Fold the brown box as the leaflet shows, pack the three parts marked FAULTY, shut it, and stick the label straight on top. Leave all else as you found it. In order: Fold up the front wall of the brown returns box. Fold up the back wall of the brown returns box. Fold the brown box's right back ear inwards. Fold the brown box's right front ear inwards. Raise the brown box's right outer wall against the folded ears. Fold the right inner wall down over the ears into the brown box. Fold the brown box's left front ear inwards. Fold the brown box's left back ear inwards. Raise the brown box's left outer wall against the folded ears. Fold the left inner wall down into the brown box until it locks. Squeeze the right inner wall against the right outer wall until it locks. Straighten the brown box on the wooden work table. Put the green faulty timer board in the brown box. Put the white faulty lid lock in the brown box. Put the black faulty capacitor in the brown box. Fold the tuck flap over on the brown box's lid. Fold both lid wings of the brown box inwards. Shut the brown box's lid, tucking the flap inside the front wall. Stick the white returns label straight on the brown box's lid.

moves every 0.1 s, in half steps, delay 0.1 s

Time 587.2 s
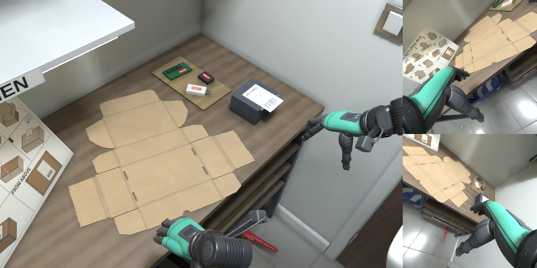C549 R586669386500600499435500576096t515488623i521606624m504606625r487607622l472604602e676652397 L505690332499600500565501424096t515512623i521394624m504394625r488393622l472396602e513689242

hold
R502492499e493504504 L501492498
R503476497502500501500e482508512 L503474497502500501500e502492507
R504458495e477500510 L505456497e505484512
R504446495e476492506 L503446497501500502500e508474517
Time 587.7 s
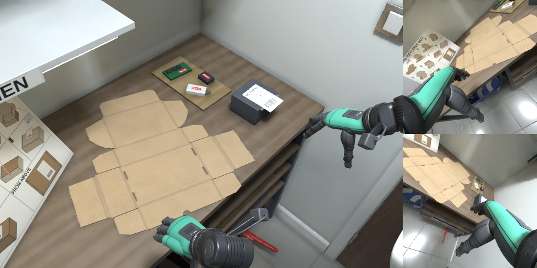C549 R586665386500600500435500576096t515488623i521606624m504606625r487607622l472604602e674652398 L505686332499600501565501424096t515512623i521394624m504394625r488393622l472396602e513688242

R503446497499500502500e479486502 L501446498e508468515
R501458498e486482498 L500458500e511466507
R500464500e490480497 L500464500e512464503
R498462501e487480494 L500462500e511464505
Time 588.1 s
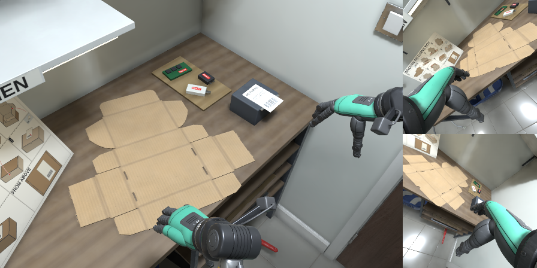C549 R587654385499600500435499576096t515488623i521606624m504606625r487607622l472604602e670649399 L505676331498600502565502424096t515512623i521394624m504394625r488393622l472396602e515682245

R498464501e487482494 L500464500e511468505
R498468501e485486494 L499468502498500499500e511472507
R497476503499500498500e485494496 L499476504e513476506
Re484508498 L497492503499500498500e512488503
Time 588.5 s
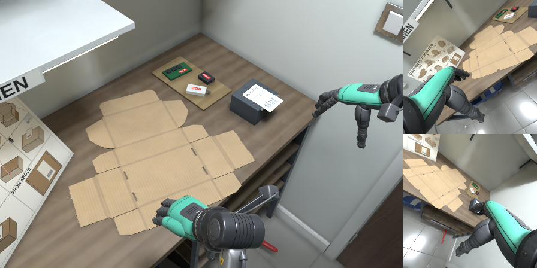C549 R586647385499600500435499576096t515488623i521606624m504606625r487607622l472604602e667645398 L505668331499600501565501424096t515512623i521394624m504394625r488393622l472396602e517675246

R498502501 Le506500502
hold
hold
hold
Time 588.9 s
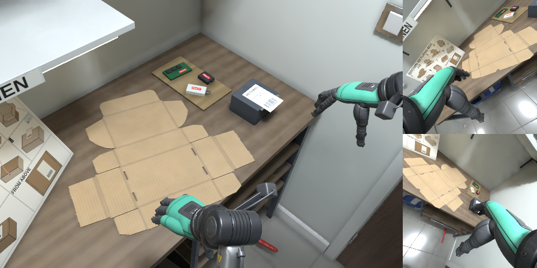C549 R586647386500600499435501576096t515488623i521606624m504606625r487607622l472604602e665647398 L505668332500600500565500424096t515512623i521394624m504394625r488393622l472396602e519674247

R502496499
B502502499
B507508496
B513515493
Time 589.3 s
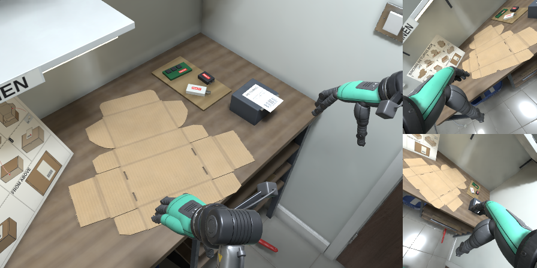C549 R586646386500600500435500576096t515488623i521606624m504606625r487607622l472604602e665647398 L505667332499600500565501424096t515512623i521394624m504394625r488393622l472396602e518673247

B519522489
L492504500 B525528486
B530534484
B533538482
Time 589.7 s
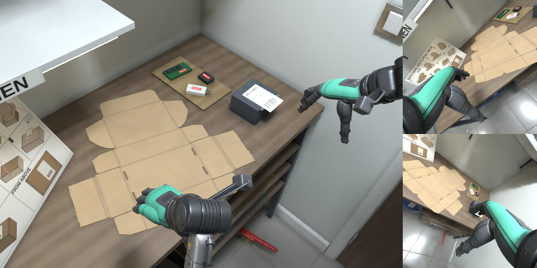C549 R576647388500600500438500578096t515488623i521606624m504606625r487607622l472604602e657647397 L493668337499600500562501422096t515512623i521394624m504394625r488393622l472396602e506673251

B535540480
B537541479
B537541480
B537541480
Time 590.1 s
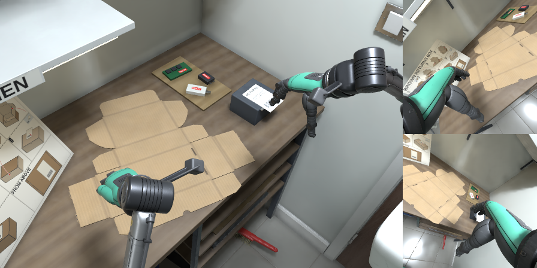C549 R559647393500600500442500582096t515488623i521606624m504606625r487607622l472604602e641647397 L473668347500600500557501418096t515512623i521394624m504394625r488393622l472396602e482674260

B535539481
B531535482
B527530485
B522525488
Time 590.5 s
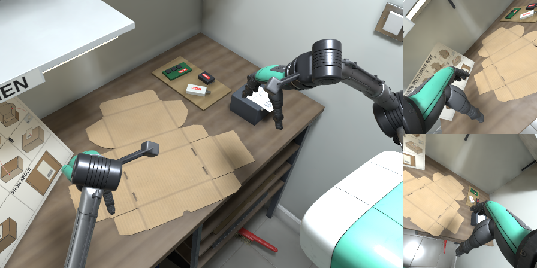C549 R543647398500600499447501585096t515488623i521606624m504606625r487607622l472604602e626647397 L455668357500600500553500415096t515512623i521394624m504394625r488393622l472396602e459673270

B516519491
B510512494
hold
hold
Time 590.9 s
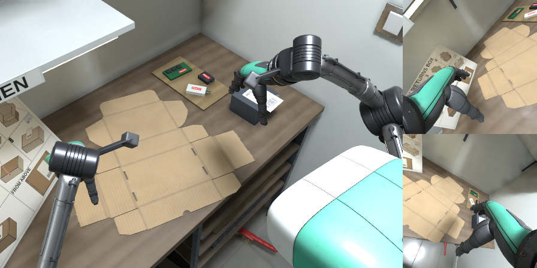C549 R537647400500600499449501586096t515488623i521606624m504606625r487607622l472604602e618647398 L448668361500600500551500414096t515512623i521394624m504394625r488393622l472396602e447673275

hold
Lm500501500 B500501500
Li498500500m500515500r500508501l500501501
Li496500500m500547485r500538496l502520507
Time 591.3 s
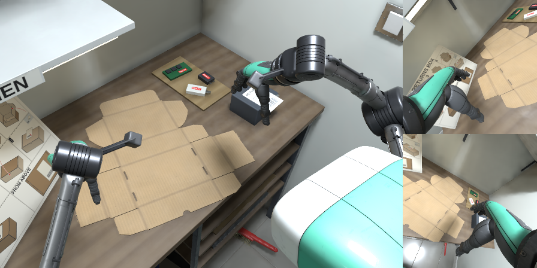C549 R538646400500600500449500586096t515488623i521606624m504606625r487607622l472604602e618647398 L448668361500600500551501414096t515512623i521394624m504395625r488393622l472396602e447673275

Li495500500m501554465r502562471l505552498
Lm502539454r502552451l507561471
Li498500500m502516466r503524452l505539452
Lr501504474
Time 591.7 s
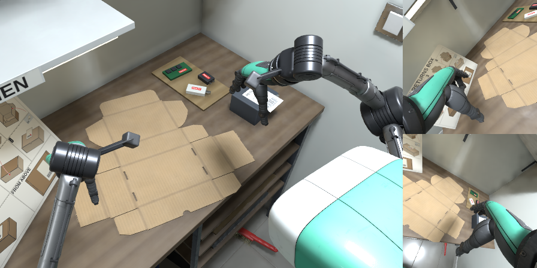C549 R538647400500600500449500586096t515488623i521606624m504606625r487607622l472604602e618647398 L448668361500600500551501414072t515512623i516396624m505454584r490459583l478458587e447673275

Ll500500486
Lr500500498l501500498
Rm500499500 Lm500500499l501500498
Ri498500500m500485500r500492501l500499501 Ll500499497
Ri496500500m500453485r500462496l502480507
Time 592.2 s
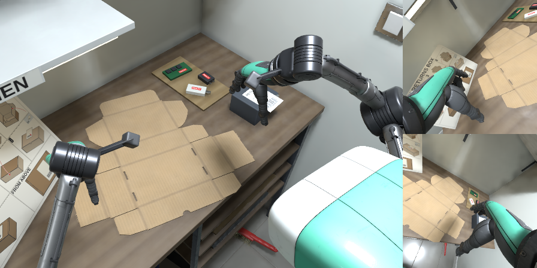C549 R538647400500600500449500586096t515488623i521606624m504606625r487607622l472604602e618647398 L448668361500600500551500414072t515512623i515394624m506456575r490460567l479462562e447673275

Ri495500500m501446465r502438471l505448498
Rm502460454r503448450l507439471
Ri498500500m502484466r503476452l505461452
Rl502488465
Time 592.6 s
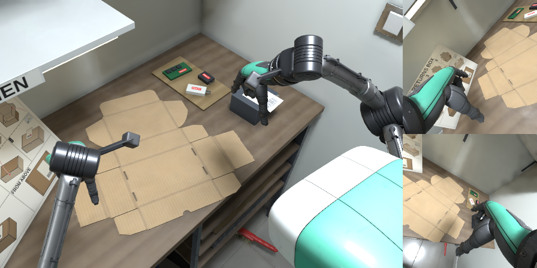C549 R538647400500600500449500586073t515488623i516604624m505548591r489544592l477550598e618647398 L448668361500600500551500414072t515512623i515394624m506456574r490460566l479461560e447673275

Rl500501484
Rm500500498
R499506504500496500500t500503501i500497501m500500499r500500499l500501497 L502504501500504500500t500497501i500503501r500500499
R495518511500488500500t500508502i500492502m500500498r500501498l501500497e521504499 L504512501502512501500t500492502i500508502m500500498r500500498l500500498
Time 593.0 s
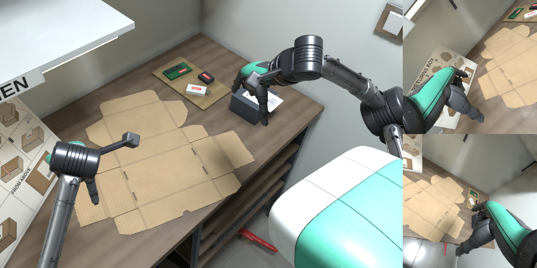C549 R538647400500600500449500586072t515488623i515606624m506544575r490540567l479539561e618647398 L448668361500600500551500414072t515512623i515394624m506456574r490460566l479461560e447673275

R491534518501480502500t500501500i500499500m500499500r500501500l500500499e532508498 L506522502502520499500t500499500i500501500m499500500r500499500l501500500
R486546527501472504500t499500500i500501500e537526500 L510532503502528499500t499500500i500499500m500500501r500500501l500500501
R485556533501466504500t500501500i499500500m500500501r500500501 L512538503502534499500t500499500i499500500m500500501r500500501l500500501
R484558535501464504500i500497501 L512540503504536499500i500503501
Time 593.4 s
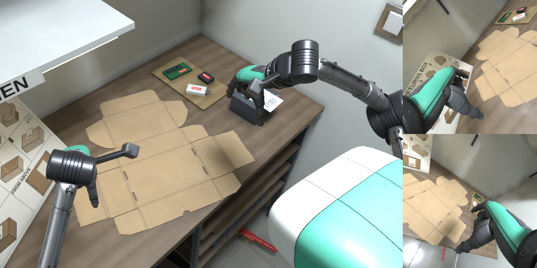C549 R535653404499600500437499578067t515491624i515603625m506543574r490541566l478539559e623650398 L449673362500600502538501408067t515509624i515397625m506456574r490460566l479461559e447676271

R485558533501464504500t500503501i500496501 L512540503504536499500t500497501i500504501
R483558533501464504500t500511502i500489502m500500499r500500499l501500499 L512538503504536499500t500489502i500511502m500500499r500500499l501500499
R482558535501464504500t500502500i500498500m500500499r499500500l501500500 L512540503504536499500t500498500i500502500m500501500r499500500l501500500
R482558535501464504500t500501499i500498499m499500500 L511540505504536499500t500499499i500502499m500500501r499500500
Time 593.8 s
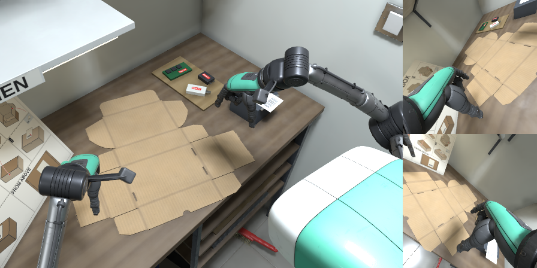C549 R532666411496600500419497558059t515496625i515596626m506543574r490541566l479539559e628659397 L452681363501600504512504401059t515504625i515404626m506456574r490460566l479461559e448680266

R485558533503464505500t500499499i500500499m500500501 L509540505502536499500t500501499i500500499m500500501r500500501
R485558533503464505500t500502499i500497499 L509540505502536499500t500498499i500503499
R484558535501464504500t500504500i500496499 L512540503504536499500t500496500i500504499
R482558535501464504500t500504500r501500500 L512540503504536499500t500496500
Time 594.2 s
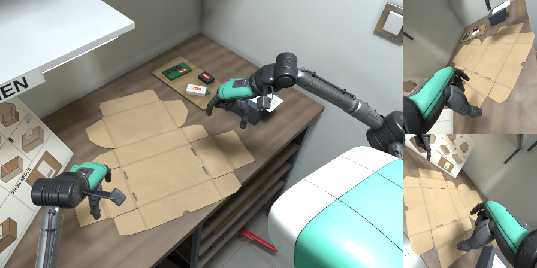C549 R528677418493600500407494537055t515498625i515594626m506543574r490540566l479539560e629667397 L454689364503600506488506401055t515502625i515406626m506457575r490460566l479461560e449683264

R483560533501464504500t500504498i500496495 L511538505502536499500t500496498i500504495r500500499
R483560533503464503500t500504497 L511540505502536499500t500496497
R482558535503464503500t500505494i500496493 L512540503504536499500t500495493i500504493
R483558533501462504500t500504493 L512540503504536499500t500496493
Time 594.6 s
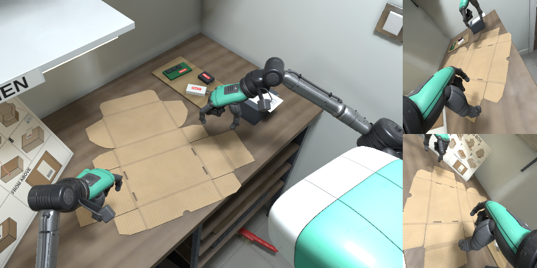C549 R524692426491600498401491508045t515505623i515587621m506543575r490541566l479539560e625673397 L456699365505600507459509409046t515495623i515413621m506457575r490460566l479461560e451687265

R483558533501462504500t500503494i500496494e454514500 L512538503502536499500t500497494i500504494
R484558535503464503500t500506497i500496500m500500499 L511540505502536499500t500495497i500504499m500500499
R484556535503464503500t500513498i501488498m500500497r499500498l500500498 L511538505504534499500t500487498i501512498m500500497r500499498l500500498
R483558533501464504500t500504493i500496493m500500499r499500500l500499500 L510538503504534499500t500495492i501504493m500500499r500499500l500501500
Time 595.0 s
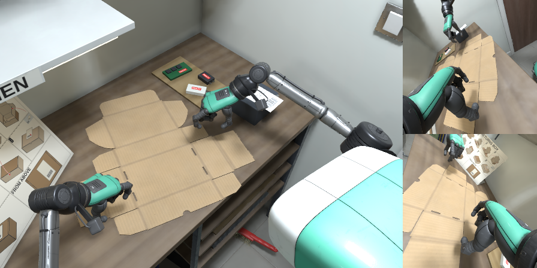C549 R520704434489599496403488480037t516510616i515582615m506543574r491541566l479539560e615676397 L459708366508599508436512424038t516490615i515418615m506457575r490460566l479461560e453692269

R484550527501470504500i500500493m500500501l500500501 L510534503502532499500t500500493m500500501r500500501l500500501
R490536520503478503500t500498494i500504495r500500501l500500501 L507524504502524499500t500502494l500500501
R496520514502486501500t500506500i501495499m500500499r500500499l500501499 L504514501502512501500t500494499i500506498m500500499r500500499l500499499
Rt500500498i500500499m500500501r501500500l501500500 L502504499500504500500t500500499i499499499m500500501r500501500l501500500
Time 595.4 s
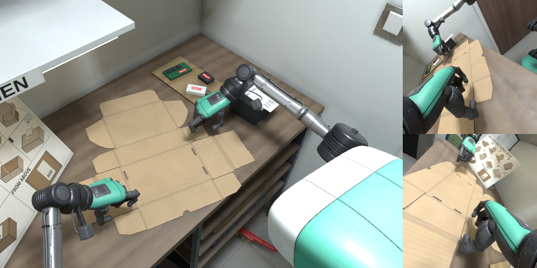C549 R517715440487599494410485459030t515515609i516578609m506543574r490540566l479539560e600677395 L461715367511599508421514440030t515485608i516422608m506457574r490460566l479461560e454695274

Rm500500501 L501500498i500498500m500500501r500500501l501500500
R500500500m500500501r500500501l500500501 Lm500500501r500500501
hold
hold
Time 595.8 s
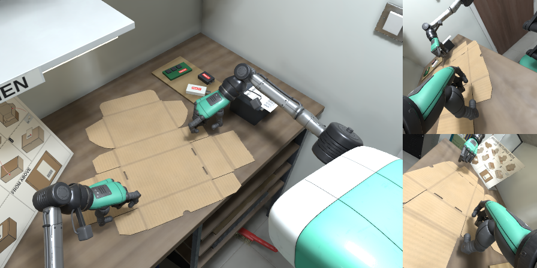C549 R517716441487599494411486457030t516516607i516578608m506543575r491540566l479539560e597676395 L461716367511599508420514442030t516484607i516422607m506457575r490460566l479461560e455695275

hold
hold
R502498501 L500498500
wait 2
R500498500
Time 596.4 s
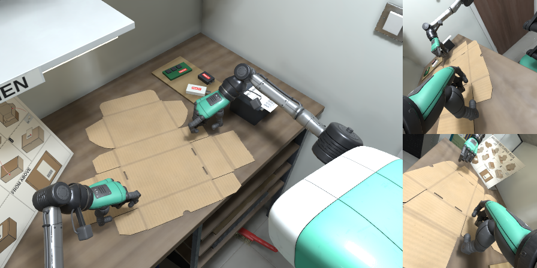C549 R517716441487599494411486457030t516516607i516578608m506543575r490540566l478539560e597676395 L461715367511599508420514442030t516484607i516422608m506457575r490460566l479461560e455695275

hold
L500500500t500501501i499499501
R499506502 L499506502
R499512504 L499514502
R500520506 L497522503500502500500
R500526508 L495528503
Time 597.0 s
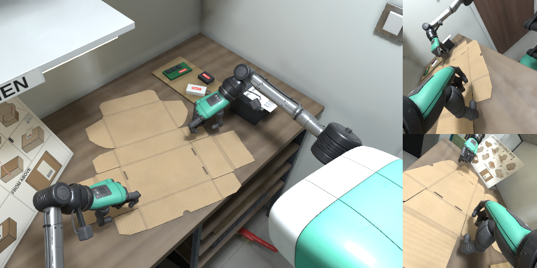C549 R517717441487599494411486457030t516516607i516578608m506543575r490540566l478539560e596676395 L461717367511599508420514442031t516485608i516421609m506457575r490460566l479461560e455695275

R498528506 L495530505
R498524501 L498528508
R498516493502500501500 L503518513
R494506484 L507508514
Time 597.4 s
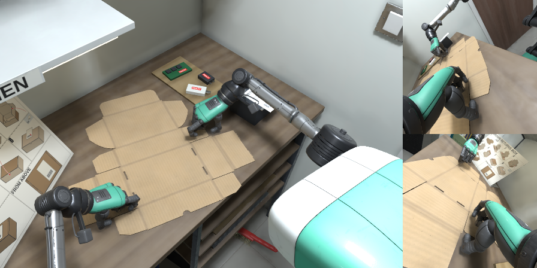C549 R516723442487599494411486457030t516516607i516578608m506543575r490540566l478539560e593676394 L460723369511599508419514443031t516485608i516421609m506457575r490460566l479461560e456697276

R499502481500498500500 L515502500499498502500
R504500478500494500500 L520502479500494500500
R504500476500492500500 L524500465500492500500
R504498476500494500500t501500500 L525500463500492500500t501500500
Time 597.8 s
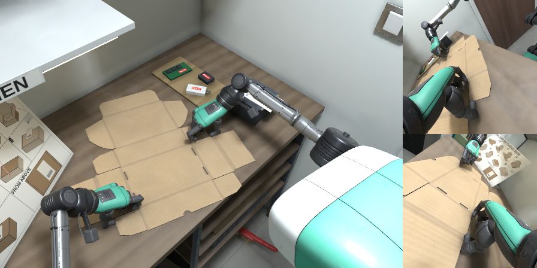C549 R516724439487599494412486455030t515516607i516578608m506543575r490540566l478539560e597680394 L462724369511599508420513441031t515485608i516421609m506457575r490460566l479461560e456698274

R504500478500494500500 L524500465500494500500
R505500481500494500500 L524500465500494500500e497488449
R506500479500492500500 L524500465501492498500
R506500477498492499500 L522500465501492498500t501500500
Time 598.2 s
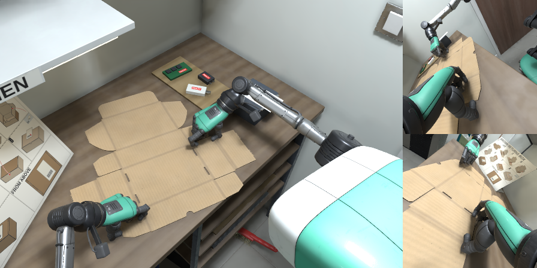C549 R517724434488599494414487451030t516516607i516578608m506543575r490540566l478539560e600682394 L467724361510599509424513437031t515485608i516421609m506457575r490460566l479461560e456697264

R506498479498494501500 L522500466500494500500
R505496483499494502500 L521496468500494500500
R504488493500496500500 L513486475
R504476499e504486507 L505474483
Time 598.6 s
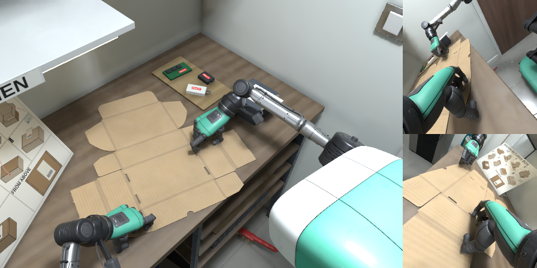C549 R518724430488599493417486447030t516516607i516578608m506543575r490540566l478539560e603683394 L472724354509599510427513433031t516485607i516421609m506457575r490460566l479461560e456693253

R502462492500502500500e518486509 L501462504
R502456476500508500500e536494506 L499456527499500502500t499503504i500497504
R507466450499518502500 L494468552498498506500
R515478429499530504500 L491482572497498510500i500498503
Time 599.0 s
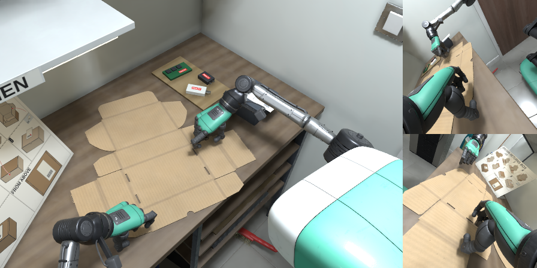C549 R518718428488599493416486447030t516516607i516578608m506543575r490540566l478539560e607681395 L473718353509599510428513432031t516485608i516421609m506457575r490460566l479461560e454692255

R520490418499536504500 L491490580495500511500t500503504i500497504
R519490414498536506500 L490490582497500512500
R518490412498536506500 L488492582497500512500t500505508i500497507
R518490412499536504500e571490484 L487494577499500512500t500505507i500496507
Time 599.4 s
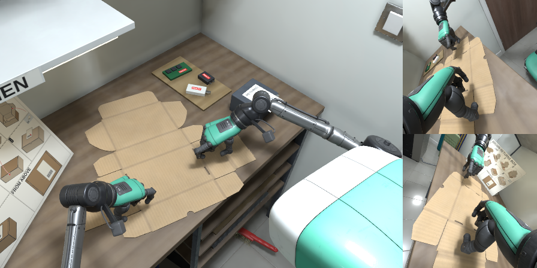C549 R522714411484599497406484470030t516516607i516578608m506543575r490540566l478539560e627685393 L470714371502600507427506432039t515490614i515416615m506457575r490460566l479461560e455695275

R518490412497534503500e559486487 L490494561499500510500
R516492411497534503500 L493496540
R513494412496536505500 L497500520
R507492415498536506500 L498498506501500502500
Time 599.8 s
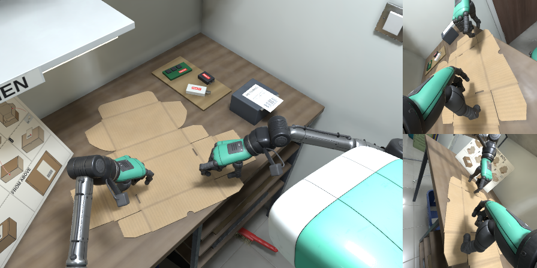C549 R526712392482598501402482496030t516516607i516578608m506543575r490540566l478539560e641683389 L468713384496600505427500432046t515495621i515411622m506457575r490460566l479461560e456693289

R493498417500536506500
R479502424502536509500
R463508430503534513500 L500502500t499500500
R450512433505534514500
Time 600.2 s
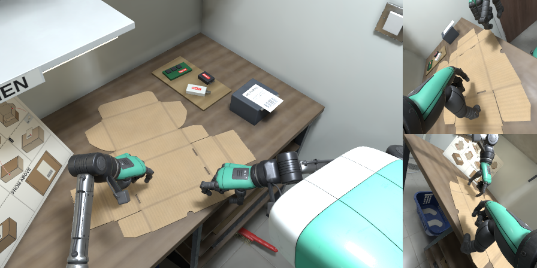C549 R525712375478597507405477522030t516516607i516578608m506543575r490540566l478539560e639688388 L468713384495600505427499432046t515495621i515412622m506457575r490460566l479461560e457693290

R439516434505534514500
R436516437504532516500
R447512450505526514500e413548470
R465508468506518510500
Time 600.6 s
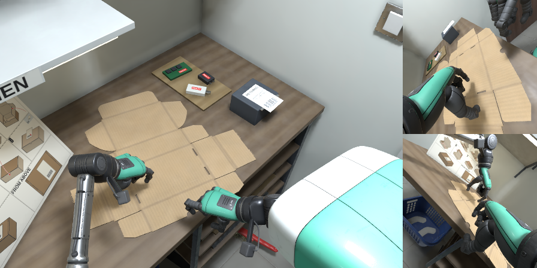C549 R512715361470594515416467543030t516516607i516578608m506543575r490540566l479539560e619704383 L468713385495600505427499432046t514495621i515412622m506457575r490460566l479461560e457693290

R483504485
hold
hold
R500500500
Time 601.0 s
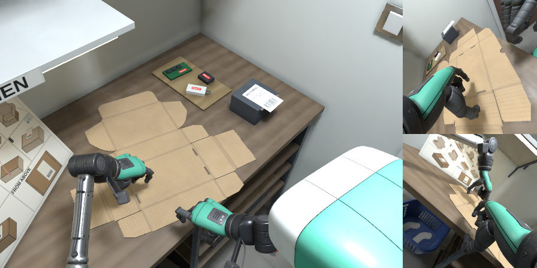C549 R507716357468593520421462549030t516516607i516578608m506543575r490540566l479539560e610708380 L468713385495600505427500432046t514495621i515412622m506457575r490460566l479461560e457693290

R500496500 L500496500
R500482500 L500480500
R500462500 L500460500
R497448503 L499446504
R494446509500502500500 L494446513
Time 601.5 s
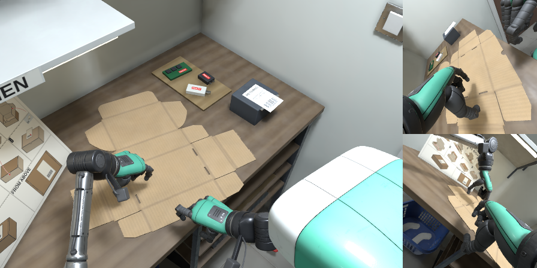C549 R507713357468592520421462548030t516516607i516578608m506543575r490540566l479539560e609707381 L468709385495600505427500432046t514495621i515412622m506457575r490460566l479461560e456691291

R486476521500506500500 L488474530500504500500
R475514532500508500500e491496502 L481512547500508500500
R468544541500510500500e499502498 L476540558500510500500
R466556542500510500500e502508494 L476550560500510500500
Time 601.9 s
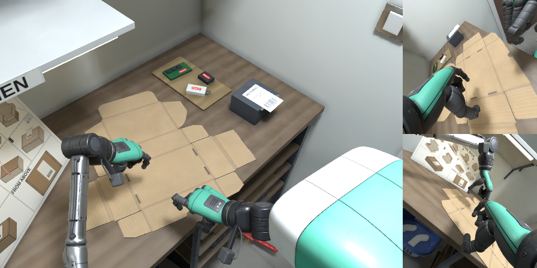C549 R504708361468593521423462551030t516516607i516578608m506543575r490540566l479539560e605705382 L465704391495600505425500434046t514495621i515412622m506457575r490460566l479461560e458687299

R472550534500508500500 L481544549500508500500
R482532522500506500500 L487530534502506501500
R493516511 L494512515
L499504504
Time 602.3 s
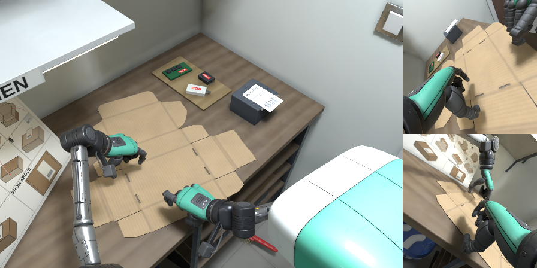C549 R498718369470593523426463556030t516516607i516578608m506543575r490540566l479539560e604707380 L461713401496600505421500439046t514495621i515412622m506457575r490460566l479461560e462685309

L500500500
hold
R502496501 L498498499500498500500t501499499i500501499
R505482512497502497500 L495500496498492499500
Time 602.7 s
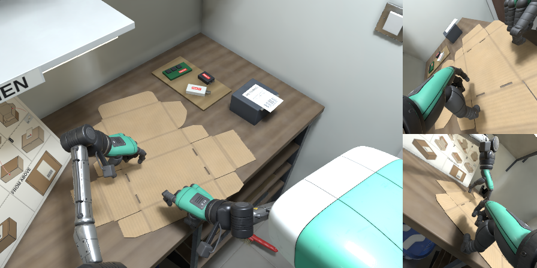C549 R498718369470593523426463556030t516516607i516578608m506543575r490540566l479539560e605707380 L461713402496600506421500439046t514495621i515412622m506457575r490460566l479461560e463685309

R511466528495502495500 L487502494496484501500t500498497i500503496
R520452549491502489500 L477504492496474501500t500496499i500503500r500500499
R528448566489504487500 L472504490494468500500t500489498i500510499m500500497r500500498l500500498
R534464580488504484500e525462530 L470506490492464500500t500497499i500503499m500500499r500500499l499500500
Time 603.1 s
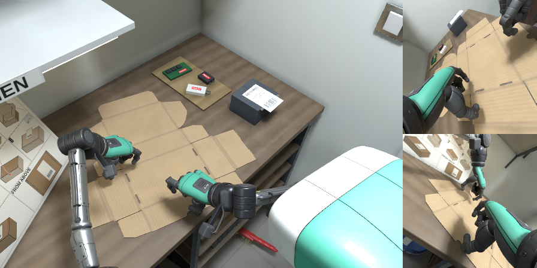C549 R501711377476595518425470559030t516516607i516578608m506543575r490540566l479539560e605704383 L457714400495600502431498428040t515491619i515415620m506457575r490460566l479461559e462686307

R540482590488504484500 L469506492494462500500t501493498i501507498m500500498r500500498l500500499
R540494596487504486500 L472504490494464500500t500503495i500497494m500500501r500500501l500500501
R542498596487504486500 L470504490493464502500t500495500i500505499m501500500r500499500l501500500
R542500596488504484500 L468506489491464502500t499506499i499495497m500500502r500500501l500500501
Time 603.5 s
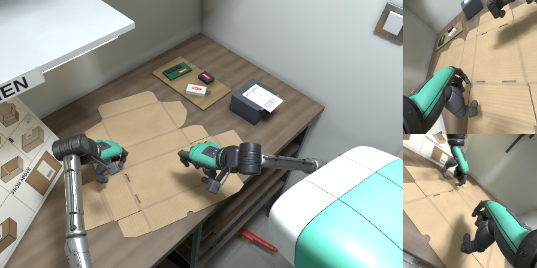C549 R510707396487599510425484564030t516516607i516578608m506543575r490540566l479539560e612697388 L451715398495600495453494412032t515486615i516421616m506457573r490460565l479461559e460687303

R540500596488504484500 L468506489492464500500t500501500i500499499m500500501
R540502596488504484500 L470506490494464500500t501491497i501509497m500500498r500500499l500500499
R540504596488504484500 L470506490494464500500t500499493i500501495m499500500r500500501l501500500
R541512592488506484500 L468506489493462502500t500493498i500506498m500500499r500500499l500500499e491492489
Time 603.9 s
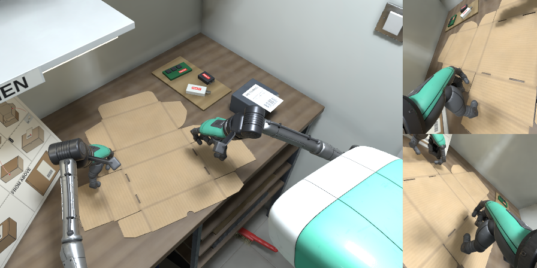C549 R520708416499600500425499567030t516516607i516578608m506543575r490540566l479539560e617692391 L444717396498599489478489403026t516482614i516425614m506457573r490460565l479461559e458687300

R540524590487506486500 L468504489491462502500t499506498i499494498m500500502r500500501l500500501
R536538582489504487500 L470504490494464500500t500502500i500498500m500500501
R531548575489504487500 L472508490494468500500t501494497i501506497m500500499r500500499l500500499
R526550557492502490500 L477516492494474500500t500500498i500499499m500499500r499500500l501500500
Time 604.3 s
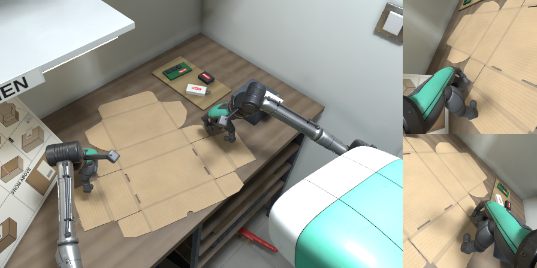C549 R528714435509599490428513568030t516516607i516578608m506543575r490540566l479539560e616689392 L437718393501599483505483402030t515484611i515422611m506457574r490460566l479461559e457686298

R517546536496502493500 L485522494496482501500t501493498i501506498m500500498r500500499l500500499
R510540517 L493528496t500504497i500496497m500500501r500500501l500500501
R503534505 L499528498i500496498
R501520498 L501520498500500500500
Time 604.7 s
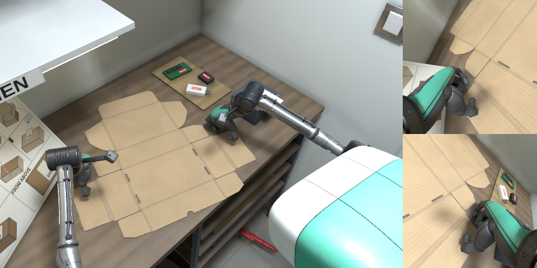C549 R532723442513598486430519569030t516516607i516578608m506543575r490540566l479539560e615689392 L434723392503598481516481403025t516481608i516425608m506456573r490460565l478461559e457687298

Li500498500
R501504498 Lt500501500i500497500
Li500497501
Ri500501501
R501508496 L504504493i499497502
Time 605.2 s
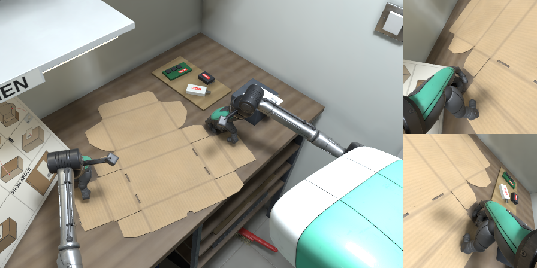C549 R532725441513598487430518569030t516516607i516578607m506543575r490540566l479539560e615690392 L434724392503598482516481403029t516484607i516423606m506456574r490460566l478461560e457687297

R502512492 L508502488
L507504489i499498502
hold
hold
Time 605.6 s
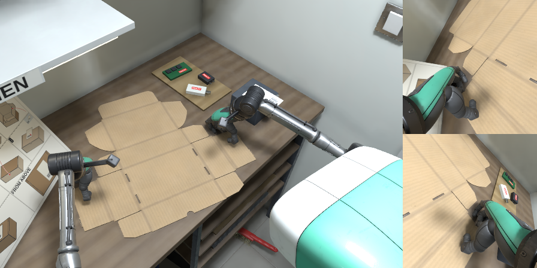C549 R532725441512599488430517569030t516516607i516579606m506543575r490540566l479539560e616691392 L435724390503598482517482403031t516484607i516421607m506456574r490460566l478461560e457688296

Ri500500502 Li500500501
Lt500501501i500499502
R502506492i500500503 L502506494
R505504489e508494502 L505504491
R507504483497498497500 L510506480498498499500i500500502
R508506479497496497500 L513506468
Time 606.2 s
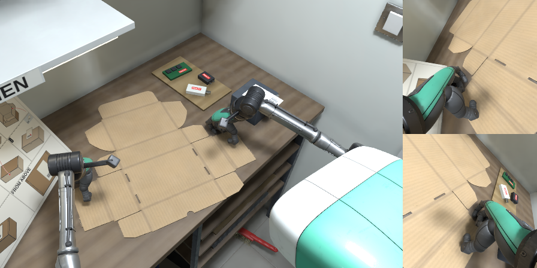C549 R532724440512598488430517569030t516516607i516579607m506543575r490540566l479539560e617690392 L435723390503598482517482403032t516485608i516420608m506456574r490460566l478461560e456688295

R509506475499496498500 L514506462498498499500
R509506475499496498500 L514506462496496499500i500501501
R507506475499496498500 L514508464
R506506477499496498500 L513508466496498499500
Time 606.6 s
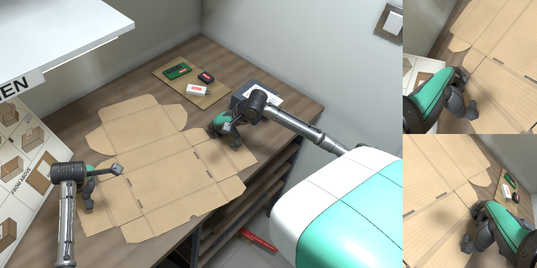C549 R534724436513598488428518567030t516516607i516579608m506543575r490540566l479539560e620691391 L438723383503598483519482403032t516485608i515420609m506456574r490460566l478461560e455690287

R508506477499496498500i500500501 L514506464496496499500i500501501
R508506479 L514506464
R506506479496496499500 L513506466498498499500i500501501
R505506481 L515506469498496499500i500501501
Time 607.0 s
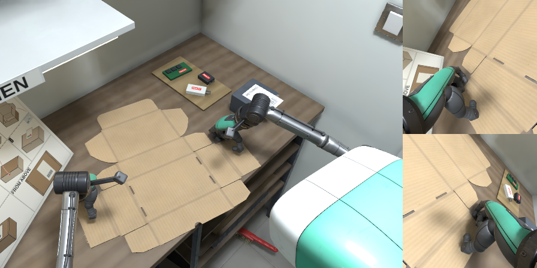C549 R535724432513598488427518566030t516516607i516578608m506543575r490540566l479539560e623691390 L441723376504598482522482404032t516485608i516420609m506456574r490460566l478461560e453691280

R504504486499496498500 L508502477
R500498494i500500501 L503496490i500501501
R496482501i500500501 L498478501
R493464502500498500500i500500499 L498458508
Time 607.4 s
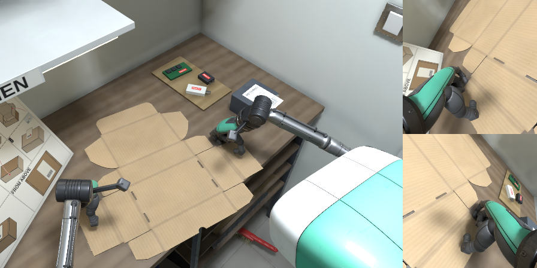C549 R536724429514598488425518564030t516516607i516578608m506543575r490540566l479539560e624692390 L442723372504598482524482405031t516485608i515421610m506456574r490460566l478461560e453690275

R494454484503496505500 L506456510502510501500i500500499
R495458457504496507500 L516468509504520499500t499503503i499497502
R495472428508494510500 L525482509504528499500
R492482409510490515500 L528492512506534500500i500498502
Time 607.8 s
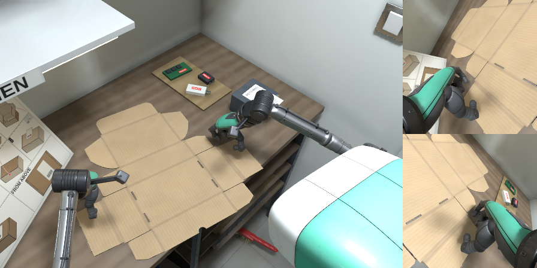C549 R534716425512599490424515563030t516516607i516578608m506543575r490540566l479539560e624690391 L444715374503598483516483403032t515486609i515421610m506456574r490460566l478461560e452688278

R490488400512488518500 L530498512506536500500
R490488398510490517500 L530498512508536500500t500502504i500498504e499500504
R490490398510490517500e526512486 L530498512508536500500i500497504
R492490400510488517500 L530496512506536500500
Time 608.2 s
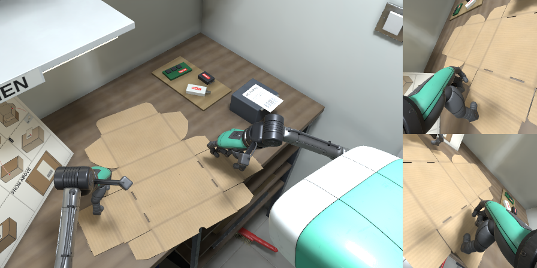C549 R532713405500600499418501557030t516516607i516578608m506543575r490540566l479539560e631694388 L450714377499599487491487401037t515489612i515418613m506456574r490460566l478461560e452689279

R487490401510490517500 L530496512506536500500
R484494405510492517500 L530498512506534500500t500502503i500498503
R475498410510494517500 L527498514509534498500t500503504i500498504
R465504414510496515500 L528498512508536500500
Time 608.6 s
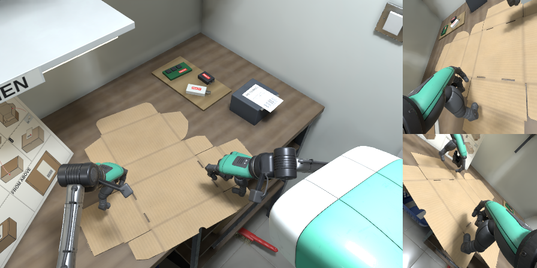C549 R528711384487599507415485551030t516516607i516578608m506543575r490540566l479539560e634697385 L456714380496600493465492407040t515490615i515415617m506456574r490460566l478461560e453689282

R453512421508500515500 L528498512506536500500
R443518427508504515500 L530498512506536500500t500501502i500498503
R435522433508506515500e424542475 L529498514506534500500t500501502
R434522439508506515500e424536473 L528498512506534500500
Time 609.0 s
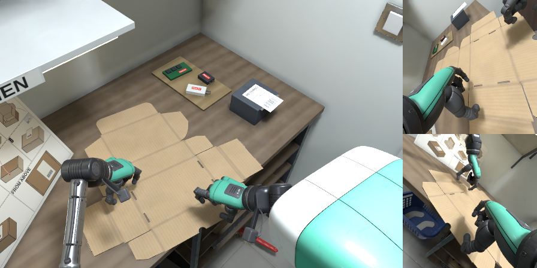C549 R518714367476596514417472549030t516516607i516578608m506543575r490540566l479539560e622707380 L462713383494600500441497419044t515493619i515413621m506456574r490460566l478461560e454691286

R447518452508506510500e441528474 L520498510506526500500t500501501
R463512467504504507500e460518479 L513498506504518499500
R481506485503502505500 L508498502
hold
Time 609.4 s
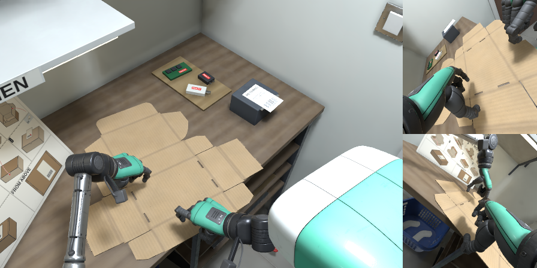C549 R507717358470593520422464551030t516516607i516578608m506543575r490540566l479539560e609713375 L466713385495600505427499431045t515494621i515411622m506456574r490460566l478461560e456691290

R502500501
hold
L500500500t499500500
R500506500 L499506502
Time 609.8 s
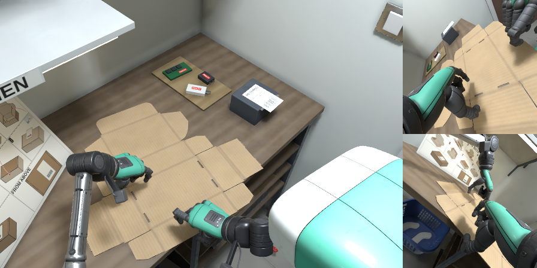C549 R506718356468593521422462551030t516516607i516578608m506543575r490540566l479539560e609713375 L467713385495600505426500433045t515494621i515411622m506456574r490460566l478461560e456691290

R499512502 L499516504
R499520502 L498526506500502500500
R499526502 L498532508
R502530501 L498532506
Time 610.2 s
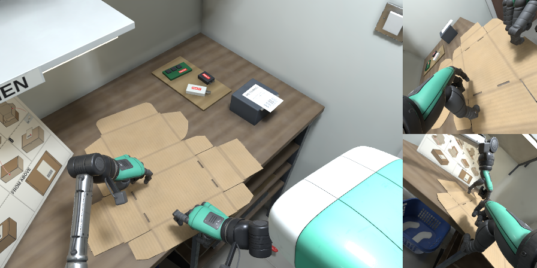C549 R506721357468593521422462551030t516516607i516578608m506543575r490540566l479539560e610714374 L467717386495600505425500434045t514494621i515411622m506456574r490460566l478461560e457692291

R501528502 L499528502
R496522507 L500526500
R491516516500502500500 L501530498
R485506525 L498532499
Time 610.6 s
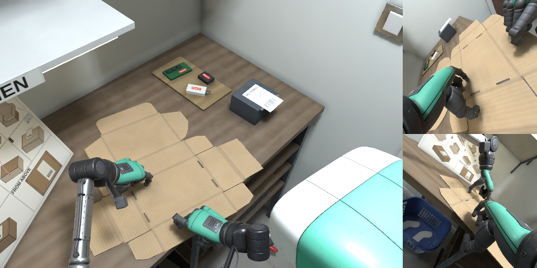C549 R505726358468593521423462551030t516516607i516578608m506543575r490540566l479539560e613715373 L467721387495600506425501434045t514494621i515412622m506456574r490460566l478461560e457694290

R481492530498500499500
R482470528494504500500e481486516
R486454527490508499500
R485450531482514499500
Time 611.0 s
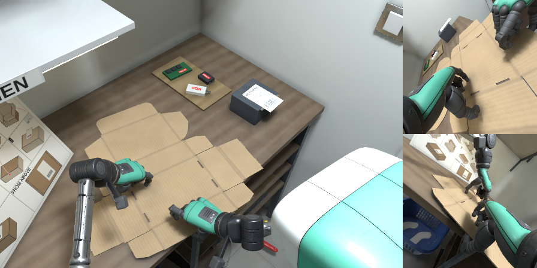C549 R503723363469593519424464554031t517515607i516578608m506543575r490540566l479539560e611713375 L467721387495600507425501434045t513494621i515412622m506456574r490460566l478461560e458694290

R484452537475520501500t499501499 Lt499500500
R479462546470522502500t498502499
R475472555470522502500 Lt500499500
R471486562472522505500 Lt500498500i501500501
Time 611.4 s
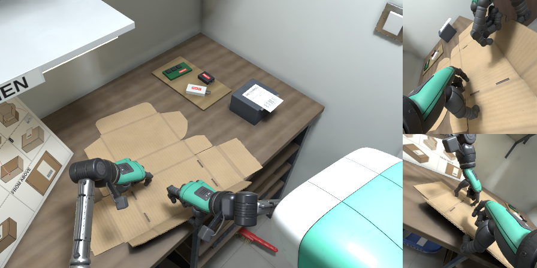C549 R500714369469595506433474569032t517514608i516578608m506543575r490540566l479539560e605712375 L467721387495600507425501434045t513494621i514412622m506456574r490460566l478461560e458694291

R470498564475522508500t498503499e484498500
R471514562477520508500e490500499 Lt500497500
R472524559479518509500 L500530500i502501501
R476530551486512507500t498502499 Lt499497500
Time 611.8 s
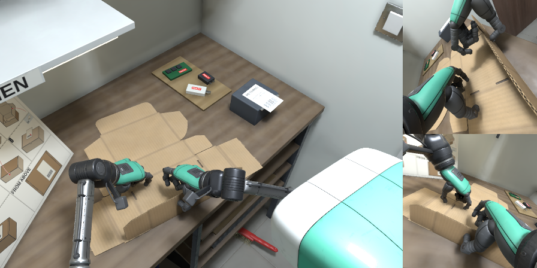C549 R494714381464593494445485582030t516516607i516578608m506543575r490540566l479539560e600711375 L467721387495600507425501434045t513493621i514411622m506456574r490460566l478461560e458694290

R478532542491506502500 Lt498496499
R486524527 Li502502501
Lt498496499
hold
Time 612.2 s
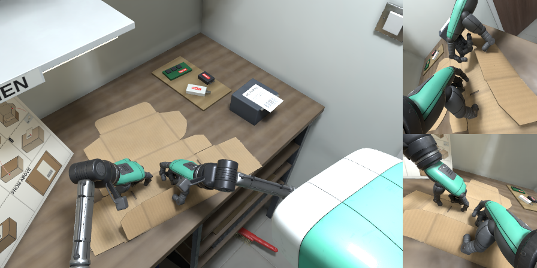C549 R491717386462592489448489585031t516515607i516578608m506543575r490540567l478539560e599712374 L467721387495600507426501433043t512491620i513411622m506456574r490460566l478461560e458694290

Lt500497500
Rt498503499 Li504503501
hold
R495512511t498502500i500501501 Lt503501499i503503499
R498504506 Lt502502499i503503498
R502492499504498499500 Lt502503499
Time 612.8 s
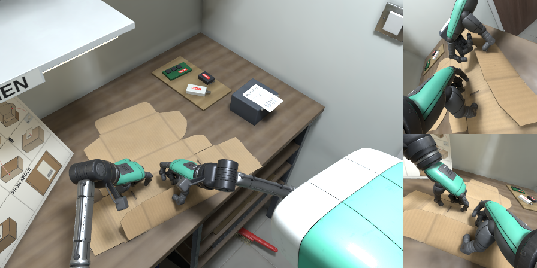C549 R491717386462592489449489585031t516515607i516579608m506543575r490540567l478539560e599712374 L467721387495600507426501433040t511489619i514411621m506456574r490460566l478461560e458694290

R509476488509496498500t497502500 Lt503503500i503504499
R514464479511492499500t496499504i499502504 Lt503503500i502505500
R515462475511490497500 Lt504503501
R516466479510490492500t499498504i500502503 L499524496496500499500
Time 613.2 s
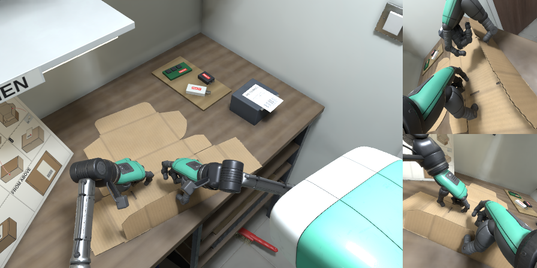C549 R494711383463593493445484582033t513514610i515581611m506543575r490540567l478539560e599711375 L467722388495600507425501433042t512491618i515412619m506456574r490460566l478461560e458694291

R515468490504494493500t499497506i500503505 Lt505503501i502505502
R514470502497498495500t499497505i500503504 Lt506504501
R513478512493500496500t500496506i500504506e501486513
R514486518493502496500t500499503i500502503 Lt506503501
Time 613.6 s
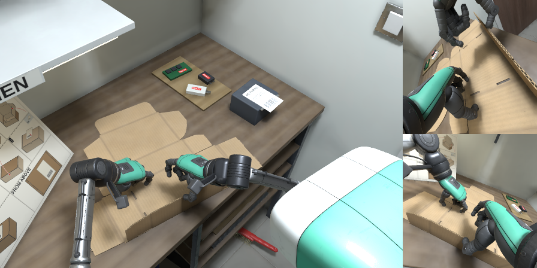C549 R497705381467594494442485580039t512510616i515584616m506543575r490540567l478539560e598709377 L467721388495600507426501433042t513492618i515413619m506456574r490460566l478461560e458694291

R512502524493502494500t502497506i500504507 L499526496496498501500i501504501
R509520527494500490500t502498503i500502503 Lt507503500
R508532531494498490500t502495504i500504504 L498526493
R508536533496496491500t501498502i500501503 L497522495
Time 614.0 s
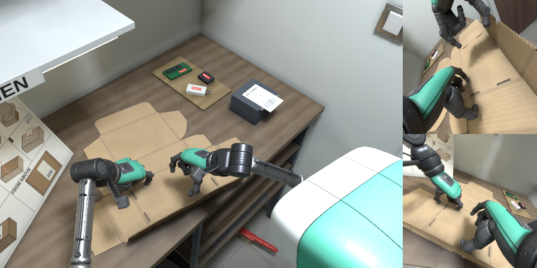C549 R500704385471595490442491581045t514506622i515589623m506543575r490540567l478539560e600707379 L467721388495600507426501433043t513493618i516414620m506456574r490460566l478461560e458694291

R510540534496496491500t500494501i500506502 L497502495t506501501
R508540531496498491500t500494500 L495480496i501504502
R505540526496498491500 L485470500498500499500t500499500
R505540518 L476472504501500496500t496497498i499501496
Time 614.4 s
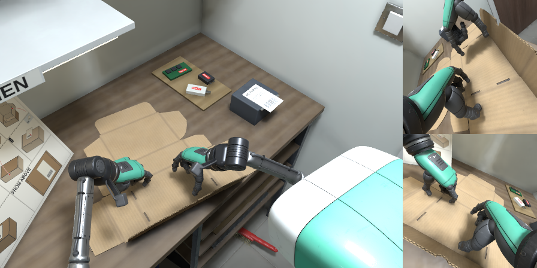C549 R502714393479597486440499580055t514499624i515595625m506543575r490540567l478539560e603708379 L466719387495600505426500433043t520494619i516417621m506456574r490460566l478461560e457693291

R504542507 L465490505500500494500t496495500i499500500
R502542501 L455504504500500492500t498488499i500508499m500500498r500500498l501500498
R500536500 L451512505502500492500t499497494i500501494m500500501r500500501l501500500
R500532500501500498500 L451514505502500492500t500495499i500504498m500500499r500500499l500500499
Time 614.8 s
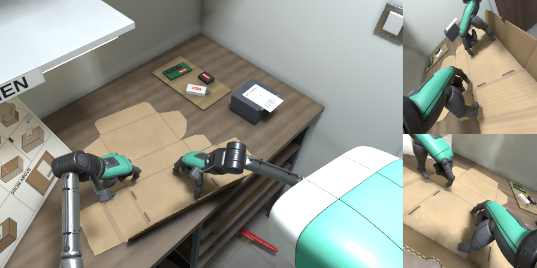C549 R503721394480597485439499579058t515497624i515596625m506543575r490540567l478539560e606710378 L458717388501600506426504433031t516485618i516422620m506456573r490460565l479461559e457691293

R501534496t500502501 L450514507500500492500t499506499i499494498m500500501r500500501l500500501
R501534496 L452512508500500492500t500500493i500500492
Rt499502501 L461512506t500501493i500500492
Rt499503501 L474508505501500496500t501497493i501502493
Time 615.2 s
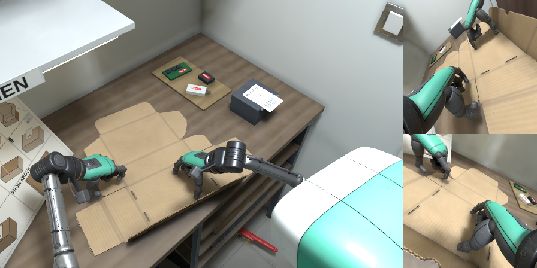C549 R503721395480597485439500579058t516496624i515596625m506543575r490540567l478539560e606709378 L448720389507600507426509433033t515486611i516421611m506456574r490460566l479461559e458689298

L484504504t500492499i501507499m500500499r500500499l500500499
Lt500499499i500501500m500500501r500499500l501500500
Rt498503500 Lt500501499i500499499m500500501r500500501l500500501
L499502502r500500501l500500501
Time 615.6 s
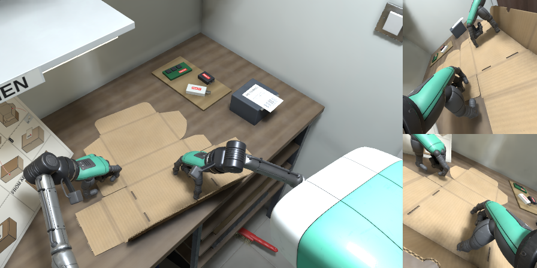C549 R503721395481597485439500579058t516497625i515596625m506543575r490540567l478539560e606709378 L446720390508599507426511433027t516482608i516424608m506456574r490460566l479461559e458688300

Rt498504500
L498504501t500501500i500499500m500500499
Ri500499501 L499512504i500499501
L500520506
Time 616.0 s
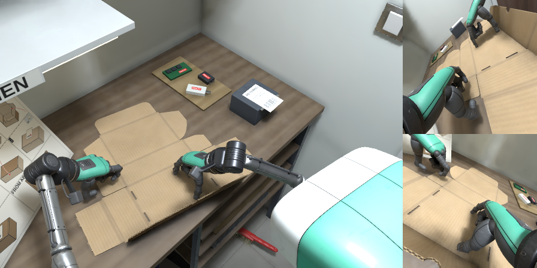C549 R503721395481597485439500579058t516497624i515597625m506543575r490540567l478539560e606709378 L446720389508599507426510433030t516484607i516422607m506456574r490460567l479461560e458688299

L500526506
Rt497505501i500498500 L502526507
L508518508
L513508512
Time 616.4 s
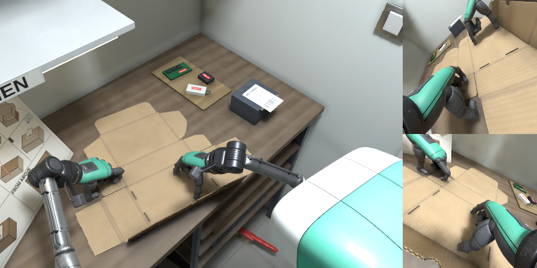C549 R503721395481597485439500579058t516497624i515596626m506543575r490540567l478539560e606709378 L447724390508599507427511433031t516485607i516421608m506456574r490460567l479461560e459689300

L519510515
Ri501498500 L519510515
L513510512
Ri501497500 L510508509
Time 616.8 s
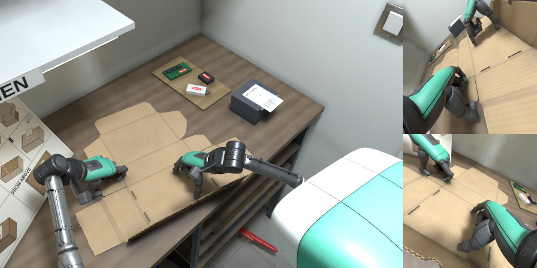C549 R503721394481597485439501579058t515497624i514597625m506543575r490540567l478539560e605709378 L449724392507600507427510433033t515487608i516421608m506456574r490460567l479461560e460690300

Rt498506501 L510498509501500496500t501497500
L510486509504500493500
Ri501497501 L509476511506500491500t502495499
L508474508506500491500t502494498
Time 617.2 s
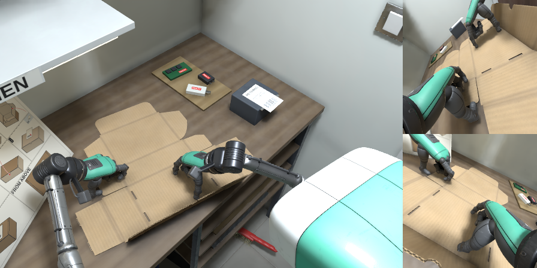C549 R503721395481597485439501579059t515496624i515596625m506543575r490540567l478539560e605709378 L450723392509599508427512433035t514488609i516421608m506456574r490460567l479461560e460690300

L498492501501500498500t502493497
Rt498507501 L485516494495500505500
Rt498507501 L483530493494500507500t502494497
L487530494495500505500t501497498e495500495
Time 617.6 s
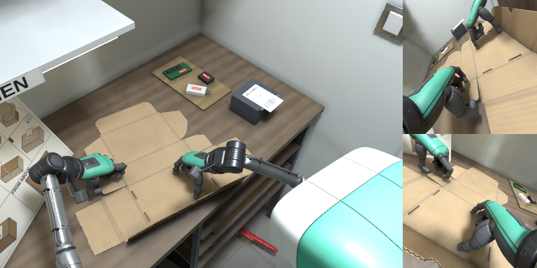C549 R503721395481597485439501579058t516497624i516596625m506543575r490540567l478539560e605709378 L449722392509599508426512433029t516483607i516421608m506456574r490460567l479461560e459689300

Rt497508501i500496501 L498522501t500502501e499500498
L508510508e502502501
L517504515t499504502
Rt497508501 L517504515
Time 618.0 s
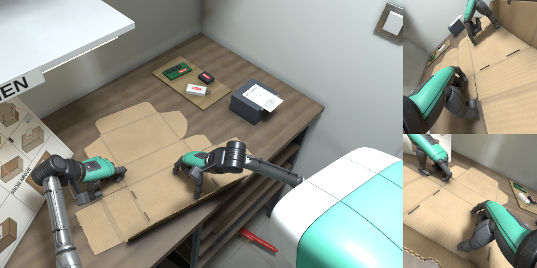C549 R503721395481597485439500579058t515497624i515596625m506543575r490540567l478539560e605710378 L449724391507600507426510433030t516484607i516421608m506456574r490460567l479461560e459689300

L513496512504500495500
L508486508506500491500
L506476508512500487500t500497499
Rt498509501 L508470508515500483500
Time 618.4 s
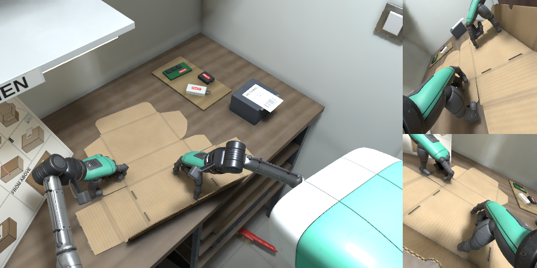C549 R503721395481597485439500579058t515497624i514596625m506543575r490540567l478539560e605710378 L450722392510599510427514433035t515488609i516421608m506456574r490460567l479461560e459690300

L510468509518500478500t500495497
Ri502495501 L511468511522500473500
L513470512524500471500t501494497
L517474515524500471500
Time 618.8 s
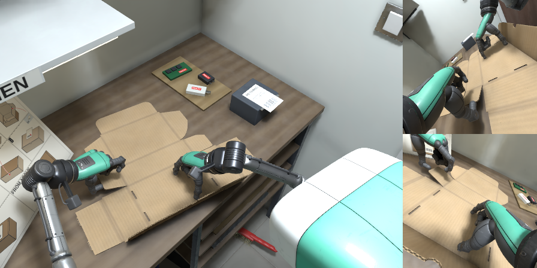C549 R503721394481597485439501580058t515497624i515596625m506543575r490540567l478539560e605709378 L451715393524595522430532436033t515487608i516421608m506456574r490460567l479461560e459691298

Rt498509501 L519478515524500471500t501496498
L521484516524500471500
L519488520524502471500
Rt498509501i500496501 L520488524522504473500t500504502i499499502
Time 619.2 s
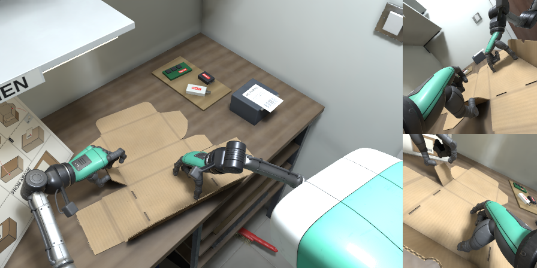C549 R503721394481597485439501579057t515497624i516596625m506543575r490540567l478539560e605709378 L455707395543581540440559445027t516480605i516421608m506456574r490460567l479461560e461695297

L526494528513506483500t499506504i499498503
Ri499496501 L528496526506510493500t500506503i499499501
L527496522497510503500t499506506i500497505
L525498515491510510500t499505505i500498503
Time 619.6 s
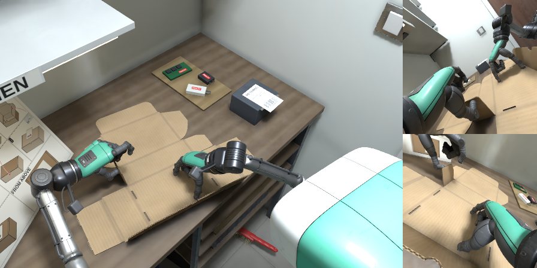C549 R503721394481597485439500579057t515497624i516595626m506543575r490540567l478539560e606710378 L461704400553573543443568454034t516487609i515420610m506456574r490460567l479461560e464697302

Rt498510501i499497500 L525500513488510515500t498507509i500496507
Rt500507501m500500499r500500499l500500499 L524502513487510517500t498504505i500498503
Rt501510501i500493501m500500497r500500497l500500498 L525504513487508517500t499505508i500497509
Rt501513501i500489501l501500497 L524504513487508517500t502501506i500497507
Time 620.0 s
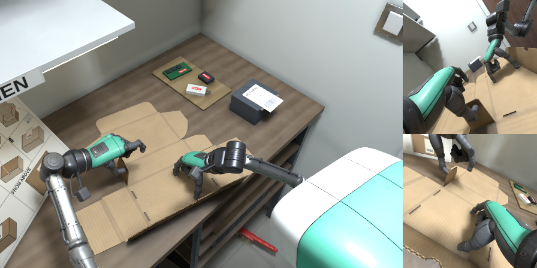C549 R503721394481597485439500579057t515497624i516595626m506543574r490540566l478539560e605710378 L467704402546582533433557453044t513495618i515415618m506456574r490460567l479461560e465693306

Rt501511501i500491501m500500497r500500497 L518504509490508514500t504497504i500497505
Rt500510501i499493501m500500497r500500497l501501497 L511504507494506509500t503494501
Rt500508501i499495501m500500497r500500497 L505504505496502505500t502496500i500499500
Rt500507501i499497500m500500497r500500497l500500498 L501502504t501500500e495494496
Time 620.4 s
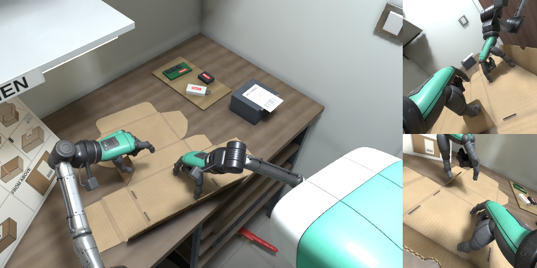C549 R503721395480597485439500579057t515496624i516594626m506544570r490540562l479540556e606710378 L470705403540588525425547453045t516493623i515411624m506456574r490460567l479461560e465690309

Rt500506501r500501498l500500498 Lt500501500
Rr500501499l500500499 Lt499501500
Rt500505501i499498500m500500501r500501501l500500501 Lt498501500
Rt500504501m500500502r500500502 Lt498502500
Rl500500502 Lt499503501i501497501m500500505
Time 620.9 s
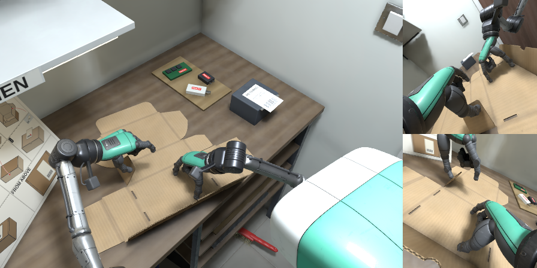C549 R503721395481597485439500579058t515496624i516595625m506544568r490541560l479540554e606709378 L471705403539589525425546453046t516494623i515411624m506456574r490460567l479461560e464689308

Rm500500502r500500502 Lt500507501i504492501m499495522
Lt500512501i506489501m499472544
Lt501513499i506491500m500449542
Li505494500m501446525
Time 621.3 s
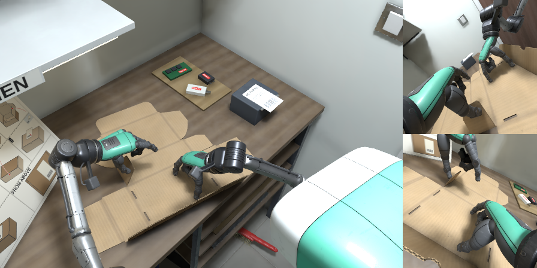C549 R503721395481597485439500579058t515496624i516594625m506543570r490541562l478540556e606709378 L471705403539589525425547453056t515501624i517404625m505455590r490460567l479461560e464689308

Lt500504499i503495499m501467506
Lm501484500
Lt500501500
hold
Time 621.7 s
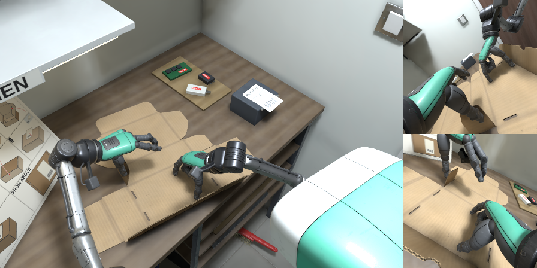C549 R503721395481597485439500579058t515496624i516594625m506543570r490541563l478540556e606709378 L471705403539589525425546453096t515513623i524394624m506397625r490460567l479461560e464689308

Ri499499500l501499501
Rt500503500m500500501 Lt500499500
Ri499500500r500499501 L497504503498500499500i500503501m500503500
Rm500500501 L495504503497500503500t500491503i500504502m500504501r500500499l500500499
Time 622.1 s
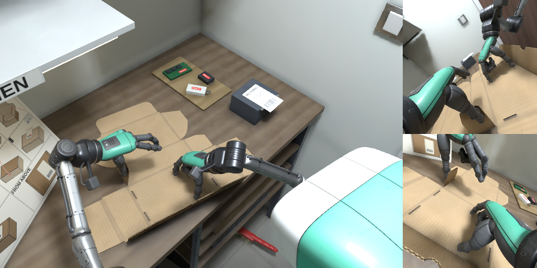C549 R503721395481597485439500579058t515496624i516595625m506543571r490541563l479539557e606709378 L470705403539589525425546453096t515514622i524394624m506394625r490460567l479461560e464689308

Rm500500501l500500501 L493506504494500509500r500500497l500500498
L493506504493500511500t500490503i500505501m500505500l500500497
Rr500500501 L493504504493500511500t500493502r500500498
Rm500500501 L493504504495500511500r500499499
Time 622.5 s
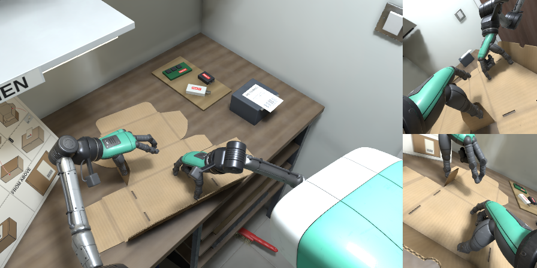C549 R503721395480597485439500579058t515496624i515595625m506543572r490540564l479539558e606709378 L469705403533592522423540451089t516505625i523402627m506400626r490460564l478461558e464688309

L490506506495500509500t500496501i500498499m500501500r500499499l501499499
L490506506494500509500m500501500
L493506504493500511500t499498500
L493506504493500511500
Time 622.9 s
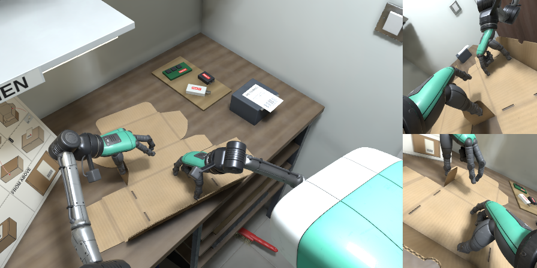C549 R503721395481597485439500579058t515496624i515595625m506543573r490540564l479539558e606709378 L468706403526595518420532449083t516501626i523406628m506401626r490459563l479460556e464685310

L490504506493500511500t499498500i500496499m500501500
L492504506493502511500t500497500i500498499m500502500r500500499
L493506504495502511500t500495501i500499499m500503500l500500499
L493506504495500511500t500494501i500500499m500503500
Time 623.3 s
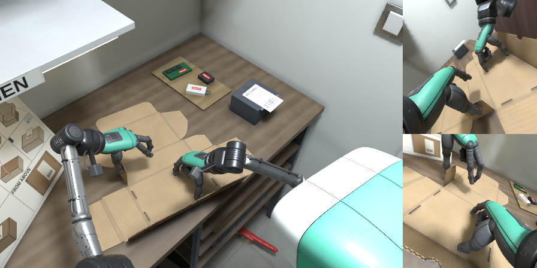C549 R503721395481597485439500579058t515496624i515595625m506543573r490540564l479539558e606709378 L466707403519597513417523448079t516499626i523407628m506403626r490459562l479460556e464683312

L493506504493500511500t500494501i501499499m500503500r499500499l500500499
L493506504494500509500t500494500i501498499m500503500
L492506506493500511500t499494500i500498499m500503500r500500498l500500499
L493506504493500511500t499494500i500498499m500503500
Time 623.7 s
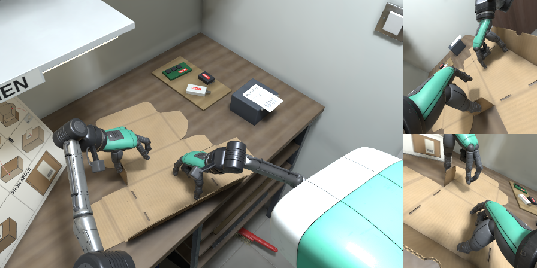C549 R503721394480597485439500579058t515496624i515595625m506543573r490540564l479539558e606709378 L464708403511599509416514447069t516492627i523411629m506407626r490459561l479460555e464681313

L493506504495500511500t500494499i500499498m500503500r500499498
L491506504495500511500t500493499i500499498m500503500
L491506504493500511500t500493499i500502498m500504500l500499499
L493506504494500509500t500490498i500505498m500507499
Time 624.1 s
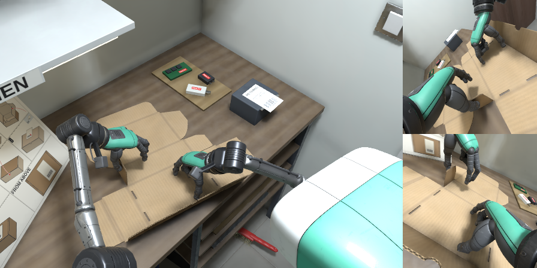C549 R503721394481597485439500579058t515496624i515595625m506543573r490540564l479539558e606709378 L463708403502600504415504447059t516485626i523412627m506410626r490458559l478460554e465679315

L492506506494500509500t500488498i500509499m500510499r500500499
L492506506493500511500t501482495i500515498m500516498l501500499
L493506504495500511500t500483495i500515498m500515498
L493506504495500511500t501486495i500512498m500512498r500499499
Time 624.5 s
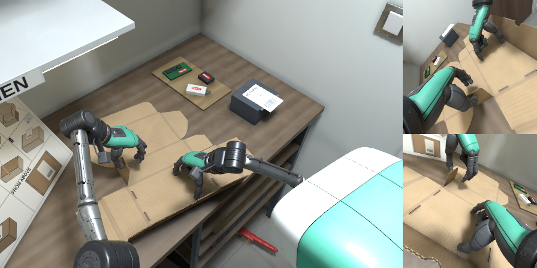C549 R503721394481597485439500579058t515496624i515595625m506543573r490540564l479539558e606709378 L461709404496600500415497447036t516473624i523423626m506422624r490458559l478459553e466676317

L493506504493500511500t500490497i500510498m500510498l500500499
L493506504493502511500t501489496i500509498m500509498
L493508504493502511500t500493498i500507499m500507499r500500499
L492506506493500511500t500490497i499506499m500506499
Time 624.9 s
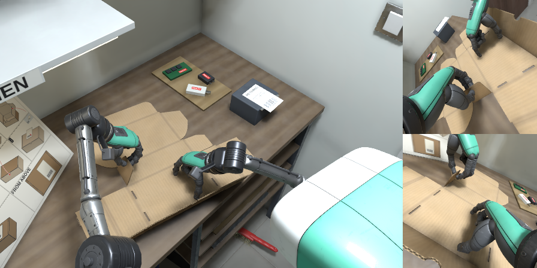C549 R503721394481597485439500579058t515496624i515595625m506543573r490540564l479539558e606709378 L460710404487599495416487448002t517456618i523439623m506439621r490457558l478459552e467675319

L490506506493500511500t500490497i499507499m500507499
L491508504495500511500t500488496i499509498m499508498
L490510506495500509500t500487495i499511497m499510497
Lt500484493i499512496m499511496l500499500
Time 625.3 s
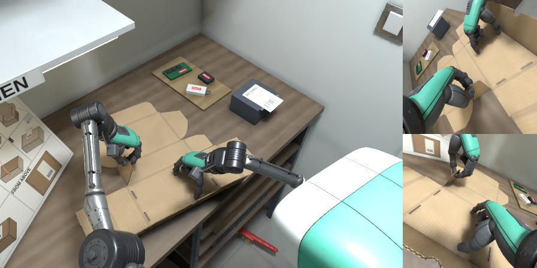C549 R503721394481597485439500579057t515497624i516596625m506543573r490540564l479539558e606709378 L459710404479597492417478449000t518454619i523441624m506441622r490458557l478459552e468673321

Lt500483491i498513495m499512495l500499499
L489512503498498501500t501482491i498513495
L491510502499498502500t501480489i497515494m500514494r500499499
L497504495505494504500t501479489
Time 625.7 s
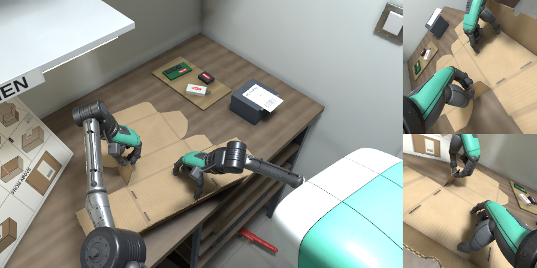C549 R503721394481597485439500579057t515497624i516596625m506543573r490540564l479539558e606709378 L459709404478597490417476449000t518454620i523442624m505442623r490458557l478458551e469672321

L502498484511490505500t501477487i497516494m499515493
L509494475513488506500t502476487m498515493
L514494471514488504500
L517496469512488503500t504475486e466524441
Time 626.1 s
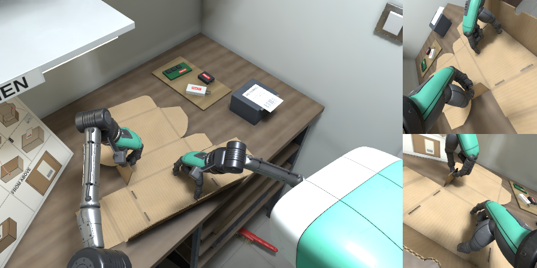C549 R503721395480597485439500579058t515496624i516594625m506543573r490540564l479539558e606710378 L460708401474597497422478442000t516455620i521443624m505443623r490457556l478458551e463677313

L517500469512490501500
L517500469515492500500
L519504468515492500500
L519508468515492500500
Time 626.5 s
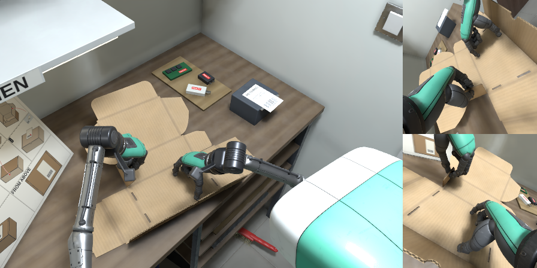C549 R503721394480597485438500579058t515495624i516594626m506543573r490540564l479539558e606710378 L463706395472596507427483434000t515455620i521444624m505443623r490457556l478458551e457682301

L519514468515494498500
L517518469515494498500t506474485
L517522469515496498500
L516528471515498498500
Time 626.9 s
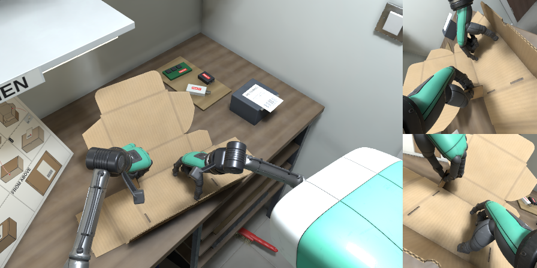C549 R503721394480597485438500579058t515495624i516594626m506543573r490540564l479539558e606710378 L467707389471594519430492429000t515455620i521444624m505443623r490457556l478458551e453687289

L514530473514498495500
L511534474512498493500
L510534480508500492500
L505526489
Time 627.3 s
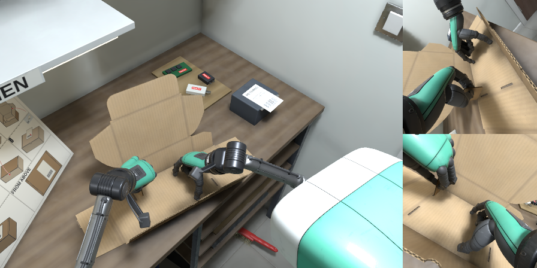C549 R503721394480597485438500579058t515496624i516594625m506543573r490540564l479539558e606710378 L470711384473591530430503428000t515455620i521443624m505443623r490457556l478458551e452690276

L499518498
hold
hold
L502526494
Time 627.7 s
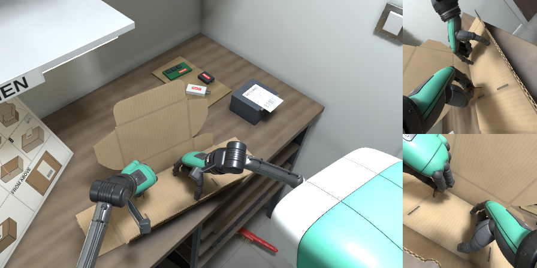C549 R503721394480597485438500579058t515496624i516594625m506543573r490540564l479539558e606710378 L470712383474591531430504429000t515455620i521443624m505444623r490457556l478458551e452690273

L505536489
L504530493t506473484m500513494
L499520498
hold
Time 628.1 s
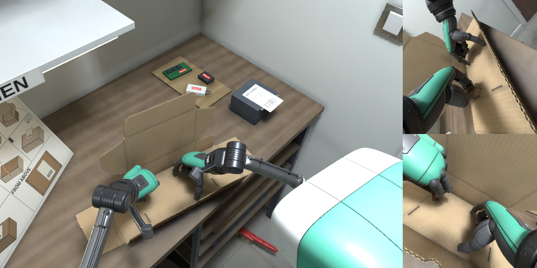C549 R503721394481597485438500579058t515496624i516595625m506543573r490540564l479539558e606710378 L472715381474591531430504429000t516455620i521443624m506444622r490457556l478458551e452691271

hold
L494506507490500499500
L490496514484500500500
L482486526477502500500
L478482534470502502500t505476487i500514494m499511496
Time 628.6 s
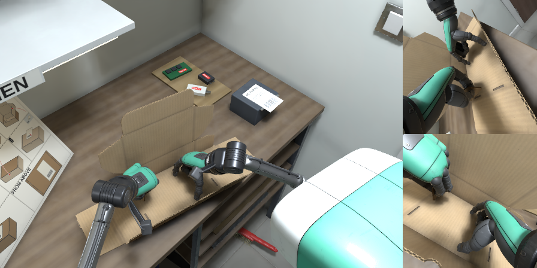C549 R503721394481597485438500579058t515496624i516594625m506543573r490540564l479539558e606710378 L471713382474593527430501429000t516455620i521443624m507444623r490457556l478458551e452691275

L478484535470502502500t504480490i500512495m499509496
L479490532475502501500t503486494i499509497m499507497
L483496516485500502500t500495498i499503499m499502499
L489498503493500502500t499500499i499500500m500500499
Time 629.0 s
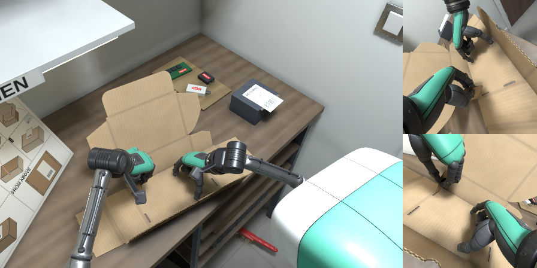C549 R503721394480597485438500579058t515496624i516595625m506543573r490540564l479539558e606710378 L468708388473596510428487431000t517455621i523443625m507443624r490457556l478458551e454686291

L492498498t499500499i499499500m500500499
L494496498i499500500
L497494497t500499500i499499500m500500499
L497492497501498498500t501501500i499497500m500497500
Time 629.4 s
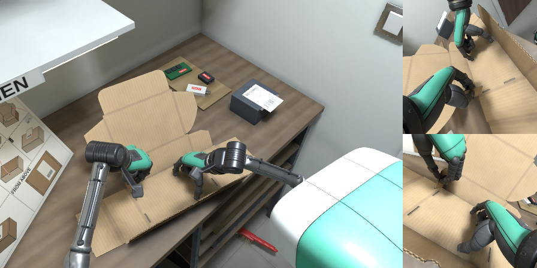C549 R503721394480597485438500579058t515495624i516594625m506543573r490540564l479539558e606710378 L467707387472596507429484432001t516458621i522442625m507442624r490457556l478458551e454685292

L495490496500494492500t500512501i500491500m500490500r500502503l501502502
L491488494502488486500t500511502i501496500m500494501l501502503
L488486492503484482500t499513502i502493500m500492501r500501502l501502503
L484484491502482478500t499507502m500497501r500501506l500501505
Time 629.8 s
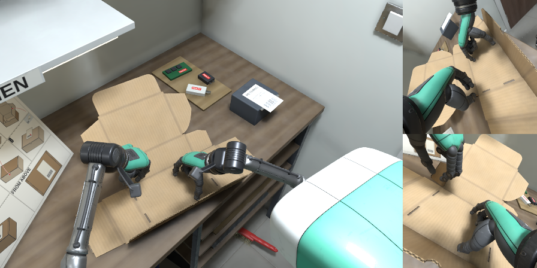C549 R503721394480597485438500579058t515495624i516594626m506543573r490540564l479539558e606710378 L466704386477597507431489428017t516467622i522435625m507434624r490459559l479460553e453685290

L484482491502480476500t500510502i501492501m500493501
L486484490502478476500t500505501i500497501m500498501l500501503
L484488489500478475500t500508500i500494500m500494500r500500502l500500502
L481490493500478475500t500502500i500499500m500499500r500500502
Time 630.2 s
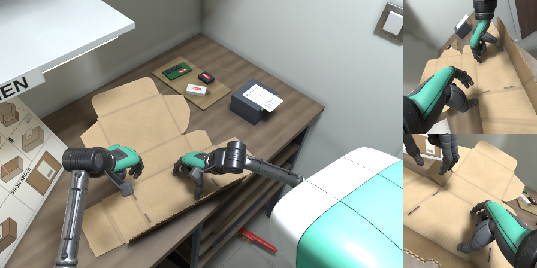C549 R503721394480597485438500579058t515495624i516594625m506543573r490540564l479539558e606710378 L464700383493599507442502419034t515477625i523428626m507428625r490460564l478461558e452686285

L477494494498476477500t500506500i500494500m500494500
L475500493498474477500t500502500i500498500m500498500
L471506492496474476500t500506500i500494500m500494500
L467510493494474478500t500502500i500499500m500499500
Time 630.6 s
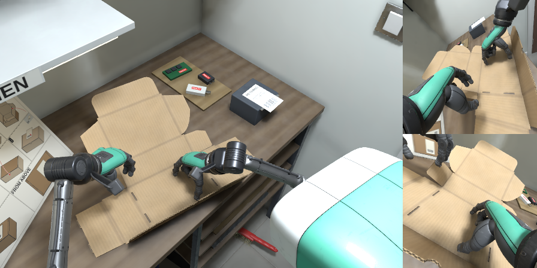C549 R503721394480597485438500579058t515495624i516594625m506543573r490540564l479539558e606710378 L460698380509599507458511410044t515483624i523423626m507423625r490460566l478461559e451687280

L466512495492472477500t500506500i500495500m500495500
L467514493492472477500t500502500i500498500m500498500
L467516493492472477500t500505500i500494500m500494500e498496479
L466514495492472477500t500502500i500498500m500498500
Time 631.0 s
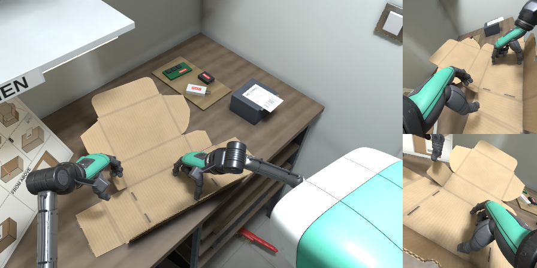C549 R503721394480597485438500579058t515495624i516594625m506543573r490540564l479539558e606710378 L454700378526597506479512403053t515487624i523419626m507419625r490460566l478461559e451687276

L467514493492472477500t500505500i500495500m500495500
L469516494492474477500t500502500i500498500m500498500
L470516496494474478500t500505500i500495500m500495500
L476518498495474480500t500503500i500498500m500498500
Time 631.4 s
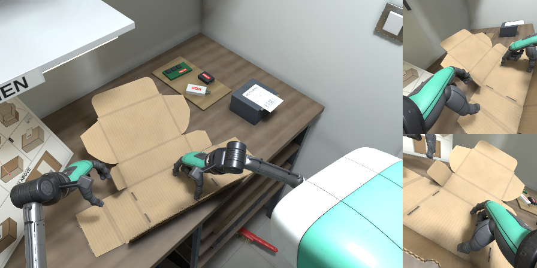C549 R503721394480597485438500579058t515495624i516594625m506543573r490540564l479539558e606709378 L448702376541591508501508400062t515491624i523414626m507414625r490460566l478461559e451687273

L479518501497476481500t500506500i500495500m500495500
L485520502497478481500t500503500i500497500m500497500
L492522506499478481500t500506500i500494500m500494500
L498522508501480482500t500503500i500497500m499497500
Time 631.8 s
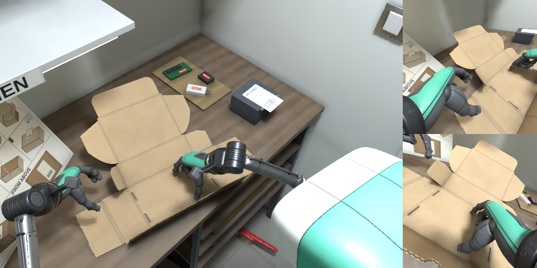C549 R503721394480597485438500579058t515495624i516594625m506543573r490540564l479539558e606709378 L445705376552584514520503402072t515497625i523410626m507410625r490460566l478461559e451689269

L500522508503480480500t500506500i500495500m499494500
L499524510503480480500t500503500m500497500
L501526511503480482500t500506500i500495500m500494500
L501524511503480482500t500503500m500497500
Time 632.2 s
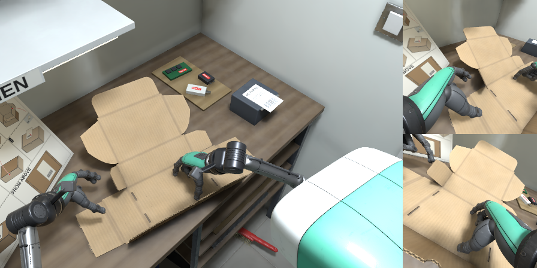C549 R503721394480597485438500579058t515495624i516594625m506543573r490540564l479539558e606709378 L445709377561576524535501406084t515503625i524404626m506404625r490460566l478461559e453691266

L502524509503480482500t500505500i500495500m500495500
L502524509503480482500
L501524511503480482500t501506499i500495499m500494500
L501522511502480484500m500495500
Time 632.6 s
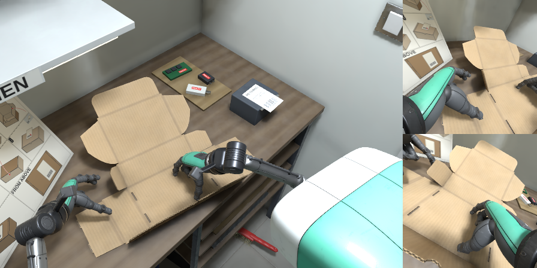C549 R503721394480597485438500579058t515495624i516594625m506543573r490540564l479539558e606709378 L446713379566566535549498413095t514508624i524398625m506398625r490460566l478461559e455694262

L500520508502484486500
L500514506503490490500
hold
hold
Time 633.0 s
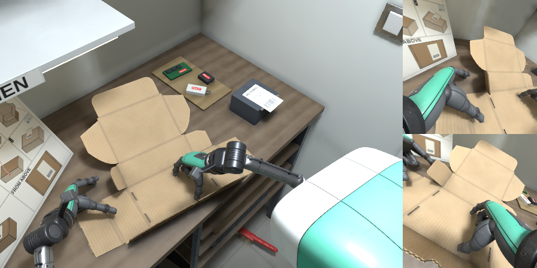C549 R503721394480597485438500579058t515495624i516594625m506543573r490540564l479539558e606709378 L447716381568559544558494419096t516512623i524395625m506394625r490460566l478461559e456697260

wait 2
L498504501
L499504510
L503502526
L509504542
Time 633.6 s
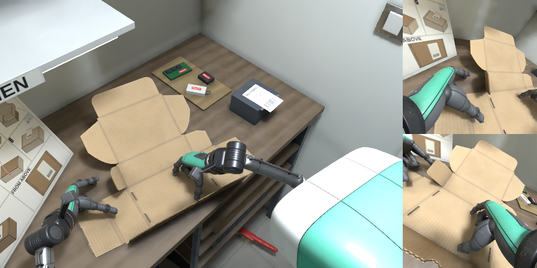C549 R503721394480597485438500579058t515495624i516594625m506543573r490540564l479539558e606709378 L447717381568558545558494419096t515513623i524395625m506394625r490460566l478461559e456697260

L519506553
L530506552498498499500
L540508544
L544510529500500500500e501504511
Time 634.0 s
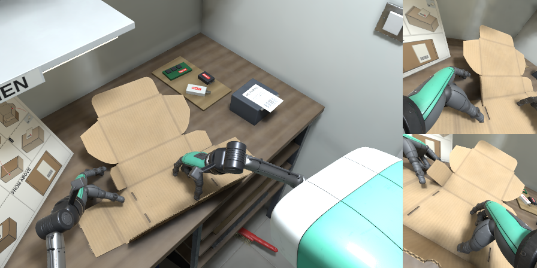C549 R503721394480597485438500579058t515495624i516594626m506543573r490540564l479539558e606709378 L451717391568558545558494419096t515513623i524395625m506394625r490460566l478461559e457699269

L543508510503500503500
L538504492507500504500
L535500476511500505500
L533498472516500509500i501500500
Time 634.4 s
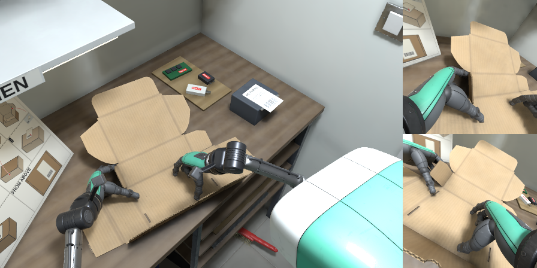C549 R503721394480597485438500579058t515495624i516594626m506543573r490540564l479539558e606710378 L460718393567558546559497419096t515513623i523394624m506394625r490460566l478461559e458700267

L534494474522502512500
L530494481527502516500
L522500489531504517500i502503501
L513508497531508515500
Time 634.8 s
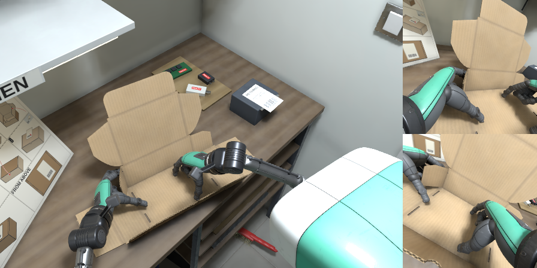C549 R503721394480597485438500579058t514495624i516594625m506543573r490540564l479539558e606710378 L466716387561556556559515421096t515513623i522392623m506394625r490460566l478461559e459700257

L505516504531512515500i504504502
L501518504527514516500
L501518502519512513500t496499500i505502501
L503518503512508509500t490499500
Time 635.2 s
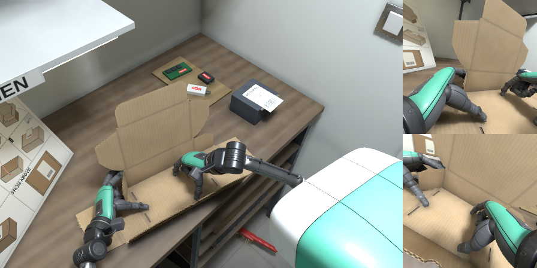C549 R503721394481597485439500579058t514495624i516594625m506543573r490540564l479539558e606710378 L466717386559549564552538423096t523513623i522394624m506394625r490460566l478461559e464706254

Lt488500500i504502501
hold
Lt484501500
Lt483501499
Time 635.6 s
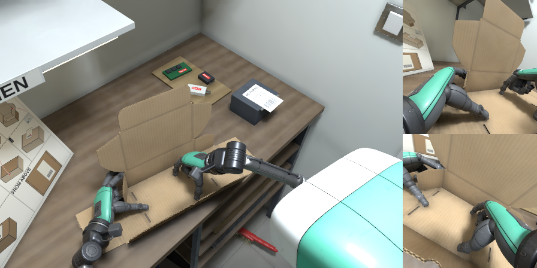C549 R503721394481597485438500579058t514496624i516594625m506543573r490540564l479539558e606710378 L466718386561548564548542423096t528512623i524394624m506394625r490460566l478461559e468710255

R500528500 Lt481501499
R500516500i499500500m500500501r500500501l500500501 Lt479501499
R502496501 Lt478500499
R501472502501502504500m500500501r500500501l500500501e502490509 Lt476500498
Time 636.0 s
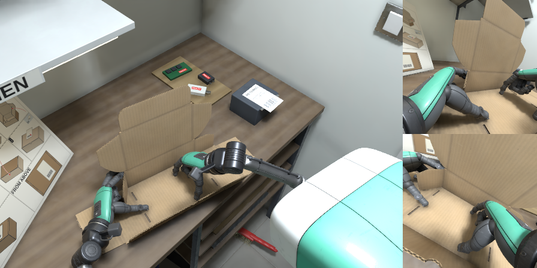C549 R503721394481597485439500579058t514496624i516595625m506543573r491540565l479539558e605710378 L466717386561548563548541423096t527512623i525395624m506394625r490460566l478461559e467710255

R503446503501504513500t501507501i500494501 Lt473500498i501501501
R508434502502506523500t501519501i501482501m500500498r500500498l500500499 Lt472499498
R516440509503506528500t500502500i500499500m500500501r500500501l501500500 Lt470498497
R524450517501506527500t500505500i500496500m500501500r499500500 Lt467498496i501501500
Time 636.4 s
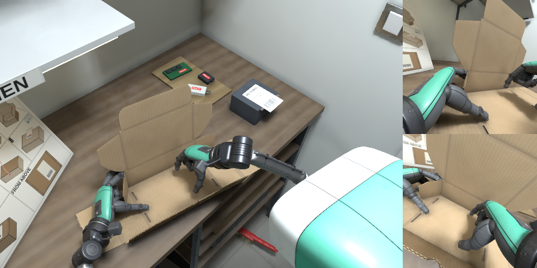C549 R504712394472595486441494580044t515506625i515587626m506543573r491540565l479539559e607708379 L466717386561547563549541423096t526513623i524395625m506394625r490460566l478461559e467710255

R538468529496504522500t499494499i499506498m500500501r500500501l500500501 L503518505t467498496
R553486543492500514500t500496499 Li502500500
R566500553489498509500i500504499 Lt467497496i502498500
R573506559490498508500 Lt467497495
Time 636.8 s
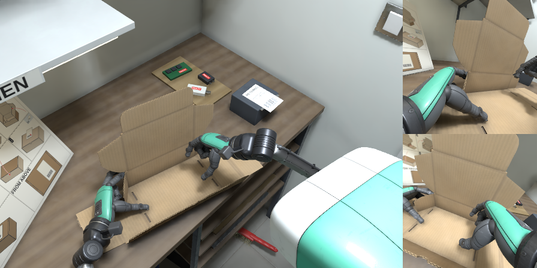C549 R512703400457589486445486582045t515505624i515588625m506544574r490540566l479539560e618710378 L466717386561547564550540423096t524514623i523397625m506394625r490460566l478461559e467709255

R574510562490498506500t500501497i500499497 Lt468497496
R574512562488496505500t500506500i500495500 Lt467497495i502499500
R568516562488496505500t499500500i500499498 Lt467497495
R556520563491498504500t500501499i500499500
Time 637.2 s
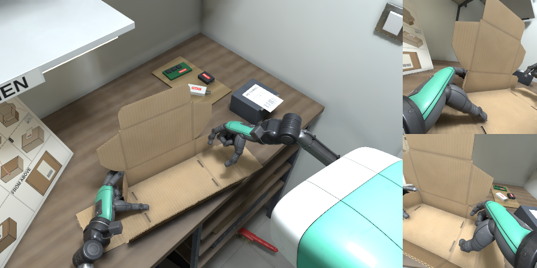C549 R528704412452585478444490582045t515506623i515587623m506543574r491540566l479539560e634708376 L467717386561547563549540423096t523513623i524393624m506394625r490460566l478461559e467709255

R532530565494498500500t500506500i500494499m500500499r500500499l500500499 Lt468497495i501502501
R500540568t500499499i500501499m500500501r499500500l501500500 Li501503501
R481542561501500496500t497498499 Lt469497495
R480536544m500500501r500500501 Lt470497496i501503502
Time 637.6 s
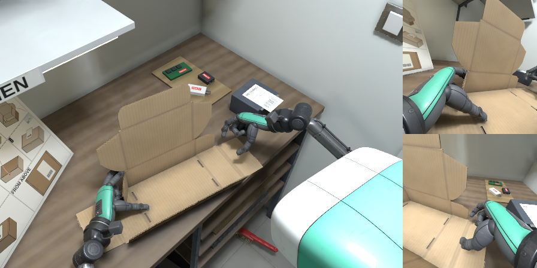C549 R536710425451583473442492581039t515509623i515584623m506543574r490540565l479539559e638707376 L467717386561547564550540423096t523513623i524392624m506394625r490460566l478461559e466709255

R484522527 Lt468496495i501503501
R491510512
R495504503501500498500 Lt468497496
R498504501
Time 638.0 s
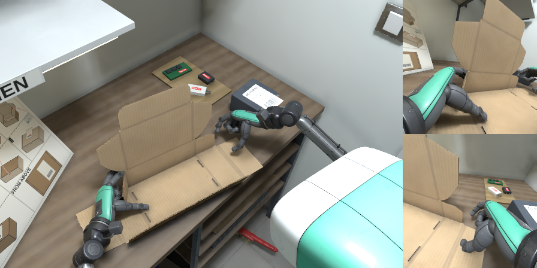C549 R533714431452584474442493581045t512506622i515588622m506543575r490540566l479539560e633707377 L467717386561547564550540423096t523513623i524394624m506394625r490460566l478461559e467709255

Lt470497496
R492504498t502499500i500501501
R482504491500502500500
R472506480t502499500
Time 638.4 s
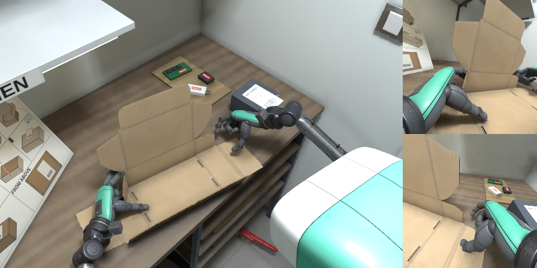C549 R533714431453584474442493581045t513506622i515588622m506543575r490540566l479539560e633707377 L467717386561547563549540423096t523513623i524394624m506394625r490460566l478461559e467709255

R470506467 Lt471497496
R482504458t501500500
R503500451501500498500 Lt472497497
R512496447t499500500
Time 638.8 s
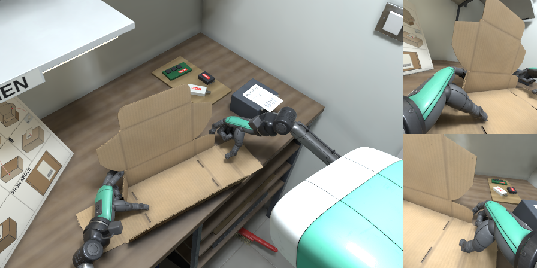C549 R528715424453584475443493582046t515505622i515589623m506543575r490540566l479539560e632709376 L467717386561547564549540423096t524513623i524394624m506394625r490460566l478461559e467709255

R507496444500500500500i500499500 Lt472497497i501503501
R492498444 Lt473498497
R477498448i500498500
R463500455 Lt474498497
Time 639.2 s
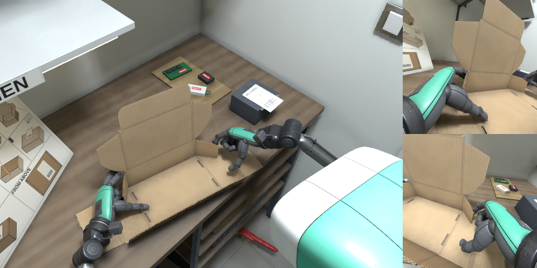C549 R529714412453585475443492582046t514505622i515590623m506543575r490540566l479539560e637711372 L466717386561547563549540423096t524513623i524394624m506394625r490460566l478461559e467709255

R451500466i501498500 Li501503501
R444502478 Li501504501
R438504493 Lt474498497i501505501
R449504503 Lt475498497i500505501
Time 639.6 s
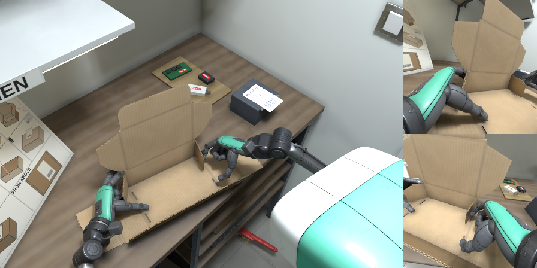C549 R520714404453585475443493582045t514505622i515587623m506543575r490540566l479539560e629713372 L466717386561547564549540423096t524513623i524395624m506394625r490460566l478461559e467709255

R474504505i501502500 Li500505502
R509502505 Li500506502
R546500504e551492495 Lt476498498
R569498514i500502500 Li500508502
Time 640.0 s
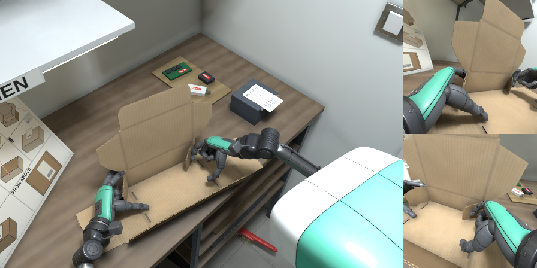C549 R515714404453585475443493582045t514505622i516587623m506543575r490540566l479539560e624714373 L466717387561547564549541423096t525514622i524396625m506394625r490460566l478461559e467709255

R571500530501500498500 Lt478498499
R563502536500500492500t501498503i499503503 Lt479498499
R553502533502500486500t503497503 Lt481498499i500506502
R547502525503502482500t503496502i500503502
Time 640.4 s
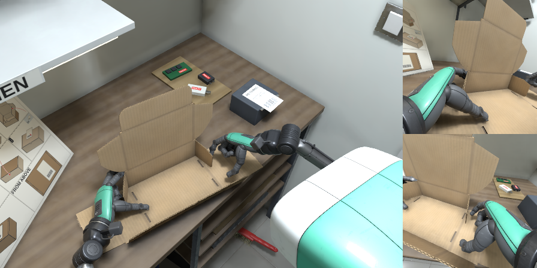C549 R529714409455586476443493582047t514504623i515590624m506543575r490540566l479539560e637710372 L466717386561547564549541423096t525514623i524399626m506394625r490460566l478461559e467710255

R544502522503502480500t500497500i500502500 Li500506501
R544504508506502477500
R542508482511504474500 Li500503500
R536510466513506476500 Lt481498499i500499499
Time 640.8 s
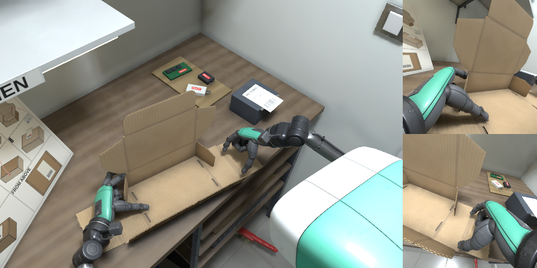C549 R540715413467592479444499583053t515500624i515593625m506543575r490540566l479539560e643705374 L466717387561547564549541423096t526514623i523403627m506394625r490460566l478461559e467710255

R526508466509504484500 Li500496499
R513506475505502489500 Li501495498
Lt481498499i501494498
R500502500 Lt482498499i501495498
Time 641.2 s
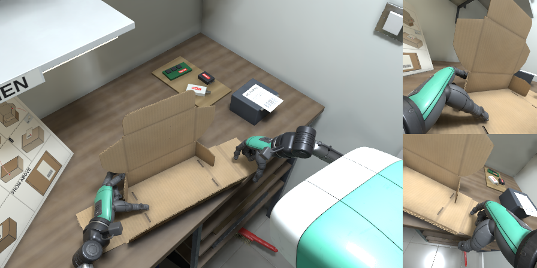C549 R547716406479597487446500584053t515500624i515593625m506543575r490540566l479539560e647703374 L466717386561547564549541423096t526513623i523400626m506394625r490460566l478461559e467710255

Lt483498499i501494498
Lt484498499i501494498
Lt485499500i501495498
Lt485499500
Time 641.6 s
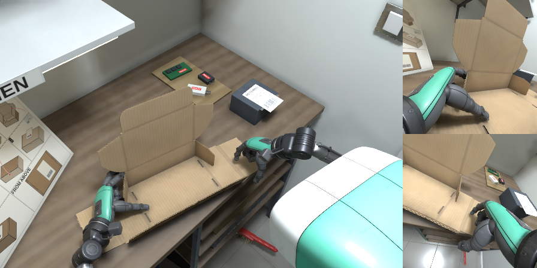C549 R547717406480597487446500584053t515500624i515593625m506543575r490540566l479539560e647703374 L466717386561548563548541423096t528513622i523395625m506394625r490460566l478461559e467710256

R497504503 Lt486500500
Lt487500499
Li502498499
hold
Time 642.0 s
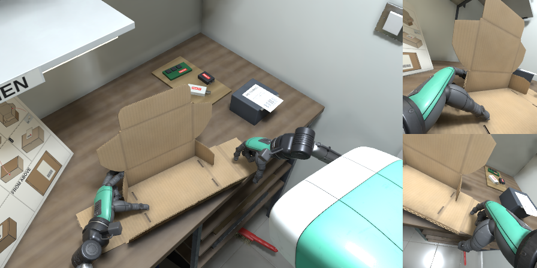C549 R547717406480597487446500584053t515500624i515593625m506543575r490540566l479539560e647703374 L466718387561548563548541423096t529513623i523394624m506394625r490460566l478461559e467710256

hold
R487500494501500498500t500499500i500501500
R474500489
R462500488503500497500
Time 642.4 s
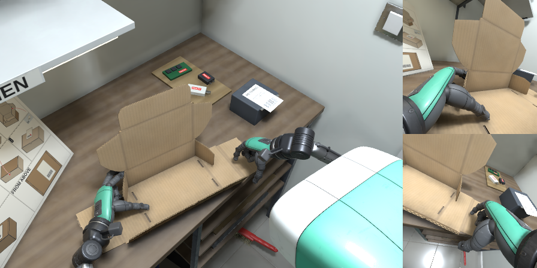C549 R546717406480597487446500584053t515500624i515593625m506543575r490540566l479539560e645704374 L466718387561548564548542423096t529513622i524394624m506394625r490460566l478461559e467710256

R452498493504500495500
R449494511
R451490526 Lt486501499
R448494523
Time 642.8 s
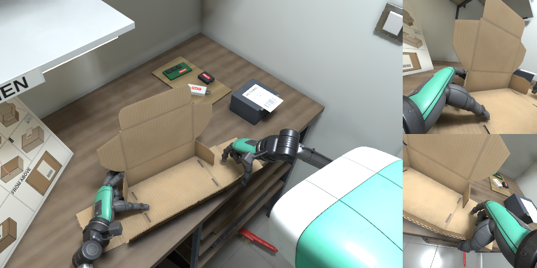C549 R536716405483598489446500584055t515499624i515594625m506543575r490540566l479539560e634706378 L466718387561548564548542423096t529513622i524394624m506394625r490460566l478461559e467710256

R444500510
R446510500t501501501
R454518494t501499501i500502500
R465518493t502499501
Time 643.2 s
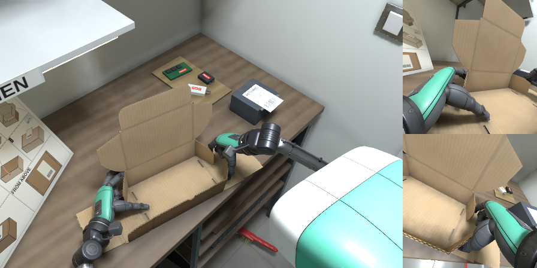C549 R525716408483598488446500584056t513498624i515594625m506543575r490540566l479539560e623707380 L466718387561548564548542423096t529513622i524394624m506394625r490460566l478461559e467710256

R472514490t503499500i500503500
R476510489t504498500i500505500 Lt486502499i501499500
R478506488t505497500i501505500
R477504485t506495500i501507499
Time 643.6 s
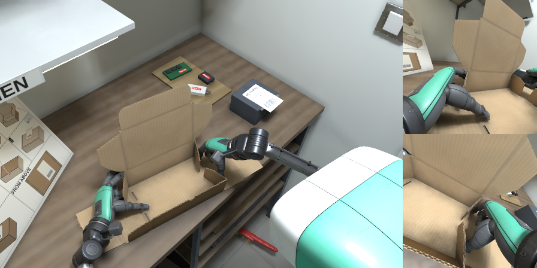C549 R520719406483598489446500584059t512496624i515597625m506543575r490540566l479539560e617708380 L466718387561548564548542423096t529513622i524394624m506394625r490460566l478461559e467710256

R476504483t506495499 Lt485502498
R472504482t505494498i502506498
R468502479t503494498i502506498
R465500478t502493498i502508497 Li501502501
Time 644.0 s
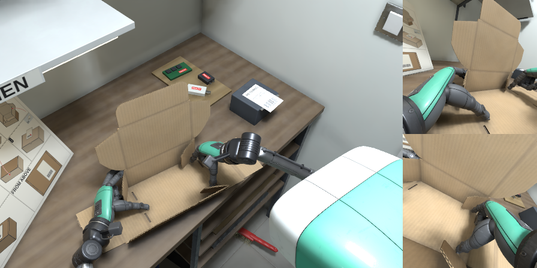C549 R514720403483598489446500584066t517491624i515602625m506543575r490540566l479539560e612709379 L466718387561548563548541423096t529513622i524392623m506394625r490460566l478461559e467710256

R465500478t500494498i501508497
R477500485t500497498 Li501503501
R495502496t500501500i500504499
R519502513t501502500e523496506 Li501503501
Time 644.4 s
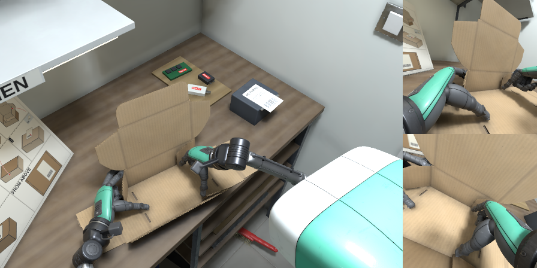C549 R508719399483598489446500584073t517486622i516605624m506543575r490540566l479539560e606709379 L466718387561548564548541423096t530513621i524392623m506394625r490460566l478461559e467710256

R538502527t499505502i500499500 Li501503501
R545500531t498506502i499493502
R544500529t498514504i499484504m500500498r500500499l500500499
R542498528t499521503i500477504m500500497r500500497l500500497
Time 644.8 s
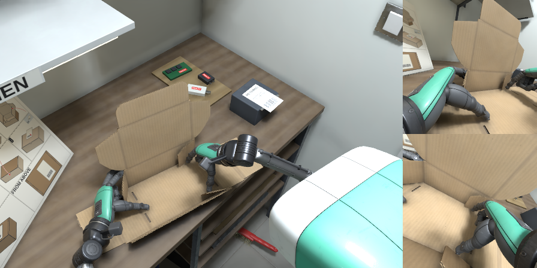C549 R514720403483598489447500584067t516491624i516604624m506543575r490540566l479539560e613708380 L466718387561548564548541423096t529513621i523394624m506394625r490460566l478461559e467710256

R538498527t500529502i501471502m500500497
R535496524500496500500t501538496i502463496m500500497r500500497l501500497
R534496522502490501500t502527496i502474496m500500497r500500497l501501497
R530494519504482499500t500475498i499526498m500500503r500500503l500500503
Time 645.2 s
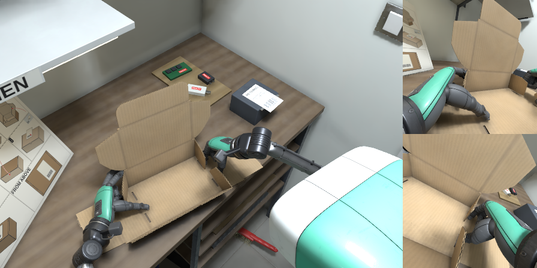C549 R521719407483598489446500584026t516518627i516575628m506543572r490540563l479539557e621708380 L466718387561548564548541423096t529513621i524394624m506394625r490460566l478461559e467710256

R526494518504476499500t499466500i498535500m500500502r500500502l500499503
R525494515504472499500i498527499m500500502r500500502
R523494515504468499500t499492499i499506499m500500502r500500502l500500501
R523492515504464499500 Li501503501
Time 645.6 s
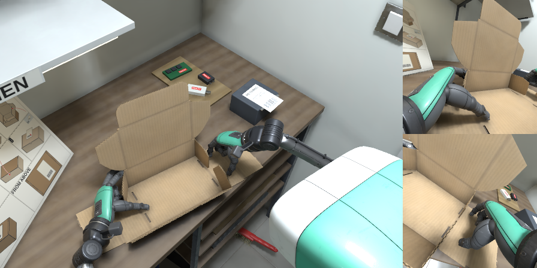C549 R529718412485598489432497574048t516504625i515591625m506543572r490540564l479539558e629705381 L466718387561548564548541423096t529513621i524394624m506394625r490460566l478461559e467710256

R523492515505464497500t500502499i500498498
R522494512505466497500t500504500i500496500
R522494512504466499500t501513500i501488501m500500498r500501498l500501499 Li502503501
R522494512506464502500t500501497i500499497m500501500r499500500l500500501 Li502504501
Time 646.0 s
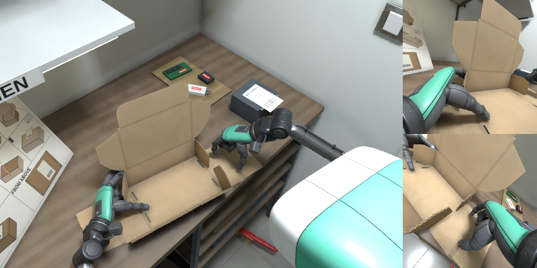C549 R534716414489599490416496553047t515504624i515589624m506543574r491540566l479539559e634701382 L466718387561548564548541423096t529513621i523395624m506394625r490460566l478461559e467710256

R522496512506464500500t500505499i500496499m500500499r499500500l501500500 Li501505501
R521500514506464500500t500514499i501486498m500500498r500500498l500500498
R521502514506464502500t500497498i500500493m500500501r500500501l500500501 Li501504501
R521506514504466501500t500495493r500500501l500500501 Li500506502
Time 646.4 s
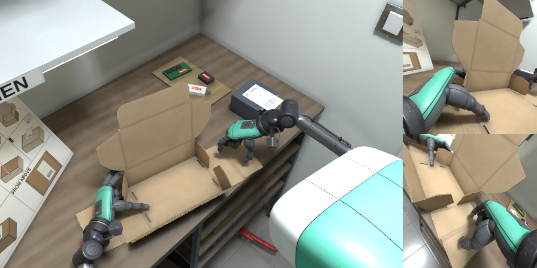C549 R539715417491599492404494529032t515514623i515579624m506544573r490540565l479539559e637699383 L466718387561548564548541423096t529513621i524398625m506394625r490460566l478461559e467710256

R521510514504466501500i499508492 Li500507502
R521512514505464504500t500500492i500502496
R521512514505464504500t500505499i500495499m500500499r500500499 Lt485502499
R521512514506464502500t499501497i500498497m500499500r500501500 Li500506502
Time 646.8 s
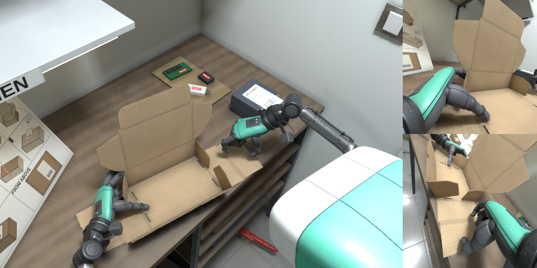C549 R543717420491599493400492503038t516510616i515583614m506544575r490540566l479539560e638698383 L466718387560548564548542423096t529514621i524400626m506394625r490460566l478461559e468710256

R519514515506464502500t500504497i501496498m500500499r500501500
R519514515505466504500t501513495i502489497m500500498r500500498l500500498 Li500506501
R519512513505468504500t501502494i501499496m500500501r500499500l501500500
R514508510504474501500t500504500i500496498m500500499r500500499l500500499 Li500504501
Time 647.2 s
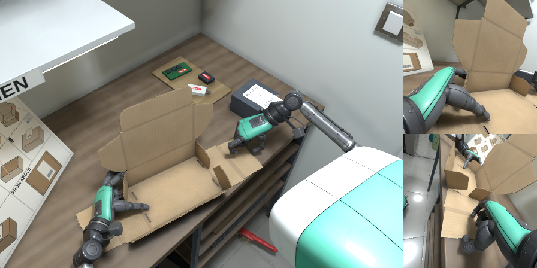C549 R548719423491599495403490476027t515517612i516576612m506544573r490541565l478539559e636697384 L466718387560547564549542423096t529514621i524401626m506394625r490460566l478461559e468710256

R509506506502482501500t500496497i499504497m500500501r500500501l500500501
R505504504502490501500t500497498i499504499r500500501l500500501
hold
Li500503501
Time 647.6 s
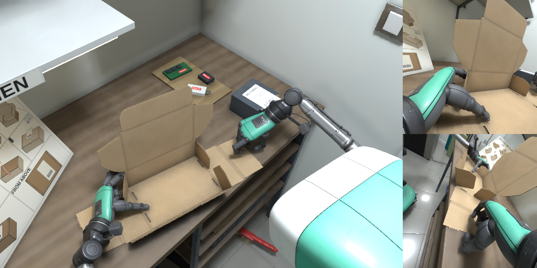C549 R550720424490599496408489462027t516517608i516576608m506543574r490540566l478539559e635697385 L466718387560548564548542423096t529514622i523401626m506394625r490460566l478461559e468710256

Li500503500
R499502502 Li500503500
R499510502 Li500502500
R498520499 Li501499499
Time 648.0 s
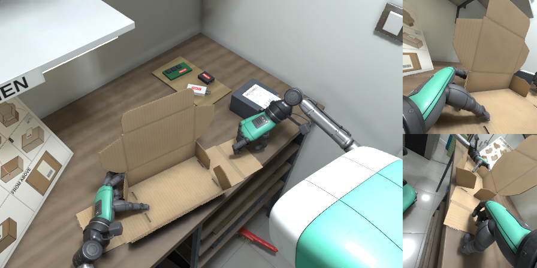C549 R550721424490599496408489462030t516516607i516578608m506543574r490540566l479539560e635697385 L466718387560547564549542423096t529514621i523402627m506394625r490460566l478461559e468710256

R499526498 Li501497499
R499524498 Li501495498
R491514495 Li501494498
R484510491499500498500i500500499 Li501494498
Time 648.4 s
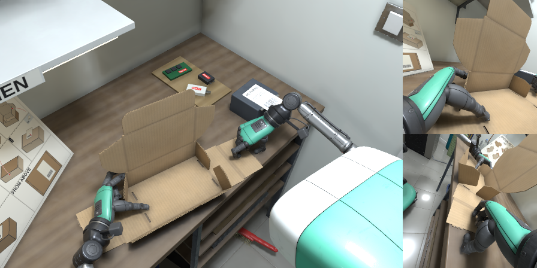C549 R550725424490599497408489462030t516516607i516578608m506543574r490540566l479539560e635698384 L466718387560547564548542423096t529514622i523401626m506394625r490460566l478461559e468710256

R478510488 Li501494498
R479510486 Li501494498
R484508489 Li502495498
R489508493
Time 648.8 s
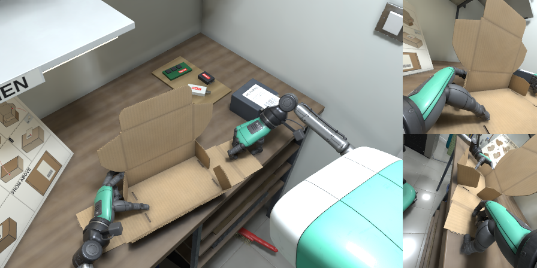C549 R547725422491600497408491462031t515515607i516578607m506543574r490540566l479539560e633699384 L466718387561548564548542423096t529513622i523395625m506394625r490460566l478461559e468710256

R489498495496500505500 Li502498499
R489486495495500509500t502503499
R491476494495500511500
R493472494495500509500t502505497
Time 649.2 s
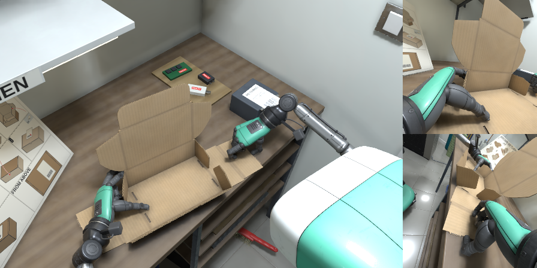C549 R546724422489599496408488463033t515512609i516578607m506543574r490540566l479539560e633699384 L466718387561548564548541423096t529514621i523394624m506394625r490460566l478461559e467710256

R503490503498500501500
R512512509502500492500t501505497
R514526510503500490500t500503498 Li502499500
R512528508502500494500t499500499
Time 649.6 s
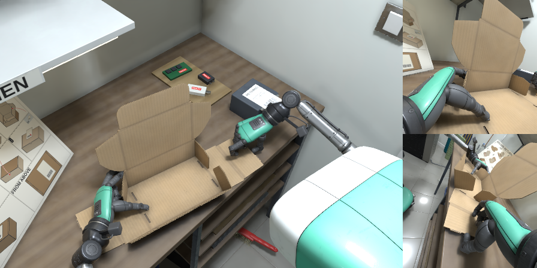C549 R548722423488599495408487462028t517517606i516578607m506543574r490540566l479539560e634698384 L466718387561548564548541423096t529514622i523394624m506394625r490460566l478461559e467710256

R502520501t499498501
R489508493t499497501
R482506489t499497501
R480504488 Li502502501
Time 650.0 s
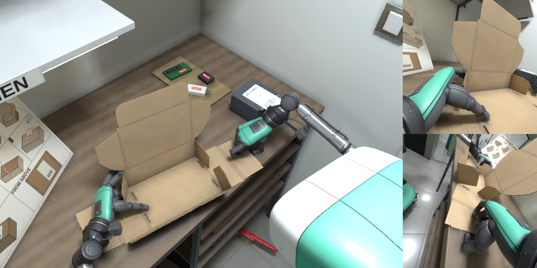C549 R549725423491599496408490463029t516517607i516578607m506543574r490540566l479539560e634699384 L466718386561548563548541423096t529514622i524392623m506394625r490460566l478461559e467710256

R486498492499500504500t500499500
R491492495496500507500 Li501503501
R493484496495500509500e506496502
R493476496495500511500t501502499 Li501503501
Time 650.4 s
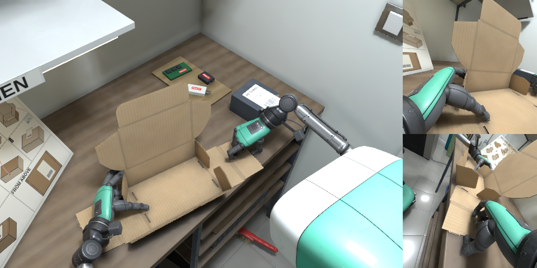C549 R547724422489599495408488463033t515513608i516578607m506543574r490540566l479539560e633699384 L466718387561548563548541423096t529514621i524393624m506394625r490460566l478461559e467710256

R493474496494500515500t501503499
R491474495493500519500t501504499 Li501502501
R491480494491500516500
R491486494494500513500t501504498
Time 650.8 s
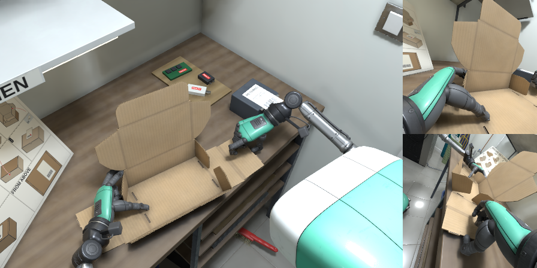C549 R546719422479597492410477463033t516513608i516578607m506543574r490540566l479539560e635699383 L466718387561548563548541423096t529514621i524393624m506394625r490460566l478461559e467710256

R493494496t501504498
R493498496 Li500504501
R493500496498498501500
hold
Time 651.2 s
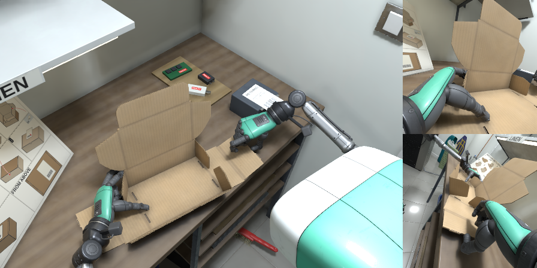C549 R546717422474596490411472464030t516516607i516578607m506543574r490540566l479539560e635700383 L466718387561548564548542423096t529515621i524394624m506394625r490460566l478461559e467710256

R491502495
Rt500502499
R491494494496500507500 Li501501500
R492484490494502515500
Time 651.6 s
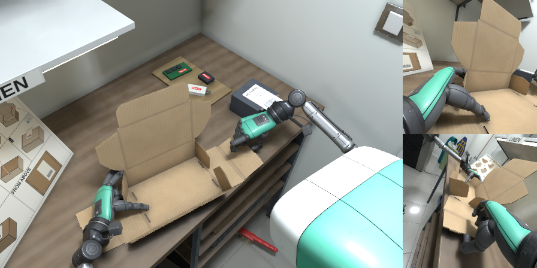C549 R546716421473596489412471464030t516516607i516578607m506543574r490540566l479539560e635700383 L466718387561548563548541423096t529514621i523396624m506394625r490460566l478461559e467710256

R491472487489502524500 Li501503501
R489464487485500531500 Li501505502
R489460489484500535500 Li501506502
R488462491484500535500t501500500 Li501506502
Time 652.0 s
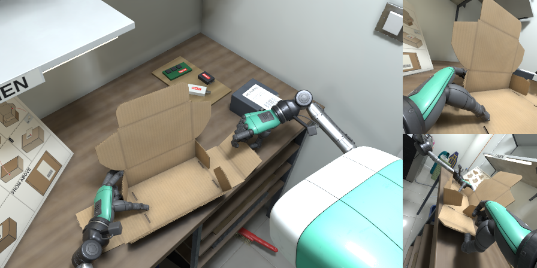C549 R544709419456588482419452467028t515517606i516578607m506543574r490540566l479539560e636702380 L466718387561548563548541423096t529515621i524396625m506394625r490460566l478461559e467710256

R486462490487500534500 Li500506502
R483462487488500530500t502497503i499502503 Li500506502
R479468486489500524500t501495504i499503504
R477474485493500517500t501496503i499501502
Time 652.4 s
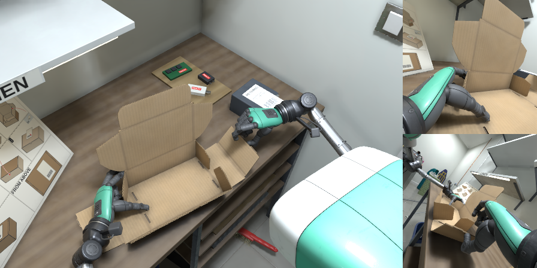C549 R541701417437574475432432472031t516516608i515580609m506543574r490540566l479539560e634707377 L466718387560548564548542423096t529515621i524398625m506394625r490460566l478461559e467710256

R475476485495500511500t500494507i500503506 Li500505501
R475478485496500507500t499495505i500502504
R473478484t498494508i500505507 Li500503500
R473478484499500502500t498498504i500502503
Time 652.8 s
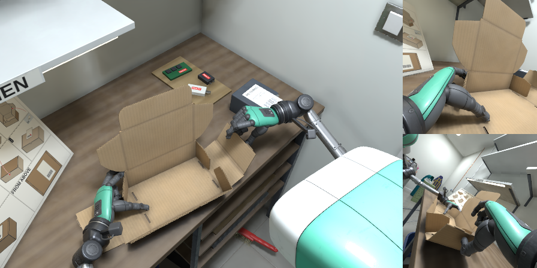C549 R535695413432568472437427475041t515507615i515583615m506543574r490540566l479539560e631709376 L466718387560548564548542423096t529515621i524400626m506394625r490460566l478461559e468710256

R473476484499502502500t499498507i500503507
R472476482t500503503i500502503
R464476480t501502505i500505506e487496509 Li500503501
R457476476t497504503e483494510
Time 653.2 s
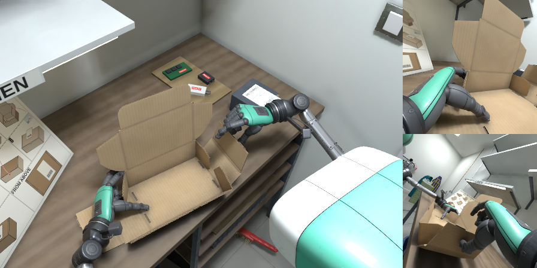C549 R530690410431567473437426475046t514504622i515588622m506543574r490540566l479539560e629709377 L466718387561548563548542423096t529514621i523400625m506394625r490460566l478461559e467710256

R450480472t501502502e477498508 Li500504501
R445484466t500502500 Li500506502
R445488466501500498500t503500500
R448492469501500496500t505499500
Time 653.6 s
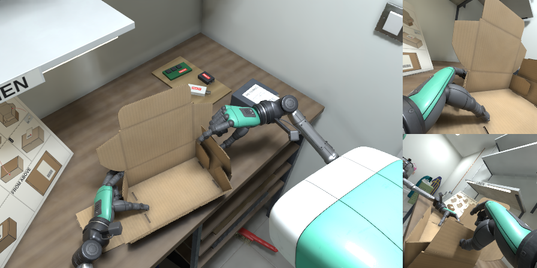C549 R519686403432568473437426475047t513505624i515592626m506543574r490540566l479539560e624708379 L466718387561548564548542423096t529515621i523400626m506394625r490460566l478461559e467710256

R452502472t504499500
R457516474501500498500 Li501504501
R465532478t502501500
R472542482 Li501503500
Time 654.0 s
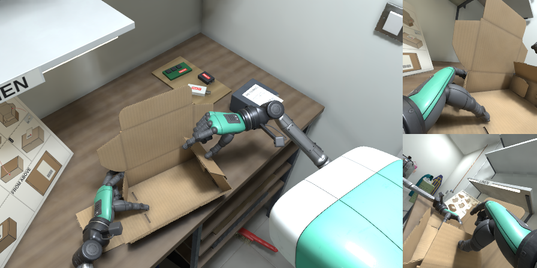C549 R509688397434570473435428474051t516502624i515592626m506543574r490540566l479539560e619709379 L466717387560548564548542423096t529515621i523401626m506394625r490460566l478461559e467710256

R482532491500500500500 Li501502500
R494510498500502500500t501499501i500503500 Li501501500
R501482502502510494500t500497501
R507458504504520486500 Li501502501
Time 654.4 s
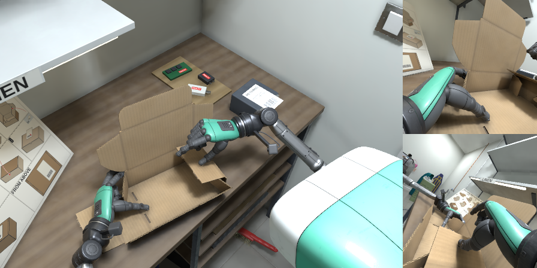C549 R507691396434571474434429475050t517503624i515594626m506543574r490540566l479539560e617710378 L466718387561548563548541423096t529515621i523401626m506394625r490460566l478461559e467710256

R510452503503526482500t500495500i501502500
R509462498499526481500t500496500i501502500
R508478494497528481500t500494500i500504500
R509492490495528480500e524470517 Li500503500
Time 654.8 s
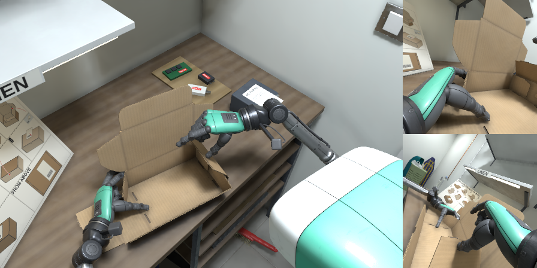C549 R509683396441579487422439487058t516497624i515596626m506543574r490540566l479539560e622704383 L466718387561548564548542423096t529515621i524400626m506394625r490460566l478461559e467710256

R509498490493528479500 Li500502500
R507498489491528479500t500497499i500502500
R506498487491528479500 Li500502501
R508500488493528479500
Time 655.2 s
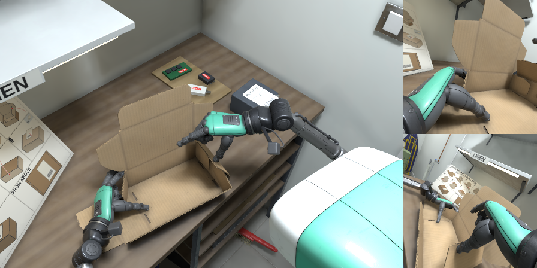C549 R511682393452587494412452507065t515492624i515600625m506543574r490540566l479539560e625698386 L466718387561548563548541423096t529514621i523400626m506394625r490460566l478461559e467710256

R507500489493528479500
R507500489491528479500t501499499i500502499
R505498489492528477500
R506498487494528478500t501500500
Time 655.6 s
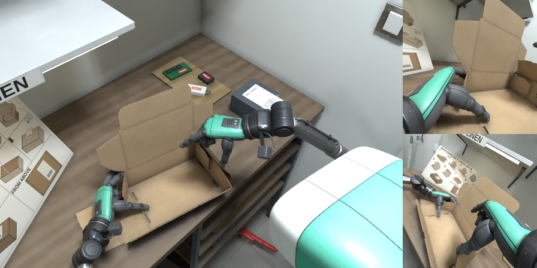C549 R513683391465594497410467528067t515490623i515602625m506543574r490540566l479539560e622694389 L466718387561548564548542423096t529515621i523399626m506394625r490460566l478461559e467710256

R508498488493526479500t500500501 Li501503500
R506500491493526479500t499500501i500501500 Li501502500
R504500493494520484500
R503500497497514489500 Li501502501
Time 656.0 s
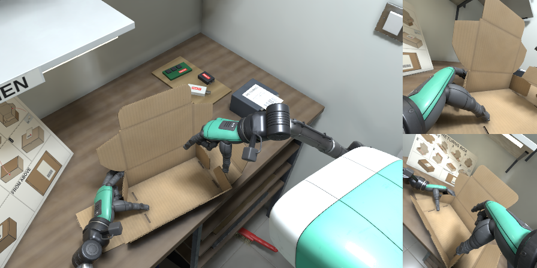C549 R515683389479598498414483547069t515490624i515604624m506543574r490540566l479539560e615690392 L466718387561548563548541423096t529514621i523401626m506394625r490460566l478461559e467710256

R502500499 Li501503501
R500500500
hold
hold
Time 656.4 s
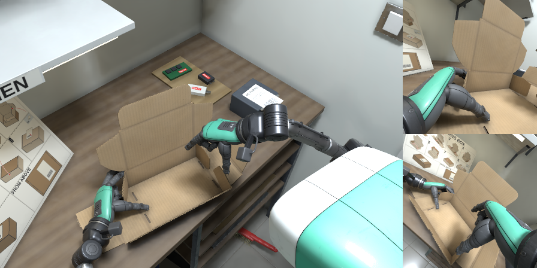C549 R516683388483598498415486551068t515490624i515604624m506543574r490540566l479539560e612688393 L466718387561548563548541423096t529515621i523401626m506394625r490460566l478461559e467710256

hold
Ri501500500m500500504r500500501 Li501503501
Rt500499500i503501500m499503521r500498512l501499504
Rt500498499i505502500m498525542r498512541l501500525 Li501504501
Ri505502500m498549543r496539553l497524545
Rm499556526r497564538l492558538
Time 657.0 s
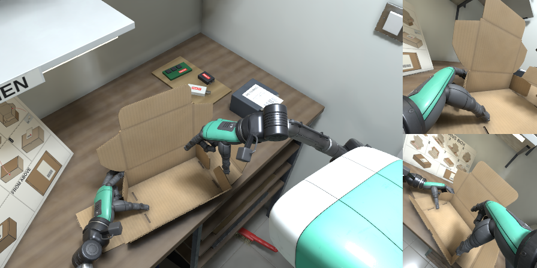C549 R516683388483598498415486551073t515489623i518605624m505548599r490538585l480536569e612688393 L466718387561548564548541423096t529515621i523400626m506394625r490460566l478461559e467710256

Rm500532508r500547515l492561515
Rm500518500r501524500l496536497
Rr501512498l500512495
Rt500499500r500508498l501506497
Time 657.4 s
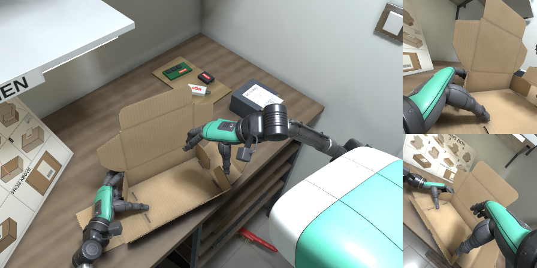C549 R516683388483598498415486551096t515489623i521606624m504601626r488599624l471598605e612688393 L466718387561548564548541423096t529515621i524401626m506394625r490460566l478461559e467710256

hold
hold
R494510492497508497500t500501500i500499500m500499500r500499500 Li500502501
R486520484495516495500t500503501i500498501m500497500r500497500l500498501 Li500502500
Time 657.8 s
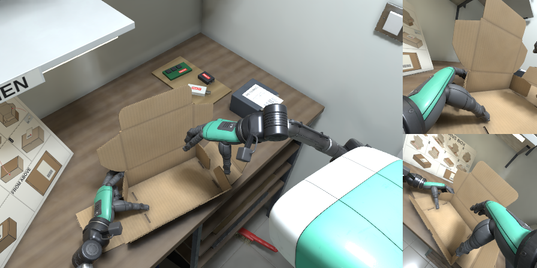C549 R516683388483598498415486551096t515488623i521606624m504606625r488607622l472604602e612688393 L466718387561548564548541423096t529515621i524401626m506394625r490460566l478461559e467710256

R476532473492524492500t500506502i500496501m500495500
R470540467490530491500t500504501i500496501m500497500r500498500
R469544463490534491500t500504501m500500501r500497500l500498501 Li501500500
R469544463488534491500t500510502i500495502m500498501r500495500l500496502 Li501497499
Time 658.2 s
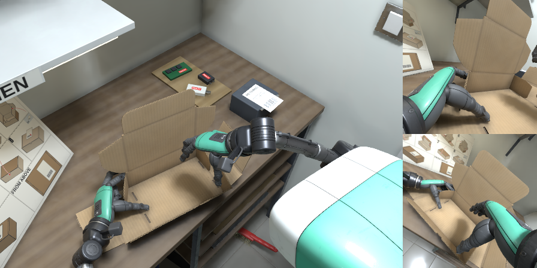C549 R511689382487599495424494565094t515493625i521601625m504602625r488603622l472602603e604689392 L466717387560548564548542423096t529515621i523403627m506394625r490460566l478461559e467710256

R469544463488534491500t500502500i500497500m500495500l500499501 Li501495498
R470546465489532489500t500513502i500493501m500496500l500498501e450496486 Li501495498
R474550472489526489500t501528500i499486501m500493500e466488495 Li501494498
R481554485488518491500t500497500i500502500m500500499l500499500e481500493 Li501494498
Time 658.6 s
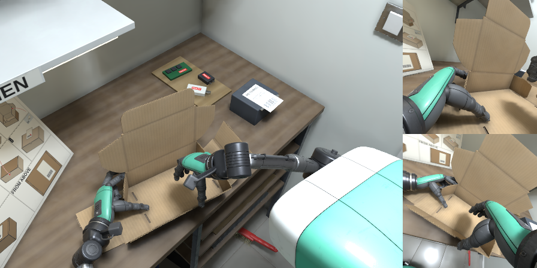C549 R505699374493599489443505582082t515500626i521596626m504599626r488599622l472600605e592691388 L466718387561548564548542423096t529515621i523400626m506394625r490460566l478461559e467710256

R489560495488508491500t500504500i500498500m500496500l500500501 Li501494498
R492560506486502490500t499484497i500506498m500499500r500498500l500498501 Li502494498
R489546518482500489500t500491498i500504499r500497500
R484530529480500488500t500506500i500497500m500495500l500498501e493490502
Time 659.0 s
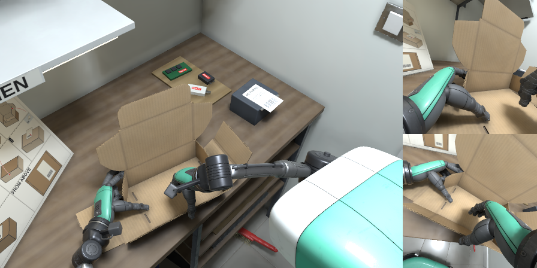C549 R502711372499598480451517586070t515508627i521592627m504595626r488598622l472598606e589693386 L466718387561548563548541423096t529514622i523394624m506394625r490460566l478461559e467710256

R478518534478500488500t500496499i500502499m500500499e487470511
R480514536477500485500t500504500i500499500m500499500r500496500l499500500e482464512
R483518531475500485500t500499500m500502500r500497500l500499500e479466507 Li501502501
R488520522473500484500t500499500i500501500m500502500r500501500l500501499e480470505
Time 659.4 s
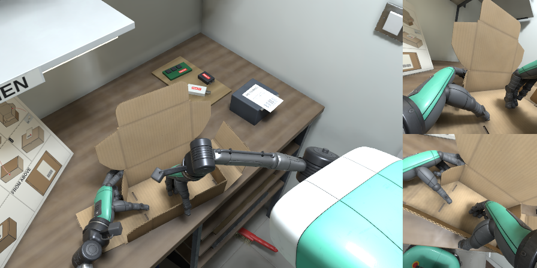C549 R499716378509593464454535581078t515501625i521594626m504593625r488595622l472595607e587688387 L466718386561548563548541423096t529514622i524391623m506394625r490460566l478461559e467710256

R492518512476500487500t500499499i500503499m500504500r500504500l500504499e483478502 Li501503501
R495524509482500489500t500502500i501504499m500505500e488490499
R498526506i501505499m500506500r500504500 Li502503501
R501526502491500494500t500504501i501507499m500508500r500505500
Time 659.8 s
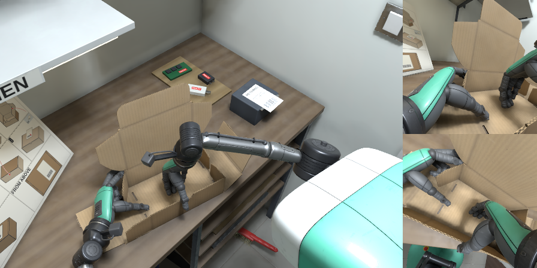C549 R497715380516586452457550575083t515494623i520592626m504592625r488593622l472597606e583682388 L466717386561548564548542423096t528513622i523393624m506394625r490460566l478461559e468710256

Rt501506501i502508499r500506500 Li502502501
R501528502493500496500t501507502i502509500m500510501r499507500
Rt501507502i502510499m500511501r499508499 Li501503501
R501528502t501508502i502511498m500511500r499509499
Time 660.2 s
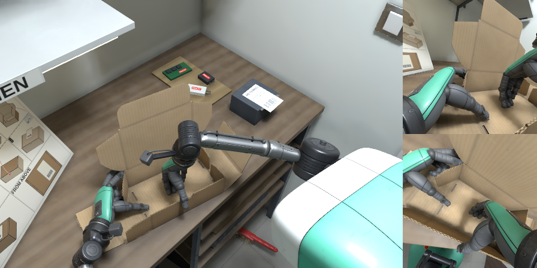C549 R497715380516586451457550575083t515493623i520592626m504592625r488593622l472598606e583682388 L466718386561548564548542423096t528513622i524392624m506394625r490460566l478461559e468710256

Ri502512498m500512500
Rt501509502i502512498m500512500r499509499 L503514505t485501500i501505502
Rt501509502i503513497m500513500 L505510505496500501500t487500501i501502501m500501500
Rt501509502i503514497m500513500r499509499 L507506504488500497500t486500500e469466492
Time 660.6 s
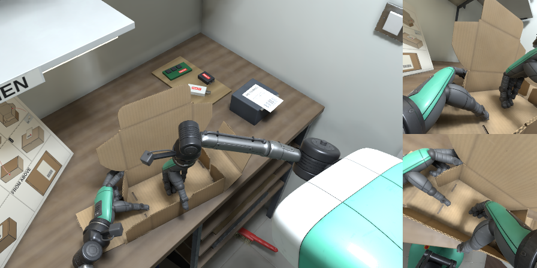C549 R497715380516586451457550575083t515494624i520593627m504593625r488595622l472598606e583682388 L466717386560548564548542423096t527513622i524395624m506394625r490460566l478461559e468710256

Rt501510502i503514497m500514500 L510500503479500492500t489500499i501503501e452440493
Ri503514497r499509499 L508492500472500490500t491498500i500503501m500501500e449430498
Rt501510501i503513496m501514499 L508486500466500489500t497492502i500506502m500504500r500500498l501500499
Ri503513496m501514499 L508486500464500486500t500500501i501503501m500501500r499500500l501500501
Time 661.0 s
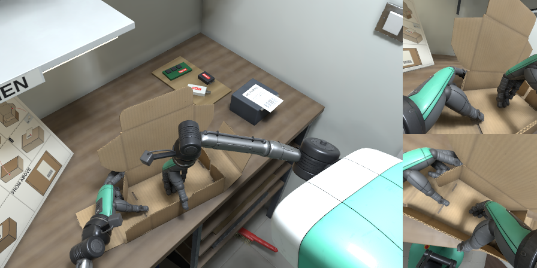C549 R497715380516586451457551575084t515496625i521595626m504594625r487597622l472598606e583682388 L468716385563553557551527418096t515511623i523393624m506395625r490460566l478461559e458698254

Ri503513496m501515499r500509498 L506484500466498487500i502503501m500499500
Ri502513497 L506484502466498487500r500500501l500500501
Rm501516499 L503486503474500491500i503504502
L501492502481500495500
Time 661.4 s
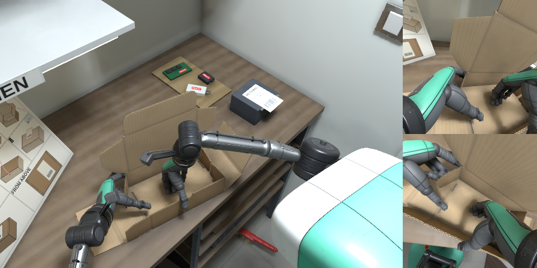C549 R497715380516586451457550575083t515498624i522597625m504595625r488597622l472598606e583682388 L469712383568558545554501416096t515510624i522393624m506395625r490460566l479461560e453690257

Li503506502
Rt501507501m501516499 Li503507502
Rm500517499r499507499 L501500504500502500500
Rt501506501i501511497 Li502507503
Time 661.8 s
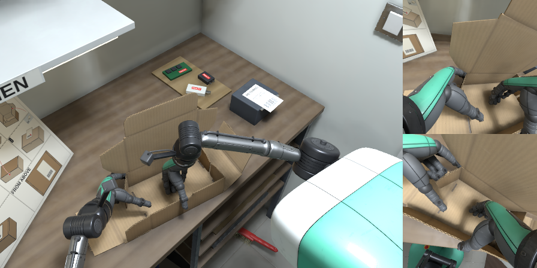C549 R497715380516586452457550575083t515498624i522597625m504595625r488598621l472598606e583682388 L469711383569560540555492417096t515511623i524393624m506395625r490460566l479461560e452689259

Rr500506499 L503500503
Rr500506499 Li502507502
Rm501518498
Rt501506501 Li500501500
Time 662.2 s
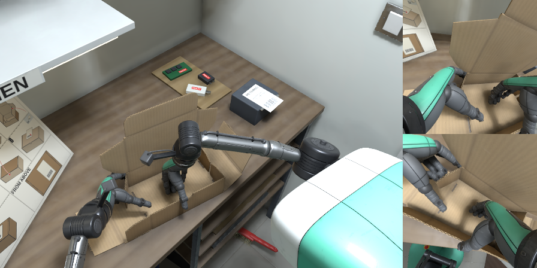C549 R497715380516586452457550575083t515498624i521597625m504595625r487598621l472598606e583682388 L470711383570560540555492417096t515511623i524395624m506395625r490460566l479461560e452689259

Rm501519498 Lt500503499i499496499m500498499r500500501
Rr500505499 Lt499511495i499488494m499491496r499498515l500501505
Lt499519490i499482489m499485491r496476541l499493529
Rt501505501m501519498r500505500 Lt500521486i499484488m498484489r494436544l494460544
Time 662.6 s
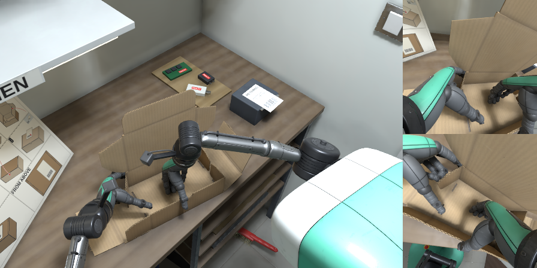C549 R497715380516586452457550575083t515498624i521597625m504595625r487598621l472598606e583682388 L470711383570560540555492417096t514518621i522385620m506389623r490459577l479462564e452689259

Rm501520498 Lt499514489m498485488r496414519l489422523
Rr500504500 Lt499507493i500495494m499489491r497437496l489425494
Lt500502497i501497496r504473490l496459482
Lt501501498i502497496r503491494l502490491
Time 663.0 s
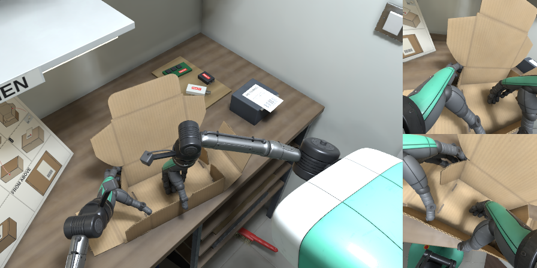C549 R497715380516586452457550575084t515497624i522597625m504595625r488598621l472598606e583681388 L470711383570560540554492416096t513536608i520371608m504371609r484374608l467383593e452689259

Ri500510498m501521498 Ll502495493
Rt501505501r500503500 Lt501500499r500498499
Li503499499l500497497
Rm501521498 L496502505498500499500i503499500
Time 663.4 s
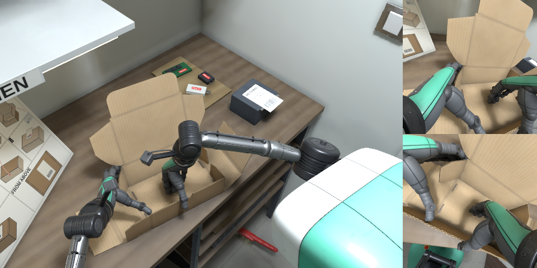C549 R497715380516586452457550575084t515498624i521597626m504596625r488598622l472598606e583681388 L470711383570560540554492416096t515536606i520370606m504370608r487369604l470376584e452689259

Ri500510497 L503500505493500496500l500500501
Rt500504501r500502500 L509496505488500492500l500500499
Rm501522497 L515494504482500491500i503501501
L520494501480500490500
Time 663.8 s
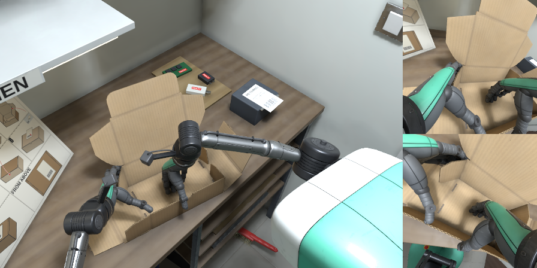C549 R497715380516586452457550575085t515497624i521597625m504596625r487598622l472598606e583681388 L472709382572559536555484418096t515536606i520367604m504370608r487369604l470376585e452689260

L522498494486502492500i504505504
Ri500508498 L524504488493502496500i504507506
Rr500501500 L523512485501502502500i504509507m500503502
Rm501522497 L520518489510502509500i503510508m500505503
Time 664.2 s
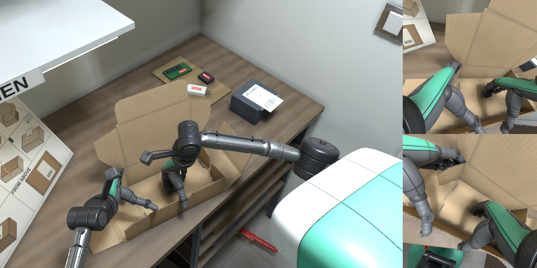C549 R497715380516586452457550575085t515497625i521598625m504596625r487598622l472598606e583681388 L475708380573559534556477420096t515536606i521364602m504366606r487369604l470377586e451687260

Rm502523497 L516524496517504513500i503511509
Ri500507498 L513526499517506513500t500497504i501507506m500505503r500504503l501505505
Rt501505501 L512520503511506507500t500491508i500505504m500503502r500509508l502505506
Rr501500500 Lt497492508i501505504m500503502r500505504l500501501
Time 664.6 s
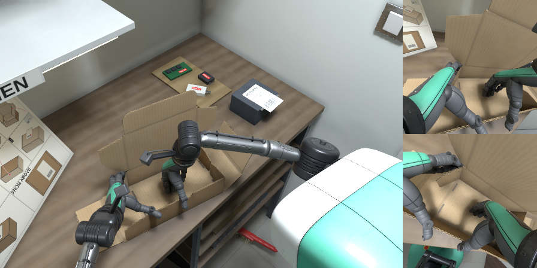C549 R497715380516586452457550575085t515497625i521598625m504596625r487598622l472598606e583681388 L476710378567561542558491419096t520536607i520366604m504367607r487372606l471381590e452686254

L511516505499504502500t494495502i502507505m500504502
Ri500506498 Lt494497501m501504502r500501500
Rm502524497 Lr501500500l500499499
Rt501506500i500506499
hold
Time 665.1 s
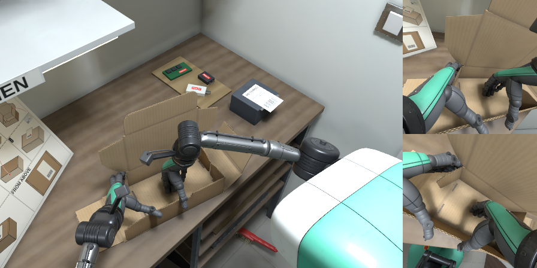C549 R497715380516586452458550575085t515497624i521598625m504596625r488598622l472598606e583681388 L476710378568561541558491419096t520535608i519367604m503367607r488375609l471380589e452686254

Ri499505499
Rr500500499
Ri500504499
R501530502t501502501i500505499m502526496r500501500l500501500
R504522501t501501501m503526496e502502501
R504510499i500505500e503490505
R505496497t500497501i499507499m503528495r500503500l500502499e504480509
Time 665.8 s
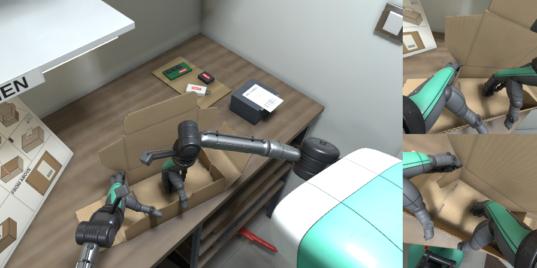C549 R497715380516586452458550575085t515498624i521599625m504597625r488599621l472598605e583681388 L476710378568561541558491419096t520535608i519367604m503367607r488375609l471380589e452686254

R507480496498498499500t500495500m502527495e507474512
R509468498507494506500t499495500i500500501e515476512
R510460501515490514500i501496501m500504498l500501499
R510456501522486518500m498484504
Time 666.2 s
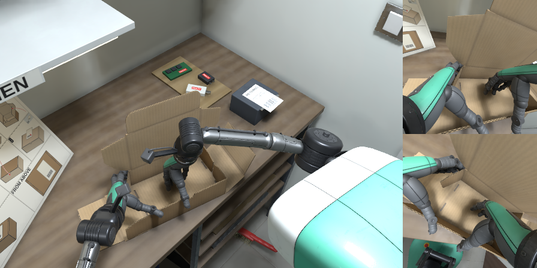C549 R499710379516587453456549575096t515494625i520606624m506624621r488601621l472600605e585676391 L476710379568561541557491418096t521536607i521368605m504369608r488375609l471380589e452686254

R512458501526486519500m498480505 Lt495494504m500502501
R512460503526486519500m498483503 Lt495493505i499506504
R515460506524486519500 Lt495491506i499507505m500504502r500501501
R520462510523484521500
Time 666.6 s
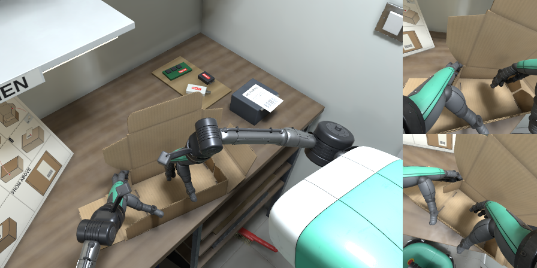C549 R501701380507595471443528577095t515493624i521601625m504605625r488602621l473597606e591673394 L477710379568561540556491418096t521536607i522369606m504370608r488375609l471380589e452686254

R527464516521482520500 Lt495489507i499508505m500504502l500501501
R534468520519482520500
R542470522517480521500 Lr499501501
R549472526517478523500
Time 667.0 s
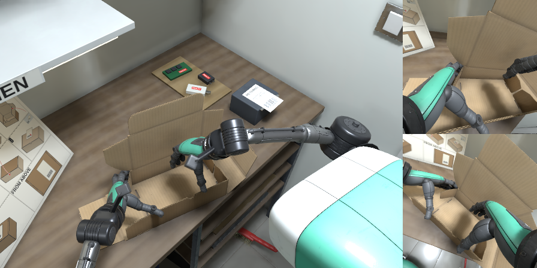C549 R506693384495599488431505572093t515493624i521601625m504602625r488602621l473597606e603672397 L477710379568561540557491418096t521535608i521370607m504371609r488376610l471380590e452686254

R554474529515478523500t500499500
R558476532515478523500
R558478532513476522500
R557484534513476522500
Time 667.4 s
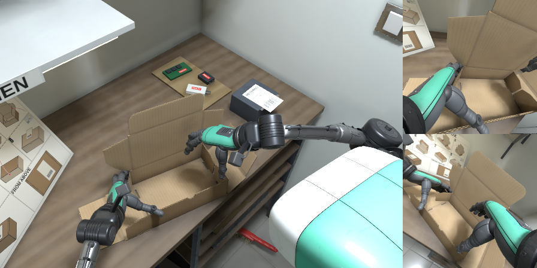C549 R516687390479598498421484559093t515493624i521601625m504602625r488602621l473597606e624673397 L477710379568561540556491418096t521535608i521370607m504371609r487377611l471381590e452686254

R556492538513476522500
R557500542511474522500
R556508544511474522500
R555516548511474522500
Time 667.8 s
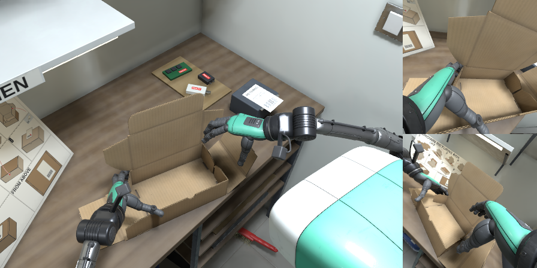C549 R527684396465594502416467543094t515492624i521601625m504602625r488602621l473597606e648673389 L477710379568561540556491418096t521535609i521370607m504371609r487377611l471381590e452686254

R553522550511474522500
R548524550509474519500
R545526549509476519500
R537522539508482517500
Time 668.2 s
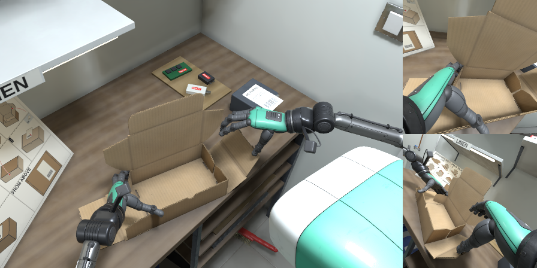C549 R539688408449586501416450521094t515492624i521601625m504602625r488602621l473597606e664669378 L477710379568561540556491418096t521534609i521370607m504371609r487377611l471381590e452686254

R526514528505488512500
R513508514503492505500
hold
hold
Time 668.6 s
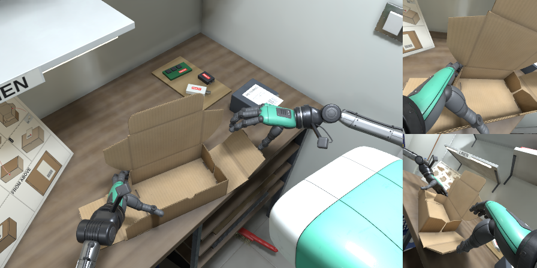C549 R545691414441581499420442511094t515493624i521601625m504602625r488602621l473597606e666669375 L477710379568561540556491418096t521534609i521370607m504371609r487377611l471381590e452686254

hold
hold
hold
R500500500
hold
R500500500
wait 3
Re499518498
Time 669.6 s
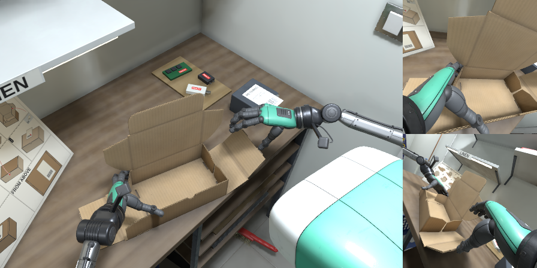C549 R545691414441581499419442511094t515493624i521601625m504602625r488602621l473597606e666669375 L477710379568561540556491418096t521534609i521370607m504371609r487377611l471381590e452686254

Re497532495
Re495538495
Re493542494
Re489550493
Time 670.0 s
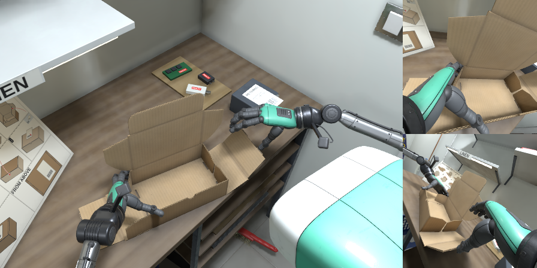C549 R545691414441581499419442510094t515492624i521601625m504602625r488602621l473597606e666674375 L477710379568561540556491418096t521534609i521370607m504371609r487377611l471381590e452686254

R501500502e486558490
Re478566488
Re471572486
Re463576484
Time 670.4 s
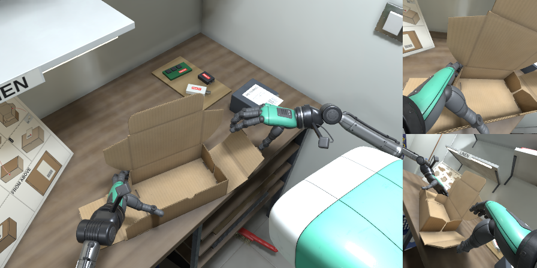C549 R545691413441581499419442510094t515492624i521601625m504602625r488602621l473597606e662687373 L477710379568561540556491418096t521534609i521370607m504371609r487377611l471381590e452686254

Re455576484
R499500502500502500500e447576481
Re439574481
Re431568479
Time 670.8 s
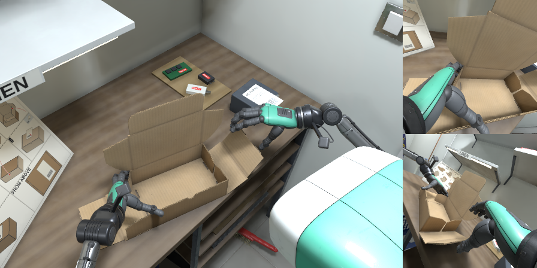C549 R545691414441581499420442510094t515492624i521601625m504602625r488602621l473597606e653703369 L477710379568561540556491418096t521534609i521370607m504371609r487377611l471381590e452686254

R498500501e427560480
Re448538486
hold
hold
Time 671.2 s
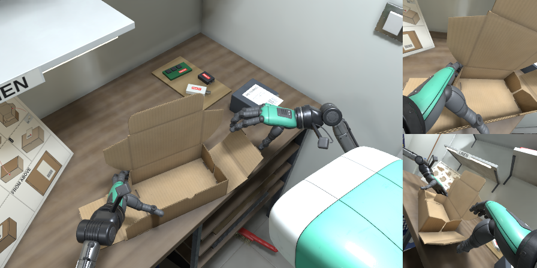C549 R545691414441581499420441511094t515492624i521601625m504601625r488602621l473597606e639715365 L477710379568561540556491418096t521534609i522370607m504371609r487377611l471381590e452686254

hold
Ri500499500m500499500r500499500l500503499
R506504502496504501500t500501500i500498500m500498500
R512506503493512502500t500503500i500496500m500497500r500497500l499500500
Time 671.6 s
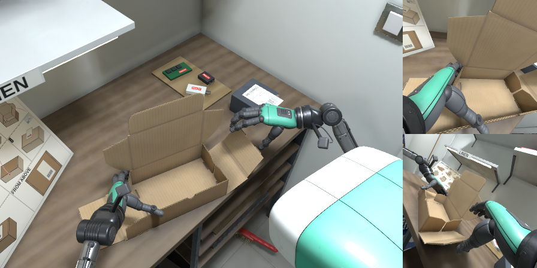C549 R545691414441581499420442511093t515493624i521601625m504601625r488601621l473599605e639715365 L477710379568561540556491418096t521534609i522370607m504371609r487377611l471381590e452686254

R515508506490518506500t500504501i500496501r500497500l500498501
R519510507488522507500t500515502i500491502m500495501r500495500l500496502
R521512508486526507500t500504499i500497500l500499500
R521512508486526507500t500500499i500498499m500495500r500494500l500497501
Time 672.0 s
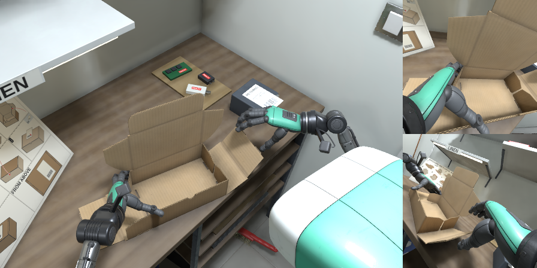C549 R549693415438578501425440527077t515502626i521593626m504596625r488597621l472597606e641718359 L477710379568561540556491418096t521534609i522370607m504371609r487377611l471381590e452686254

R521512506485526508500t500498499i500499499m500496500l500497501
R523514506485526508500t500506500i500497500r500495500l500497501
R523514508486526507500t501522500i499490501m500495500
R521512508486526507500t500502500i500495500r500495500l499499500
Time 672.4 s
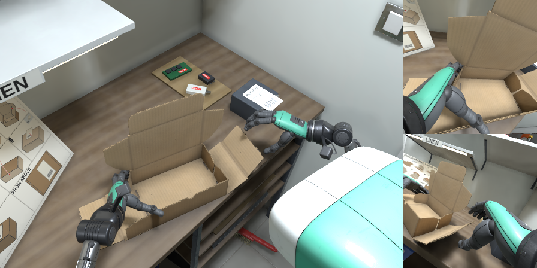C549 R553695416434575505436440547071t515505625i521590625m504592626r488591621l473589609e644721350 L477710379568561540556491418096t521534609i522370607m504371609r487377611l471381590e452686254

R519512507486526507500t500499500i500497500m500495500l499500500
R521512508486526507500t500502499i500498500r500495500l499498500
R519514505484524506500t500499499i500499500r500498500l499503499
R515516504484524506500t500502500i500496500m500495500r500496500l499501499
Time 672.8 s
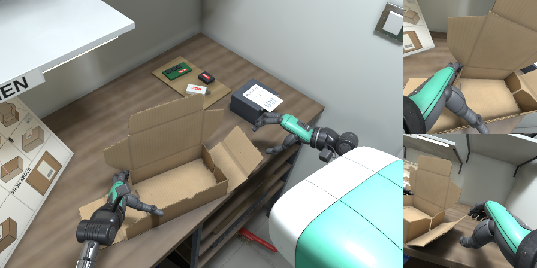C549 R558698418432572510450443565058t515512625i521584626m504586626r488585621l473584611e643724342 L477710379568561540556491418096t521534609i522370607m504371609r487377611l471381590e452686254

R506524500482524504500t500507499i500496499m500496499l499500499
R496532491481522503500t501520498i500490499m500494499l500500499
R483532485485516508500t500502500i500498500m500498500l500503498
R470526480494508513500t499493500i500503500l499503498
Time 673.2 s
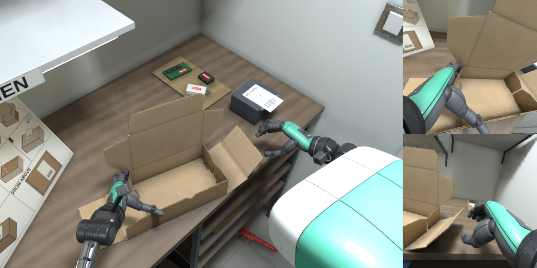C549 R558703417431571512464451579041t516523623i521577625m504581625r488582621l473581611e640727334 L477710379568561540556491418096t521534609i522370607m504371609r487377611l471381590e452686254

R461518475507498519500t499489501l499503498
R458508472518492524500t500495500i500502500r500499500l499502498
R459502474522488525500t500496500i500502500m500503500r500502500l499505498e506498469
R460500479523486521500l499503499
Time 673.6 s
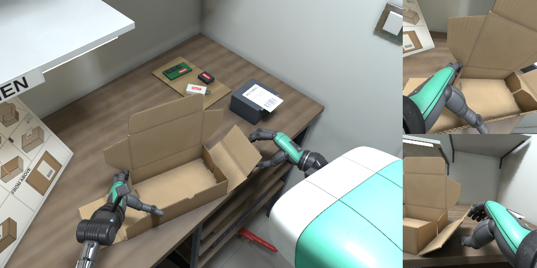C549 R550706411421559515470440575053t515513624i521581625m504581625r488582621l473582611e637728323 L477710379568561540556491418096t521534609i522370607m504371609r487377611l471381590e452686254

R465498484527484514500t500495500i500504500m500505500r500504500l500505499
R468496489529480508500t500498500i500502500m500502500r500502500l500502499
R469496492529478506500t500495500i500505500m500504500r500505500l500504499e533484548
R471496492530478504500t500498500i500503500m500502500r500502500l500503500e506496539
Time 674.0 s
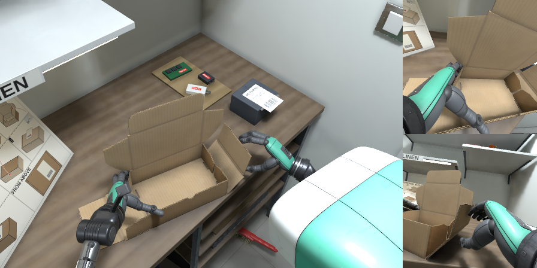C549 R542705408414548515468424557061t515509624i521585625m504585625r488585621l473587609e643726326 L477710379568561540556491418096t521534609i522370607m504371609r487377611l471381590e452686254

R471496492529480500500t500495500i500507500m500505500r500505500l500503500e484506527
R469494492530480498500l500502499e473510524
R469494492531482494500i501505500l500502499
R471498492530484489500
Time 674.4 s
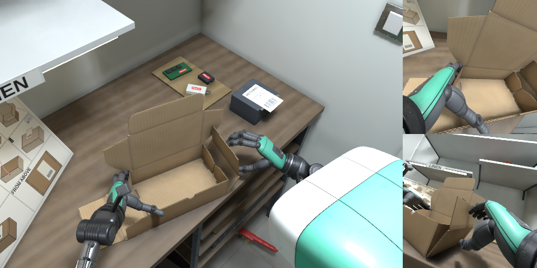C549 R536704406412545512461414534072t515504624i521592625m504590625r488591621l473590609e642726333 L477710379568561540556491418096t521534609i522370607m504371609r487377611l471381590e452686254

R471500492529486485500i501501500
R471500492530490481500t500501500i500498500m500498500r500498500l499502499
R469500492529492479500t501504500m500499500
R469500492529492477500t501511500i500494501m500497500
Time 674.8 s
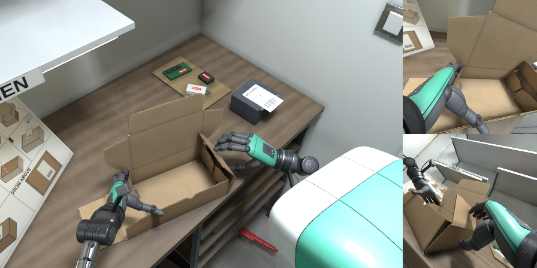C549 R529704404416552516449415510072t515504624i521593625m504590625r488590621l473588610e640726341 L477710379568561540556491418096t521534609i522370607m504371609r487377611l471381590e452686254

R469502492529492477500t500501500i500496500m500499500
R471504492527492476500t500499500m500498500r500497500l500501499
R474506495527488478500i501496500m500498500
R480506497525486478500t500502500m500497500
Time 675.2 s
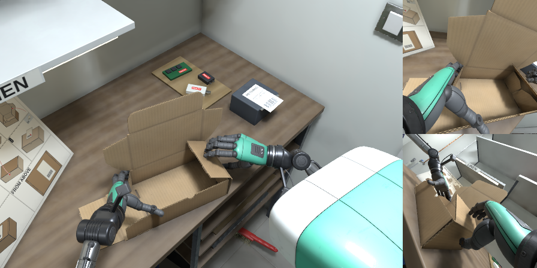C549 R524704403425562523435425490065t515508624i520588625m504588625r488588621l473586610e639723351 L477710379568561540556491418096t521534609i522370607m504371609r487377611l471381590e452686254

R484508500521486477500t500504500m500499500r500497500l499501499
R485510500519488476500t501515499i500492500m500497500r500495500l499498499
R489510501517490476500t501527496i500485499m500493499
R494510500516490473500t502530494i500482499m500490499r500495500l499497498
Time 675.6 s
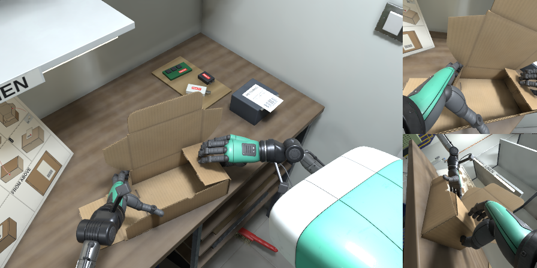C549 R521707403434570527425440472054t515515624i520584625m504584625r488583621l473583610e638719361 L477710379568561540556491418096t521534609i522370607m504371609r487377611l471381590e452686254

R494508500513492475500t501518497i500488499m500495499
R492512500509494475500t501514498i501488499m500495500r500493500l500494500
R492514500505496483500t500507499i501490499m500499500
R494508500t502501500i501496500m500500501
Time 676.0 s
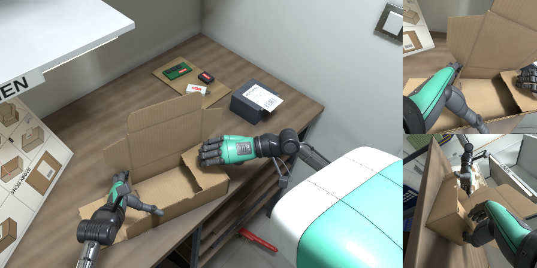C549 R521708403446578530418457463038t514524623i520578625m504576624r488577621l472578609e636714368 L477710379568561540557491418096t521534609i521369606m504371609r487377611l471381590e452686254

hold
Rt502500500i501498500m500501500
hold
R496506499499500498500t502502500i500499500
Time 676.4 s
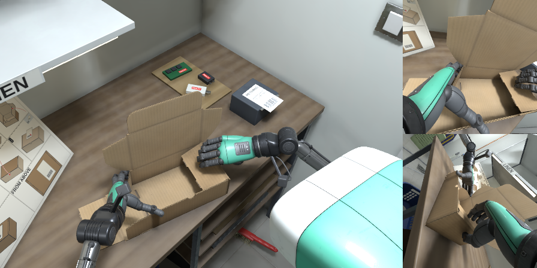C549 R521708403447579531417458463040t515522623i520577625m504577625r488575621l473576609e635714370 L477710379568561540557491418096t522534609i521369606m504371609r487377611l471381590e452686254

R496508501501498490500t502503500
R496512501503496480500
R494516500505494472500
R494520498504492470500t502502500
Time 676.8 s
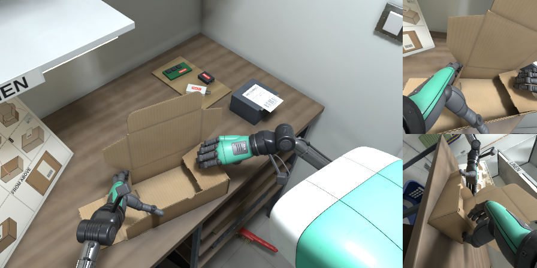C549 R521709403454583531414467460039t515523624i520578625m504577625r488575621l473576609e633712372 L477710379568561540557491418096t522534609i521369606m504371609r487377611l471381590e452686254

R495522496505492468500
R495522496503494466500t501504500i501495500m500498501r500497500l500498500
R497520497501494467500m500498500l500497500
R501518498497494472500t501505500m500497500r500497500l500497500
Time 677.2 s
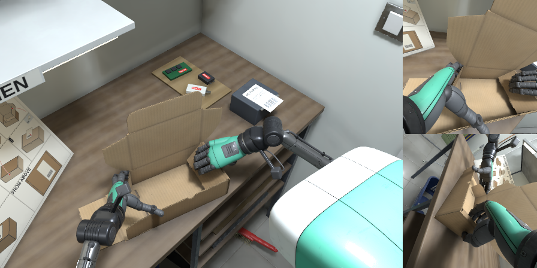C549 R520714403473591532411490455038t516524624i520577625m504576625r488573621l473575609e627707379 L477710379568561540557491418096t522535608i521369606m504371609r487377611l471381590e452686254

R502518499493496479500t501507499i500495500m500497500r500497500l500497500
R504516501490498485500t501508498i500494499m500497499r500497500l500497500
R506516502488498491500t501509498i500493499m500496500r500497500l500497500
R506514502489500493500t502509498i500494499
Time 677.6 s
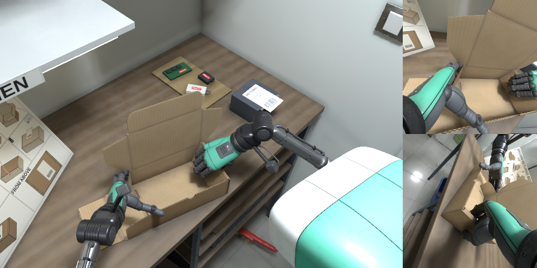C549 R522717403486595526412500453029t516528623i520572625m504572624r488569621l473571609e621704383 L477710379568561540557491418096t522535608i521369606m504371609r487377611l471381590e452686254

R503512503493500496500t502508498i500494499m500497500r500498500
R503510503495500496500t502509498i500494499m500497499r499498500l500498500
R503508503t501509498i500494499m500497499r499498500l500497500
Rt501509498i500494500m500497500r500498500
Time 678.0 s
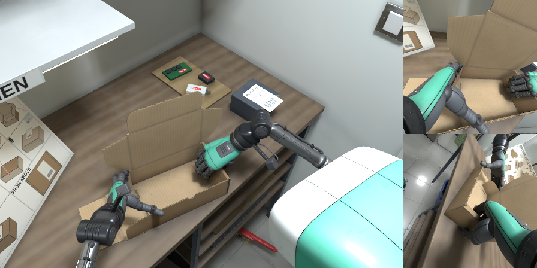C549 R523719403489597522412501453018t517534622i520567624m504568624r487567621l472569609e620704383 L477710379568561540557491418096t522535608i521369606m504371609r487377611l471381590e452686254

Rt501510497i500494499m500497500r500498500l500498500
Rt502511497i500494499m500496500r500497500l500498500
Rt502512496i500494498m500496499l500497500
Rt502513496i500494499r500497500
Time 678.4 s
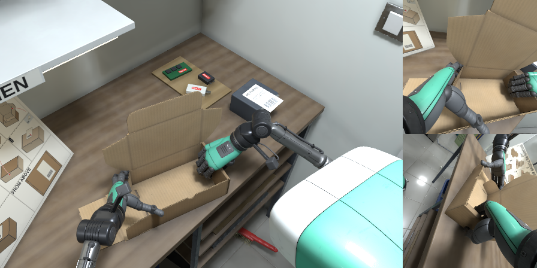C549 R524719403490597522412501453011t516537622i520563624m504564624r487564621l472566609e621704383 L477710379568561540557491418096t522535608i521369606m504371609r487377611l471381590e452686254

R496500499t502514495i500493498m500497499l500498500
R494496498t502515495r500498500
R494494498t502516494i500493498m500497499l500498500
R495492496t502518493i500493498m500497499r500498500
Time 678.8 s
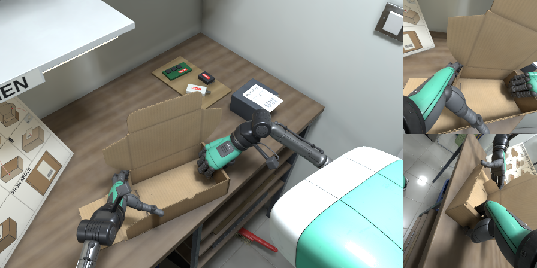C549 R524719404490597522412501453007t517538622i520560624m504561623r487561621l472563609e621704383 L477710379568561540557491418096t522535608i521369606m504371609r487377611l471381590e452686254

R495490496t502520492i500493498m500497499r500498500l500498500
R495490496t502520491i500493498m500497500r500498500
Rt502521491i500492498l500498500
Rt502523489i500491497m501496499r501496499
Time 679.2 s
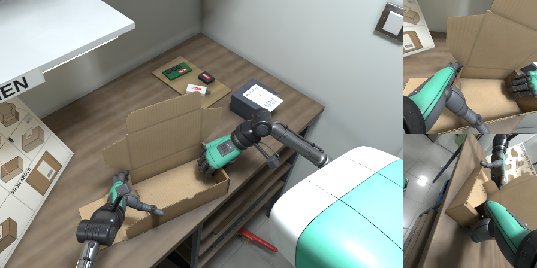C549 R524718404490597522412501453005t517539622i521558624m504559624r487560622l472561609e621704383 L476710379568561540557491418096t522535608i521369606m504371609r487377611l471381590e452686254

Rt502524489i500490497m501495499l500498500
Rt502526488i500489496m500494498
R492494498i499489496r500496498
R492494498507500506500t502524489i499491497m500495498r500497499l501499500
R492494498516498511500t501519492i499493498m500497499 Lt494492505i500507505r500501500
R492496500525498515500t501516494i500496499r500498499
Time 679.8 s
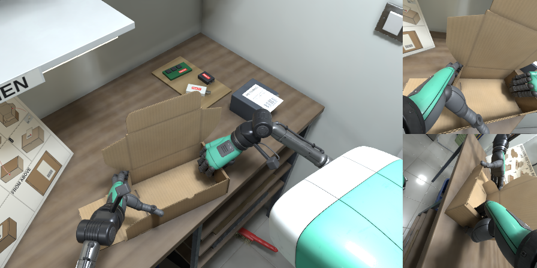C549 R524718404488596525412501453004t517539623i520557624m504558624r488559621l472559610e621704383 L476710379568561540557491418096t522535608i521369606m504371609r487377611l471381590e452686254

R491496502530500519500t500513495i500497499m500498499 Lt495492505
R492496506534500522500t500512496i500498499 Lt494495503i500506504m500502501r500498499l500498498
R492496508534500522500t499511496r500499500l500499500 Lt494499500i500503502m501500500r500494496l499496496
R494496509534500522500t498510497i500499500l500498499 Lt494502498i501502501m501499499r500492494l499495494
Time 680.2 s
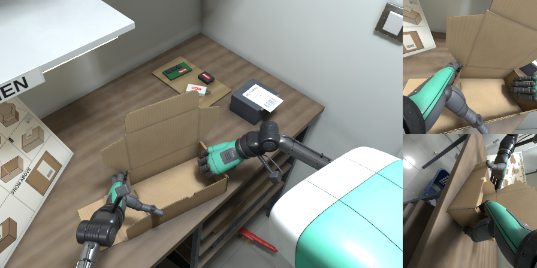C549 R522718405477587544412501453006t517538623i521558624m504559624r487559621l473559610e627706380 L476710379568561541558491419096t522535608i520369606m503370609r487376610l471379588e452686254

R494496509536500520500t498509497 Lt493502498
R493498511534500520500i500499500r501497499l501498499 Ll499498497
R495500509528500518500t498509497i500499500 Lt492500499i501504503
R498504506519500513500l501499500 Lt491499500i500504504m500502502
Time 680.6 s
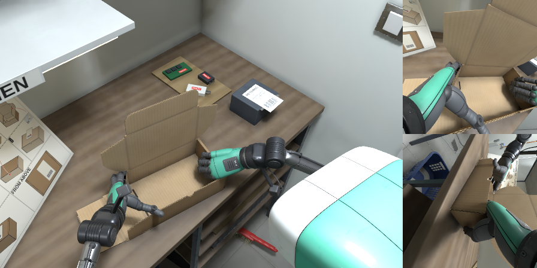C549 R521718407467570563412501452006t517538623i521558625m504559624r488560622l473559609e634708376 L476710379567561541558492419096t523538605i521368605m504368606r487369605l470376585e452686254

R498512506511500507500 Lt490499501i500505504m500503503
R498520506t497508498 Lt488498501
R498526506 Lt487498501i500506504m499504502
R500530506t499508497i500496498m500499500r500498499l499499500 Lt486498501i500506504m499505502
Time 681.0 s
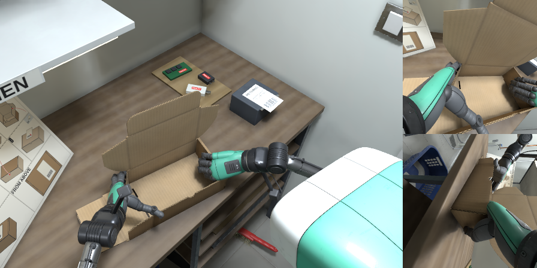C549 R521717407464566566412499452006t516537624i521558625m504559624r488559622l473559610e636709374 L477710379567561542558492419096t520538605i521368605m505367607r487369605l470377586e452686254

R500534506 Lt486497501i500506505
Ri500497499 Lt486497501i500506505m500505503
R500534506l500498499 Lt485497501m500506503
Lt485497501i501507505
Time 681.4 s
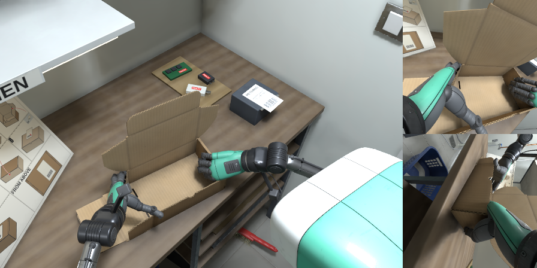C549 R520718407464567565412499453006t515537623i521557624m504559624r488559622l472559610e636709374 L477710379568561541558491419096t518537605i521368606m504368607r487369605l470377586e452686254

Lt484497501i501508505
R500532506510500503500l500499500 Lt484496501i501508506m500507503
Rr500499500
Lt484496501i501508506
Lm499508504
Rt501507498i500498499 Li501509506
Rt500502500i500499500m500499500r500499500l500499500
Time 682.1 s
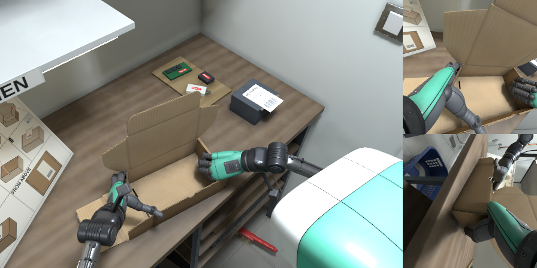C549 R521718407465567565412499453006t515537623i521557624m504559624r488559622l472559609e635709374 L476710379567561541558491419096t517537605i521369606m504368608r487369605l470377586e452686254

Rt500499500i500501500m500501500r500501500l500501500 Lt485496502
Rt500499500i500501500m500502500r500502500l500502500 Lm500508504
Rt500498500i500502500m500503500r500503500l500503500
Rt500498500i500503500m500503500r500503500l500503500 Lt485496502
Rt500495500i500505500m500504500r500506500l500506500 Lm499508504
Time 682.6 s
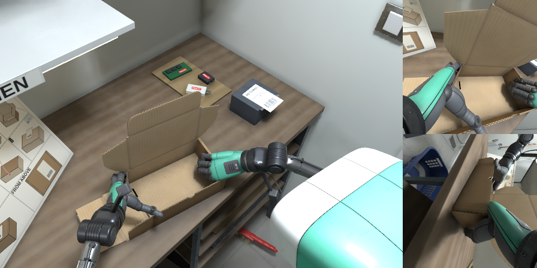C549 R520718407465567565412499453011t514534624i521559625m504561624r488562622l472561609e635709374 L476710379567561541558491419096t517537606i521370607m504369608r487369605l470377586e452686254

Rt500495500i500505500m500504500l500507500 Li500508505
Ri500504501m500503501 Lm499509503
Rt501497501i500503501
R500528508t501496501i500504501m500503501r500502500l500503500
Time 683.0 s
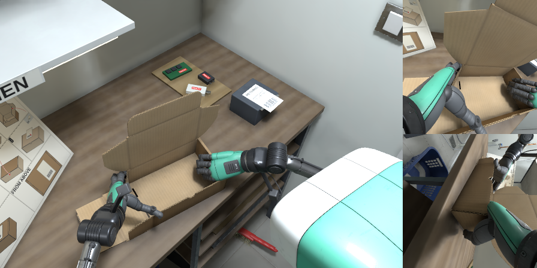C549 R520718407465567565412499453021t514529624i521565625m504566625r488567622l472568609e635709374 L476709379567561542558491419096t517537606i521371607m504369608r487369605l470377586e452686254

R500518508
R498506508t500498500i500502500 Lt484495502
R496494505t500497500i500503500m500503500r500502500l500502500 Li500507505
R497484503r500502500l500502500 Lm499508504
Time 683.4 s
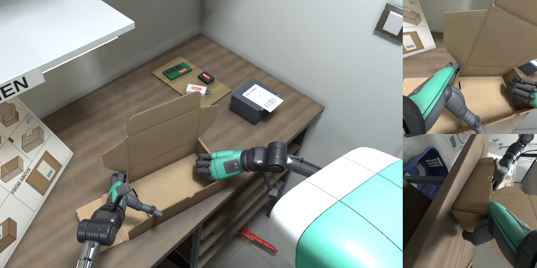C549 R520718407465567566412500453028t515526625i521568626m504568626r488569622l472571609e635709375 L476710379568561541558491419096t517537606i521371607m504370608r487369605l470377585e452686254

R498486501
Lt485495502i500505504
L503520497i499505503
Li499505503m499506503
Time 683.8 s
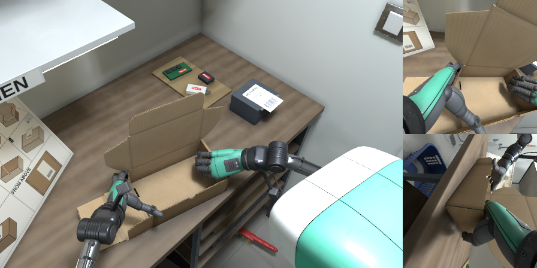C549 R520715408464564567412500453032t515523625i521571626m504571626r488571622l472573609e635709375 L477710379568561540557490418096t516537606i522372608m504371609r487369605l470377585e452686255

Li498504502
Rt500503500i500497500m500497500r500497500l500498500
R498504506502504494500t500507499i500496499m500498499 Lm500505502
R499506512505508491500t500503500i500497500m500498500 Li498503502
R496508514507510489500t500505499i500497500m500498500r500497500l500496500 Lm500505502
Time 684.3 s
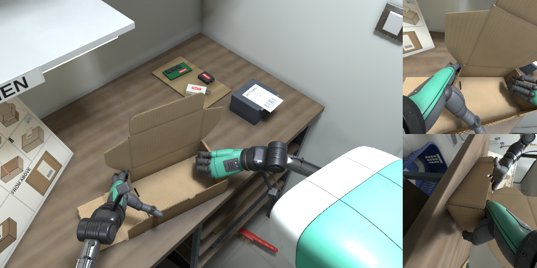C549 R520716409467564569411503454025t515528624i521567625m504568625r488568622l472571609e635709375 L477710379568561540557490418096t516537606i522372608m504371609r487369605l470376585e452686255

R497510512505510491500t501513496i500493498m500496499r500495500l500494500
R498516506502506494500t500503500i500496500m500496500l500496500 L499514496i498503501m500504502
R499520502t500503499i500497499m500499499l500497500 L497506495
R501526502t501512496i500492498m501496499r500497500l500497500 L490500491
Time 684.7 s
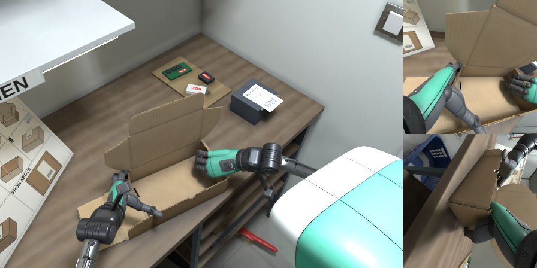C549 R520717410474564572409508459014t515535623i521563625m504565625r488563622l473566610e631710375 L477709379568561540557490418096t515536606i521371608m503371609r487369605l470376585e452686255

R501532502t503526488i499486494m501493497e506512485 L481496487t487495502i499502501
R501532504t503525488i499485495 L466494478m501502501
R501530502t503525488i499485494m500494498r500498500l500498500 L457494474501502504500t496497502i500501501m501497499
R502528501508498502500m500494498r500494498l500497500 L453494473497504512500t500499501i501498499m500496498
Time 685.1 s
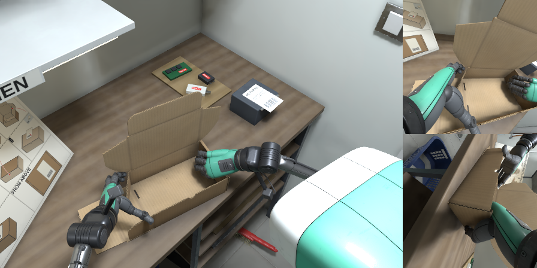C549 R520719410475566571409509460005t516540621i520560624m505561623r488562622l473563610e630711375 L473707376568562540557491418096t504533607i520373608m504374610r487369605l470376585e451682251

L457494474495506517500t504501500i501497499m500496498
Rr501494498 L461498475491506525500t510503499
L465502478488506530500t510504498
L466502478487508532500
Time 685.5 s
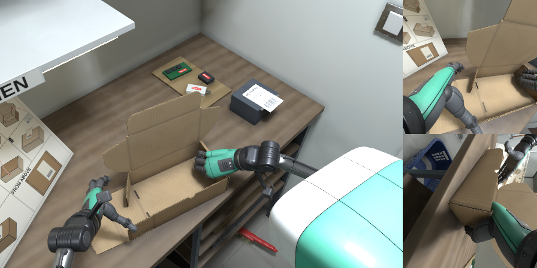C549 R520719410476568569409509459005t515540622i520559624m504560623r487560622l473560609e630710375 L462707369559573534555495416096t510534608i521370607m504370608r487369605l469376585e451676247

L473504478487508532500
L484512475485506531500
L499518475483504531500
L511522476483504533500
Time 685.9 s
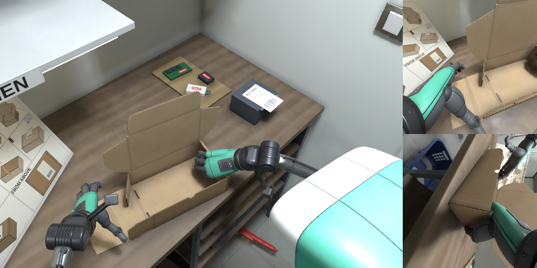C549 R520719410476568569409509459005t515540622i520559624m504560623r488560622l473560609e629710375 L457709363541588524551499414096t515536606i521370607m504370608r487369605l469376584e450672245

L517524476483502531500
L516522479485500523500
L511514489490500514500
L507508496494500507500
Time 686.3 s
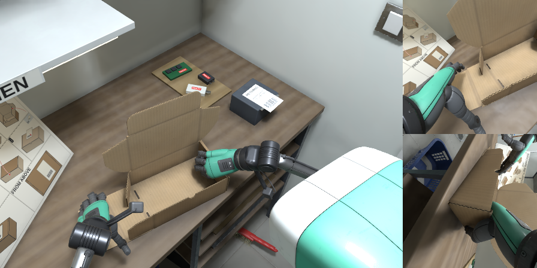C549 R520719410476568569409509459005t515540622i520559624m504560623r488560622l473560609e629710375 L459714357523596513551500414096t515536606i521370607m504370608r487369605l469376584e450671245

hold
hold
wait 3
L499502504
hold
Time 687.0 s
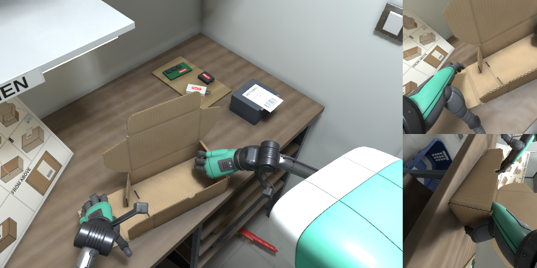C549 R520719410476568569409509459005t515540622i520559624m504560623r488560622l473560609e629710375 L460715357521597512551499414096t515536606i521370607m504370608r487369605l469376584e450672245

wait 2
Lt500500501i500501501m500501501
Lt500495505i498506506m500519507r500508504l500500501
Lt503488511i496515512m500558501r500546510l501520516
Lt503482513i495518512m501577477r501580488l505558519
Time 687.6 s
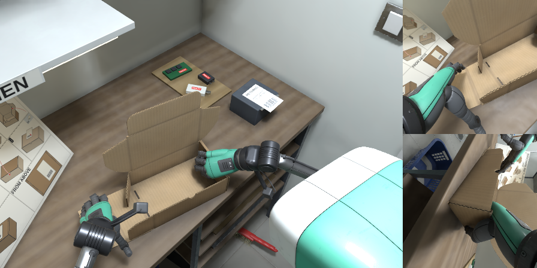C549 R520719410476568569409509459005t515540622i520559624m504560623r488560622l473560609e629710375 L460715357521597512551499414096t515536607i521371608m504371609r487370605l469376584e450672245

Lt502482511i497518510m502559461r502573464l509579489
Lm502527469r505539457l508559459
L501500504t498493503m501507487r502510475
Lt498497501m501502495l501503481
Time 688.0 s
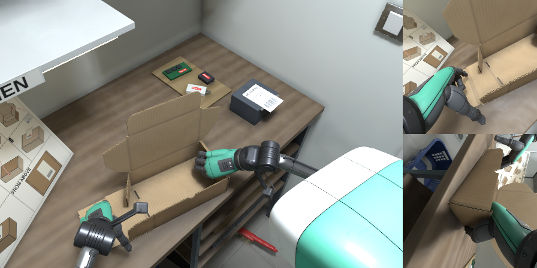C549 R520719410476568569409509459005t515540622i520559624m504560623r488560622l473560609e630710375 L460715357521597512551499414076t517515622i516393623m506454580r489458579l478458580e450672245

Lm500501497
Lt499500500r500500498l500500498
Lr500500498
Lt499498501i499502501r500500498l500500499
L501500502t500498501r500500498
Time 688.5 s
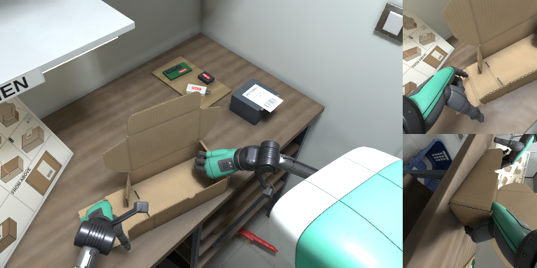C549 R520719410476568569409509459005t515540622i520559624m504560623r488560622l473560609e630710375 L460715357521597512551499414072t515512623i516394624m506457575r490460568l478461561e450672246

L507500504499500502500t500499500i499500500
L512500508t500497501i500503501
L512498508499500502500t500491502i500509502m500500499r500500498l501500499
L512498508499500502500t500495501i500502501r500500499
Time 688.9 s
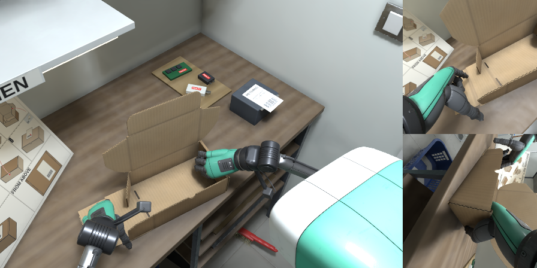C549 R520719410476568569409509459005t515540622i520559624m504560623r488560622l473560609e630710375 L461715358521597512551500414069t515510624i515396624m506457575r490460567l478461560e450673247

L512500508t500495501i500503501
L512500508499498502500t500485501i500514502m500500498r500500498l500499498
L512498508t500500499i500502500m500500501r500500501l500500501
L511498511498500501500t500501499i500498499m500500501r500500501l500500501e498508516
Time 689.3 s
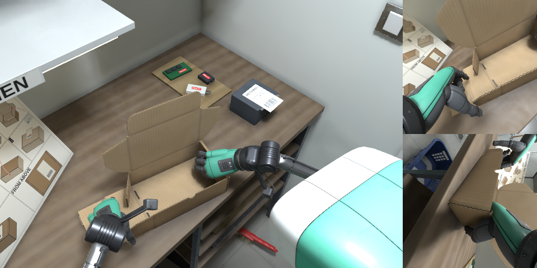C549 R520719410476568569409509459005t515540622i520559624m504560623r488560622l473560609e630710375 L464714359519597512551500414053t515500626i515406627m506457573r490460565l479461559e450676249

L508500515498500501500i500495498
L499502527t501486500i501513501m500500499r500500499l500500499
L490506543t500500499i500499499m500499500r500501500l501500500
L496508555t500493500i500506500m500500499r500500499
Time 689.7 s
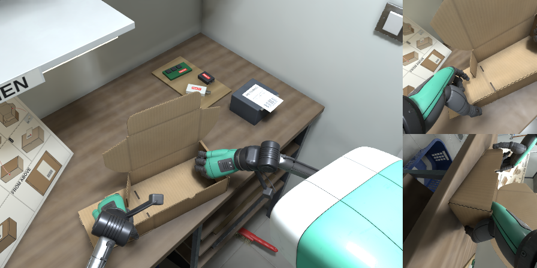C549 R520719410476568569409509459005t515540622i520559624m504560623r488560622l473560609e630710375 L465714362518598511552500414050t515497625i515409626m506457574r490460566l479461559e450679253

R501524502 L510510556t500508500i500494499m500500501r500500501l500500501
L524512550t501506500
L533512540i500496499
L534512528t503505499i500496499
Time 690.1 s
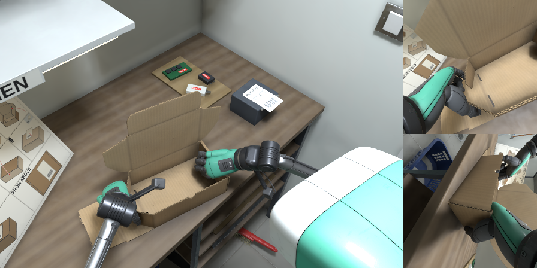C549 R520719410476568569409509459004t516540622i520559624m504560623r488560622l473560609e630710375 L467716373518598510551499414055t513501625i515408626m506456574r490460566l479461560e451687265

L528510520
L525508515t504506500i500492500
L523506515t505504500i501494500
L523506515t505506499i501493499
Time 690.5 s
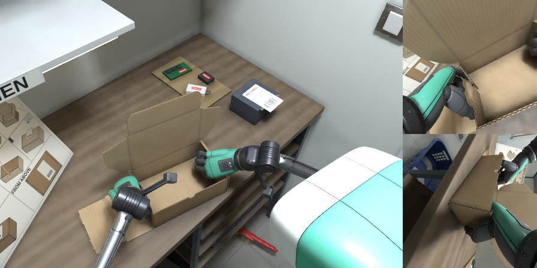C549 R520719410476568569409509459004t516540622i520559624m504560623r488560622l473560609e630710375 L473717377518598511552500414061t512506624i514403625m506456575r490460566l478461560e452691271

L525506515t507506499i502493498
L531504517500500500500t507508498i502490497
L532502519t505505499i502494498
L534502522t503507497i502493497
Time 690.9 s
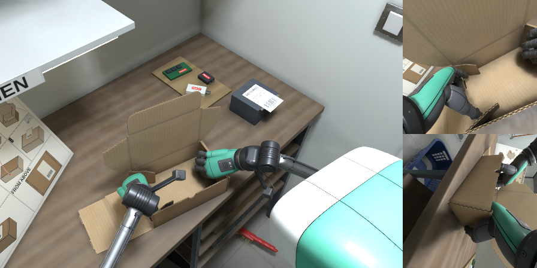C549 R520719410476568569409509459004t516540622i520559624m504560623r488560622l473560609e630710375 L478718380518598510552500414069t516511624i515396624m506456575r490460566l478461560e454693276

L537502525
L530502519
Lt504505498i502497499
L495500496t504507497i502495498
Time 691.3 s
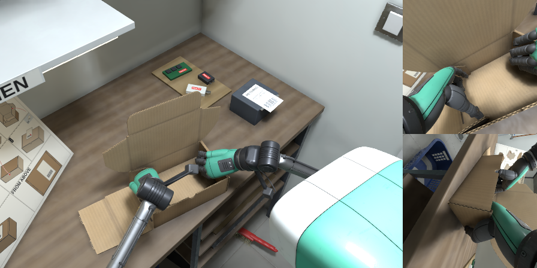C549 R520719410476568569409509459004t516540622i520559624m504560623r488560622l473560609e630710375 L484718384518598510552500414068t515509624i515397624m506456575r490460566l478461560e456695282

L471500484t505506498i502499500
L455500475t503505499i501500501
L452500472t499503500i499504502e482478454
L455500473t496496501i498507502e482476458
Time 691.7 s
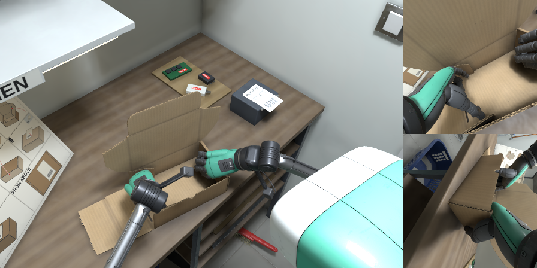C549 R520719410475568569409509459004t516540622i520559624m504560623r488560622l473560609e630710375 L480718381518598511552500414071t520512623i517396624m506456575r490460566l478461560e455694277

L459498476t496487503i498514502m500500498r500500498l500500499
L462498479500504500500t498473504i500527501m500500497r500500497l501500497
L463496482499508502500t500458501i502540497m500500497r500500497
L467496483499514502500t501470499i502526496m500500497r500500497l501499497
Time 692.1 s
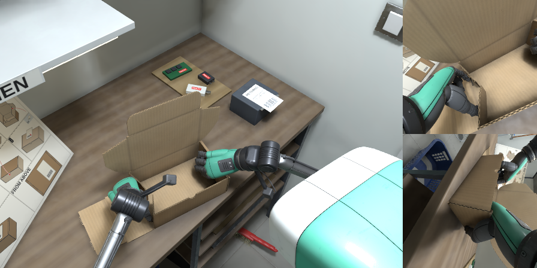C549 R520719410475568569409509459004t516540622i520559624m504560623r488560622l473560609e630710375 L471718376518598511551500414048t516498626i515415627m506456573r490460565l479461559e452689269

L471496484501520502500t499518497i499477499m500500503r500500502l500500502
L473494484501526504500t499528498i498468501r500500503
L477494485501532504500t499525498i499477500m500500503
L478494488501534504500
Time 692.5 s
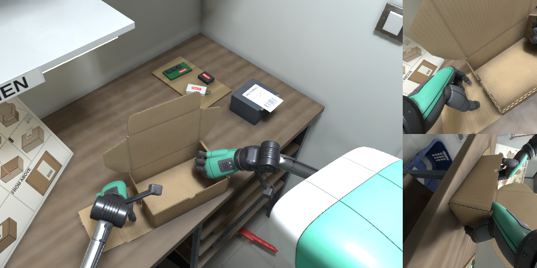C549 R520719410475568569409509459004t516540622i520559624m504560623r488560622l473560609e630710375 L464716372517598509538502407042t515492626i515414627m506457574r490460565l479461559e450685262

L478494488501536504500t500492500i500510500m500500499r500500499l500500499
L478492488503536505500t500499500i500501500m500500499r500500501l500500501
L478492488503536505500t500498499i500499497m500500501l500500501
L478494488502534507500t500498496i500498496m500500501r500500501
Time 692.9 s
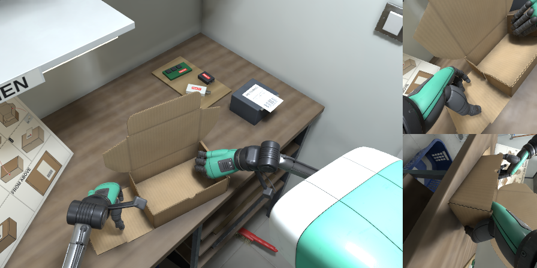C549 R520719410475568569409509459004t516540622i520559624m504560623r488560622l473560609e630710375 L460715368515599506512504401045t515495625i515415626m506456574r490460566l479461559e449681258

L478496488503534505500t501488499i501510500m500500499r500500498l500500499
L478500488501536504500t500501500i500501496m500500499r500500499
L478502488503536505500t500500495i500500494l501500500
L478504490503536505500t499501493i499498493m500500501r500500501
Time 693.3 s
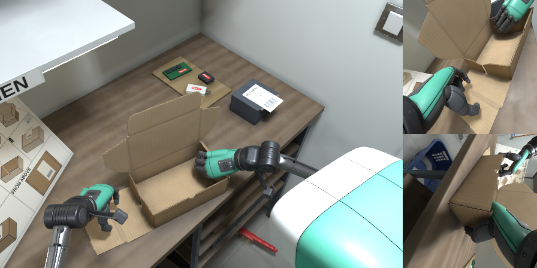C549 R520719410475568569409509459004t516540622i520559624m504560623r488560622l473560609e630710375 L455714365512599504486506401038t515490623i516418623m506456574r490460565l478461559e449680257

L478510488503536503500t499498493i499500495
L480512490505536504500t500495496i500503499
L478512490505534504500t501489499i501510498m500500497r500500498l500500498
L478512490505534504500t500499496i500502496m500500499r499500500l500499500
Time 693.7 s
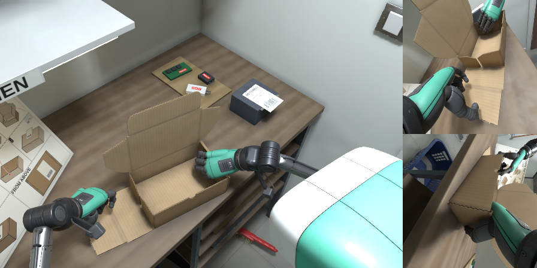C549 R520719410475568569409509459004t516540622i520559624m504560623r488560622l473560609e630710375 L451715362510599505460508409038t515490616i515417616m506456574r490460566l479461560e449682259

L478514490505536504500t500497499i500502500
L478514490503536503500t501491497i501508498m500500499r500499498l500499498
L478512490503534503500t501499494i501501494m500500501r501500500l500501500
L482510491503530503500t500497499i500503498m500500501r501500500l500501500
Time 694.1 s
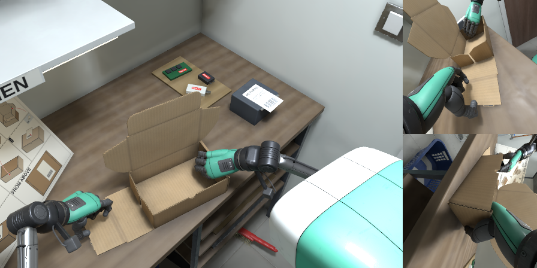C549 R520719410475568569409509459004t516540622i520559624m504560623r488560622l473560609e630710375 L446717360509599506437510423027t515482614i516424614m506456573r490460565l479460559e450684262

L487508494503522503500t501489497i502510496m500500498r500500498l500500498
L492506498501512502500t500502500i500499497m500500501r500500501l500500501
Lt500497501i501504494m500500499r500500499l501500500
Lt500510497i499490499m500500502r500500502l500500502
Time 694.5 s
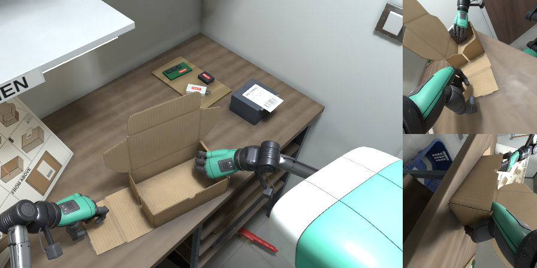C549 R520719410476568569409509459004t516540622i520559624m504560623r488560622l473560609e630710375 L443719358508599507425511434016t516475610i517432608m506457572r490460564l478461558e450685266

Ll500500501
hold
L499508502
L503520503e499498496
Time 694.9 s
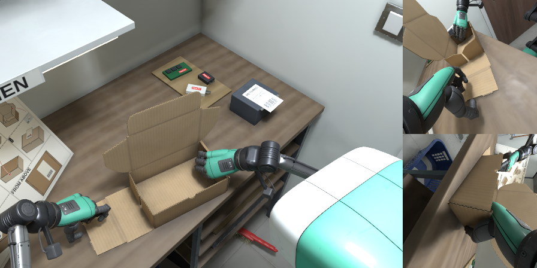C549 R520719410476568569409509459004t516540622i520559624m504560623r488560622l473560609e630710375 L443719358508599507425510435030t516484607i516422607m506457574r490460566l478461560e450685266

L506528502
L506528502
L511522505
L516512511
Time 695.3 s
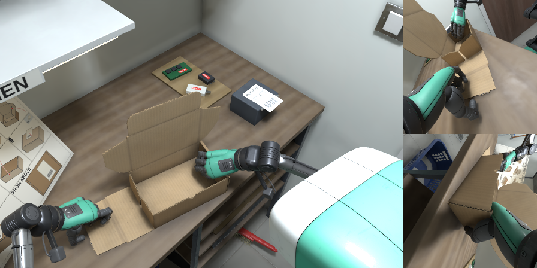C549 R520719410476568569409509459004t516540622i520559624m504560623r488560622l473560609e630710375 L444724358508599507425510434030t516485607i516422607m506457574r490460566l478461560e450686265

L519506513
L521508516
L515508512
L514508510
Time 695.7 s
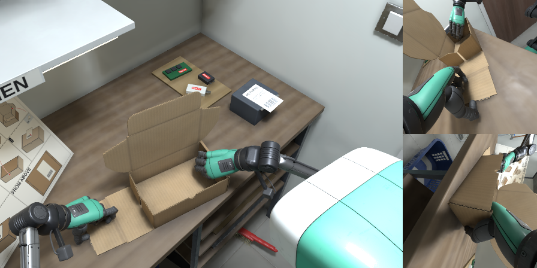C549 R520719410476568569409509459004t516540622i520559624m504560623r488560622l473560609e630710375 L447724360507600507425510434032t516486607i516422607m506457574r490460566l478461560e450686265

L512502509501502496500t500497499
L512490509504502493500
L510478509507500489500t501495499
Rr500495498 L510470509506500491500
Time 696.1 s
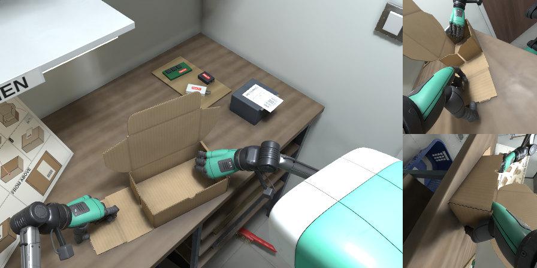C549 R520719410476568569409509459004t516540622i520559624m504560623r488560622l473560609e630710375 L447724360508599508425512435034t515488608i516422607m506457574r490460566l478461560e450687266

L503482503501500496500t502493497
L493504496495500503500
L486524492494500507500t502494497
L487530494495500505500
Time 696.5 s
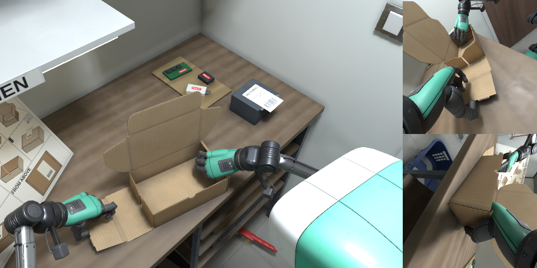C549 R520719410476568569409509459004t516540622i520559624m504560623r487560622l473560609e630710375 L447720360511599509425514435029t515483607i516422607m506457574r490460566l478461560e450686265

L496524499497500503500t501499499
L507512506t500502501
L515504512t500504501
L519502513t500504501
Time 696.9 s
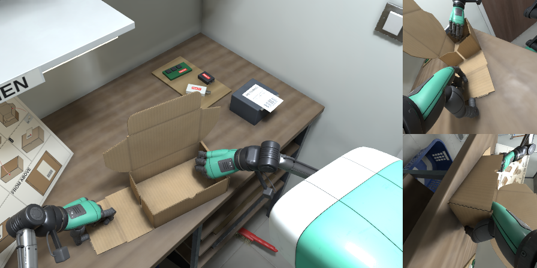C549 R520719410476568569409509459004t516540622i520559624m504560623r487560622l473560609e630710375 L446725359508599507425510435027t516481606i516422607m506457574r490460566l478461560e451687265

L517500513501500498500t500502500
L514492510504500495500
L510486509505500491500t501498499
L508480508507500489500t501496498
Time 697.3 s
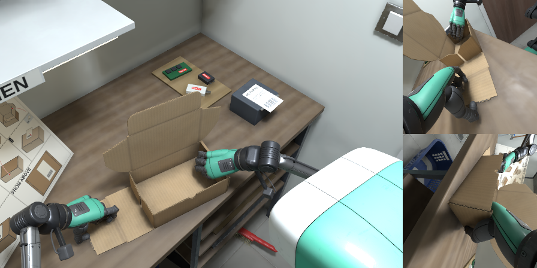C549 R520719410476568569409509459004t516540622i520559624m504560623r487559622l473560609e630710375 L447724360508599507425511435034t515488608i516422607m506457574r490460566l478461560e451687266

L510476509509500488500t501495498
L511474507512500485500t501494497
L512476508512500485500t502493497
L512484509509500488500t502493497
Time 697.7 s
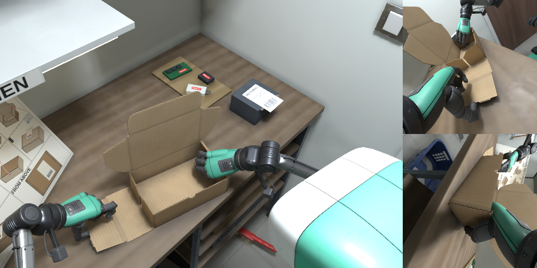C549 R520719410476568569409509459004t516540622i520559624m504560623r487559622l473560609e630710375 L448719360516598514426522436034t515488608i516422607m506457574r490460566l478461560e451687265

L512494509506500491500t502493497
hold
hold
Lt501495498
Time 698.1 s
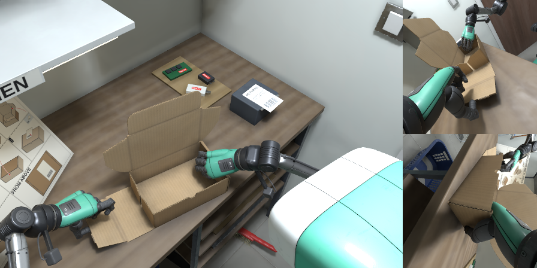C549 R520719410476568569409510459004t516540622i520559624m504560623r487559622l473560609e630710376 L448716360521596519428528437031t516485607i516422607m506457574r490460566l478461560e451687264

hold
L514500510504500495500
L515494512508500488500
L517484515513500481500e503506497
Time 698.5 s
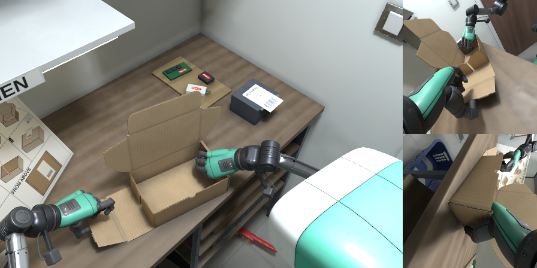C549 R520719410476568569409510459004t516540622i520558624m504560623r487559622l473560609e630710376 L448715360522596520428530438029t516483606i516422607m506457574r490460566l478461560e451687264

L519476515519500474500t502498499
L519470515524500471500t501499499
L517468513524500471500
L515466512524500471500t500501500
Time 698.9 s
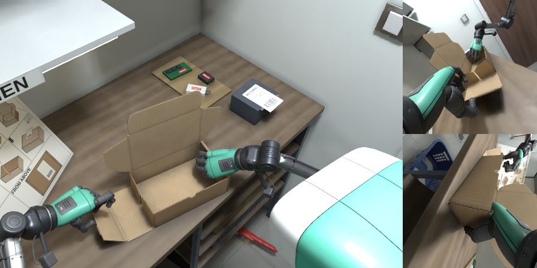C549 R520719410476568569409510459004t516540622i520559624m504560623r487559622l473560609e630710376 L451708363537587532434549443027t517481606i516422607m506457574r490460566l478461560e452689263

L512462509522500473500t499503501
L514466510518500478500t498507505i499497504
L519474513512500485500t498504503i499499503
L522478516509500490500t499506506i499496506
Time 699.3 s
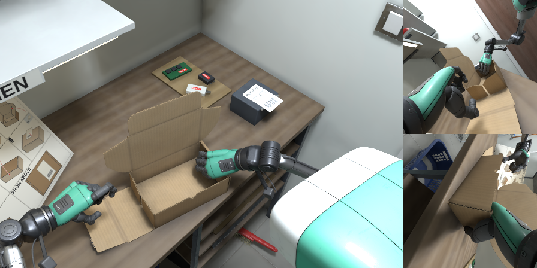C549 R520719410475568569409509459004t516540622i520559624m504560623r487559622l473560609e630710375 L455700365552573544444568453030t516484607i516421608m506457574r490460566l478461560e454693263

L522480516506500493500i500498504
L522480516504500495500t500505507i500495508
L523478515501500496500i500497505
L524478517t500502504i500496506e498494501
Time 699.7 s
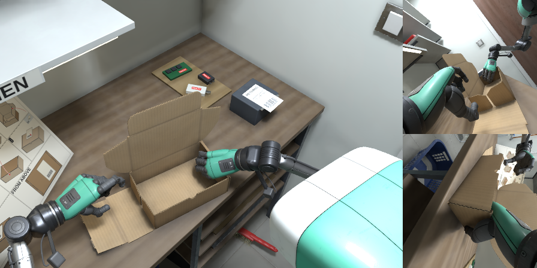C549 R520719410475568569410509458004t516540622i520559624m504560623r487559622l473560609e630710375 L460695368556568548448574456039t515490614i515416616m506457574r490460566l478461560e455695264

L526478518t500504506i500497504
L530478520i500496505
L537478525t500504505i500496504
L545480531t501503502
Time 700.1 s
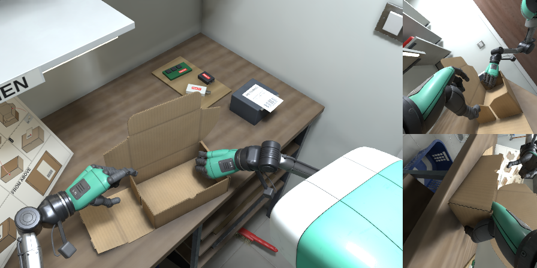C549 R520719410475568569410509458004t516540622i520559624m504560623r487559622l473560609e630710375 L467690371556567548449574456047t515495622i515410623m506457574r490460566l478461560e454695265

L551482534t502503502
L553486535
L553492535498500501500t499501500e499498520
L547500532497498503500
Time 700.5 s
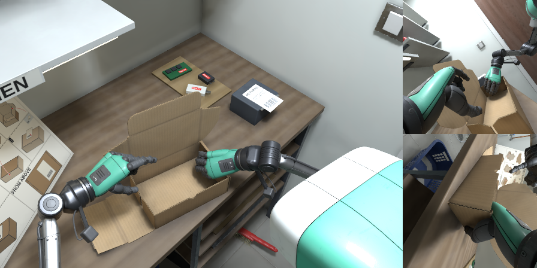C549 R520719410475568569410509458004t516540622i520559624m504560623r487559622l473560609e630710375 L476686377556567548449574456052t517499625i515408625m506457574r490460566l478461560e455696270

L542510528497498503500
L537526525499500502500
L530540520
L517536513
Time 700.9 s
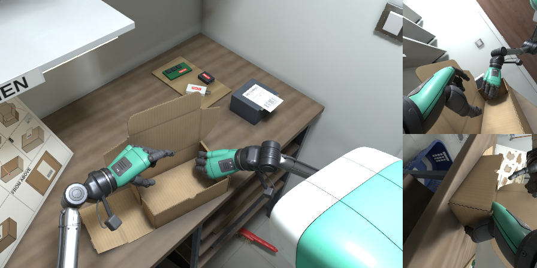C549 R520719410475568569410509458004t516540622i520559624m504560623r487559622l473560609e630710375 L487688384555570547447572455052t515499624i515408626m506457574r490460566l478461560e455696274

L507518506
L483490493
L458462480
L440450469498498499500
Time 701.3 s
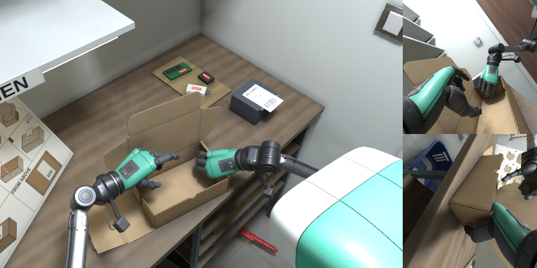C549 R520719410475568569410509458004t516540622i520559624m504560623r487559622l473560609e630710375 L490692385555569547447572455052t515499624i515408626m506457574r490460566l478461560e457698274

L433456465496496499500i500499500e481466472
L431472465492492500500t500502500i500498500e483466464
L427486464488488499500t500501500i500499500e486468459
L426502459488484499500t500503500i500497500e491474450
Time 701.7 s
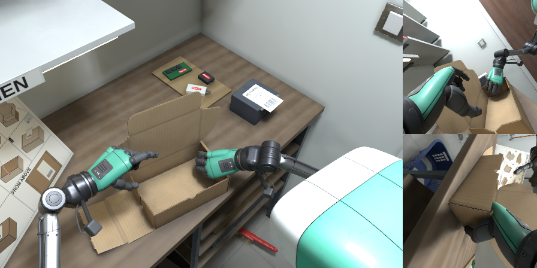C549 R520719410475568569410509458004t516540622i520559624m504560623r487559622l473560609e630710375 L475682377553571547449571451053t515499624i515407626m506457574r490460566l478461560e453692268

L427514457490482499500t500501500i500499500e495476443
L434528453492480500500t500504500i500496500e499478435
L439538450494480500500t500501500i500499500e505476429
L443544449498480501500t500505500i500495500e511480430
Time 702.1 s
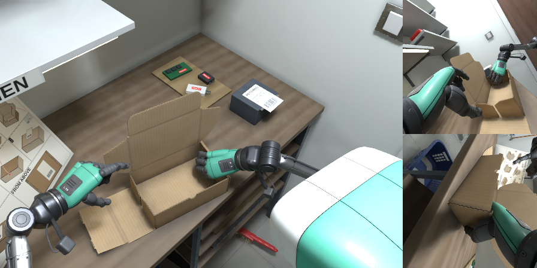C549 R520719410475568569410509458004t516540622i520559624m504560623r487559622l473560609e630710375 L459684367547574549457567440057t515502624i515404626m506457574r490460566l478461560e452686256

L448544448499480502500e519496439
L456542455499484502500e523514452
L467532468500488500500e522524473
L479520484500494500500e516522488
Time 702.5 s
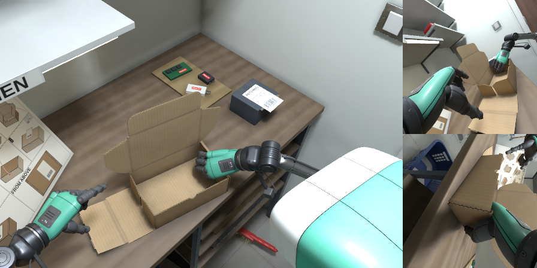C549 R520719410475568569410509458004t516540622i520559624m504560623r487559622l473560609e630710375 L448693356539574554466567434065t515507624i515399625m506457574r490460566l478461560e455685242

Le505508497
hold
hold
Lt500499500i500501500
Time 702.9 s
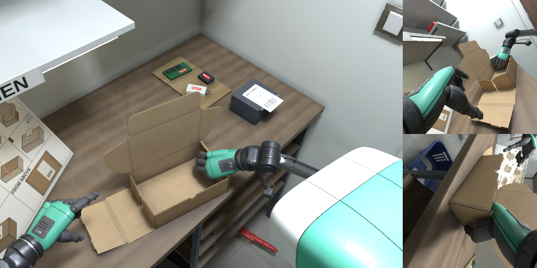C549 R520719410475568569410509458004t516540622i520559624m504560623r487559622l473560609e630710375 L445695354537574556467567433065t515508624i515399625m506457574r490460566l478461560e457688241

L499504504497502503500
L498508506495504505500t500497500i500503500
L496512507492508508500t500495501i500505501
L496516507489510511500t500486502i501514502m500500498r500500498l501499498
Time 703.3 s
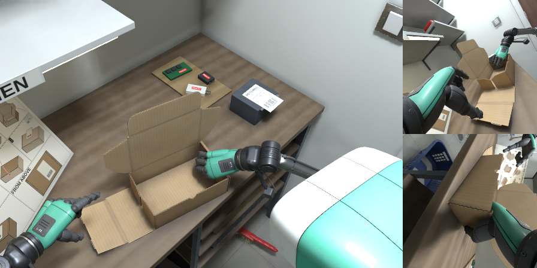C549 R520719410475568569410509458004t516540622i520559624m504560623r487559622l473560609e630710375 L445697354537577553464564432061t515505624i515402625m506457574r490460566l478461560e456687242

L496514507486512513500t500497500i500503500m500500501r499500500l501500500
L496516507486512513500t500491501i500509501m500500499r500500499l500500499
L495516509488512513500t500505499i500496499m500500501r500500501l500500501
L497516510488512513500t500501499i500500499
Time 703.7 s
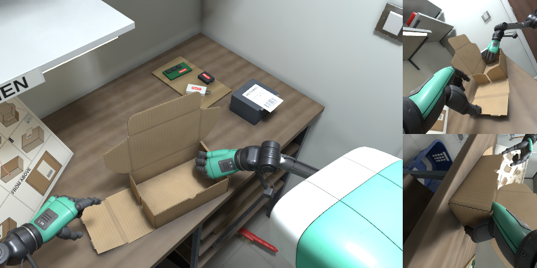C549 R520719410475568569410509458004t516540622i520559624m504560623r487559622l473560609e630710375 L445700355533584542452554430047t515496626i515411627m506456574r490460565l479461559e453685247

L495516509486510513500
L498516508486510513500t500499499i500502497
L498516508488512513500t500497498i500503495
L498516508488512513500t500496495i500505492
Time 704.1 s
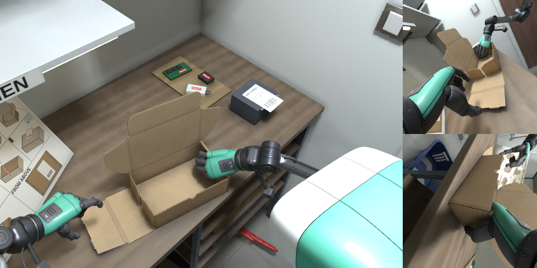C549 R520719410475568569410509458004t516540622i520559624m504560623r487559622l473560609e630710375 L444703356528591531442542430049t515498624i515411624m506457574r490460566l479461559e452685253

L495518509486512513500t500495493
L496518507486512513500t500496493i500504492
L498524508486510513500t500495492
L500534506486508515500t500491498i501507499m500500499r500500499l500500499
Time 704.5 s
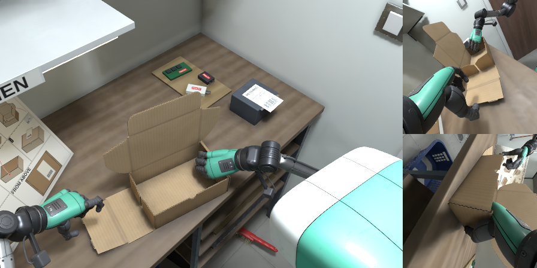C549 R520719410475568569410509458004t516540622i520559624m504560623r487559622l473560609e630710375 L443707356522595522433531432040t516492617i515417616m506457574r490460566l479461560e451685260

L503546505486508515500t499498496i500502497m500499500r499500500l500501500
L503550503486506515500t500496496i500502499m500499500r500500501
L503542503488504513500t500489497i501510497m500500498r500500499l500500499
L503530503494502509500t500500497i500500497m500501500r501500500l500499500
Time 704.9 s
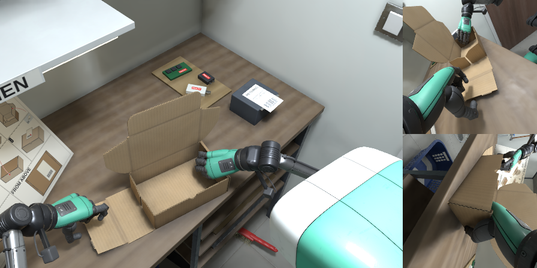C549 R520719410475568569410509458004t516540622i520559624m504560623r487559622l473560609e630710375 L444717357511599509427514434031t515485611i516422612m506456574r490460566l479461559e451686264

L501516502497502503500t500499500i500501499m500501500r500500499
Lt501504496i500496497m500500501r500500501
Lt501502497i500498498
Lt500502498
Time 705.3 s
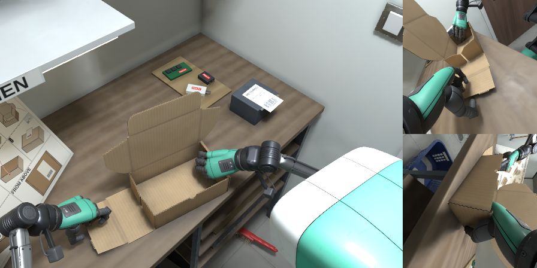C549 R520719410475568569410509458004t516540622i520559624m504560623r487559622l473560609e630710375 L444720357508599507425511434028t516483608i516424608m506457574r490460566l478461559e451687265

L499502502
L501508504502500499500i500499500
L503516505505498495500
L506522508507498489500
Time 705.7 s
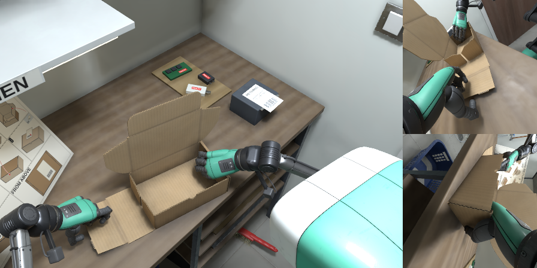C549 R520719410475568569410509458004t516540622i520559624m504560623r487559622l473560609e630710375 L444720357509599508426512434030t516484607i516422608m506456574r490460566l478460559e451687264

L510522509509500490500
L515516512506500491500
L517506513504500495500
L517500513504500495500
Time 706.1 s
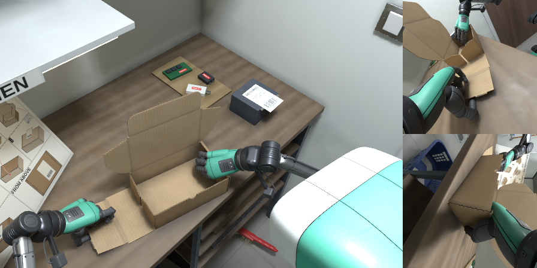C549 R520719410475568569410509458004t516540622i520559624m504560623r487559622l473560609e630710375 L447724359515598514427521435030t515484607i516422608m506456574r490460566l478460559e452690264

L515496512508500492500
L510488509514500485500e502504492
L507482506518500480500
L503484505515500481500
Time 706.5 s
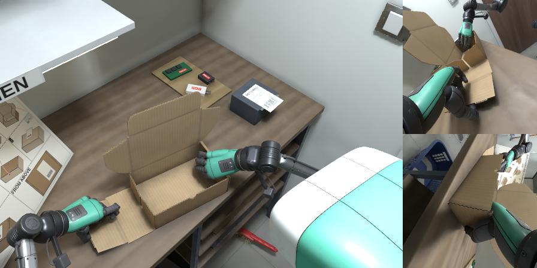C549 R520719410475568569410509458004t516540622i520559624m504560623r487559622l473560609e630710375 L450722361523595521429531437031t515484607i516422608m506456574r490460566l478460559e453691263

L503490505510500486500
hold
hold
L499502502500500500500
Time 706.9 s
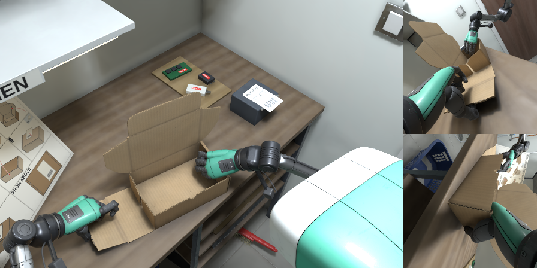C549 R520719410475568569410509458004t516540622i520559624m504560623r487559622l473560609e630710375 L451719361531591527432541439031t516485607i516422608m506456574r490460566l478460559e454693262

Lt501500499
L499500502501500498500
L501492504504500495500
L505482505509500490500
L509468506515500483500t499500500
L512460509518500480500
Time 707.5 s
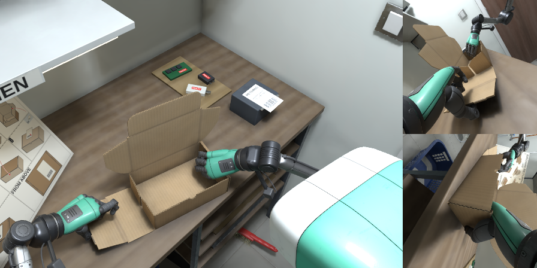C549 R520719410475568569410509458004t516540622i520559624m504560623r487559622l473560609e630710375 L452717362534589531434546441030t517484607i516422608m506456574r490460566l478460559e454693262

L513454512519500476500
L515450512519500476500t499503503i499498503
L517452513516500479500i499498504
L517454513512500485500t499504504i499498503e502504501
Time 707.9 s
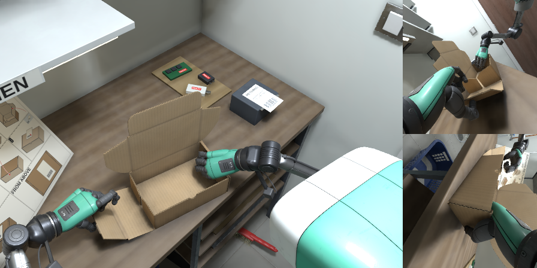C549 R520719410475568569410509458004t516540622i520559624m504560623r487559622l473560609e630710375 L456707364548577542443564449032t516485608i516421608m506456574r490460566l478460559e456697262

L519458513511500489500t499505506i500497505
L519462513508500492500t499504506
L521468516504500493500t498505508i500496507
L522470518t499501504i500498503
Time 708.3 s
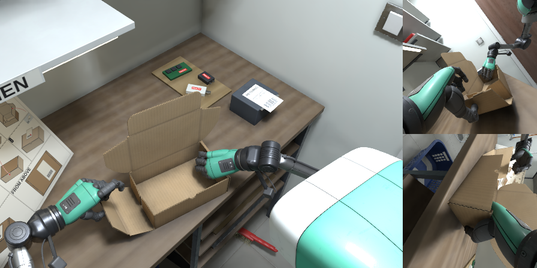C549 R520719410475568569409509459004t516540622i520559624m504560623r487559622l473560609e630710375 L460697366554569548449573454041t514493615i515417615m506456574r490460566l478460559e456697262

L526474519501500498500t500501506i500496507
L530478520t502497502i500498503
L535478524t502498504i500496505
L540478527t501497503i500496503
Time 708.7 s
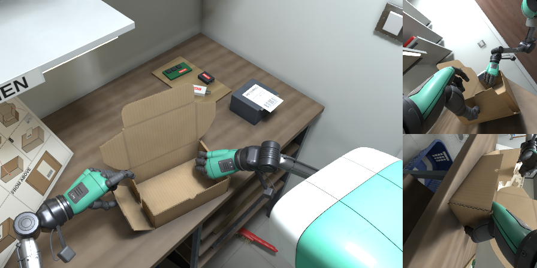C549 R520719410475568569409509459004t516540622i520559624m504560623r487559622l473560609e630710375 L466690370555567549450574455047t513496621i515412622m506456574r490460566l478460559e456697264

L547482533t502499502e500498516
L554484537t503500501e499500518
L554490537499500502500t503501500
L551494534497500503500t503501500
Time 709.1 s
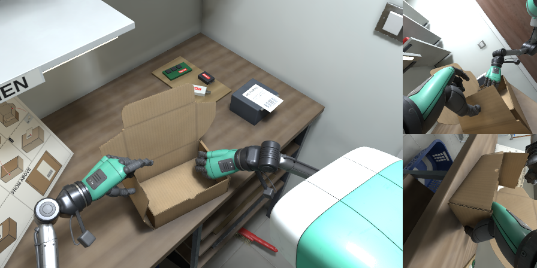C549 R520719410475568569409509459004t516540622i520559624m504560623r487559622l473560609e630710375 L476686376555568549450574455048t515495624i515408625m506456574r490460566l478460559e456697268

L545502533t502501500
L542516530499498502500
L535532524
L528544518500500500500t500499500
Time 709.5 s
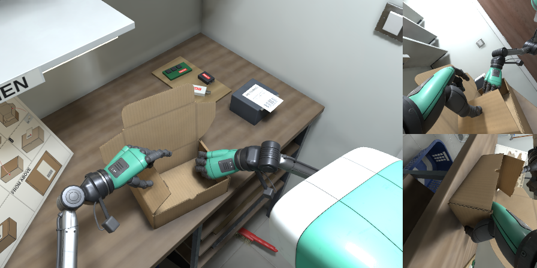C549 R520719410475568569409509459004t516540622i520559624m504560623r487559622l473560609e630710375 L486686383554570548448572454051t517498624i515408625m506456574r490460566l478460559e457698273

L515532512t500499500
L501510504
L474480489t499500500
L449458474t499501500e482472481
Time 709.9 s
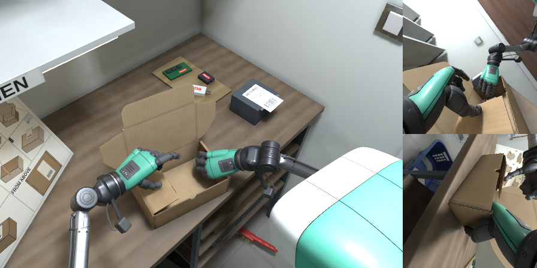C549 R520719410475568569409509459004t516540622i520559624m504560623r487559622l473560609e630710376 L490692385553570548448572454049t517496624i515408625m506456574r490460566l478460559e458701274

L437452466498498499500t498503500
L433460463494494498500t498504500i500499500
L429476462490490497500t499504500i500498500
L426492461488486499500t500502500i500499500
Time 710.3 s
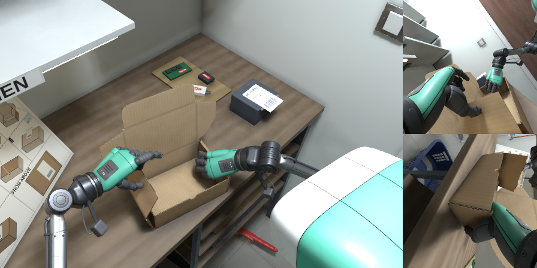C549 R520719410475568569409509459004t516540622i520559624m504560623r487559622l473560609e630710375 L478682377553570548449571451051t515498624i515408625m506456574r490460566l478460559e455695269

L429508458488484499500t500504500i500497500e490474445
L432518454490482499500t500501500i500499500e494474436
L436530452494480500500t500504500i500496500e502478430
L441538449498480501500t500501500i500498500e512482426
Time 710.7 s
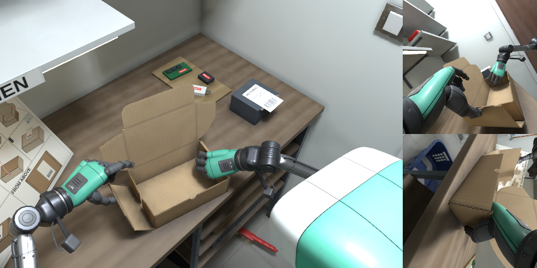C549 R520719410475568569409509458004t516540622i520559624m504560623r487559622l473560609e630710375 L462683368548574548456567440057t515502624i515405625m506456574r490460566l478460559e453690257

L446546448500480500500t500505500i500495500e517486428
L450546449500480500500e522494435
L461538460499484502500
L474526474499490502500
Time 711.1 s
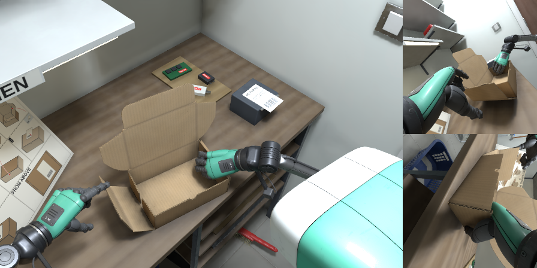C549 R520719410475568569409509458004t516540622i520559624m504560623r487559622l473560609e630710375 L450692356539574555466567434064t515507624i515399625m506456574r490460566l478460559e456687242

L486514490
hold
hold
hold
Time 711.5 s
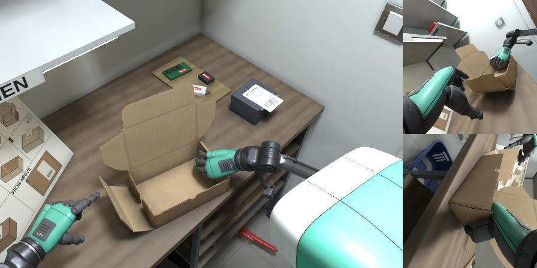C549 R520719410475568569410509458004t516540622i520559624m504560623r487559622l473560609e630710375 L446695352536574557469567433065t515508624i515399625m506456574r490460566l478460559e458688239

hold
Li501499500m500500504r500500501
Lt500502500i503498500m499495523r500502512l501502505
Lt500504499i505497499m498472543r498492537l501500526
Lt500504499i505497499m498449543r497456553l497476545
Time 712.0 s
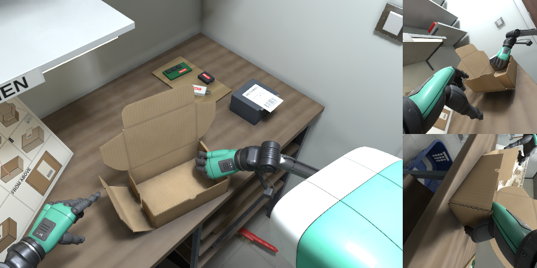C549 R520719410475568569410509458004t516540622i520559624m504560623r487559622l473560609e630710375 L446695352536574556469567433068t515509624i517397625m506455591r490462575l479462563e458688239

Lm499450525r497439540l492441537
Lm500466507r499450515l493439514
Lm500483500r501477500l497464497
Lr500488498l500488496
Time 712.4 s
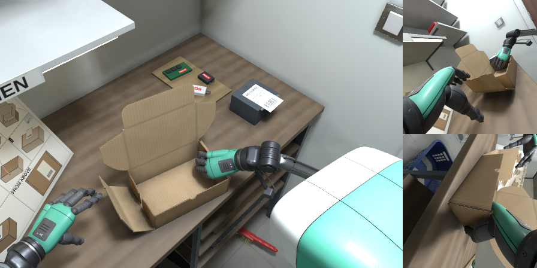C549 R520719410475568569410509458004t516540622i520559624m504560623r487560622l473560609e630710375 L446695352536574556469567433096t515512623i521399626m504399626r487402623l472404606e458688239

L499502502t500499500i500496499m500498499r500494499l500496498
L501504502499496496500
L503508505498492491500t500497501i500499500m500502500r500502499l500499500
L504510507499488487500m500503500
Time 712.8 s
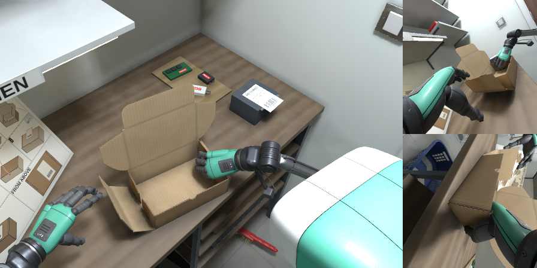C549 R520719410475568569410509458004t516540622i520559624m504560623r487559622l473560609e630710375 L447695352537574557471567432096t515511623i521396625m504395625r487395622l472398604e459688238

L508512508500486484500t500495501i500502500m500504500r500501500l500502501
L508514508499484481500t500494501i500501500m500501500r500503500
L509514506498484483500t500484503i500507502m500503501r500506500l500504502
L509514506498484483500t500497500i500505500m500505500r500505500l500500501
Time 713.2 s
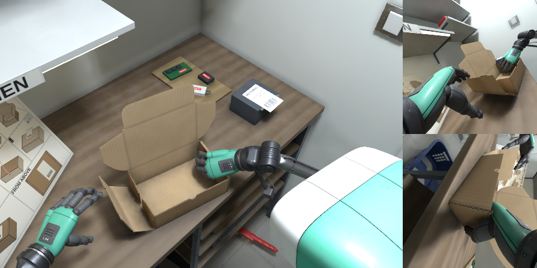C549 R520719410475568569410509458004t516540622i520559624m504560623r487560622l473560609e630710375 L448698354539569561487569429091t515505625i521399625m504398625r487399621l472400604e462691236

L508514508499482481500t500492501i500506501m500504500r500504500l500503502
L508514508501482482500t500506499i501497499m500501500l500499500e515508483
L508514508500484484500t500501499i501501499m500505500r500505500l500503502e515506483
L509514506498484483500t500502498l500504502
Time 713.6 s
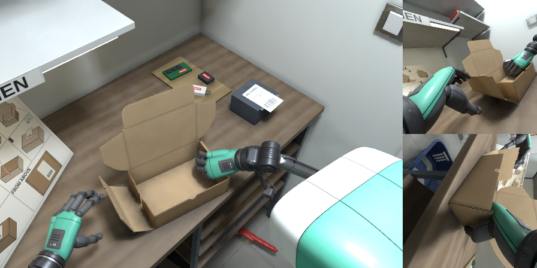C549 R520719410475568569410509458004t516540622i520559624m504560623r487560622l473560609e630710375 L450700355540564565503570429081t515498626i521404626m504402625r487404621l472402606e465694232

L509514506499484481500t500497499i500505499m500505500r500505500
L509516506499484481500t500497500i500505500m500505500r500504500l500503501
L510514509498484483500t500495500i500506500m500505500r500505500l501504502
L510512509500484485500t500495500i500506500m500505500r500505500
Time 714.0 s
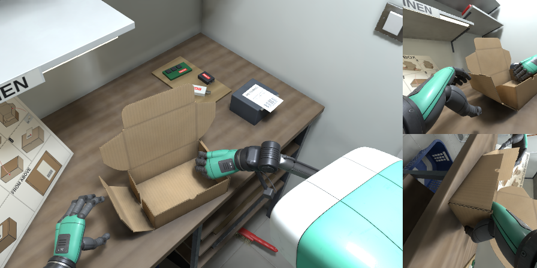C549 R520719410475568569409509458004t516540622i520559624m504560623r487560622l473560609e630710375 L452703356540559570523567430074t515498625i521409625m504409625r488410621l472407608e469695229

L510512509502486486500i500505500m500505500l500506501
L513510512504490493500i500501500m500501500
L519506515508494502500r500498500l499499500
L521502520512498509500m500499500r500498500
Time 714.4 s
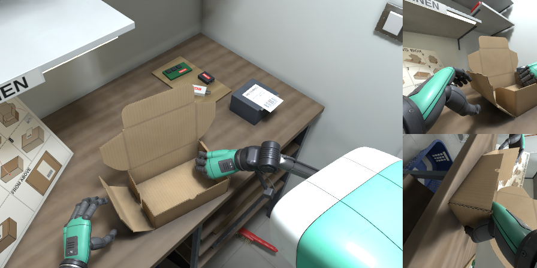C549 R520719410475568569410509458004t516540622i520559624m504560623r487560622l473560609e630710375 L455705358538554575534567434065t515494624i521414625m504414625r488414621l473416611e471697228

L523500521512500516500t500503500i500497500m500497500r500496500l500493498
L527496524515504523500t500504500i500496500m500496500r500496500l500495498e521540522
L528496526517508528500i500496500e523544529
L530496527517510529500i500497500e520542532
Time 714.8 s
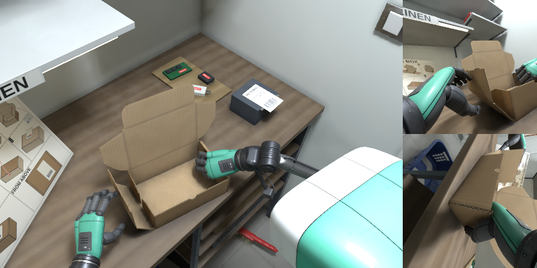C549 R520719410475568569410509458004t516540622i520559624m504560623r487560622l473560609e630710375 L461704363532551580524577441071t515496624i521410625m504410625r487410621l473410609e476705231

L530496527514510531500
L526498526510510532500
L524500525506512533500
L524502525502514532500
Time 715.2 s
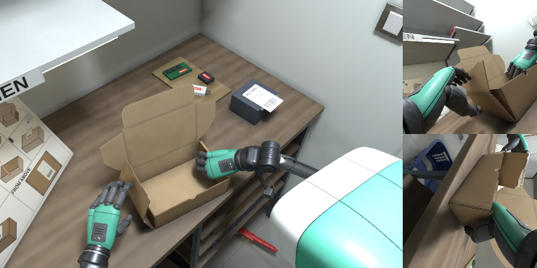C549 R520719410475568569410509458004t516540622i520559624m504560623r487560622l473560609e630710375 L467703368526550583500586448074t515497624i521408625m504409625r487409621l473411609e479712238

L522502525500514531500t500498500i500503500m500502500r500502500l500498500
L522502525495514532500t500493500i500504500
L522504525493514533500t501481500i500510501m500505500e455470521
L520506524493514533500t501472497i500516500m500508499e455468521
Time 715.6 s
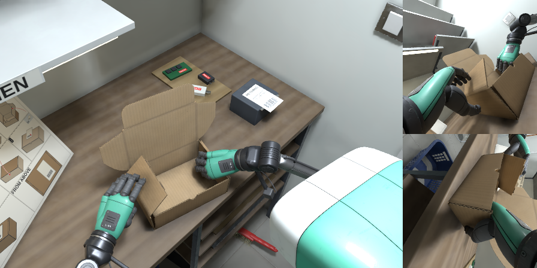C549 R520719410475568569410509458004t516540622i520559624m504560623r487560622l473560609e630710375 L472703373522557579474582449067t515493625i521410625m504411625r488411621l473409609e474711243

L518506524494514531500t500503500i500502500m500502500r500503500l500502501
L513508520494516531500i500498499m500500501l500503501
L512510518492516531500t500513501i501499500m500502501r500506500l500506501
L508510517490514528500i501501500m500502500r500503500l500503500
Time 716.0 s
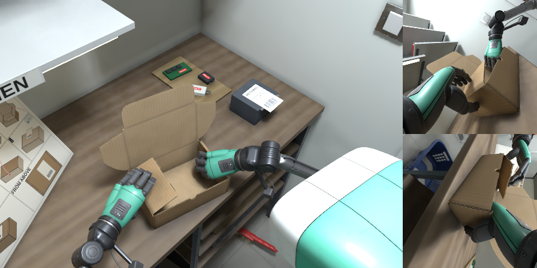C549 R520719410476568569409509459004t516540622i520559624m504560623r487559622l473560609e630710375 L475705377515565575450570449059t515489625i520415625m504415626r488413621l473412609e465705248

L505510512489512526500t500498499i501503500m500502499r500502500
L502512509487510525500t500496499r500506500l500504500
L502510507485508523500t500494500i500504500m500502500l500505500
L501508504489504516500t500493500i500505500m500503500r500506500l500506500
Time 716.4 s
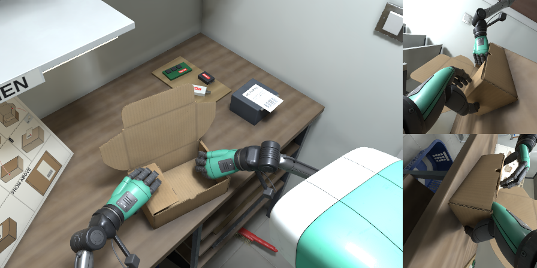C549 R520719410476568569409509459004t516540622i520559624m504560623r487559622l473560609e630710375 L476707379507573568433554449055t515487624i521417625m504418625r488419621l473417610e459700253

L499504504i500505500m500504500r500504500l500504500
Lt500502500i501502500m500501500r500497500l500497500
Lt500504500
L499502504498500499500t500501500i501500500m500501500r500499500l500499500
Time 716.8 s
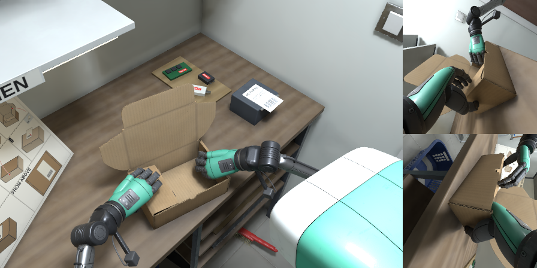C549 R520719410476568569409509459004t516540622i520559624m504560623r487559622l473560609e630710375 L476707379505576565430549448050t515485624i521419625m504421625r488421621l473419610e458697255

L499506504492502508500t501492499i500504500m500502500r500505500l500505500
L499510504488506515500r500505500
L499512504483506518500t500493500
L501512504481506518500t500495500i500505500m500501500r500502500l500502500
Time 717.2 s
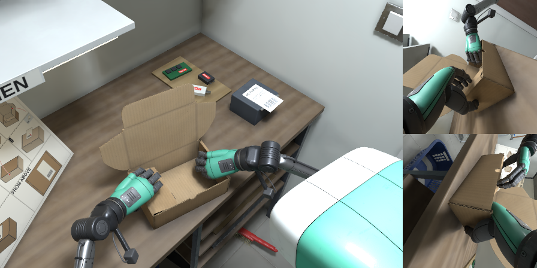C549 R520719410476568569409509459004t516540622i520559624m504560623r487559622l473560609e630710375 L476709379501580560426541447045t515481624i521419625m504422625r488425622l473422610e456696257

L501514504478506519500t500496500i500506500m500502500r500502500l500502500
L501518504476508520500t500496500m500502500r500502500l500502500
L503520503474508520500t501496500i501505500m500503500r500502500l500502500
L503520503474508520500t501496500r500502500l500503500
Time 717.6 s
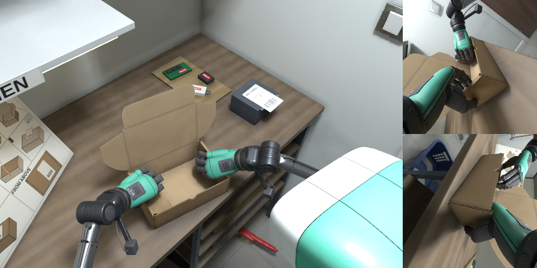C549 R520719410476568569409509459004t516540622i520559624m504560623r487559622l473560609e630710375 L476712379491588547419520446039t515478624i520423625m504424625r488427621l473425610e454693264

L501520502475506516500t501495500i501504500m500503500r500503500
L499518502476504512500t501494499i500505500m500503500r500503500l500503500
L498518499478504504500t501492498i500506499r500503500l500503500
L496516499484502498500t501491498i500506499m500503500r500503500l500503500
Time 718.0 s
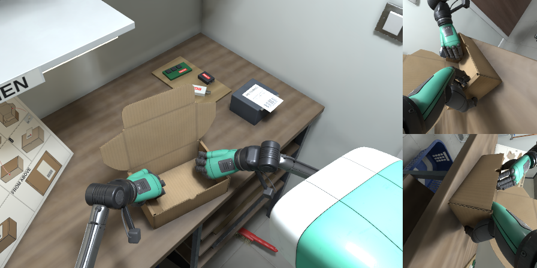C549 R520719410476568569409509459004t516540622i520559624m504560623r487559622l473560609e630710376 L476715378483594531415501447032t515475624i521427625m504428625r488430621l472428610e453692273

L496516499487500494500t501491498i500506499m500503499
L496514499489500493500t502491498i500505499m500503499l500502500
L494514498491500494500t502491498i500505499m500503499r500501500
L494514498t502491498i500505499m500503500r500501500
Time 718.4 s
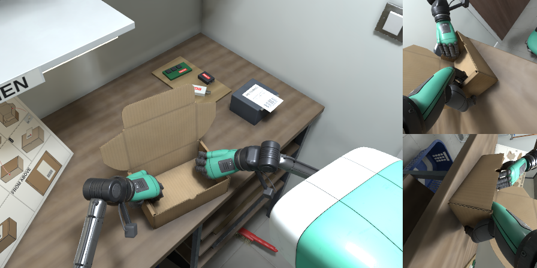C549 R520719410476568569409509459004t516540622i520559624m504560623r487559622l473560609e630710375 L475718377486597522415500447022t515469623i521432624m504431624r488433621l472431610e453692276

Lt502491498i500506499m500503500r500502500l500501500
Lt502491498i500507499m500503500
L498506501498500499500t502489497i500508498m500504499r500502500l500502500
Lt502488497i500508499m500505499r500502499l500502500
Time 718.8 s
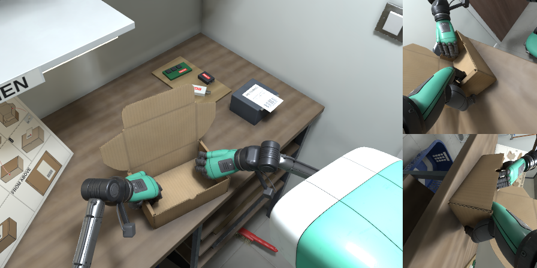C549 R520719410476568569409509459004t516540622i520559624m504560623r487560622l473560609e630710376 L475719377487597521415500447019t515467622i521433624m504433624r488434622l472432610e453692276

Lt502487496i500509498r500503499l500502500
L499504502t502486496m500504499
L499502502t502484495i500509498m500505499l500502500
L499500502t503483494i500510497
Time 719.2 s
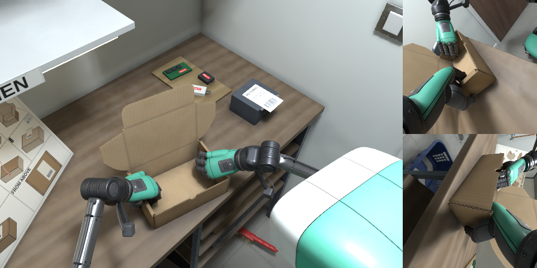C549 R520719410476568569409509459004t516540622i520559624m504560623r487559622l473560609e630710376 L474719376487597520415500447015t515466623i521436624m504435624r488436621l472434610e453692277

L501498502t503482493i499510497m500506498l500502500
L501496502t503481493i499510497m500506498r500502500
L501494504t503480492i500510497
L503494505t503480492i500510497m500505498l501501500
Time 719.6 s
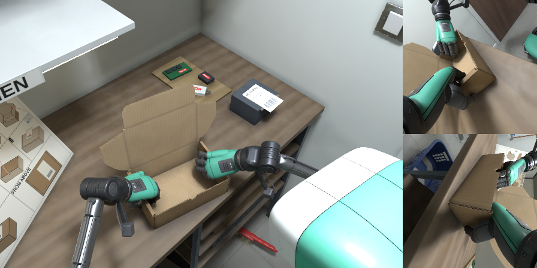C549 R520719410475568569410509458004t516540622i520559624m504560623r487559622l473560609e630710375 L474718376487597520415499447009t515463622i520439623m504439623r488438621l472436610e453692277

Lt503479491i500509497m500505498r500502500l501502500
Lt503479491m500504499
Lt503477490i500508497r500502499l500502500
L505498505502500499500t504476490i499509497m501504499r500502499
L506498508508502502500t503478491l500502500
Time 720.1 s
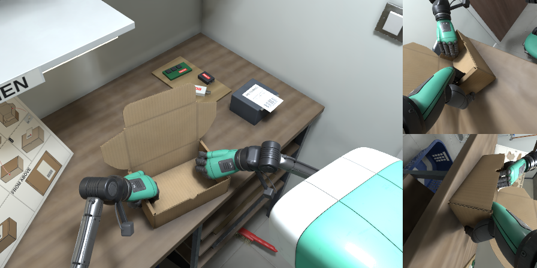C549 R520719410475568569410509458004t516540622i520559624m504560623r487559622l473560609e630710375 L474718376487597519415499447004t515461622i521442623m504441623r488440620l473439610e453692277

L506500510516502509500t502483493i500506498r500500501
L505500512525502513500t502486495i500504499m500502499e496496470
L505498514531502517500t502489497i500502500m500502500
L503500513533502517500t501490497i500501500m500501500r500501500
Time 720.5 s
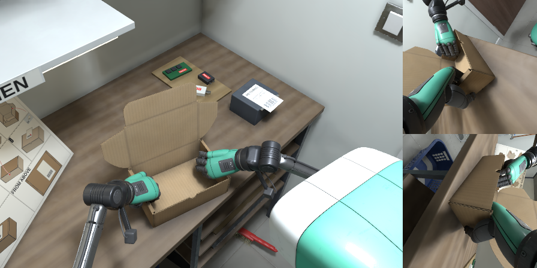C549 R521719410476568569409510459004t516539622i520558624m505559623r488559621l473560609e630710375 L473718377480593532415499448005t515462623i521442623m504442623r488440621l473440610e453691273

Rt503526487 L501500513535500518500t501491497i500499500
L499500512535500518500t500491497
L498500514534502520500t499492497m500500499
L496502514534500520500i500501500
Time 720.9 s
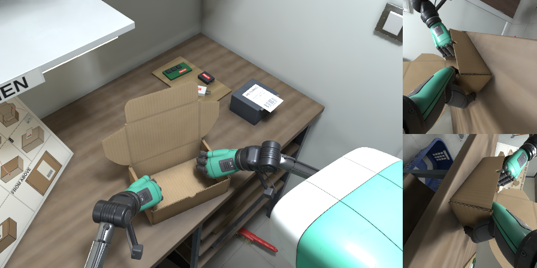C549 R521719411477568570409510460004t517538622i520557623m505558623r488557621l473560609e630710375 L473717380468579552415499448007t517463623i521442624m504441624r488441621l473440610e453691264

L497504512531500517500t498493498
Rr500497499 L497506510520502510500m500501500
L498510508511502505500
L498518506
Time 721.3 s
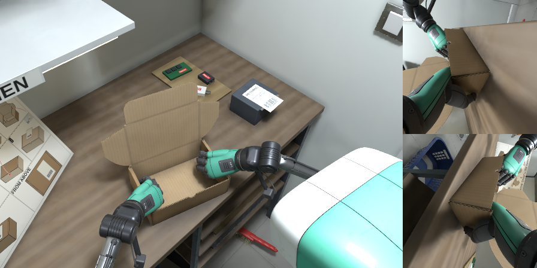C549 R521719410477568570409510460004t517538622i520557623m505558623r487557621l473560609e630710375 L472717381461566564414499448008t517464624i521442624m504441623r488441621l473441610e454692259

L498524506
L498528506t499491497m500500501
L496532505
L496532505
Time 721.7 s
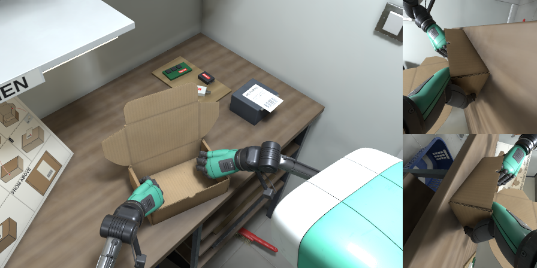C549 R521719410477568570409510460004t517538622i520557623m505558623r487557621l473560609e629710375 L472718381461567563415499448007t515464624i521442624m504441624r488441621l473441610e454692259

hold
Rr501498499
hold
Rr500497499
Rr500497499
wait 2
Lt502493498i500499500
Lt501499499i500496501m500497500r500497500l500496500
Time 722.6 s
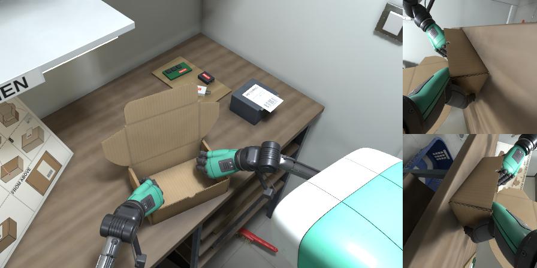C549 R521719410477568570409510460004t517538622i520557623m505558623r488557621l473560609e629710375 L472718381461568562415499448007t514464623i521442624m504441624r488441621l473441610e454692259

Lt501506501i500493502m500493501r500493500l500493500
Lt501508501i500493501m500493501r500493500l500493500
Lt501507501l500494500
Lt500504500
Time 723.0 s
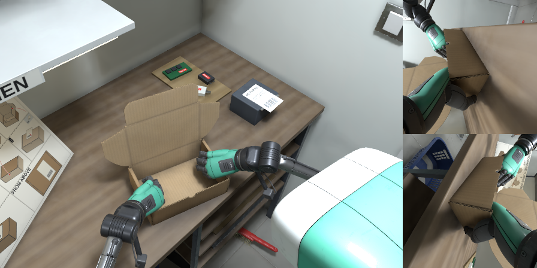C549 R521719410477568570409510461004t517538622i520557623m505558623r488557621l473560609e629711375 L473718381462568563415499448021t515471624i521435625m504435625r488434621l473433610e454692259

L493526504509500505500t500501500
hold
L495518505t500502500i500498500m500498500r500498500l500498500
L495506505
L496494507t500503500i500496500m500496500r500496500l500497500
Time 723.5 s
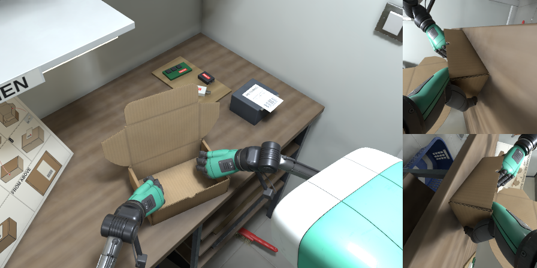C549 R521719410477568570409510460004t517538622i520557623m505558623r488557621l473560609e629711375 L473718381462568562415499448026t515474624i521433625m504433626r488432621l473430610e454692259

L498482508
L498480506
L499488504t500501500
hold
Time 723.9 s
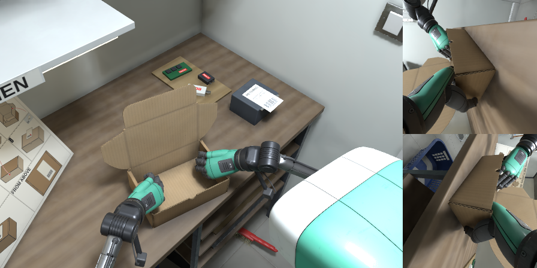C549 R520719410476568569409509459004t516539622i520558623m505559623r488558621l473560609e630711375 L472715382460565565415500448032t515476624i521430625m504429626r487429621l473428610e453692259

hold
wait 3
L499504502
hold
hold
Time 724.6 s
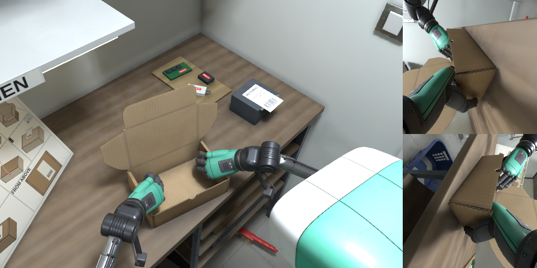C549 R520719410475568569409509459004t516539622i520558623m505559623r488558621l473560609e630710375 L472715382460564565414500448032t515476624i521430625m504429626r487429621l473428610e454692259

hold
Rt501514495i500493498m500498500r500498499 L500500500495500496500i500501500m500501500r500501500
R501522504509500505500t500499500i500499500m500499500r500499500 L501498496488500492500t500498500i500502500m500503500r500502500l500502500
R504514499499498502500i500501500m500501500r500501500l500501500 L500494492478500488500t500497499i500501500m500501499
R508504494488498499500t500499500i500501500m500502500r500502500l500502500 L503492490473500484500t501491498i500503499m500502499
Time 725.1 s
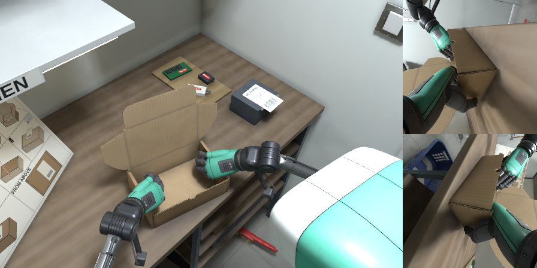C549 R520719410475568569410509458006t516538622i520558624m505559623r487558621l473560609e630710375 L473715381462568563414500448031t515476624i521431625m504431626r488430621l473428610e453691260

R509494490480498497500t501499500i500502500m500503500r500503500l500503500 L503490488472502482500t500499500i500499500m500501500
R510484486477496494500t501499500i500503500m500503500r500503500l500503500 L504488486472502482500t500496500i500502500m500502500r500503500l500502500
R509478484475494493500m500501500 L504488486471500484500t499502501i500500501r500501500
R508478486473494493500t500497500r500502500l500502500 L506492487471500484500t500501500i500499500m499500500r500502500
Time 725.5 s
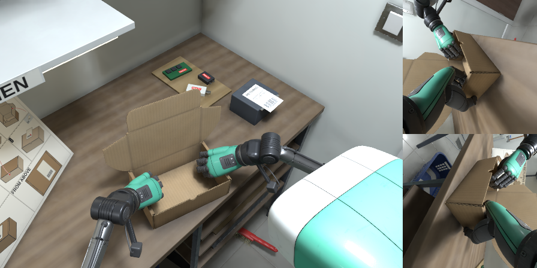C549 R522719408477579557411507456011t517535623i520561624m504562623r487561621l473563610e629708378 L474713378472583547414500449025t515472624i521432625m504432625r488432621l473430610e452690265

R508480488472496490500t499496500m500500501r500504500l500504500 L504492486471500484500t501494499i500503500m500502500
R508480488472496490500t499496501m500501501l500504500 L503492488473500484500t500498500i500504500m500504500r500504500l500503500
R508482486472496490500t499496501i501502501m500502501 L502496492484500489500t500498500r500504500l500506500
R508484486474496491500t499497501m500503501 Lt499499501i500504500m500504500r500504500
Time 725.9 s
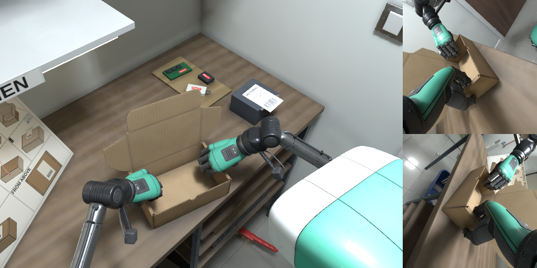C549 R524714404481590539413503451016t516532623i520562624m504563624r487565621l473567610e625705381 L475712375483594529414500449019t516468623i521434625m504435625r488434621l473432610e452689272

R505488491483498493500i501503501 L500500500498500499500i500504500m500504500r500504500l500506499
Lt500498500i500504500m500504500r500504500l500506500
Lt500496500i500505500m500504500r500504500l500505500
Rt500501500i500498500m500498500r500497500l500497500 Lt500496500i500505500m500504500r500504500l500505500
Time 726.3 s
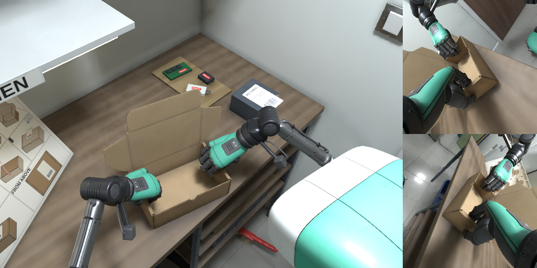C549 R525712401485595527414501450021t515529624i521565625m504565625r487566621l473568610e622704383 L475711374485595526414500449013t515467624i521439625m504440625r488440621l473440609e452689273

Rt500504500i500496500m500496500r500495500l500495500 Lt500496500i500505500m500504500r500504500l500506500
Ri500496500m500496500r500495500l500495500 Lt500501500i500505500m500499500r500504500l500503500
Ri500496500m500495500r500495500l500494500 Lt500496499i500502500m500500499r500505500
Rt500503500i500496500m500495500r500495500l500494500 Lt501488496i500504498m500502499
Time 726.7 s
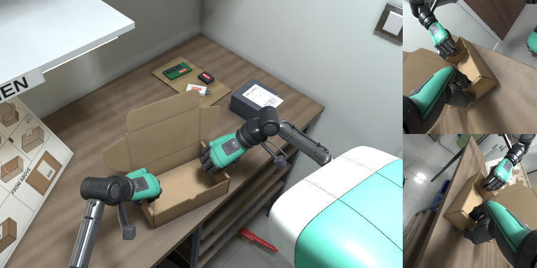C549 R525712401485595527414501450015t515532624i521562625m504562625r487562622l473564610e622704383 L475711375484595526414500449008t515467625i521444626m504443625r487444622l472445610e452689273

Ri500496500m500495500r500495500l500494500 Lt502481494i500506497m500504499r500502499
Rt500503500i500495500m499500500r501500500l500494500 Lt502480493i499507497m500504499r501503499l500501499
Rt500503501i500495500r500501500l500495500 Li499508497l501502499
Rt500499500i500499500m500499500r500499500l500499499 Lt501483494
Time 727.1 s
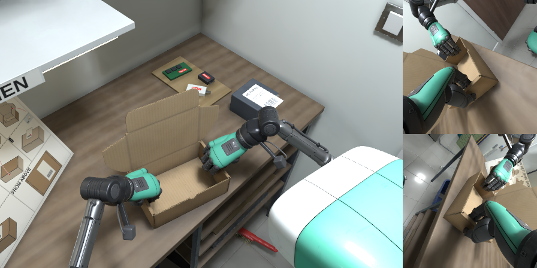C549 R525712401485595527414501450009t515534624i521557625m504558626r487558622l473557610e622704383 L475711375484595526414500449005t515464624i521444625m504444625r487445622l472445610e452689273

Rt500506498i500497498m500497499l500498499 Lm500504498r500504498
Rt501513495i499494497m500495498r500498499 Ll501501500
Rt502516494i499492497m500495498r500497499l501499500
Rl501498499
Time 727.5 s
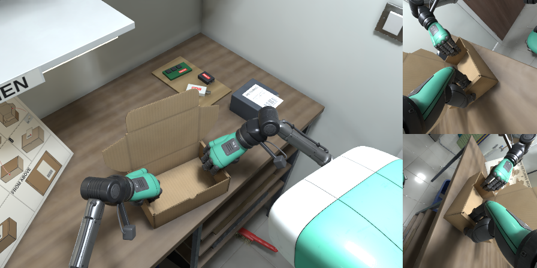C549 R525712401485595527414501449006t515535624i521556625m504557625r487557622l472556609e622704383 L475711375484595526414500450005t515464624i521444625m504444625r487445622l472445609e452689273

Ri500492497
L500502500500498500500
Rr501497499l501499500 L498502506500490500500
R499500504499498502500 L498500514500480500500
R490500520499492502500 L497500518500478500500
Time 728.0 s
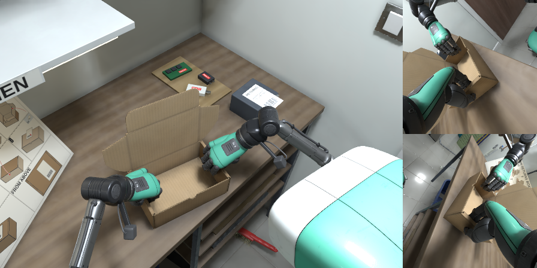C549 R525712401485595527414501449005t515536623i521556625m504556625r487556622l473556609e622704383 L475711375484595526415500447005t515464624i521445625m504444624r487444622l472444610e452689273

R481500540500484500500 L497502520501478498500i500506498l500503499
R475500547500480500500 L499502518501478498500
R473500547500480500500 L500500516500480500500i500504498m500502499
R473500545500480500500 L501500513500486500500t503481493l500503499
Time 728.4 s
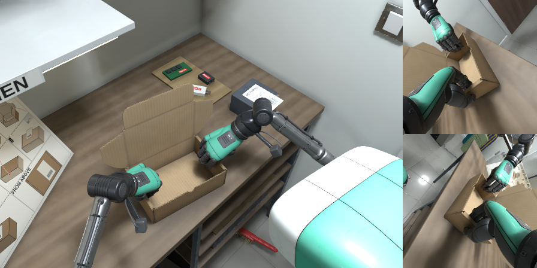C549 R522712407482595526418500442005t516536623i521556625m504556625r488556621l473555609e617701385 L475711378480595523423500436005t514466625i521447625m504445624r487444622l472444610e452690275

R474500543500480500500 L502502509501490498500r501504498
R478500534500484500500
R486500521500490500500 Lt503482494m501503499
R494500509 Li500506498
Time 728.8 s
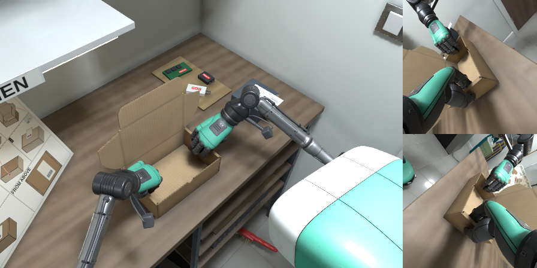C549 R516712418479595522428500430005t516536624i521555625m504556625r488556621l473555609e608697388 L474711380478595521429500429005t515465624i521445625m504444624r487445622l472445609e452690277

R497500503 Lr501503499
L500500500500498500500
hold
hold
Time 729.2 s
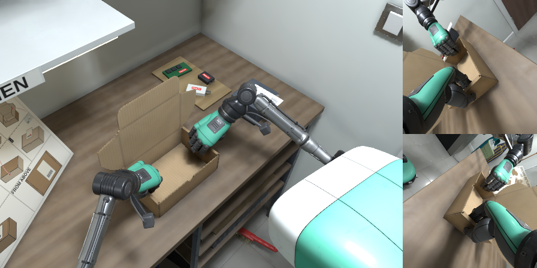C549 R515712419478595522430500429005t516535624i521555625m504556625r488556621l473556609e606696389 L475711380478595521430500429005t515464624i522445625m504444625r488445622l472445609e452690277

Rt500512496i500495498m501498499r500499500 Lt501487496i499505498m500502499r500502499
Rt500504499i500498500m500499500 Lt500495499i500502500m500501500r500501500l500501500
Rt500499500i500501500m500501500r500501500l500501500 Lt500501500i500499500m500499500r500499500l500499500
Rt500499500i500501500r500501500l500502500 Lt500501500i500499500l500498500
Rt500499500i500502500m500502500r500502500l500502500 Lt500502500i500498500m500498500r500498500l500498500
Rt500498500i500503500m500503500r500503500l500503500 Lt500502500i500497500m500497500r500497500l500497500
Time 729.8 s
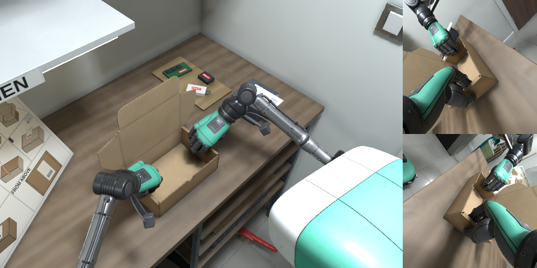C549 R515712419478595522430500429009t515533624i521557625m504557625r488557622l473557609e606696389 L475711380478595521430500429009t515467625i521443625m504443625r488443622l472444609e452690277

Rt500494500i500507500m500508500r500507500l500507500 L500500500t500505500i500493500m500494500r500492500l500494500
Rt500492500i500509500m500510500r500509500l501509500 Lt500507500i500490500m500491500r500491500l500487500
Rt500494500i500508500r500508500l500508500 Lm500492501r500491500l499489500
Rr500505500l499507500 Lr500495500l500493500
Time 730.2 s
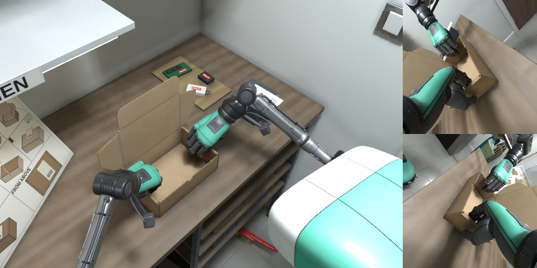C549 R515712419478595522430500429024t515527624i521565625m504566625r488565622l474565610e606696389 L474712380478595521430500429023t515473625i521434625m504435625r488435622l472434610e452690276

hold
hold
R500496500t500497500i500503500m500503500r500503500l500504500 L500496500t500501500i500499500m500499500r500499500l500498500
R502478501 L501480498t500503500i500497500m500497500r500497500l500497500
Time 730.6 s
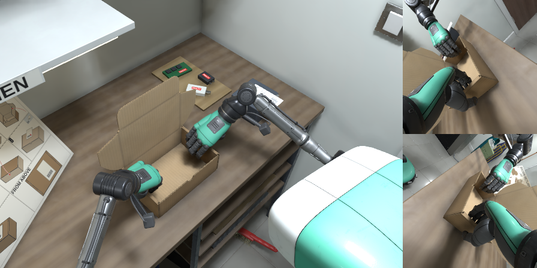C549 R515712419478595522430500429028t515525624i521568625m504568625r488569622l472571609e606696389 L474712380478595521430500429027t515474625i522432625m504432626r488431622l472430610e452690276

R502460501t500497500i500504500m500503500r500503500l500503500 L501462496t500502500i500498500m500498500r500498500l500498500
R507452498t500497500i500504500m500503500r500503500l500503500 L500454492500496500500t500506500i499495500m500495500r500495500l500495500
R514454493498504499500t500497500m500503500r500503500l500503500 L499458487501494496500
R531462486497510497500t500496500i500503500m500504500r500504500l500504500 L495464474502488492500i500497500
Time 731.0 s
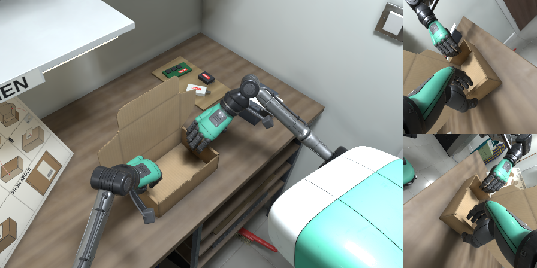C549 R517704419478595522429500429036t515521624i521573625m504573625r488573622l473575610e606693390 L475704379478595521431500427036t515479625i521428625m504428626r488427622l472425610e452688277

R548470476495516496500i500503500 L490470460501482490500
R567478466491522495500t500496500i500503500m500503500r500504500l500503500 L486478444502476486500
R579484459489526495500i500503500m500503500l500503500 L484484436503470482500
R587486455489528493500t500496500i500503500m500504500r500503500l500503500 L481488431501468480500
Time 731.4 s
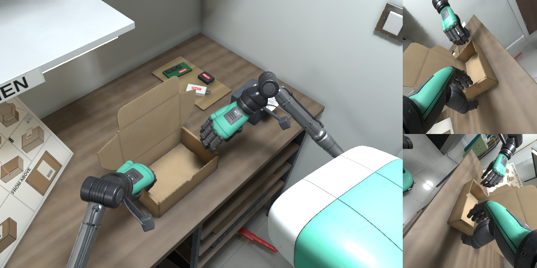C549 R528698413484597520420499439044t515517624i521577625m504577625r488577622l473579610e614694390 L472698370484597520443508418040t515481625i521426625m504426626r488425622l472423610e450685268

R587486453489528493500 L481488433501468480500e500430394
R584488457489528495500t500496500i500503500m500503500r500504500l500503500 L482488435501470482500
R579490459489526495500t500499500i500501500m500501500r500501500l500501500 L484488438500472484500
R579488459489526493500t500495500i500505500m500504500r500505500l500505500 L486488438500474484500e539334409
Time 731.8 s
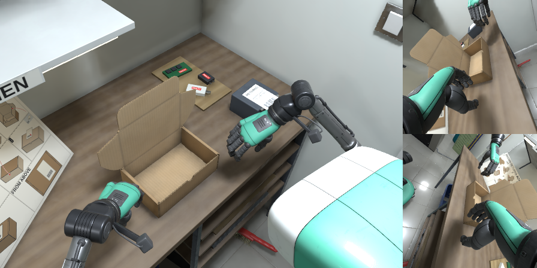C549 R547696403491598515410498457052t515513624i521580625m504581625r488581622l472583610e632697386 L469696355494598519465516408040t515481625i521426625m504426626r488425622l472423610e450670245

R584488458489528493500 L484488436501472482500e559342421
R574490464489524495500 L480488443502472484500e561394436
R553492473493516496500 L484492458503480490500e546442459
R527498485495508496500 L489498478500490494500
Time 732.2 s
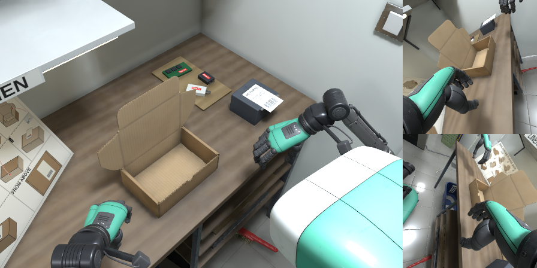C549 R563693394496599510403499474060t515509624i522584625m504584625r488585622l472587610e649695379 L466693343501598521486521403040t515481625i521426625m504426626r488425622l472423610e460640228

R507500496 L493500494499496498500
hold
hold
L501498498500500500500
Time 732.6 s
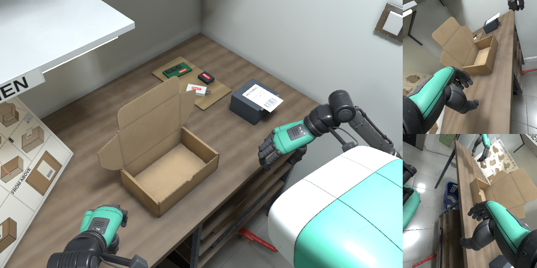C549 R565693393498600508403500476060t515509624i522584625m504584625r488585622l472587610e652695377 L465693341502598520489521403040t515481625i521426625m504426626r488425622l472423610e464637226

hold
hold
R502498501
hold
hold
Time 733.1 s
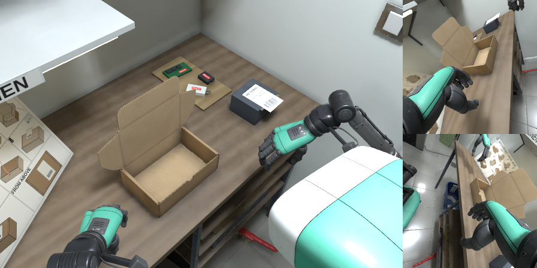C549 R565693393498600508403500476060t515509624i522584625m504584625r488585622l472587610e652695377 L465693341503598520489521403040t515481625i521426625m504426626r488425622l472423610e464637226

hold
Rt500499501i500502501
Rt500494501i500508501m501505500r500490497l500499500
Rt500486501i501513501m501513501r500471486l503476498
Rt500482499i502513500m502518501r502458463l507454480
Rt501486498i502512498m502516500r502470455l506457458
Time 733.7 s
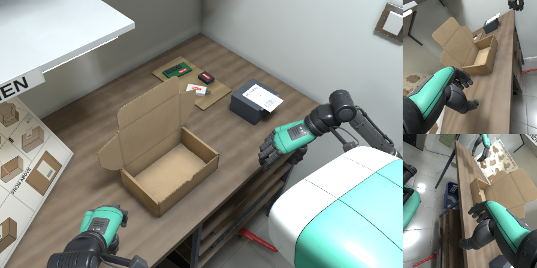C549 R565693393498600508403500476075t515502625i522593626m504590626r487571617l473579610e652695377 L465693341502598520489521403040t515481625i521426625m504426626r488425622l472423610e464637226

Ri501507498r502487463l504481455
Rt500497499l500498473
Rl500501493
Rr500500498l500500498
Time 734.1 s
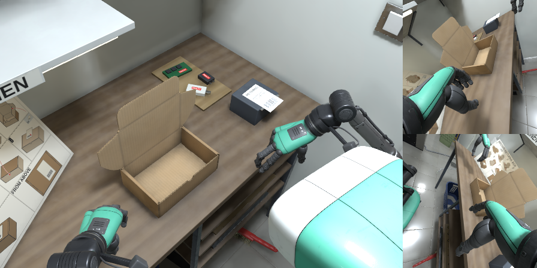C549 R565693393498600508403500476096t515488623i523603625m506606626r490540569l479539563e652695377 L465693341502598520489521403040t515481625i521426625m504426626r488425622l472423610e464637226

Rl500500498 B503498502
Rr500500499 B509493508
B517488515
B525483522
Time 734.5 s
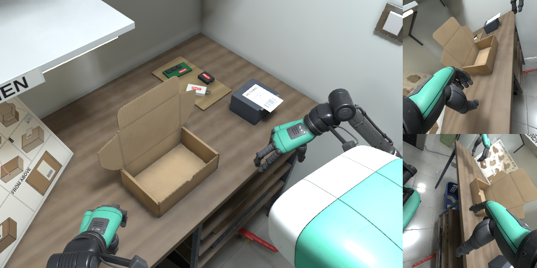C549 R564693394498600509403500475096t515488623i523603625m506606626r490540567l479539560e651695380 L465693341502598521490521403040t515481625i521426625m504426626r488425622l472423610e464637226

B531479527
B535475532
B538474534
B540473536
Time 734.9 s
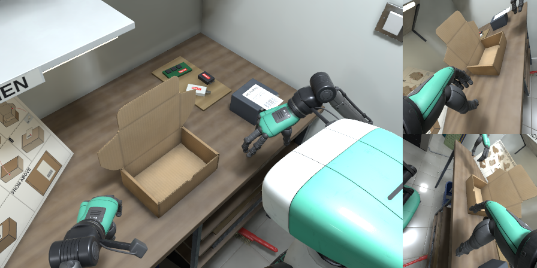C549 R556693409497600508405500468096t515488623i523603625m506606626r490540566l479539560e644695400 L461693348501598521498521402040t515481625i521426625m504426626r488425622l472423610e470637233

B539474535
B537475533
B533478529
B527481525
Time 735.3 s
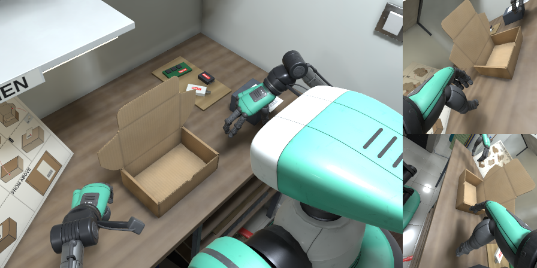C549 R544693427497600508409500458096t515488623i523603625m506606626r490540566l479539560e632695427 L456693357499598520508520402040t515481625i521426625m504426626r488425622l472423610e476637243

B520486519
B512491511
B505497504
hold
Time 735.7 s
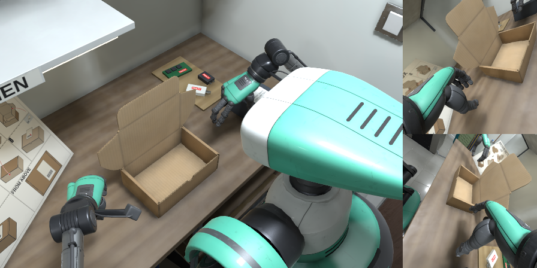C549 R536693436496600507412500453096t515488623i523603625m506606626r490540566l479539560e624695442 L452693361497598520514520403040t515481625i521426625m504426626r488425622l472423610e480637248

hold
hold
hold
hold
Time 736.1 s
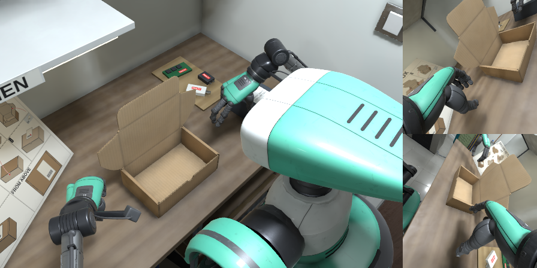C549 R536693436496600508412500453096t515488623i523603625m506606626r490540566l479539560e624695442 L452693360497598521514521403040t515481625i521426625m504426626r488425622l472423610e480637248

hold
hold
hold
hold
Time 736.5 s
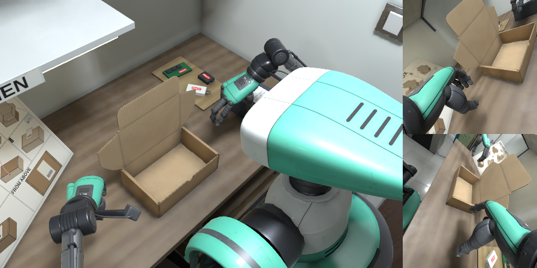C549 R536693436496600508412500453096t515488623i523603625m506606626r490540566l479539560e624695442 L452693361497598520514521403040t515481625i521426625m504426626r488425622l472423610e480637248

hold
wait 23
R493502517500508500500t500501500
R484504535500516500500t500503501i500499500m500497500
R475506553498524499500
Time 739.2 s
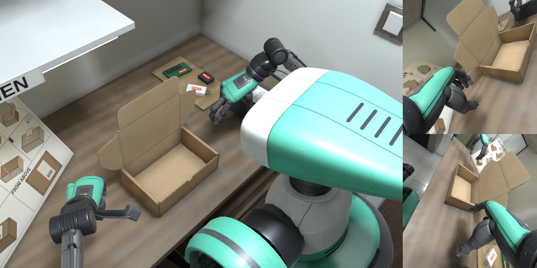C549 R535693438496600508410500457096t515488623i523603625m506606626r490540566l479539560e624695442 L452693361497598520514521403040t515481625i521426625m504426626r488425622l472423610e480637248

R467508568498532501500i500501500
R461504574498536501500
R457500573498536501500t500503501i501502499m500498500
R455500573499536502500t500505502i500501500m500499500
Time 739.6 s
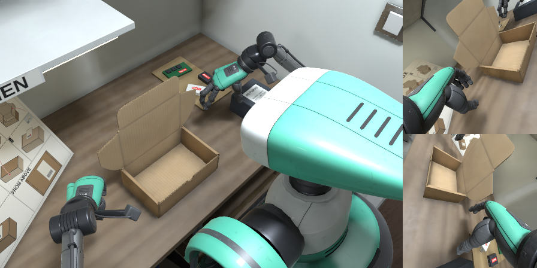C549 R528694453498600506402499479096t515491624i523601626m506603626r490540566l479539560e620694444 L452693361497598520514521403040t515481625i521426625m504426626r488425622l472423610e480637248

R456500571499536502500t500515503i500497501m500494500r500501498l500501498
R456500571500536500500t500501500i500502499m500500499r500501500l500501500
R457502573500536500500t500507501i500499500m500496500r500500499l500500499
R459506574499538502500t500494498i500504499m500499500r500500501l500500501
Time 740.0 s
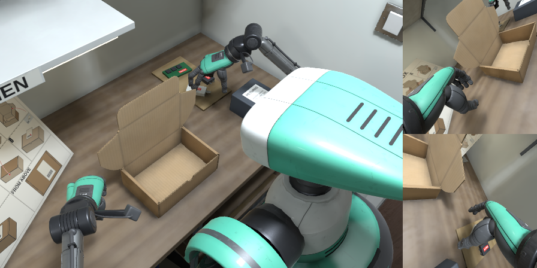C549 R519695468500600505400499505085t515499626i523598627m506600625r490541566l478539559e611693447 L452693361497598520514521403040t515481625i521426625m504426626r488425622l472423610e480637248

R459510574499538502500t500497498i500503498m500498500
R461512574499536502500t500496499
R463512575499536502500t500501500i500499499m500497500l501500500
R463514575499536502500i500498500m500499500
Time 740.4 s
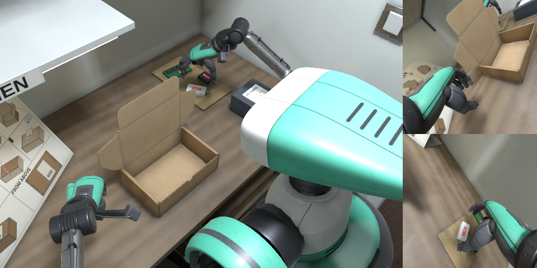C549 R510697485500600503405499532087t515496624i523599625m506598625r490541566l478539560e601691448 L452693361497598520514521403040t515481625i521426625m504426626r488425622l472423610e480637248

R463514575500536500500t500512501i500496501m500495500r500500498l501500498
R463514575500536500500t500501500i501498500m500499500r500499500l500499500
R463514575499536502500t500505500i500496500m500496500r500500499l500500499
R461514574499536502500t500516500i500490501m500490500r500500498l500500498
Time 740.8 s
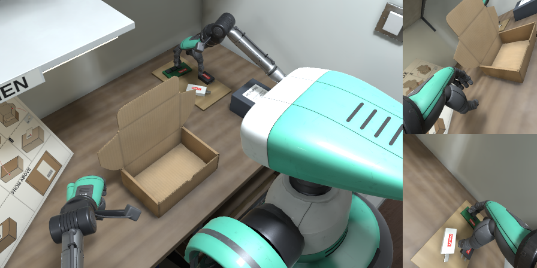C549 R503700501501600501417500556078t515502625i524595626m506594625r490540565l479539559e590688449 L452693361497598520514521403040t515481625i521426625m504426626r488425622l472423610e480637248

R461514574499536502500t500499499i500498500m500499500r500500501l500500501
R466518565500532500500
R473524555502528501500
R485528533502518501500
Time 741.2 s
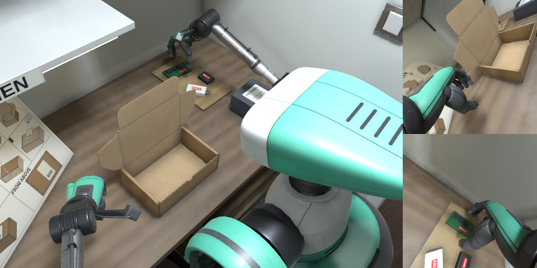C549 R495704516500600499433501575074t515503624i524592626m506592625r490540566l479539560e576681448 L452693361497598520514521403040t515481625i521426625m504426626r488425622l472423610e480637248

R495526511
R499516502
hold
hold
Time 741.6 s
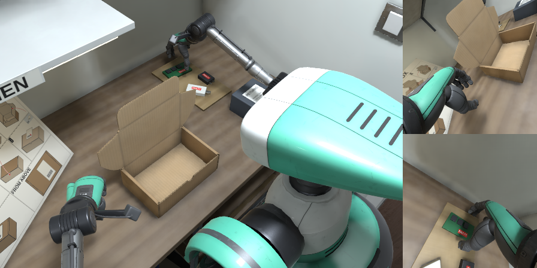C549 R494708519500600500438500578076t515501624i524593626m506593625r490540566l479539560e572680447 L452693361497598520514521403040t515481625i521426625m504426626r488425622l472423610e480637248

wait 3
R501500498
hold
R499498498
hold
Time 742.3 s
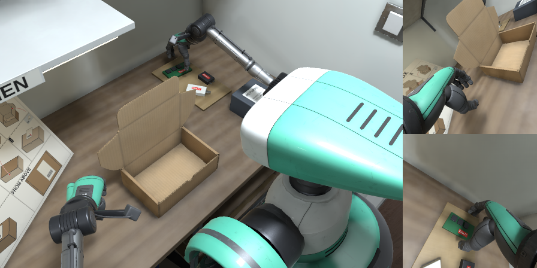C549 R494709519500600500438500578076t515501624i524593626m506593625r490540566l479539560e572680447 L452693361497598520514521403040t515481625i521426625m504426626r488425622l472423610e480637248

hold
R496514501t500502500i500499500m500497500
R491528502t500504500i500500499m500499500l500500499
R493536502t500509501i500497500m500496500r500500498l500500498
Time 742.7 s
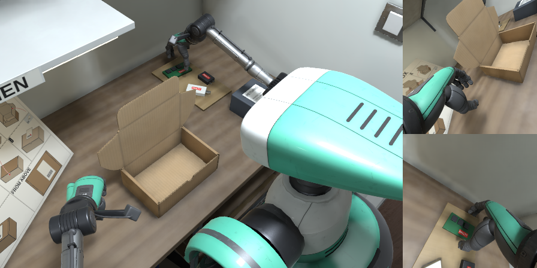C549 R494709519500600500438500578076t515501624i524593626m506593625r490540566l479539560e572680447 L452693361497598520514521403040t515481625i521426625m504426626r488425622l472423610e480637248

R496534501t500501500i500501500m500499500r500500499l501500500
R498536499t500498500i500498500
R500532500r500500501l500500501
R500520500
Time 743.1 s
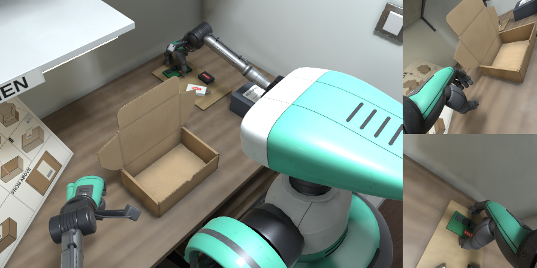C549 R492717519500600500438500578070t515505624i524591625m506590625r490540565l479539559e571682446 L452693361497598520514521403040t515481625i521426625m504426626r488425622l472423610e480637248

hold
hold
Rt500502500i500498500m500498501
Rt500506500i500497500m500497500r500500499l500500499
Rt501512500i500494500m500495500r500500497l501500498
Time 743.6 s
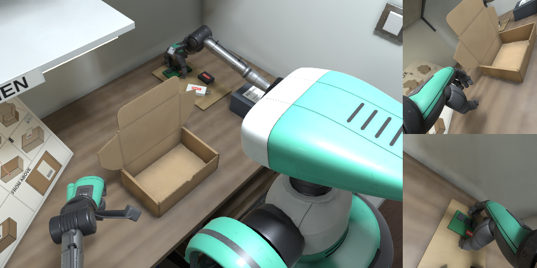C549 R492719519499600501438499578069t515504624i524588625m506589625r490540566l478539560e571683445 L452693361497598520514521403040t515481625i521426625m504426626r488425622l472423610e480637248

Rt501516499i500492500m500492499l501501497
Rt501513500i500495500m500494500r500500497
R502508501t500505500i500499500m500499500r500500497l501500497
Rt500499500l500500498
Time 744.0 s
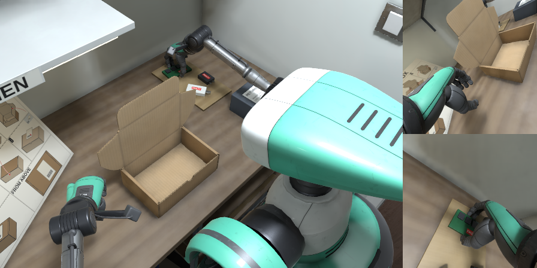C549 R492719519500600500438500578053t515515624i524583625m506582625r490540563l479540557e571683445 L452693360497598521514521403040t515481625i521426625m504426626r488425622l472423610e480637248

Rt500498500i500501500m500501500r499500500l501500500
Rt500496500m500501500r500500502l500500502
Rt500494500i500502500l500500503
Rm500501500r500500502l500500503
Rt500494500i500503500r500500502
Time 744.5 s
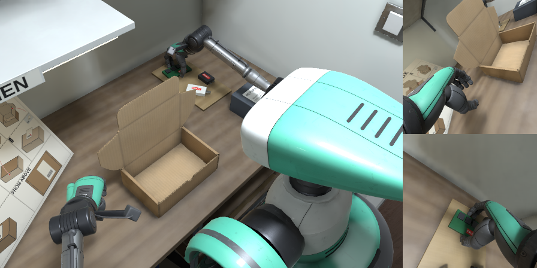C549 R492719519499600500437500578055t515513624i524583625m506584625r490540563l479539558e571683445 L452693361497598521514521403040t515481625i521426625m504426626r488425622l472423610e480637248

Rt500494501m500501501r500500502
hold
Rt500499500i500499500m500498500r500501501
Rt500506499i500496500
Rt500513499i500493500m500495500r500501498l500500498
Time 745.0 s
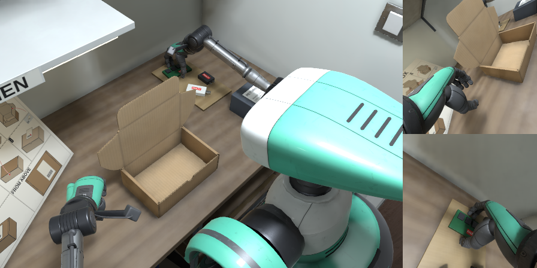C549 R492719519499600500438500578060t515509625i524585625m506584625r490540565l479539559e571683445 L452693361497598521514521403040t515481625i521426625m504426626r488425622l472423610e480637248

Rt501517499i500492500m500494500r500500497
Rt501512499m500494499l501500497
Rt501512499i499494500m500494499r500500497
Ri499493499l501501498
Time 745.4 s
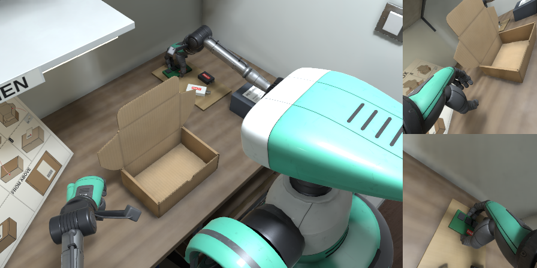C549 R492719519499600500437500578050t515516624i524581625m506581625r491540563l479539556e571683445 L452693360497598521514521403040t515481625i521426625m504426626r488425622l472423610e480637248

Rt500513498i499492499m500493499r500500497l500500498
Rt501514498r499500497l500500498
Rt501515498m500493499l500500498
Rr500501497l500501498
R502506501
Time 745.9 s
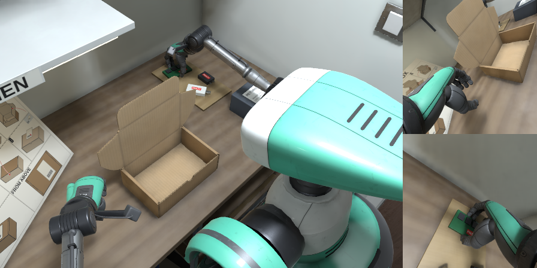C549 R492719519500600500437500578049t515515624i523580625m506580625r490540559l479540553e571683445 L452693361497598521514521403040t515481625i521426625m504426626r488425622l472423610e480637248

R502504501
R502496501r499501499l500501499
R502480501
R503462497500498500500
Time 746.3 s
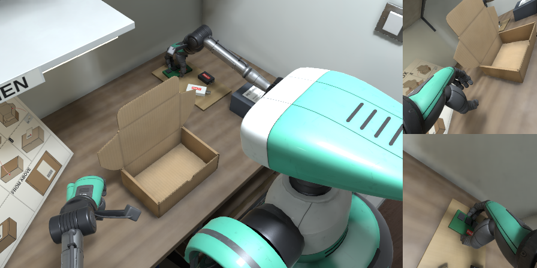C549 R492718519500600500438500578049t515516624i523580625m506580625r490542557l478541552e571683445 L452693361497598520514521403040t515481625i521426625m504426626r488425622l472423610e480637248

R508450486502494501500r500502499
R518450465500486500500
R530460442500476500500
R540466428500468500500
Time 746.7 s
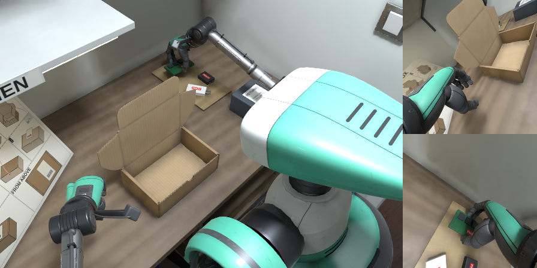C549 R495708514500600501432499573049t515516624i523580625m506580625r490543556l478542551e575683447 L452693361497598520514521403040t515481625i521426625m504426626r488425622l472423610e480637248

R545472419498464499500e575528508
R546470415498464499500
R544472413498464499500
R544472413496464499500
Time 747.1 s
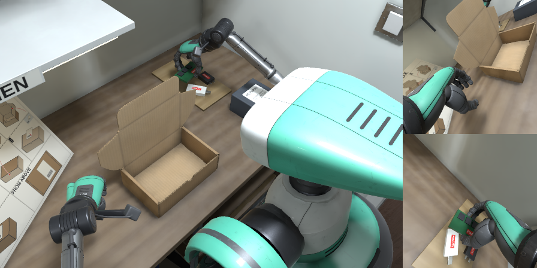C549 R504702496500600502415499553049t515516624i523580625m506580625r490543556l478542551e590690448 L452693361497598520514521403040t515481625i521426625m504426626r488425622l472423610e480637248

R546472415496464499500
R546472415498464499500
R546476415498462499500
R548482414498462499500
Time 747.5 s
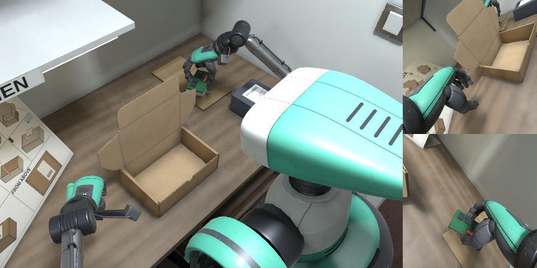C549 R513697478500600501404499529049t515516624i523580625m506580625r490543556l478542551e603693448 L452693361497598520514521403040t515481625i521426625m504426626r488425622l472423610e480637248

R550486414498464499500
R550492414496464499500
R550496414496464499500
R542500414498464499500
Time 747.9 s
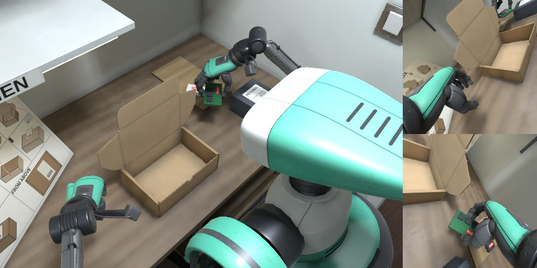C549 R524695459500600501400500503049t515516624i523580625m506580625r490543556l478542551e614694445 L452693361497598520514521403040t515481625i521426625m504426626r488425622l472423610e480637248

R530500413498464499500
R512502410498462499500
R490504408498462499500
R471504409498464499500
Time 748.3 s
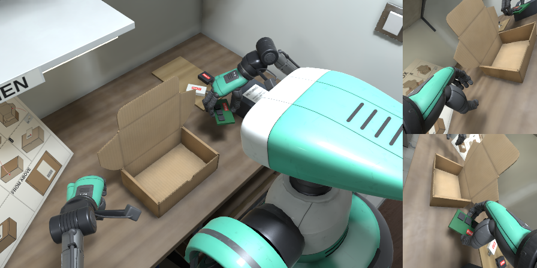C549 R529695440500600501403500475049t515516624i523580625m506580625r490543556l478542551e619696443 L452693361497598520514521403040t515481625i521426625m504426626r488425622l472423610e480637248

R457502414498464499500
R445502419498464499500
R436502424500464500500
R430504429499464502500
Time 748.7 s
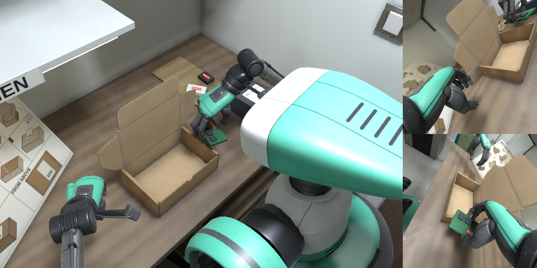C549 R519696422500600500413501450049t515516624i523580625m506580625r490543556l478542551e606698444 L452693361497598520514521403040t515481625i521426625m504426626r488425622l472423610e480637248

R429504433499464502500
R437502443500470500500
R453500458500478500500
R471500476498488501500
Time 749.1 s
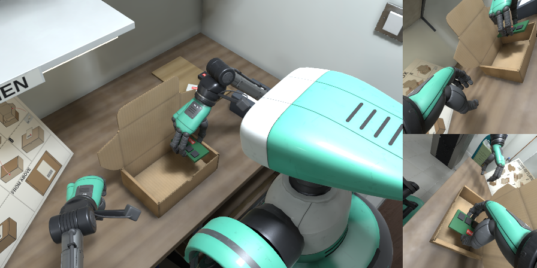C549 R505697409501600501428501431049t515516624i523580625m506580625r490543556l478542551e586699443 L452693361497598520514521403040t515481625i521426625m504426626r488425622l472423610e480637248

hold
R499498498499500502500
R502498501t500515498
hold
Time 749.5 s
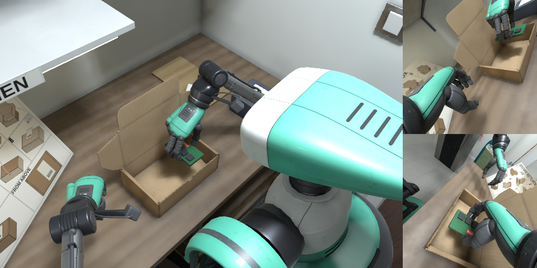C549 R502697407500600500430500428049t515516624i523580625m506580625r490543556l478542551e581698441 L452693361497598520514521403040t515481625i521426625m504426626r488425622l472423610e480637248

R500500500e505494505
Re515474521
Re523456531
Re524450533
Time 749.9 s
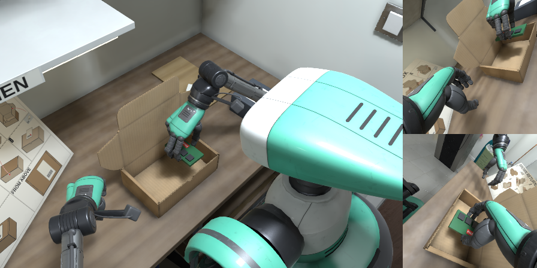C549 R502697407500600500430500429049t515516624i523580625m506580625r490543556l478542551e583696443 L452693361497598520514521403040t515481625i521426625m504426626r488425622l472423610e480637248

Re518462524
hold
hold
hold
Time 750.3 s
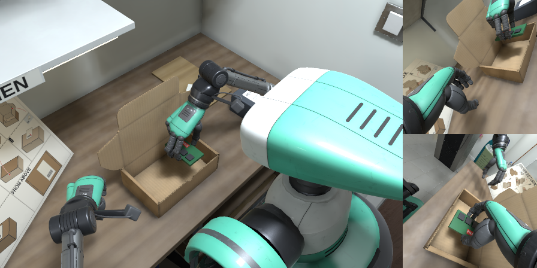C549 R502697407500600500430500429049t515516624i523580625m506580625r490543556l478542551e586688448 L452693361497598520514521403040t515481625i521426625m504426626r488425622l472423610e480637248

hold
R499508502
R499516502
R501528502
R501538502t501511499i500494500m500495499
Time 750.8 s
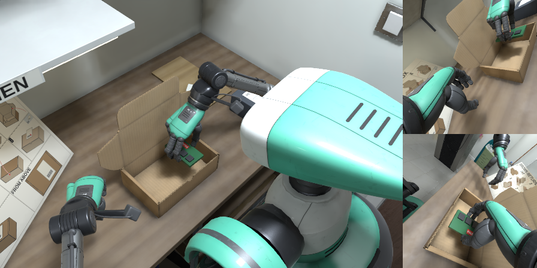C549 R502699407500600500430500429049t515516624i523580625m506580625r490543556l478542551e587689448 L452693361497598520514521403040t515481625i521426625m504426626r488425622l472423610e480637248

R499544502t500504500i500498500m500498500
R500544500t500499500i500501500m500501500
R501546498t500499500i500502500
R501546498i500501500
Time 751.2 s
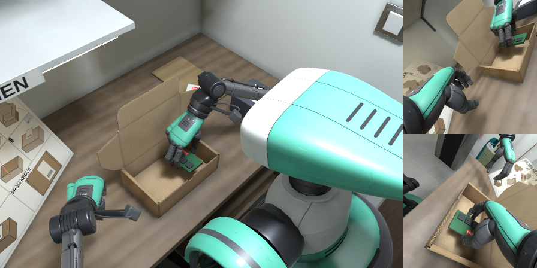C549 R502708407500600500430500429051t515514625i524581625m506581625r490543556l478542551e590693447 L452693361497598520514521403040t515481625i521426625m504426626r488425622l472423610e480637248

R500544500i500501500m500501500
R502540501t500495500i500504500m500505500r500499502l500499502
R502532501i500503500m500504500r500498506l500499503
R500524500i500502500r500499504
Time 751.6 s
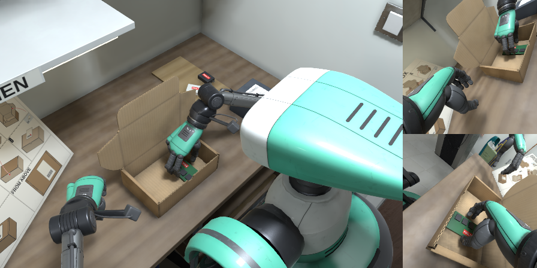C549 R502718407500600500430500429055t515513625i524583625m506583625r490543556l478541552e593697445 L452693361497598520514521403040t515481625i521426625m504426626r488425622l472423610e480637248

Rr500498506l501499505
R500502500
Rl501499504
Rr500500502l500500502
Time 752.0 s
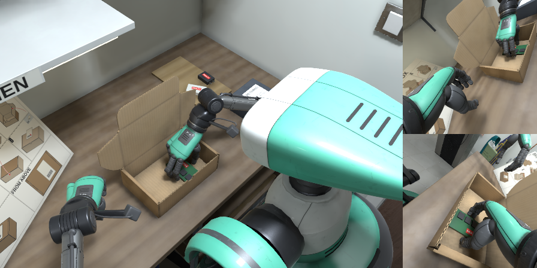C549 R502721407500600500430500429061t515509625i524585625m506585625r490540564l479540557e594698445 L452693361497598520514521403040t515481625i521426625m504426626r488425622l472423610e480637248

Rl500500501
hold
Rm501500501r500500501
Re495516488
Re491536473
Re487546463
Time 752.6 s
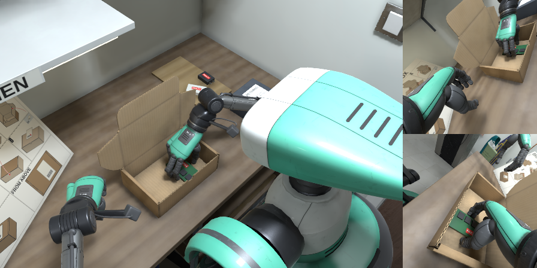C549 R502721408500600500430500429061t515509625i524585625m507585626r490540566l479540559e594699444 L452693361497598520514521403040t515481625i521426625m504426626r488425622l472423610e480637248

Re485544463
hold
hold
Rm500500499
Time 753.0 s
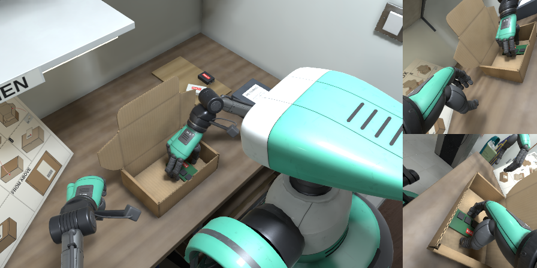C549 R502721407500600500430500429061t515509625i524585625m507585626r490540566l479540559e592707437 L452693361497598520514521403040t515481625i521426625m504426626r488425622l472423610e480637248

hold
Rm499500500
R500498500
R500484500
R500466500
R500442500
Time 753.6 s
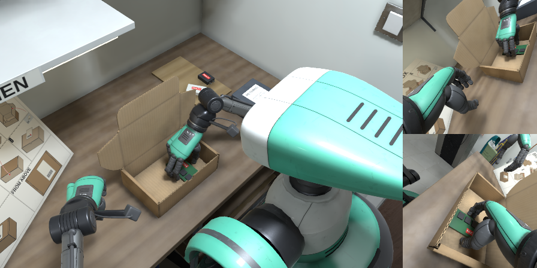C549 R502720407500600500430500429061t515509625i524585625m506585625r490540566l479540559e591706438 L452693361497598520514521403040t515481625i521426625m504426626r488425622l472423610e480637248

R500426500
R505422504500504500500
R514430510500512500500
R525452521500524500500
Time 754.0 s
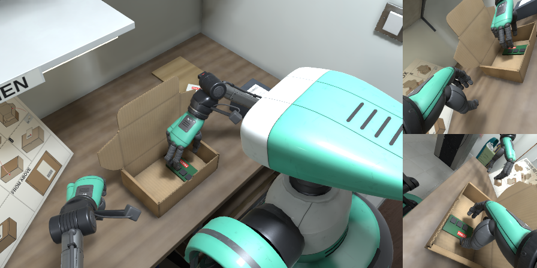C549 R502705408500600500429500429061t515509625i524585625m506585625r490540566l479540559e586702440 L452693361497598520514521403040t515481625i521426625m504426626r488425622l472423610e480636248

R535478532500532500500
R540490536498536499500
R541492534498538499500e553504504
R541492534500538500500
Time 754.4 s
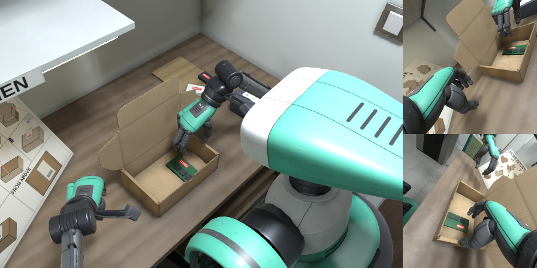C549 R509699414500600500416500446061t515509625i524585625m506585625r490540566l479540559e594700443 L452693361497598520514521403040t515481625i521426625m504426626r488425622l472423610e480637248

R538494535501538498500
R538492535501538498500
R538492535500538500500
R536494537500538500500
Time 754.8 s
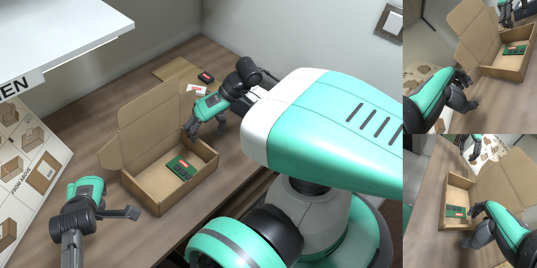C549 R518697421500600500404500473061t515509625i524585625m506585625r490540566l479540559e605699444 L452693361497598520514521403040t515481625i521426625m504426626r488425622l472423610e480637248

R533494540500538500500
R530494543501538498500
R525496546501538498500
R522496548500538500500
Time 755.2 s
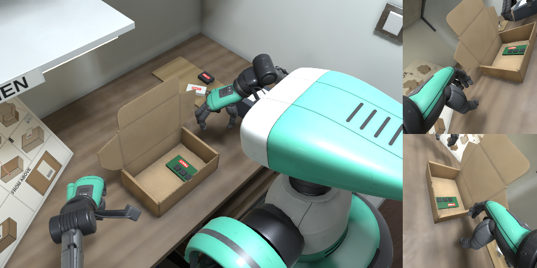C549 R525696430500600500400500501061t515509625i524585625m506585625r490540566l479540559e616697443 L452693361497598520514521403040t515481625i521426625m504426626r488425622l472423610e480637248

R520496549500538500500
R518496548500538500500
R516498550501538498500
R507498550502538499500
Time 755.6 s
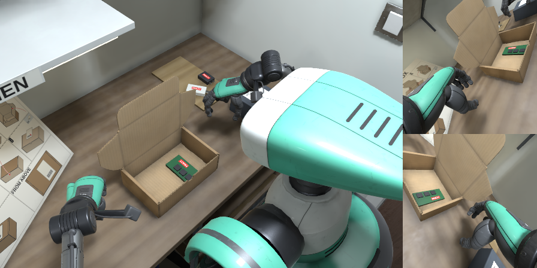C549 R529695440499600499404500529061t515509625i524585625m506585625r490540566l479540559e622694443 L452693361497598520514521403040t515481625i521426625m504426626r488425622l472423610e480637248

R500498548502538501500
R487498546500538500500
R480498544500538500500
R475498545500536500500
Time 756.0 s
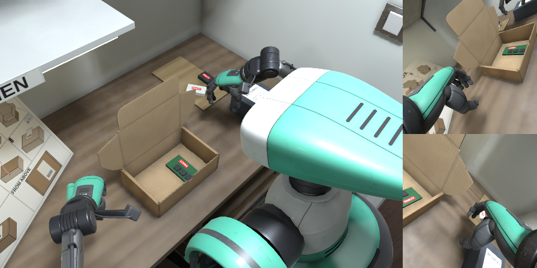C549 R529695451500600500417500555061t515509625i524585625m506585625r490540566l479540559e621693444 L452693361497598520514521403040t515481625i521426625m504426626r488425622l472423610e480637248

R473500545500536500500
R471500544502538499500
R471500544502538499500
R473500545502538501500
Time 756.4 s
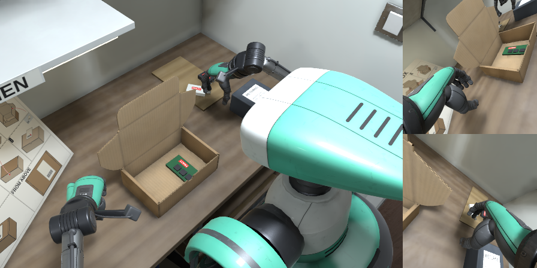C549 R524695460500600500435500576061t515509625i524585625m506585625r490540566l479540559e611693447 L452693361497598520514521403040t515481625i521426625m504426626r488425622l472423610e480637248

R473500545500538500500
R475502545500538500500
R480506544502538501500
R484512545502538501500
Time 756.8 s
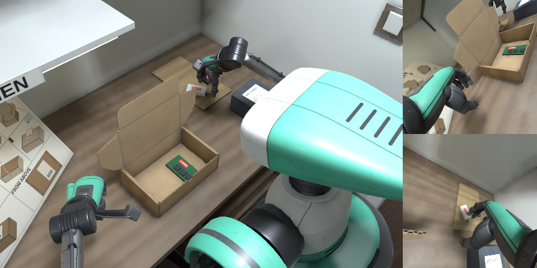C549 R518695470500600499460501592061t515509625i524585625m506585625r490540566l479540559e600692448 L452693361497598520514521403040t515481625i521426625m504426626r488425622l472423610e480637248

R485516546500538500500
R485518546500538500500
R487520546502538501500
R489520547502538501500
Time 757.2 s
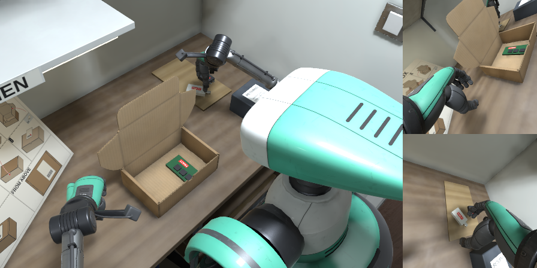C549 R514698480500600499488501599061t515509625i524585625m506585625r490540566l479540559e591692448 L452693361497598520514521403040t515481625i521426625m504426626r488425622l472423610e480637248

R489520547502536501500
R488524542502534499500
R491530535501528498500
R495530519500516500500
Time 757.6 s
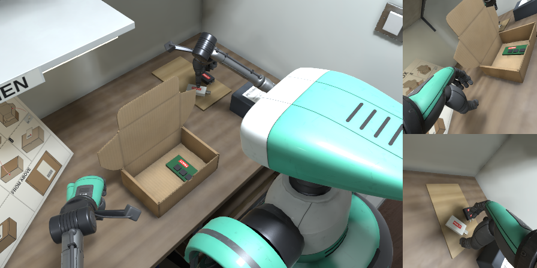C549 R512703491500600500515500599061t515509625i524585625m506585625r490540566l479540559e583691447 L452693361497598520514521403040t515481625i521426625m504426626r488425622l472423610e480637248

R498528506
R502516501
R502504501
hold
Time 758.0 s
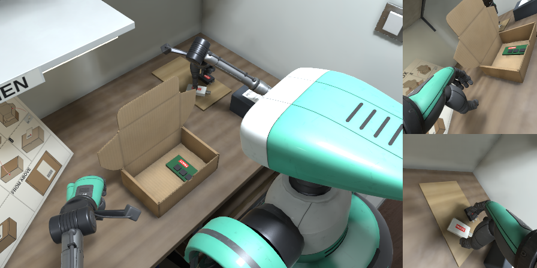C549 R511709493500600500522500598061t515509625i524585625m506585625r490540566l479540559e582692446 L452693361497598520514521403040t515481625i521426625m504426626r488425622l472423610e480637248

hold
R496514499t500501500i500499500m500499500
R494528498t501506500i500497500m500497500r500500499
R494534498t500502500i500498500m500498500r500500499
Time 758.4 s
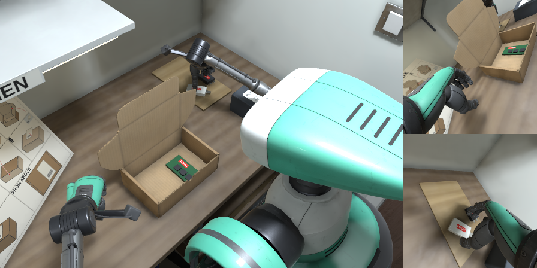C549 R511711493500600500522500598060t515509625i524584625m506585625r490540566l479540559e582692445 L452693361497598520514521403040t515481625i521426625m504426626r488425622l472423610e480637248

R494534498t500503500i500498500m500498500
R499534498t500499500r500500501
R501532498
R500520500
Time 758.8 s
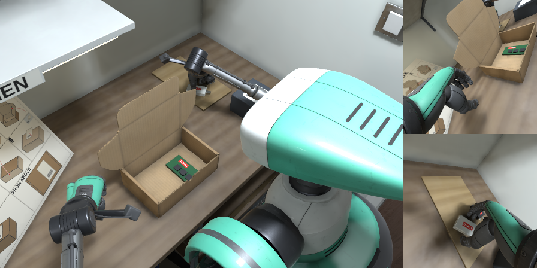C549 R510718493500600500522500598055t515512625i524582625m506582626r490540566l479540559e582695444 L452693361497598520514521403040t515481625i521426625m504426626r488425622l472423610e480637248

R500506500
R500506500t500501500m501499500
Rt500506500i500497500m500496500r500500499
R500506500500500500500t501512499i500494500m500494499r500500497l500500497
Rt501516498i499492499m500493498l501500497
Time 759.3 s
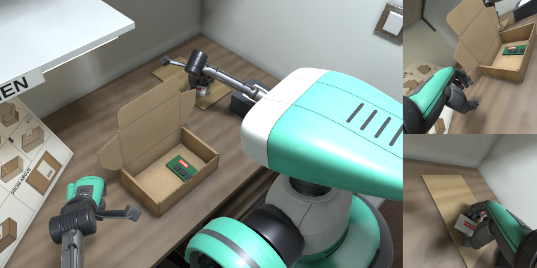C549 R510719493500600500522500598054t515512625i524581625m506581625r490540566l479540559e583696443 L452693361497598521514521403040t515481625i521426625m504426626r488425622l472423610e480637248

Rt501516498i499493499m500493499r500500497
Rt501512498i500493499m500493499r500500497l501501498
Rt501509499i500493500m500494500r500500497l500500498
Rt501510498m500494499r500500497l500500498
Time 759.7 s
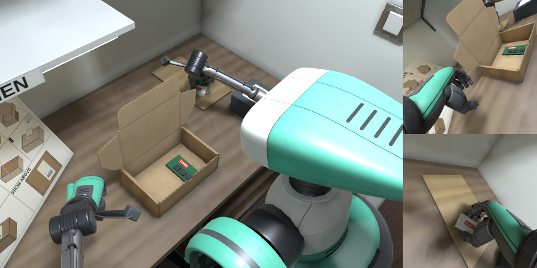C549 R510719493500600500522500598035t515524623i523574625m506574624r490540562l479540556e583696443 L452693361497598520514521403040t515481625i521426625m504426626r488425622l472423610e480637248

Rt500511498i500494499m500494499r500500497l500500498
Rt500512498i499493499m500493499l500501498
Rr500501498l500501498
hold
R500504500
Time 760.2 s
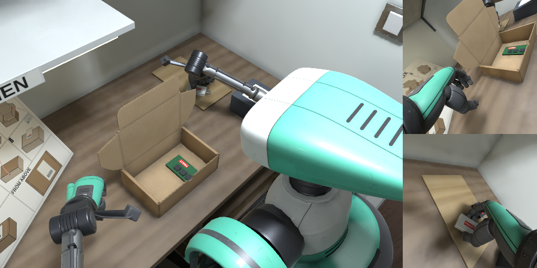C549 R510719493500600500522500598033t515524624i523572625m506572625r490540558l479541552e583696443 L452693361497598521514521403040t515481625i521426625m504426626r488425622l472423610e480637248

Ri500494499r500501499l500501499
hold
R500502500
R500492500r499501499
R500476500e500486508
R502456494
R507442483500498500500
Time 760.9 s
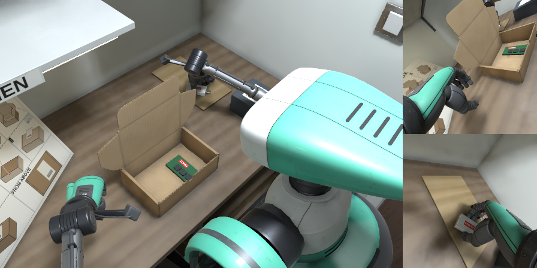C549 R510717493500600500522500598033t515524624i524572625m506572625r490542556l478542551e582695444 L452693361497598520514521403040t515481625i521426625m504426626r488425622l472423610e480637248

R512436464500492500500
R517434445500488500500e534462526
R522440427500486500500e560420545
R530448421500486500500e568400546
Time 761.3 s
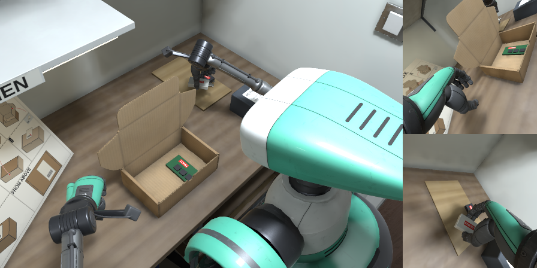C549 R512704486500600501517499599033t515524624i524572625m506572625r490542556l478542551e585690447 L452693361497598520514521403040t515481625i521426625m504426626r488425622l472423610e480637248

R537460417498486499500t502513497r500501499e564412532
R542472414496484499500e557430520
R546484413496484499500e553448510
R551492412498484499500e550460505
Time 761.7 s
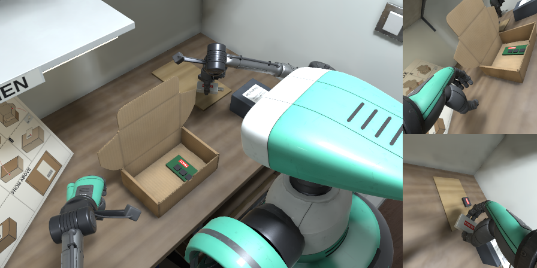C549 R519695468499600501506499600033t516524624i524572625m506572625r490543556l478542551e599672455 L452693361497598520514521403040t515481625i521426625m504426626r488425622l472423610e480637248

R545498411498484499500e539466502
R533502408498486499500e520468501
R515502407498486499500e493464502
R493504405499484498500e464462505
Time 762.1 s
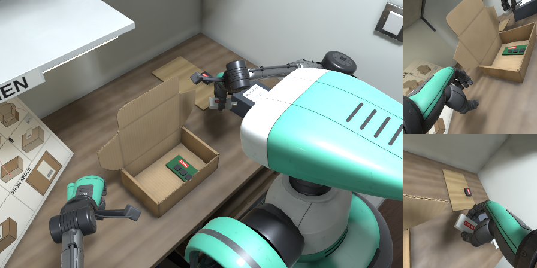C549 R528695449499600501495499600033t516524624i524572625m506572625r490543556l478542551e607664455 L452693361497598520514521403040t515481625i521426625m504426626r488425622l472423610e480637248

R472504405497484497500e435464503
R459504408498484499500e418464496
R447504411498484499500e408456489
R440502417498484499500e408440481
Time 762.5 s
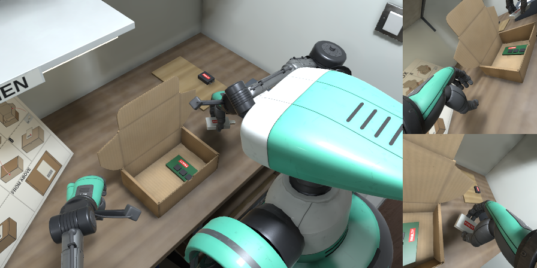C549 R524696429500600501483499599033t516524624i524572625m506572625r490543556l478542551e594657455 L452693361497598520514521403040t515481625i521426625m504426626r488425622l472423610e480636248

R434502422498484499500e409430469
R429502425500484500500e412430459
R429502427500484500500e417426448
R429502427499484502500e425432440
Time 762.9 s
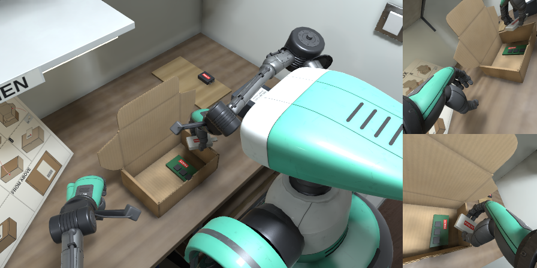C549 R510697412500600501472499596033t516524624i524572625m506572625r490543556l478542551e574643449 L452693361497598520514521403040t515481625i521426625m504426626r488425622l472423610e480636248

R429500427499486502500e426460443
R429500427498486501500e428488445
R439500436498486501500e440500453
R455500453499490502500t500512497m500493498
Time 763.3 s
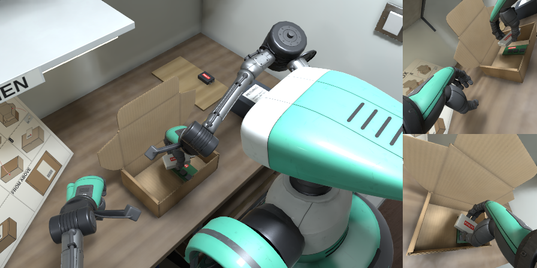C549 R494697396500600501462500592033t516524624i524572625m506572625r490543556l478542551e557633436 L452693361497598520514521403040t515481625i521426625m504426626r488425622l472423610e480636248

R474498472499494502500
R491500489
hold
hold
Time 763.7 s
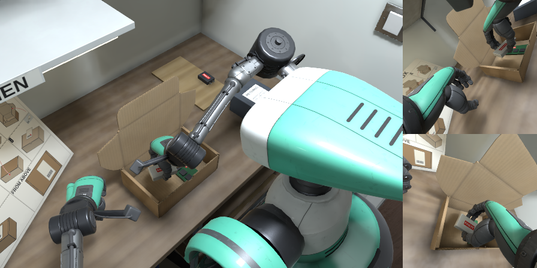C549 R487697389500600500457500590033t516524624i524572625m507572625r490543556l478542551e551634431 L452693361497598520514521403040t515481625i521426625m504426626r488425622l472423610e480636248

hold
R498506499
R499516498
R499530498
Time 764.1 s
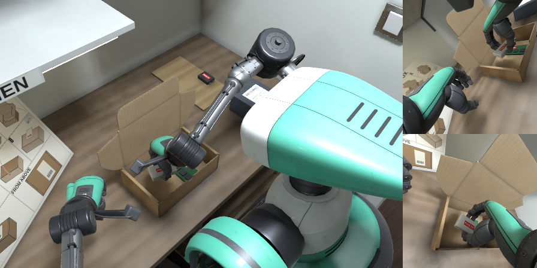C549 R487698389500600500457500590033t516524624i524572625m507572625r490543556l478542551e551634431 L452693361497598520514521403040t515481625i521426625m504426626r488425622l472423610e480636248

R498540499t500509498i499496499m500495498
R498544499t500503500i500499500m500498500
R500544500t500499500i500501500m500501500
R500544500t500499500i500501500m500502500
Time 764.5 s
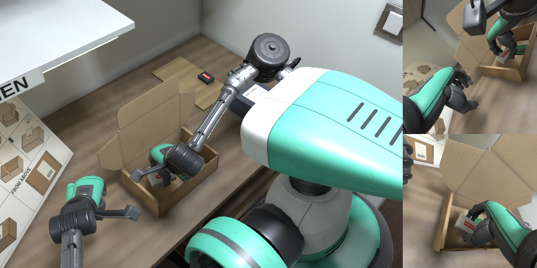C549 R487706389500600500457500590034t516523624i524572625m507572625r490543556l478542551e549638431 L452693361497598520514521403040t515481625i521426625m504426626r488425622l472423610e480636248

R501546498t500501500m500500499e489518495
R501544498t500500499i500501500m500501500e491514495
R500540500t500497500i500504500m500504500e494512498
R500532500t500494500r500499502l500500502e494514498
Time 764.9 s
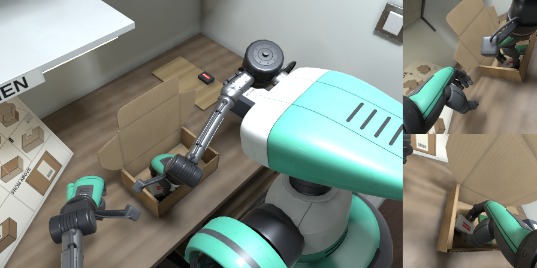C549 R487716389500600500457500590036t516522624i524574625m507573625r490543556l478542551e547642430 L452693361497598520514521403040t515481625i521426625m504426626r488425622l472423610e480636248

R502524501r500498506l501498505
R502512501t499497500r500499504l500499503
R500504500r500499502l501498505
Rt499498500r500498504
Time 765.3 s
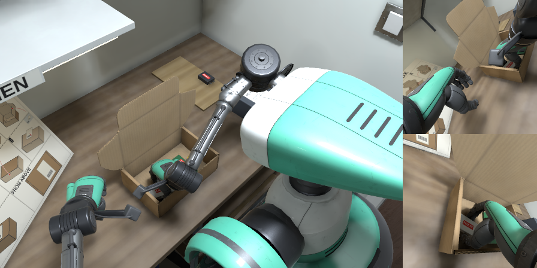C549 R487721389500600500457500590045t516517624i524577625m507577625r490541560l478541554e546645430 L452693361497598520514521403040t515481625i521426625m504426626r488425622l472423610e480636248

Rl501499504
Rt500498501l500500502
Rr500500502
R502500499t500498501r500501501
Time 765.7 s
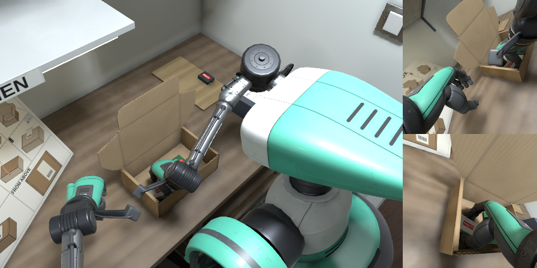C549 R487721389499600500457500591046t515517624i524577625m507578625r490539564l479539559e546645430 L452693361497598520514521403040t515481625i521426625m504426626r488425622l472423610e480636248

R502488499r500501501
R500472500t500497500r500501501
R500446500t500499500
R501428502t500501499
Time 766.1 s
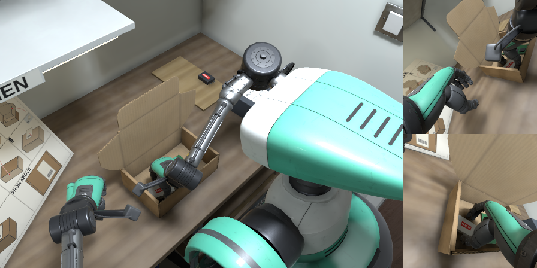C549 R487717389500600500457500590048t515514625i524577625m507578625r490540566l479539559e546644430 L452693361497598520514521403040t515481625i521426625m504426626r488425622l472423610e480637248

R508422508500496500500e525458509
R518428519500494500500t500499500i500502500m500502500
R535450545501490498500
R553474566501484498500i500502500
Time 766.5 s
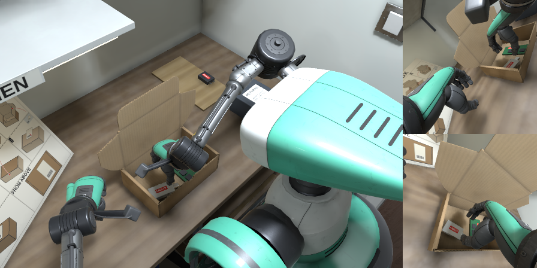C549 R489701392499600500454499589049t515515624i524578625m507579625r490540566l479539559e552636433 L452693361497598521514521403040t515481625i521426625m504426626r488425622l472423610e480637248

R562488577500480500500
R563492581500480500500e616496561
R563492579501480498500
R564490577501480498500
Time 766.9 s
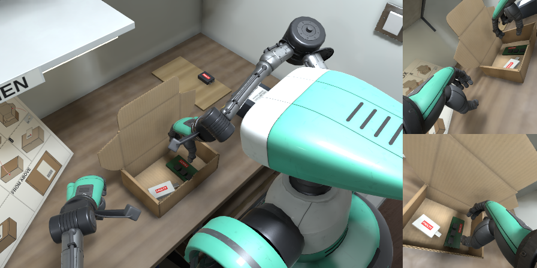C549 R502698409499600500442500582051t515514624i524580625m507579625r490540566l479539559e573635446 L452693361497598521514521403040t515481625i521426625m504426626r488425622l472423610e480637248

R563490579500480500500
R563490581500482500500t500498500i500502500m500502500
R563492581501482498500
R560494583501480498500e634536489
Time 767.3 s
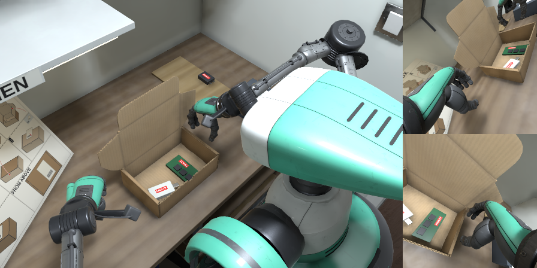C549 R516697425500600500431500572053t515513624i524581625m507580625r490540566l479539559e602640453 L452693361497598521514521403040t515481625i521426625m504426626r488425622l472423610e480636248

R556494584501480498500
R548492583500482500500
R528494586500482500500
R506498586502480499500
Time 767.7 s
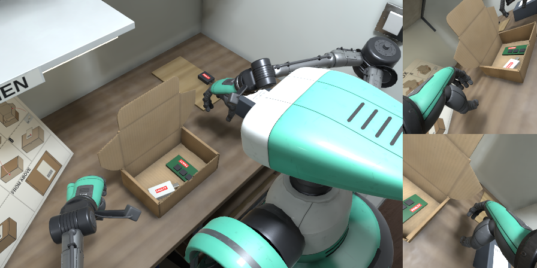C549 R527695443499600499421500561054t515512624i524581625m507581625r490540566l479539559e628648449 L452693361497598521514521403040t515481625i521426625m504426626r488425622l472423610e480636248

R478500587502480499500
R460500587501480498500t500498500i500502500m500502500
R455500581500478500500e464488517
R459502576502476501500e463488513
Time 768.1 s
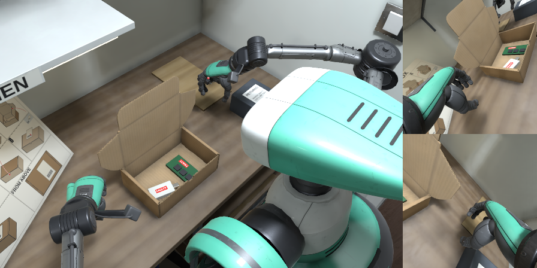C549 R522695462500600500413501548056t515511624i524582625m507582625r490540566l479539559e629650449 L452693361497598520514521403040t515481625i521426625m504426626r488425622l472423610e480636248

R471502567504474501500
R483504555506470502500
R494508546508466502500
R499508541508466502500
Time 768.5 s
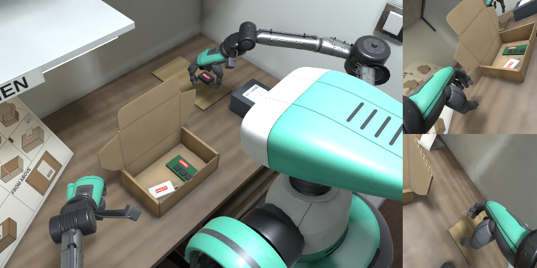C549 R517696475500600502405499532058t515510624i524583625m507583625r490540566l479539559e623649451 L452693361497598520514521403040t515481625i521426625m504426626r488425622l472423610e480636248

R504508538506464502500
R505510536506464500500
R504510538508464500500
R506508539508464500500
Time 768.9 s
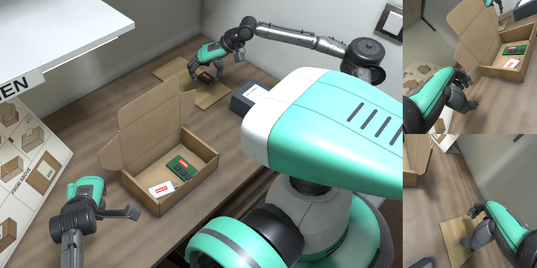C549 R517698485498600507400497503058t515510624i524583625m507583625r490540566l479539559e621651452 L452693361497598520514521403040t515481625i521426625m504426626r488425622l472423610e480636248

R506508539506464502500
R506510539506464502500e473506507
R504510538508464500500e469502506
R506508539508464500500
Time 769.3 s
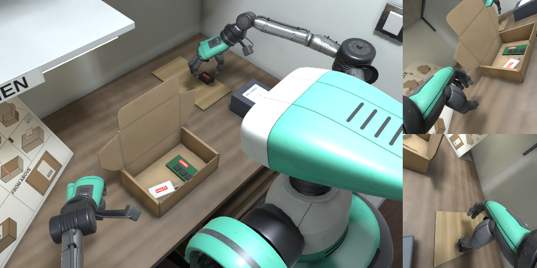C549 R518700493494599511403497477058t515510624i524583625m507583625r490540566l479539559e616653454 L452693361497598520514521403040t515481625i521426625m504426626r488425622l472423610e480636248

R506508539506464502500
R506510539506464500500
R504510538508464500500
R504510538508464502500
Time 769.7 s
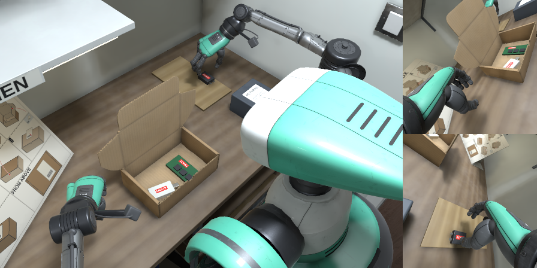C549 R519702501491599513411498454058t515510624i524583625m507583625r490540566l479539559e607655455 L452693361497598520514521403040t515481625i521426625m504426626r488425622l472423610e480636248

R505516535506468502500
R505522528506472500500
R504524516504484499500
R501524504
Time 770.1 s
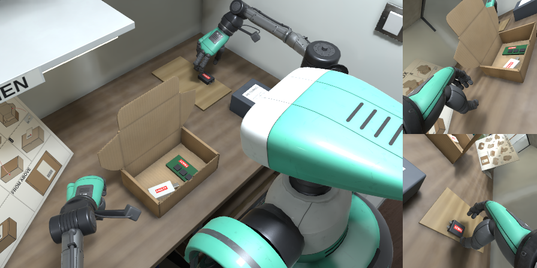C549 R520705508486598515425499434058t515510624i524583625m507583625r490540566l479539559e594658455 L452693361497598520514521403040t515481625i521426625m504426626r488425622l472423610e480636248

R502516501
hold
R500500500
hold
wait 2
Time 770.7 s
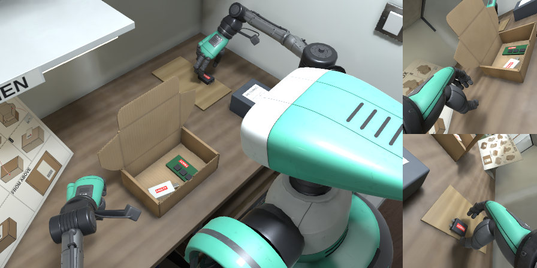C549 R520709509486598516426500433058t515510624i524583625m507583625r490540566l479539559e592659455 L452693361497598520514521403040t515481625i521426625m504426626r488425622l472423610e480636248

Re498514501
Re498526499
Re496526499
Re494524498
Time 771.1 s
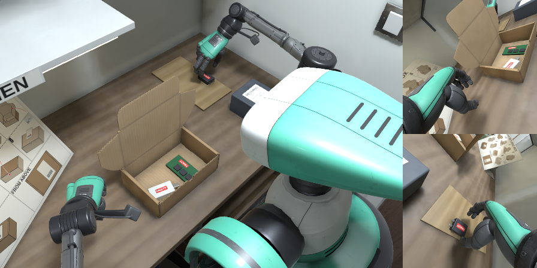C549 R520708509486598516426500433058t515510624i524583625m507583625r490540566l479539559e592662455 L452693361497598520514521403040t515481625i521426625m504426626r488425622l472423610e480636248

Re494524498
Re492524498
Re490524497
Re488522497
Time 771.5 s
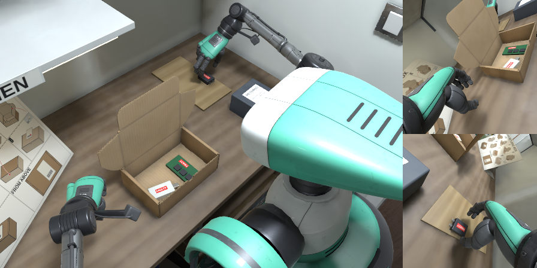C549 R520708509486598516426500433058t515510624i524583625m507583625r490540566l479539559e591667455 L452693361497598520514521403040t515481625i521426625m504426626r488425622l472423610e480636248

Re489522495
Re487522494
Re485522494
Re483520493
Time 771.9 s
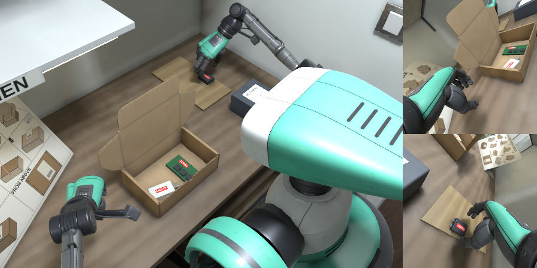C549 R520708509486598516426500433058t515510624i524583625m507583625r490540566l479539559e588672454 L452693361497598520514521403040t515481625i521426625m504426626r488425622l472423610e480636248

Re483516493
hold
hold
R500500500
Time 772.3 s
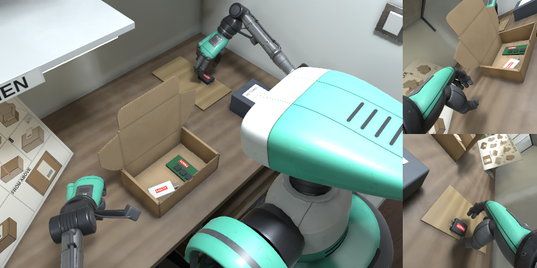C549 R520708509486598516426500433058t515510624i524583625m507583625r490540566l479539559e585675452 L452693361497598520514521403040t515481625i521426625m504426626r488425622l472423610e480636248

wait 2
R500512500500498500500t500502500i500499500
R499526502t500506500i500497500m499498500r500500499
R497534503498498499500t500502500r500499500
R498532501t500504500m500498500r500500499
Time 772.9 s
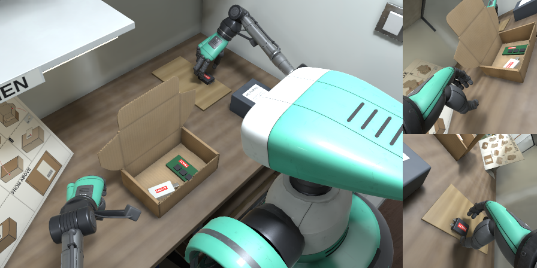C549 R520711509486598516427500432055t515512625i524582625m507583625r490540566l479539559e585676452 L452693361497598520514521403040t515481625i521426625m504426626r488425622l472423610e480636248

R500532500t500499500r500500501
R502532501
R500520500
hold
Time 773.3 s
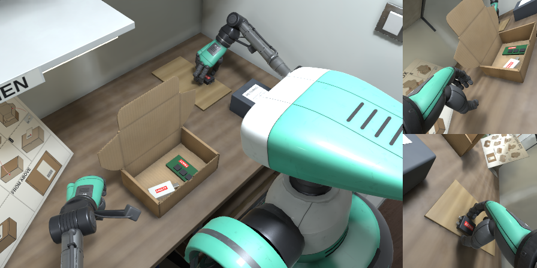C549 R520718510486598515427500432052t515514625i524580625m506581625r490540566l479539559e583677451 L452693361497598520514521403040t515481625i521426625m504426626r488425622l472423610e480636248

Rt500501500
Rt500506499i500498500m500498500r500500499
Rt501511499i500496500m500495500r500500497l500500497
Rt501515498i500493500m500493499l501500497
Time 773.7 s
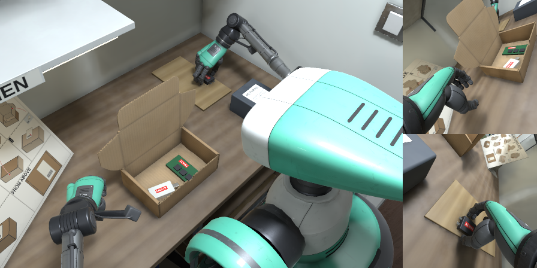C549 R519718509485598514427499432047t515517624i523579625m506580625r490540566l479539559e583677451 L452693360497598521514521403040t515481625i521426625m504426626r488425622l472423610e480636248

R501508502502500499500t501509499i500493500m500494499r500500497
Rt500509498i500491499m500494499r500500497l501501498
Ri500491499m500494499r500500497l501501498
Rt500508498i500491499m500493499r500500497l500500498
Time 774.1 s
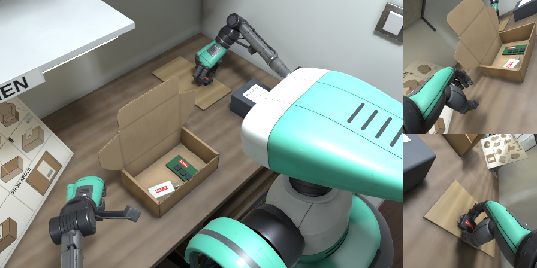C549 R519718509485598515427499431034t516526623i523576625m507575625r490540562l479540555e583677451 L452693360497598521514521403040t515481625i521426625m504426626r488425622l472423610e480636248

Rr500500497l500500498
Rt500509499l500500498
Rt500510498i499491499r500501497l500501498
Rl500501498
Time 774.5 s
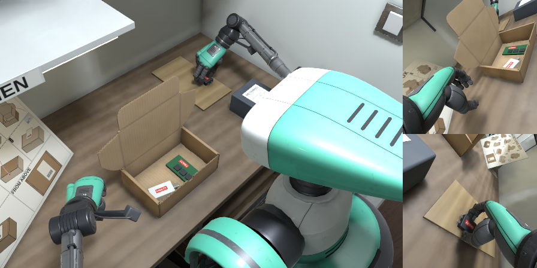C549 R519718509485598515427499431034t516525624i524575625m507574625r490540559l479540553e583677451 L452693360497598521514521403040t515481625i521426625m504426626r488425622l472423610e480636248

hold
Rm499493499r500501499l500501499
R503506503
hold
R503496503m500493498r499502499
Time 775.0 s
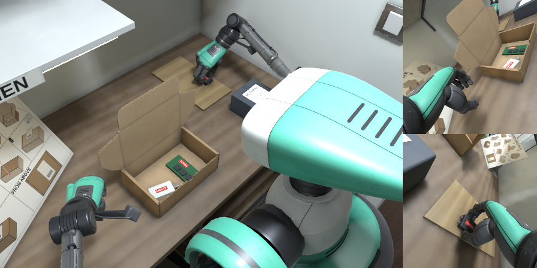C549 R519718509485598515427499431034t515525624i523574625m506574625r490541556l478542551e583677451 L452693360497598521514521403040t515481625i521426625m504426626r488425622l472423610e480636248

R503480503
R501460496t501510498i500494499m500495498
R498448483t501508499i500496500m500497499
R496448460
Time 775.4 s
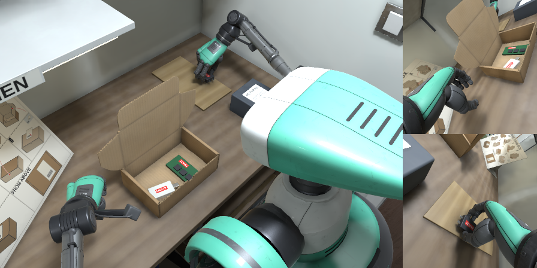C549 R520714509486598515427500432033t515524624i523573625m506573625r490543556l478542551e584677452 L452693361497598520514521403040t515481625i521426625m504426626r488425622l472423610e480636248

R495454434
R494460415t501509498m500496499
R492462407t501511498i499494499m500495499
R492464407498498501500t501512497i499493499
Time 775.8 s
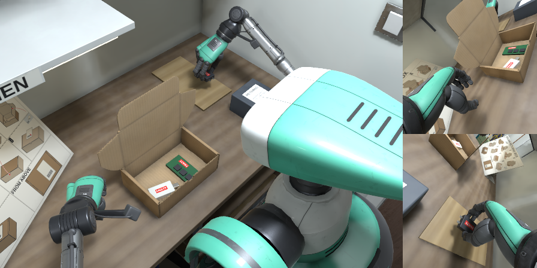C549 R518704497486598516427501431034t516524624i524574626m506573625r490543556l478542551e593683451 L452693361497598520514521403040t515481625i521426625m504426626r488425622l472423610e480636248

R495464405t501513497m500494499e535518495
R501470405t501514497i500492499m500493499
R513476408m500493498
R527484410
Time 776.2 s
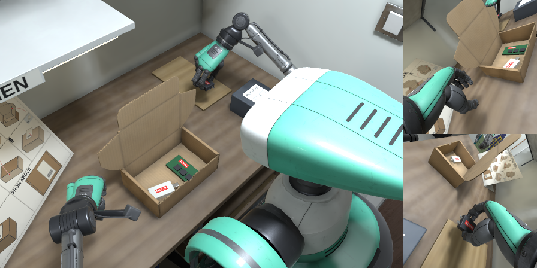C549 R517697476486598516428501431033t516525624i524573626m507573625r490543556l478542551e601688450 L452693361497598520514521403040t515481625i521426625m504426626r488425622l472423610e480637248

R541490412
R544496413
R543498412
R528500412498498501500
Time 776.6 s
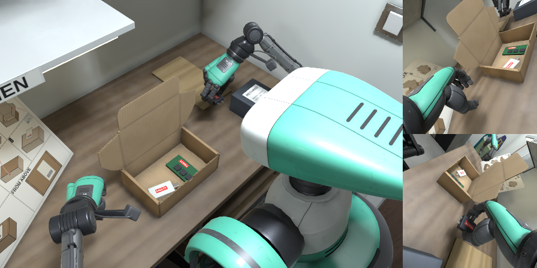C549 R525695457486598516428501431033t516524624i524573626m507573625r490543556l478542551e613691447 L452693361497598520514521403040t515481625i521426625m504426626r488425622l472423610e480636248

R508502411
R487504410
R468504411t502512498i499494499m499494499
R450502416500498500500t501510498i499495499m499495499
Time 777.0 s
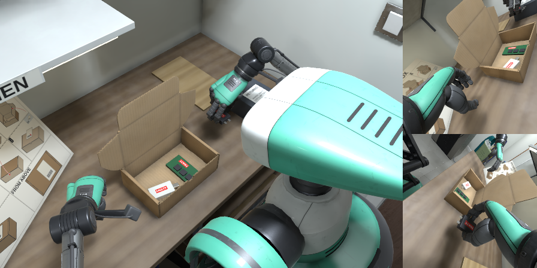C549 R527696437485598515429500430033t516524624i524573626m507573625r490543556l478542551e618694444 L452693361497598520514521403040t515481625i521426625m504426626r488425622l472423610e480636248

R437502427i499494499
R427502434t501512497
R418502443t501514496i499493498m500494498
R413500447i499492498
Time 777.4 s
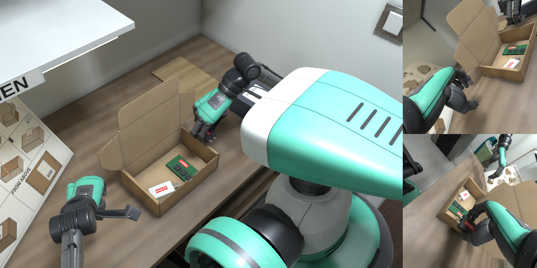C549 R517696423486598515429501429034t516524624i524573626m506573625r490543556l478542551e603696445 L452693361497598520514521403040t515481625i521426625m504426626r488425622l472423610e480636248

R410500449499498502500
R413502447
R412502449
R425502457
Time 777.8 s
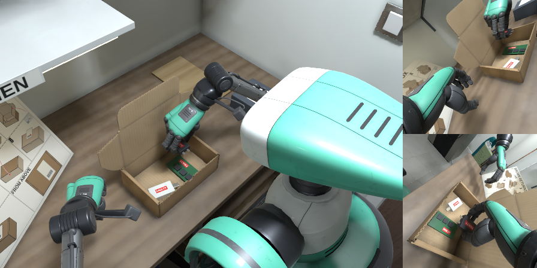C549 R496697409486598515430500429033t516524624i523573625m506572625r490543556l478542551e582696443 L452693361497598520514521403040t515481625i521426625m504426626r488425622l472423610e480636248

R444500468
R465500482
Rt501512497i500494499
Rt500510498i500495499m500496499
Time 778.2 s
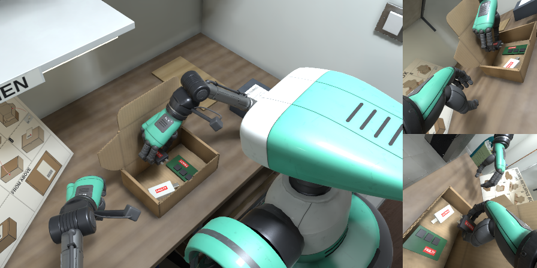C549 R483697402486598515430500429033t516524624i523573625m506572625r490543556l478542551e570695439 L452693361497598520514521403040t515481625i521426625m504426626r488425622l472423610e480636248

hold
hold
R502508501500498500500t501510498
R504518499
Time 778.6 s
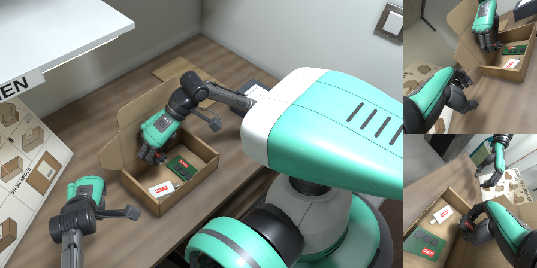C549 R483697402485598515430500429034t516524624i524573625m506573625r490543556l478542551e570695439 L452693361497598520514521403040t515481625i521426625m504426626r488425622l472423610e480636248

R504530499
R504538499t501508499i499496500m500497499
R502542501t500503500i500499500m500499500
R502542501t500499500i500501500m500501500
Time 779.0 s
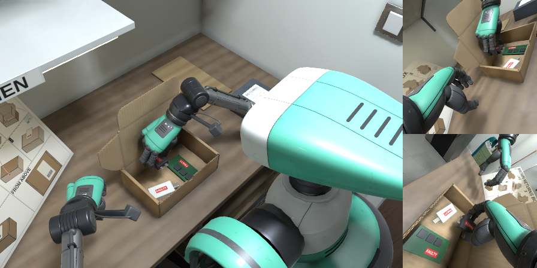C549 R484703402485598515430500428034t516524624i524573625m506573625r490543556l478542551e573698438 L452693361497598520514521403040t515481625i521426625m504426626r488425622l472423610e480636248

R500540500t500499500m500501500
R501542498t500501500i500499500m500499500
R500540500t500500499i500500499m500500499
R500538500t500497500i500503500m500503500
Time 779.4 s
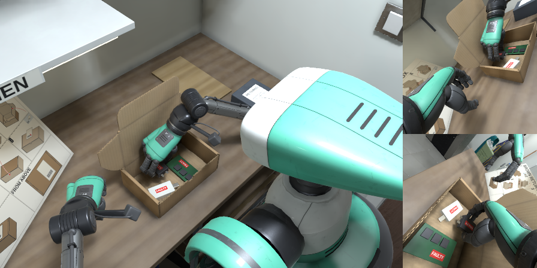C549 R484713402485598515430500428037t516522624i524574625m507574625r490543556l478542551e576702437 L452693361497598520514521403040t515481625i521426625m504426626r488425622l472423610e480636248

R500532500t500495500i500506500m500506500
R502524501t500495500i500504500m500504500r500499501l500499501
R502512501i500501500m500501500r500499502
Ri500499500r500498506l501498505
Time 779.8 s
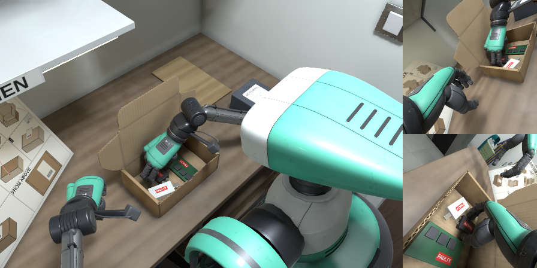C549 R484719402485598515430500428044t516519624i524578625m507578625r490543556l478542551e579704436 L452693361497598520514521403040t515481625i521426625m504426626r488425622l472423610e480636248

Rt500498500r500500504l501499503
Ri500499500r500500504
Rt500499500r500500502l500500502
Rr500499503
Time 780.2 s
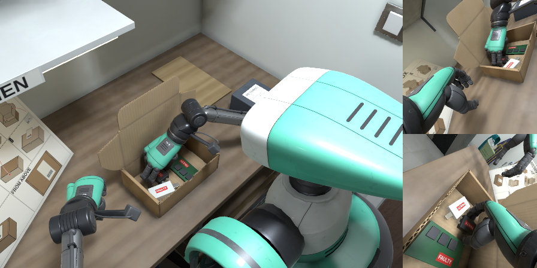C549 R484720402485598515430500428047t515516624i524578625m507578625r490541561l479540555e579704436 L452693361497598520514521403040t515481625i521426625m504426626r488425622l472423610e480636248

R500498500t500499500i500501500m500501500r500500502 Lt500501500i500499500m500498500r500499500l500499500
R500486500r500500502l500500502 L492500506502494501500
R500468500t500499500r500500502 L482498512504486501500t500501500i500498500r500498500l500498500
R500448500i500501500m500501500 L472498517504478501500t500504500i500496500m500496500r500496500l500496500
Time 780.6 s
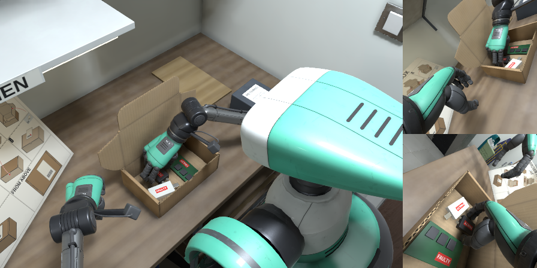C549 R484719402485598515430500428048t515515624i524578625m507579625r490541564l478540557e579704436 L451693361497598521515521403042t515482625i521425625m504425626r488424622l472422610e479636249

R501432498r500499501l501500501 L467498522506472502500i500496500
R509422496500504500500 L474498520506476502500
R523422492498510501500 L482498514504484501500
R548438484495518505500l500499501
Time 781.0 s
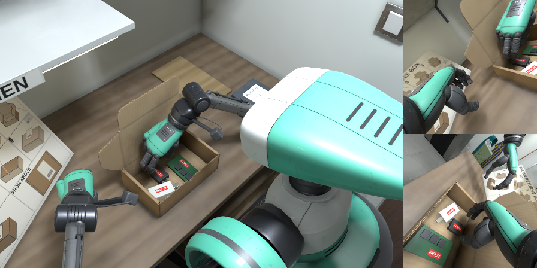C549 R485704402485598515429500430049t515515624i524579625m507579625r490540566l479540559e575699438 L445693366492597524533525409049t514485625i521421625m504421626r488421622l473419610e477633252

R570458480492528506500 L498498501501498502500
R575470491490534506500
R570476511490534506500 L502498501
R560482539492534506500
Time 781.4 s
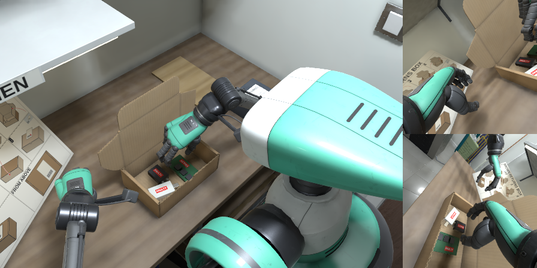C549 R499695399483598512416492446049t515515624i524579625m507579625r490540566l478539560e582699441 L444693366491597524534526410050t514485625i521421625m504421626r488421622l473419610e476633253

R552486562493534504500
R547488577491534504500
R546490583490532506500
R545492587492532506500
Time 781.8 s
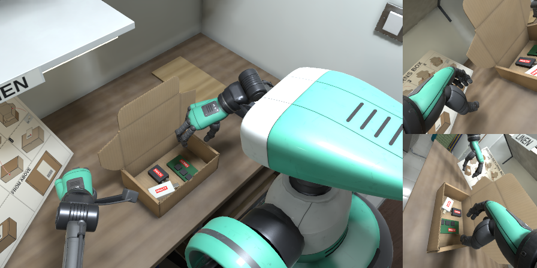C549 R510691413481598510406485470049t515515624i524579625m507579625r490540566l478539560e598700443 L444693366491597524534526410050t514485625i521421625m504421626r488421622l473419610e476633253

R543490586492534506500e579496492
R543490584492534506500e572496486
R545490585493534504500
R545490585493534504500
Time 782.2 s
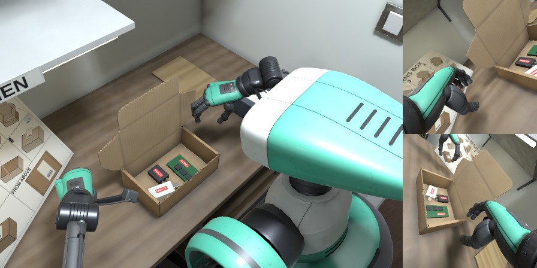C549 R520689431479597509402479495049t515515624i524579625m507579625r490540566l478539560e617699442 L444693366491597524534526410050t514485625i521421625m504421626r488421622l473419610e476633253

R543492584492534506500
R543492584492534506500
R543490580492532506500
R533492563495526505500e515510483
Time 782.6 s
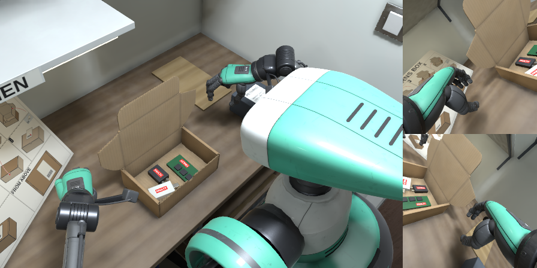C549 R528687447477597508405475518049t515515624i524579625m507579625r490540566l478539560e629698437 L444693366491597524534526410050t514485625i521421625m504421626r488421622l473419610e476633253

R521496543498518501500
R511498522498510499500
hold
hold
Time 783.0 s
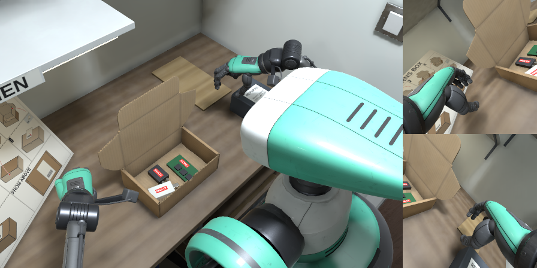C549 R533686457475597508409474532049t515515624i524579625m507579625r490540566l478539560e631699435 L444693366491597524534526410050t514485625i521421625m504421626r488421622l473419610e476633253

hold
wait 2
L501498496
L501496496
hold
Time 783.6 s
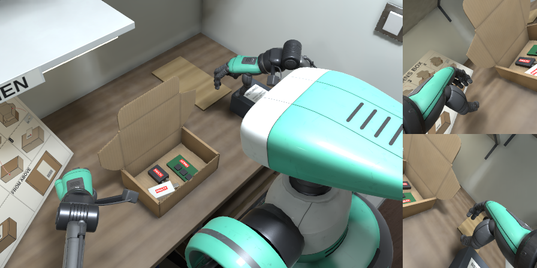C549 R533686457476597509409474532049t515515624i524579625m507579625r490540566l478539560e631699435 L444693366491597524534526410050t514485625i521421625m504421626r488421622l473419610e476633253

hold
hold
B499501500
B492503500
B480508500
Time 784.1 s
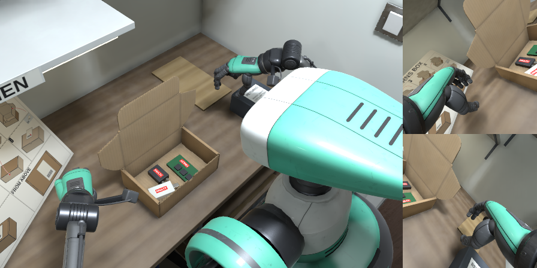C549 R533686456476597508409474532049t515515624i524579625m507579625r490540566l478539560e631699435 L444692366491597524534526410050t514485625i521421625m504421626r488421622l473419610e477633252

B467513500
B456518500
B449521500
B446522500
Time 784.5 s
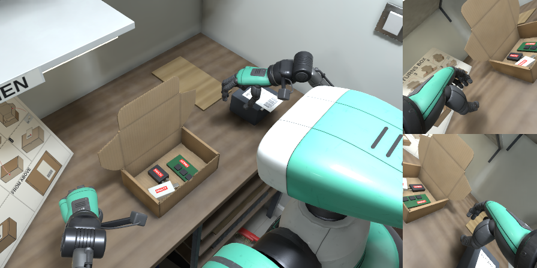C549 R539686441476597508409474532049t515515624i524579625m507579625r490540566l478539560e637699422 L450692351491597524534526410050t514485625i521421625m504421626r488421622l473419610e482633240

B446522501
B449521501
B455518500
B463515500
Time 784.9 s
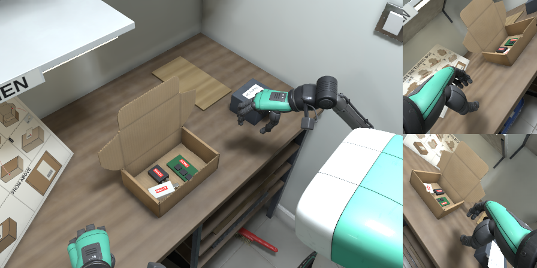C549 R549686418476597509409474532049t515515624i524579625m507579625r490540566l478539560e646699399 L460692327491597524534526410050t514485625i521421625m504421626r488421622l473419610e492633217

B474511500
L498502506 B486505500
hold
hold
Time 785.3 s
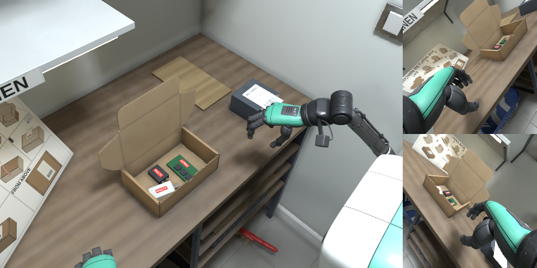C549 R553686408476597509409474532049t515515624i524579625m507579625r490540566l478539560e652699387 L464692317491596525534526410050t514485625i521421625m504421626r488421622l473419610e497633205

hold
hold
hold
hold
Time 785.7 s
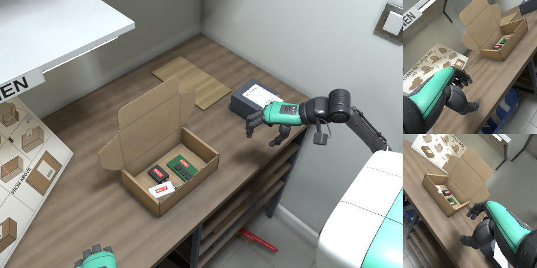C549 R553686409476597508409474532049t515515624i524579625m507579625r490540566l478539560e651699388 L464692319491597524534526410050t514485625i521421625m504421626r488421622l473419610e497633205

hold
hold
Rt500498501i500502501
Rt499492502i499509502m499505501r500500504l501500502
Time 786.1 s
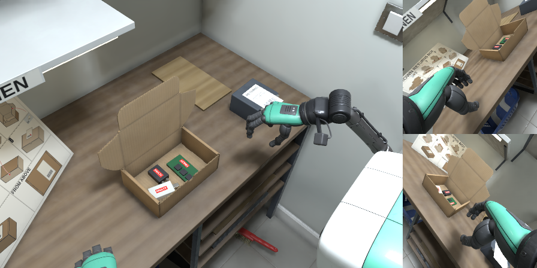C549 R553686409476597508409474532050t515515624i524579625m507579625r490540566l478539560e652699388 L464692318491597524534526410050t514485625i521421625m504421626r488421622l473419610e497633205

Rt500483501i498518501m499514501r499500526l502496514
Rt500479498i498518499m498522500r497525551l499512540
Rt500482497i498516497m498521499r497559548l493545545
Rr499558526l491565524
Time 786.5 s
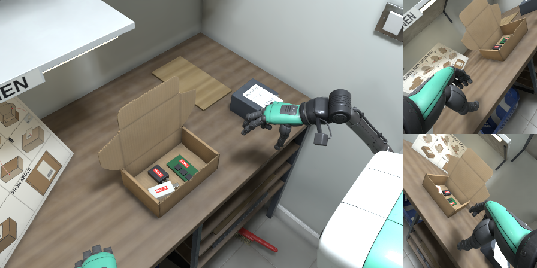C549 R553686409476597508409474532088t515495625i522599626m505598626r489551609l479541592e652699388 L464692318491597524534526410050t514485625i521421625m504421626r488421622l473419610e497633205

Rt500495499r500535504l493548502
Rr500516498l500521495
Rr500509498l501507497
Rr500506499l501504498
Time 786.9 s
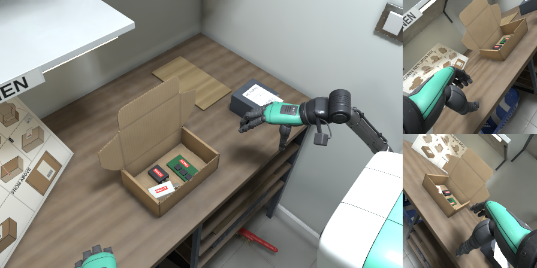C549 R553686409476597509409474532096t515487623i521606624m504606625r487603622l472601604e652699388 L464692318491597524534526410050t514485625i521421625m504421626r488421622l473419610e497633205

Rl500503498 Le497512495
Le494530490
Le492542490
Le492542490
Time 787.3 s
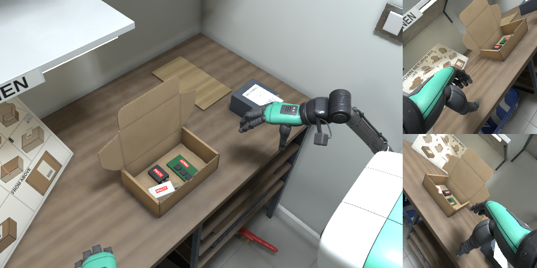C549 R553686409476597508409474532096t515488623i521606624m504606625r487607621l472604602e652699387 L464692318491597524534526410050t514485625i521421625m504421626r488421622l473419610e496636204

Le494536492
hold
hold
hold
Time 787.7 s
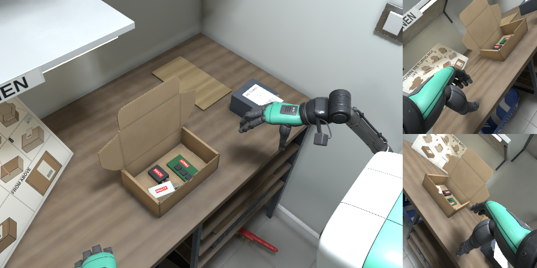C549 R553686409476597508409474532096t515488623i521606624m504606625r487607621l472604602e652699388 L464692318491597524534526410050t514485625i521421625m504421626r488421622l473419610e495643203

R491492502500502500500t500501501i500499501m500499500r500499500l500500501 L503500513499506502500i500501500m500501500
R481486503t500503501i500496501m500497500r500497500l500499501 L507500529496514505500
R470478504500504500500t500505501i500497501m500498500r500496500l500497502 L510500546495524509500
R461474506501506502500t500517504i500493502m500495501r500495500l500496502 L511502559495530511500
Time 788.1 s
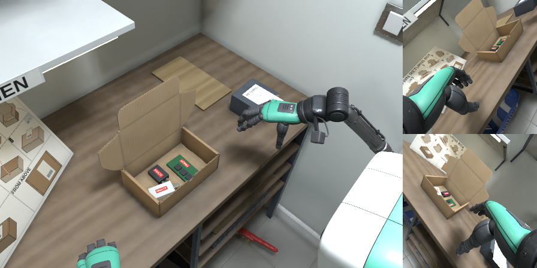C549 R550684409476597509409474533096t515489624i521601626m504605625r488605622l472603603e650698390 L465692322490597523527525407049t514486625i521422625m504421626r488421622l473419610e492647204

R457470505501506502500t500503500i500499499m500496500 L513502566495532511500
R457470505501506502500t500507501m500498500r500496500l500497501 L513500566495532511500t501498500i500502500m500502500r500502500l500501500e453610581
R459470505501506502500t500518501i500495501m500496500l500499501 L515500566495532511500t501494499i500503499m500502499l500502500e462584587
R459470505499506502500t500499499i500504498m500496500r500495500l500501500 L517500567495532511500t500498500i500501500m500501500l500501500
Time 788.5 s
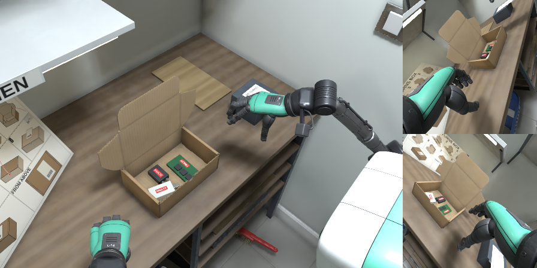C549 R541678411476596511411473537084t515499626i521595627m504601626r488599621l472599605e641693396 L468693336487597522502522403047t515485624i521423625m504422626r488422622l473419610e481670218

R459470505499506502500i500500498m500496500r500496500l500497502 L518502565495532511500l500501500
R457470505501506502500t500490497i501500497m500496499r500495500l500497502 L516500564495532511500
R458470503501506502500t500500499i501497498m500496500r500496500l500497501 L516502564495532511500
R459470505501506502500t500504500i500500499m500495500r500495500l501496502 L516500564495532511500
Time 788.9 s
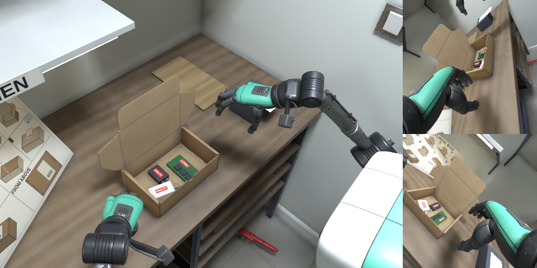C549 R532672412475596512413472541080t515498624i521592626m504595625r488594621l472596607e629690401 L471693350485597520477517404045t515483624i521423625m504423626r488422622l473420610e475682238

R459470505501506502500t500505500i500497500m500495500r500496500l500496502 L516500564495532511500
R459470505499508502500t500505500i500495500m500495500r500495500l500495502 L514502564497532512500
R459470505500508500500t500505500i500495500m500495500 L512506563497532512500
R459470505502506501500t500505500i500495500m500495500r500495500l500496500 L510510561495532511500
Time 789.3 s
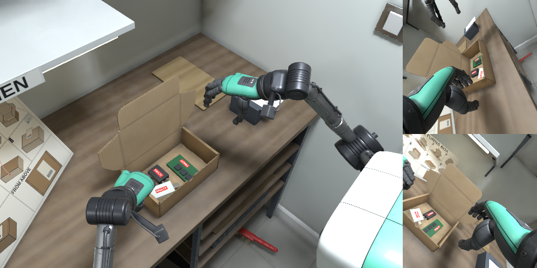C549 R523665414475596513416472546069t515504624i521588625m504589625r488588621l473589609e617686403 L474694364481596521453510412045t515483625i521423625m504423626r488422622l473420610e473684256

R459470505501506502500t500505500i500496500m500495500l500497500 L509518558495532511500
R459470505501506502500t500504500i500495500m500495500r500495500l500497499 L504526553495530511500
R459472505501506502500t500504500i500496500m500496500l500497500 L502524540495522509500
R459470505501506502500t500505500m500499500r500495500l500495500 L499516527498516506500
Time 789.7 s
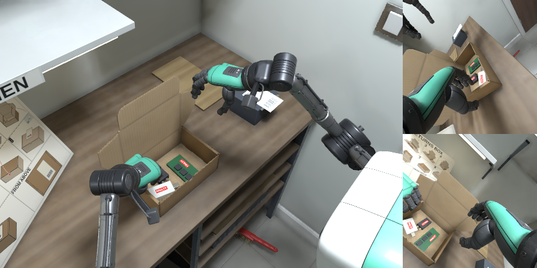C549 R514659415475596515418471549057t515510624i521582625m504582625r488583621l473584609e607681404 L475699377479596520434501425045t515483625i521423625m504423626r488422622l473420610e475683272

R456470503501508502500t501519498i500491499m500495499 L501510513
R451470503500508500500t500503500i500495500m500495500r500496500l500496500
R441470503499510498500t500501500
R429470503497514495500t500503500i500497500r500497500l500497500
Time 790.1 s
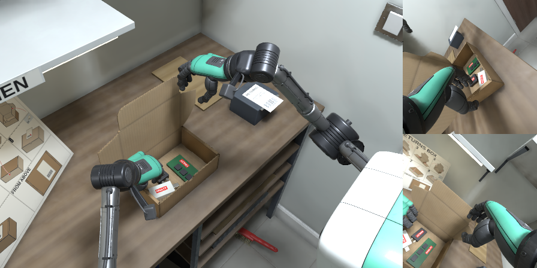C549 R504653417476596516421471554041t516520624i521575625m504577625r488578621l473579609e596675403 L475700379478595521430500428045t515483625i521423625m504423626r488422622l473420610e476683276

R415472502494518492500t500501500i500499500m500498500
R409474500494520492500t500505500i500497500m500498500
R426478499496518493500t499498500i500501500
R451484499497512495500
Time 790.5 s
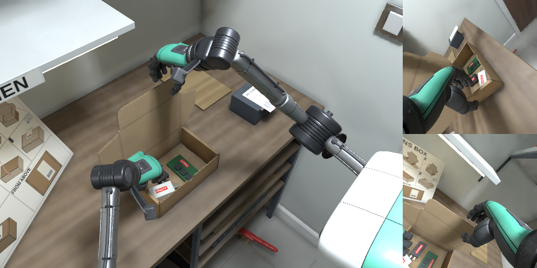C549 R487647417484598514427479565037t515522624i521573625m504575625r488576621l473577609e579662396 L475700379478595521431500428045t515483625i521423625m504423626r488422622l473420610e476683276

R477492500i500501500
R494498500
hold
R500500500
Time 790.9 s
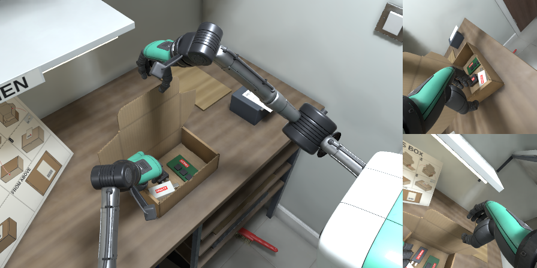C549 R482646417486598514429481568040t515520624i521574625m504575625r488575621l473577609e573656391 L475700379478595521431500428045t515483625i521423625m504423626r488422622l473420610e476683276

hold
hold
R500506500t500502500i500499500r500498500l500499500 L500512500t500498500i500501500m500501500r500503500l500503500
R499514502500502500500t501507500i500497500m500498500r500496500l500497500 L500526500t501493499i500504499m500502499r500505500l500505500
R499524502t501500500i500500501m500499500 L500532500t500495500i500505500m500505500l500503500
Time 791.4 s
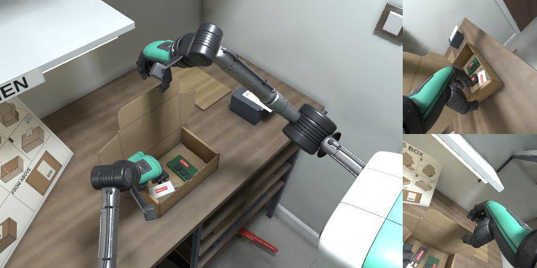C549 R482647417486598514429480568040t515520624i521574625m504575625r488575621l473577609e573657391 L475701379478595521431500428045t515483625i521423625m504423626r488423622l473421610e476684276

R499530502t500504500i500498500m500498500r500496500l500496500 L500532500t500496500i500502500m500502500r500505500l500505500
R499534502498500499500t499500500i500498500m500498500r500498500l500498500 L500532500t499500500m500501500r500502500l500501500
R500530500t500502500i500497499m500499500l500498500 L500530500i499500500m500501500r500502500l500503500
R500520500t501508498i500494499m500498499 L501518498t500494499i500504500m500503500
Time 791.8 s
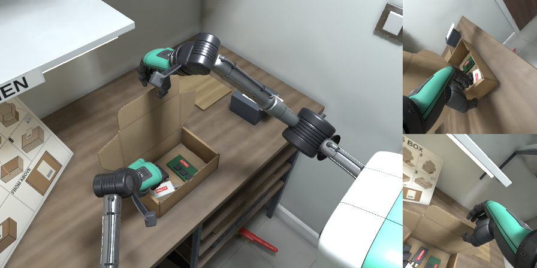C549 R482653418486598514430481569033t515524624i521572625m504572625r488570621l472573609e574661392 L475708379478595521431500428036t515478624i521427625m504426625r488429622l473426610e477687275

Rt500499500i500499500m499500500 L501506498t500499500i500502500m500502500
Rt500505499i500498500m500498500 Lt500498500
Rt499498501r500498500l500498500 Lt501493499i500503499m500503499r500504500l500504500
Rt500502501i500496500m500496500r500495500l500495500 Lt500497500i500504500m500505500r500505500l500505500
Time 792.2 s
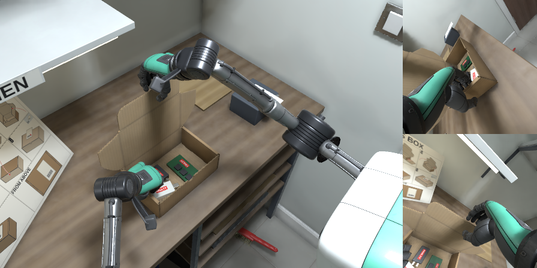C549 R482655418486598513430481569027t515528623i521568625m504571625r488570621l472572609e574663392 L475711379478595521431500428031t515475624i521429625m504429625r488430622l473428610e477688274

Rt500501501m500496500l500495500 Lt500498500r500505500l500505500
Rt500503500i500497500m500496500r500495500l500495500 Lt500499501i500503501m500504501r500505500l500505500
Rt500504500i500496500m500496500r500495500l500495500 Li500504500m500505500r500505500l500506500
Rt500504500m500496500r500495500l500495500 Lt500497501i500505500m500505500r500505500l500506500
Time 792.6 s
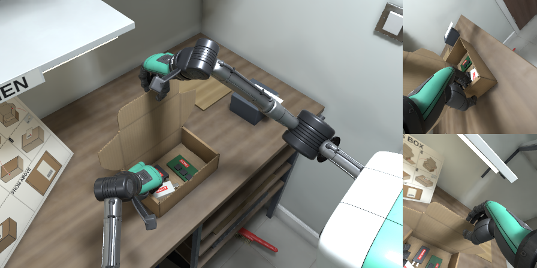C549 R481655418486598513430481569021t515529624i521564625m504566625r488564621l472565609e574663392 L475711379478595521431500428022t515471624i521434626m504434626r488437622l473435610e477688274

Rt500504500i500496500m500496500r500495500l500495500 Lt500496500i500505500m500506500r500506500l500506500
Rt500504500i500496500m500496500r500495500l500495500 Lt500495500i500505500m500505500r500506500l500506500
Rt500504500i500496500m500496500r500495500l500494500 Lt500495500i500505500m500506500r500506500l500506500
Rt500504500i500496500m500496500r500495500l501494500 Lt500495500i500506500m500506500r500500499l500505500
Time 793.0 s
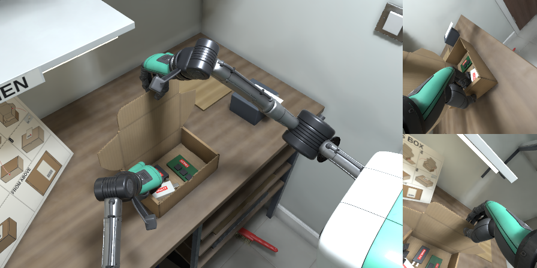C549 R482655418486598513430481569012t515534624i521560625m504562625r488558622l472560609e574663392 L475711379478595521431500428012t515467625i521439626m504441626r488443622l473442610e477688274

Rt500504500i500496500m500496500r500495500l501495500 Lt499500500i500505500m500506500r500499499
Rt500504500i500496500m500495500r500496500 Li500506500m500501499l500501499
Rt499500500i500495500m500495500r500499500l500500499 Lt500493498i500502499m500502498l500502499
Ri500495500m500495500 Lt501485496i500504498m500503498r500501500
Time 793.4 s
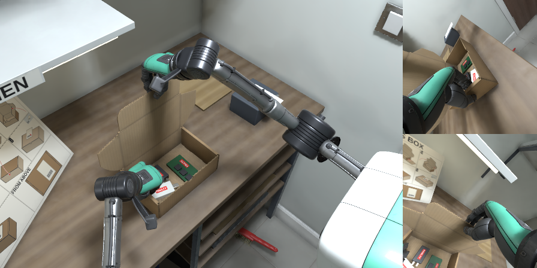C549 R482655418486598513430481569003t515537625i521554625m504555625r488553622l472554610e574662392 L475711379478595521430500428008t515467625i521445626m504444626r488443621l472446609e477688274

Rt500505499i500499500m500500499r500499499l500499500 Lt502479493i499507496m500506498l500501500
Rt501512496i500497498m500500499r500498499l500501500 Lt502479493i499509497r500502499
Rt502518494i499494497m500498499l501500500 Lt502481493i499509496m500506497
Rt502518493i499492496m500497498r500497499l501499500 L500500500500500500500l501502499
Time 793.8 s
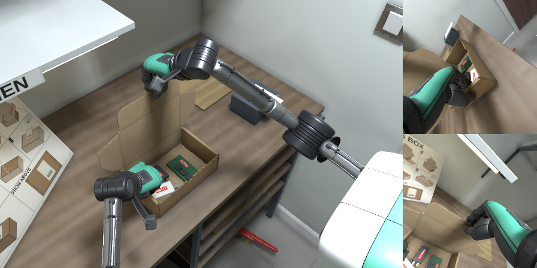C549 R482655418486598513430481569000t515538624i521553625m504554625r487553622l472555609e574662392 L475711379478595521430500428005t515464625i521445626m504445626r487444621l472446610e477688274

R500498500501500502500m500496498l500499500 Lr500501500
R503500497511500511500r501496498 L500504500
R505500495519502522500l500498499 L502510501
R508500494524502525500e540542521
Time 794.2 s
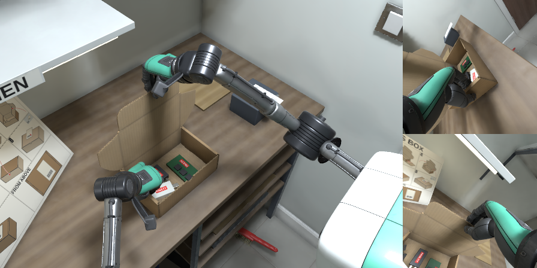C549 R481655418483597517430476568000t515539624i521552625m504553624r487553622l472555609e576665393 L475711379478595522430500428005t515464625i521445625m504445625r487444621l472446609e477688274

R508502494526500526500e542540520
R508502494524500527500
R508502492524500527500
R508504492524502527500
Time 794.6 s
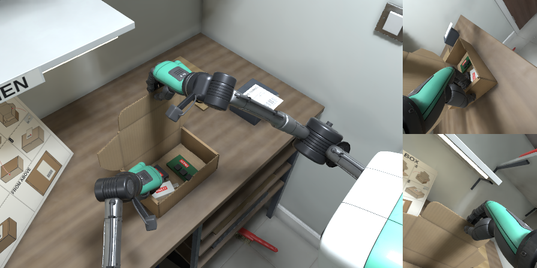C549 R483656416463586536438449560000t515539624i521553625m504553625r488554622l472555609e584674397 L475711379477595522430500428005t515465625i521445625m504445625r487444621l472446609e477688274

R510504492524502527500
R511506491524500527500
R513508489526500528500
R514512485526502528500
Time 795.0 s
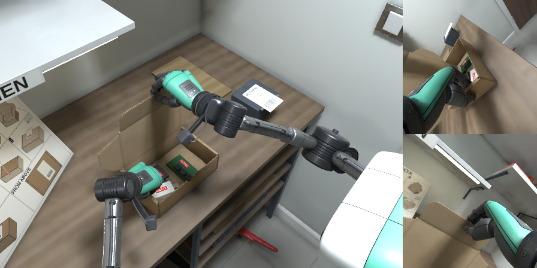C549 R484656415448569550450428548000t515539624i521554625m504554625r488555622l472555609e592682398 L475711379477595522430500428005t515465625i521445625m504445625r487444621l472446609e477688274

R516514486524502527500e537536500
R516520486524502527500
R514526487526502526500
R511534491526502526500t502516494
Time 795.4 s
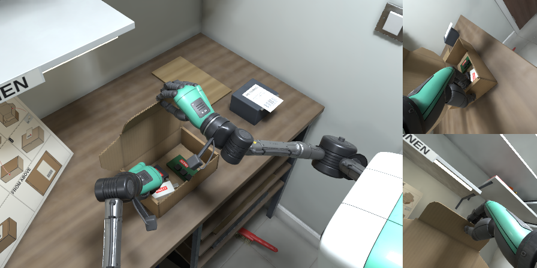C549 R488658411437547561466412533000t515539624i521554625m504554625r487556623l472556609e600690398 L475711379477595522430500428005t515465625i521445625m504445625r487444621l472446609e477688274

R508540494524502527500
R503548497520500524500
R499554502519500522500
R496558505516500519500t501514495i499490496m501494497r501494497e511526482 Lt504481493i500508497m500505498r500502499l501501500
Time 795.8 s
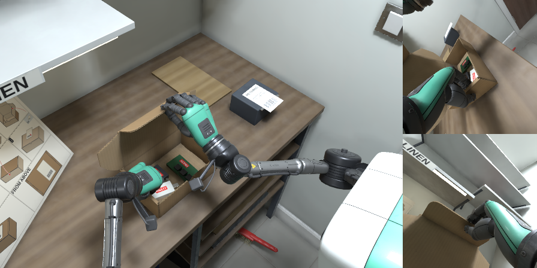C549 R490663409430523568483403516000t515541624i521554625m504554625r488555622l472554609e607699395 L475711379477595522430500428005t514465625i521445625m504445625r487444621l472446609e477688274

R492558506514500516500e504518486
R489554509511500513500
R487548511508500510500t501511496i500493497m500496498r500497499
R492524506501500504500t500504499i500498500m500499500r500499500
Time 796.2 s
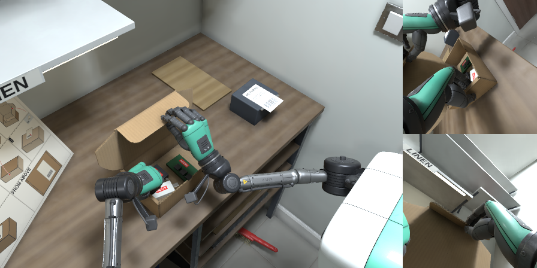C549 R489673410429507570495400505000t515540624i520553625m504554624r488553621l472553608e608704392 L475711379477595522430500428005t515465624i521445625m503445625r487445621l472446609e477688274

R501502498495500496500t500500499i500501500m500501500r500502501
R505490495492500492500t500500499i500502500m500502500r500503500l500501500
R508486494490502491500t501502500i500499500m500499500r500501500l500500499
R508482494490502491500t500501500i500499500m500499500l500501500
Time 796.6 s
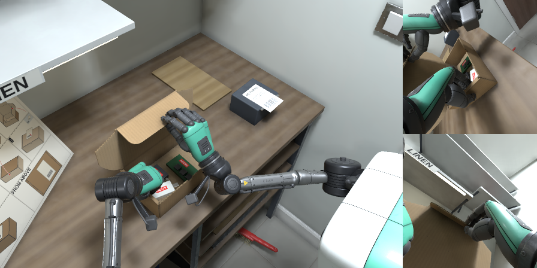C549 R490673409429510569493401507002t515539624i520556625m504556625r488555622l472553608e609704391 L475711379477595522430500428005t515465624i521445625m503445625r487445621l472446609e477688274

R508482492492500492500t500497500i500502500m500503500r500503500l500504500
R511482491492500492500t500491500i500510500m500509500r500509500l499510501
R513482491492500492500t500497500i501504499m500503500r500503500l500505501
R513482489492500492500t500494500i501507499m500505500r500505500l500508501
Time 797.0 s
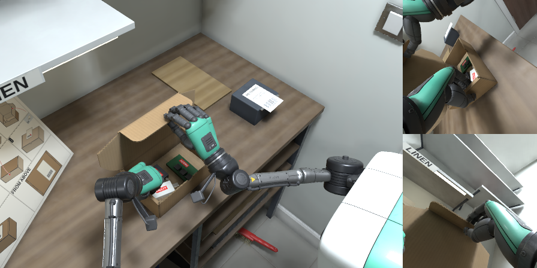C549 R492670407430518569487402513009t515536624i520559626m504560625r488559622l472558608e610704392 L475711379477595522430500428005t515465624i521445625m503445625r487445621l472446609e477688274

R514480487492500492500t500497500i500502500m500502500
R516480486492500492500t500492500i500507500m500507500r500507499l500509500
R516480486492500492500t500496500i500502500m500502500r500504500l500504500
R514480485490500491500t500493500i500506500m500506500r500507500l500507500
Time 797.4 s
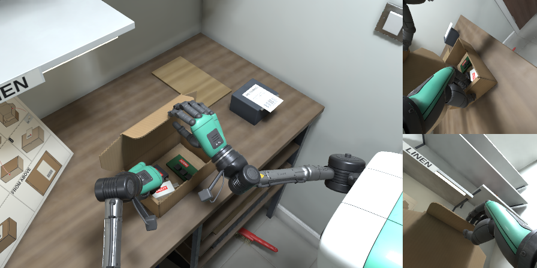C549 R496665404431528567480404519024t515528624i521567625m504567625r488567621l472568609e611703393 L475711379477595522430500428005t515465624i521445625m503445625r487445621l472446609e477688274

R514482487492502492500
R508490492495500495500r500503500
R502496499
hold
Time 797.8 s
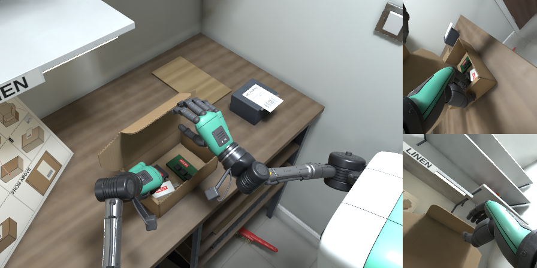C549 R498663401433534565475406524033t515523624i521571625m504571625r488572622l472573609e610701394 L475711379477595522430500428005t515465624i521445625m503445625r487445621l472446609e477688274

hold
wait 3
R498502501
hold
hold
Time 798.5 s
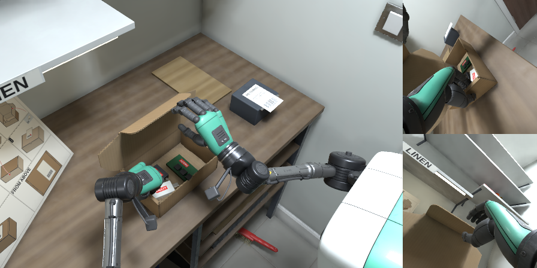C549 R498663402433534565476406524034t515523624i521572625m504571625r488572622l472573609e610701394 L475711379477595522430500428005t515465624i521445625m503445625r487445621l472446609e477688274

R500500500
hold
R507502506497498497500t500498500i500501500m500501500r500501500l500502500e512490508 Lt501490497i499504499m501503499r500501500
R521504514493494494500e533484515 L500508500t501500500i500501500m500501500r500501500l500500501
R538506527486488490500e560476523 Lt500501500i500499500m500499500r500499500l500499500
R552510537481482485500e588462526 L498506499t500501500i500498500m500498500r500498500l500498500
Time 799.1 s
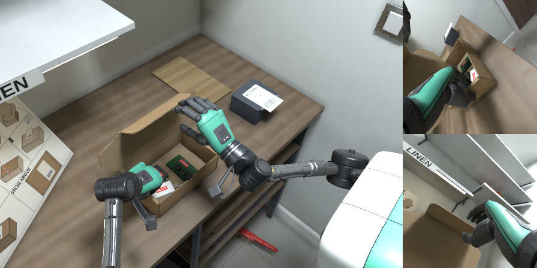C549 R500663403432537563473407525036t515521624i521572625m504572625r488573622l472575609e614699396 L475711379478595522430500428006t515466625i521445625m504445626r487444621l472446610e477688274

R561510541478480482500t501498500i500502500m500502500r500502500l501502500e605444524 Lt500499500i500500499m500499500r500499500l500499500
R566510541479480480500 Lt500500499i500499500m500499500r500499500l500499500
R562512540476480481500l500501500 L501498498t500504500i500495500m500494500r500495500l500494499
R555512542473482484500 L500496500500498500500t500508499i500491500m500490499r500492500l500491500
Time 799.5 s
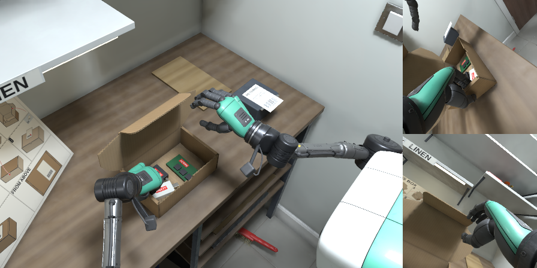C549 R512666411430554547458416534039t515520624i521574625m504574626r488574622l473577609e635689400 L475712379478595521430500428009t515467625i521443625m503443626r487443621l472444610e477688274

R546512546473486486500 L500488500t500504500i500495500m500495500r500495500l500493500
R539510548470488488500 L500474500t500505500i500494500m500494500r500493500l500491500
R533508548467492491500 L499460498i500496500l501493500
R526508549464496494500 L499450498501498498500t500504500i500494500m500495500r500493500l501492500
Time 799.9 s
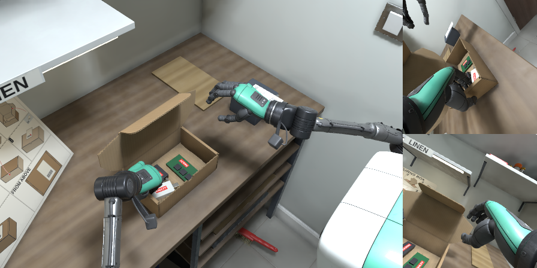C549 R523669419432569527445429544040t515519624i521574625m504574626r488575622l472577609e651675399 L475709379478595521431500428023t515473624i521435625m503435625r487435621l472435610e477687274

R520510549464500496500 L495448495502492494500
R516510550464500496500 L492458490501486488500t500504500i500496500m501496500r500496500l500496500
R510510546464500496500 L486466484502480484500e491490481
R501508544464500496500 L483472479503476480500m500498500e491494471
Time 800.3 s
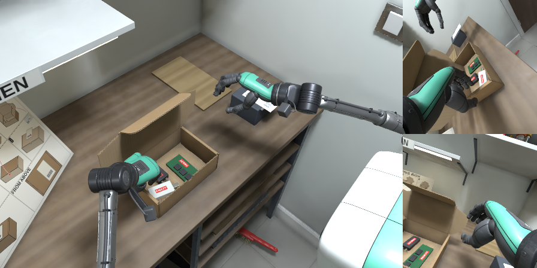C549 R528671429434575506443445560040t515519624i521574625m504574626r488575622l472577609e655669399 L474699378481596521435504424033t515477624i521429625m504429625r487428621l473426610e476684275

R489508541464500496500 L484478475502474476500
R479508538464500496500 L482480474503472474500
R470508533464500496500 L480480474502472476500
R463506531464502496500 L482480474502472476500
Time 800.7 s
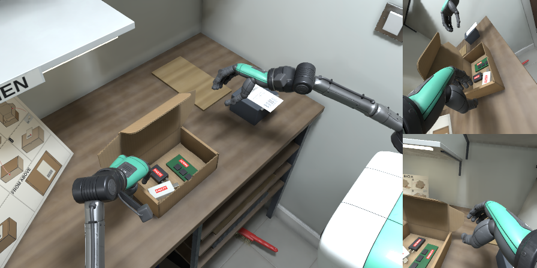C549 R526673438436575485441464573040t515519624i521574625m504574626r488575622l472577609e648672402 L471694373493598521453515413036t514479624i521428625m504427625r487427621l472425610e474684268

R459506530464502496500 L484480475502472476500
R457508528464500496500 L482480474502472476500
R462506525469500498500 L482478474504470476500
R472504517478502498500e457496507 L482480474504472476500
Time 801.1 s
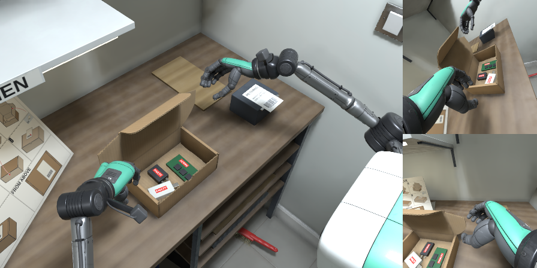C549 R517674444438570465441487579040t515519624i521574625m504574626r488575622l472577609e632676405 L468689367507597523475524406036t515479624i521428625m504427625r487427621l472425610e474685261

R485502510488502499500 L482480474502472476500t500502500i500498500m500498500r501498500l500498500
L483480479502472476500
R500500500 L483480487502472478500
L483484493502472478500
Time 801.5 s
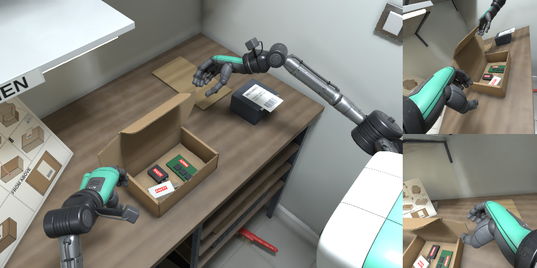C549 R513675446438566457441497581040t515519624i521574625m504574626r488575622l472577609e626675406 L464685362519594528501529404039t514480624i521426625m504426625r488426621l472424610e474685253

L481484501504472476500
L478486511504472476500
L479488517502472476500
L480488521502472476500
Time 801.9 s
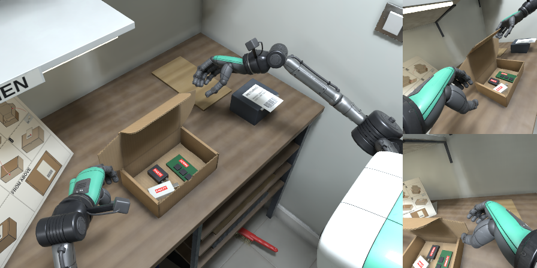C549 R513675446438566458441496581040t515519624i521574625m504574626r488575622l472577609e626675406 L460681363528589535526529408040t514481624i521426625m504425625r488425621l472424610e474685252

L479486523502472476500
L481486526504472476500
L481488526504472478500
L479488523502470478500
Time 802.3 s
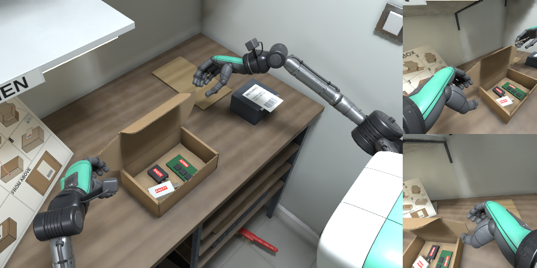C549 R513675446438566458441496581040t515519624i521574625m504574626r488575622l472577609e626675406 L456678368536582544549524416040t514481624i521426625m504425625r488425621l472424610e474685255

L479488523502470476500e498492514
L481486524504472476500
L481488524504472476500
L481488524504472478500
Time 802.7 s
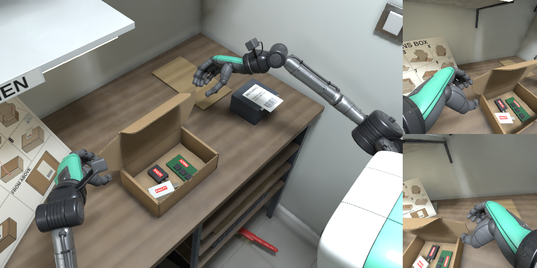C549 R513675446438566458441496581040t515519624i521574625m504574626r488575622l472577609e626675406 L452675374540574554569514429040t514481624i521426625m504425625r488425621l472424610e473684258

L482488520503476480500
L488492515502482486500
L494496509500488492500
hold
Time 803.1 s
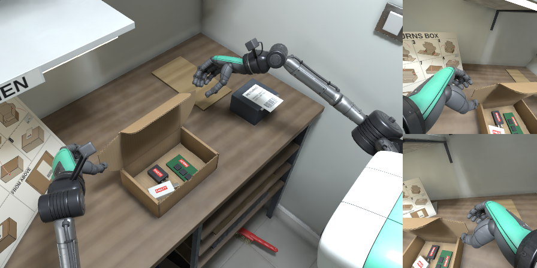C549 R513675446438566458441496581040t515519624i521574625m504574626r488575622l472577609e626675406 L448673379540567562582505443040t514481624i521426625m504425625r488425621l472424610e473684263

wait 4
R501498498
hold
hold
hold
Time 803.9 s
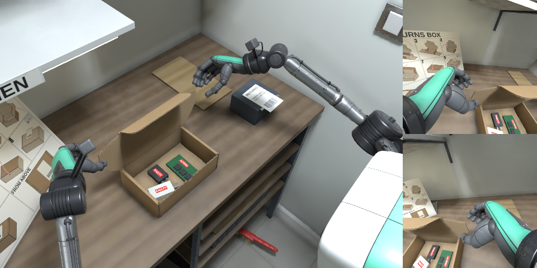C549 R513675446438566458441496581040t515519624i521574625m504574626r488575622l472577609e626675406 L448673379539567563583503445040t514481624i521426625m504425625r488425621l472424610e473684263

R495504496t500502500i500499500m500499500r500499500l500499500 L505504505t501499500i500501500m500501500r500501500l500501500
R489510493t500507499i500497499m500498499r500497500l500497500 L509512513t501497500i500502500m500503500r500502500
R481516487t500500501i500500501m500499500 L513520520t501496500i500501500m500501500r500503500l500502500
R476520483t500504500i500498500m500498500r500496500l500496500 L514526525t501491499i500503500m500502500r500504500l500504500
R474522482t500500501i500499500r500498500l500498500 L515528527t500497500i500503500m500503500l500503500
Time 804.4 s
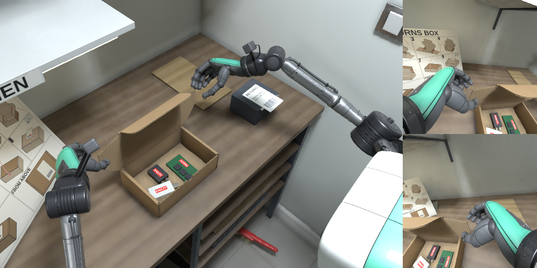C549 R511677444438566458441496581035t515523624i521573625m504573625r488572622l472574609e625676406 L450675382539567563583504445036t515478624i521427625m504427625r488427621l472425610e474685265

R475520485t500502500i500498500m500499500 L516526525t500496499m500503499
R484512491t500507498i500495499m500498499 L512516516t499502501m500502500
R497504497t500501500i501500500m500499500 Lt500498500i500502500m500501500
Rt500506499i500498500m500498500 Lt500492498i500505499m500502499
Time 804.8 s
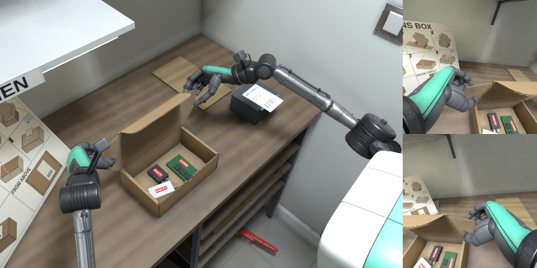C549 R506681441438566458441496581030t515525624i521570625m504571625r488570622l472572609e622678406 L452681387539567563583503445028t515474624i521430625m504430625r488430621l472427610e475687267

Rt499498501i500500501r500498500l500498500 Lt500498500i500502500m500503500r500502500l500502500
Rt500502500i500496500m500495500r500495500l500495500 Lt500498501i500503501m500504501r500504500l500504500
R500500500t500502501i500495500r500495500l500495500 Li500502501m500504501l500505500
Ri500495500m500495500r500495500l501495500 Lt500497500i500505500m500505500r499504500l500505500
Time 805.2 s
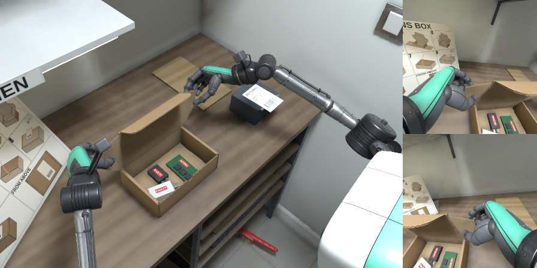C549 R506681441438566458441496581026t515527624i521568625m504568625r488568622l472570609e623678406 L453681387539567563583503445022t515470624i521433625m504433625r488432621l472429610e475687268

Rt500503500i500495500m500495500r500495500l501494500 Lt500496500i500506500m500506500r499504500l500506500
Rt500504500i500495500m500495500r500495500l500494500 Lt500496500i500506500m500506500r500504500l500506499
Rt500505500i500495500m500495500r500495500l500495500 Lt500496500i500506500m500506500r500504500l500506499
Ri500495500m500495500r500495500l500495500 Lt500496500i500506500m500506500r500504500l500506500
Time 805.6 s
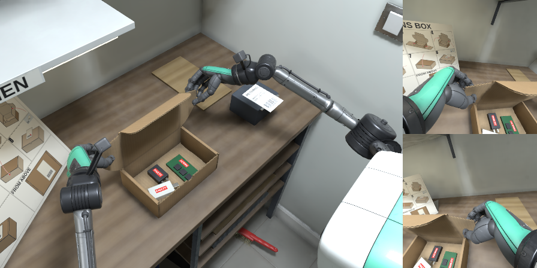C549 R506681441438566458441496581015t515531624i521562625m504562625r488562622l473563609e623678406 L453681387539567563583503445012t515467624i521440626m504440626r487437621l472437609e475687268

Rt500505500i500495500m500495500r500497500l500494500 Lt500496500i500506500m500506500r500504500
Rt499505500i500494500m500495500r500501500l500494500 Lt499496500i500506499m500506499r500504500l500505500
Rt499505500i500494500m500495500l500495500 Lt500499500i500503499m500502499r500505500l500506500
Rt500505500i500495500m500499500 Lt500493497i500503498m500502498r500509500l500507500
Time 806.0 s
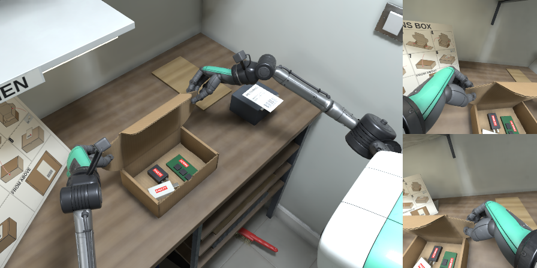C549 R506681441438566458441496581003t515537625i521555626m504556625r487558622l472555610e623678406 L452681387539567563583504445001t515463625i521447626m504446626r487442621l472443609e475687267

Rt501504499i500498499m500499499r500499500l500496500 Lt501486495i499505498m501503498r500509500
Rt501510496i499495497m500497498r500498499 Lt502482493i499507497m501505498r501502499
Rt502515493i499491495m500495497r500497499 Lr501504498
Rt502518493 Li500507497
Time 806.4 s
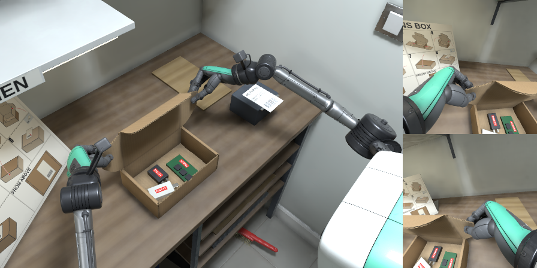C549 R506681442438566458441496581000t515538625i521552626m504554625r487559622l472551610e623678406 L453681387539567563583504444000t515462624i521449625m504447625r487447623l472450609e475687268

R501500498498502499500t502518493i499490495m501495498l500499500 L500500500501498498500r501503499
R503498497498516499500 L503500497501486498500r501503499
R505498495500530500500m501494498r500499500 L507500496500472500500
R506498491500536500500 L510500494500464500500
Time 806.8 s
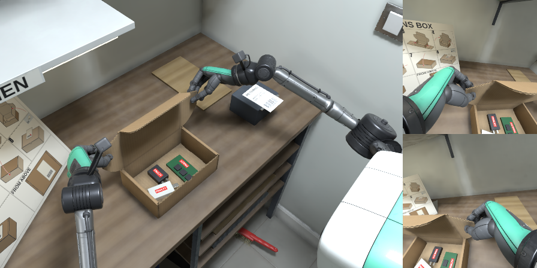C549 R506681441437566460445497583000t515541624i521553625m504555625r487557621l472549610e624677406 L453681387537566565585503448000t516462624i522449625m504448625r488447622l472450609e475687267

R506498491499536502500 L510500494501462498500
R506498491499536502500r501497499 L509500496501462498500e502506507
R505498491498536501500e504498501 L509500496501464498500r501505497
R505498489498538501500 L512500495501464498500
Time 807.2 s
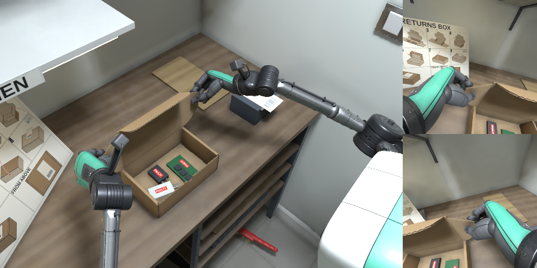C549 R507681440428566478469497595000t515540624i521552625m505555626r487558622l472549610e628678405 L454681386519566573596503473000t515462624i522449625m504447626r487445623l472450609e476689267

R506498485499538502500 L514500493501462498500
R508500479499538502500t503517494i500491497m500493497r500495498 L519502493501462498500
R508500477498536501500 L523502492501462498500i499505498m500504498
R506500471498536501500 L528502495501464498500
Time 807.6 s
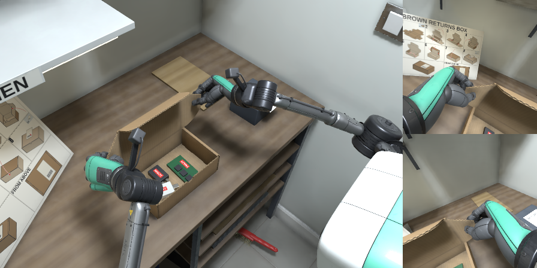C549 R508681438424565499496497600000t514540624i521552625m505555626r488559622l472549610e626679405 L456681385499565576600502499000t515462624i522449624m504447626r488444622l472450609e478691272

R501500465498536501500 L534502499500464500500
R495500459499532502500 L538502504502468501500
R489500456501528502500e453506498 L545502510504472501500e520498549
R488506451506520508500 L546506513509480506500t503485494i499508497r500503498
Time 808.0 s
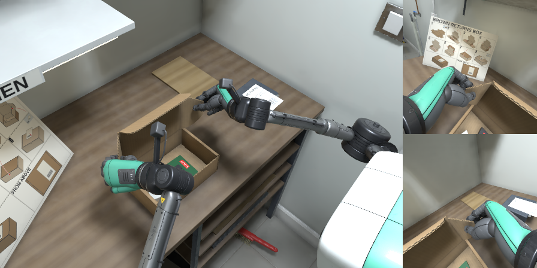C549 R509681432426564518522498598000t515540624i522553626m504555626r487557621l472549610e619681405 L462681384479564574597502525000t515461624i521448625m504447625r488446621l472450609e482692281

R488510451510514515500i498488495r500499500 L546512513513486512500
R492518454516506517500 L545518510514496516500t501486495i499511496m500503499r500499501
R494522461519496513500i498487495m500497499 L540524507513504520500
R503528466523490515500 L536530497512510524500
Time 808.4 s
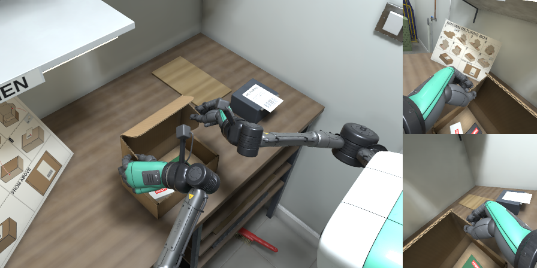C549 R508683424423555533534493594000t517540624i522556627m504552625r488555621l472549610e614685403 L470682385465555576592507538000t518460624i521444626m504448625r488449620l472450609e485695286

R510534470527488516500 L532538490514512526500t497487495m500503499
R514540473529486516500t498514494 L528542489515514529500e492520452
R513542476531486517500e546514492 L524544488514514531500e492514452
R512544480531486515500 L520546489512514530500t496489495e496514455
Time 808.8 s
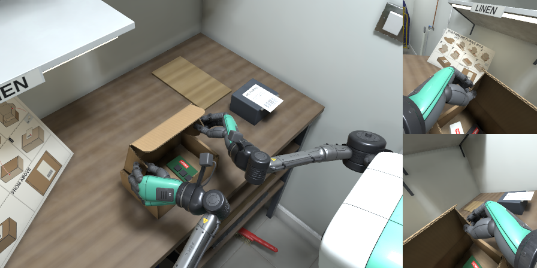C549 R512687419416538539532478592000t518542624i521559627m504553625r488555621l472549610e622689402 L476687382458538582591522536000t519459623i521441627m504447626r488448621l472450609e485699278

R509542484530486512500 L515544492511514530500e496512460
R506536487523488508500 L512538495506512522500
R501528490514490504500t497514495m500498499 L508530500502510515500t495489496m500502499
R495516495506492500500 L505520505500508508500
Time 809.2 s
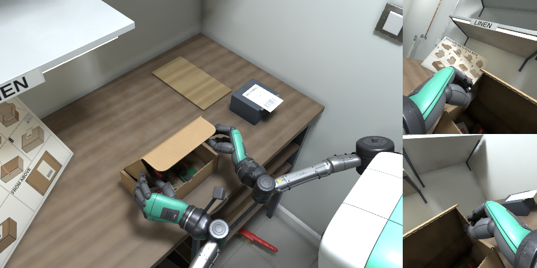C549 R515694416411520540531461587000t518541624i521559628m504553625r488555621l472549610e630692400 L478693379456520588586538534000t519459623i521440627m504448625r488448621l472450609e484702270

R493510496502494499500 L504514507
hold
hold
Rt496513495i499481493 L502508509t496491497i499513496m500501500
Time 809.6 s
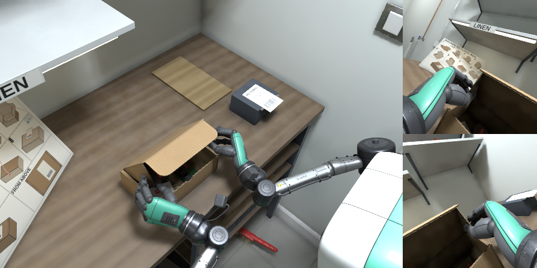C549 R516695416410517540530459586000t517541624i521560628m504553625r488555621l472549610e631693399 L479694378457516589585541534000t518460624i521440627m504448625r488448621l472450609e484702269

L500508508t498497499i500504499m500501500
Lt500501500i500499500m500499500r500499500l500499500
R491506495 L498506508t500500499i500501500m500500499
L496504505t500501500i500501500m500499500r500499500l500499500
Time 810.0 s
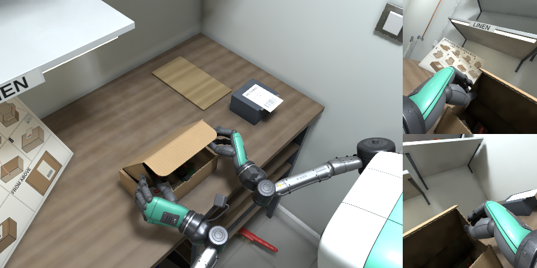C549 R516695416410517540530459586000t517541624i521559627m504553625r488555621l472549610e631693399 L479695378457517589585541533003t519461624i521437628m503448626r488448621l472450609e484702269

L495502503t499499500i500503499m500500499
L498502499496502499500t499503500i500500499m500497500r500497500l500497500
L501502496495502496500t498510500i500492499m500489500r500491500l500488500
L512506485491504494500t497515500i499493496m500487500r500491500l500485500
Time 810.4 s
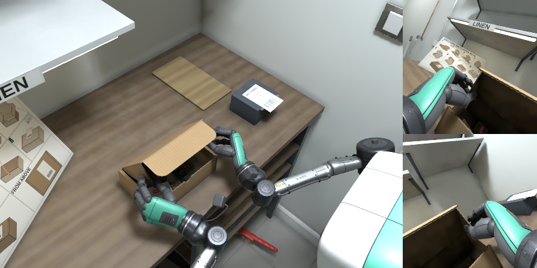C549 R515695416410517539530459586000t517541624i521559627m504553625r488555621l472549610e630693399 L478695378458518589586541532008t518463624i522435628m503445625r488446621l472447609e484702268

Rt495513495 L520506472488506491500t497509500i499497496r500490501l500489500
L516504463483508485500t498503500r499493501l500492500e487488463
R498506499499498496500m500499500 L507502460480510482500i500503498e481478455
L495498457478512484500i500503501e477470446
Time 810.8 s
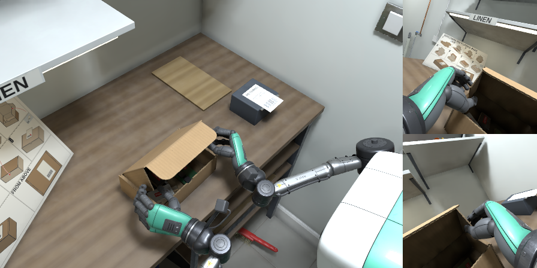C549 R515695415409517539529459586000t516541624i521558627m504552625r488555621l472549610e630693399 L482696372464531588590536524027t515474624i521430624m503434625r488434622l472432609e482701263

L489494458475514485500i500503502
L487490463474516495500
L489488470474518505500t500502500i500499500m501497500r500497500l500497500
L488490476475518514500i500498500
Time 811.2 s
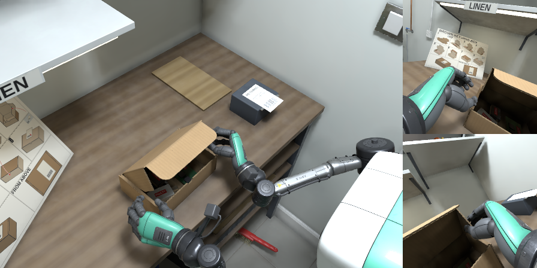C549 R515695415409517539529459586000t516541624i521558627m504552625r488555621l472549610e630693399 L480696363476548584594532508025t515473624i521433625m504434625r487433622l472431609e478694251

L487488478476518520500m500498500
L489488480477520523500
L490486483477520523500t500503500i500497500m500497500r500497500l500497500
L491486487477520523500
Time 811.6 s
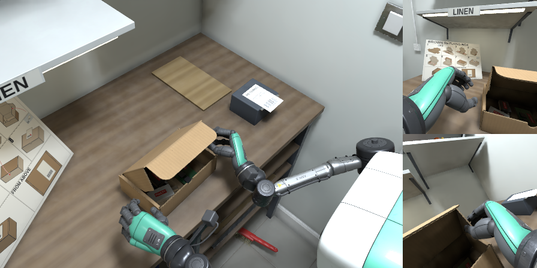C549 R515695415409517539529459586000t516541624i521558627m504552625r488555621l472549610e630693399 L478694358479560577588546488029t515475624i521431625m504431625r487430622l472428609e475686241

Rt494514494m500501500 L492484492477520523500
L495480496477520523500e495462482
L496478501477518523500t500503500i500498500m500498500r500498500l501498500
Rt495512495m500496498 L498476506477518523500
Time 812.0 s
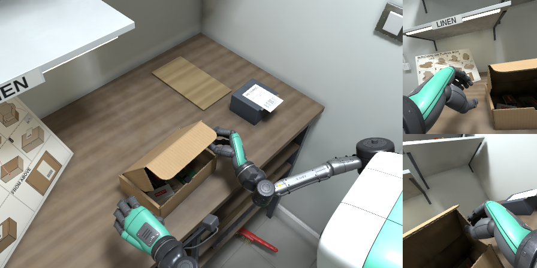C549 R515695415409517539529459586000t516541624i521558627m504553625r488555621l472549610e630693399 L476690357479569569576556467035t515478624i521428625m504428625r487427622l472425609e474678236

L500476508477520523500l500499500
L500474508477520523500
Rt495514495 L498474508477520523500t500502500i500498500m500498500r500498500l500498500
L497474510475520522500
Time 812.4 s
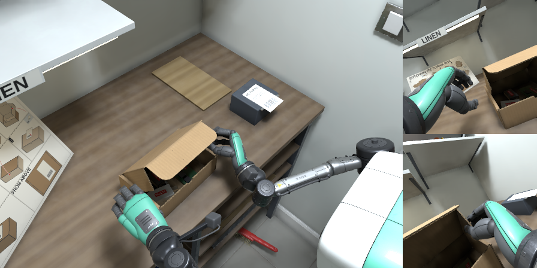C549 R515695415409517539529459586000t516540624i521558627m504551624r488555621l472549610e630693399 L476685358475577560560560447039t515480624i521426625m504426625r487426622l472424609e473673235

L499474510475518522500m500498500
L501474511477520523500
L499474510478520521500t500503500i500497500m500497500r500497500l500497500
L501474511478518521500
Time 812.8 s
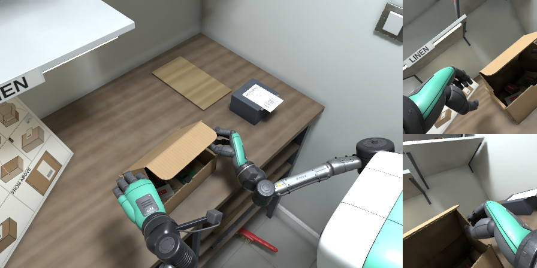C549 R515695415409517539529459586000t516540625i521558627m504551624r488555621l472549610e630693399 L476680360470582549541558429043t515482624i521425625m504424625r487424622l473422609e472668238

L503476513478516519500e492474523
L507478519478510511500
L512478526478504504500t500503500i500497500m500498500r500497500l500497500
L520480534478498496500m500497500
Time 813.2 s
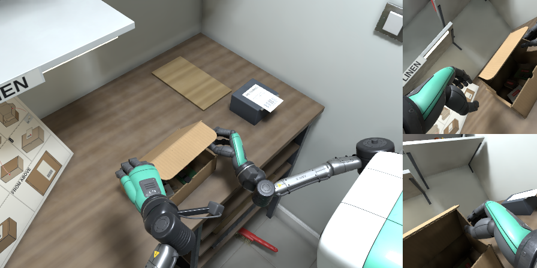C549 R515695415409517539529459586000t516540625i521558627m504551624r488555621l472549610e630693399 L477675363465586538528548417048t515485624i521422625m504421625r487421622l473419609e470663244

L524482542478492490500
Rm500499499 L529486547478486482500t500504500i500496500m500496500r501497500l500497500
L531488552479482478500t500502500i500498500m500498500l500498500
L531492554479480478500t500505500i500495500m500495500r500495500l500496500
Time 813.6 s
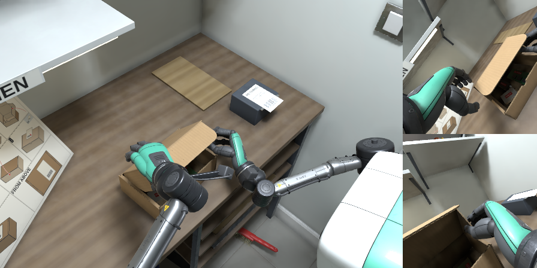C549 R515695415409517539529459586000t516540625i521558627m504551624r488555621l472549610e630693399 L483672371472594521538531413056t514489624i521418625m504417625r488417622l473415609e469659262

L528496555479480478500t501502500i500498500m500498500r500498500l500498500e525474598
L524502558479480478500t501506500i500495500m500495500r500495500l500496499e533474594
L521506560479478478500t500502500i500499500m500499500r500499500l500499500e539480587
L519512559480478476500t500506500i500494500m500494500r500494500l500496499e545486587
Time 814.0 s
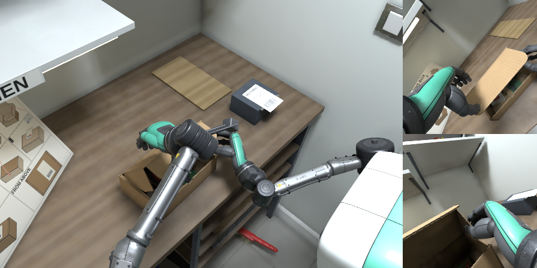C549 R515695415409517539529459586000t516540625i521558627m504551624r488555621l472549610e630693399 L489672383488599502554509416065t515493624i521413625m504413625r488413622l472411609e474654284

L515516560482480476500t500501500i500498500m500498500r500498500l500499500e549488580
Ri499482493m500499500 L513518559481480478500t500506500i500494500m500494500r500494500l500495498
L513516558481480478500t500506500i500495500m500495500r500495500l500495498
L511514544486484484500
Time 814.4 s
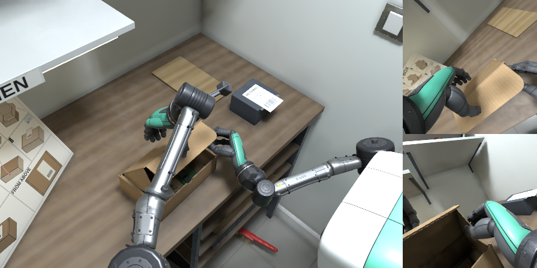C549 R515695415409517539529459586000t516540625i520558627m504551624r488555621l472549610e630692399 L494675395506599486566485426075t515498624i521408625m504408625r488407622l472407608e485651302

L506508531491490489500i500498500m500498500
L500504515
L499502504500498500500
hold
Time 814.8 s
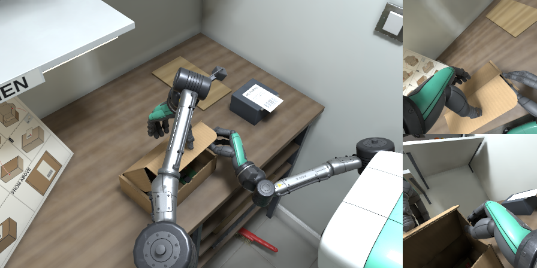C549 R515695415409517539529459586000t515540625i520558627m504551624r488555621l472549610e630692399 L495677400515597480569476432082t515502624i521405625m504405625r488405622l472404607e495649312

hold
hold
Rt495514494m501500500 L501502496497498497500t500497500i500503500m500502500r500501500l500502501
L504504493493494494500t500492501r500505500l500504502
L505506491492494492500t500496500i500502500m500502500r500501500l500502501
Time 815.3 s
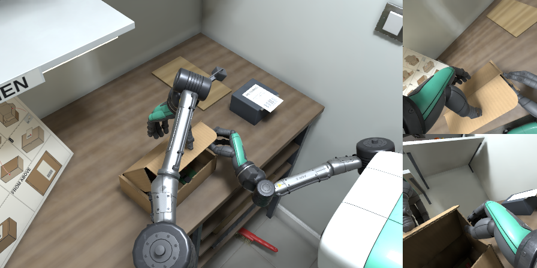C549 R515695415409517539529459586000t515540624i520558627m504551624r488555621l472549610e630692399 L495677400515597480569475432081t515501624i521406625m504405625r488405622l472404607e495649312

L504508493491494494500t500495500i500505500m500505500r500504500l500504501
L504510493496496499500i500505500m500505500r500504500
L505510495505496505500t500495500i500505500m500505500l500504501
L504510495513498514500i500505500m500505500r500504500l500503501
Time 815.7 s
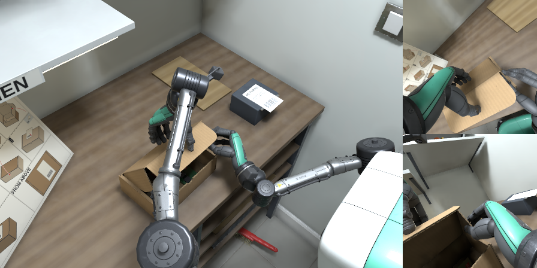C549 R515695415409517539529459586000t515540624i520557627m505552625r488555621l472549610e630692399 L497679398520595476571469437069t515495624i521411625m504410625r488410622l472410608e496650312

L504512495519498520500t501490500i500505500m500503500r500506500l500505501
L501512496523500521500t501489500i500505500m500502500r500506500
L501512498521500520500t500492500m500502500l500503500
L500512500521500520500t500493500i500503500m500503500r500505500l500504500
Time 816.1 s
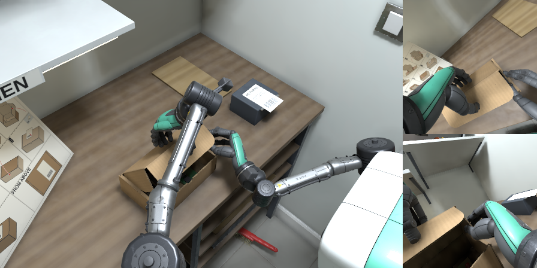C549 R515695415409517539529459587000t515540624i520557627m505552625r488555621l472549610e630692399 L497681398508599489575487435057t515488624i521417625m504415625r488416622l472415610e489653307

L499510502519500520500t500494500i500503500m500503500r500505500l500505500e481504478
L496510501518500517500t501494500i500503500m500503500e484500483
R498504501 L495508503518500517500
Rm499500501 L495510503516500517500
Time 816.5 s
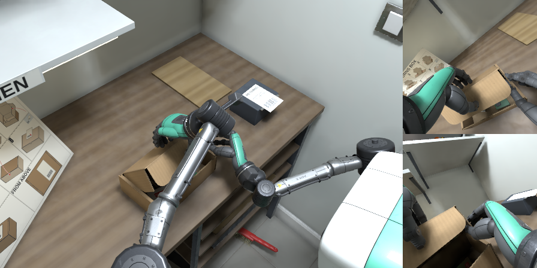C549 R515695415409517539529459587000t515540624i520557627m505552625r488555621l472549610e630693399 L496683398494600503575507434050t515484624i521421625m504418625r488422622l472420610e485654303

L495510503515500514500
L495508503510500509500
hold
hold
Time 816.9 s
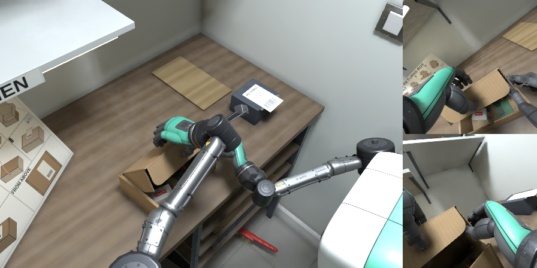C549 R515695415409518539529459587000t515540624i520557627m504552626r488555621l472549610e630693399 L496683399484598513574521436047t515483624i521422625m504419625r488422622l472421610e483655300

hold
hold
hold
hold
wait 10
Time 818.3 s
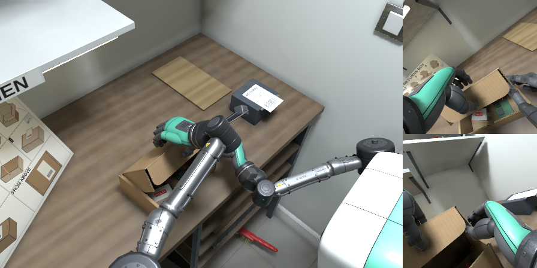C549 R515695415409518539529459587000t515540624i520557627m504552626r488555621l472549610e630693399 L496684399484598514574521436047t515482624i521422625m504419625r488422622l472421610e483655300

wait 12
Rt497512496i500485495m500499499
R499502504t498505498i500494498
Rt500499500i500501500m500501500 L498504501501500502500
R499500504
R499500504t499500500i500501500m500502501r500502500l500502500 L496506501t501494499i500504499m500504499r500502500l500501500
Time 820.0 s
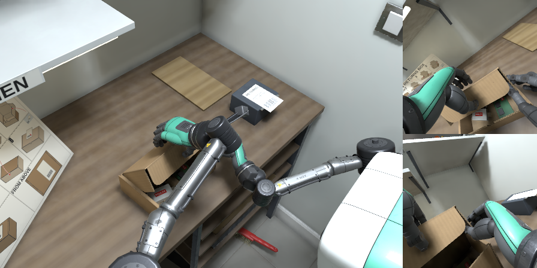C549 R515695415409518538528459587002t516538625i520559627m504552625r488555621l472549610e630692399 L496684399483598514573522436047t515482624i521422625m504419625r488422622l472421610e483655300

R501500504r500501500l500501500 L496506501501498502500r500504500l500504500
Rt499498499i500502499m500503500r500503500l500503500 Li500503500m500503500
R506500502499500498500t499492499i500507499m500510500r500509500l500511500 L498504499
R516502494495498495500t499487499i500509499m500513500r500513501l500517500
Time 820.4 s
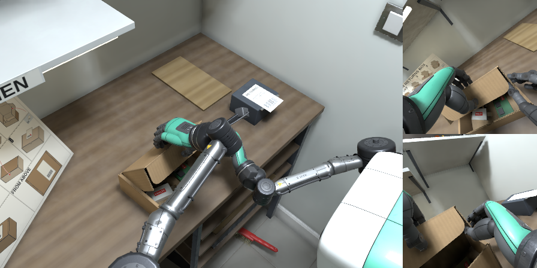C549 R515695416409519538528459587006t516536624i520560626m504555626r488557621l472552609e631692400 L496684399482597515573523436040t516479624i521425625m504423625r488426622l472424610e483656300

R526504486492496490500t499487499i501506499r500509501l500513500 L498504499502500501500t500496500i500503500m500502500r500503499l500503500
R533504484489494487500t500496500r500502501l501507500 L500504500501500502500
R538502492486492482500t500502501i501500500m500501500r500499500l501503500 Lt500496500r500502500
R541500503483488477500i500499500 Lr500501500
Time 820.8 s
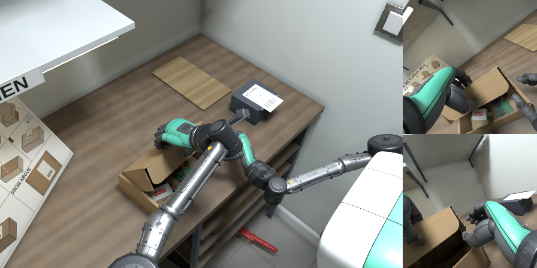C549 R520696413410527535523462590028t514524624i521567625m504567626r488568622l472567610e637689400 L496684399481597516573524436039t516478624i521425625m504424625r488427622l472427610e483656300

R541496511484486475500i500499500 L498504499502500501500
R537492516490486475500
R533490517497486472500t500498499i500502500m500502499r500502500l500503500 L500506500
R528488518505482472500i500503500m500503499r500503500 L500506500499500502500
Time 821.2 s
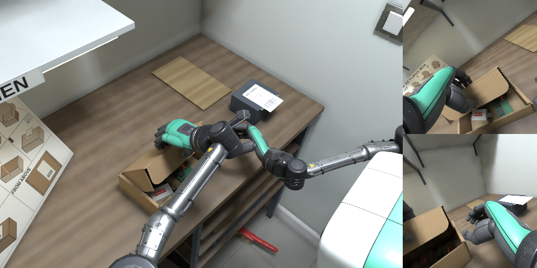C549 R530696415415547522506469595024t515527625i521566625m504567626r488567621l473568610e650678399 L496684399481597517573525437038t516478624i521425625m504424625r488427622l472427610e483656299

R524486517511480474500t500497500 L500506500501500502500
R521486516516480473500 L500506500503500503500
R521488514516480473500t500497500i500503500m500503500r500503500l500503500 L501510498503500505500
R521490514516480473500 L504514495508500508500
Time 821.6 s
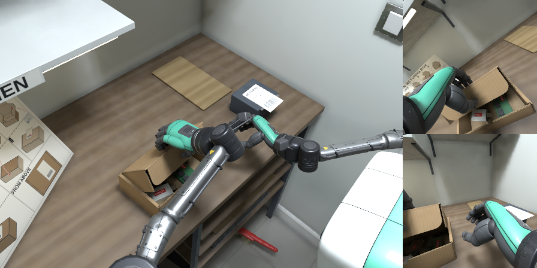C549 R535694418423562515486461591030t514524624i521569625m504570625r488570622l473571610e659668397 L496685398479596519572528437038t515478624i521425625m504424625r488427622l472427610e482656299

R521490514516480473500 L508520492513500512500
R522490512516480473500 L511528489517500515500t500495499i500504499m500502500
R525492509515480475500 L512532487518500517500l500502500
R525492507517480476500 L514534487516500517500t500496500e496514493
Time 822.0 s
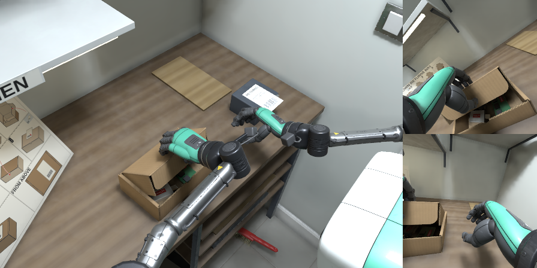C549 R540693420433574512467457584035t514522624i521572625m504572625r488572622l473574610e665662393 L498688397472592527570539440037t515478624i521426625m504425625r488427622l472427610e481659297

R523494506517482476500 L514536487513500514500t500497500i500503500m500501500e497512495
R517496505512486480500 L513534489505500505500e499512498
R512496503508490488500 L511532491497500497500t500497500i500502500r500500501
R505496504504494493500 L505520495t500497500m500501500
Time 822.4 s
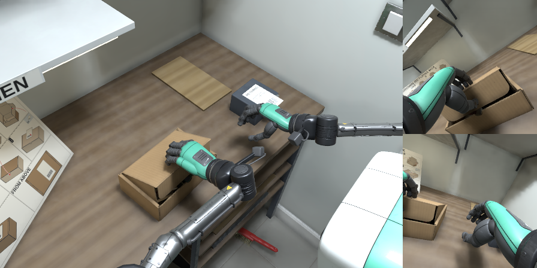C549 R546692421446583512448455573035t514522624i521572625m504572625r488572622l473574610e669658390 L501695394464586535565550443040t515480624i521425625m504424625r488427622l472429610e481662296

Lt501498500i500502500
Lr500501499
Li500502500r500502499
Lr500501499
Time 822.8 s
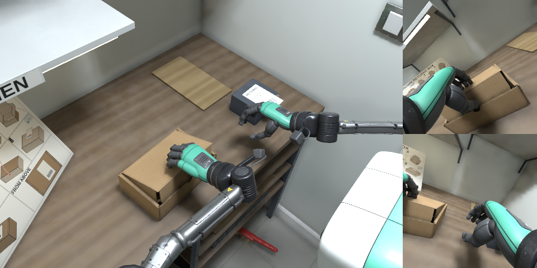C549 R546691422447584512446456571035t514522624i521572625m504572625r488572622l473574610e669657389 L502697394465587534566549443042t515482625i521425626m504424625r488427622l472429610e481663296

Lt501495499
R500502500 Lr500499500
hold
Lt501491499i500504500
Lt501490498i500505499r500501500
hold
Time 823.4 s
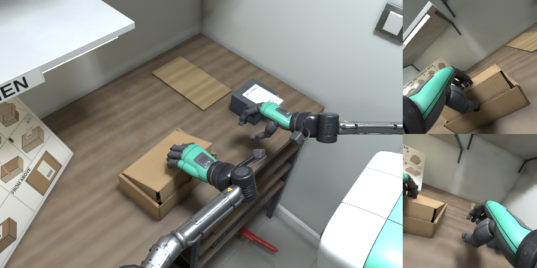C549 R546691421447584512446456571035t514522624i521572625m504572625r488572622l473574610e669657389 L502697394465587534566549443042t515481625i521425626m504423625r488426622l472429610e481663296

R499500502 Lt501491499i500504499m500503500
hold
Lr500501500
L498502501497500497500t500496500i500502500m500501500
L498498501490500491500t500500499i500499500m500500499r500499500
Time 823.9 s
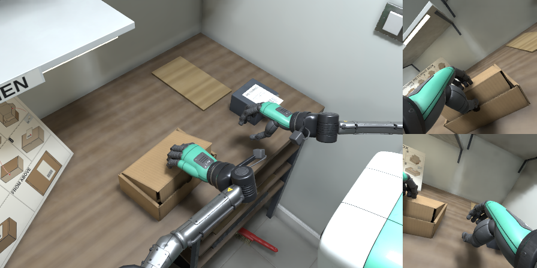C549 R546691422447584512446456571035t514522624i521572625m504572625r488572622l473574610e669657389 L502697394465587534566549443040t516480624i521426625m504424626r488427622l472429610e481663296

L498494501484498483500t500501500m500499500l500499500
L499492502477498477500i500499500m500499500r500498500l500498500
L502492499475498477500r500499500l500499500
L505494495479500478500t500501500i500499500m500499500r500499500l500498500
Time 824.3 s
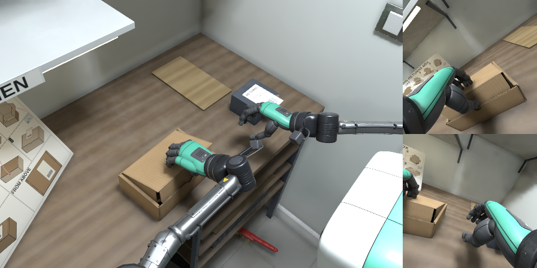C549 R546692422447584512446456571035t514522624i521572625m504572625r488572622l473574610e669657389 L502696393474594524571535439043t516481624i521424625m504422625r488426622l472428610e481662297

L508500494484500481500t500506500i500495500m500496500r500494500l500494500
L508508494489500489500i500495500r500493500l500489500e501496502
L510514492491500494500t500506500i500496500m500498500r500494500l500492500
R500500500 L511518491t500505500i500495500m500497500r500495500l500493499
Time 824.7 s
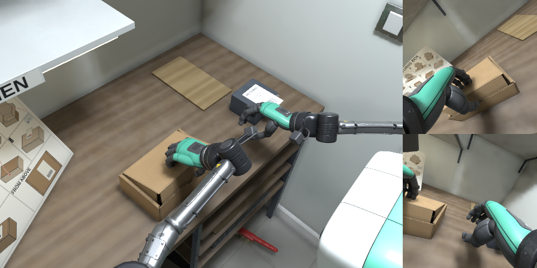C549 R546692422447584512446456571035t514522624i521572625m504572625r488572622l473574610e669657389 L504696392487598512574517436053t515485625i521419625m504416626r487420622l472421610e482661298

L511522491499500498500t500505500i500494500m500497500r500495500l501496500
L509526490i500497500m500499499
L508530492502500501500i500500499l500498500
L506532493503500503500i500502500m500504500
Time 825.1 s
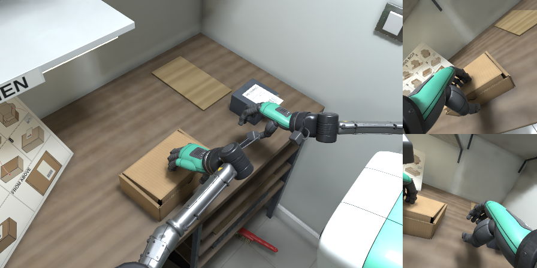C549 R546692422447584512446456571035t514522624i521572625m504572625r488572622l473574610e669657389 L506700390489599510575515435065t515491625i521412625m504409625r487414622l473413610e482663298

L505526495
Lm500505500l500499500
Lm500505500
Lm500506500
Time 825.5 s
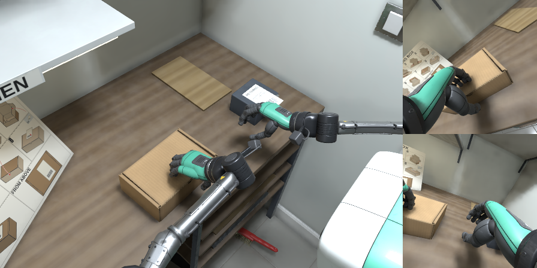C549 R546692422447584512446456571035t514522624i521572625m504572625r488572622l473574610e669657389 L507704389487598512574517436065t515491625i521414625m504410625r487414622l472412609e482665297

hold
L500498500t500499500i500502500m500506500r500501500l500501500
L500484500t500493500i500504500m500502500
L493470494500502500500t501483499i500508500m500503500l500501500
L479460486500506500500t500501500i501500500
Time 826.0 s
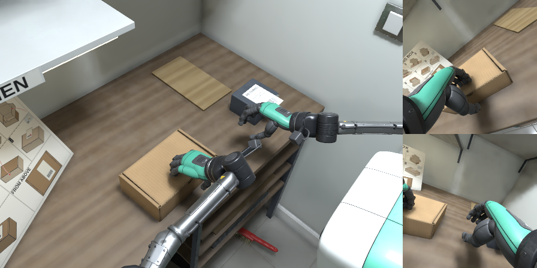C549 R546692422447584512446456571035t514522624i521572625m504572625r488572622l473574610e669657389 L507703389487599511574517435059t515490625i521416625m504415625r487414622l473413609e482665298

L458466472498514499500t499503500i500501500m500501500r500503500l500503500e469480448
L437478456497522497500t499507500i500499500m500503500l499501500e457486420
L425486447497526497500t500499500i500503500m500505500r500505500l500504500e456496401
L422492444497528497500t500498500i500503500r500504500e464502397
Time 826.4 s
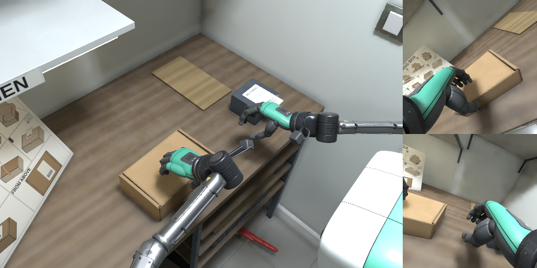C549 R546692422447584512446456571035t514522624i521572625m504572625r488572622l473574610e669657389 L501697385488599511569516430055t515487625i521418625m504415625r487416622l473415610e476661287

L423492446497528497500t500496500i500505500m500505500r500505500l500504500e473500395
L423492446497528497500t500500499i500501500m500500501r500504500l500504500e482500400
L423490446499528498500t500490499i500506500m500502500r500505500l500506500e490498406
L424490444499528498500t500499500i500503500m500502500r500502500l500500499
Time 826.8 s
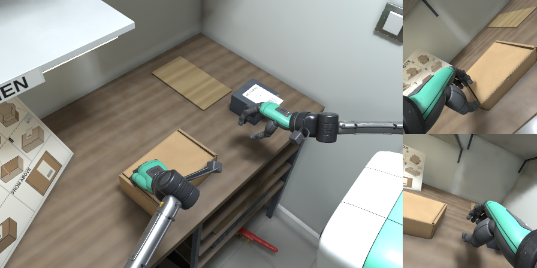C549 R546691422447584512446456571035t514522624i521572625m504572625r488572622l473574610e669657389 L482695372493599510551513415048t515484624i521423626m504421625r488422622l473420610e469661265

L422490446497528497500t500497501i500505500m500505500r500505500l500503500
L423492446496528499500t500497501i500505500m500505500r500505500l500504500
L434494453496524499500t500496500m500505500l500505500
L451494466498518499500t500496500m500505500r500502500l500504500
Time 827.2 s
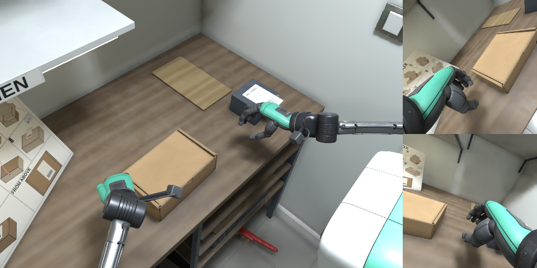C549 R546692422447584512446456571035t514522624i521572625m504572625r488572622l473574610e669657389 L466693360497599510533510406038t515480625i521428626m504425625r488428622l473424609e469662248

L472496480498510499500t500490498i500505499m500503499
L489498493t500498500i500501500m500502500
Lt500501500i500499500
L500500500
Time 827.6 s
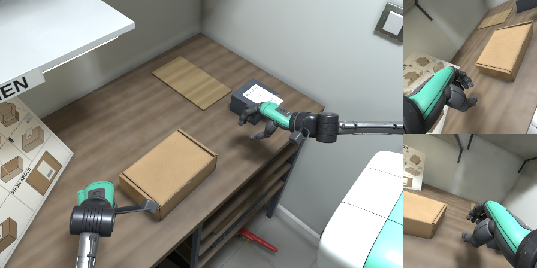C549 R546692422447584512446456571035t514522624i521572625m504572625r488572622l473574610e669657389 L459692355498600509524509403026t515472624i521433625m504430625r488430622l473428609e470662244

hold
B500500495
B500500481
B500500463
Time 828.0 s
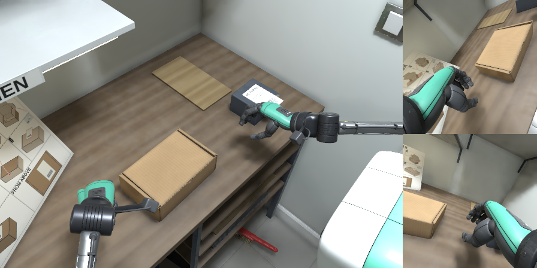C549 R547692422447584513447456572035t514522624i521572625m504572625r488572622l473574610e670657389 L459692356498600509524509403030t515476624i521431625m504430625r488430622l473428609e470662244

B500500450
B500500447
B500500456
B500500473
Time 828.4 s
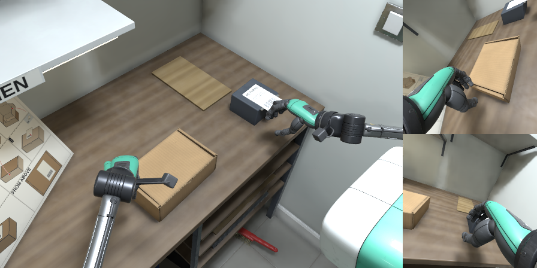C549 R568692428450584520458456579035t514522624i521572625m504572625r488572622l473574610e683657378 L471692375499600509509509401030t515476624i521431625m504430625r488430622l473428609e466662261

hold
hold
hold
hold
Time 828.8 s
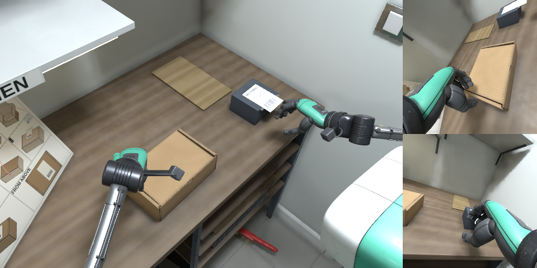C549 R572692428450584522460456580035t514522624i521572625m504572625r488572622l473574610e687657374 L474692378500600509507509401030t515476624i521431625m504430625r488430622l473428609e465662267

hold
Rt501499500i500501500
Rt500493502i501509502m501504501r500496498
Rt500481502i502521502m501515502r501480487l502488496
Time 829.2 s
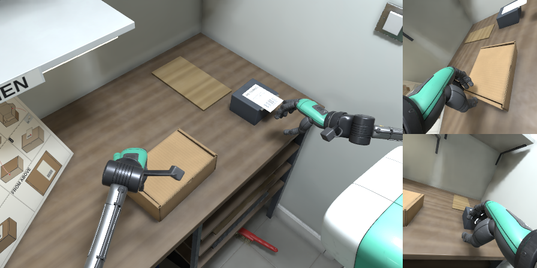C549 R572692428450584522460456580036t515522624i521573625m504572625r488572621l473574610e687657374 L474692378500600509507509401030t515476624i521431625m504430625r488430622l473428609e465662267

Rt500472500i502525500m502526501r502468466l505473483
Rt501474497i502520497m502528499r502474457l506467462
Ri501513497r501491465l503480457
Rr500501480l501495471
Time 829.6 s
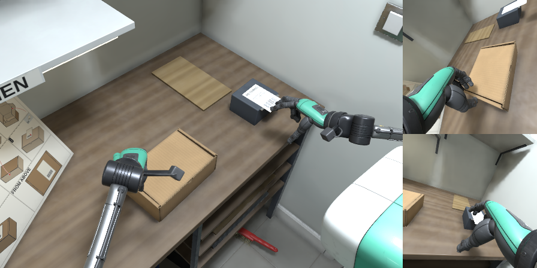C549 R572692428450584522460456580094t515492624i523601626m506602626r490539580l479540580e687657374 L474692378500600509507509401030t515476624i521431625m504430625r488430622l473428609e465662267

Rr500501491l500501489
Rm500501500r500501497l500501497
R503500503502500501500t500502501i500498501m500498500r500500498
R509502506506498502500
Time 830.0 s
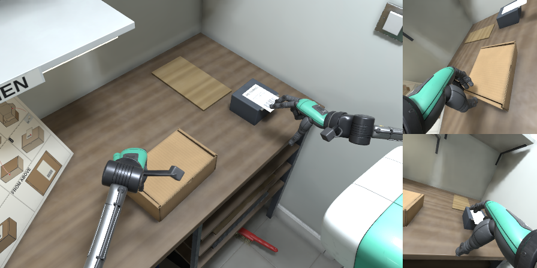C549 R572692428450584522460455580096t515488623i524606624m506606625r490541567l478539560e687657374 L474692378500600509507509401030t515476624i521431625m504430625r488430622l473428609e465662267

R511504511510498501500t500504501i500496501m500495500
R513504512512498501500t500504501m500498500
R511506511512498503500t500515504i500492502m500492501r500500498l501500498
R511506511512496503500t500504500i500497500m500496500r501500500l501500500
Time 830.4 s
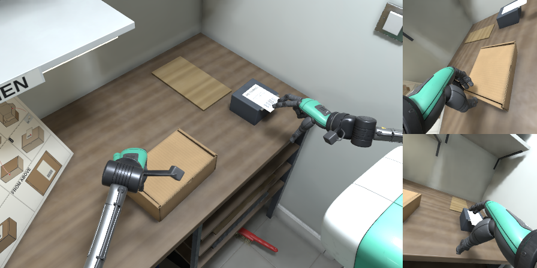C549 R575692431449582527459449576094t515493624i524601626m506602625r490540566l478539560e689656372 L474692378500600509507509401030t515476624i521431625m504430625r488430622l473428609e465662267

R513504512512496501500t500508502i500496501m500495500r500500499l501500499
R513506512512498501500t500494499i500503499m500500499r500500501l500500501
R513506512512498501500t500498499i500499499m500496500
R513504512512498501500
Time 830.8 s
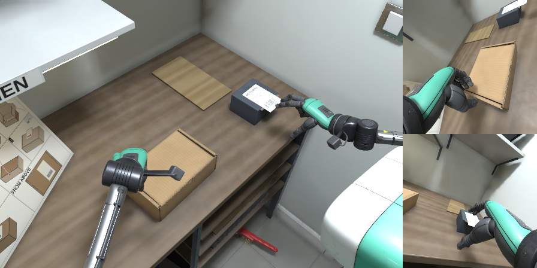C549 R577694434447578533458442570085t515498626i524598626m506597625r490540566l479539559e690655370 L474692378500600509507509401030t515476624i521431625m504430625r488430622l473428609e465662267

R513504512512498503500t500505499i500497499m500495500
R511504511512498503500t499502499i500496500m500496500
R511504511510498501500t499503499i500495500m500495500
R513506514510498501500t500504500i500494500
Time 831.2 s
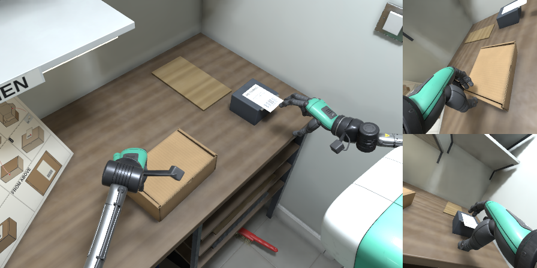C549 R580695437446574539458436564077t515500624i524593625m506591625r490540566l479539560e691655369 L474692378500600509507509401030t515476624i521431625m504430625r488430622l473428609e465662267

R513506514512496501500t500505500i500495500m500495500
R511504511512496501500t500506500i500495500
R513506512512498501500t500505500i500495500m500495500
R511506511512498503500t500505500i500495500
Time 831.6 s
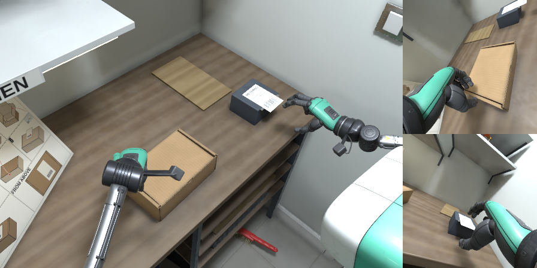C549 R582696440444570544457430558065t515506624i523586625m506585625r490540566l479539560e691655368 L474692378500600509507509401030t515476624i521431625m504430625r488430622l473428609e465662267

R511504511512498503500t500505500i500495500m500495500
R513504512512498501500t500505500i500496500
R513506512512496501500t500505500i500495500m500495500
R513506514512496501500t500504500i500496500
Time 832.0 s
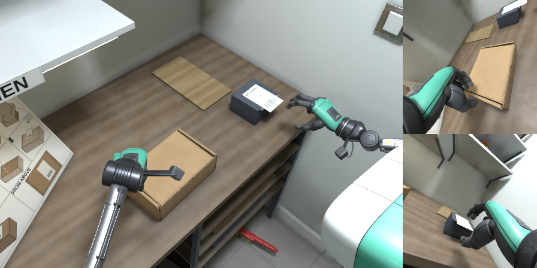C549 R585697442443566549457425551053t515512624i523580625m506580625r490540566l479539560e692656367 L474692378500600509507509401030t515476624i521431625m504430625r488430622l473428609e465662267

R511506513512498501500t500504500i500495500m500495500
R511506511510498503500t500504500i500496500
R509506513510498503500t500504500i500495500m500495500
R506508516510498501500t500504500
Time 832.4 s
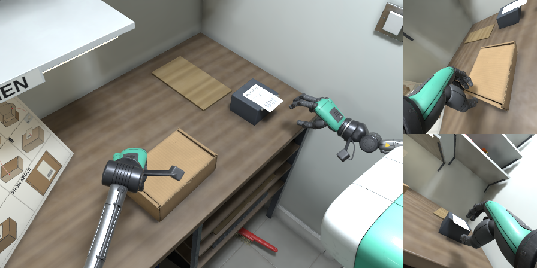C549 R588698445441560553458420543043t515517624i523575625m506575625r490540566l479539560e692657368 L474692378500600509507509401030t515476624i521431625m504430625r488430622l473428609e465662267

R495514519508498500500t500504500
R481520526t500508499i500496500m500496499r500500499l500500499
R474522526502500501500t500501500i501500500m501500500r500500499l500499500
R478518521t500499500i500501500r500499500
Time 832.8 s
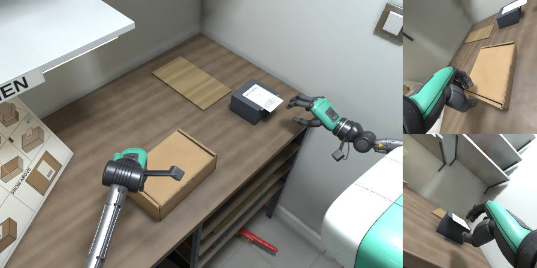C549 R585701450440558555457418539032t515523624i523570625m506570625r490540566l478539559e689659372 L474692378500600509507509401030t515476624i521431625m504430625r488430622l473428609e465662267

R486512513t500498500m500502500r500500501l501500500
R492504506
hold
hold
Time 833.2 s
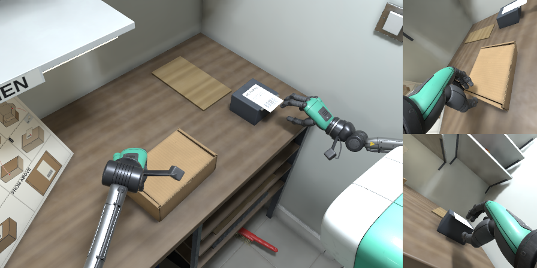C549 R583704453440557555458418539035t515522624i523572625m506572625r490540567l479539559e686662376 L474692378500600509507509401030t515476624i521431625m504430625r488430622l473428609e465662267

hold
hold
R502498499
R502496499
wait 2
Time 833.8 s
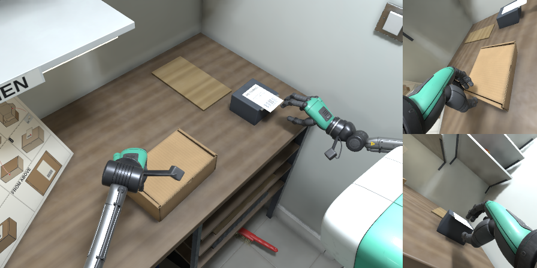C549 R583703453440557555458418539035t515522624i523572625m506572625r490540567l479539559e686662375 L474692378500600509507509401030t515476624i521431625m504430625r488430622l473428609e465662267

hold
R494502507
R488504513t500505500i500497500m500498500r500500499
R482506520t500501500i500498500
R478508527t500503500
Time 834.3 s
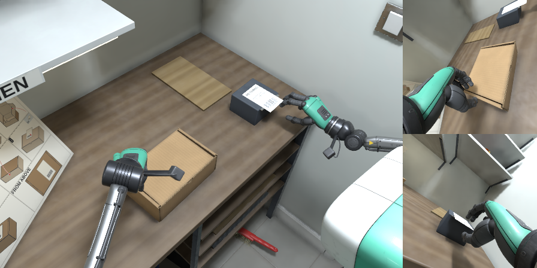C549 R581704454440557555458418539034t515523624i523571625m506571625r490540566l479539559e685663377 L474692378500600509507509401030t515476624i521431625m504430625r488430622l473428609e465662267

R474506526t501509498i500496499m500496499r500500498l500500498
R477504523t500503500i500495500m500496500r500500501l500500501
R478500521t500498500i500501500m500501500r500500501l500500501
R481498518t500502500i500499500m500499500r500501500l500500501
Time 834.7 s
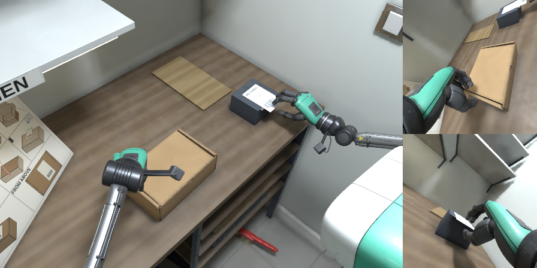C549 R577705460440557555458418539022t516530623i523567625m506567624r490540565l479539559e680665381 L474692378500600509507509401030t515476624i521431625m504430625r488430622l473428609e465662267

R489498511t500499501m500499501r500501500
R497500503t500501500m500499500r500500499
Rt500508498i500495499m500495498r500500498l500500498
Rt500503500i500497500m500496500r500499500l501500500
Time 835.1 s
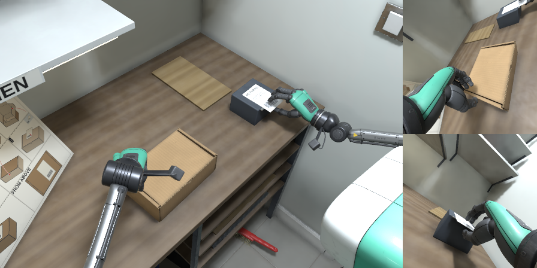C549 R574705462440557555458418539023t515528624i523566625m506567625r490541566l479539560e678667384 L474692378500600509507509401030t515476624i521431625m504430625r488430622l473428609e465662267

Ri500497501l500500501
Rt499499501i500498501m500497501l500500501
Rt500502501i500496500m500496500
Ri500495500m500495500
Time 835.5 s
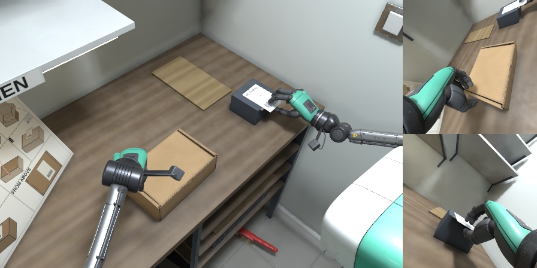C549 R574705462440557555458418539016t515531624i523562626m506562625r490540566l479539560e678667384 L474692378500600509507509401030t515476624i521431625m504430625r488430622l473428609e465662267

Rt500504500i500495500m500495500
Rt500505500i500495500m500495500
Rt500505500i500494500m500495500
Rt500504500i500494500m500495500
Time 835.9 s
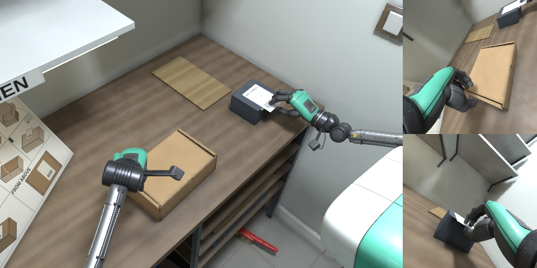C549 R574705462440557555458418539006t515535624i524556626m506556625r490540566l479539560e678667384 L474692378500600509507509401030t515476624i521431625m504430625r488430622l473428609e465662267

Ri500500499m500500499
Rt501509497i499495498m500496497r500501499l500500499
Rt501516494i498492496m499493496r500500497l501500497
Rt502520492i497488495m499489495
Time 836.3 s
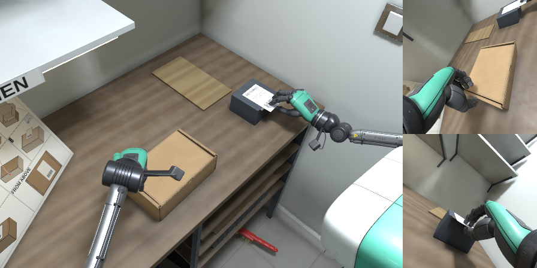C549 R574705462440557556458418539004t515536625i524555626m506555626r490540566l479539560e678667383 L474692378500600509507509401030t515476624i521431625m504430625r488430622l473428609e465662267

Rt502516493r500500497l501501497
Rt502515494r500500497
Rr500500497l500500498
R500506500r500500497l500500498
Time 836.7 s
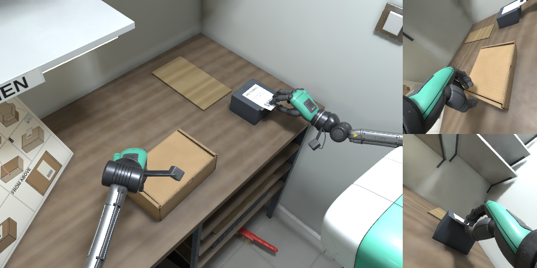C549 R574704462439557556458418538000t515541623i524554625m506554625r490540562l479540556e678667384 L474692378500600509507509401030t515476624i521431625m504430625r488430622l473428609e465662267

R501504498l500500498 Lr500501500
R508494494r500501497l500501498 L496500501498506499500m500501500
R516482486 L493498504496514501500t500498500i500502500m500502500r500502500l500502500
R528470474 L489498503493522502500t500493499i500503500r500502500
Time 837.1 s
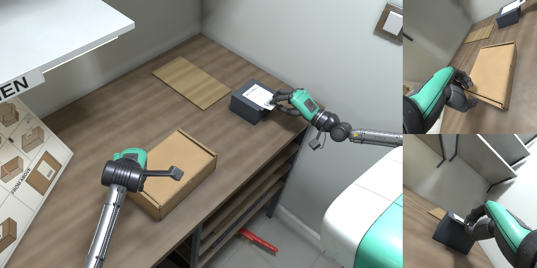C549 R574704462439557556458418538000t515542623i524554625m506554625r491540558l479540553e678666383 L473692378500600508505508400030t515476624i521431625m504431625r488431622l473428609e465662267

R539460465r499501499l500501498 L487496503493528502500t500498500i500502500
R542458462 L484498504491532502500t500493498i500504499m500502499
R543458462 L482502505491532502500t500500501i500502500m500503500r500502500l500503500
R546450461r500502499e544474444 L481502507491532502500t500496499i500503499m500501499
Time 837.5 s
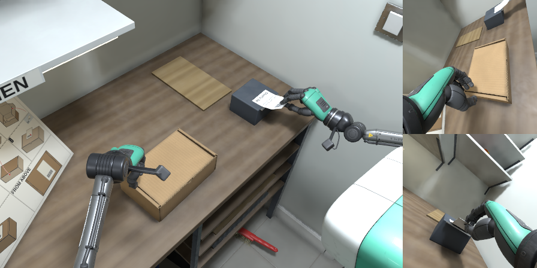C549 R581697455440557556458418539000t515542623i523552625m506552624r490541557l478541551e686661376 L471692379499600502485502401022t515471624i521434625m504433625r488433622l473430609e465662272

R547442457 L482500505491532502500t500502501i500500501m500501501l500502500
R543434456 L484498506491532504500t501494499i500503500m500502500r500501500
R535436456 L484500504491530504500t501486496i500507498m500504499
R512446458 L486500505493522502500t500503501i500499500m500501500
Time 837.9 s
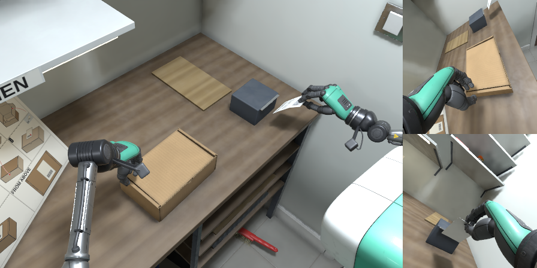C549 R591685446440557556458418539000t515542623i523552625m506552624r490543556l478542551e695655362 L467692380498600496462495408018t515469624i521436625m504435625r488434622l472433609e466662280

R484460458 L491500504496514501500t499508502m500499501
R453474460 L496498501498508501500m500498501
R429486462
R414496464 L498500499500500500500t500501500
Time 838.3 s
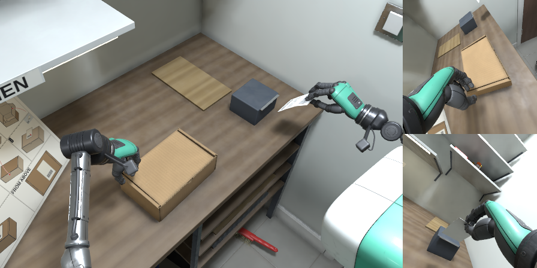C549 R588675437440557555458418539000t515542623i523552625m506552624r490543556l478542551e697651357 L465692381496600492451491413019t515470624i521436625m504436625r488435622l472433609e467661285

R410498465
R408498465
R408498465501498502500
R406500464
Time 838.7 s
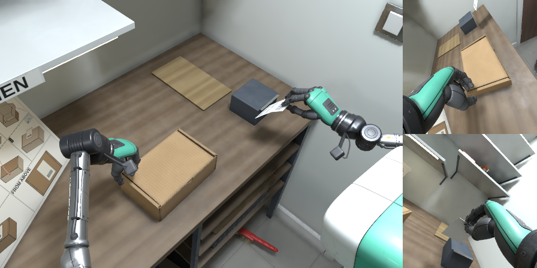C549 R569675430440558555457418539000t515542623i523552625m506552624r490543556l478542551e689655371 L464692381496600492451491413021t515471624i521435625m504435625r488435622l472433609e467661285

R406500464500500500500
R406498464
R408498465
R408498465e403546552
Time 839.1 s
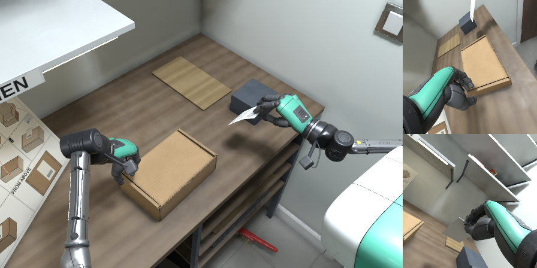C549 R549675422439558555457418539000t515542623i523552625m506552624r490543556l478542551e674669386 L465692381496600492451491413021t515471624i521435625m504435625r488435622l472433609e467661285

R407498462e394538546
R407498462t501513495e393536535
R407500462e391534526
R407498462499498502500e392528516
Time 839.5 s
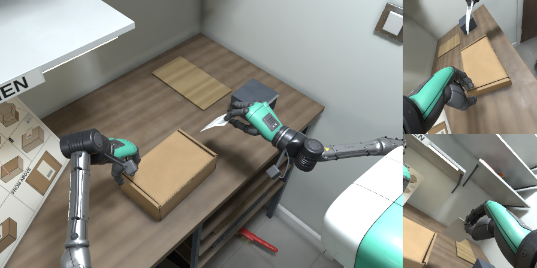C549 R529675415439558555457418538000t515542623i523552625m506552624r490543556l478542551e652678396 L464693381496600492451491413021t515471624i521435625m504435625r488435622l472433609e467661285

R407498462e394522509
R409498463e394516500
R410500463e400512494
R423506469e416510490
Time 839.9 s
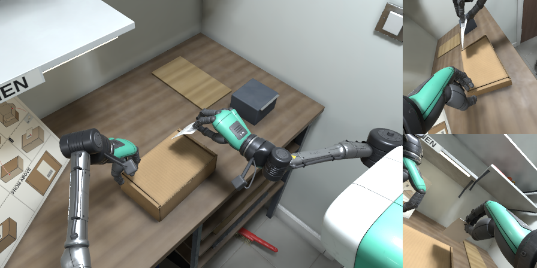C549 R511675408439557554457418538000t515542623i523552625m506552624r490543556l478542551e628683398 L464692381496600492451491413021t515471624i521435625m504435625r488435622l472433609e467661285

R442512476
R468516487
R491514495
R502510499 L502498501
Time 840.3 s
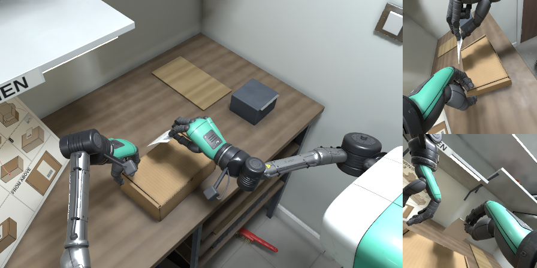C549 R495677402439557554457418538000t515542623i523552625m506552624r490543556l478542551e615685396 L464693381496600492451491413021t515471624i521435625m504435625r488435622l472433609e467661285

hold
R500500500
hold
R500500500 L502500501
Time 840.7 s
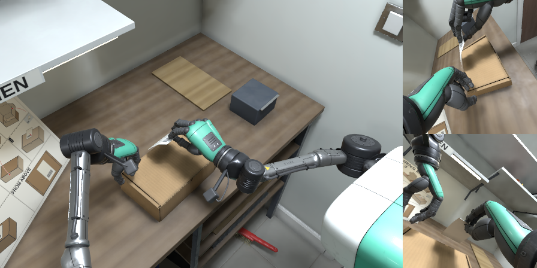C549 R495679402438557554457418538000t515542623i523552625m506552624r490543556l478542551e615686396 L465692381496600492451491413021t515471624i521435625m504435625r488435622l472433609e467661285

R501508498 L508500508
R501518498502500499500 L516500519498500501500
R499524496 L523502531497502503500
R499526496 L530502541497502503500e514490541
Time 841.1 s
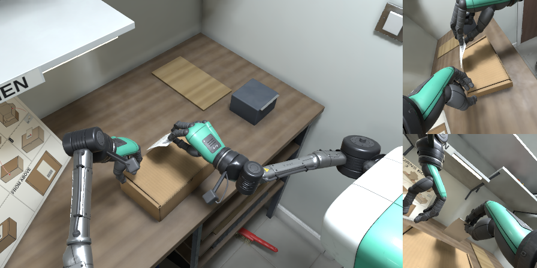C549 R495681401439557554457418538000t515542623i523552625m506552624r490543556l478542551e615687395 L466693383496600492451491413021t515471624i521435625m504435625r488435622l472433609e468661287

R506530493 L534502544496502501500e518488548
R513532489 L534502544496502501500e520490549
R519532484 L534504544497502503500
R519530482e516512496 L534502544497502503500
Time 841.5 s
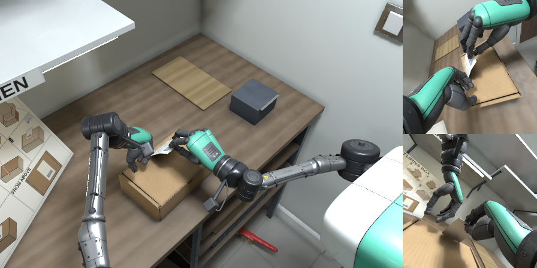C549 R496687400439557555457418537000t515542623i523552625m506552624r490543556l478542551e616690394 L473693392494599489450487415021t515471624i521435625m504435625r488435622l472433609e472659297

R517530484e516508496 L535500545497502503500
R516534486e514512495 L534504542497502503500
R514534487 L528510533
R509530490 L523514521499500502500
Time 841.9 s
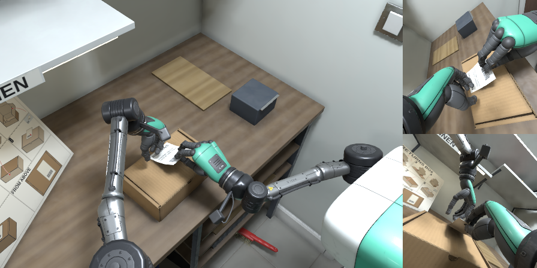C549 R500694397439557555457418537000t515542623i523552625m506552624r490543556l478542551e620693393 L480694401492599486449484416021t515471624i521435625m504435625r488435622l472433609e478658308

R506528493 L517522505
R506524493 L512526495
R505516495 L506526493500500500500
L503522497
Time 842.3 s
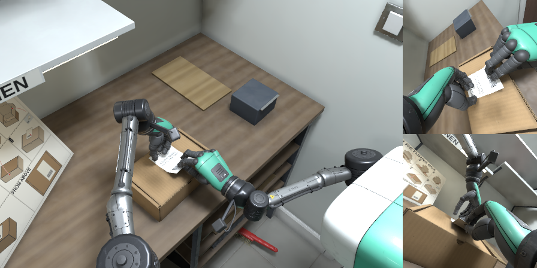C549 R502700395439557555457418537000t515542623i523552625m506552624r490543556l478542551e621696392 L484698404491598485449483416021t515471624i521435625m504435625r488435622l472433609e479660310

L502522499
L501522498
L499522498
Li500497501
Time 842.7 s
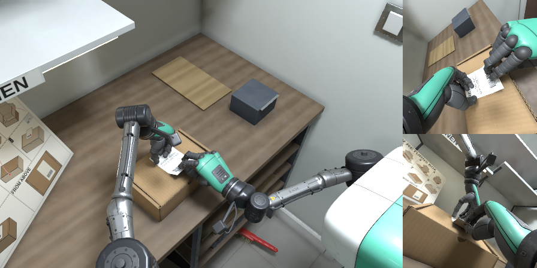C549 R502701395439557555457418537000t515542623i523552625m506552624r490543556l478542551e622696392 L484701404491599486449484416019t515471624i521437625m504437625r488435622l472433609e478662309

Li500496502m500497502
Li500495502m500496502
Li500494502m500495502
L497520495i501493502
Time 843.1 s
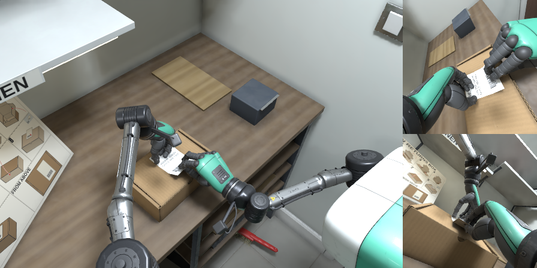C549 R502701395439557555457418537000t515541623i523552625m506552624r490543556l478542551e622696392 L485701404491599487449484416018t515471624i521439624m504438624r488435622l472433609e478662309

Li501492502m500494502
Rt500510496i499493497m500494496
R498498501t500503499i500498499m500498499 Li501492503m500494503
R497496503t500499500i500501500m500501500 Li501491503m500494503
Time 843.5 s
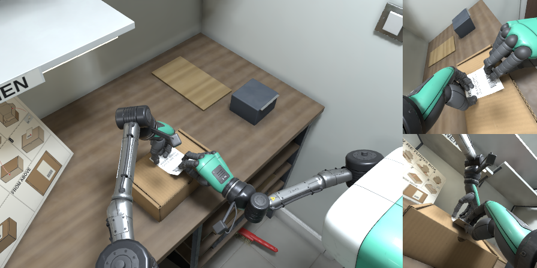C549 R502701395439557555457418537000t515541623i523552625m506552624r490543556l478542551e622696392 L484701404491599487449484415019t515471624i521438624m504437624r488435622l472433609e478662309

R495496503t500499500i500502500m500502500 Lm499493503
R495496503i499500500m499500500 Li501490502
Ri500501500m500501500
R497496503t501498500i500503500m500503500 Li501490502m500493502
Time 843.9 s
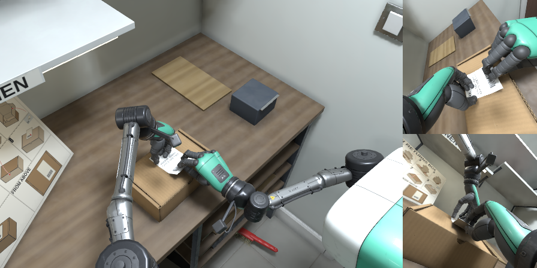C549 R502700395439557555457418537000t514540623i523553625m506554624r490543556l478542551e621696392 L484701403491599487449484415019t515471624i521438625m504436625r488435622l472433609e478662309

R499496502t501490500i500510500m500510500r500499502l500499501 Li501489502
R502496499t501486501i500510501m500510501r500498506l500498505
R508498492t501487501r500499504l500499504 Li501489502
R516496486t500492500r500497504l501499506 Lm499493503
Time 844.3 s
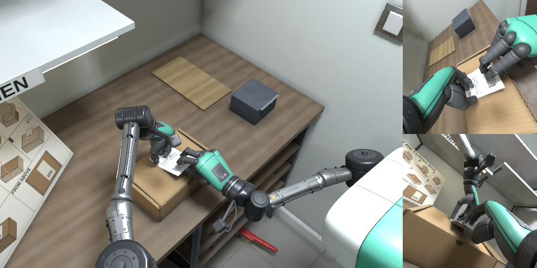C549 R502700395439557555457418537016t515531624i523562625m506562625r490542558l478540552e621696392 L484701403491599487449484415020t515471624i521437625m504436625r488435622l472433609e478662309

R528494481t500496500i500504500m500504500r500498504e517496505 Li501488503
R534496480t500501500l501499504e524494504
R542494482497498497500l500500502 Li501488502m500493503
R552490491493496494500t500501500i500503500m500502500r500501502l500500501
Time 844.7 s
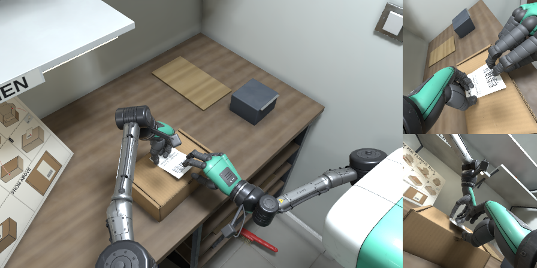C549 R508698390439557555457418537028t515524624i523567625m506567625r490539564l479539559e625696392 L484701403491599487449484415020t515471624i521437625m504435625r488435622l472433609e478662308

R566488510489492487500 Li502487502
R572488524486490484500e588450518
R560488524488490484500
R540492519489492489500
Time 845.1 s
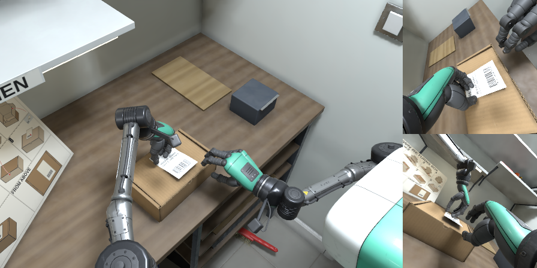C549 R521696391441565547449424540029t515525624i523569626m506569625r490540566l479539559e640689395 L484701403491599487449484415020t515471624i521436625m504435625r488435622l472433609e478662308

R518494511493496494500
Li501486502
hold
R499502504 Li501486503
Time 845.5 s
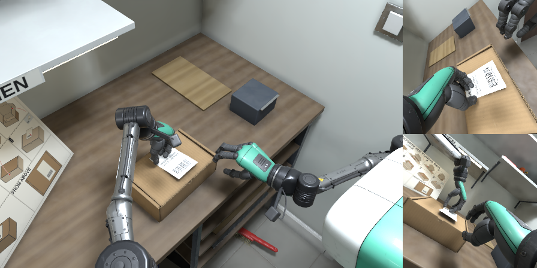C549 R527695392443570542443429542029t515525624i523570626m506569625r490540566l479539560e647684396 L484701403491599487449484415021t515471624i521436625m504435625r488435622l472433609e478662308

R500502506499500498500t500498500i500501500m500501500 L500520500t500502500i501485502m499492503r500498500l500499500
R505500518496498493500 L500514500
R511496536493496488500t500497500i500502500m500503500 L500506500t500501500i501485502m500492503r500499500
R520492555489496480500 L502492501i501486502l500499500
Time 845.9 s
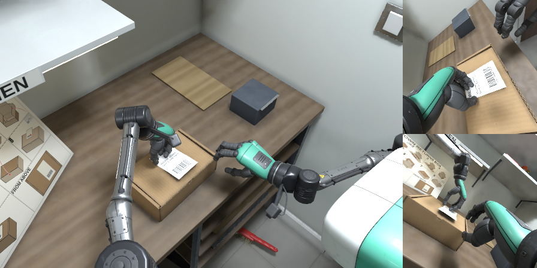C549 R528695395445573540440432543032t515523624i523570626m506570625r490540566l479539560e648683396 L484701403491599487449484416025t515473624i521433625m504434626r488433622l472432609e478662309

R527490567484494475500t500497500i500502500m500503500 L507482498498502499500
R531486570482492474500t500497500i500503500m500503500 L516480488i500498500
R530484564482492474500 L525482478i499510499m500505498
R524486550487494480500 L531490469i499512498m500506497e483494472
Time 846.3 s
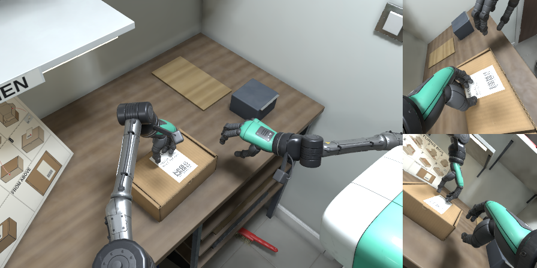C549 R534693409457586529428448546038t515520624i523573626m506574625r490540566l479539560e656673396 L486698401491599486448483416033t515473624i522422627m504427628r488433622l472431609e478661308

R516492533489496487500 L534500468i499509499m500506498e483496471
R508498517 L530508473i500504499
L524512480
L514516487
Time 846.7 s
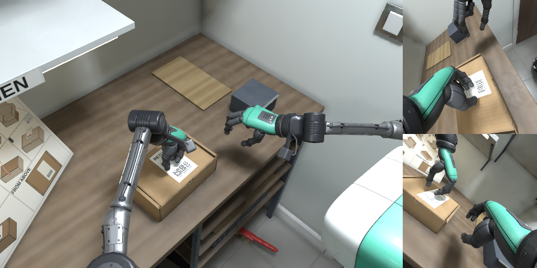C549 R538691414464590522423457547040t515520624i523574626m506574625r490540566l479539560e659667396 L493698395491599486448483416024t515473624i521433625m504434626r488433622l472431609e474660302

L506520493
L503522497
L501522498
L500514500
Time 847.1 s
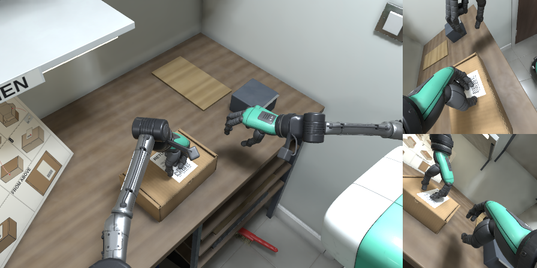C549 R538691414464591522423457548040t515520624i523574626m506574625r490540566l479539560e659667396 L495701394491599486448483416023t515473624i521434625m504435625r488433622l472431609e473662300

R500502500 Lm500498500
hold
L497508497i500498501m500497501
L495486495
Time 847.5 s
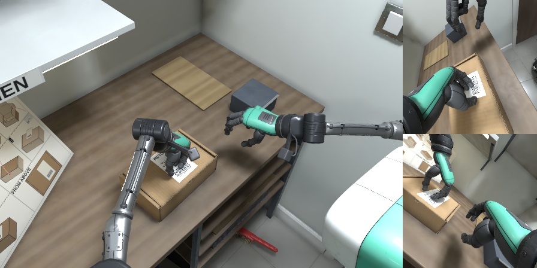C549 R538691414464590522423457548040t515520624i523574626m506574625r490540566l479539560e659667396 L495702394491599487448484416022t515472624i521435625m504435624r488433622l472431609e473663300

L492464492499498502500
L480456476504490499500
L466464456511482497500t500502500i500499500m500499500r500498500l500498500
L450478439516474496500e465498406
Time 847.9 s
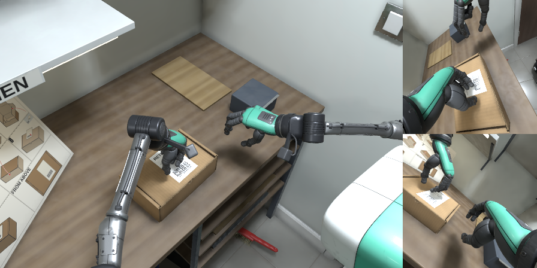C549 R538691415464590522423457548040t515520624i523574626m506574625r490540566l479539560e659667396 L492695391492599488452486413024t515472624i521433626m504433626r488433622l472431609e472661297

L443486429518470495500t500502500i500498500m500498500r500498500l500498500e468500388
L440490424518470495500t500503500i500498500m500498500r500498500l500498500e477504380
L440492424518470495500i500498500r500498500l500498500e489504381
L439492426518468495500t501503500i500497500m500497500r500497500l500497500
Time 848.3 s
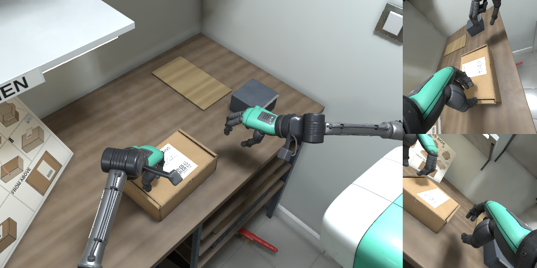C549 R537691414464591522423457548040t515520624i523574626m506574625r490540566l479539560e659668396 L481692378496600499469498405029t514475624i521431626m504431626r488431622l472429609e465661274

L440490424518468495500i500498500m500498500
L442492424518470495500t500504500i500496500m500496500r500496500l500496500
L445492429518472495500
L455494444514476495500
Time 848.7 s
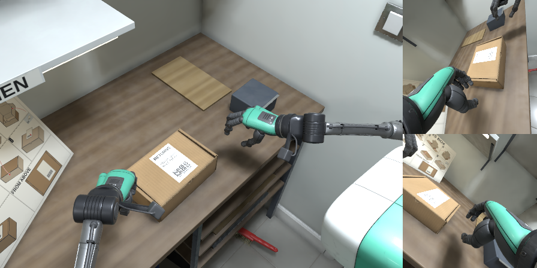C549 R538691414464590522423457548040t515520624i523574626m506574625r490540566l479539560e659668396 L467690360499599515495515401037t515479624i521427626m504427626r488427622l472425609e467661249

L471496463509484498500t500501500
L486498482504492499500
hold
hold
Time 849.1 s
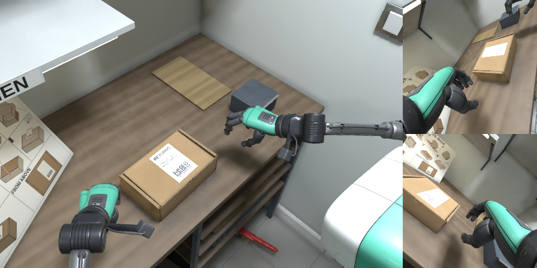C549 R538691414464590522423457548040t515520624i523574626m506574625r490540566l479539560e659668396 L461690353499598521506521402040t515480624i521426626m504426626r488425622l472424609e471659237

hold
hold
hold
hold
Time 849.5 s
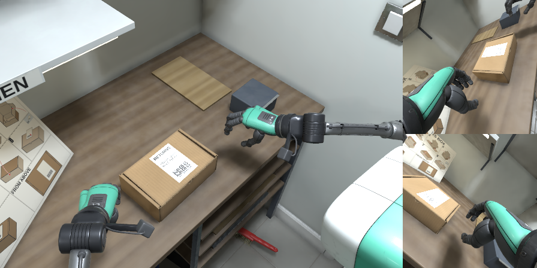C549 R538691414464591522423457548040t515520624i523574626m506574625r490540566l479539560e659668396 L461690353499598521506521402040t515481624i521426626m504426626r488425622l472424609e471659237

hold
hold
hold
hold
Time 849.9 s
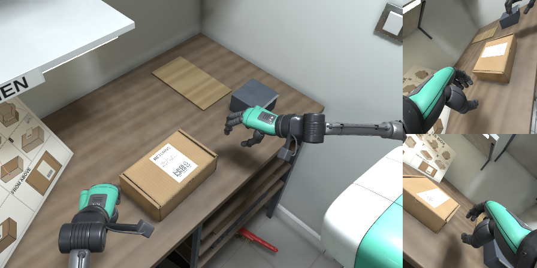C549 R538691414464591522423457548040t515520624i523574626m506574625r490540566l479539560e659668396 L461690353499598521506521402040t515481624i521426626m504426626r488425622l472424609e471659237

done
